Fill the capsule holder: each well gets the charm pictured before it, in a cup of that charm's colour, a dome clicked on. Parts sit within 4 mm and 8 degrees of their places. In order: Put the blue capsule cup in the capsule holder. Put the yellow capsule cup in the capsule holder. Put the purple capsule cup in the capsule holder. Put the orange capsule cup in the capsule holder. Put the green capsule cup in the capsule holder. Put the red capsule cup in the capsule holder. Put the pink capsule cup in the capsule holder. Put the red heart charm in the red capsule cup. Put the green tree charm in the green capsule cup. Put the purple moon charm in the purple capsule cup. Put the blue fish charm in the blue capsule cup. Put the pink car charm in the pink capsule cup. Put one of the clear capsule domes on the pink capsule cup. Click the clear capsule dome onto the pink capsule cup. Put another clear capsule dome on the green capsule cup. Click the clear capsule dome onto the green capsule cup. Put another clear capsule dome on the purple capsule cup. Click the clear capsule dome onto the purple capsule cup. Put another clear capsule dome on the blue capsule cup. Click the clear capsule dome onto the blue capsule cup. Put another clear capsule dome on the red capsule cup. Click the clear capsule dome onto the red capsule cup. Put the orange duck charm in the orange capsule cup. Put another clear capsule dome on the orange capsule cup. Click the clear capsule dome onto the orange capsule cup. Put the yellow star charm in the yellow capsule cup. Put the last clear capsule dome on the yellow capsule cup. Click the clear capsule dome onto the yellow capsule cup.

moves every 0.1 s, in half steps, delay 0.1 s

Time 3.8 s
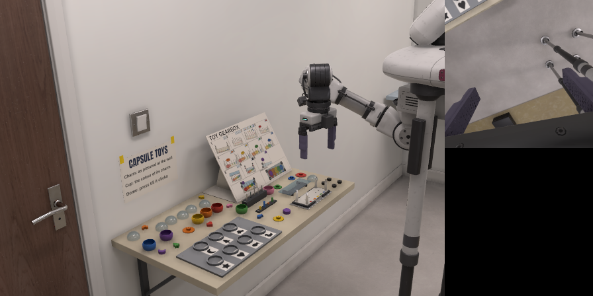C518 R567622594500600500579500562110e582587680

hold
B500501500
B501505500
B502510500
B502516500
B503521500
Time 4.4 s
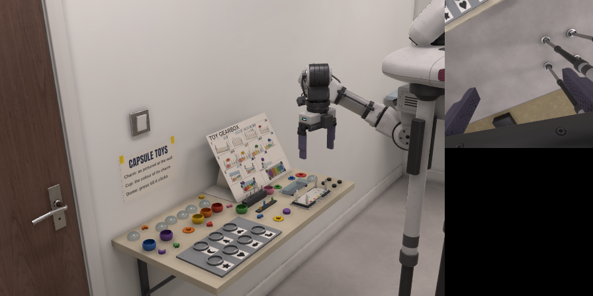C518 R564622593500600500579500562110e579587678

B504525500
B504529500
B505533500
B505537500
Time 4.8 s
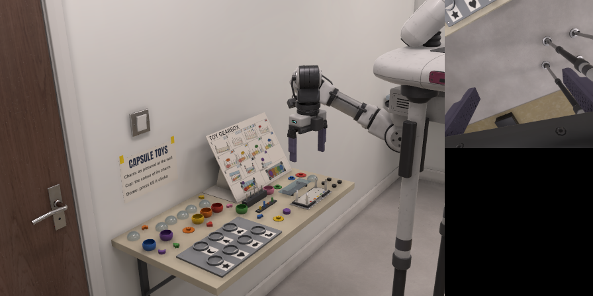C518 R555622587500600500579500562110e569587672

B506541500
B506543500
B507545500
B507546500
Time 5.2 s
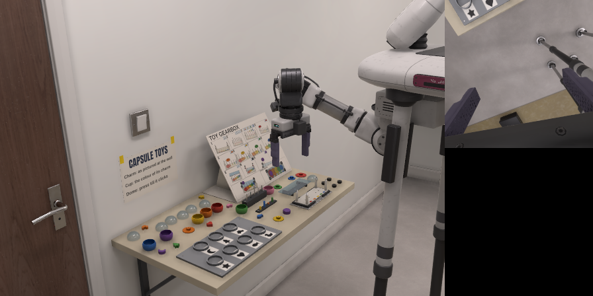C518 R541622579500600500579500562110e554587664

B507547500
B507546500
B507546500
B507545500
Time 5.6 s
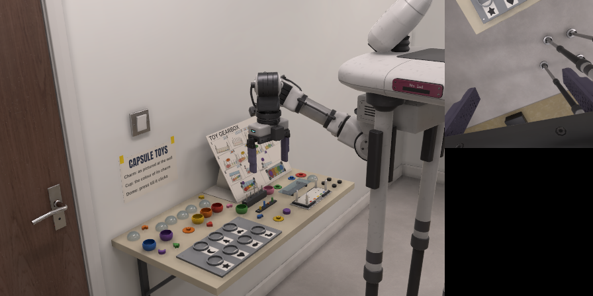C518 R524622569500600500579500562110e538587654

B506544500
B506541500
B505539500
B505535500
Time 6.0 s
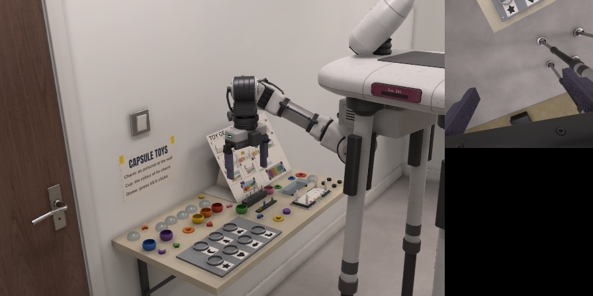C518 R509622560500600500579500562110e523587646

B505532500
B504527500
B503523500
B503517500
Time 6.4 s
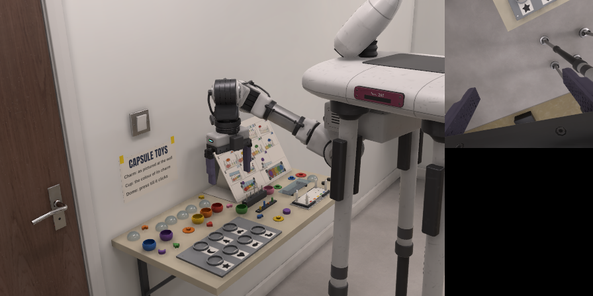C518 R498622554500600500579500562110e513587640

B502513500
B501507500
hold
hold
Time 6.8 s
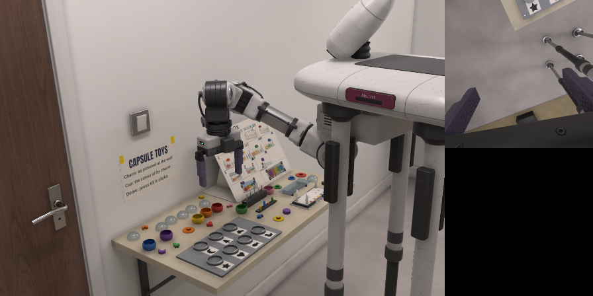C518 R494622552500600500579500562110e510587638

hold
hold
hold
hold
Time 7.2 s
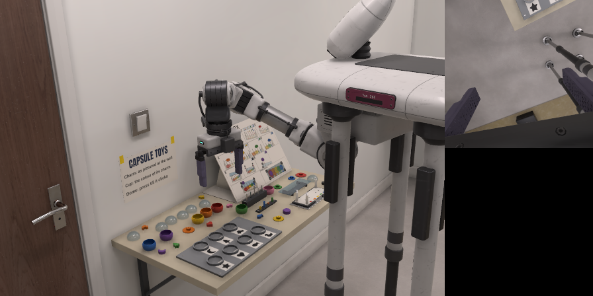C518 R495622552500600500579500562110e510587638

hold
R494490515500500500460
R483482533500498500460
R464484559500498500460
R443494576500496500500
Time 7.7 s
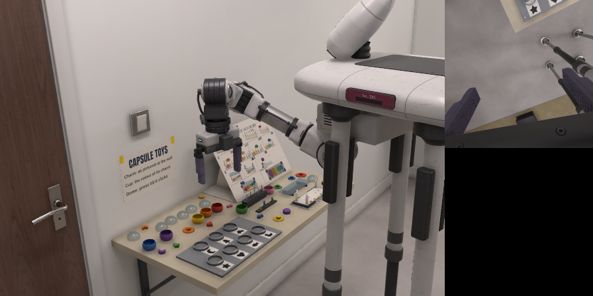C518 R493620556500600500578500562103e511588642

R429500585500496500467
R424500586
R423500583500498500500e514516535
R421500581500496500500e514506526
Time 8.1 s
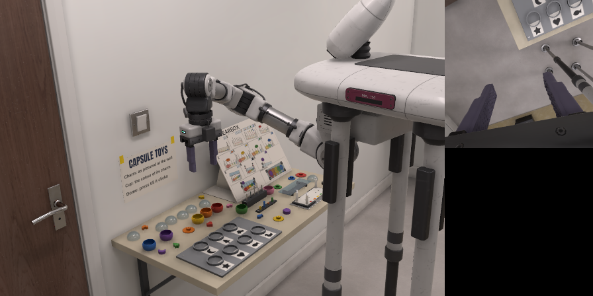C518 R478619573500600500577500564063e514593651

R419500581e520486520
R419500581502496500500e519484515
R420502579e508496508
R420510577500496502500e497514505
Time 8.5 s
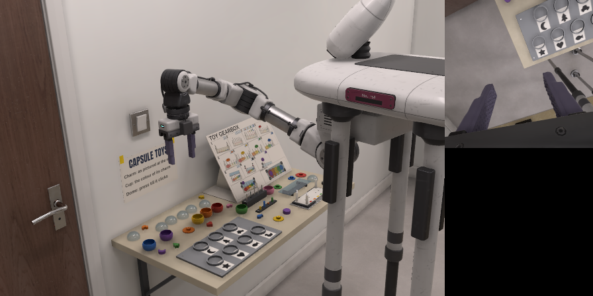C518 R462620589500600500575500566063e517592654

R421524575e493522504
R424540571500496500500e493526504
R432558565502496500500
R438572558
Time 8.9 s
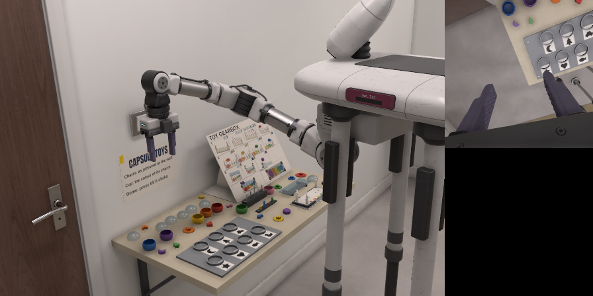C518 R446625604501600500574500568063e515597655

R446586550500496502500
R454594544
R462598536500496502500e493548511
R468602529e494546509
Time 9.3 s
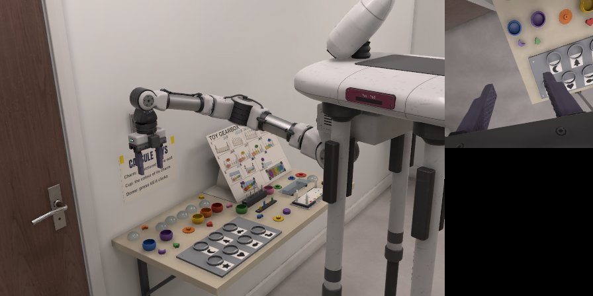C518 R436643614500600500572500569063e513607657

R473606524502496500500e494548507
R476610521e493554504
R481610516500496500500e497556505
R486610513e499558506
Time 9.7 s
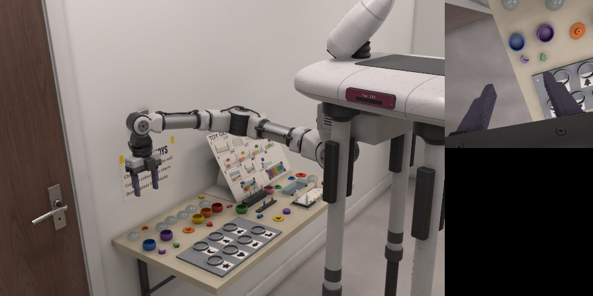C518 R431664619501600500570499571063e511618658

R489612510500496502500e502556507
R492612508500496502500
R494614507
R495608505500498500500
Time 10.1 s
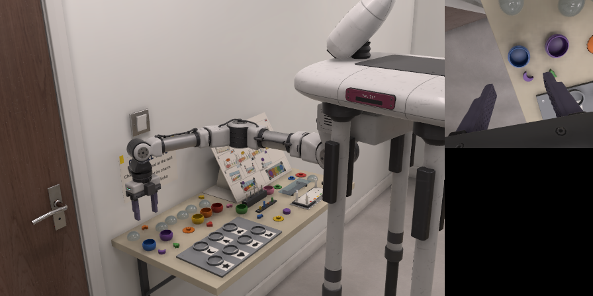C518 R429687621500600500568500573063e511630658

R498586501
R498558500500498500500
R500528500
hold
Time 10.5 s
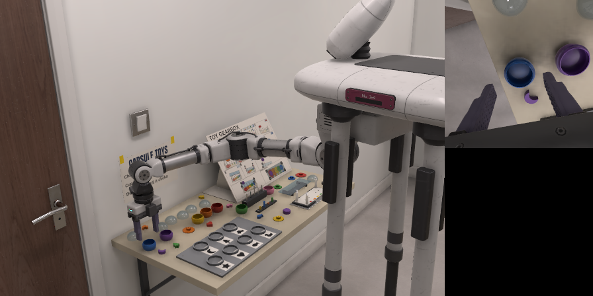C518 R428703621501600500567500574063e511637657

hold
hold
hold
R500512502
R501524502
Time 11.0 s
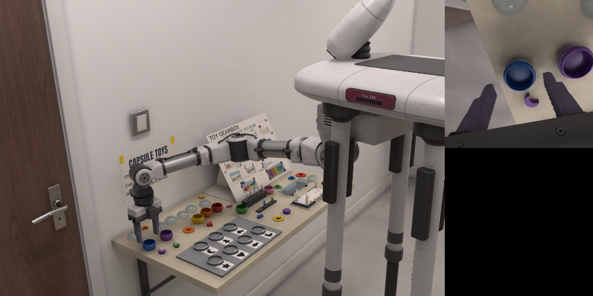C518 R428703621500600500567500574063e511637657

R501534502
R500532500
R500526500
R500516500
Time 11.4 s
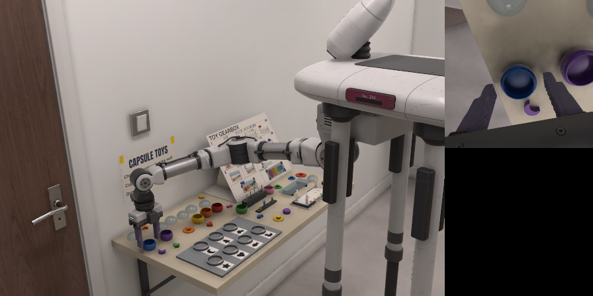C518 R428709621500600500567500574063e511641656

R500508500
hold
hold
R500500500500500500481
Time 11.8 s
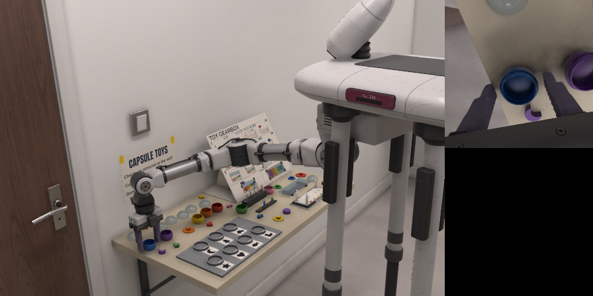C518 R428711621500600500567500574063e511641656

hold
hold
hold
hold
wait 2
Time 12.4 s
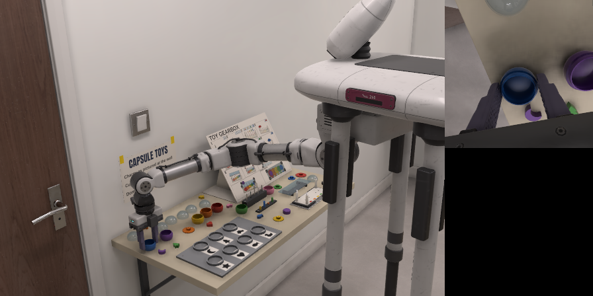C518 R428711621500600500567500574046e511641656

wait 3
R504478501
R512454501
R539434502e528466542
R570432501e546466561
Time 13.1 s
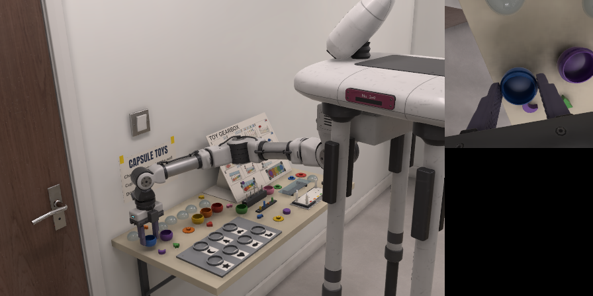C518 R432703621500600500567500574046e513638660

R596446504e564474574
R611466502500498500500e568486571
R619488502e577500569
R621496502500500498500e575502561
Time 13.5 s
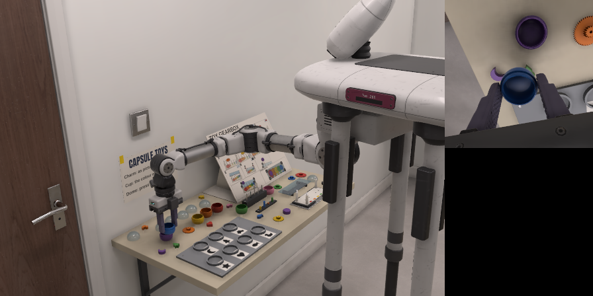C518 R452695622499600500566501575046e526634674

R621500502e577504555
R621500502e578506549
R622502500e581506546
R622504500e582502542
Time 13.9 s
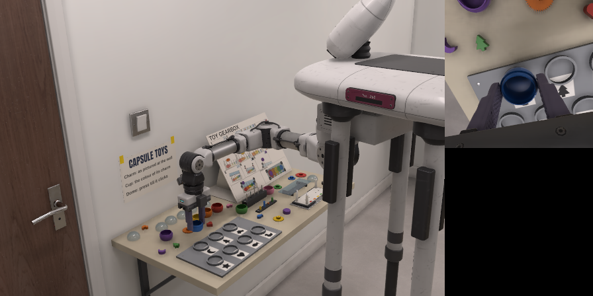C518 R476695623499600500567500574046e542635685

R619506502
R619508502
R617518501
R611528502
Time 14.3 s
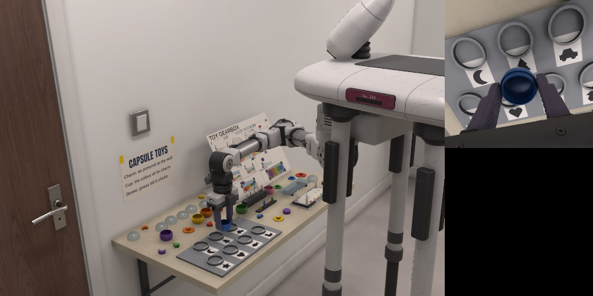C518 R500697623499600500567500574046e559637692

R578536501e561512512
R543536501
R516524500
R504510499
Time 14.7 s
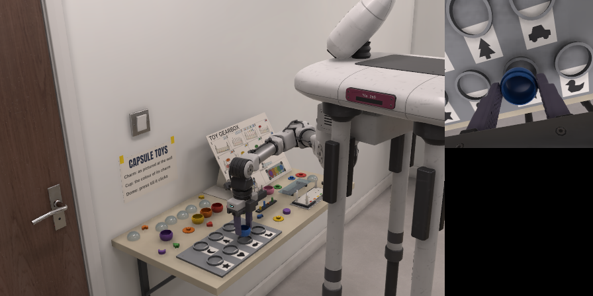C518 R511703624500600500567500574046e568639694

hold
hold
R500510502
R499520504
R499524504
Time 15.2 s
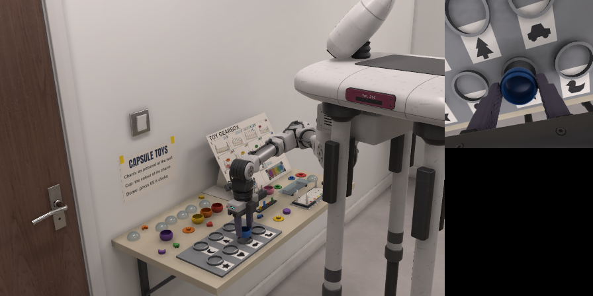C518 R511705624500600500567500574046e569640694

R500522502
R500516502
R500508500500500500509
hold
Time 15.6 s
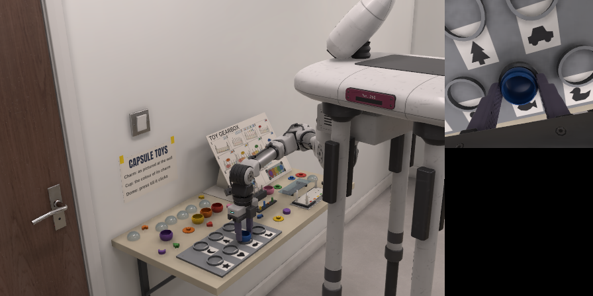C518 R511709624500600500567500574046e569642693

hold
hold
hold
hold
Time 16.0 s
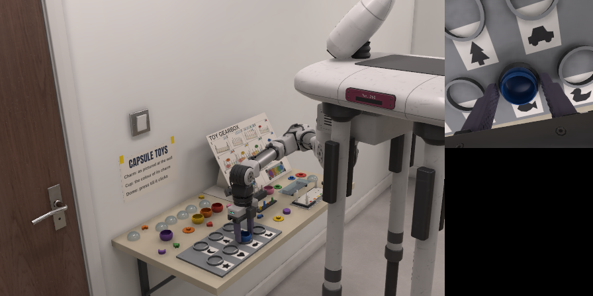C518 R511709624500600500567500574055e569642693

R500480502500504500500
R492460508500508500507
R469452531502518500500
R444458556500528500500e499474504
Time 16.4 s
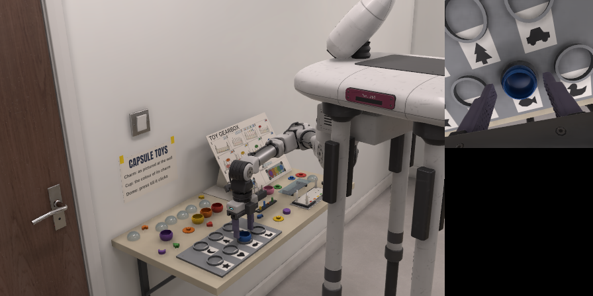C518 R508702626500600500571500570062e569640694

R428472570500534500500e495478503
R421484575500536500500
R420494577500536500500
R420498579500536500500
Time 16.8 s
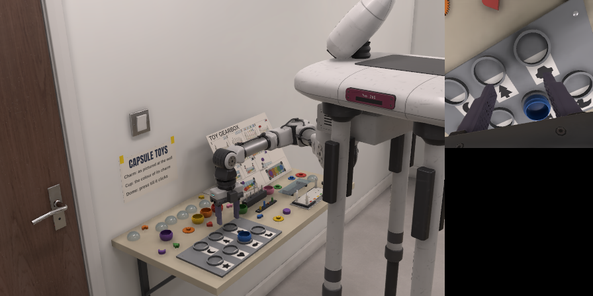C518 R493698641500600500586500551062e567637694

R420500579500536500500e472498495
R420502577501536502500e469492494
R421508575501534502500
R425514574502534500500
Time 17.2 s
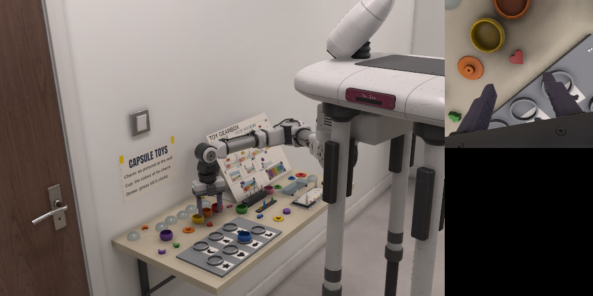C518 R477699656500600500596500528062e560637692

R442520555500528500500
R464522534500518502500
R484516514501508502500
R495508505
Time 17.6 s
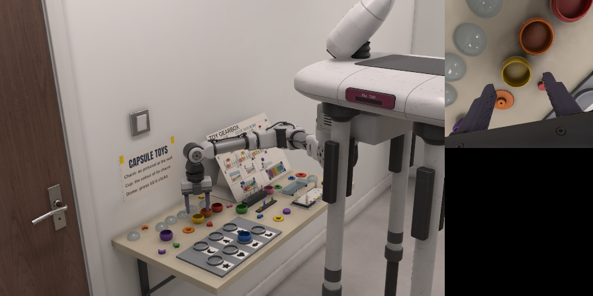C518 R469703664500600500599500514062e556640690

hold
R500500498500500500500
hold
R500506500
R499520504
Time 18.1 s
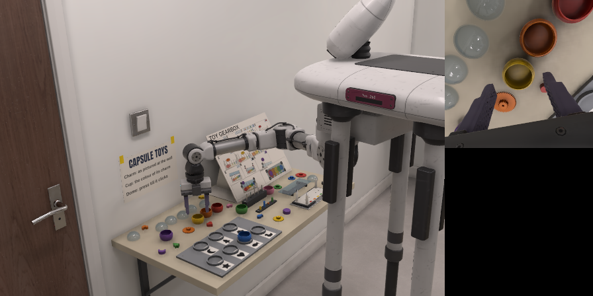C518 R469703664500600500599500514062e555640690

R499530504e500510498
R500534502e499510498
R500528500
R500522500
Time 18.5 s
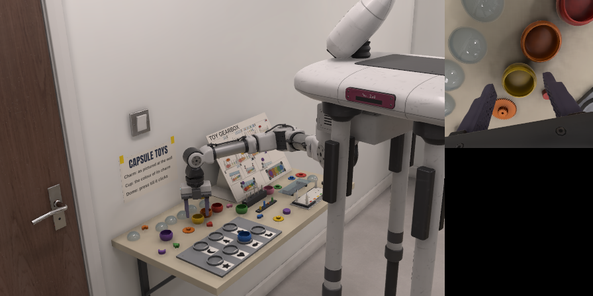C518 R468709665500600500599500514062e555642690

R500512502
hold
hold
R500500498500500500482
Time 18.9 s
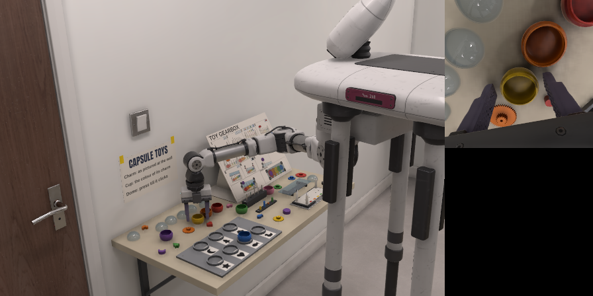C518 R468711665500600500599500514062e555643690

hold
hold
hold
hold
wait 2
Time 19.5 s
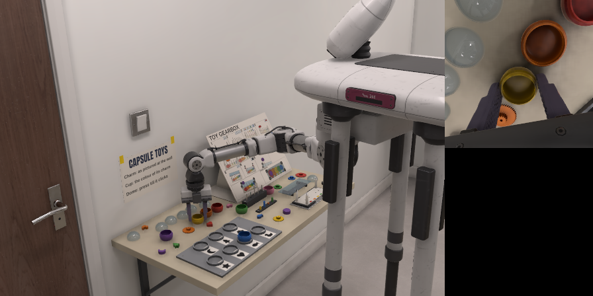C518 R468711665500600500599500514046e555643690

hold
R500480498500496500500
R502458492500490500500
R508436469500482500500
R513432441500476500500e497462505
R519446416500472500500e489466501
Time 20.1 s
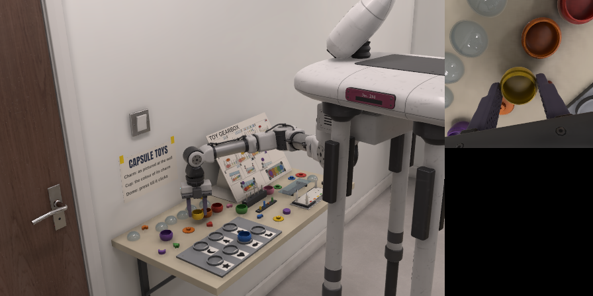C518 R470702661500600500597500522046e555638690

R520466404500470500500
R522484396500470500500
R523494394500472498500
R525498395500472498500e461502484
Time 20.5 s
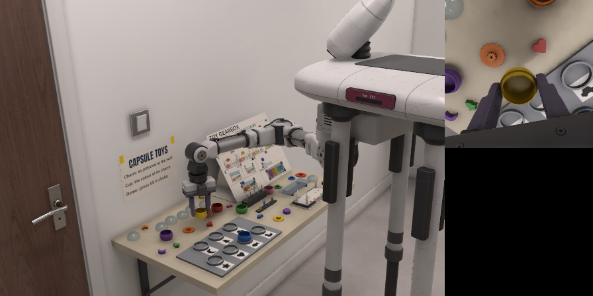C518 R474696642499600500591500542046e550636689

R523500394498472500500e461500484
R522502396498470500500e454502478
R522502396500470500500e449500474
R523504394500472500500
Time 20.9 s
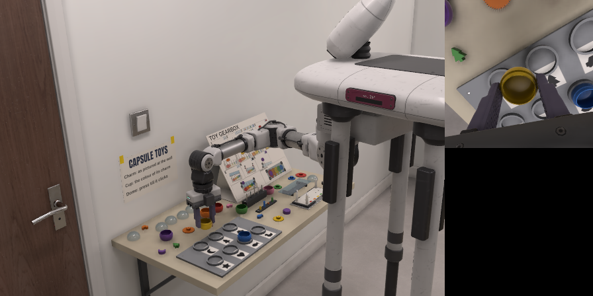C518 R479695621500600500581500559046e541636684

R523506394500472500500
R522518398498472500500
R520528406498472500500e443514456
R515536434500478500500
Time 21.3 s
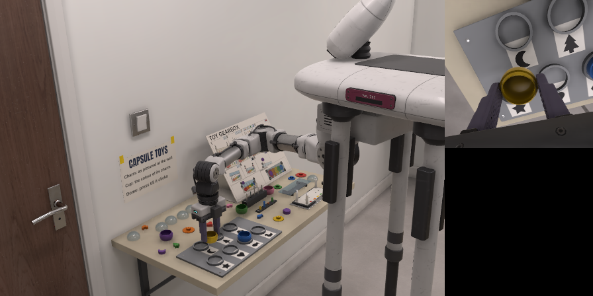C518 R484698600500600500568500574046e529639676

R509534463500484500500
R503522486
hold
hold
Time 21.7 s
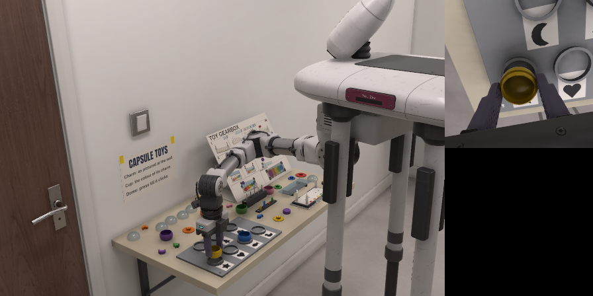C518 R485703593500600500560500580046e526641673

hold
R501510502
R501522504
R501526502
R500522500
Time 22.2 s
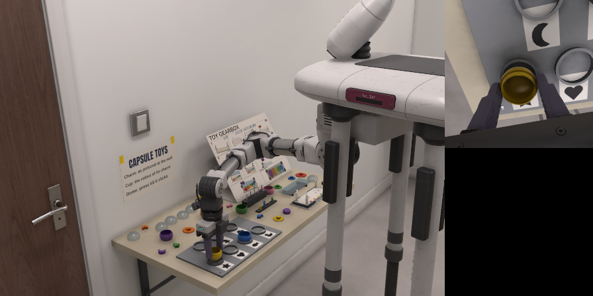C518 R486706593500600500560500580046e527642674

R500516500
R500510500500500500509
hold
hold
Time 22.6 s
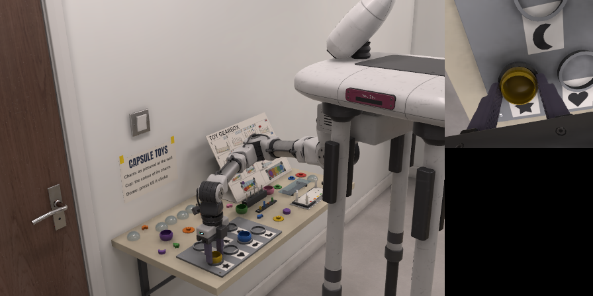C518 R486709593500600500560500580046e527644673

hold
hold
hold
R497478503
R491458510500500500508
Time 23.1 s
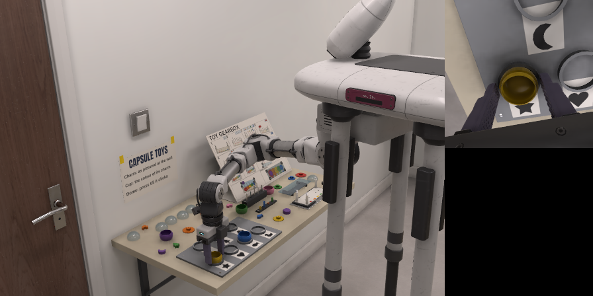C518 R486709593500600500560500580055e527643673

R467448533e505466512
R442456557e511466515
R423470575e511472513
R419484581e508484508
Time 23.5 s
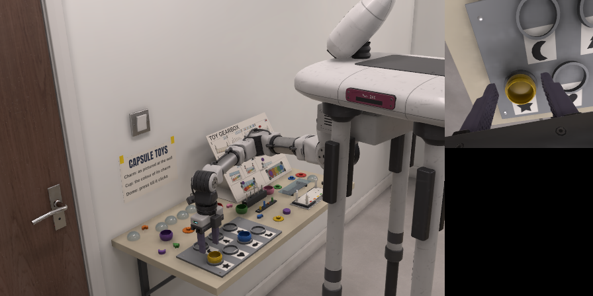C518 R478699601500600500560500580063e529637676

R419494582e505488505
R419498582e498492500
R417500582e495496497
R416502580e488498491
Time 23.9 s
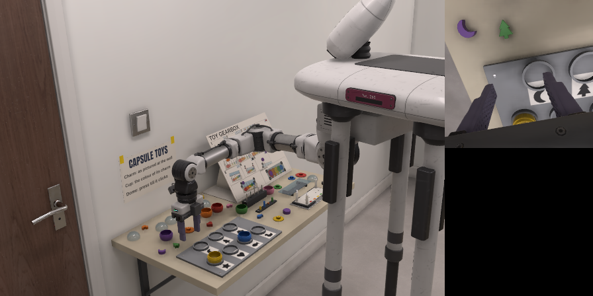C518 R461698617501600500560500580063e529635676

R418508580e481502485
R422514577e478500482
R441522559e480506482
R462526536e485508486
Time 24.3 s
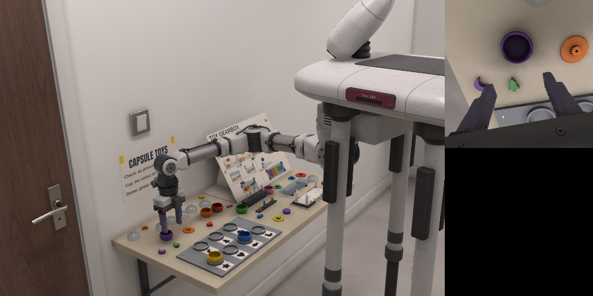C518 R445700633501600500560500580063e525636673

R484518514
hold
R500500500500500502500
hold
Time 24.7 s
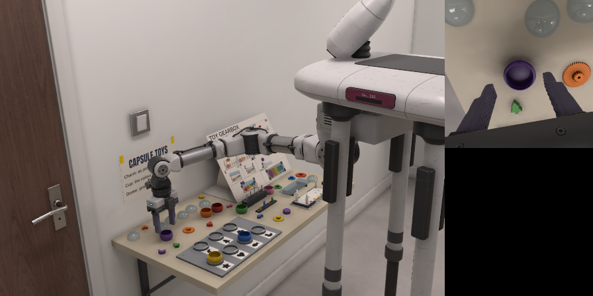C518 R442703636500600500560500580063e524637672

hold
R500514502
R500526502
R500534502
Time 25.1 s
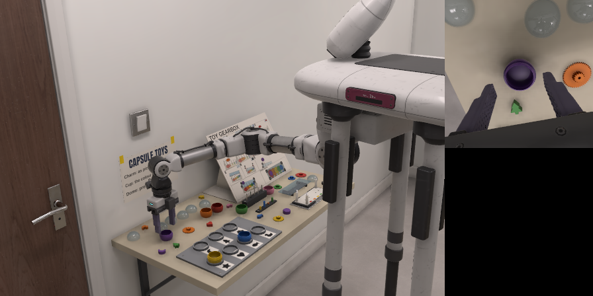C518 R442705636500600500560500580063e525638672

R500532500
R500526500
R500518500
hold
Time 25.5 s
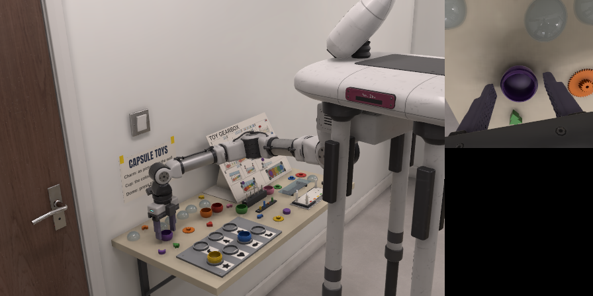C518 R441710636500600500560500580063e525641671

hold
hold
R500500500500500500481
hold
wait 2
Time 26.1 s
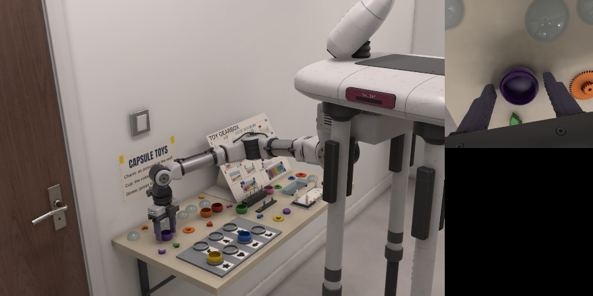C518 R441711636500600500560500580059e525641671

hold
hold
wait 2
R502480500
R507460496e506476510
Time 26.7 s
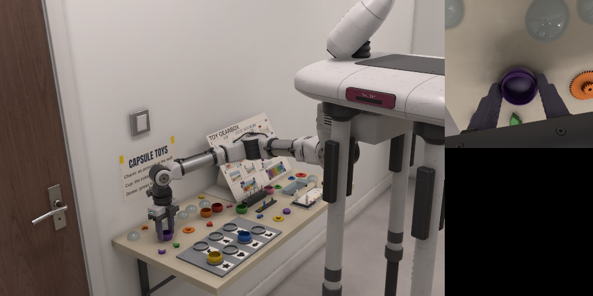C518 R442711636500600500560500580046e525641671

R522440485e514466518
R542436472e517468521
R562448460e527476525
R575468451e532486527
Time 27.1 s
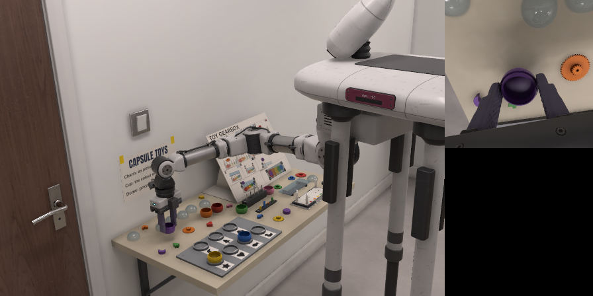C518 R447699633499600500560500580046e528635676

R582488447500500498500
R582500445
R582516445
R577526450e522518512
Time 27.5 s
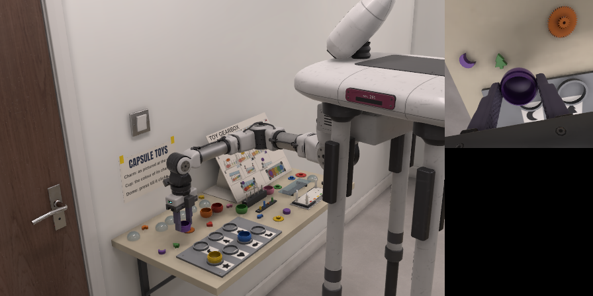C518 R463697622500600500560500580046e534636680

R555532464e515512508
R528530480e506512501
R508522494
R502510499
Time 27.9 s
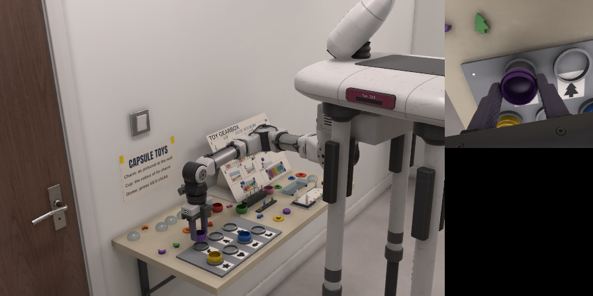C518 R473703616500600500560500580046e536639681

hold
hold
hold
R500510502
R501520502
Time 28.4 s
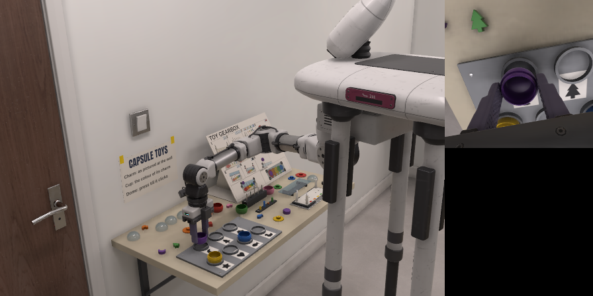C518 R473704616500600500560500580046e536639681

R501526502
R500522502
R498516500
R500508500500500500509
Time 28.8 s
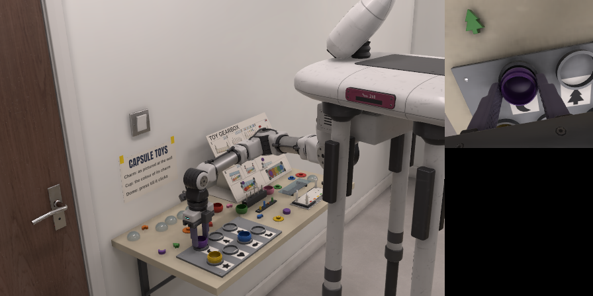C518 R473708617500600500560500580046e537642681

R500504500
hold
hold
hold
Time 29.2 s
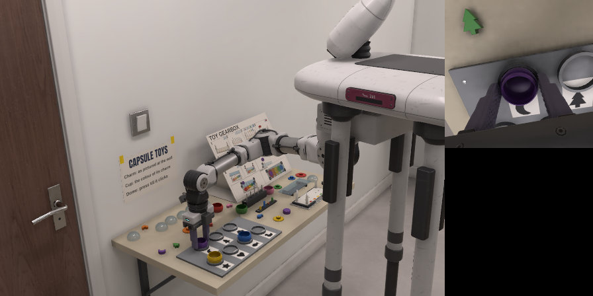C518 R473709617500600500560500580055e537642681

hold
R500476500
R500454506500498500508
R503446538500486500500e524466521
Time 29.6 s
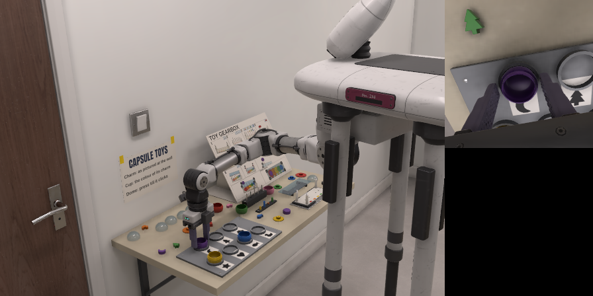C518 R473705617500600500560500580063e537640681

R505458576500474500500e547462533
R506472605500466500500
R506486613500462500500
R508496615500462500500
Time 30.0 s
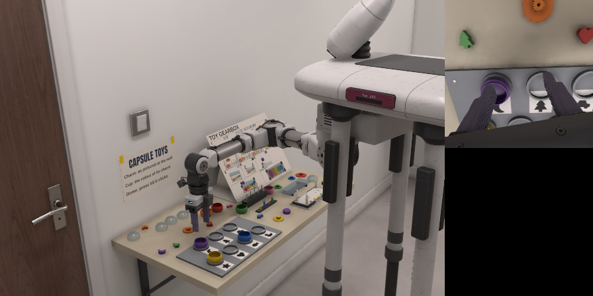C518 R474698635500600500541500591063e548634688

R508500615500462500500e560490524
R508500615500462500500e557486521
R508502615500462500500e551486517
R508508615500464500500
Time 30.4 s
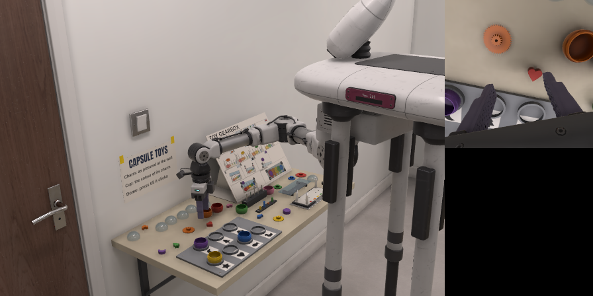C518 R475699658500600499516501599063e559632692

R507514609502464500500
R504520582502470500500
R502524550502480500500
R500518523500490500500
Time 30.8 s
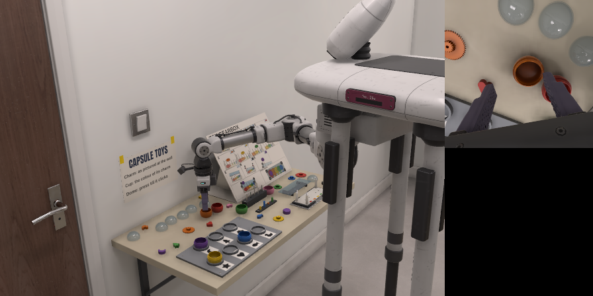C518 R476702675500600500496500600063e564634694

hold
hold
hold
R500512502
R499526506e496504499
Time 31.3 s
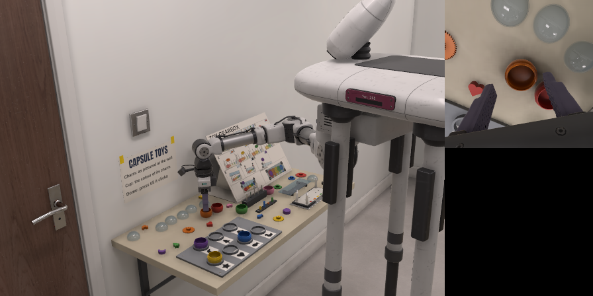C518 R476703677500600500495500600063e564635694

R499534504e500512498
R500530502e499514498
R500524500e500514498
R500518500e498506500
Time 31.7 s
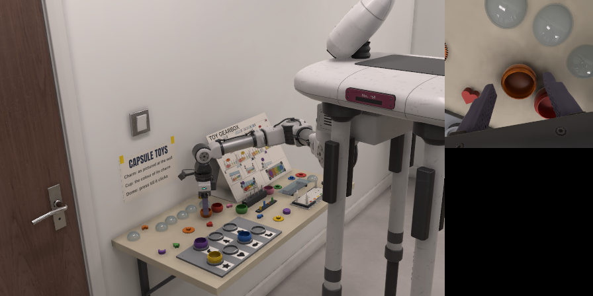C518 R476709677500600500495500600063e564637693

R500508500e500500500
Re500500500
hold
R500500500500500500481
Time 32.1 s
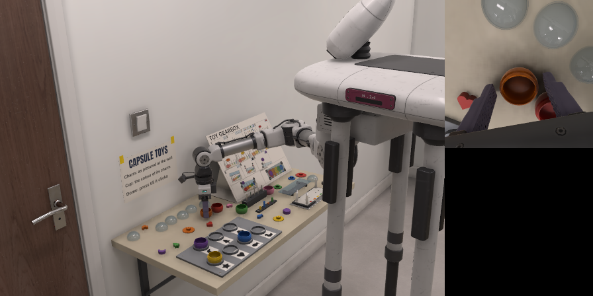C518 R476711677500600500495500600063e564638693

hold
hold
hold
hold
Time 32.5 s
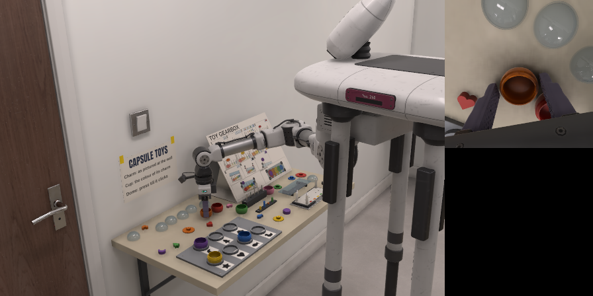C518 R476711677500600500495500600046e564638693

hold
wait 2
R500478500
R502456499
R513432489
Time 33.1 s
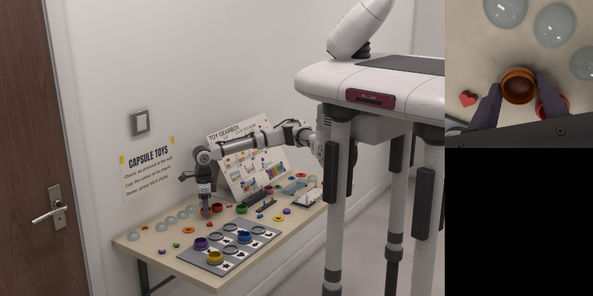C518 R476707677500600500495500600045e564636693

R529428476
R552444458e545470509
R573472440e555478510
R586490431e560488507
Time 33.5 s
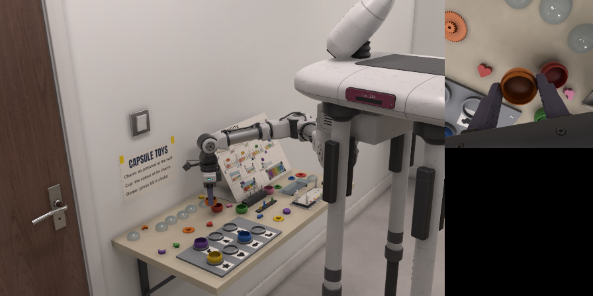C518 R485696670500600500495500600045e572630695

R588500430e561498505
R586498429
R587504427
R586504429
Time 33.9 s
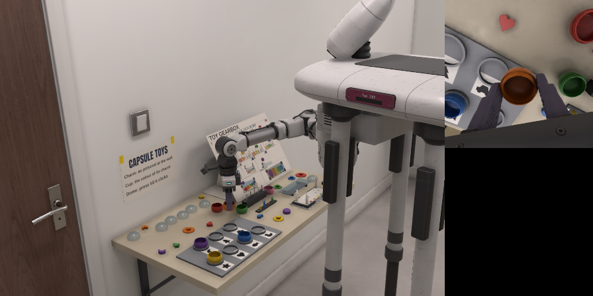C518 R503695656499600500495500600045e584630696

R586508429500500498500e546502499
R584518431e538504497
R576526437e530512495
R555534454e523518498
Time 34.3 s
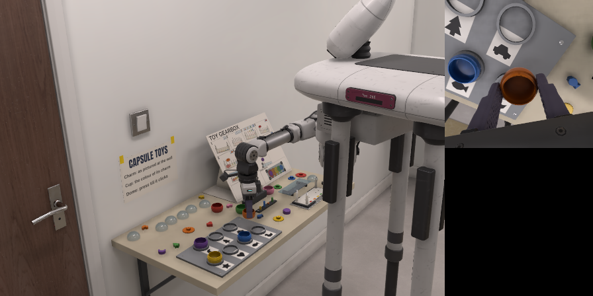C518 R520698642500600501495499600045e592631696

R531534475
R511524490
hold
hold
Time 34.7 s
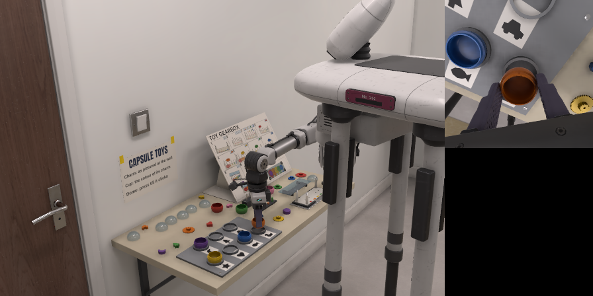C518 R524703639500600500495500600045e593634696

R500500500
hold
R500506502
R499516506
R499522506
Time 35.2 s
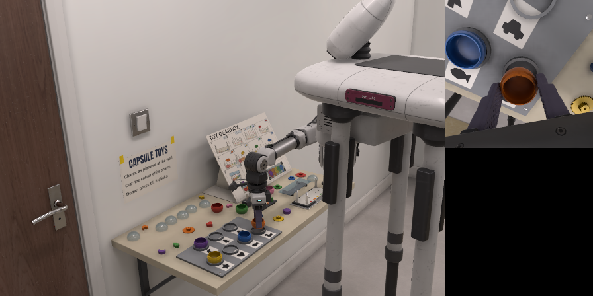C518 R524705639500600500495500600045e594635695

R499524504
R500518500
R500512500
R500506500500500500509
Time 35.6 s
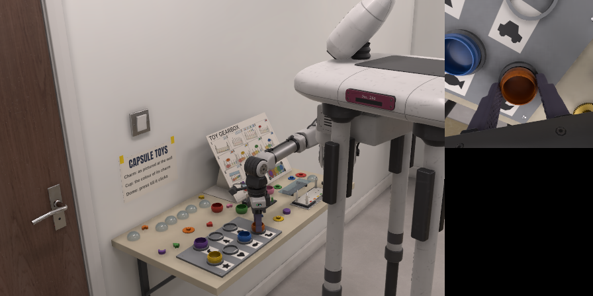C518 R524708640500600500495500600045e594637695

hold
hold
hold
hold
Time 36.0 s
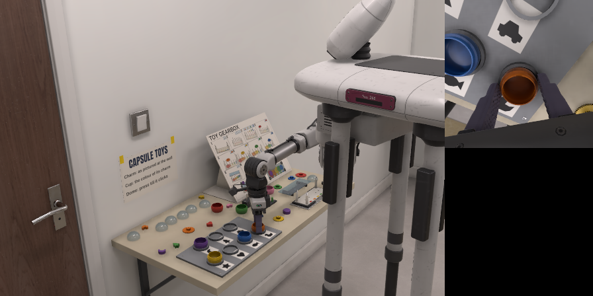C518 R524709640500600500495500600054e594637695

hold
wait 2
R500480500
R499460506500498500508
R492450531500482500500
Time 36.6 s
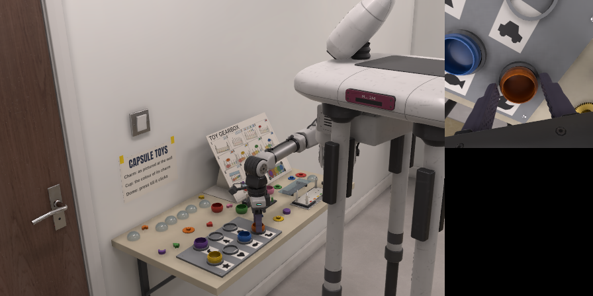C518 R523705640500600500494500600054e594635695

R482458562500462500500
R474472586500450500500e529456499
R471488596500448500500e523466498
R470496600500450500500
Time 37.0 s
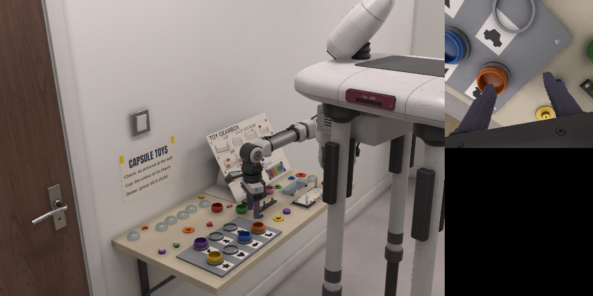C518 R519699655500600500465500594062e599627695

R470500600500454502500
R470506602500470502500
R473512596e495500503
R479520573
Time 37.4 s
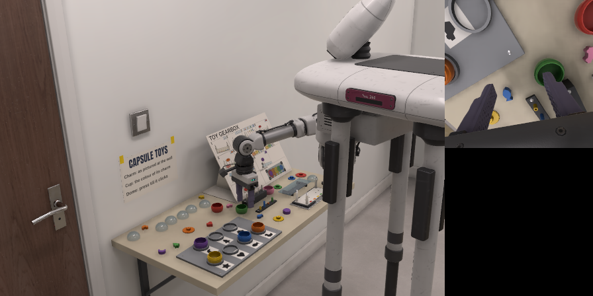C518 R513700675500600499446501584062e600627695

R487522544
R493516519
hold
hold
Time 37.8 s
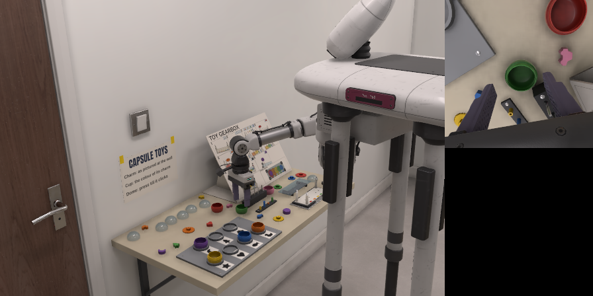C518 R511703681500600500446500584062e599628695

hold
hold
R500514502
R497526505
R497534503
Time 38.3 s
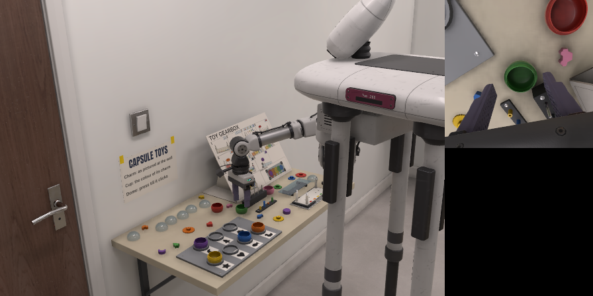C518 R511705681500600500446500584062e599630695

R498532501
R500524500
R500516500
R500508500
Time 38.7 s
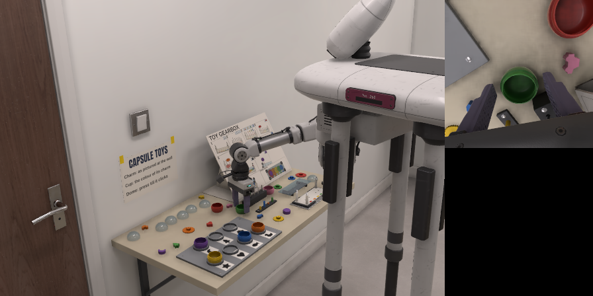C518 R510710682500600500446500584062e598633695

R500504500
hold
R500500500500500500482
hold
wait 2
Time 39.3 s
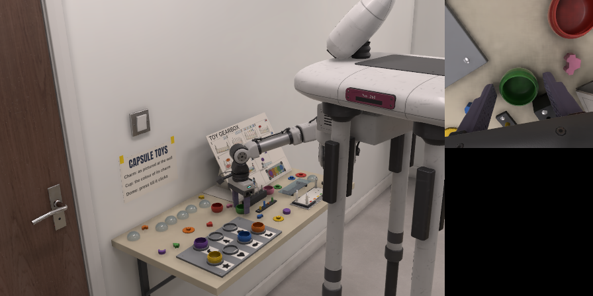C518 R510711682500600500446500584057e598633695

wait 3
R500500500500500500497
hold
hold
R499478498
R496454491
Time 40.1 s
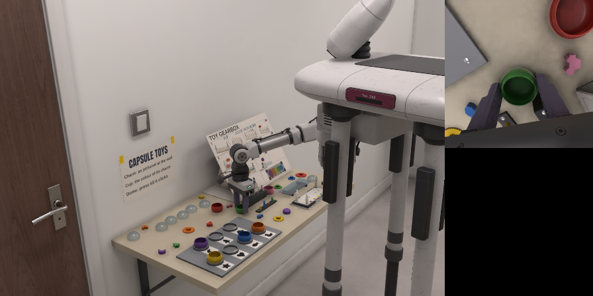C518 R510711682500600500446500584046e598633695

R484434467e484464504
R472434441e461462507
R459448419
R452470407
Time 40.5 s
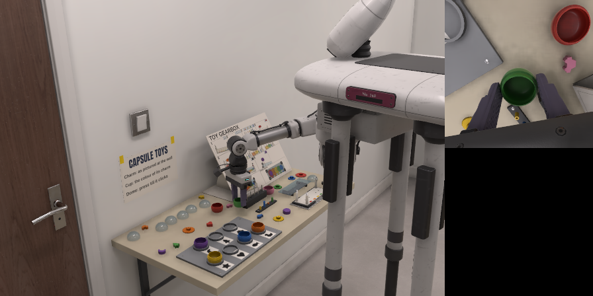C518 R507698674499600500446500584046e592626696

R449484400
R450496398e405502498
R450502398e401500493
R449506400
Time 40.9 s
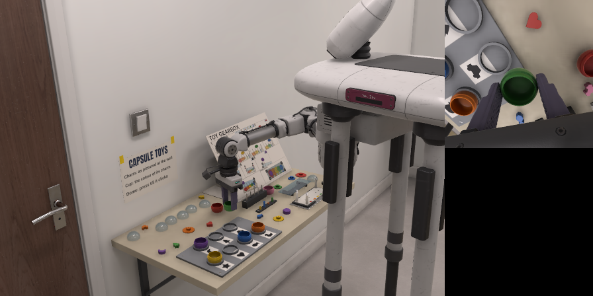C518 R497696653500600500446500584046e574626696

R449516400500498500500
R453528408
R467536434
R482536466
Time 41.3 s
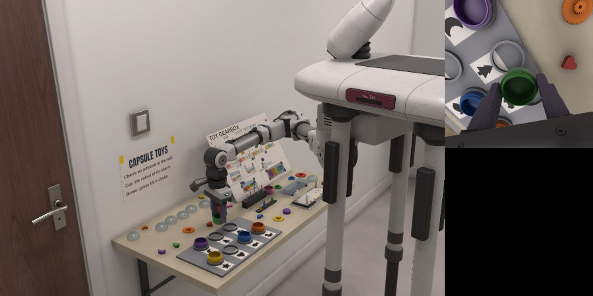C518 R487700634500600500445500584046e555631691

R493524488
hold
hold
hold
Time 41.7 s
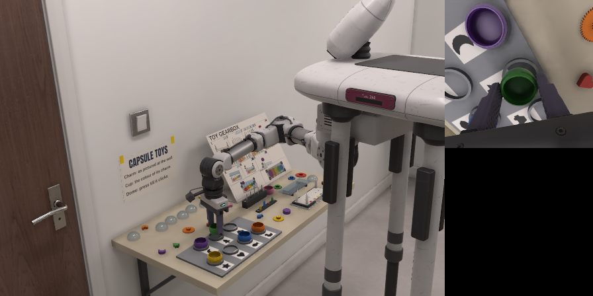C518 R486704631500600500445500584046e553633690

R499510504
R499520504
R499526504
R500522500e500504500
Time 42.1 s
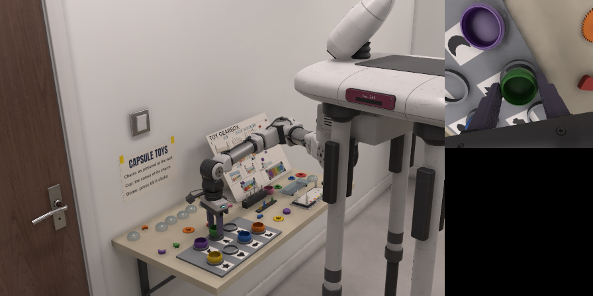C518 R486707632500600500445500584046e554634690

R500516500
R500508500500500500509
hold
hold
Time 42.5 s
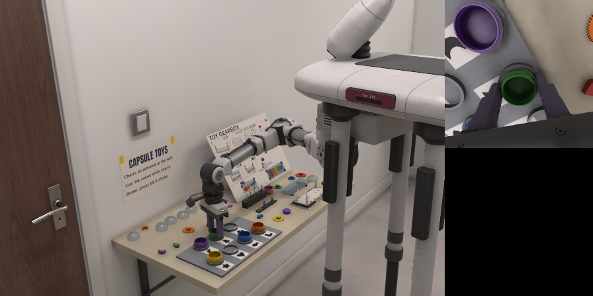C518 R486709632500600500445500584046e553635690

hold
hold
hold
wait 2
R500478500
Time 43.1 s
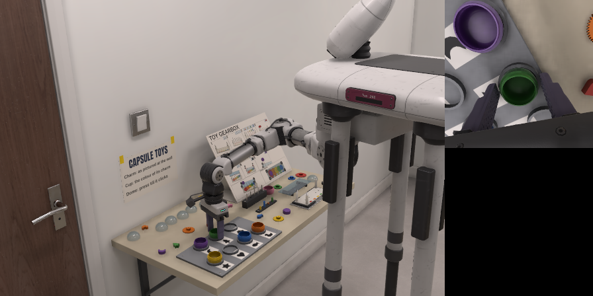C518 R486709632500600500445500584055e554635690

R501456504500502500508
R500446525500512500500
R502452550500522500500
R502470581500536500500
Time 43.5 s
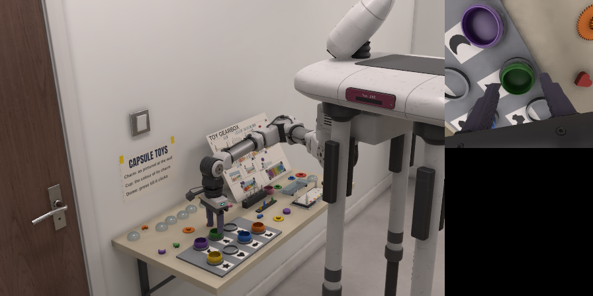C518 R486701635500600500450500586055e557631692

R503488600500544500500e554488514
R505500611500550498500e555494512
R504500613500550500500e553494511
R502500612500550500500e546500508
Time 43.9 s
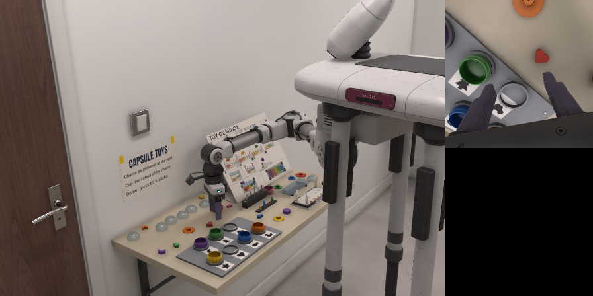C518 R486698655500600500478500598063e568629695

R503504610500550500500e538502506
R502504612500552500500
R504516606500550500500
R502520581500538500500
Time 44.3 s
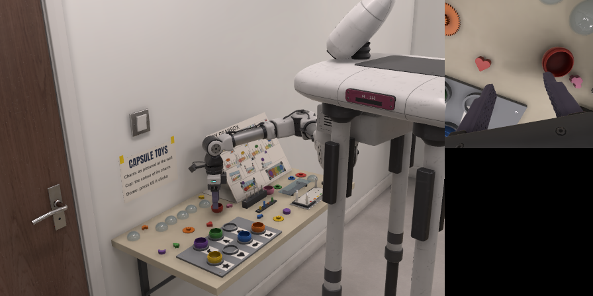C518 R487699677500600500514500599063e575630696

R500524548502526500500
R499516520
R500506506
R500500500500500500500
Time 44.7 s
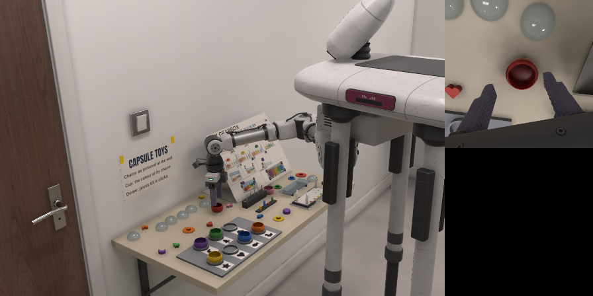C518 R487703686500600500529500596063e576632696

hold
hold
R500514502
R500526506e496506499
R500534506
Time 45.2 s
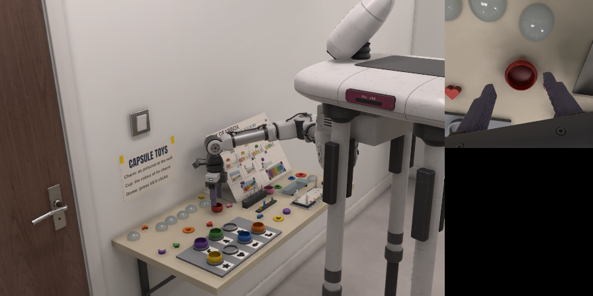C518 R487705686500600500529500596063e576633696

R500532502
R498526500
R498516500
R500508500
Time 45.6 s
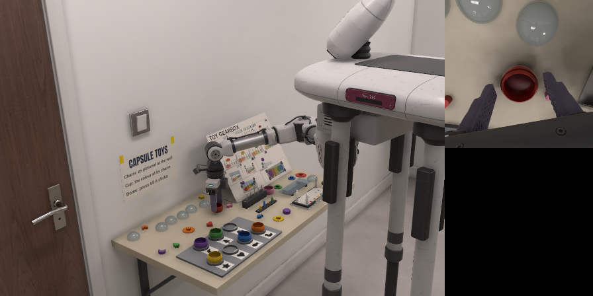C518 R486710687500600500529500596063e575636695

hold
hold
R500500500500500500481
hold
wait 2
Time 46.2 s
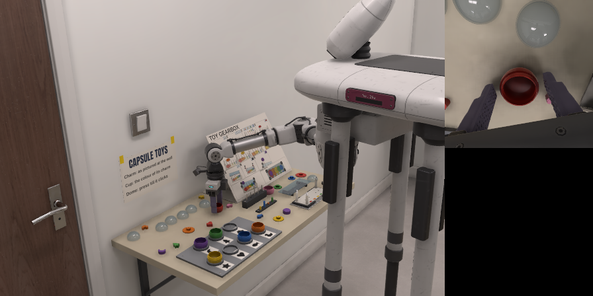C518 R487711687500600500529500596062e575636695

hold
hold
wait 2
R500478498
R502454490
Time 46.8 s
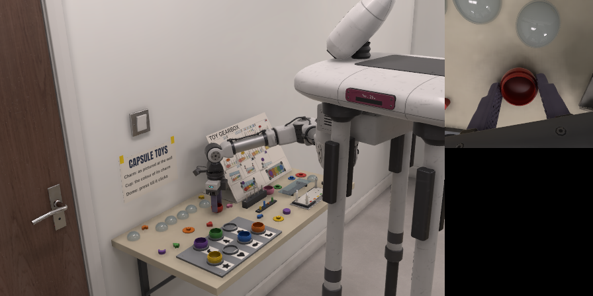C518 R487711687500600500529500596046e575636695

R505434464e505462503
R509432434
R513446408
R515468394
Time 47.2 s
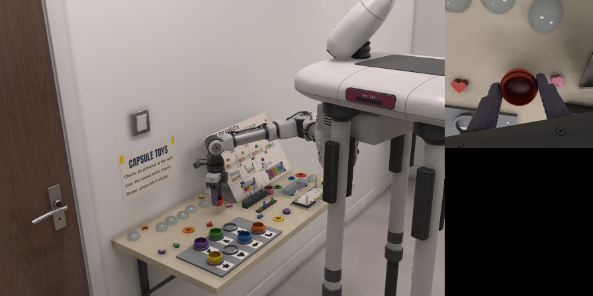C518 R488698678500600500529500596046e576629696

R516486389e482492499
R515496386
R515500386
R515498386
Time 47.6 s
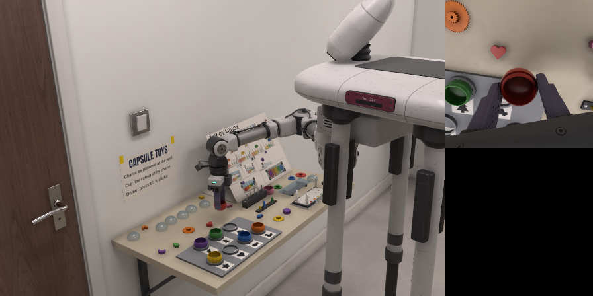C518 R491696656499600500529500596046e571629695

R515500386
R515502386e439502487
R515504386
R515508386
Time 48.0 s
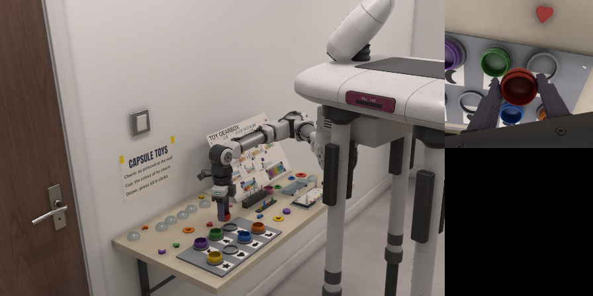C518 R494695633499600500529500596046e560629693

R516520389
R514528398
R510534428e443520473
R504536460
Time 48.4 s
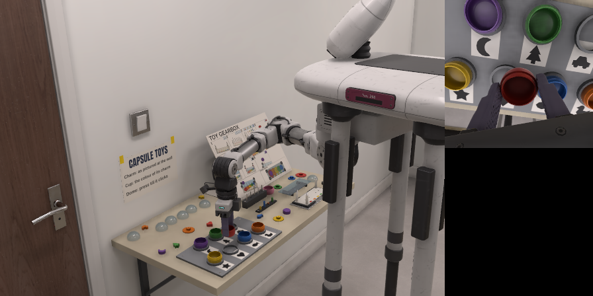C518 R498700611500600500529500596046e546634687

R502522486
R501510496
hold
R500500500500500498500
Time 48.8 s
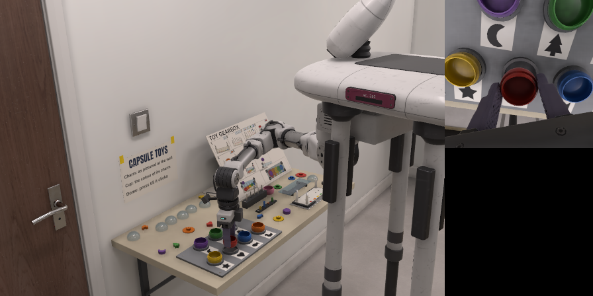C518 R498704608499600500529500596046e544636686

hold
hold
R500510502
R499520504
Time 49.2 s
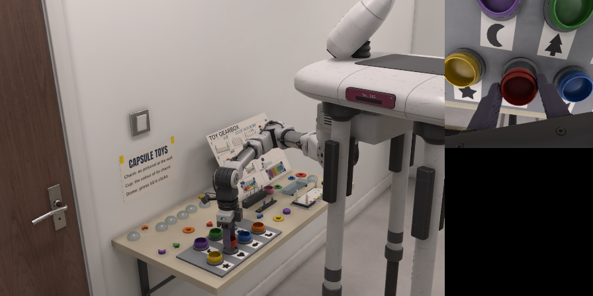C518 R498704608500600500529500596046e544636686

R499526504
R500522502
R500516500
R500508500500500502509
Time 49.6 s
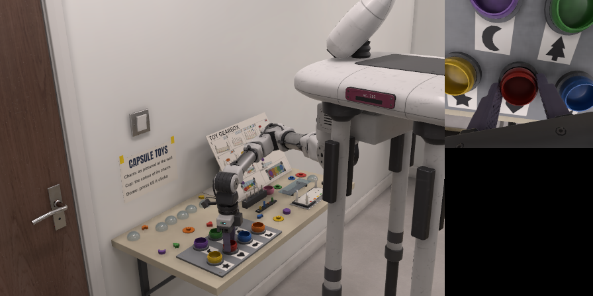C518 R498709609500600500529500596046e544638686

R500504500
R500500500500500500500
hold
R500500500
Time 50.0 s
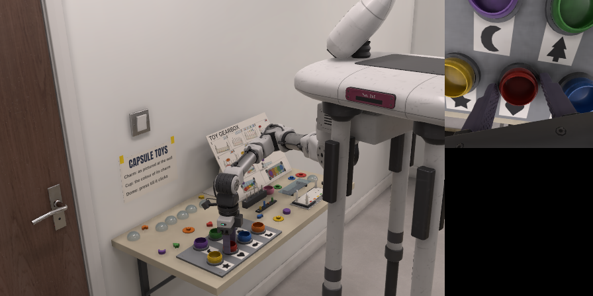C518 R498709609500600500529500596055e544639686

hold
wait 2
R500478500500498500500
R502452500500494500508
R502420500500488500500e500454506
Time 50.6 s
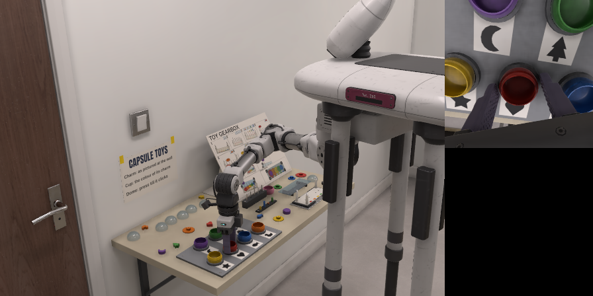C518 R498706609500600500528500596055e545637686

R506400501500484500500e502438507
R510388502500482500500
R520392503500482500500
R546414508500482500500
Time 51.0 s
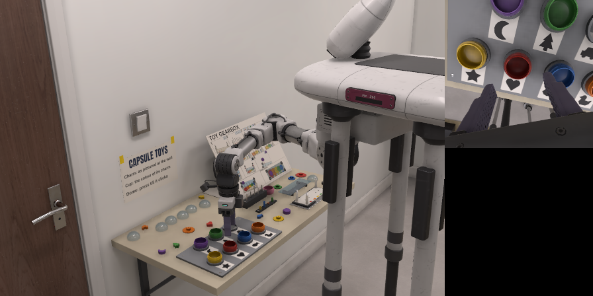C518 R499686609500600500518500598063e546625687

R572442516500482498500
R579472537500478498500
R570490557500474500500e608504532
R553500582500476500500e632510532
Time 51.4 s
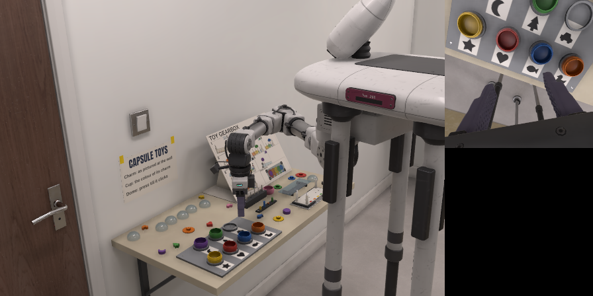C518 R512676614500600500504500600063e561623693

R541502599500478500500e640510519
R539502607500482498500
R545500605500486498500
R555500599500488498500
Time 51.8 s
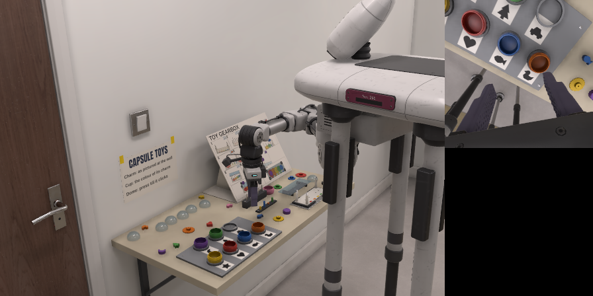C518 R521676634500600499489500599063e590626696

R563500594500488500500
R570500590502488500500e640512462
R575500585502488500500e634512452
R583500577502486500500e633502439
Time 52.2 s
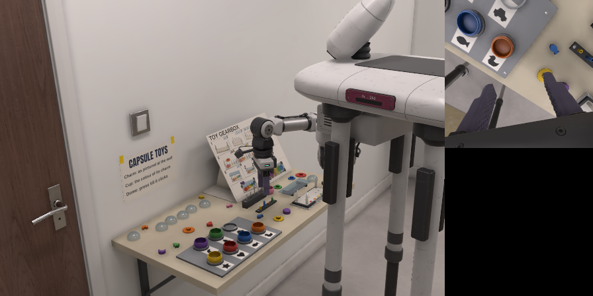C518 R534676653500600500481500598063e619629689

R587502570500482500500e628482429
R584498569500476498500e611468429
R570500572500474498500e586488437
R535500588500480500500e539502467
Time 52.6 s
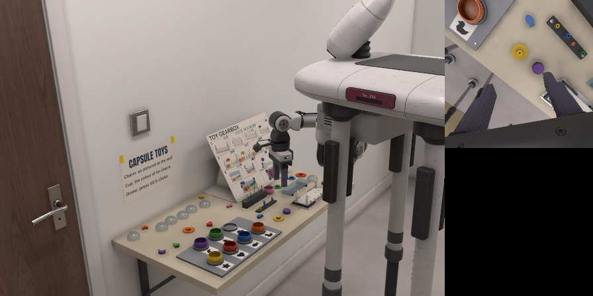C518 R550676668500600500468500595063e642627676

R500500603500488500500
R480500610
R473500613
R471500612
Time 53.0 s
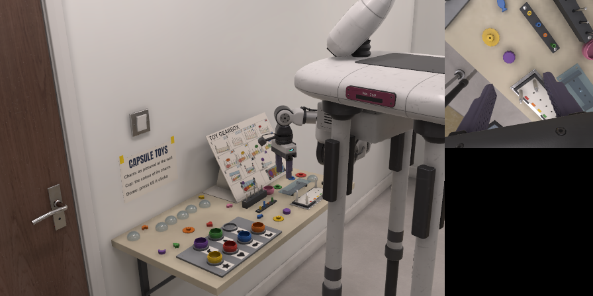C518 R551676688500600499461501592063e639628678

R469500612502500500500e454492534
R467502611e452490533
R466510607
R472542586
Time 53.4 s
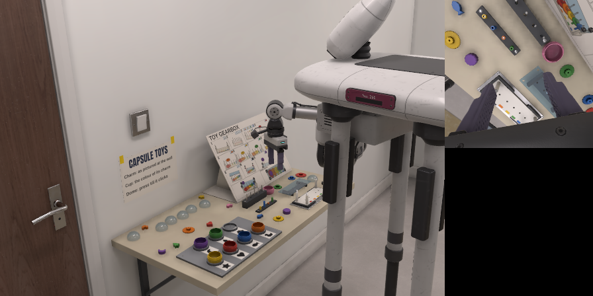C518 R545676711500600499461501592063e630627684

R479580559
R487606534e480548507
R491608518e492548500
R494588507e494538499
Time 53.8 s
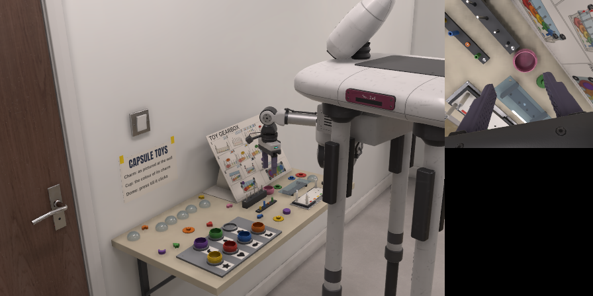C518 R542692722500600499461501592063e625635686

R496562501
R498528500
hold
R500500500
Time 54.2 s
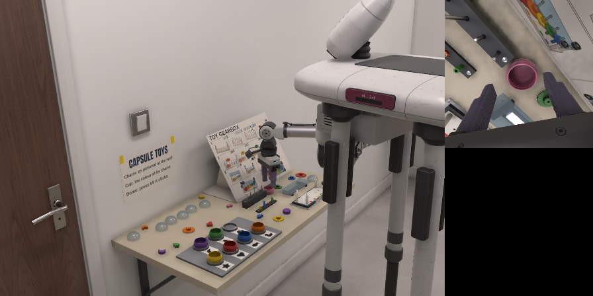C518 R541703722500600500461500592063e624640686

hold
hold
R497504503
R496508507
R496516507
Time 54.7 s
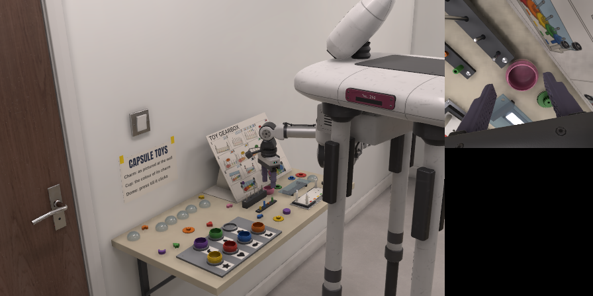C518 R541704722500600500461500592063e624640686

R499520504
R500526500
R500528500
R500524500
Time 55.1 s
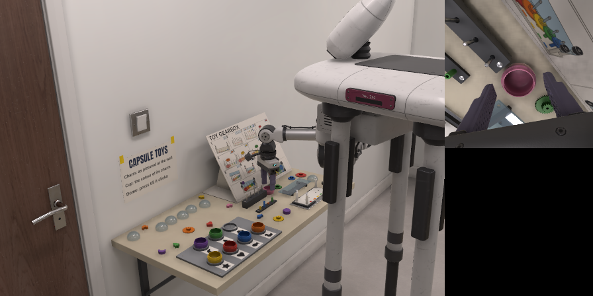C518 R541708723500600500461500592063e623643686

R500516500
R500508500
hold
hold
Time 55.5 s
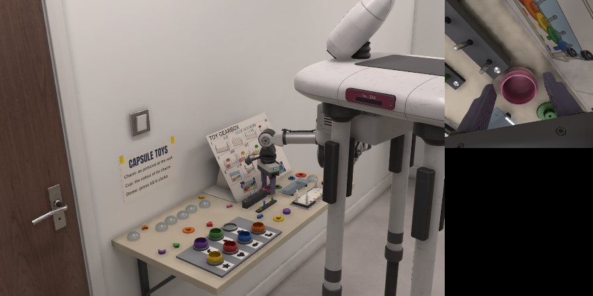C518 R541711723500600500461500592063e623644686

R500500500500500500481
hold
hold
hold
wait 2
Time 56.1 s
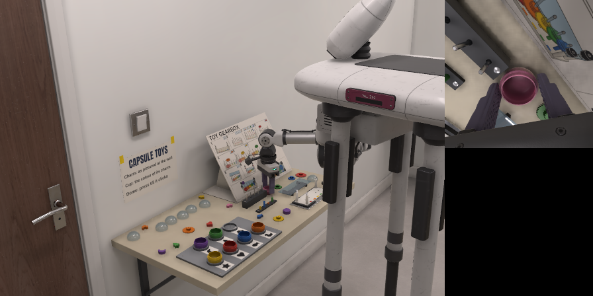C518 R541711723500600500461500592047e623644686

hold
R500500500500500500497
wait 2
R500478500
R500450500
R500416500e505456505
R500394500e507440506
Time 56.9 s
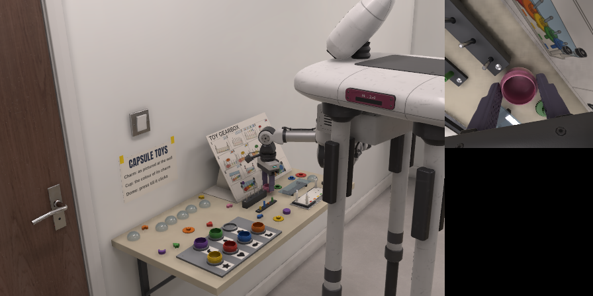C518 R541705723500600500461500592046e623640686

R500380498e505434505
R498388491
R479426462
R455470425
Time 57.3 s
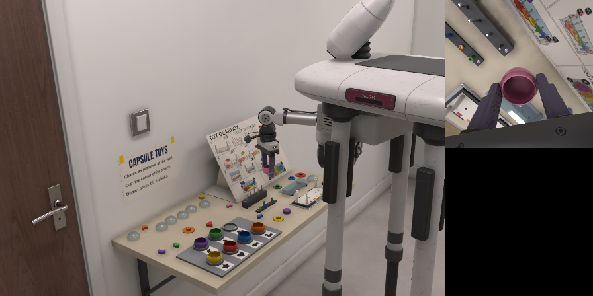C518 R540682722500600500461500592046e624629687

R441496400e474498512
R440502394e467498514
R442502394e463500515
R442502394e456500518
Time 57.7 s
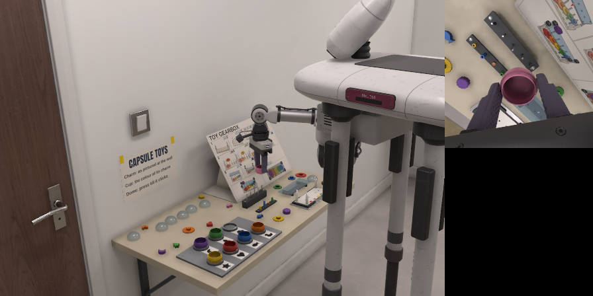C518 R529681703500600501461500592046e618629690

R440500396
R440502396
R439498398
R442502396
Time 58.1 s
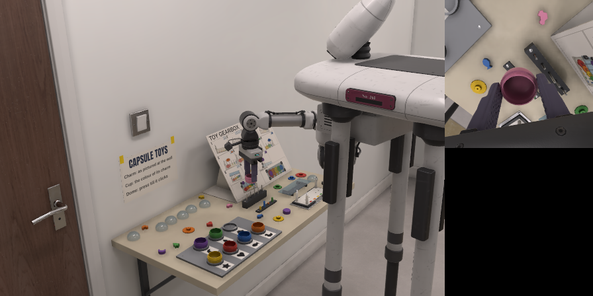C518 R518680681500600500461500592046e605629694

R442504396e414498515
R441512398e406498513
R444530403e403508506
R451554411e413530502
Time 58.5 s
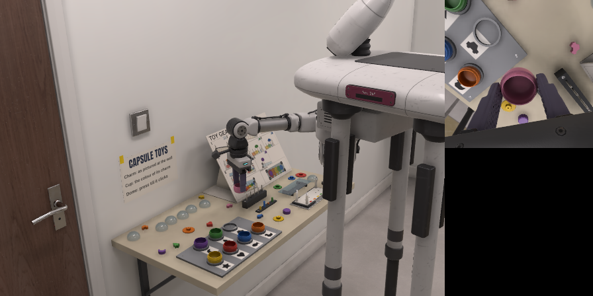C518 R506682660500600500461500592046e587630696

R460572432e429536496
R471592451e450548493
R484584473
R493560488
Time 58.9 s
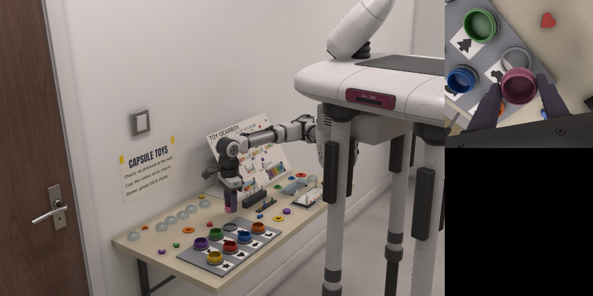C518 R499698647500600500461500592046e576638695

R499530498
hold
hold
hold
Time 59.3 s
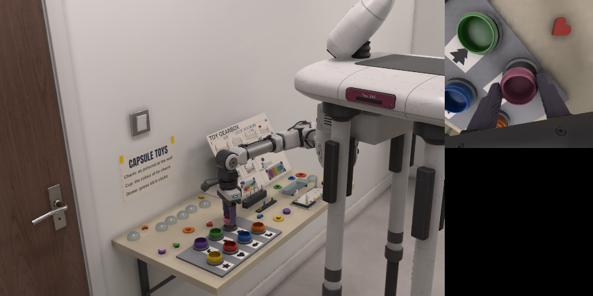C518 R499703647500600500461500592046e576640695

hold
R499510504
R500522506
R501526504
R500522502
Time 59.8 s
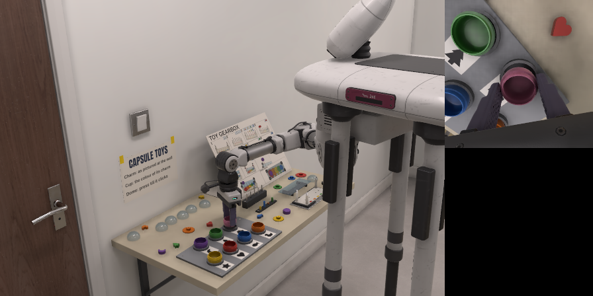C518 R499707647500600500461500592046e576642694

R500516500
R500510500500500500509
hold
hold
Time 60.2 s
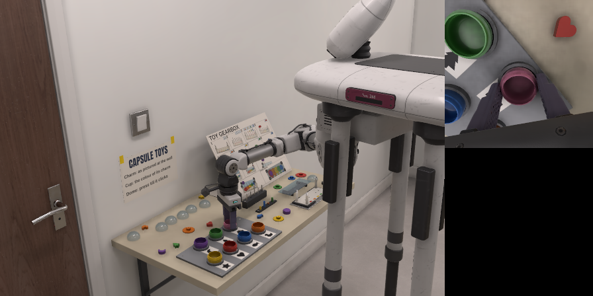C518 R499709647500600500461500592046e576643694

hold
hold
hold
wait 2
R498480501500492500500
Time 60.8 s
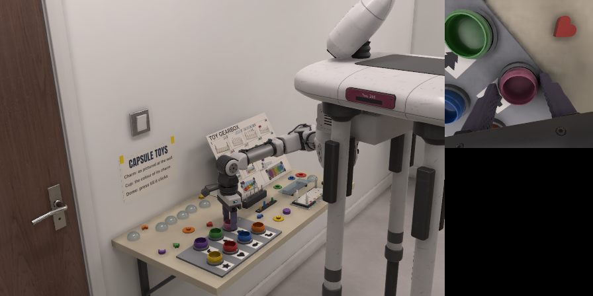C518 R499709647500600500461500592055e576643694

R491460504500482500484
R469446515500468500500e476460504
R446450527500456500500e460456502
R424472538500450500500
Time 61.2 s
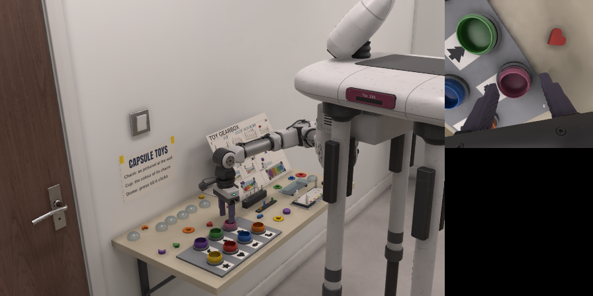C518 R493700650500600500443500582047e572636695

R419498541500450500500
R439520530500462500500
R466528518500474500500
R488522507501486502500
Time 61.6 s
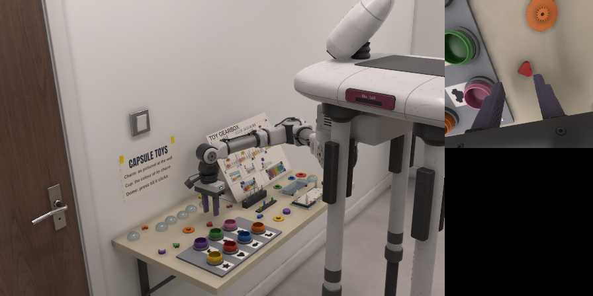C518 R481702656501600500423501564039e563637693

hold
hold
hold
hold
R500514502
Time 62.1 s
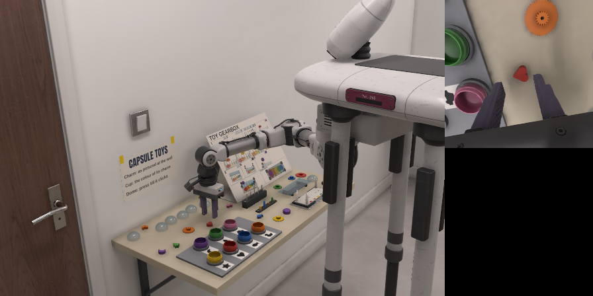C518 R480703656500600500421500562039e563637693

R499528504
R499538504
R500534502
R500528500
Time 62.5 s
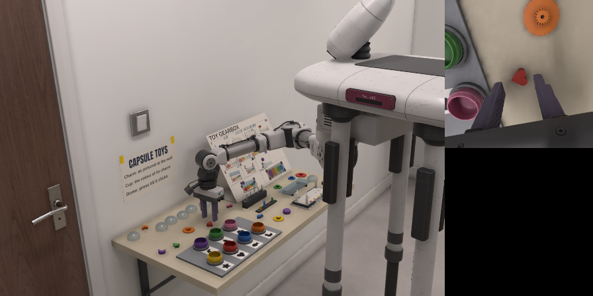C518 R480708657500600500422500562039e563641692

R500518500e500500500
Re498496500
hold
hold
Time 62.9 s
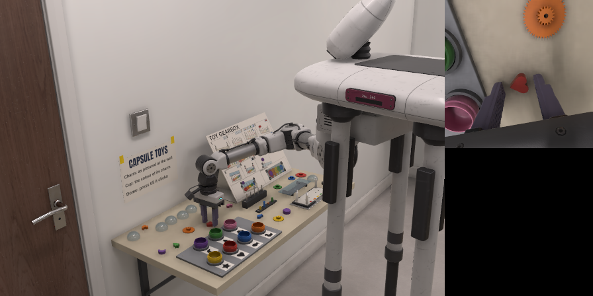C518 R480712657500600500421500562039e563641692

R500500500500500500481
hold
R500500500
hold
hold
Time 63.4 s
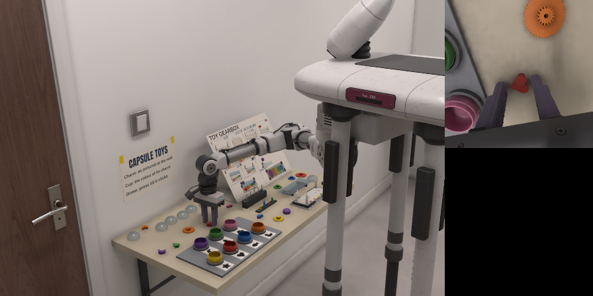C518 R480712657500600500421499562023e563641692

hold
hold
R500500500500500500497
R500500500500500500497
R500500500500500500497
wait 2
R500480498
R504460493
R511440472
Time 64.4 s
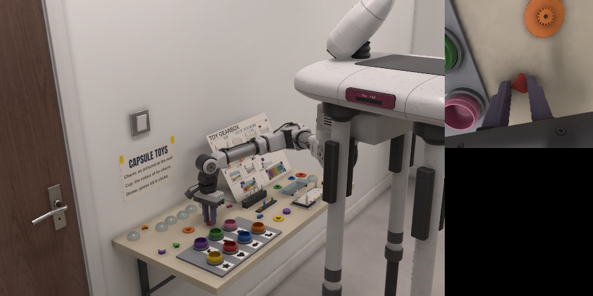C518 R480708657500600500422500562023e563639693

R520436447
R528446424e486474498
R531464411500502498500e478484496
R533482403e474494495
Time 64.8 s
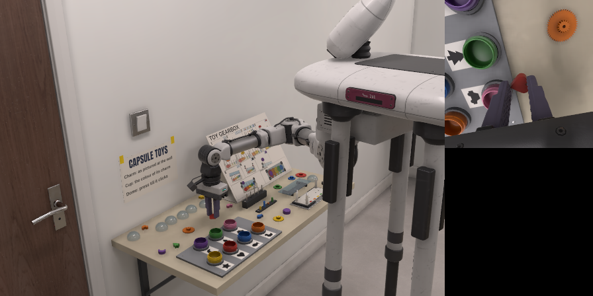C518 R485697643500600501422499562023e561635693

R536494402e469504492
R535500404498502500500e466508489
R535504404e458510485
R535508404
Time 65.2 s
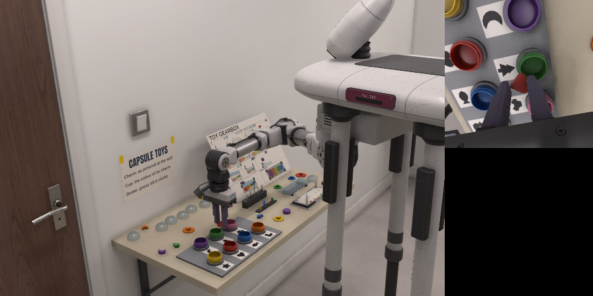C518 R493697624500600500423500564023e554636690

R532514407
R524520430500502500500
R515522456
R507514481
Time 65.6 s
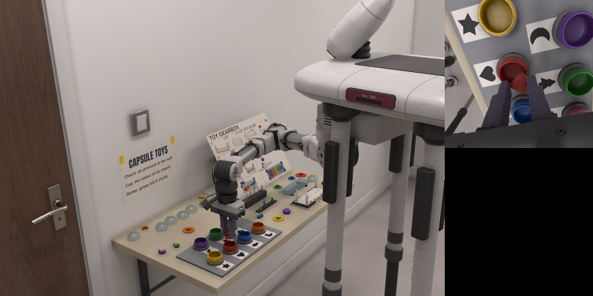C518 R498700609500600500423499564023e546639686

hold
hold
hold
R498510501500498500500
R498518501
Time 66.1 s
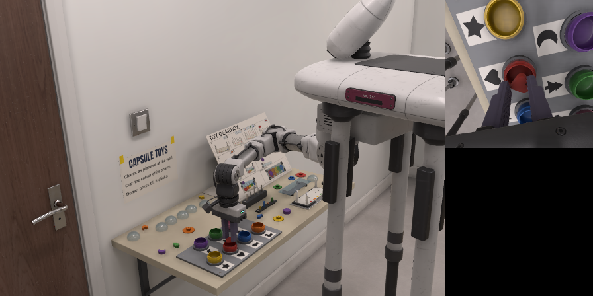C518 R498701608500600500423500564023e545640686

R498520500
R498516500
R500512500
R500508500500500500530
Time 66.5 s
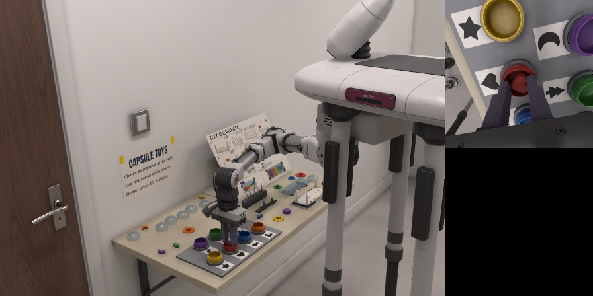C518 R498705608500600500423500563023e545642686

hold
hold
hold
hold
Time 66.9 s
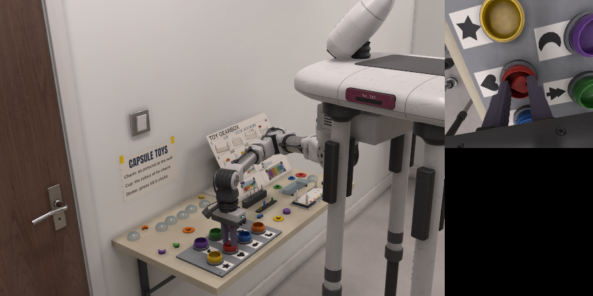C518 R498705608500600500423500563035e545642686

hold
hold
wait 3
R491484504
R475468508500500500491
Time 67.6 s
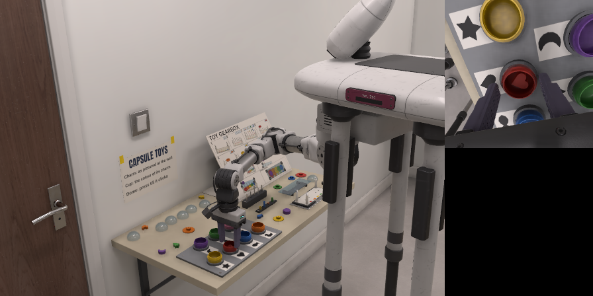C518 R498705608500600500423500564053e545642686

R444466519e477474492
R417476524500502498500e469478490
R399486530e459482481
R395492531500502500500
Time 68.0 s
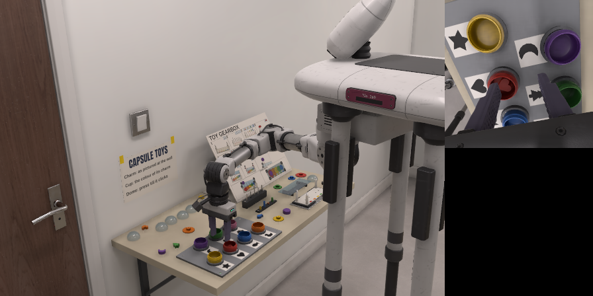C518 R486699612501600500423500564044e539638683

R395496531500502502500
R395502531500502502500
R396508529500502502500
R400514528e453498465
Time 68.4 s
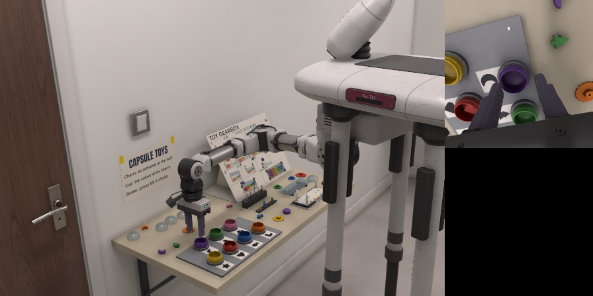C518 R464699618501600500424501565044e531638677

R426522522500502502500
R455524515
R480518507
R493508502
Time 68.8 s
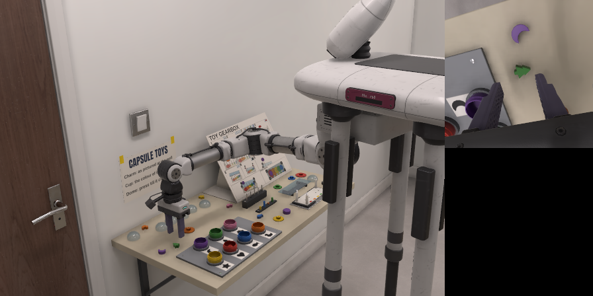C518 R451703622500600499425501566044e526639673

hold
hold
hold
R502514500500498500500
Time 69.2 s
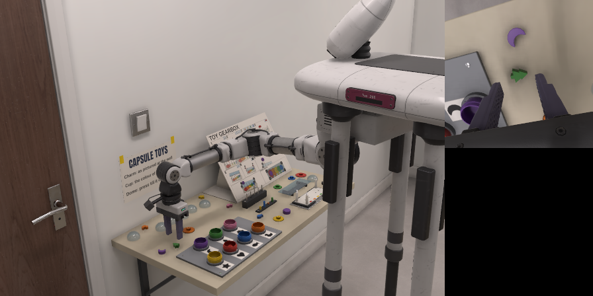C518 R451703622500600500425500566044e526639673

R501528502500494500500
R501536502500494500500
R500534502
R500528500
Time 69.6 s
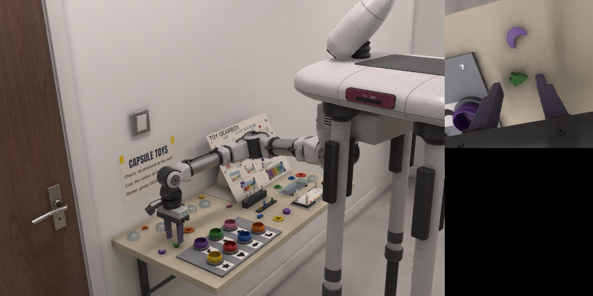C518 R451709622500600500423500563044e526642673

R500518500
R500508500
hold
hold
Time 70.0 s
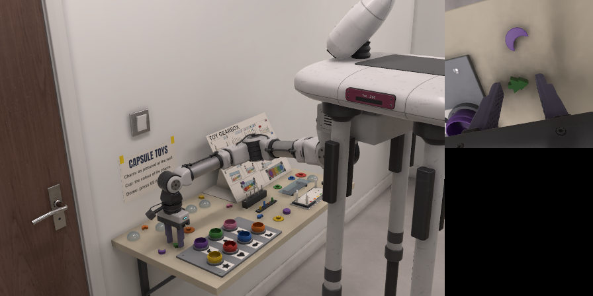C518 R451712622500600500423500564044e526643672

R500500500500500500480
hold
hold
hold
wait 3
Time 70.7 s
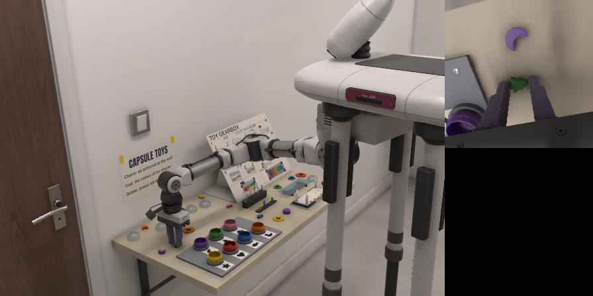C518 R451712622500600500423500564026e526643672

hold
R500500500500500500497
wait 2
R502478500e499482504
R510454502
R537434509
R568434517
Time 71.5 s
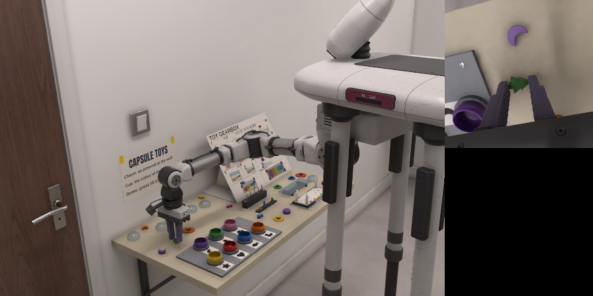C518 R454704623500600500423500564026e528639675

R592452526e568476550
R604476529e585484555
R612498529500500498500
R608508528
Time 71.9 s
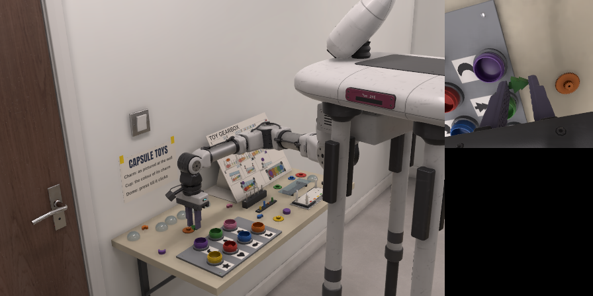C518 R473698629499600500423500564026e544636686

R585516522
R554520514
R525514506
hold
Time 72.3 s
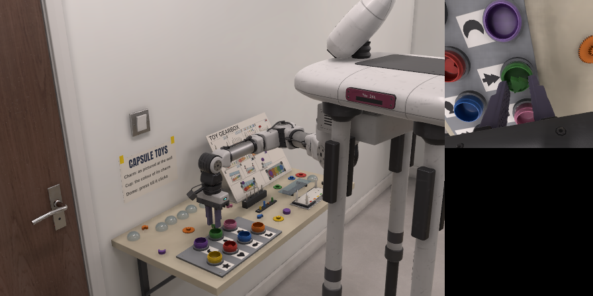C518 R486701632500600500423500564026e555638690

hold
hold
R500510500
R500518500
R500520500
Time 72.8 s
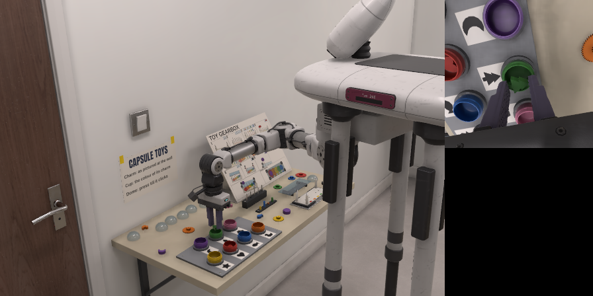C518 R486702632500600500423500564026e555639690

R498516500e498500500
R500512500
R500508500502500500530
hold
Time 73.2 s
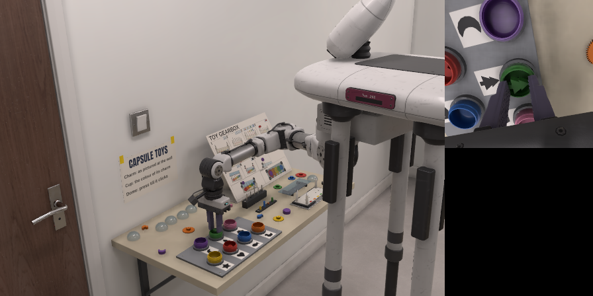C518 R486705632500600500423500564026e555639690

R500500500500500500500
hold
hold
hold
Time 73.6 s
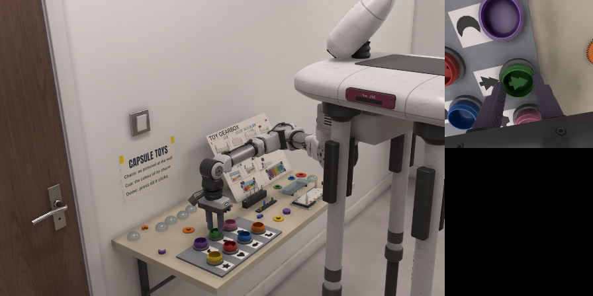C518 R486705632500600500423500564052e555639690

hold
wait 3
R489484495500494500500
R474468489500486500486
R444466477500476500500
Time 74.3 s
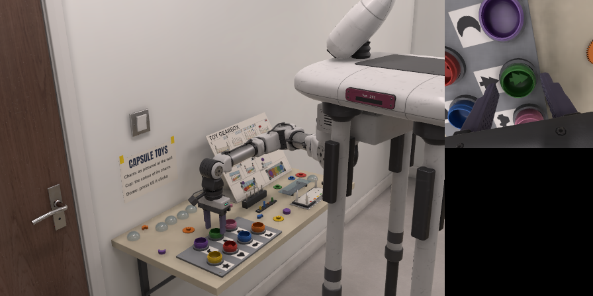C518 R485703631500600500421500562056e553638689

R418476467500468500500
R401486460500464500500e404484455
R397492457500464502500
R397496457500464502500
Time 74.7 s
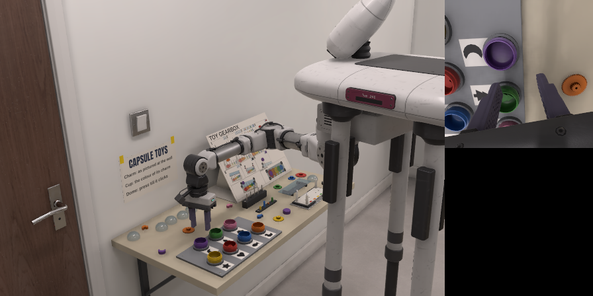C518 R468699625501600500410501543042e535635681

R399502458500462502500
R397508459500462502500e422500435
R403516461500464502500e427498432
R427522471500472502500
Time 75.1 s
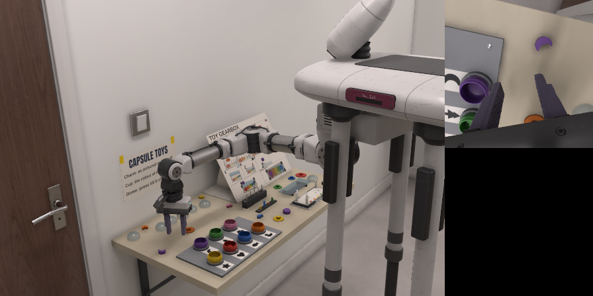C518 R448699616500600500402500518042e519635667

R455526482500480502500
R481518495
hold
R500500500
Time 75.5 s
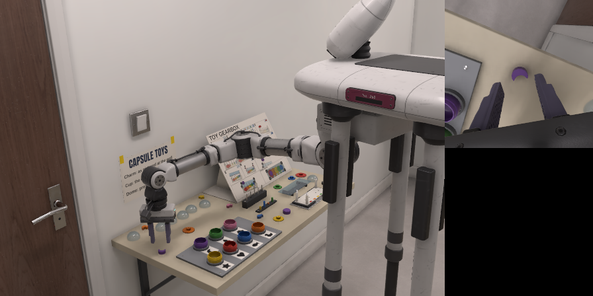C518 R440703613500600500400500506042e515637663

hold
hold
R500514502500510500500
R501528504500520500500
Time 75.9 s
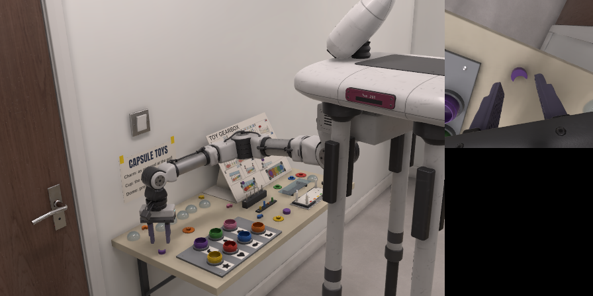C518 R440703612500600500400500507042e515637663

R501538502500518498500
R500536500
R500528500
R500518500
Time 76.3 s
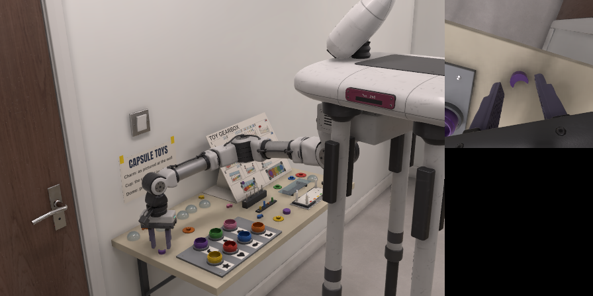C518 R440710613501600500401501517042e515641662

R500508500
hold
hold
R500500500500500500480
hold
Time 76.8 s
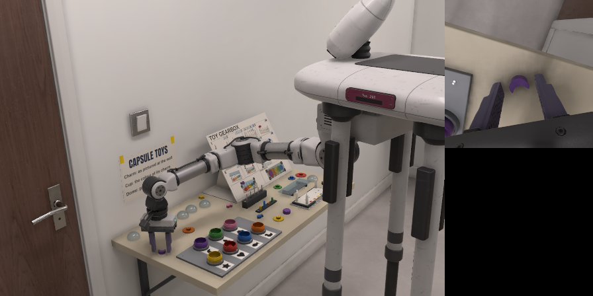C518 R440712613500600500401500516042e515642662

hold
hold
hold
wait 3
R502480500500508500500
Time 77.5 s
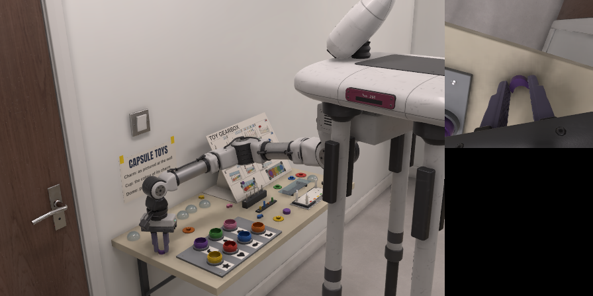C518 R440712613500600500401501516025e515642662

R510458502500516500500e507472514
R532438504500528500500
R561436505500538500500
R585452507500544500500
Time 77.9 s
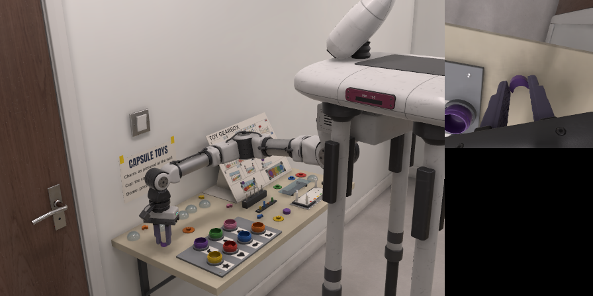C518 R446702613500600500406500534025e519637667

R599474509500546498500
R607496509500546498500e565504554
R605506510500544498500e566504550
R582514509500534498500
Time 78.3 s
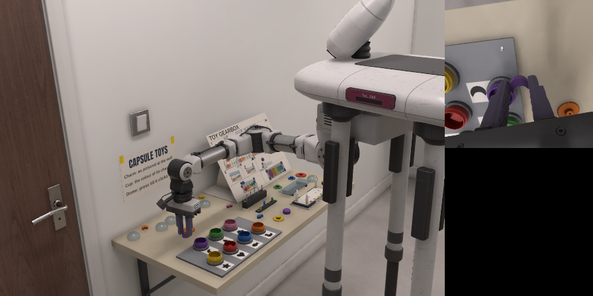C518 R466699616499600500421499561025e532637678

R553516503499524498500
R525514500
R508508500500506500500
hold
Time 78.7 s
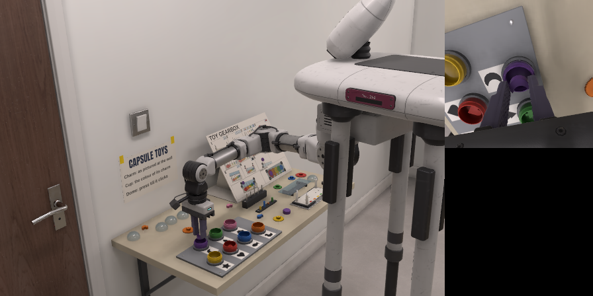C518 R473701616500600500428500570025e536639681

R500500500500500500500
hold
hold
R498508500
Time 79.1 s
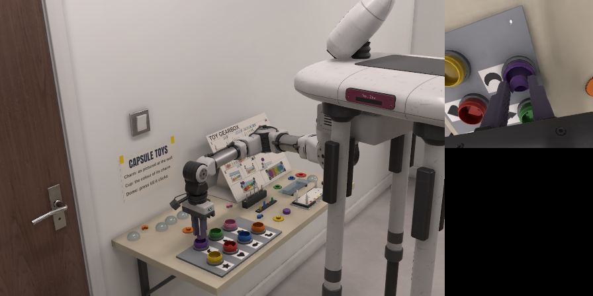C518 R473701616500600500428500570025e536639681

R498516500
R500520500
R500516500
R500512500
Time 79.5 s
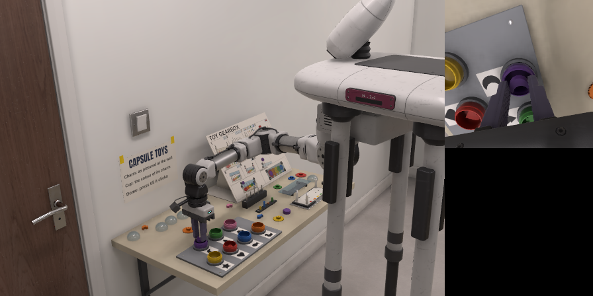C518 R473704616500600500428500570025e536640681

R500508500500502500530
hold
R500500500500500500500
hold
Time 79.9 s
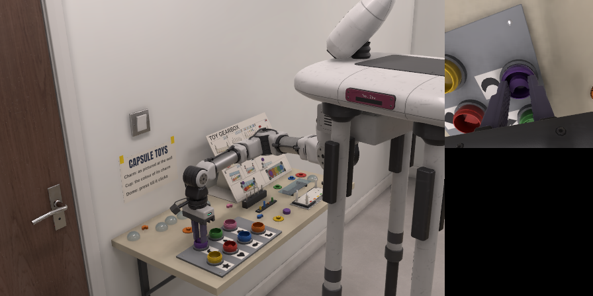C518 R473705616500600500429500570026e536641681

hold
hold
hold
hold
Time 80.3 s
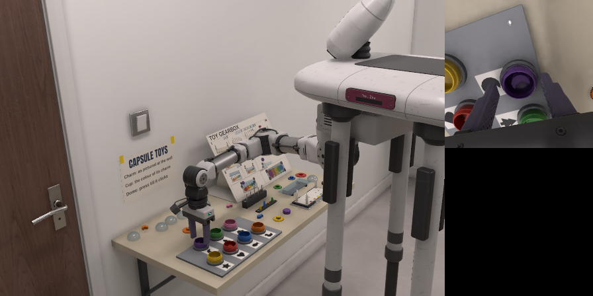C518 R473705616500600500428500570055e536641681

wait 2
R508484508
R522468520500500500477
R547464543500502500500e557478535
R569474563e584480544
R583486577500504500500e606488546
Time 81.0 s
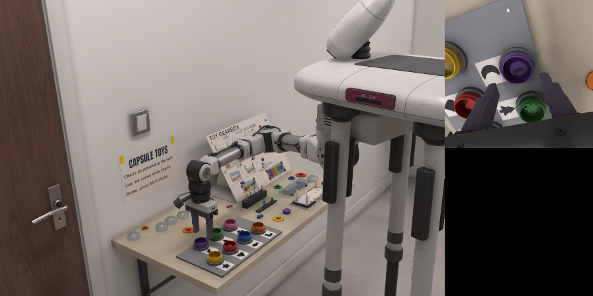C518 R479700622500600500429500570055e546637687

R585494580e617492542
R585498580e618490532
R585500578500502498500e620490524
R585500578e626488518
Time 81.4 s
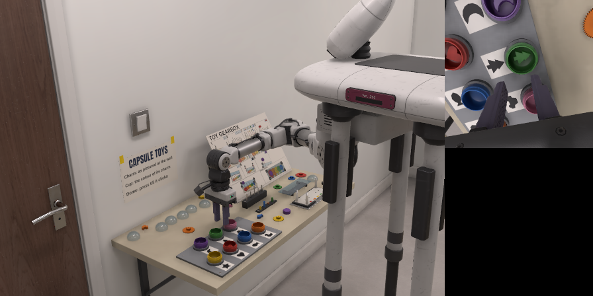C518 R496698638499600500430500571032e571636695

R585502578500502498500e624492507
R585502578e628486500
R583502577500502500500
R583508579500504500500
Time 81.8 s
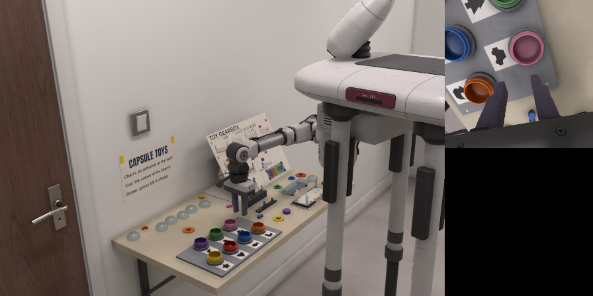C518 R513699654500600500431500572032e597634695

R580514574
R562520557
R537522534
R515516514
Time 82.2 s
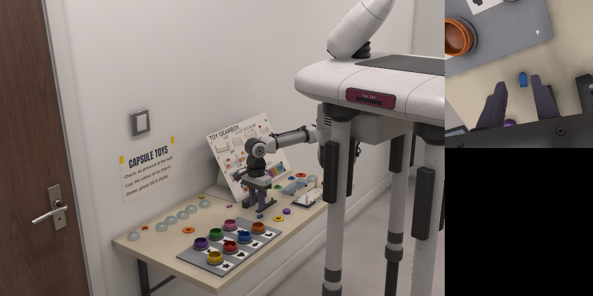C518 R527701667500600499432500573032e615634691

hold
hold
R500500500
hold
R500508502500502500500e496494501
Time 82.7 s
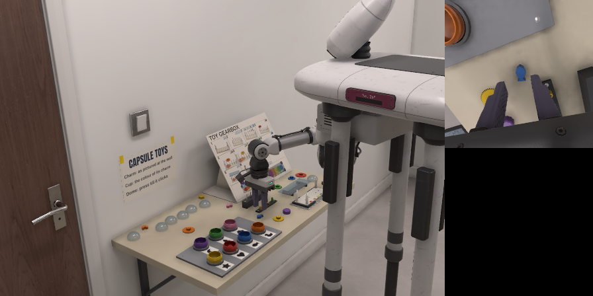C518 R528703669500600500432500573032e615634691

R500520506500506500500e498504500
R500532506
R499536504500504500500
R500530502
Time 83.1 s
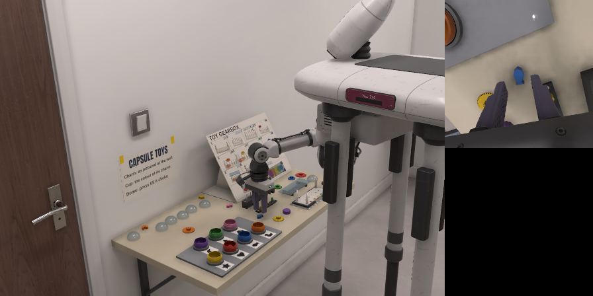C518 R528708670500600500434500575032e615636690

R500522500
R500514500
hold
hold
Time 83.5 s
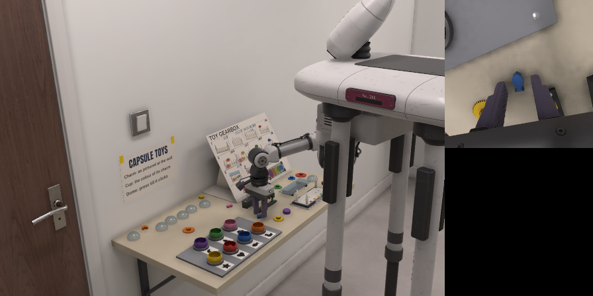C518 R528712670500600500435500576032e615638690

R500500500500500500480
hold
hold
hold
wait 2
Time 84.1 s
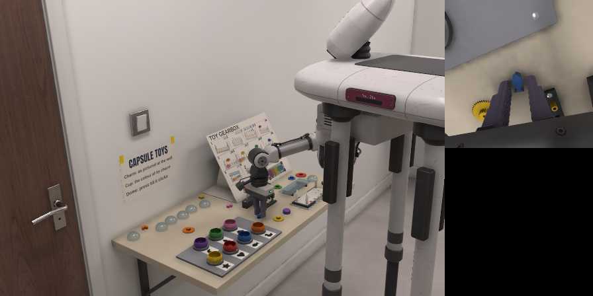C518 R528712670500600500435500576015e615638690

hold
hold
R499476496500498500500
R497454489500494500500
R487436464500490500500
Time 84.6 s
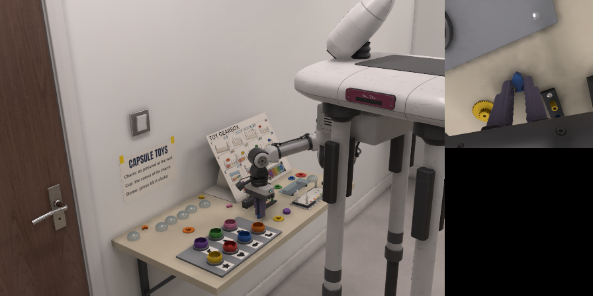C518 R528709669500600500434500575015e615636691

R475434436500488500500
R467448413500486500500e429480521
R461468401500486500500e410490522
R459488394500486500500e392502520
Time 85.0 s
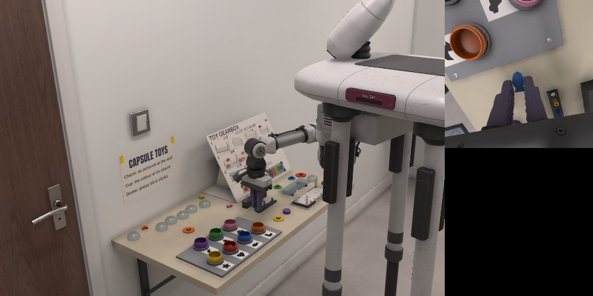C518 R523697656500600500428500569015e602632694

R458500390500486500500e379512514
R457508392500486500500
R460512397500488500500
R470520422498490500500
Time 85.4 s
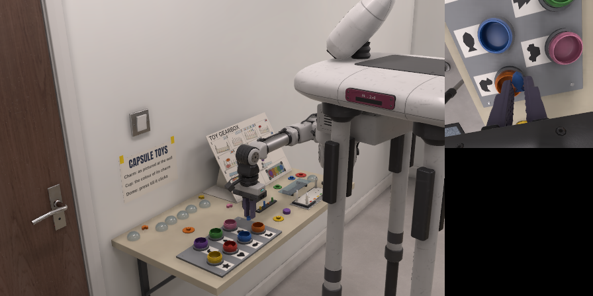C518 R514697634500600501421500562015e577635695

R481524452498494500500
R491516479
R498506493500498500500
hold
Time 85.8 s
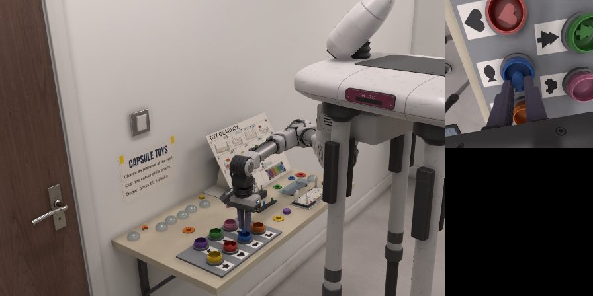C518 R511701625500600500419500559015e569638694

hold
R500508502500502502500
R500516500
R500520500500502500500
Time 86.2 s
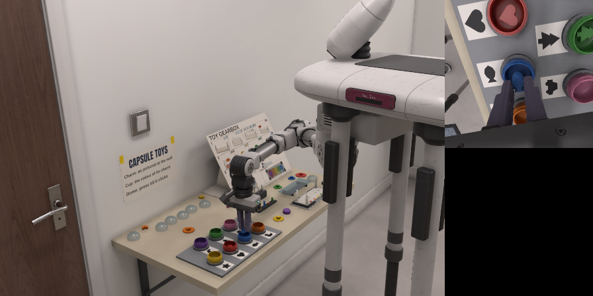C518 R511702625500600500419500559015e570639694

R500516500
R498512500
R498506500500500500530
hold
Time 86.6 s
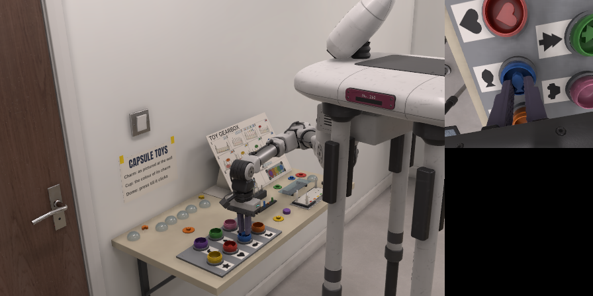C518 R511705625500600500419500559015e569640694

hold
hold
hold
hold
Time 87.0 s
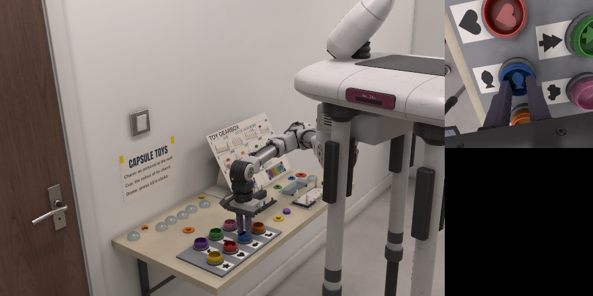C518 R511705625500600500419500559035e569640694

hold
hold
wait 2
R502478500500510500500
R502452500500524500497
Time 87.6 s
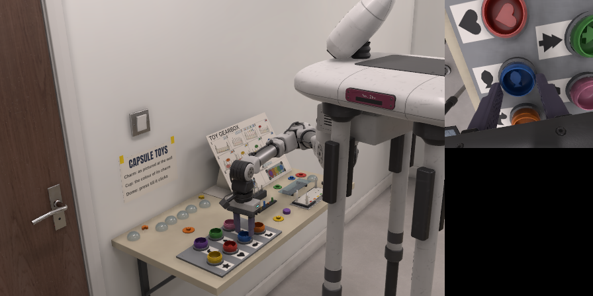C518 R511705625500600500420500560045e569640694

R499418506500542500500e501466504
R498404516500558500500e509456506
R492416546500566500500
R489444574500568500500
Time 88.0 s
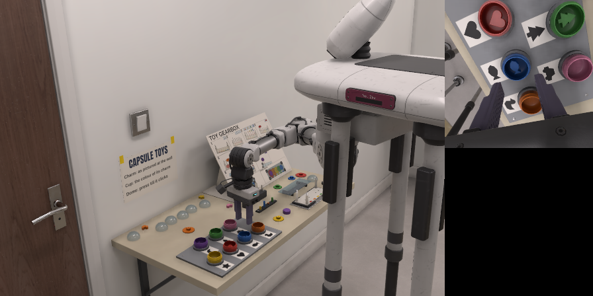C518 R511688627500600500442500582042e572633695

R485474599500568500500
R482490611500568500500
R480500617500568500500
R481500615500566500500e544496499
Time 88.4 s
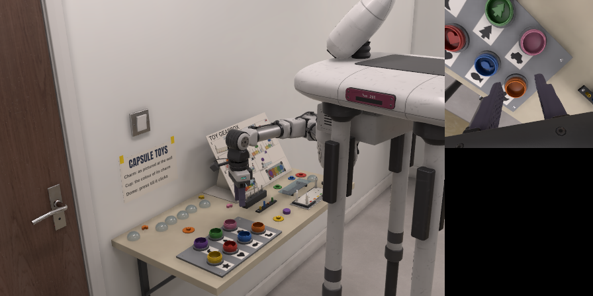C518 R507683647500600500486500599042e584632696

R481500615500566500500e533494498
R481500615500566500500e525492498
R481500615502568500500
R481502615502568500500
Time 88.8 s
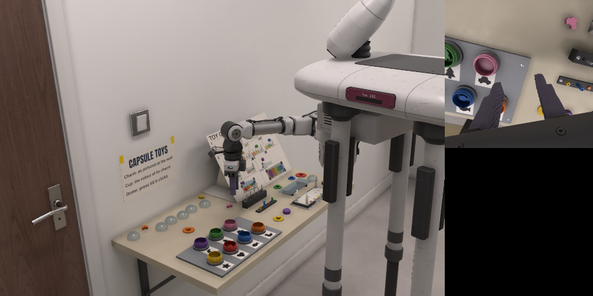C518 R503683670500600499532501595042e590631696

R480514609500566500500
R483530597500566500500
R487564565502566500500e494528499
R493590533502564500500e495540497
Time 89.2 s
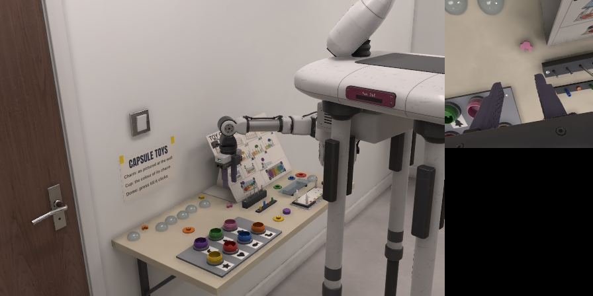C518 R500687691500600499572500570042e590635696

R497588512500552500500
R497560503500536500500
R500530500502518500500
hold
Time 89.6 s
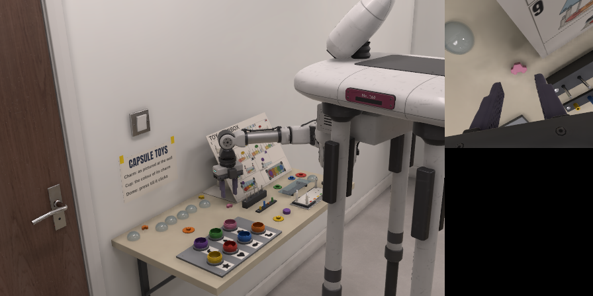C518 R499703694500600500590500543042e589642695

hold
hold
R499514504
R499528506500498500500
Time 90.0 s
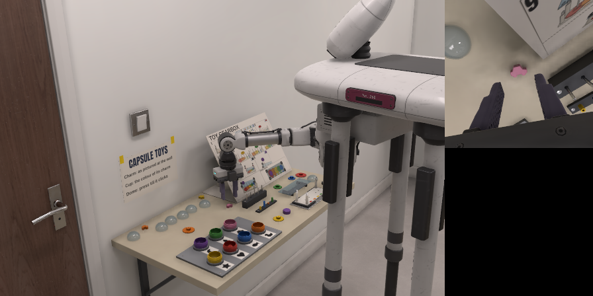C518 R499704694500600500591500542042e590642695

R499538504
R498534501
R500528500
R500518500
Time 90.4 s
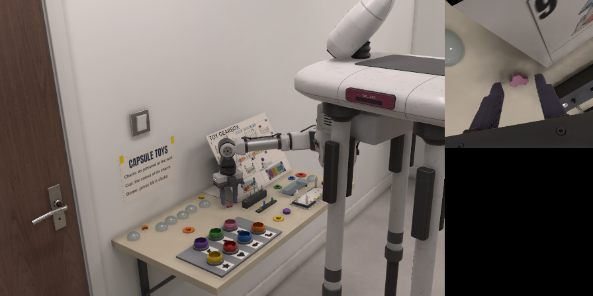C518 R499711694500600500590500543042e589646694

hold
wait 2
R500500500500500500480
hold
hold
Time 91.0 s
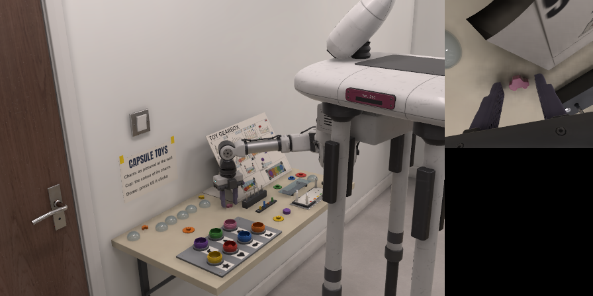C518 R499712694500600500590500543042e589647694

hold
hold
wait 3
R499478496500496500500e499482504
R501454490500490500500e500470506
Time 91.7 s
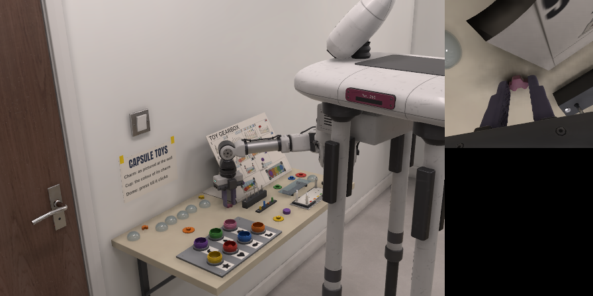C518 R499712694500600500590500543025e589646694

R499434463500484500500e502466507
R500432434500478500500e497470505
R499448407500476500500e486474505
R500468395498474500500
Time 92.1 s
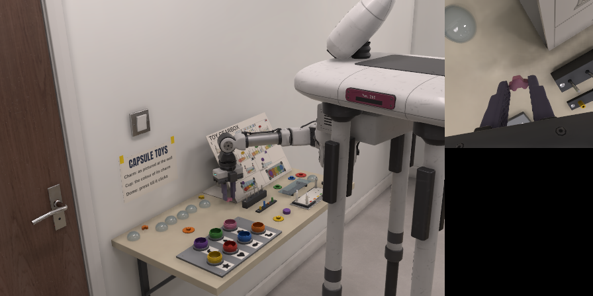C518 R499699685500600501584500554025e589639695

R500488386499474498500
R498498386498474500500
R499508384500476500500
R499514392500476500500e453512496
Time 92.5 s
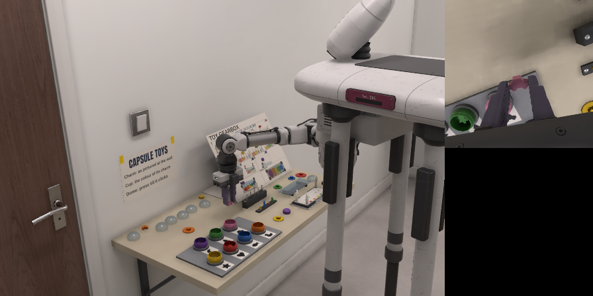C518 R499697662500600500574500568025e582640695

R499520417500480500500e460510496
R499522448498486500500e472512495
R500518477e488510497
Re498502500
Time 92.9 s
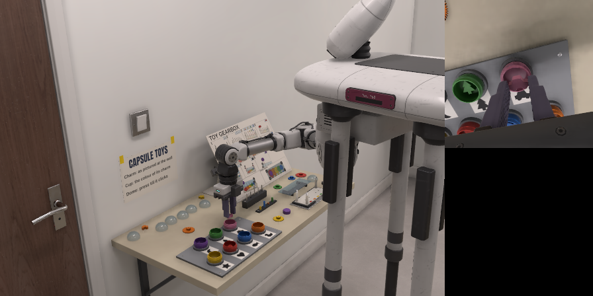C518 R499700648500600500565500576025e576642694

R500500500
hold
hold
R500508500500502500500
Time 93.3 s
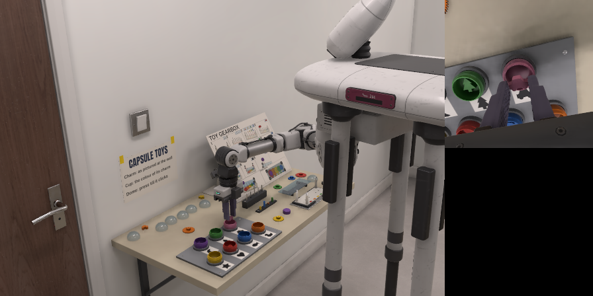C518 R499701647500600500565500576025e576642694

R500516500
R500520500500502500500
R500518502
R500512502
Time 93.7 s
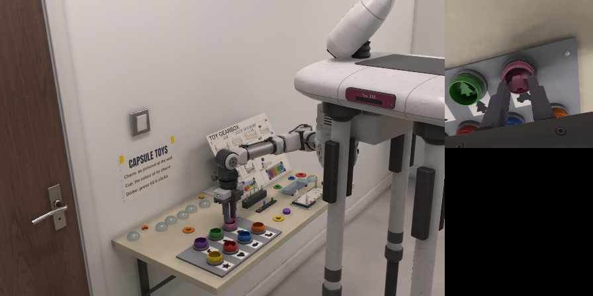C518 R499704647500600500566500575025e577644694

R500508500500500500530
hold
hold
hold
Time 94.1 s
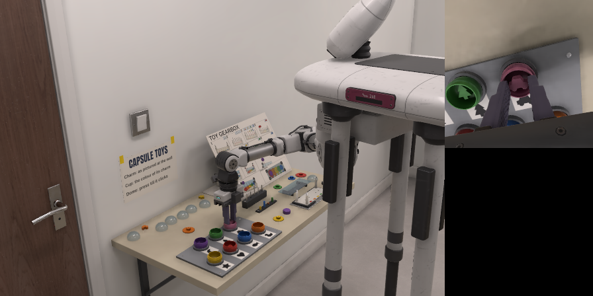C518 R499705647500600500566500575025e577645694

hold
hold
hold
hold
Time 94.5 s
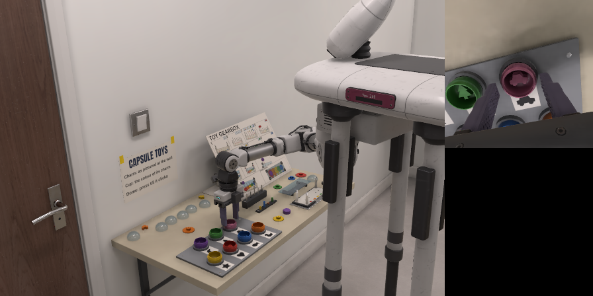C518 R499705647500600500566500575055e577645694

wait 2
R496484509500494500500
R490470524500484500507
R476466552500472500500
R466474578500464500500e500468506
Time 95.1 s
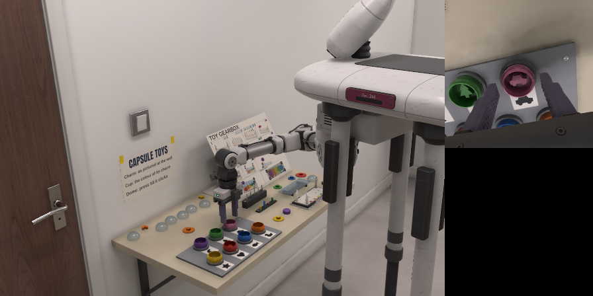C518 R497701650500600500560500580055e577642694

R458484592500458500500e497470505
R455492596500458500500e491482502
R455496594500456500500e485484500
R455500594500456502500
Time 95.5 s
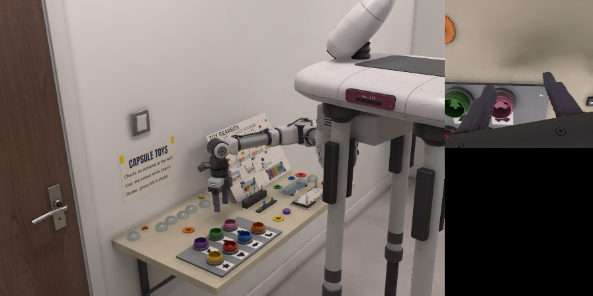C518 R489698669500600500536500593062e575637695

R457502596501456502500
R456502598501458502500
R457508596502456500500e466494495
R458514590502458500500e460496494
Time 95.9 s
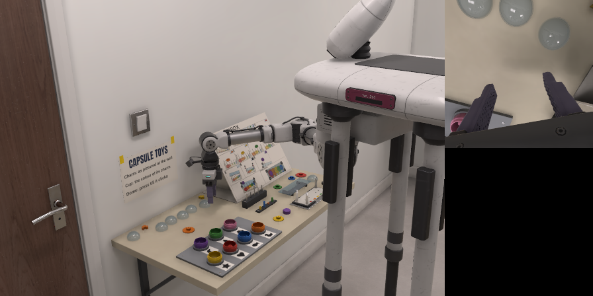C518 R480699688500600499506501600062e569636694

R468522568502466500500e469498494
R481524541500478500500
R492516516500488500500
R497506505
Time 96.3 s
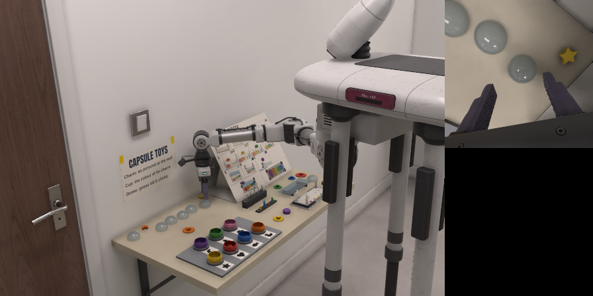C518 R474703700501600499485501599062e564637693

hold
hold
R498518500
R498536501
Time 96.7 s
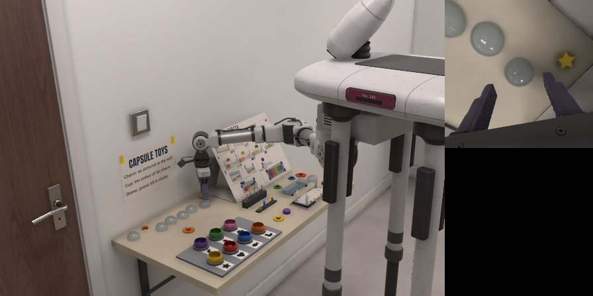C518 R474704700500600500484500599062e564637693

R498548501
R500546502
R500534500
R500522500
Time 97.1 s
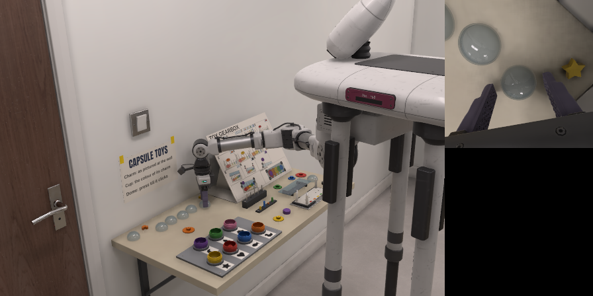C518 R474713700500600500484500599062e563642692

R500510502
hold
R500504500500500500482
hold
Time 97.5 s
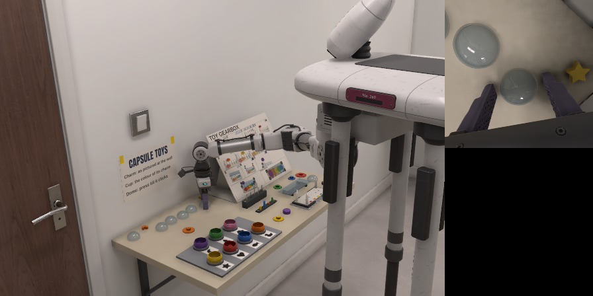C518 R474714700500600500484500599062e563643692

hold
R500502498
hold
hold
R500502498500500502496
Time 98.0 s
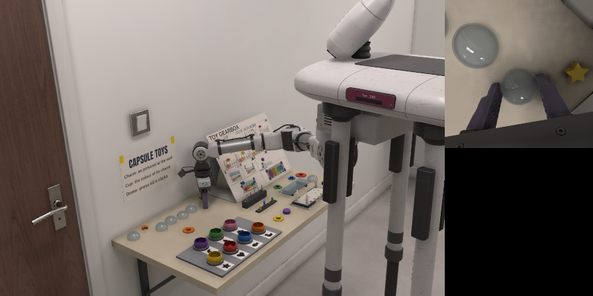C518 R474714701500600500484500599047e563643692

hold
hold
hold
R501480496e499482504
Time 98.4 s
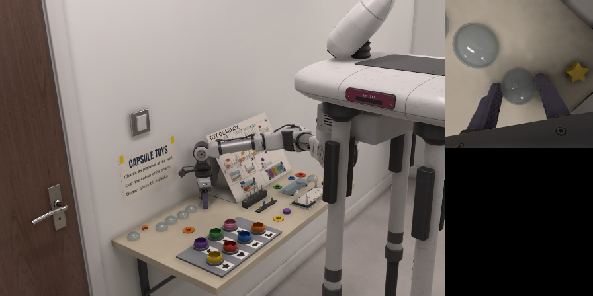C518 R474714700500600501484499599046e564643692

R505458489
R515434467
R528432441
R538446417499500498500
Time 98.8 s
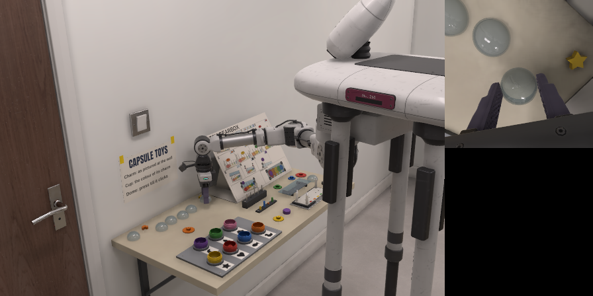C518 R477703694499600501484499599046e567637694

R545468404499500498500e535484507
R547486398e530488506
R549494397
R548500395
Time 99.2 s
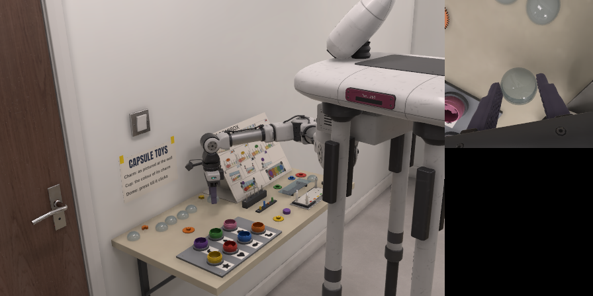C518 R486699675499600500484499599046e574635695

R548502395
R548508395e508506500
R547510398e500508498
R536514423
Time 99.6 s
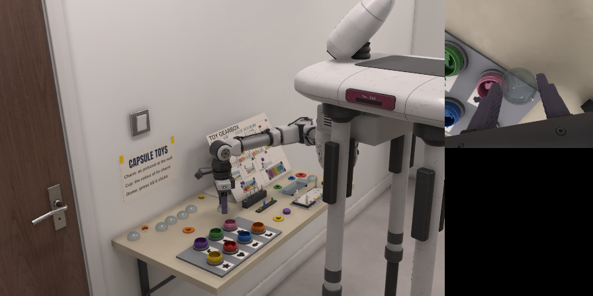C518 R496699654499600500484500599046e576637695

R521518450
R510514478
hold
R500500498
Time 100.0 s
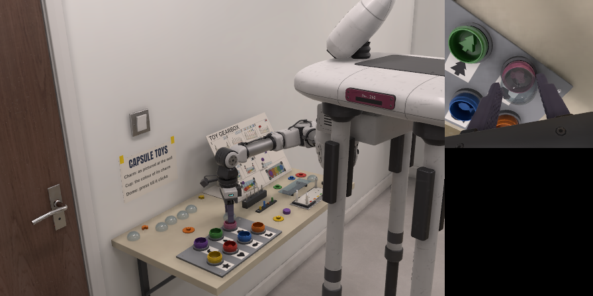C518 R499702647500600500484500599046e576639695

hold
hold
R500506502500500500509
R500514502
R500516500
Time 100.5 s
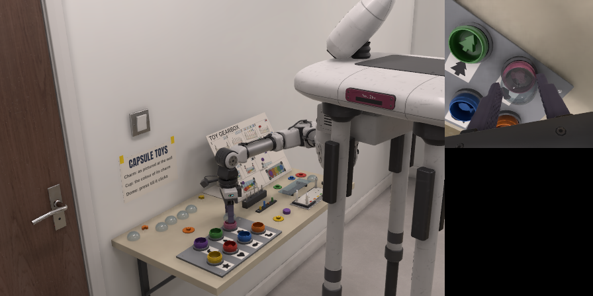C518 R499703647500600500484500599046e576640695

R500514500500500498509
R500510500500500500509
R500506500500500500509
R500502500500500500509
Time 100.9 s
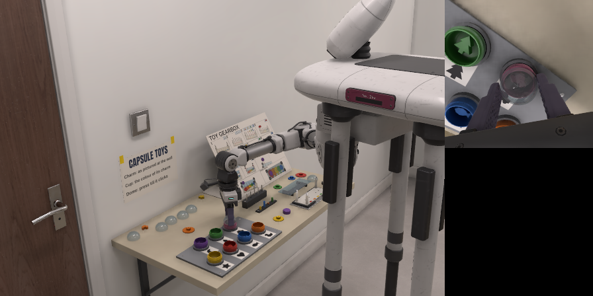C518 R499705647500600500484500599047e576641695

R500500500500500500509
R500500500500500500509
R500500500500500500509
R500500500500500500509
R500502500500500500509
R500506500500500500509
R500508500500500500509
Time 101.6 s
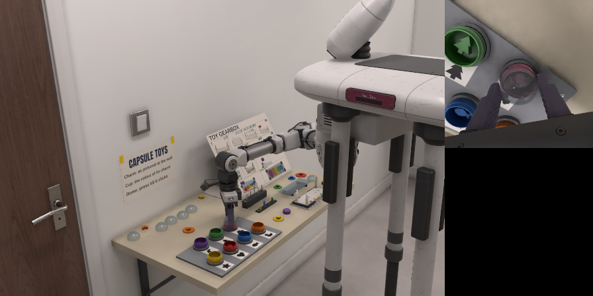C518 R499706647500600500484500599048e576641695

R500506500500500500509
R500502500500500500510
R500500500500500500509
R500500500
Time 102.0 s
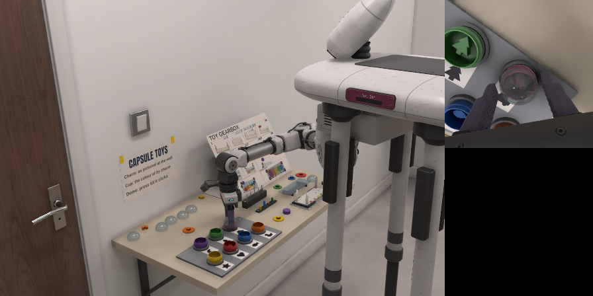C518 R499706647500600500484500599057e576642694

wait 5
R500484500
R500468500500500500484
R500462500
R500468498
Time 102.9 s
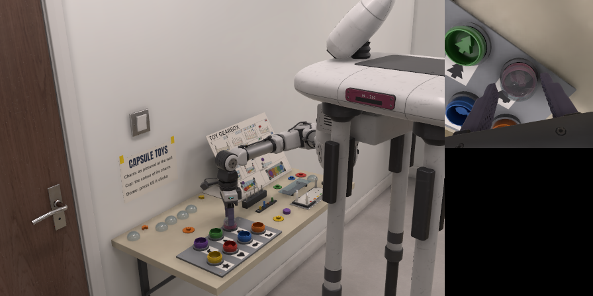C518 R499702647500600500484500599057e576640695

R500482500
hold
R500500500
R500500500500500500468
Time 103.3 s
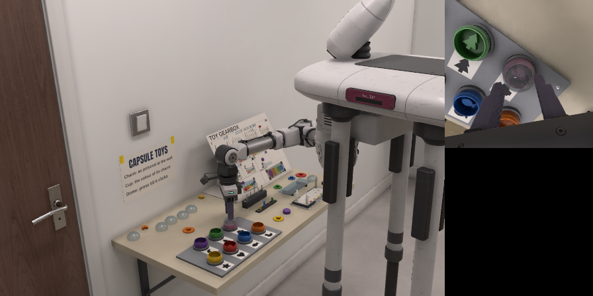C518 R499699647500600500484500599041e576639695

hold
hold
hold
hold
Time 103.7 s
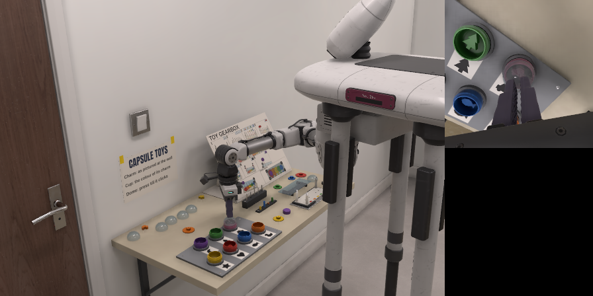C518 R499699647500600500484500599007e576639695

R500504500e496494499
R500510500
R500518500
R500522500
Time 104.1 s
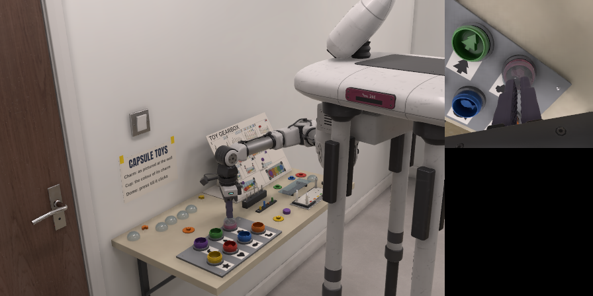C518 R499700647500600500484500599007e576638695

R500528500
R500532500
hold
hold
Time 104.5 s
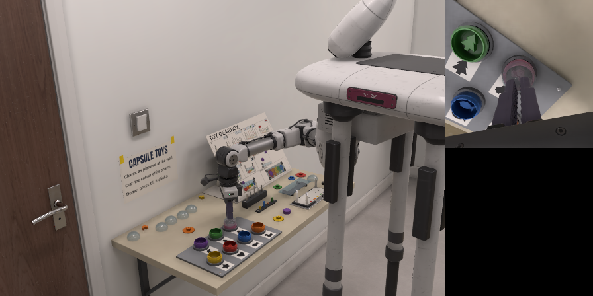C518 R499701647499600500484500599007e576639695

R500512500
R500494502500500498540
R490480506500496498540
R478468513500492500540
R453468529500484500540e473476501
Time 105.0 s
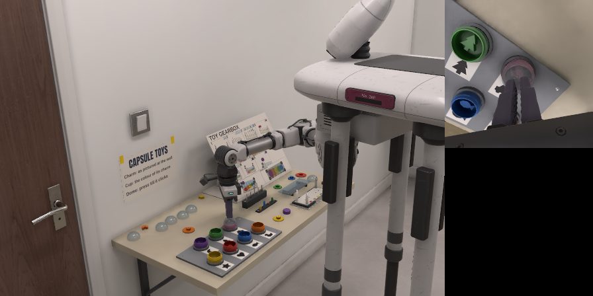C518 R497698648500600500483500598007e574637695

R430478548500478500540e459478498
R417488557500474500540e448486493
R415494559500474502531e447490490
R415498557500474502500e443494488
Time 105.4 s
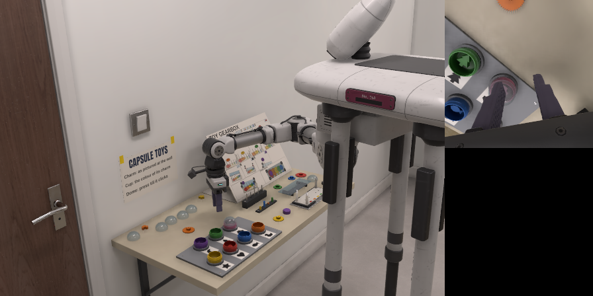C518 R484694657500600500468500595053e565634694

R415500557500474502500e438496484
R415504559500474500500e438498482
R415512559502474500500e433498479
R418522555501474502500e438506476
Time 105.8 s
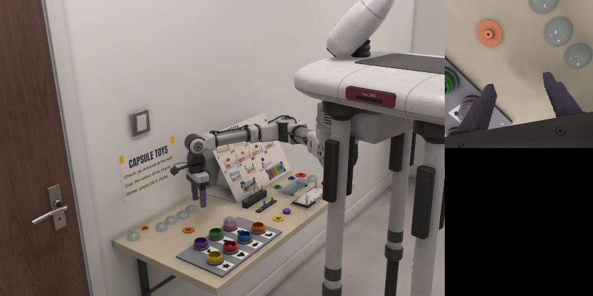C518 R467695668501600499452501587062e552633690

R425532551501476502500e439510474
R448540534501480502500
R472540520502486500500
R490524508
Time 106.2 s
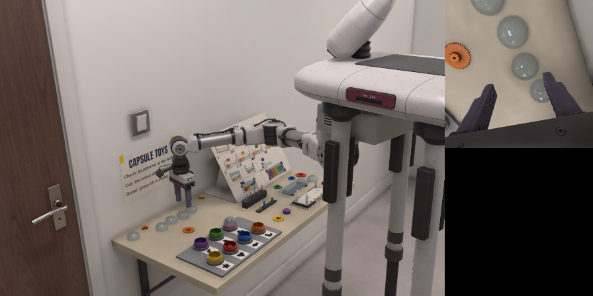C518 R454701677500600500438500579062e543636685

hold
hold
hold
hold
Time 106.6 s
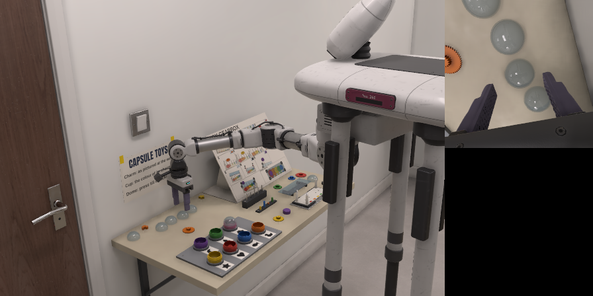C518 R453703677500600500437500578062e543637685

R502518500
R501536502
R500548502
R498544501
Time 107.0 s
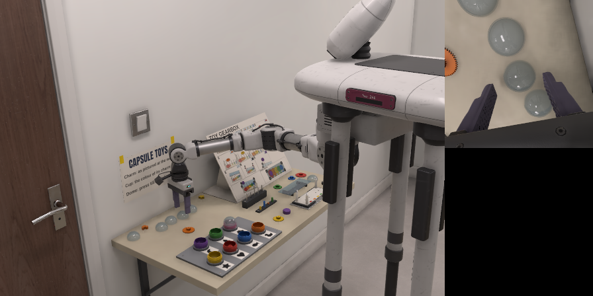C518 R453709678500600500437500578062e543640685

R500534500
R502524500
Re500500500
R500504500
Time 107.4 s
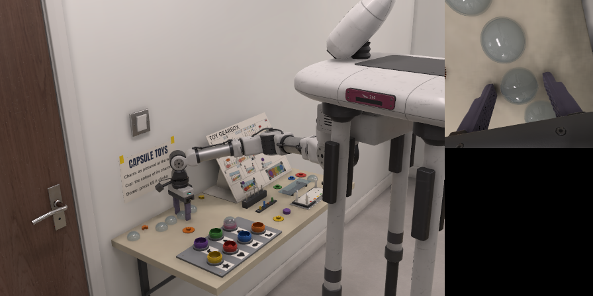C518 R453714678500600501437500578062e543642684

hold
R500502500498500500482
hold
hold
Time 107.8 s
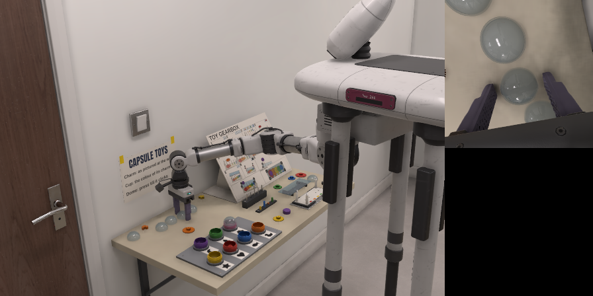C518 R453714678500600500437500578062e542642684

hold
hold
R500502498500500500500
hold
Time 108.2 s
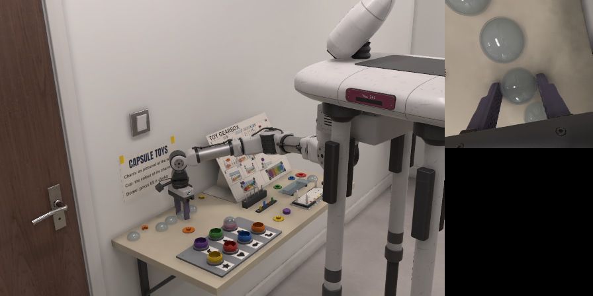C518 R453714678500600500437500578046e543642684

R500502500500500500497
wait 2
R503482497
R509460490
R526442470
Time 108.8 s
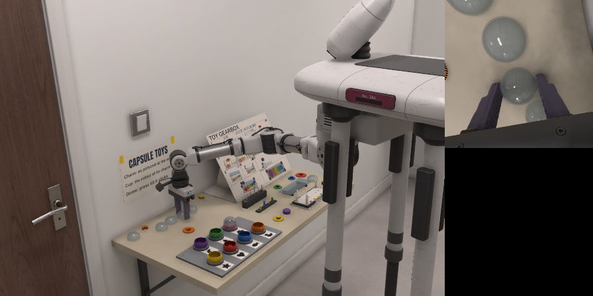C518 R454710677500600500437500578046e543640685

R547440446e538470522
R562450429e545472524
R567466422e545484520
R571480417e540496514
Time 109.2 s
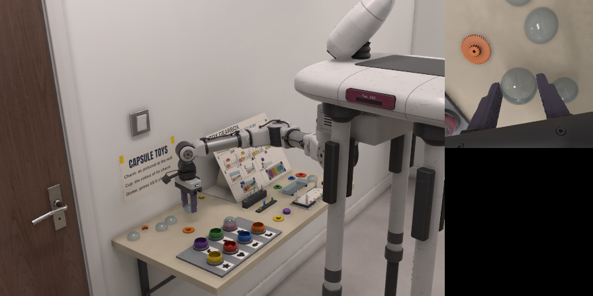C518 R465701665500600501437499578046e552636689

R569486415e532500510
R570494413e527498509
R567500410
R559502406
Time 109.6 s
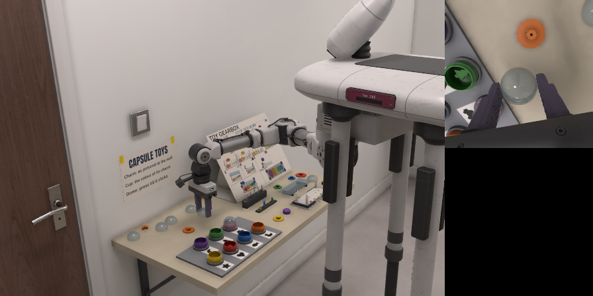C518 R478699647499600500437499578046e558636692

R551506408
R533514428
R516520454
R504516478
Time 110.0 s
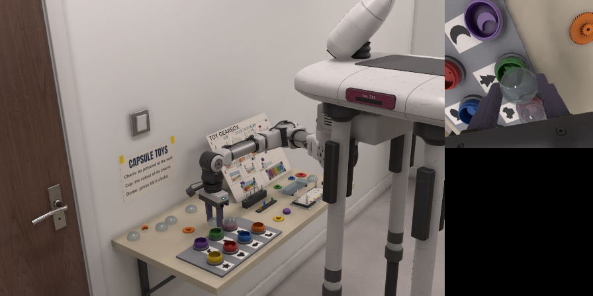C518 R486701633499600500437499578046e556639691

R500508492
hold
hold
R500506500500500498496e500494502
R500514500500500498509
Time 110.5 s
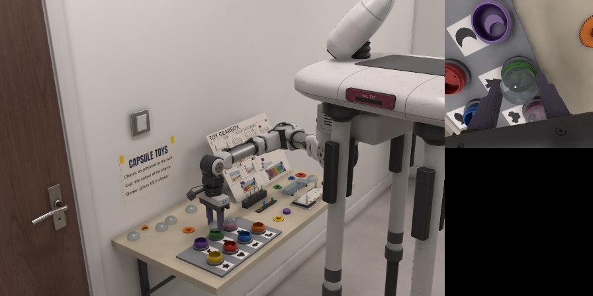C518 R486702632500600500437500578046e555639690

R500516500500500500500
R500514500
R500510500
R500506500
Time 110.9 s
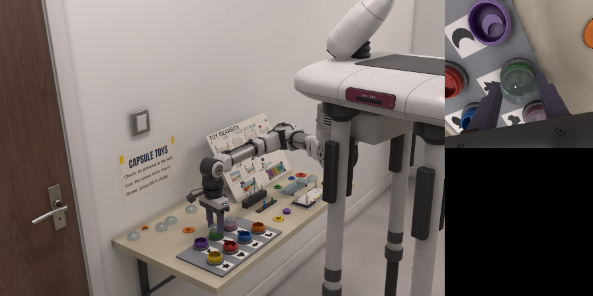C518 R486705632500600500437500578046e555640690

R500502500500500500509
R500500500500500500509
R500500500500500500509
R500500500500500500509
R500500500500500500509
R500500500500500500509
R500500500500500500509
R500500500500500500509
R500500500500500500509
R500500500500500500509
R500500500500500500509
R500504500
R500508500500500500509
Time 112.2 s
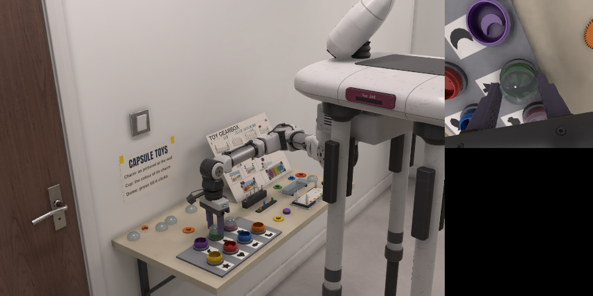C518 R486706632500600500437500578047e555640690

hold
R500502500500500500510
R500502500500500500509
hold
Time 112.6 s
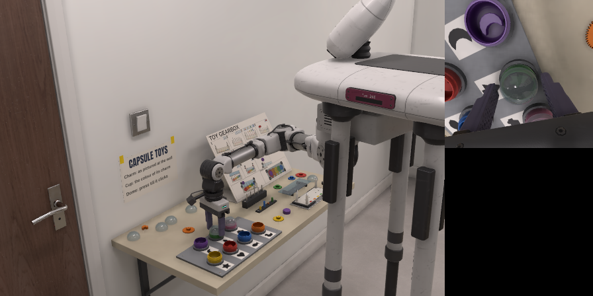C518 R486706632500600500437500578057e555641690

R500500500
hold
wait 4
R500484500
R500468500500500500484
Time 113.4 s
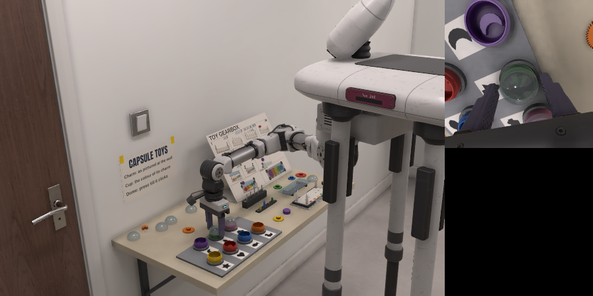C518 R486706632500600500437500578056e555641690

R500460500
R500468500
R500482500
hold
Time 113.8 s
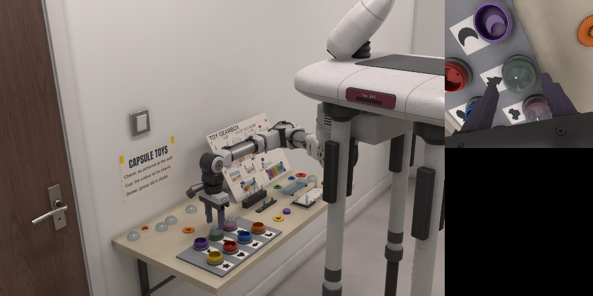C518 R486699632500600500437500578042e555638690

hold
R500500500500500500468
hold
hold
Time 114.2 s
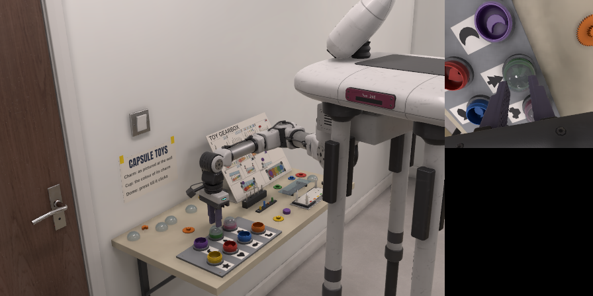C518 R486699632500600500437500578011e555638690

hold
hold
R500506500
R500510500
R500518500
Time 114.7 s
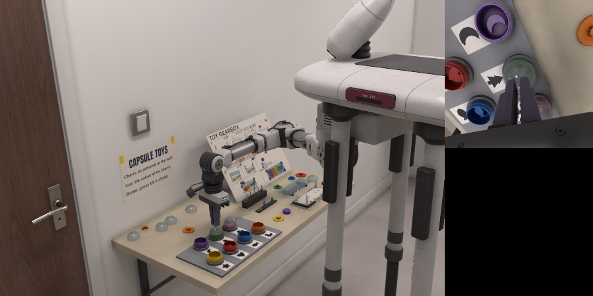C518 R486700632500600500437500578006e555638690

R500522500
R500528500
R500532500e497508497
R500532500
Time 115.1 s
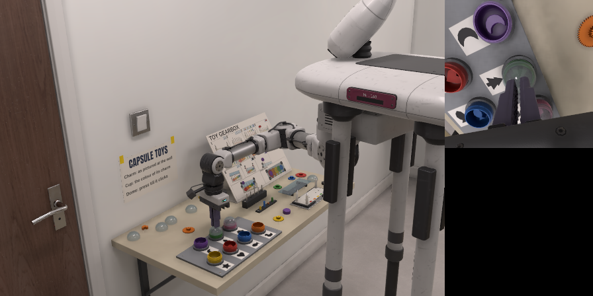C518 R486701632499600500437500578006e555639690

hold
hold
R500512500
R500494502499500498540
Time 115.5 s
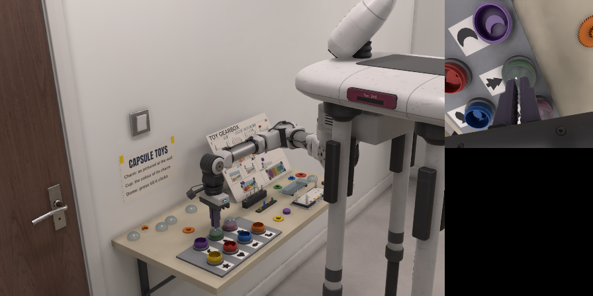C518 R486701632500600500437500578006e555638690

R488480505500500498540
R476468512500500500540
R448468524500500500540
R423478536500500500540e462480488
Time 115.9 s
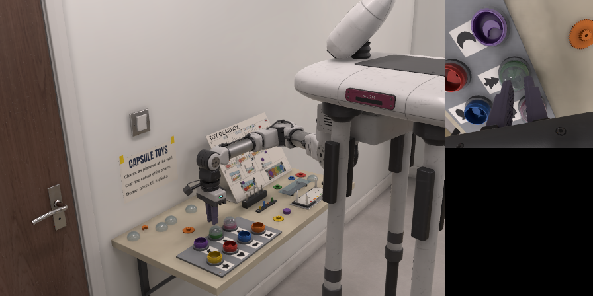C518 R481696634500600500437500578030e552636690

R406488544500500500532e449484481
R404494546e450488479
R404498546e445496473
R404500546e445494472
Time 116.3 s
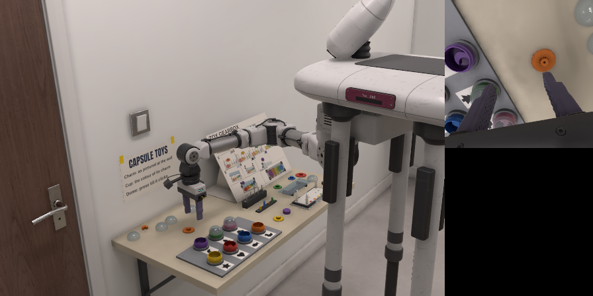C518 R462694643501600500437501578062e542634685

R404504546
R404508546
R409522543500500502500
R415534540
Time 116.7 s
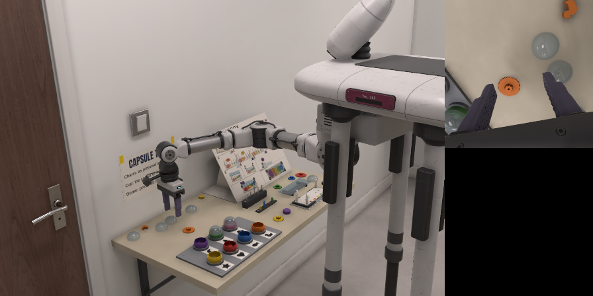C518 R443696652501600500437501578062e530634677

R441542528e461512465
R467540514
R490524506
R498510501
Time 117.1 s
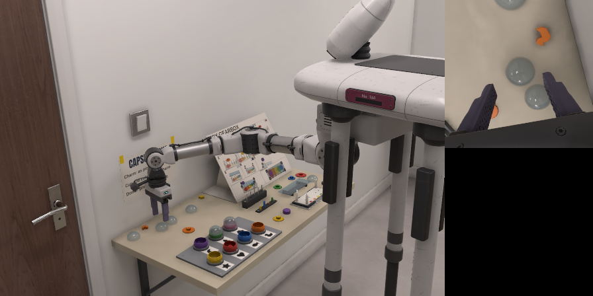C518 R435703655501600500437501578062e523637671

hold
hold
hold
R500518500
R500536502
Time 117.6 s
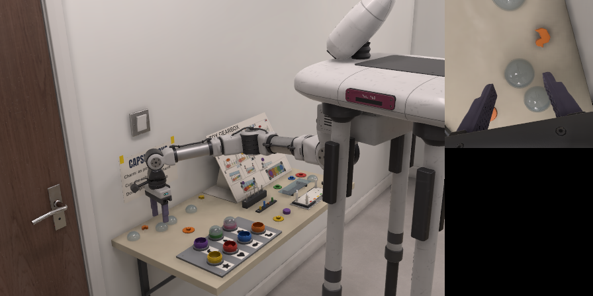C518 R435703655500600500437500578062e524637671

R500548500
R500544500
R500534500
R500524500
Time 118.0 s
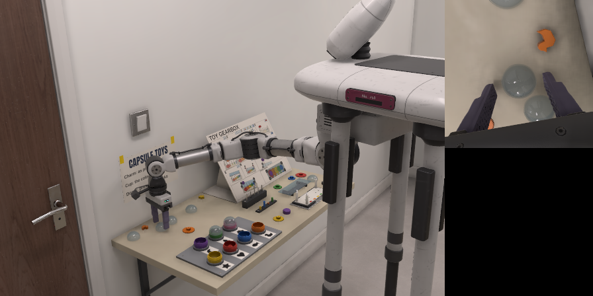C518 R435712656500600500437500578062e523642670

hold
hold
hold
R500504500500500500482
hold
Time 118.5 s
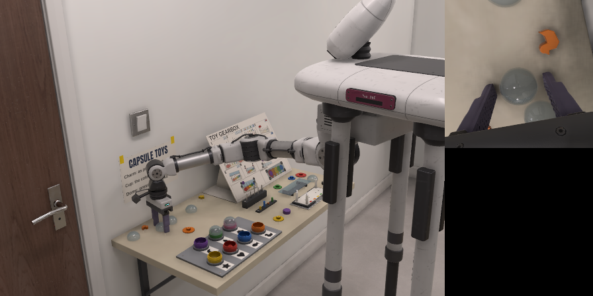C518 R435714656500600500437500578062e523643670

hold
hold
hold
hold
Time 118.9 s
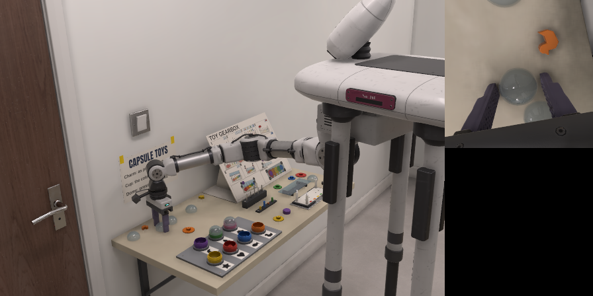C518 R435714656500600501437499578047e523643670

hold
hold
R503482495498500500497
R511462490e509476513
R529442474
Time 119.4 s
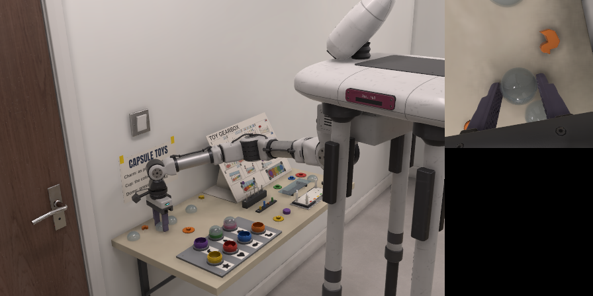C518 R436711655500600500437500578046e524641671

R551440455
R564452436
R572466430e536486530
R575478426e533492525
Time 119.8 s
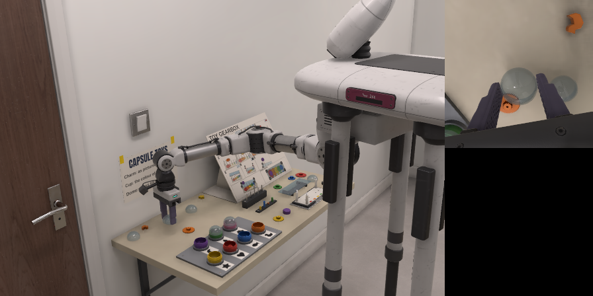C518 R447701644500600500437500578046e531637678

R577484427500500498500e531492522
R577492425e527500517
R576498422e518504511
R574502420e509506504
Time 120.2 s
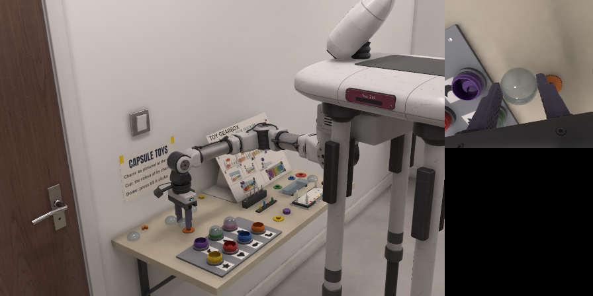C518 R463698629500600500437500578046e537636682

R567506422
R548514440
R526522461
R510518484
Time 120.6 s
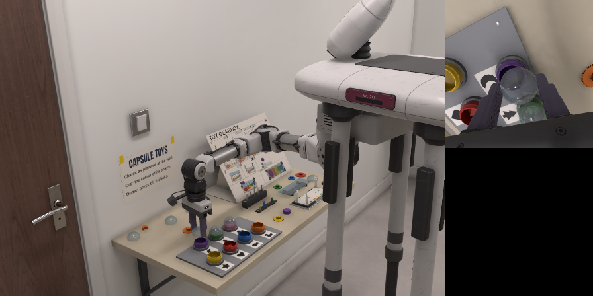C518 R473701617500600500437500578046e537639681

R503508495
hold
hold
R500506500500500500496
R500512500500500500509
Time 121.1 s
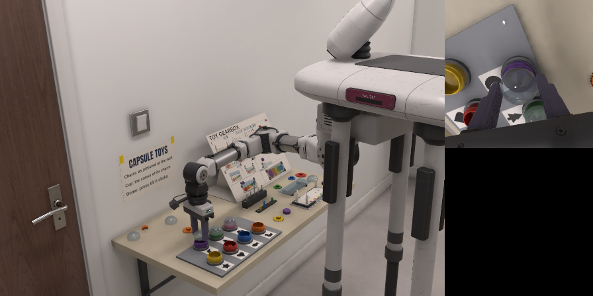C518 R473702616500600500437500578046e537640681

R500516500
R500514500
R500510500
R500506500500500500509
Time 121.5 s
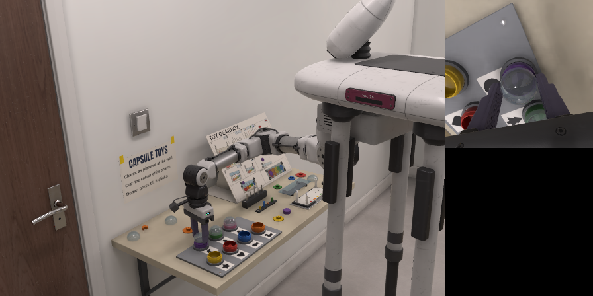C518 R473705616500600500437500578046e537641681

R500502500500500500509
R500502500500500500509
R500500500500500500509
R500500500500500500509
R500500500500500500509
R500502500500500500509
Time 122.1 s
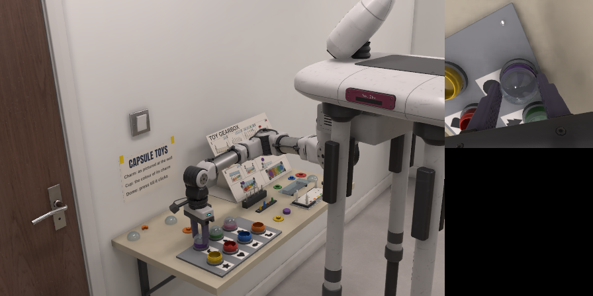C518 R473705616500600500437500578047e537641681

R500506500500500500509
R500508500500500500509
R500506500500500500509
R500502500500500500510
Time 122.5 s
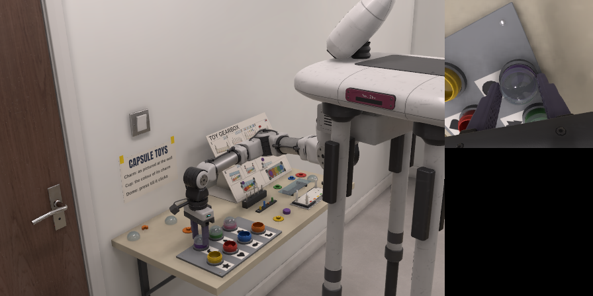C518 R473706616500600500437500578047e537642681

R500500500500500500509
hold
hold
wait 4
R500484500
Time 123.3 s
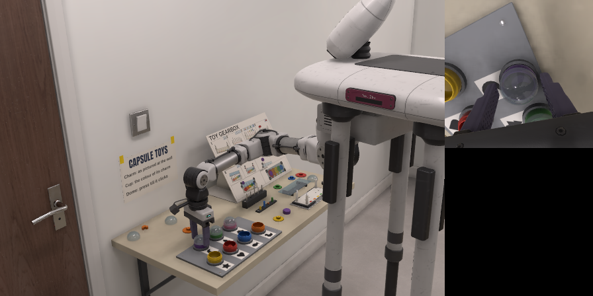C518 R473706616500600500437500578056e537642681

R500468500500500500484
R500462500e499476504
R500470500
R500482500
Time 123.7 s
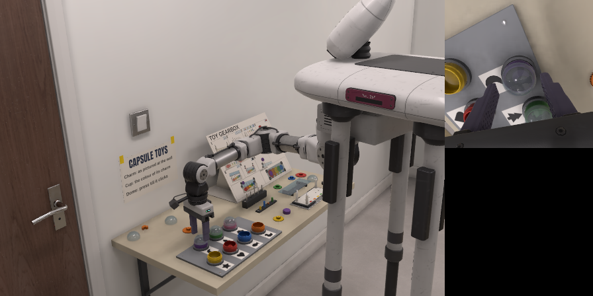C518 R473700616500600500437500578042e537638681

hold
hold
R500500500500500500468
hold
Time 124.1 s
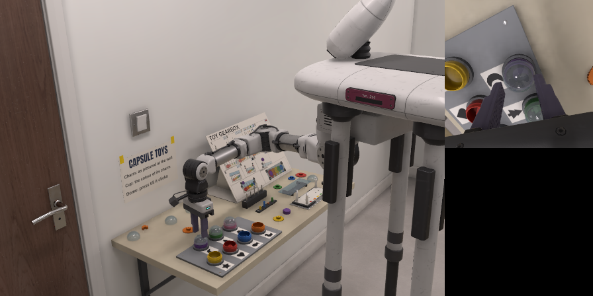C518 R473699616500600500437500578026e537638681

hold
hold
hold
R500504500
R500510500
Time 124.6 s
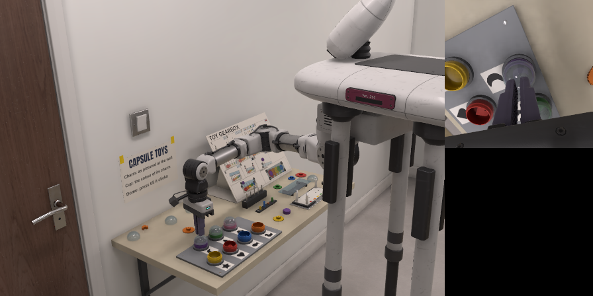C518 R473699616500600500437500578006e537638681

R500518500
R500522500
R500528500
R500532500
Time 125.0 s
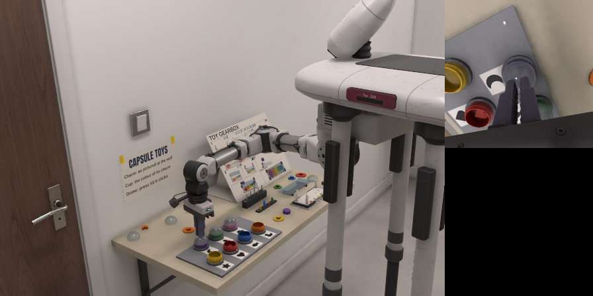C518 R473701616499600500437500578006e537639681

R500532500
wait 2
R500512500
R500494502500502498540
R493478511500510498540
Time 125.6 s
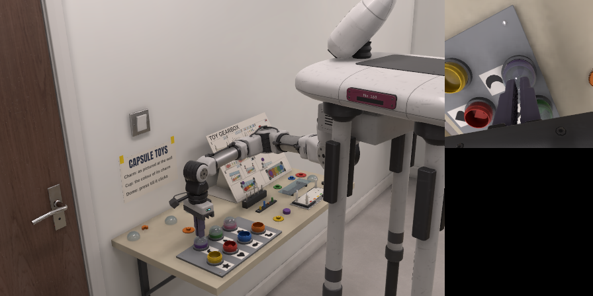C518 R473701616500600500438500578006e537639681

R485466525500522500540e503476505
R470468554500542502540
R455480579500560500540
R445490595500568500536
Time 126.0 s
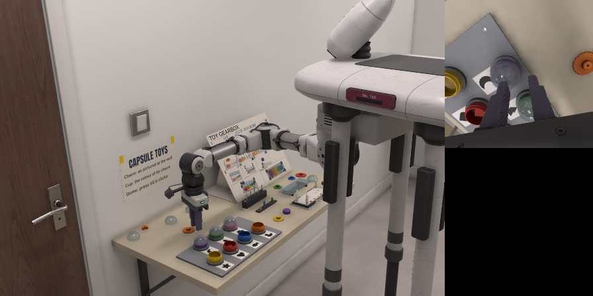C518 R468695626500600500460500592040e538636683

R442494597500568500500e505496503
R444498597500568500500e498496500
R445500595500570500500e493496496
R445504595500570500500e487502493
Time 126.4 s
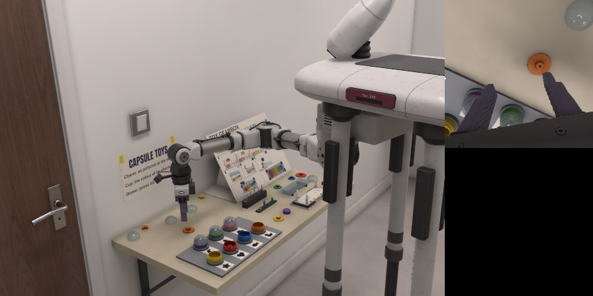C518 R456694645501600500507500600062e538636683

R443508595500568500500e482500489
R446520591502568500500e479504486
R450532584502566500500
R464540559502552500500
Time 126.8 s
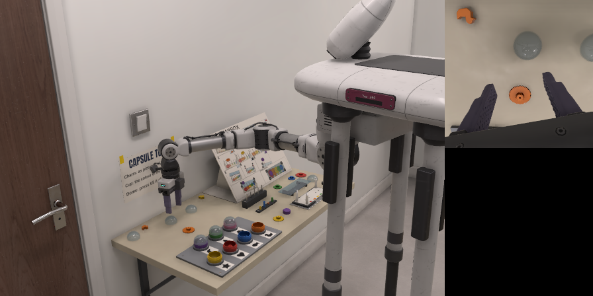C518 R445698664501600500552500585062e534637680

R479538532501536502500
R493526511501518502500
hold
R500502500500500500500
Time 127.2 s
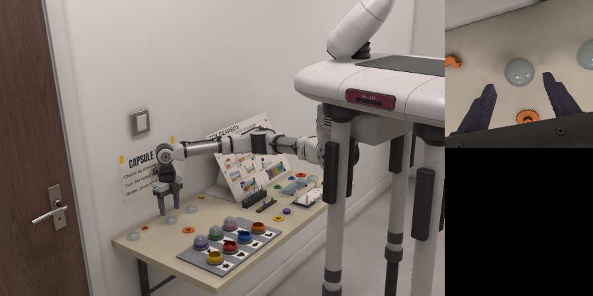C518 R443703668500600500566500575062e532640678

hold
hold
R500518500
R500536502
R500548502
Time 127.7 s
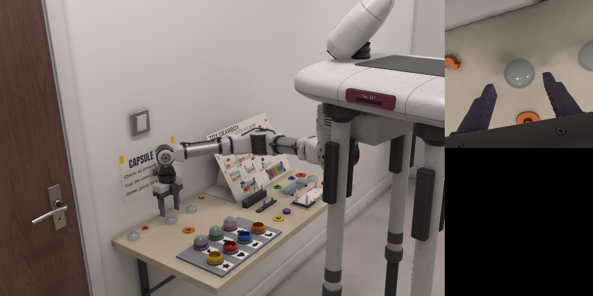C518 R443707668500600500566500575062e532642678

R500544500e499514496
R500534498
R500522500
R498512500
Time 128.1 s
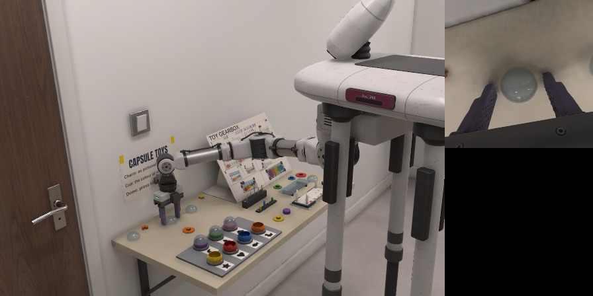C518 R443714668500600500566500575062e532644677

hold
hold
R500502500500500500482
hold
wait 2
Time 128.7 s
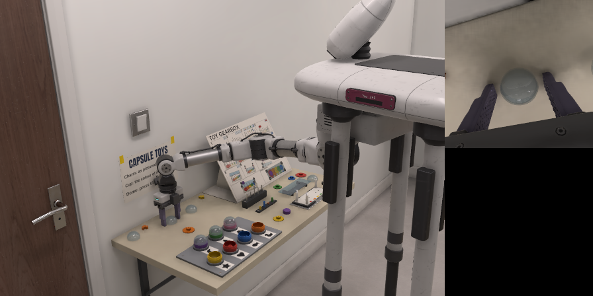C518 R443714668500600501566499575062e532644677

hold
hold
hold
hold
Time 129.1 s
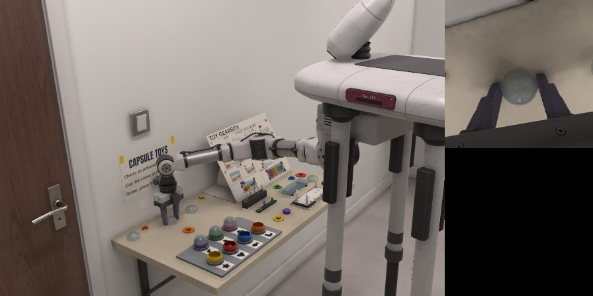C518 R443714668500600501566499575047e532644677

R502480499500500502496
R508456494
R530432479500500500500
R555426462
R575436447e555476537
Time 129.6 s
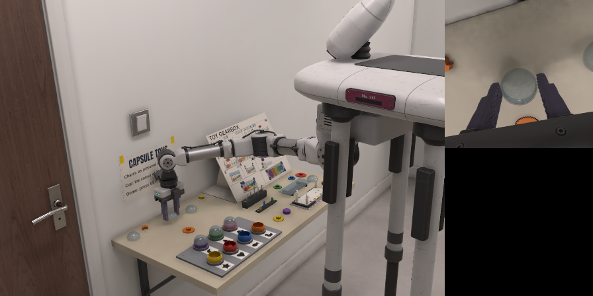C518 R446705665500600500566500575047e537641681

R588454440e563480537
R595474434e564490533
R598486432
R598494430
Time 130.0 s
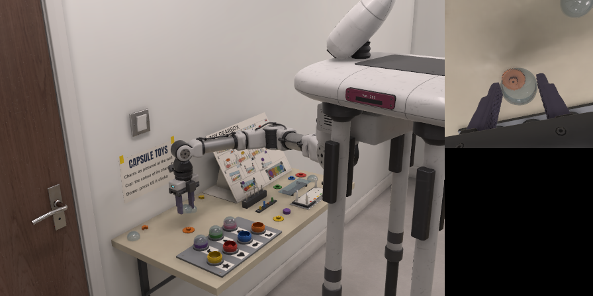C518 R464696653499600500566500575046e549638688

R598500432
R600502433e550508515
R600502433e548502514
R601500435
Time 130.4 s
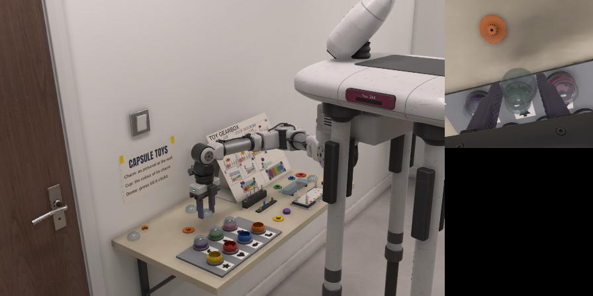C518 R483695640499600500566500575046e560640692

R601502437
R602510439
R599520445500500498500
R572530463
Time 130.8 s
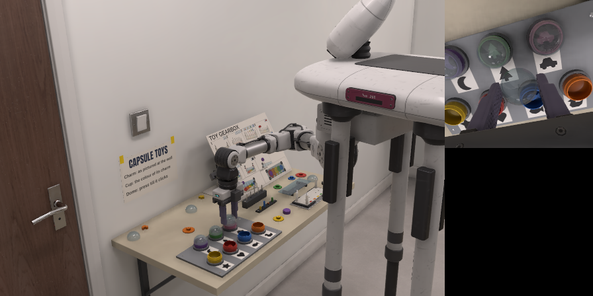C518 R503696628499600500566501575046e568644693

R540534479e516514500
R515524491
hold
hold
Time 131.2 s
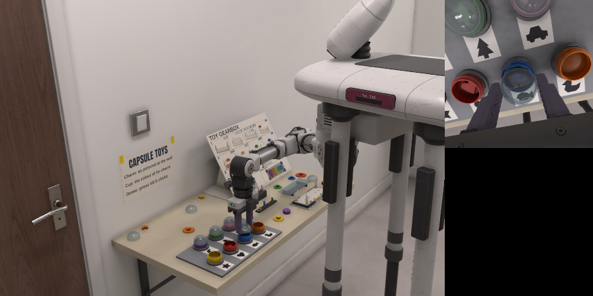C518 R511702624500600500566500575046e570646693

hold
R498508500500500500509
R498514500
R498516500
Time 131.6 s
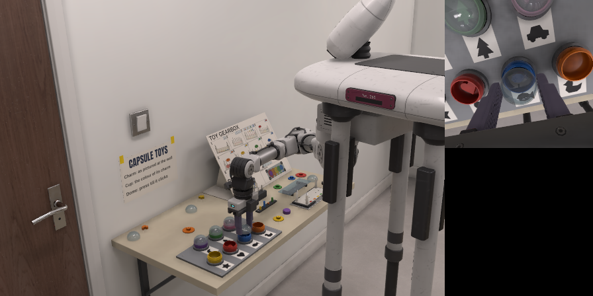C518 R511703624500600500566500575046e570646693

R500514502
R500510502500500500509
R500506500500500500509
R500502500500500500509
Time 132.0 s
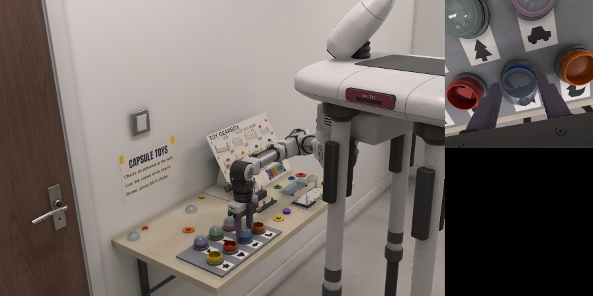C518 R511705624500600500566500575048e570647693

R500502500500500500509
R500500500500500500509
R500500500500500500509
R500500500500500500509
R500502500500500500509
R500506500500500500509
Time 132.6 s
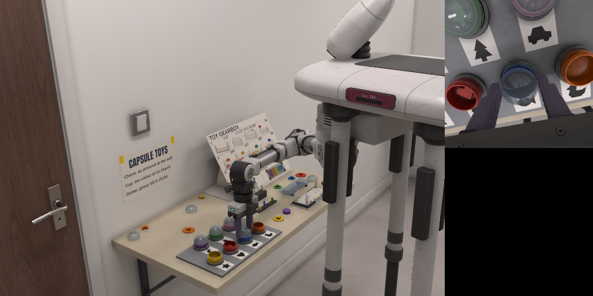C518 R511705624500600500566500575048e570647692

R500508500500500500509
R500506500500500500509
R500502500500500500510
R500502500500500500509
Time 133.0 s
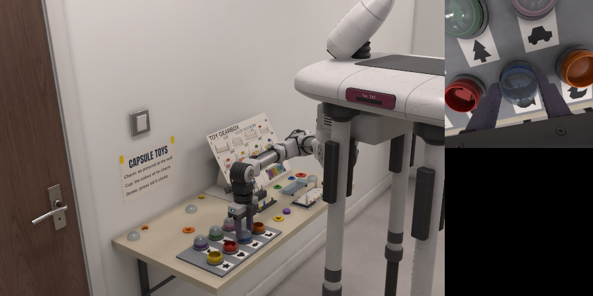C518 R511706624500600500566500575058e570648692

hold
hold
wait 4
R500482500
R500466500500500500483
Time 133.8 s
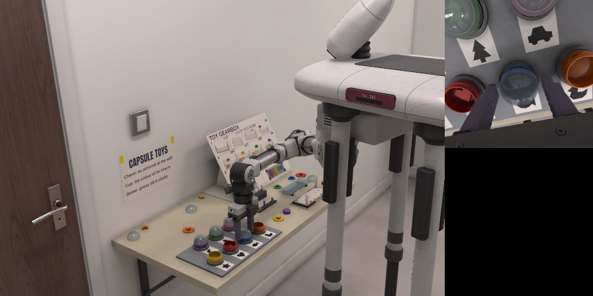C518 R511706624500600500566500575057e570648692

R500462500
R500470500
R500482498
hold
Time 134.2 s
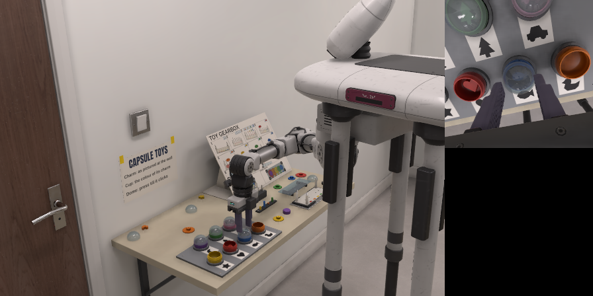C518 R511699624500600500566500575040e569645693

hold
R500500500500500500468
hold
hold
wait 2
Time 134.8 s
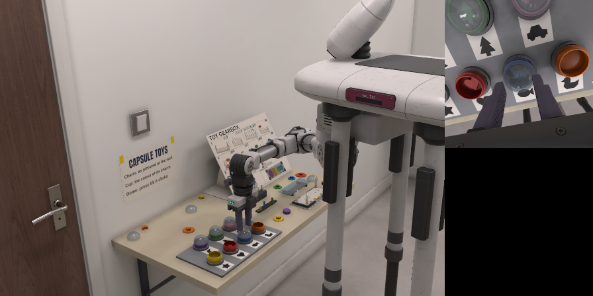C518 R511699624500600500566500575022e569645693

hold
hold
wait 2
R500506502
R500510502
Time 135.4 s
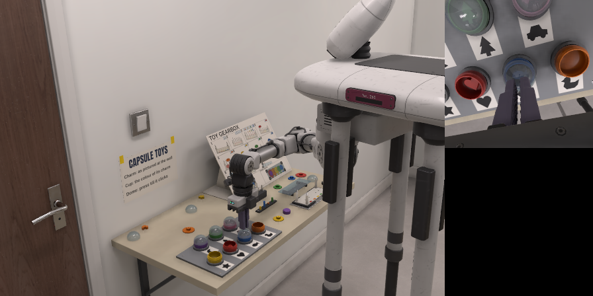C518 R511699624500600500566500575006e569645693

R500518500e502502500
R500522500
R500528500
R500532500
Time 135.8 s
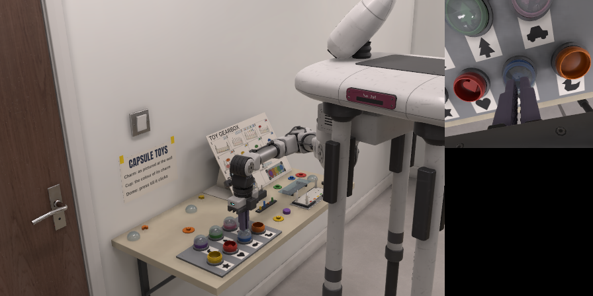C518 R511701624499600501566500575006e570645693

R500532498
hold
hold
R500512500
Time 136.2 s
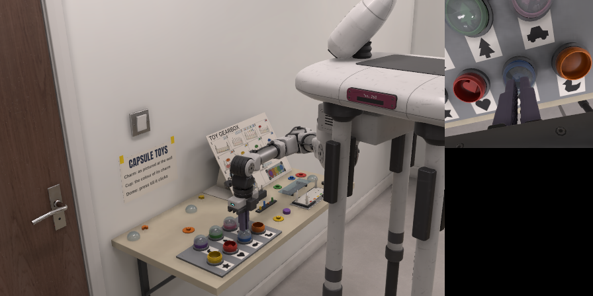C518 R511701624499600501566500575006e570645693

R500494502499500498540
R493480511499500498540
R484468523498500500540
R463468548500500500540
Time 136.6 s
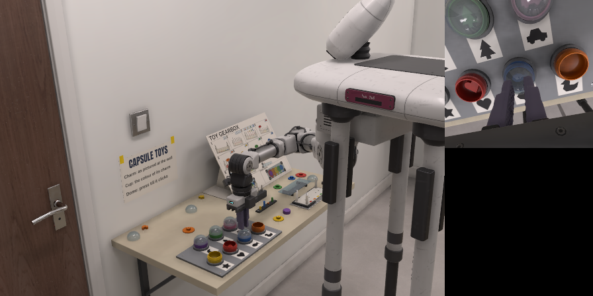C518 R509697626500600500566500575029e570644693

R444478572500500500533e509472506
R434488588
R433494590
R433498590
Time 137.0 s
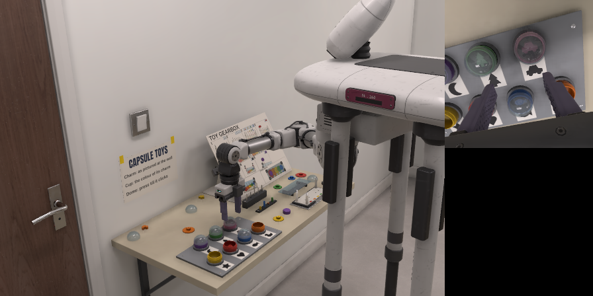C518 R497694642500600500566500575062e571640694

R433500590e486492498
R433500590e484486500
R434500588e476486498
R432500588e470488496
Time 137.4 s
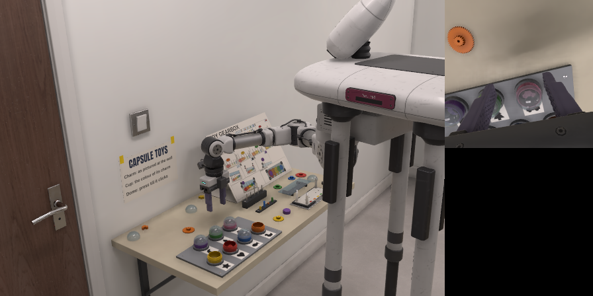C518 R484694660501600500566500575062e567638694

R432502590e465494493
R432504590e457494491
R432508588500500502500e455496489
R434522586e454502486
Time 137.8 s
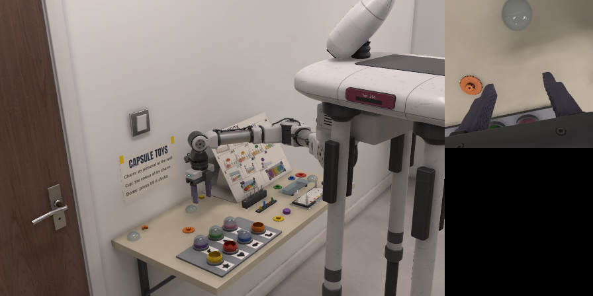C518 R470695678501600499566500575062e559637692

R440532580
R459542556
R476540529
R492528508
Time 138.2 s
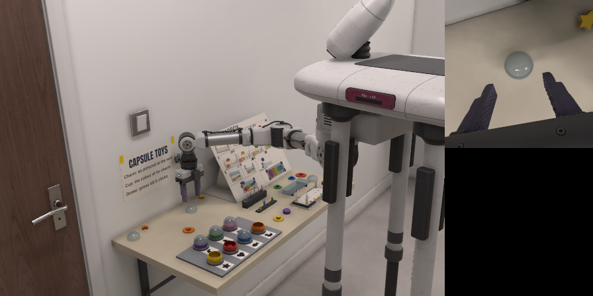C518 R461702690501600499566500575062e551639689

hold
hold
R500500500
hold
R500510500
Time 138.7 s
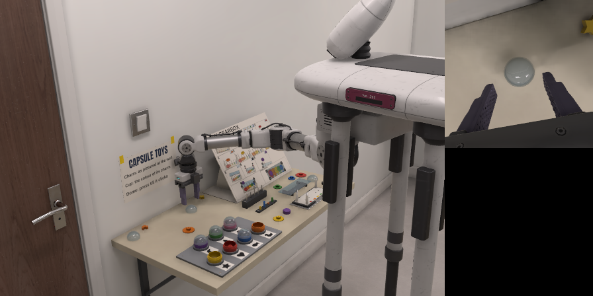C518 R461703690500600500566500575062e551640689

R498526501
R498542501
R498546501
R500540500e501514496
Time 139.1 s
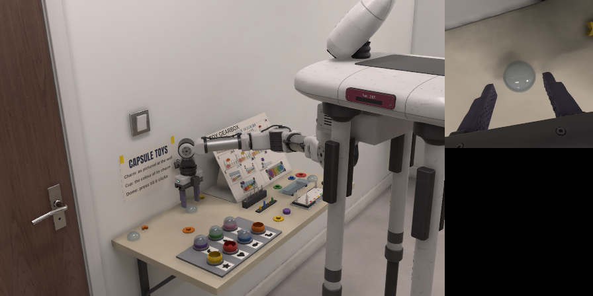C518 R461709690500600500566500576062e551644688

R500528500e500506498
R500516500
hold
hold
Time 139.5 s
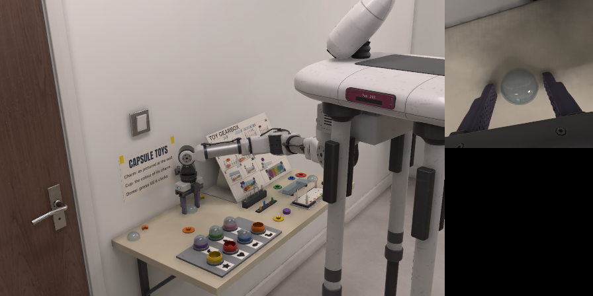C518 R461714690500600500566500576062e550644687

hold
R500502500500500500482
hold
hold
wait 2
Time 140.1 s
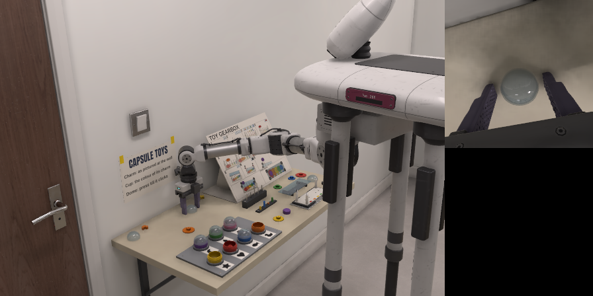C518 R461714690501600501566499575049e550644687

hold
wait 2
R500502500500500502496
hold
hold
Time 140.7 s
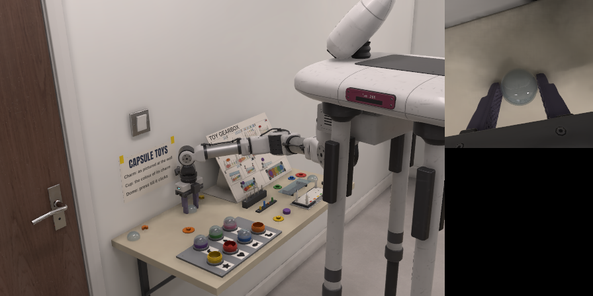C518 R461714690500600500566500575047e551645687

R501480496
R502456490
R511430474
R523422452e523466514
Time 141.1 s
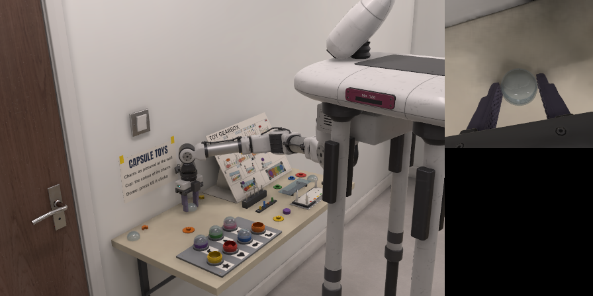C518 R461708689499600500566500575046e552642689

R535432428e527468515
R542454410499500498500e530482512
R546476400e523496508
R545490396e517506504
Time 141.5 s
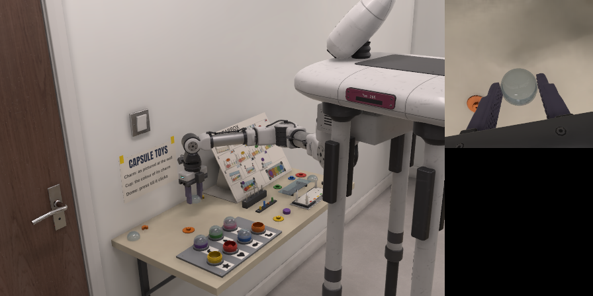C518 R468696674499600500566500575046e558637691

R548498395e514506503
R548500395
R548502395
R548502395
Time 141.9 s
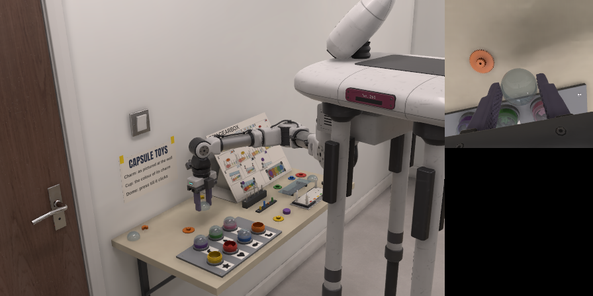C518 R478695653500600500566500575046e560639692

R548502395e485508494
R547502396e477502492
R545502396
R545504396
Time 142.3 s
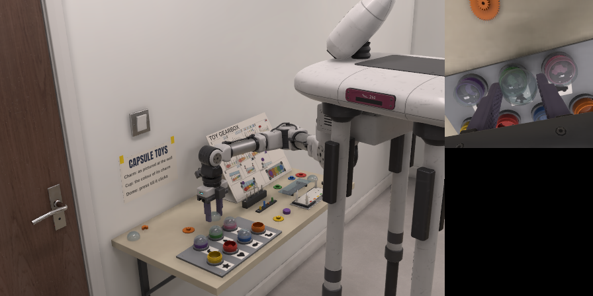C518 R487696632500600500566500575046e556641690

R545512396
R543520404500500498500
R532528430
R519530457
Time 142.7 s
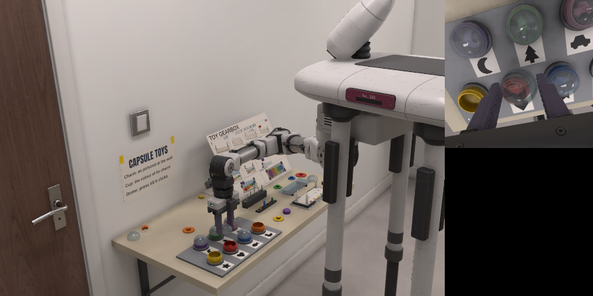C518 R496698612500600500566500575046e547646686

R508522484
R501508494e498498500
hold
hold
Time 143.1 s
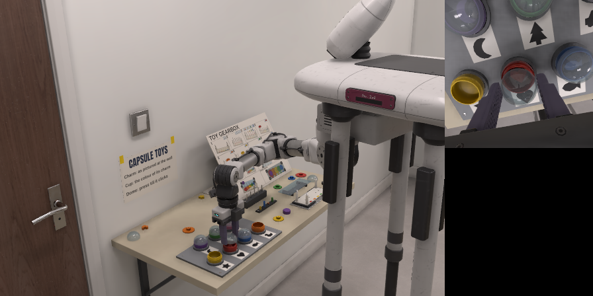C518 R498702609500600500566500575046e546646685

hold
R500506500500500500509
R498514500
R498518500
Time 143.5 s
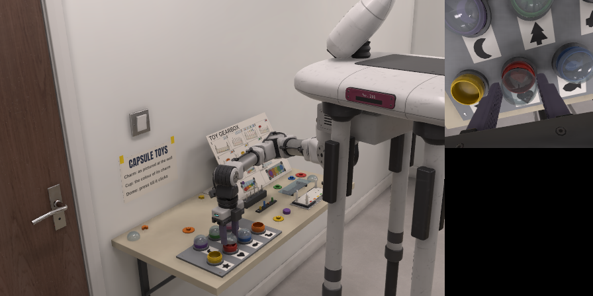C518 R498703609500600500566500575046e547647685

R498514500
R500510500500500500509
R500506500500500500509
R500502500500500500509
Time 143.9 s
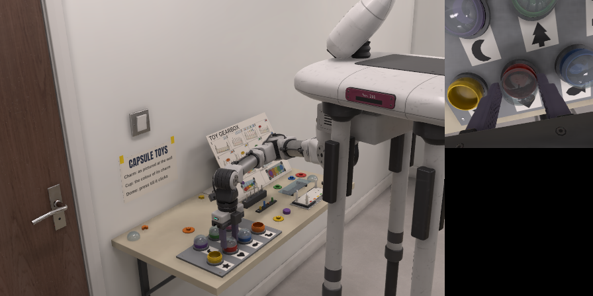C518 R498705609500600500566500575048e547648685

R500500500500500500509
R500500500500500500509
R500500502500500500509
R500500502500500500509
R500498500500500500509
R500494500500500500509
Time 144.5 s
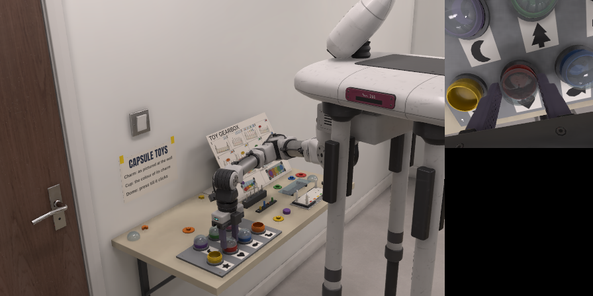C518 R498705609500600500566500575048e547648685

R500494500500500500509
R500500502500500500509
R500506500500500500509
hold
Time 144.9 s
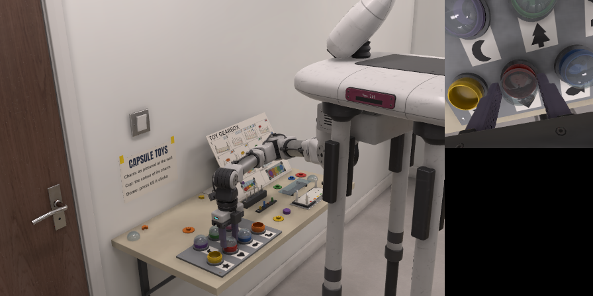C518 R498705609500600500566500575048e547648685

R500502500500500500509
hold
R500500500500500500509
hold
R500504500
R500508500
hold
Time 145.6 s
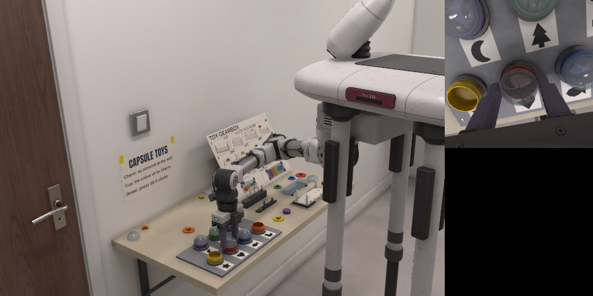C518 R498706609500600500566500575048e547649685

R500502500500500500510
R500502500500500500509
hold
hold
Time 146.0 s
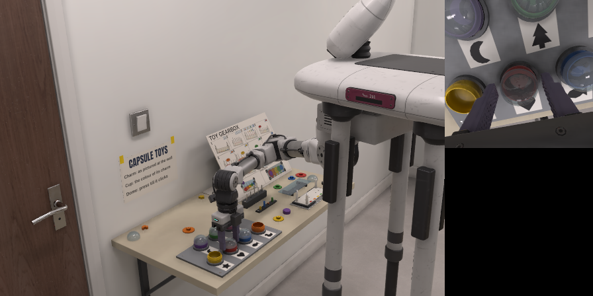C518 R498707609500600500566500575058e547649685

hold
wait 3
R500482500
R502466500500500500483
R502462499
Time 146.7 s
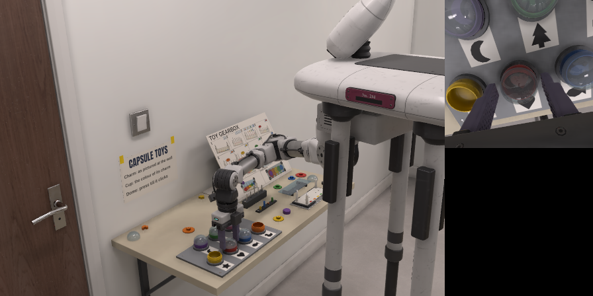C518 R498703609500600500566500575057e547648685

R502470499
R500482498
hold
hold
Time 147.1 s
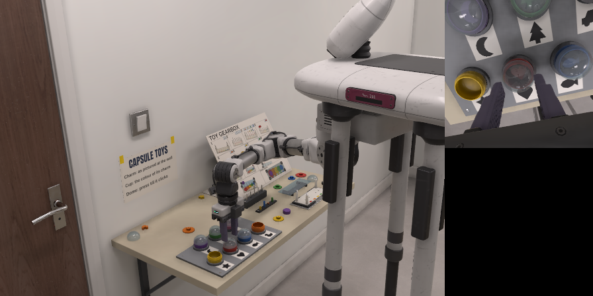C518 R498699609500600500566500575040e546646685

R500500500500498500468
hold
hold
hold
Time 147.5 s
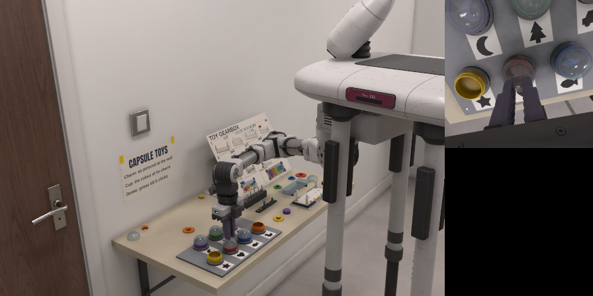C518 R498699609500600500565500576006e546646685

R500502500
R500506500
R498510500e500498502
R498516500
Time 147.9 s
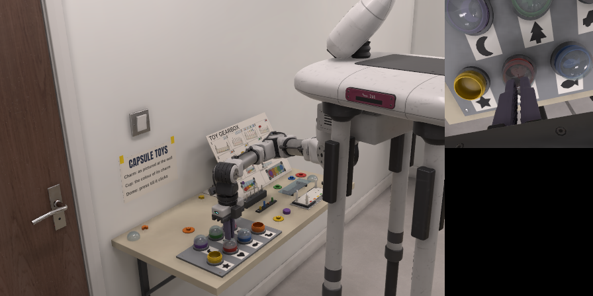C518 R498700608500600500565500576006e546646685

R500522500
R500528502
R500532502
R500532502
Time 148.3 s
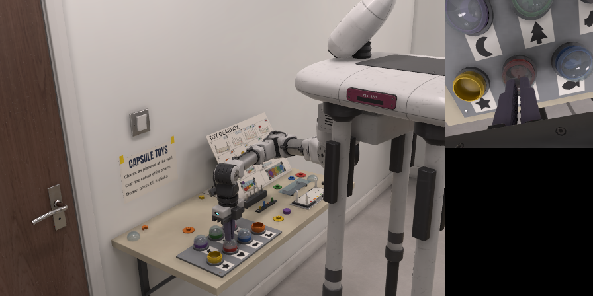C518 R498701608500600500565500576006e546646685

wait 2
R500514502
R498494501500502498536
R486476507502502500500
R472464513
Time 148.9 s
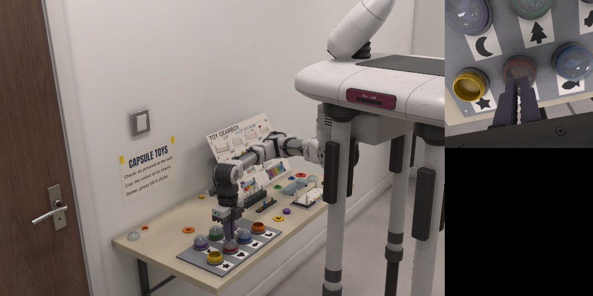C518 R498700609500600500566500575006e546646685

R441468530503502505500e486472498
R410480545505504505500e477470494
R392490557506504508500e475476492
R392496559506504508500e474482489
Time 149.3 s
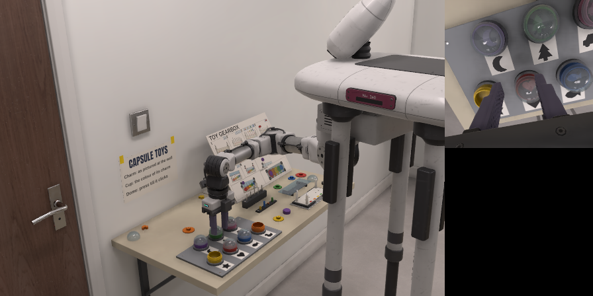C518 R484694615497600503567500574042e542641684

R393500561506504508500e472486487
R395500564506504508500e469488484
R394500566506504508500e471490484
R396500568506504508500e468486481
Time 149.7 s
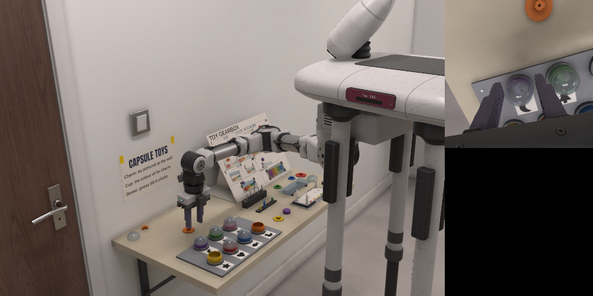C518 R463694627493600507569500572042e536638681

R396500568506504508500e461488476
R396502568508504508500e459486473
R396504568508504508500
R398510569506504508500
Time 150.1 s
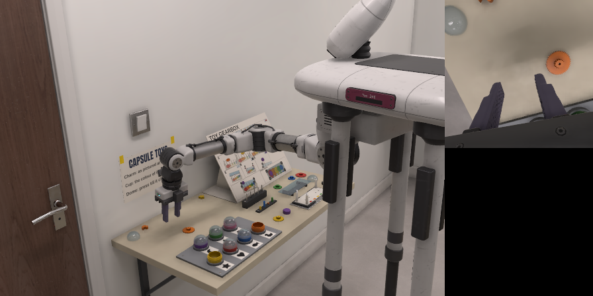C518 R442694641489599512571500570042e528636675

R400520567506504508500
R407530563506504508500e452504455
R432536547507504506500
R460536527505502505500
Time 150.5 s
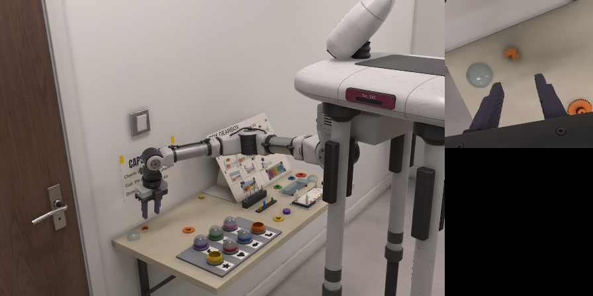C518 R423699654485598516573500568042e518637666

R483526510
hold
hold
hold
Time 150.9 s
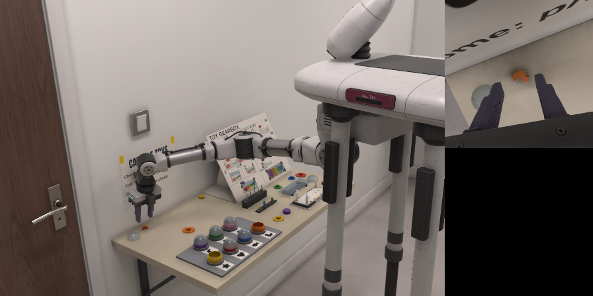C518 R420703656484597517573500568042e517638665

R500516502500496500500
R500530506500492500500
R501540504
R500538502
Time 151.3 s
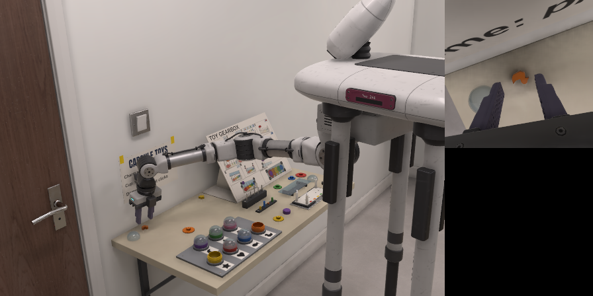C518 R420706656483597517571500570042e518641665

R500530500
R500520500
hold
hold
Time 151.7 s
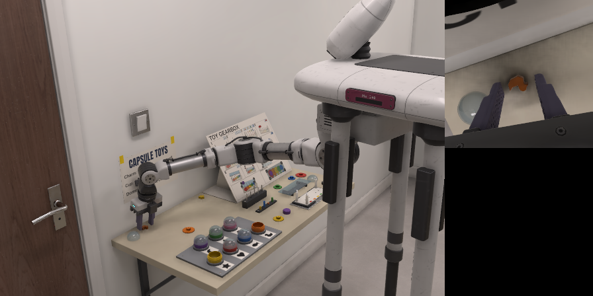C518 R420712657483597517571500570042e518643664

hold
R500500500500500500480
hold
hold
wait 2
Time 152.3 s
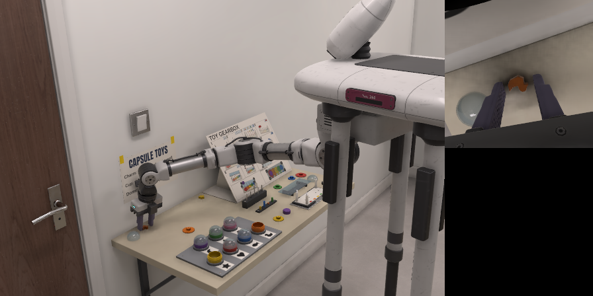C518 R420712657483597517571500570026e518643664

hold
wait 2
R500480498500486500500
R505456497500472500500e512476519
R522430495500450500500e535464542
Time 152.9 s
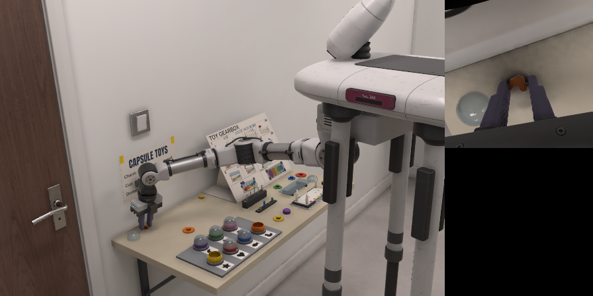C518 R420710656482597516567500575025e519642666

R543422492500434500500e557460560
R568432486500424500500e575472569
R587452483500422500500e584486567
R600472480500420500500e591494563
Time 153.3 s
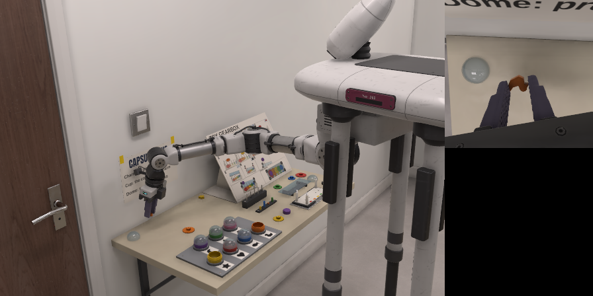C518 R429696654476597507528500596025e532636679

R604486479500420500500e591500554
R607496478500420500500e589506546
R609500478500422498500e591506540
R611502479499422498500e587508533
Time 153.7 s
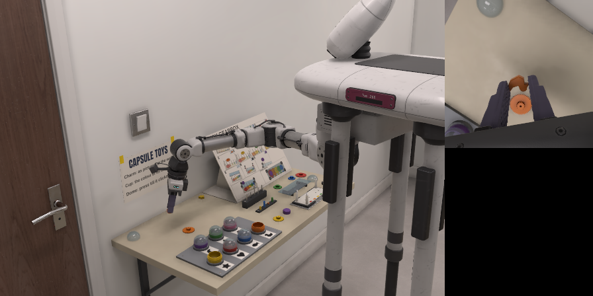C518 R450693650476597494473499596025e550636689

R610500481499422498500e582510525
R610502481499420498500e579510520
R610502481500420500500e578506516
R611502479500420500500e575502513
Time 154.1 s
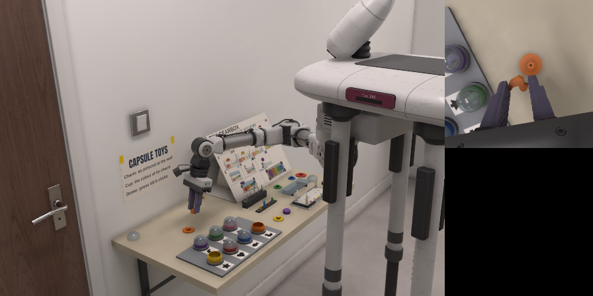C518 R472693647483597483428500569025e567638694

R610502481500422498500e570502510
R612502481500422498500e568498507
R612502483499420498500e567498505
R612504483499420498500e565498502
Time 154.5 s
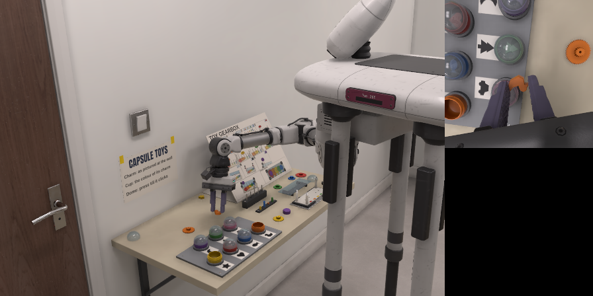C518 R494693643494597477402499522025e581637695

R612508483500420498500e562500499
R609518485500422500500e561502495
R600528487500424500500e557500496
R572534492499440498500
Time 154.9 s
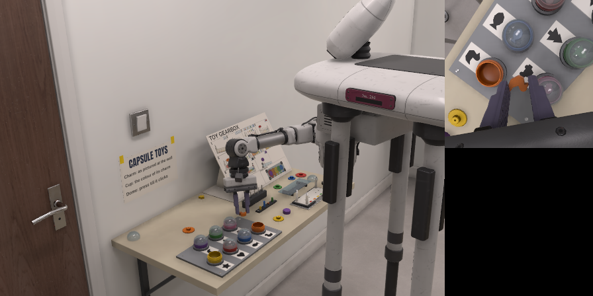C518 R516695641507597477405499468025e594637695

R540534496500458498500
R515522500500478498500
hold
hold
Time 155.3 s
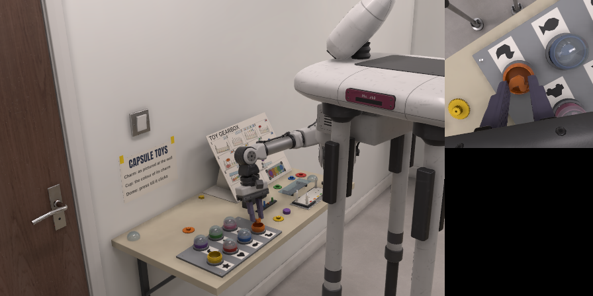C518 R523701640514597480417500444025e595639695

hold
R500506500
R500514498
R500516498500498500500
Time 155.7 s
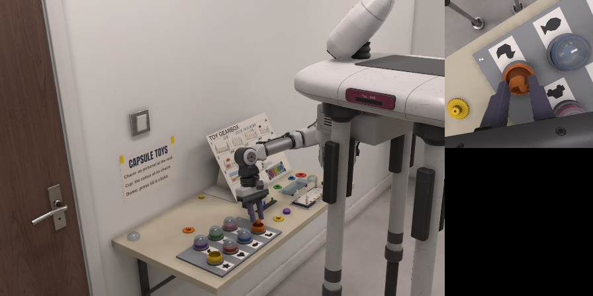C518 R523702640514597480417500445025e595639695

R498514500
R500510500
R500506500500500500530
hold
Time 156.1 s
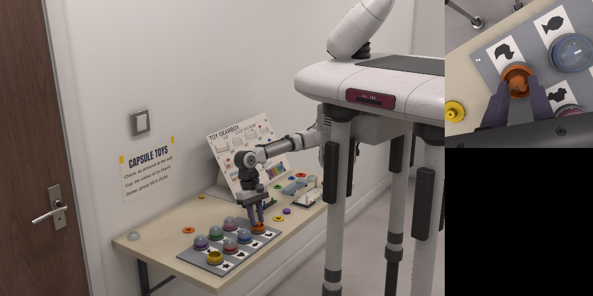C518 R523704640514597480417500444025e595640695

hold
hold
hold
hold
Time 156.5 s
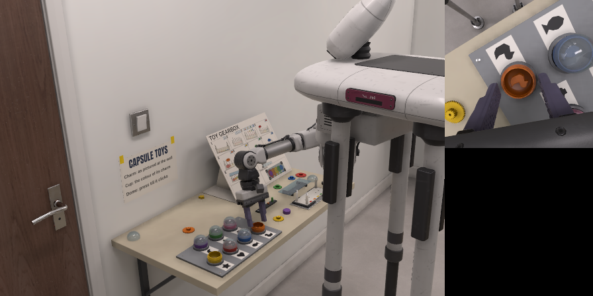C518 R523704640514597480417500444055e594640695

hold
hold
R492480498500514500507
R479460495500530500500
R442454483502552500500
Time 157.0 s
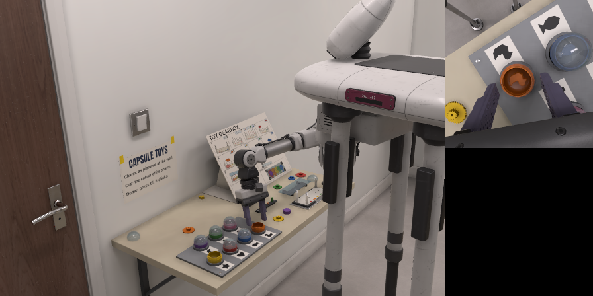C518 R522700639512597479412500452055e594639695

R409464475504570501500
R386478471504580501500e408498503
R379490473504582501500e402500497
R377498479504582501500e399504491
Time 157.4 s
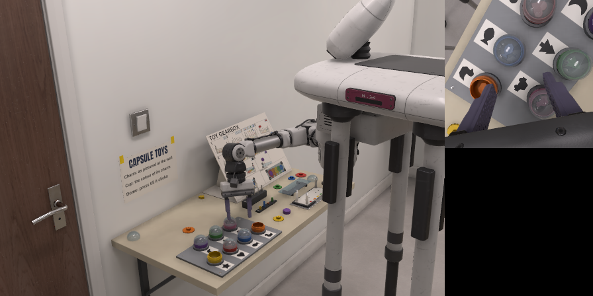C518 R501695634500598479400500501062e577639695

R376500485502582500500e401504485
R375500495502582500500e406496482
R374500499504582499500e405494478
R377502506504582499500e406496472
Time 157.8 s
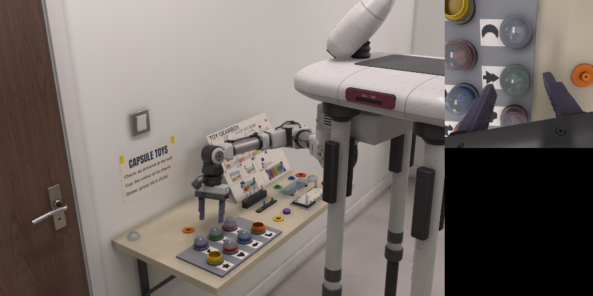C518 R476695632490598484416501555062e558639691

R376500509502582499500
R377500514502584499500
R378500516503584497500
R380502519503582497500e410488448
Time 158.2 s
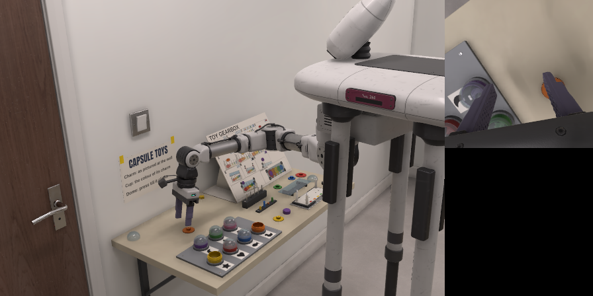C518 R452695633485599493459501591062e539639683

R381500523500582498500e412486442
R380502525500582498500e408488431
R382508526501582496500e407496418
R387518523501578496500e412496409
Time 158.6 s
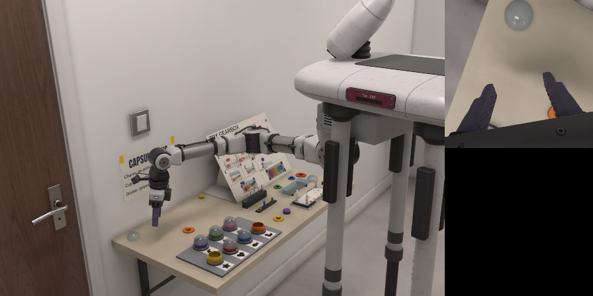C518 R428696637487599501514501599062e521636669

R395526523500576498500
R421530519500562498500
R451534512500546500500
R479526509502526500500
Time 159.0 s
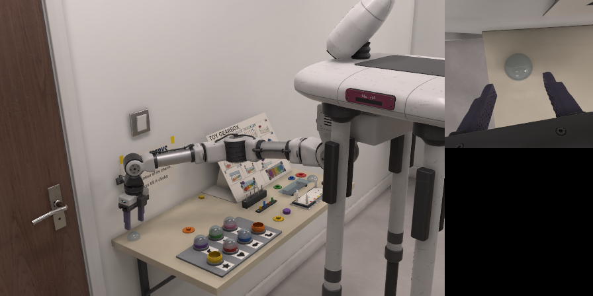C518 R412701640490599506555500584062e507637650

hold
R499502504
hold
hold
R500518502
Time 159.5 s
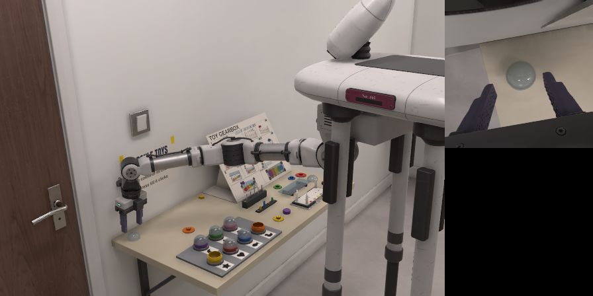C518 R411703640490599507559500581062e506638649

R501536504
R501548502
R500544500
R500534498
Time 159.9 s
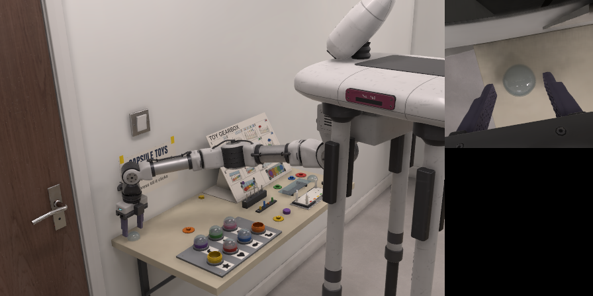C518 R411710641490599507559500581062e506642648

R500522500
R500512500
hold
hold
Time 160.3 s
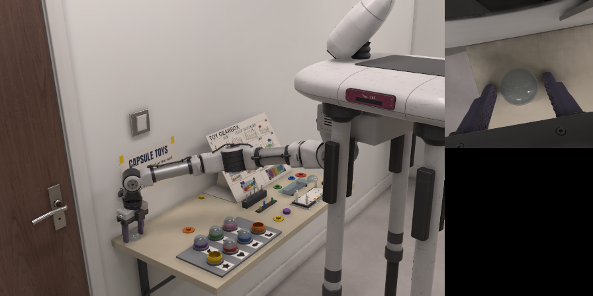C518 R411713641490599508559499581062e506644647

R500504500498500500481
hold
hold
R497504497
hold
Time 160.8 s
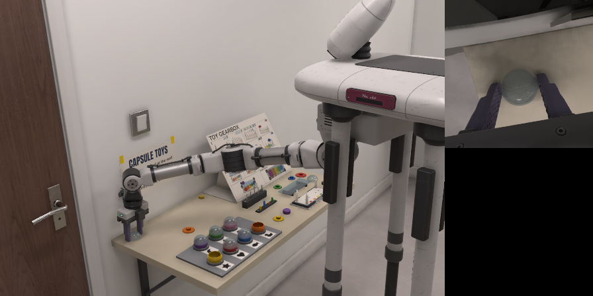C518 R412713641491599507559499581047e506644647

hold
R500504500500500502496
hold
hold
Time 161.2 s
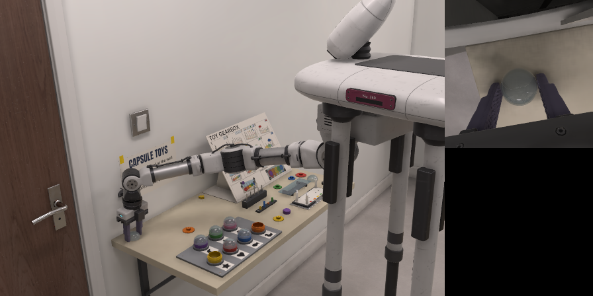C518 R411713641490599508559500581047e506644647

R502482499
R508458500e505476522
R529430501e522464551
R556420500e541462574
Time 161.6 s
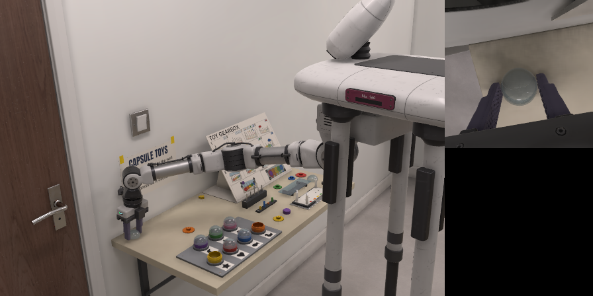C518 R412708641490599507559500581046e508640652

R582432500
R599454501
R612478500499496498500
R614490498500490498500e580502574
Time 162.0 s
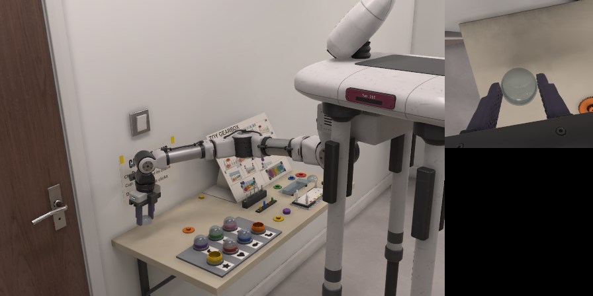C518 R429696641489599507559500581046e522637670

R616496497500472498500e587502570
R616500497500452498500e591498565
R616502497499442498500
R616502497500440498500
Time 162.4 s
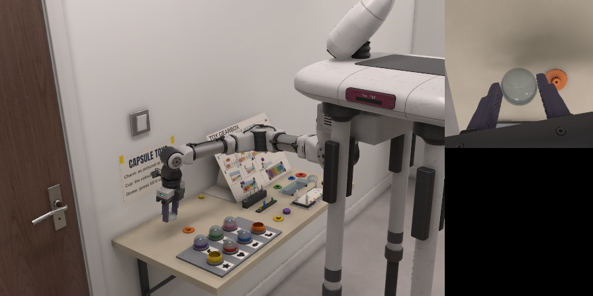C518 R451696641488599505538500592046e540637683

R616502497500440498500
R615502496500440498500e599498540
R615500494499440498500e599494534
R615500494499438498500e602494528
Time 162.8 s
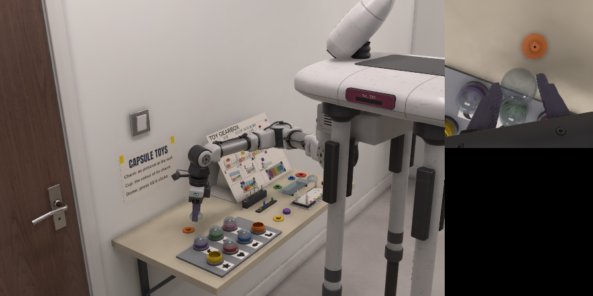C518 R474696640487599500499499600046e559637692

R616502497500438500500e606496521
R616502497500440500500e608494515
R616502497500440498500e607494509
R616504497500440498500e607490501
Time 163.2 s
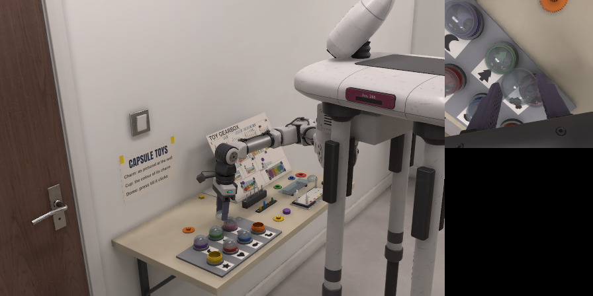C518 R497696640488599495458499591046e581636696

R615510496500440498500e611492495
R608520497499442498500e608490490
R579526498498454500500
R548528498500468500500
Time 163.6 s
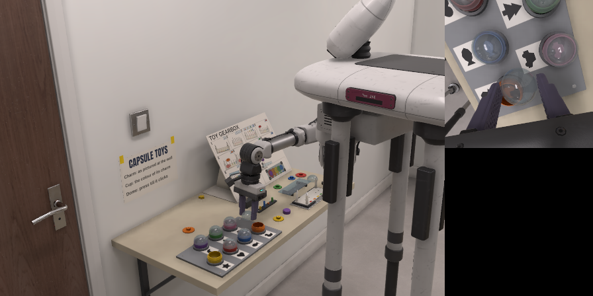C518 R520698640492599491426500567046e602635694

R519520499500484500500
hold
hold
R500500500
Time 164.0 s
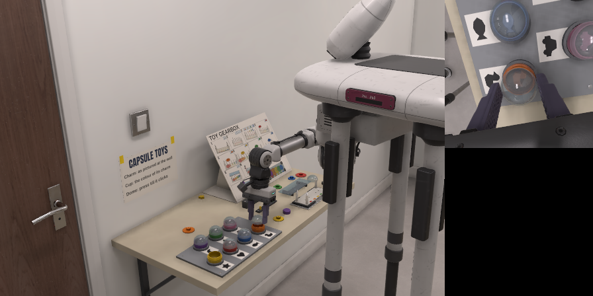C518 R523701639492599490419500559046e604636694

hold
R500504500500500500509
R500510500
R499514498
R499514498500500500509
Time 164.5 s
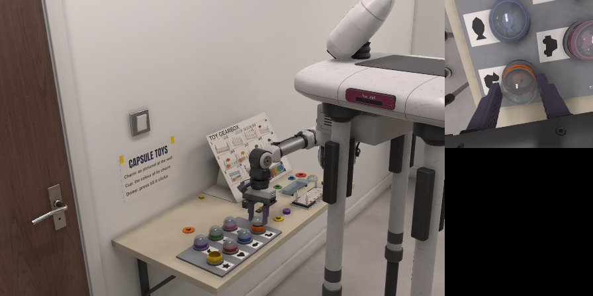C518 R524703639493599490419500559047e604636694

R500512500500500500509
R500508500500500500509
R500504500500500500509
R500500500500500500509
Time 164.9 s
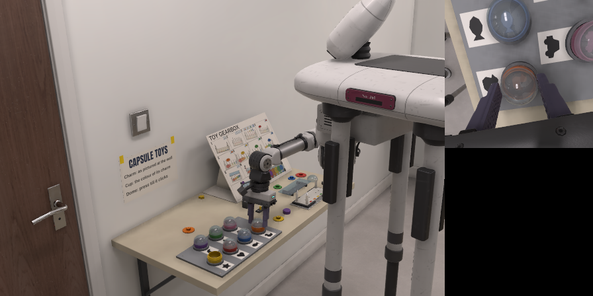C518 R523705639493599490419500559048e604637694

R500500500500500500509
R500500500500500500509
R500500500500500500509
R500500500500500500509
R500504500500500500509
R500508500500500500509
R500508500500500500509
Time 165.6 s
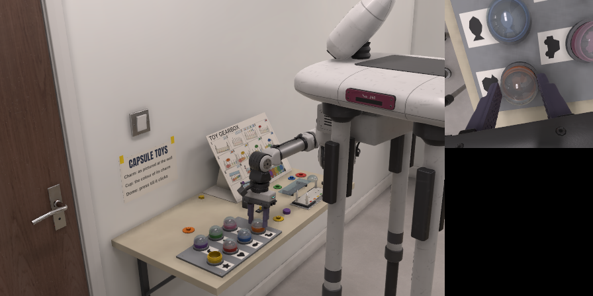C518 R523706639493599490419500559048e604638693

R500502500500500500510
R500500500500500500509
R500500500
hold
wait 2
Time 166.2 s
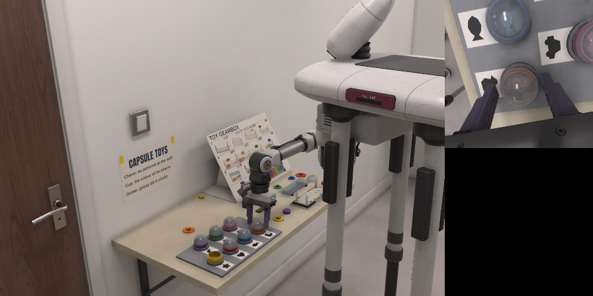C518 R523706639493599490419500559057e604638693

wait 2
R500486500
R500470500
R500462500
R500466500502500499483
R502480500511500490500
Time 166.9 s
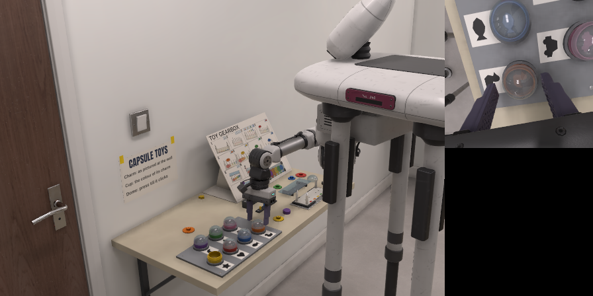C518 R523700639492599490419500559057e604635694

R501496502519500484500
R500502502516500487500
R500502502
hold
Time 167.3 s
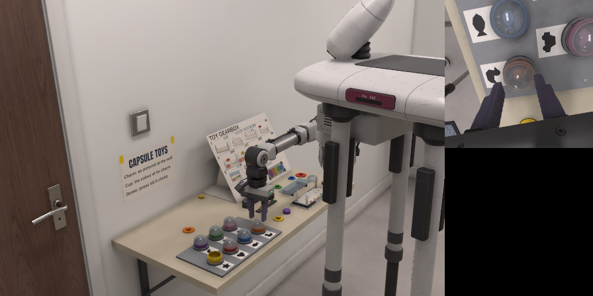C518 R523699639500600500419500559040e594631696

R500500500500500500468
hold
R500500500
hold
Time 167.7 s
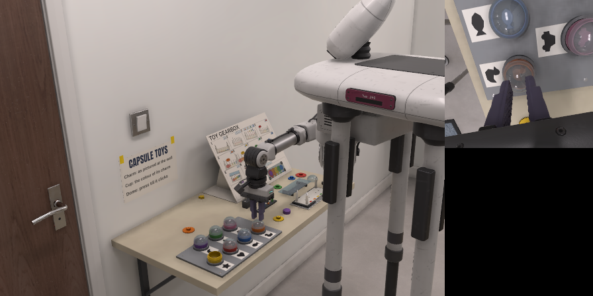C518 R523699639500600500419500559006e594631696

hold
R500506500
R500512500
R500518500
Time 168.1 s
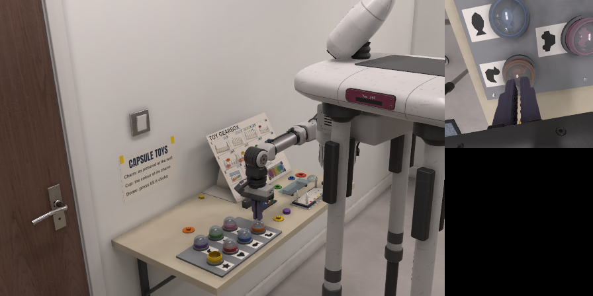C518 R524700639500600500419500559006e594632696

R500520500
R500528500
R500534500
hold
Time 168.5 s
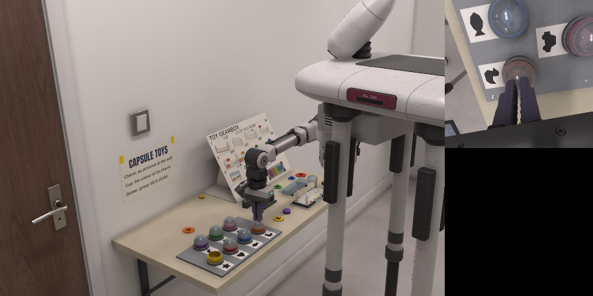C518 R524700640499600500419499559006e594632696

hold
R500514500
R498494501500500498535
R493480511503496497500e491476504
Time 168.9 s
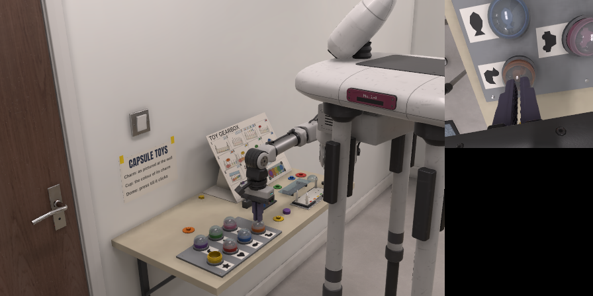C518 R524700640500600500419500559006e594632696

R485468525505492495500
R468470552512484493500
R451478578517480490500
R441488592520476487500e448456503
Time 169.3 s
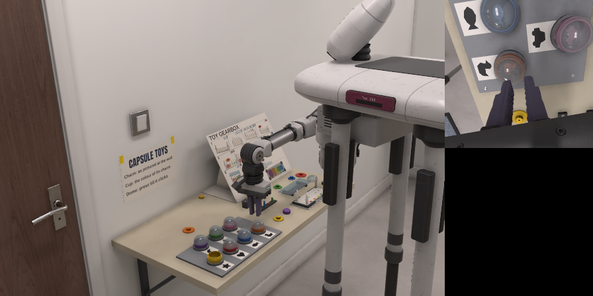C518 R519695647503600506415499552031e588625696

R438492596522476487500
R438496596523476489500
R438500596523476491500
R438500596522476493500e456476495
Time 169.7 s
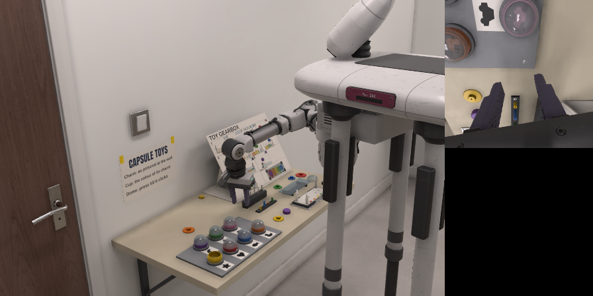C518 R507694666509597522407500538041e578619696

R436498595522476493500e453474492
R436496595524476494500
R434496597524476496500
R434498597523474498500
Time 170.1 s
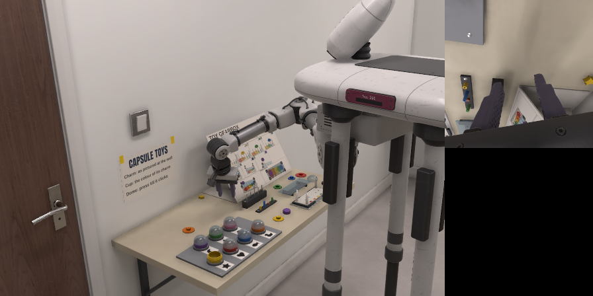C518 R494693685509592538402501522041e569615694

R434500595523474498500e461492492
R434502595525476498500e461494492
R434508595525476500500e461502492
R437522591525476500500e463516493
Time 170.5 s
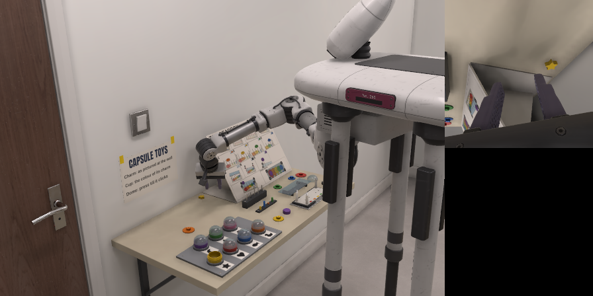C518 R480693704503584554400501505041e561614692

R442534582524476502500e467520492
R458540557520480503500e474528495
R478538531514486503500e486526498
R491524510
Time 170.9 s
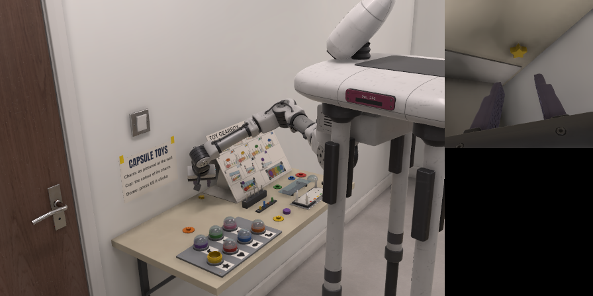C518 R470699718494576565400501491041e556619691

hold
hold
hold
R499516504500498500500
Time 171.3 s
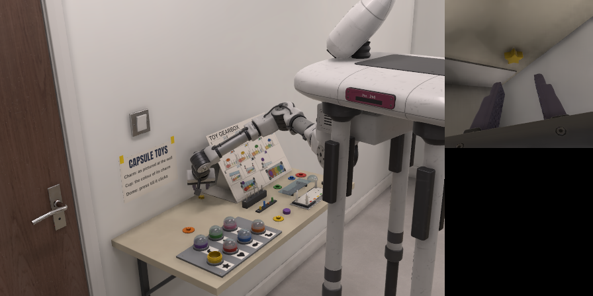C518 R470702719492574566401500489041e555620691

R498532508500496500500
R499544506
R500542500
R498532500
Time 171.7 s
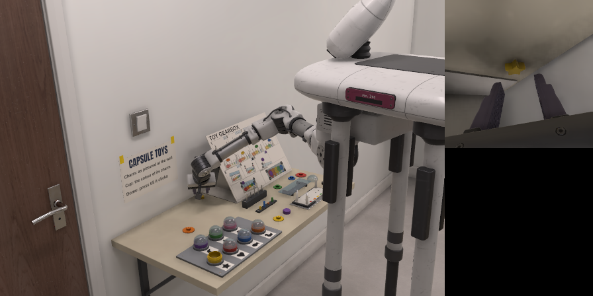C518 R469709720491574566401500487041e555624691

R498522500
hold
hold
hold
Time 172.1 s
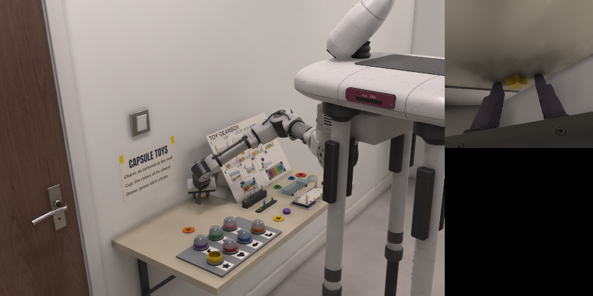C518 R469712720491574566401500487041e554626691

R500500500500500500481
hold
hold
hold
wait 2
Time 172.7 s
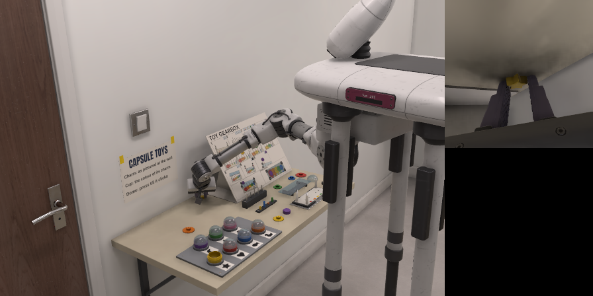C518 R469712720491574566401500487024e554626691

hold
R500500500500500500497
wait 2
R500480498
R502458492
R503436474e506452500
R504432452e504452499
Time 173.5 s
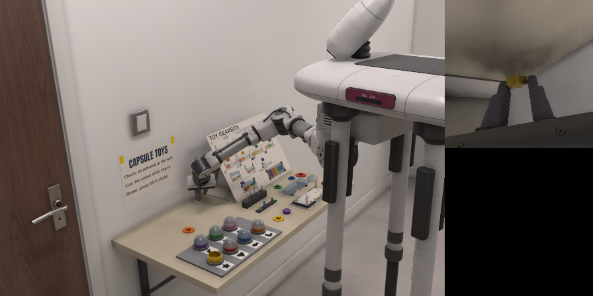C518 R469705718491575566401500487024e555622691

R505448425e495460495
R507476409500500498500e487484495
R508520405e473508491
R506542419
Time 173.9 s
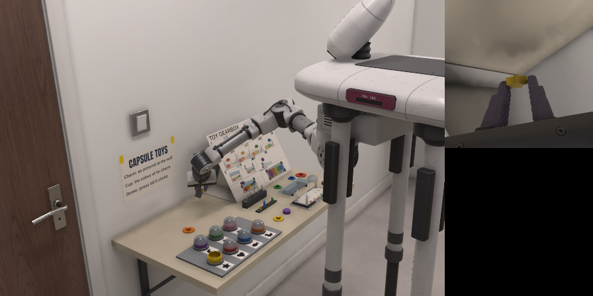C518 R471699701491574566401500487024e553617690

R505554448
R502544478
R499528496
hold
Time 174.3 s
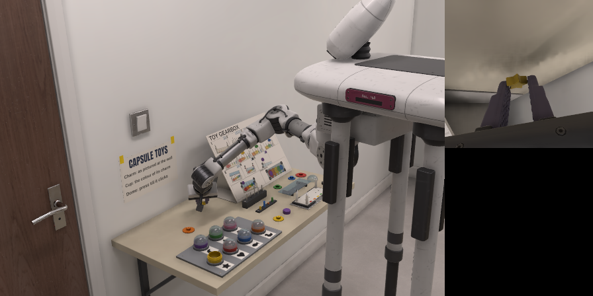C518 R472708694492574566401500487024e550623689

R500500500
hold
hold
R500508500
R500516500
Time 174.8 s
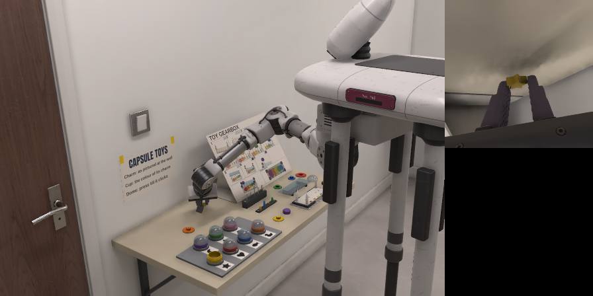C518 R472708694492574566401500487024e550623689

R500520500
R500514500
R500510500
R500506500500500500510
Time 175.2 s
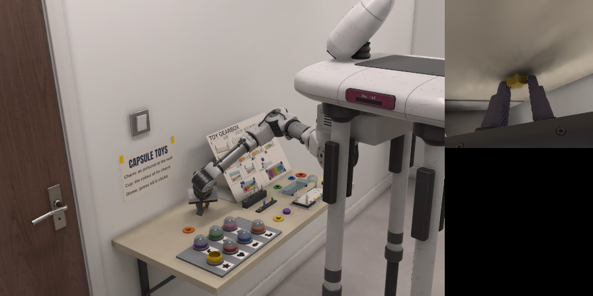C518 R472711694492574566401500487024e549625689

hold
hold
hold
hold
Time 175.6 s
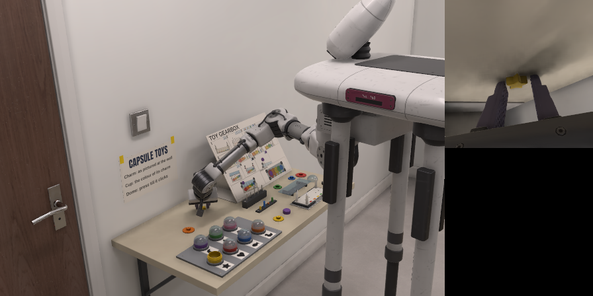C518 R472712694492574566401500487034e549625689

hold
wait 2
R499490498490500499500
R500482494474500497500
R502474492452500494500
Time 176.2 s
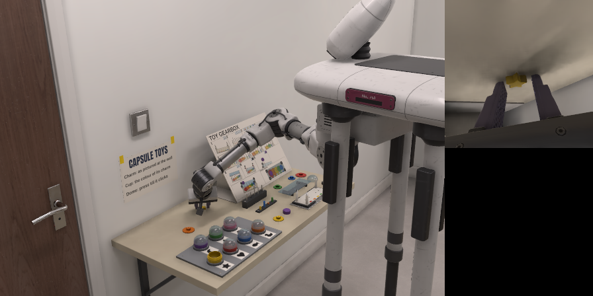C518 R471710693492579560401500487034e551624690

R503470488436500492507
R501466490427500494500
R498468491427498494500e536516511
R498480500441498495500e515520506
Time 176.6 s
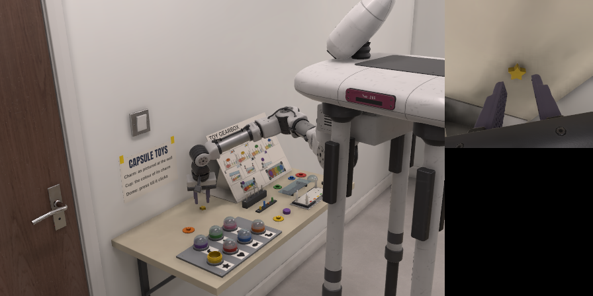C518 R472704692498598519401500487034e561625693

R497494503460498496500
R500502502480500497500
R500500502492500500500
hold
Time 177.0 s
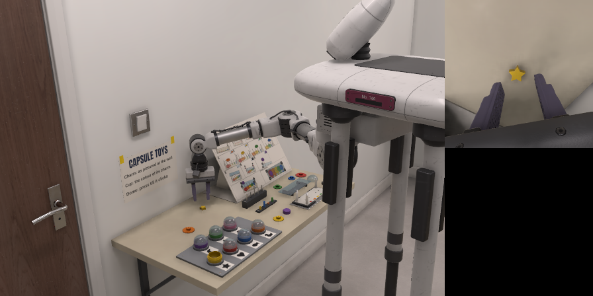C518 R471703692500600500401500486041e561628693

hold
hold
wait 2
R502514500
R502528500
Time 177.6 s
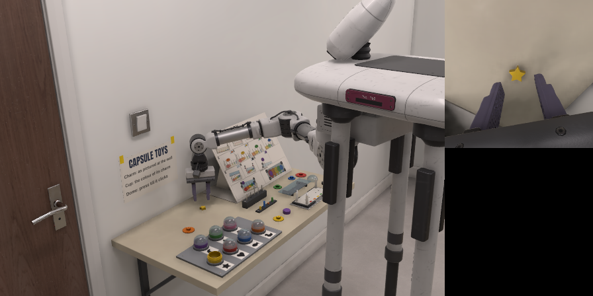C518 R472704692500600500401500486041e561629693

R502538500
R500534500
R500526500
R500518500
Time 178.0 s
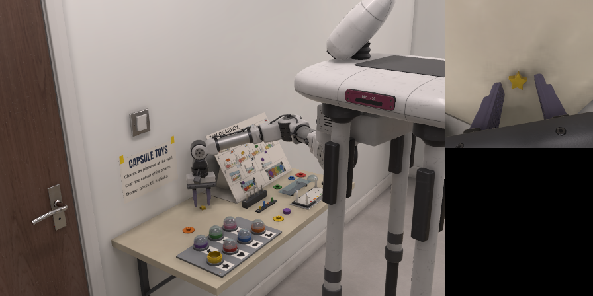C518 R472711692500600500401500486041e561633693

hold
hold
R500500500
R500500500500500500480
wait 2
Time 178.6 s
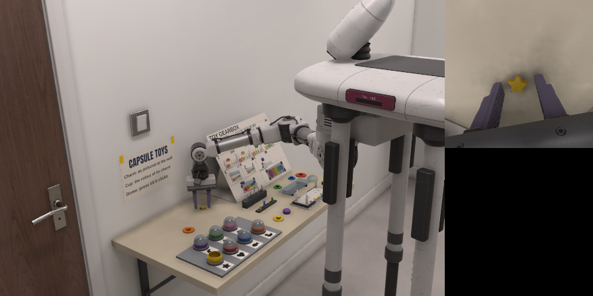C518 R472712692500600500401500486041e561634693

hold
hold
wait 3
R500478498500504500500e498480501
R502454492500510498500
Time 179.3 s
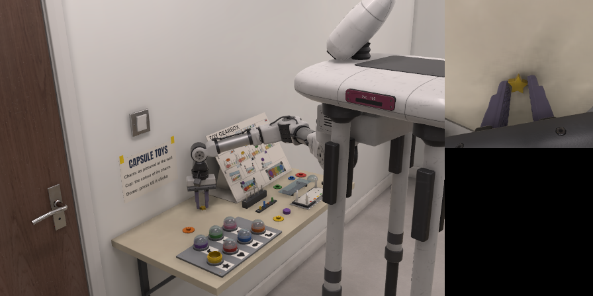C518 R472712692500600500401500486024e561633693

R503428472500516500500
R508422446500520500500
R510434422500524500500
R513454402500524498500e500468500
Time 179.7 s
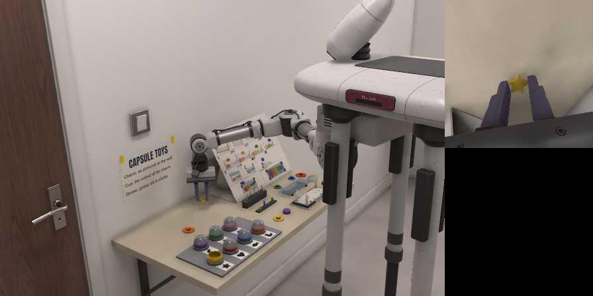C518 R473698685500600500400500498024e563625693

R513478392500524498500e493476496
R514490388500524500500e486482497
R517502387499524498500e481500495
R512496388498524500500e473496493
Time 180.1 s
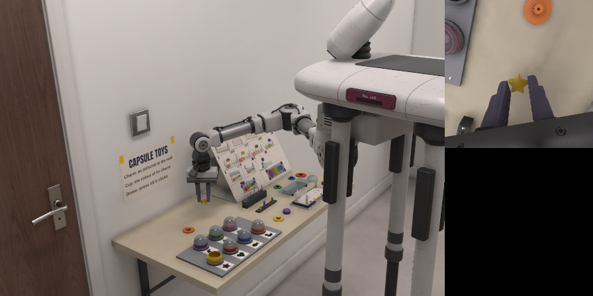C518 R476693664500600501401499515024e560621693

R515504386498524500500e466498489
R512500388500524500500e462496488
R514500388500524498500e453500484
R512498388500524500500e447500480
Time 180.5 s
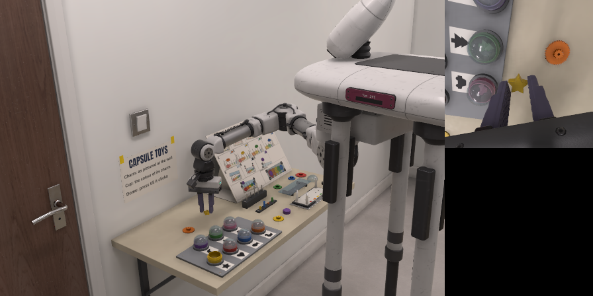C518 R479693641500600500405500531024e552621690

R515500386498526500500e440502474
R514500388498526500500
R514502388500524500500
R514508388500524500500
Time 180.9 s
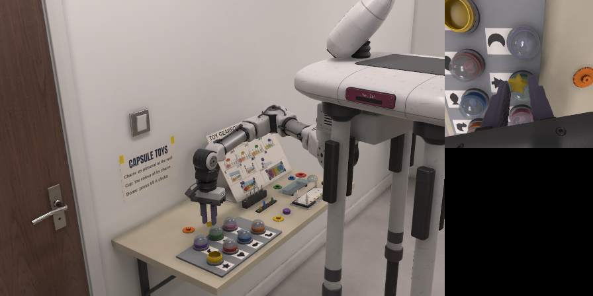C518 R482693618500600500412500547024e540622684

R512516389500524500500e424510452
R512526398498524500500
R509532426498518500500
R505534458500514500500
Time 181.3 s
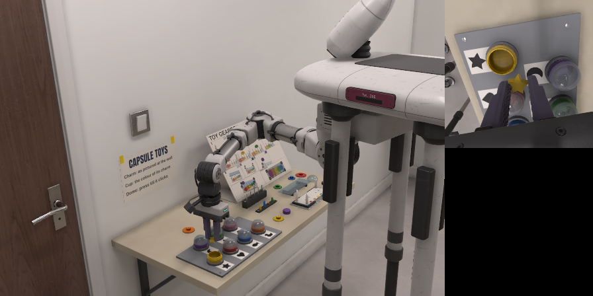C518 R485697597500600500421500561024e526625675

R502522484
hold
R500500500
hold
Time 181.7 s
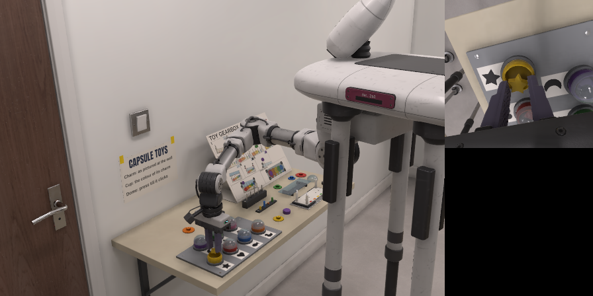C518 R485701593500600501423499564024e525627673

hold
R500508500
R498516500498498500500
R498520500
R500518500
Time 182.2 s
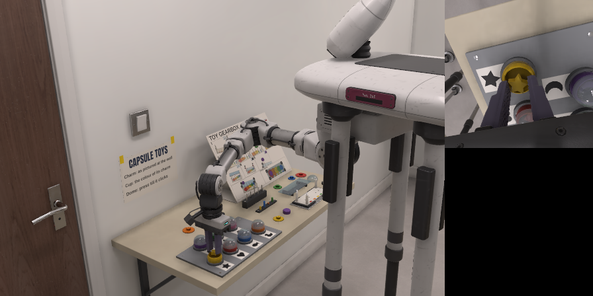C518 R485703593500600500423500564024e525629673

R500512500
R500506500500500500530
hold
hold
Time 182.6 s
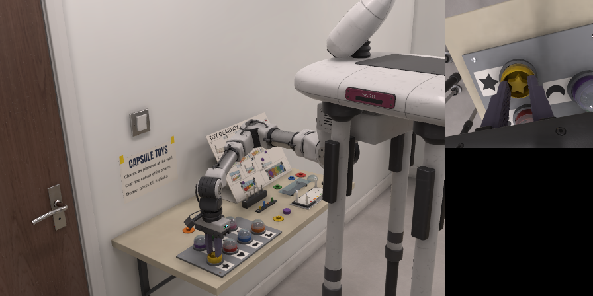C518 R485705593500600500423500564024e525630673

hold
hold
hold
hold
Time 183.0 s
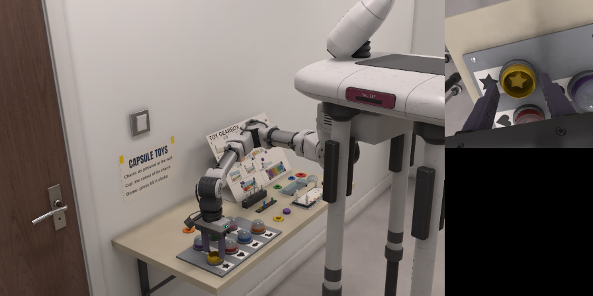C518 R485705593500600500423500564054e525630673

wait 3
R503478505502498500500
R509456513502496500508e511470513
R527442540500494500500
R547446566500492500500e575460554
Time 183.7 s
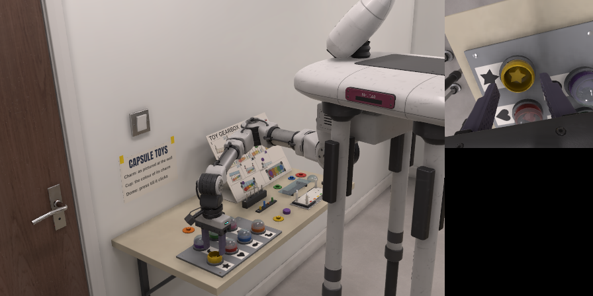C518 R486699595500600500422499562054e528625676

R562460588500492500500e603466566
R567478594500492500500e617476565
R570492596500492498500e624484557
R570498596500490498500e632486548
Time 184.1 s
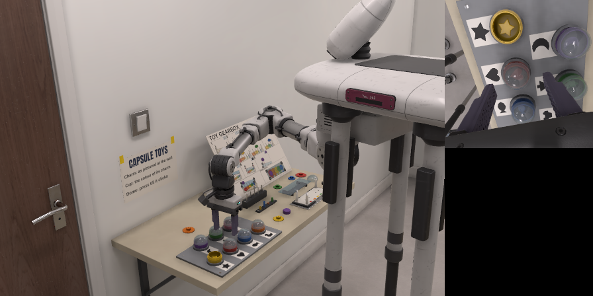C518 R498692612499600500418500558062e550620689

R570500598500490498500e637488537
R568500598500490500500e644488527
R568500598500492500500e647486515
R568502596500492500500e644488502
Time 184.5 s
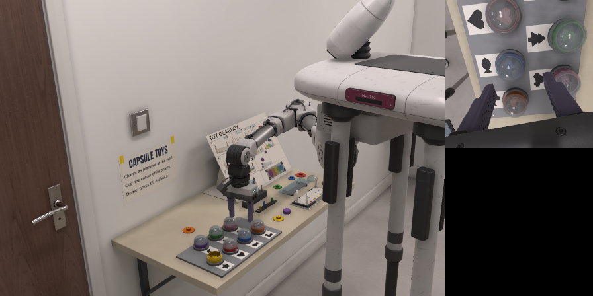C518 R512692632499600500415500552062e579617696

R568500596500492498500e642488493
R568500596500490498500e635488481
R568500598500490500500e630488469
R568500598502490500500e625486462
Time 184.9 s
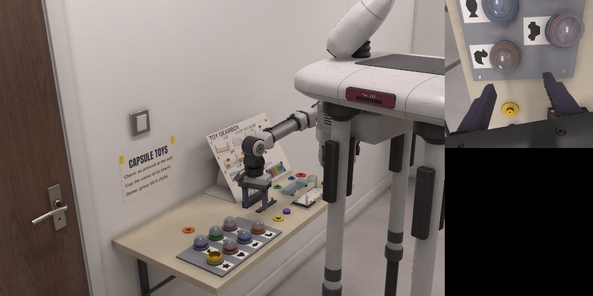C518 R525692652500600499411500546062e608615693

R568500598502492500500e612490457
R568500598500492498500e598490455
R568500598500490500500e587492452
R568500598500490500500
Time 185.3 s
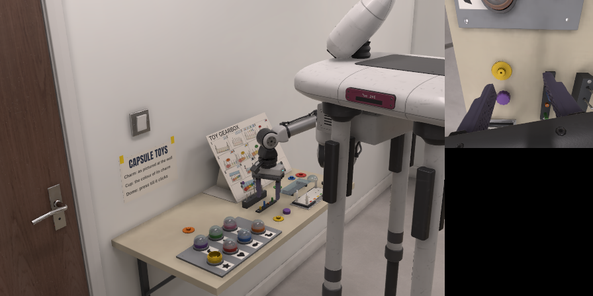C518 R539692672500600500409500541062e629613684

R568500596500490500500
R568500598502492500500e554498460
R568500598502492500500
R568500598
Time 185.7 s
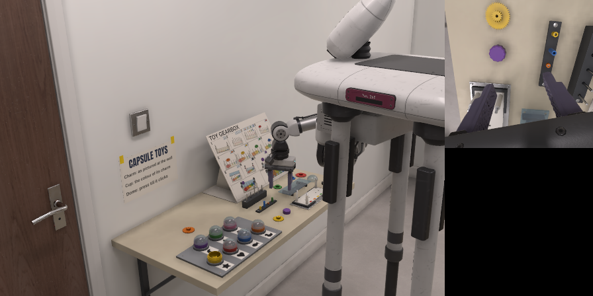C518 R553692692499600500406500535062e641613676

R568500596e527502476
R568500598e519502482
R567498600e513506489
R568500598e510510492
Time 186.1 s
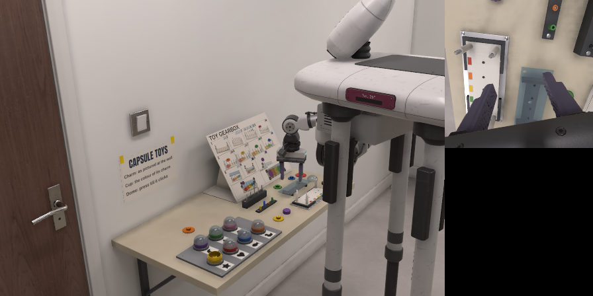C518 R566692712500600500406500534062e646615672

R568500598e502506499
R568502598e500510502
R568502598e491512510
R566510595e485522517
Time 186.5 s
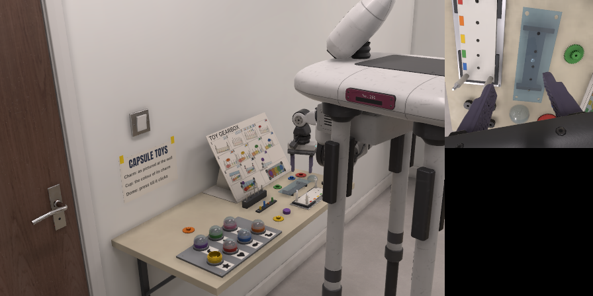C518 R580692732500600500406500534062e645617672

R563528593e480528522
R557542585e478536523
R537550557502498500500e480534520
R519546530e489524510
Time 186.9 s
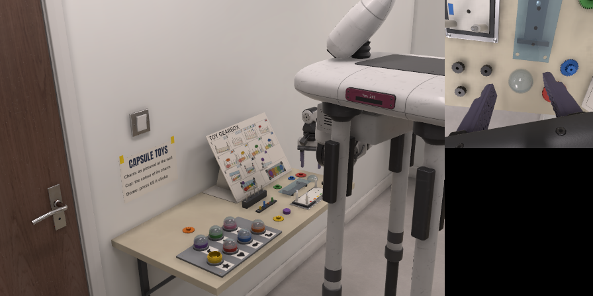C518 R592698750500600499406500534062e641623676

R504528509e494516507
Re500508500
hold
R500502500
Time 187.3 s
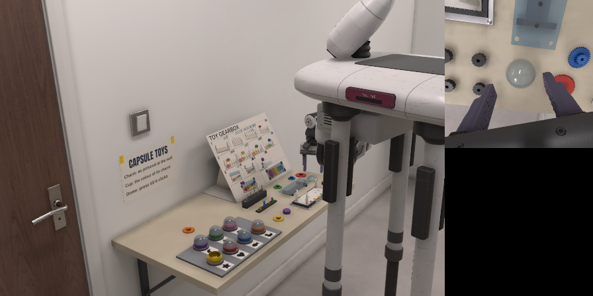C518 R593703752500600500406500533062e641625677

hold
R500510502
R497528503
R497542503
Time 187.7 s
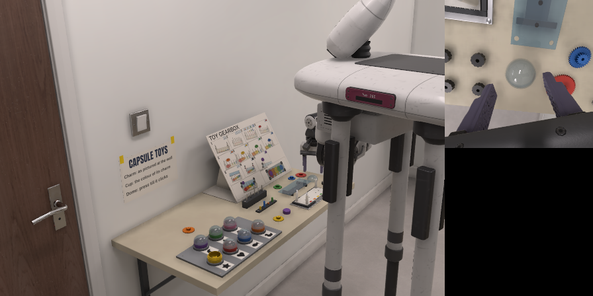C518 R593705752500600500406500533062e640627677

R500546502
R500540500e495514503
R500528500e495512505
R500516502e495506505
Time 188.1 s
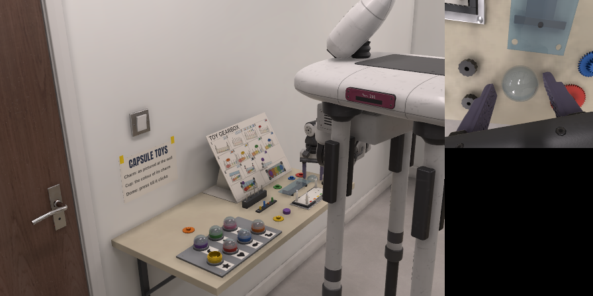C518 R593713752500600500406500533062e639631678

hold
R500504500
hold
R500504500500500500481
hold
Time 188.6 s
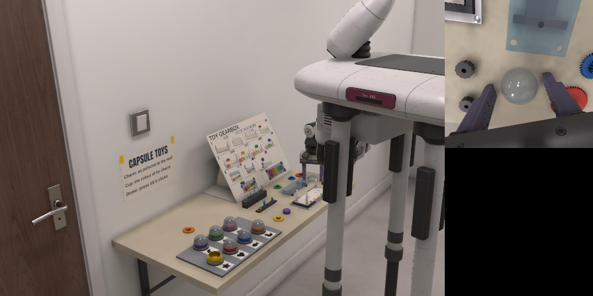C518 R593714752501600500406501533062e639631678

hold
hold
hold
hold
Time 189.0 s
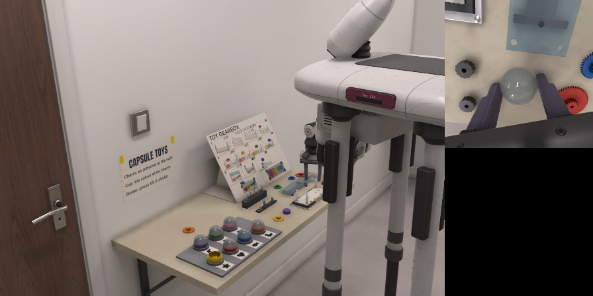C518 R593714752501600500406501533046e639631678

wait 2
R498480500
R497454497
R491422487500502502500
R481408470500504502500e519444484
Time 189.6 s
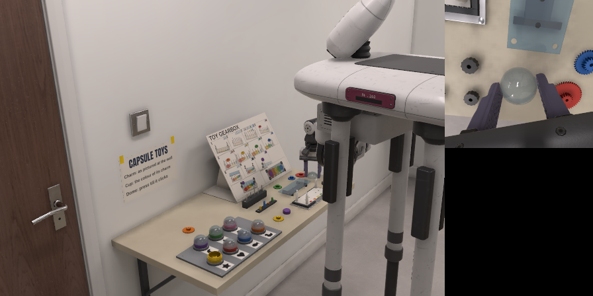C518 R592706752500600500406500534046e640627677

R462418445500504500500
R448442423500504500500
R437470409498504500500e517472482
R436486405498504500500e512478486
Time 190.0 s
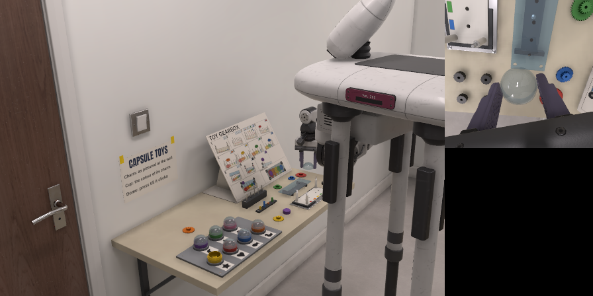C518 R583693738500600501407500536046e645618673

R434496405498504500500e509484490
R434498403500504500500e503488495
R434500403500504500500e498488500
R434502405498504500500e492490506
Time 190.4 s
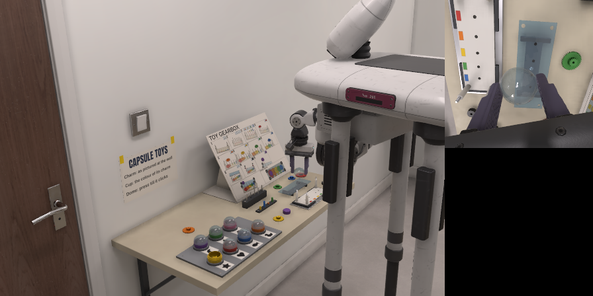C518 R570692718500600501408500539046e646614672

R432502404498504501500e484494513
R432502404498504501500e479496517
R434500405500504500500e474496522
R434500405500504500500e468498527
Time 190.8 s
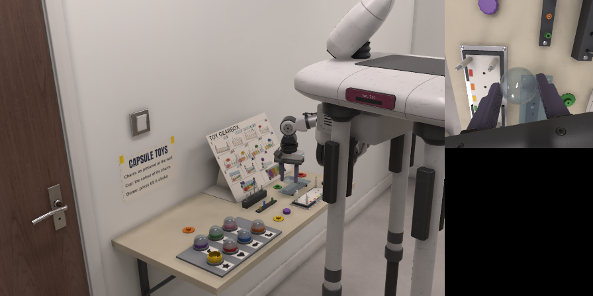C518 R557692699500600500409500542046e642613675

R434500405500506500500e459498533
R434502405e451500537
R434500405498504500500e440502542
R434500403498504500500e431502544
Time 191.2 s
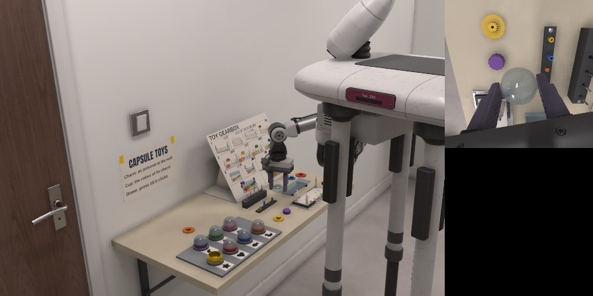C518 R544692679500600501410500545046e632613682

R434500405498504500500
R434500405500504500500
R434500405500504500500
R434500405500504502500
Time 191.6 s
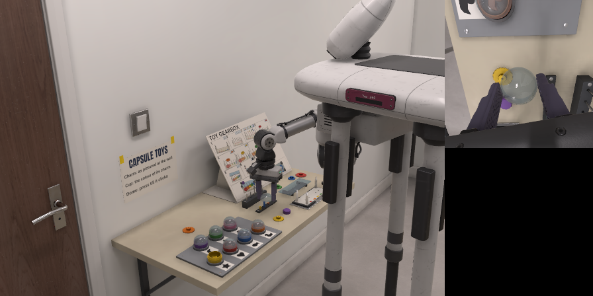C518 R530692660500600501412500547046e613614691

R433500406500504502500e377508530
R433500406500506500500e369506526
R434500405e358508515
R434500405498504500500e357514503
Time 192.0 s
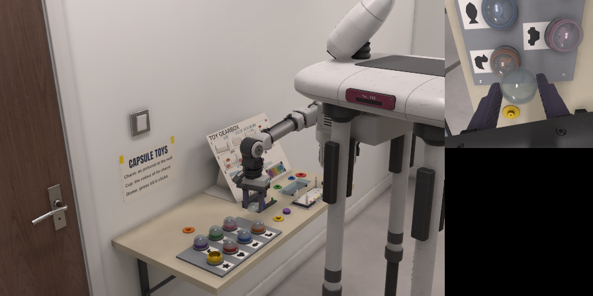C518 R517692640500600501413500550046e586616696

R434502405498504501500e360514491
R434500405500506502500
R433500406
R431500406500504500500
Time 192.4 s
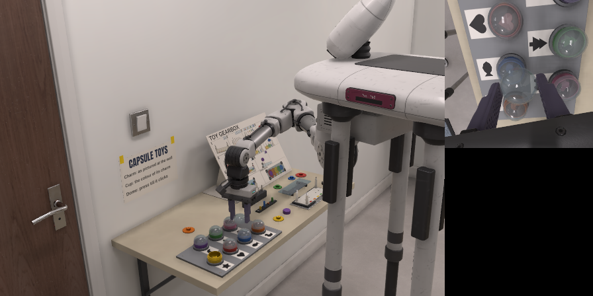C518 R504692621500600501415500553046e558619692

R432502404498504500500e371512448
R434508405498504500500e381510443
R437522409500504502500
R441534417500504502500
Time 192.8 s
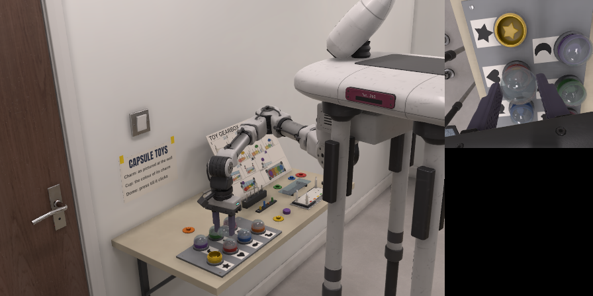C518 R491694602500600500417500555046e534622680

R459540442500504502500
R477540469
R492526490
hold
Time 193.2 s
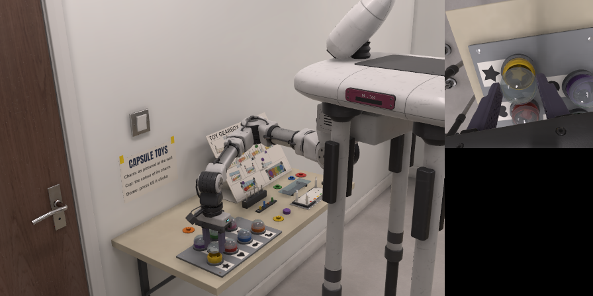C518 R485702593500600500418500557046e525627673

hold
R502500500
hold
R500504502500500500496
R500510502500500500509
R500514500
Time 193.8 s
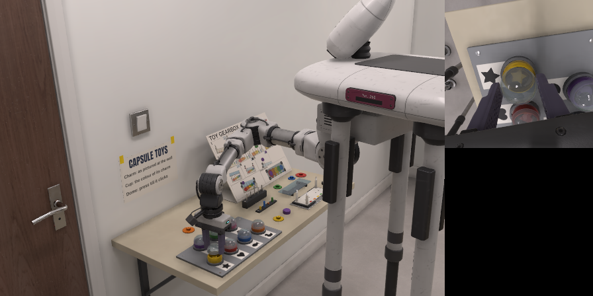C518 R485702593500600500417500556046e525628673

R502516500
R500512500
R500508500
R500502500500500500509e497492497
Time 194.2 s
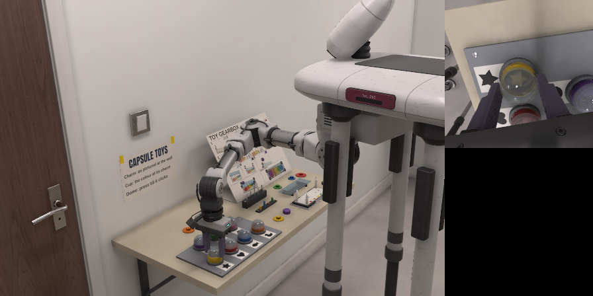C518 R486705593500600500417500556046e525629673

R500500500500500500509e499494498
R500500500500500500509e501498502
R500500500500500500509
R502504500500500500509
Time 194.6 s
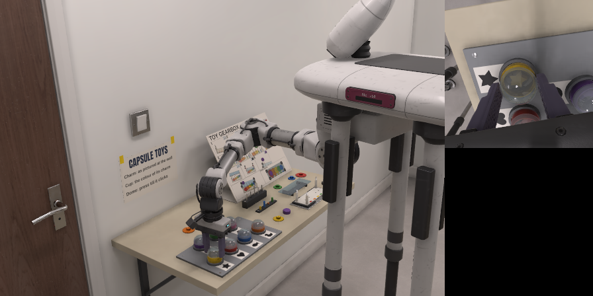C518 R486705593500600500417500557047e525629673

R500498500500500500509
R500504500500500500509
R500508500500500500509
R500508500500500500509
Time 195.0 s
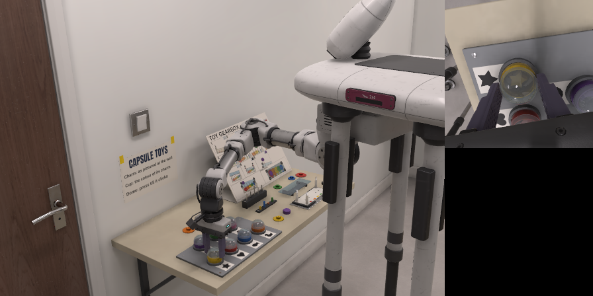C518 R486706594500600500417500556047e525629673

R500502500500500500510
R500500500500500500509
hold
hold
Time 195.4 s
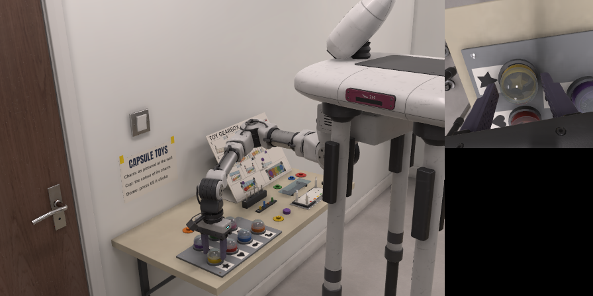C518 R486706594500600500417500556056e525629673

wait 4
R500484500
R500468500500500500484
R500462500
R500468500
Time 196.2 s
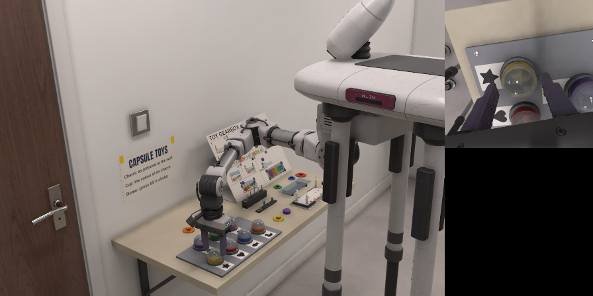C518 R486701593499600500417500556056e525627674

R500482500
hold
hold
R500500500500500500468
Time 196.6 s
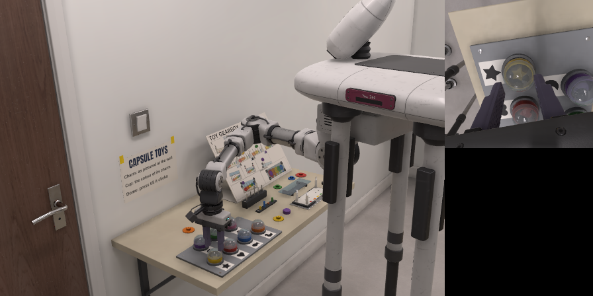C518 R486699593500600500418500557040e525626674

hold
hold
hold
R500504500
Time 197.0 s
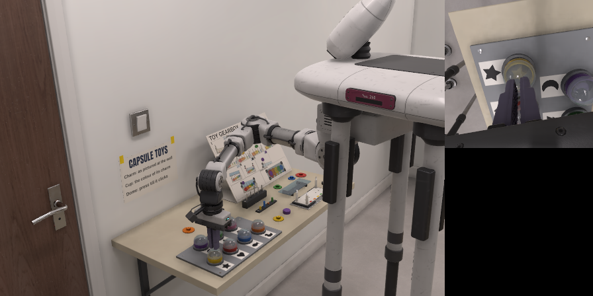C518 R486699593500600500417500556006e525626674

R500508500
R500514500e497500497
R498520500
R500524500
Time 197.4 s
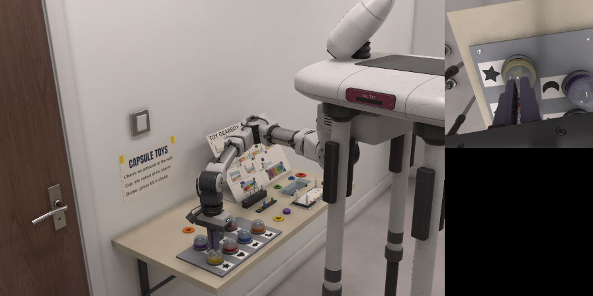C518 R486700593499600500417499556006e525626674

R500530500
R500532500
hold
hold
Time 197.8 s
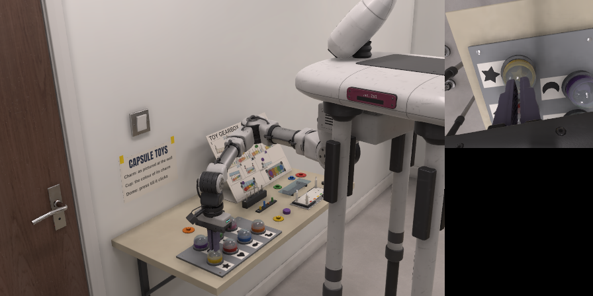C518 R486701593499600500417499556006e525626673

R500512500
R500492500499502498540
R500472500499508498540
R500450500500514500540e502472500
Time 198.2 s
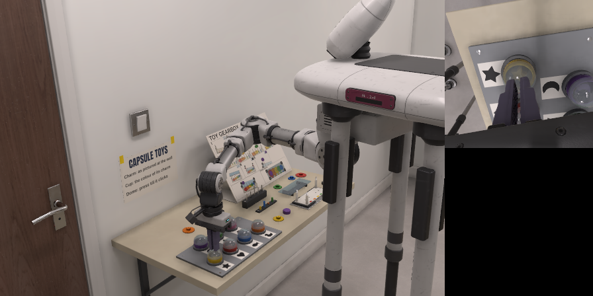C518 R485699593500600500419500558006e525626674

R503428503500526500540e507458504
R505410503500536500540e511448505
R511400507500542500540e518446509
R516398510500542500540e521446507
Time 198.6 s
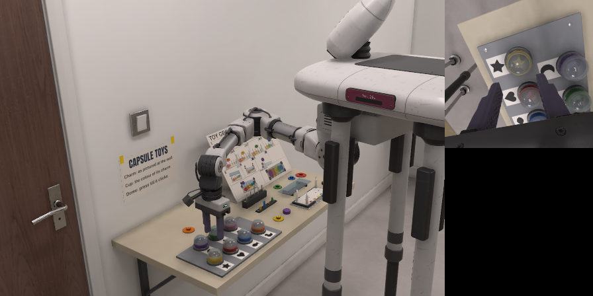C518 R487682594500600500434500575046e527616675

R525404517500542500540e531448514
R535412523500544498540e542450521
R555434537500544498540e560458530
R569456546500542498528
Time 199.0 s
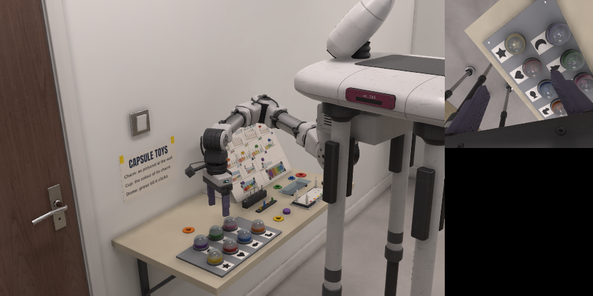C518 R493664599500600500459500591086e536606679

R579482555500542500500
R579500555500542500500
R563514543500534498500
R541516527500522498500
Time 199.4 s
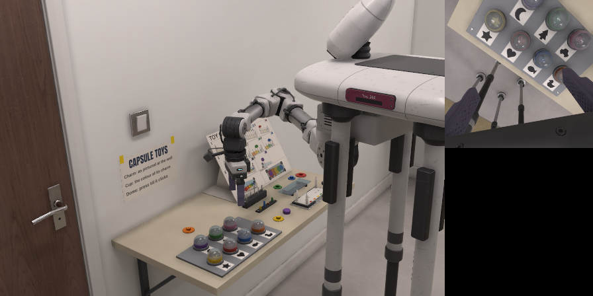C518 R508662609499600500486500599110e554605688

R519512513500510498500e525496508
hold
hold
hold
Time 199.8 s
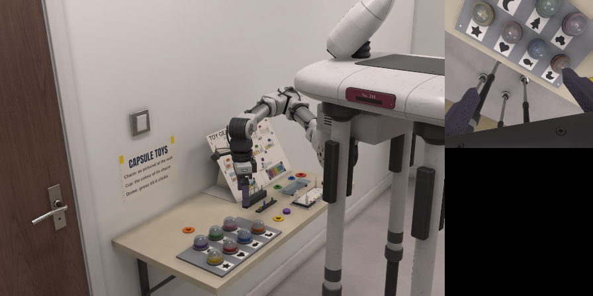C518 R511664611500600500490500600110e557605689

hold
hold
hold
hold
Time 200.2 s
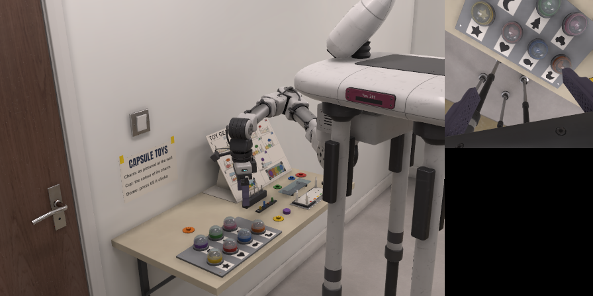C518 R510664611500600500490500600110e557605689

hold
hold
hold
hold
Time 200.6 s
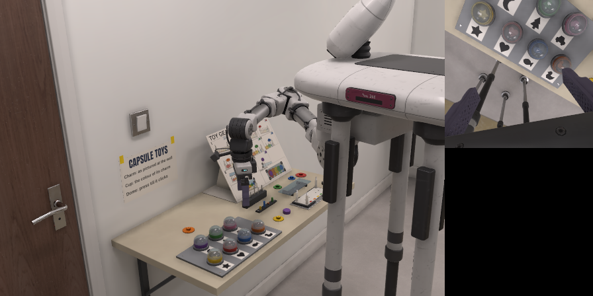C518 R510664611500600500490500600110e557605689

done
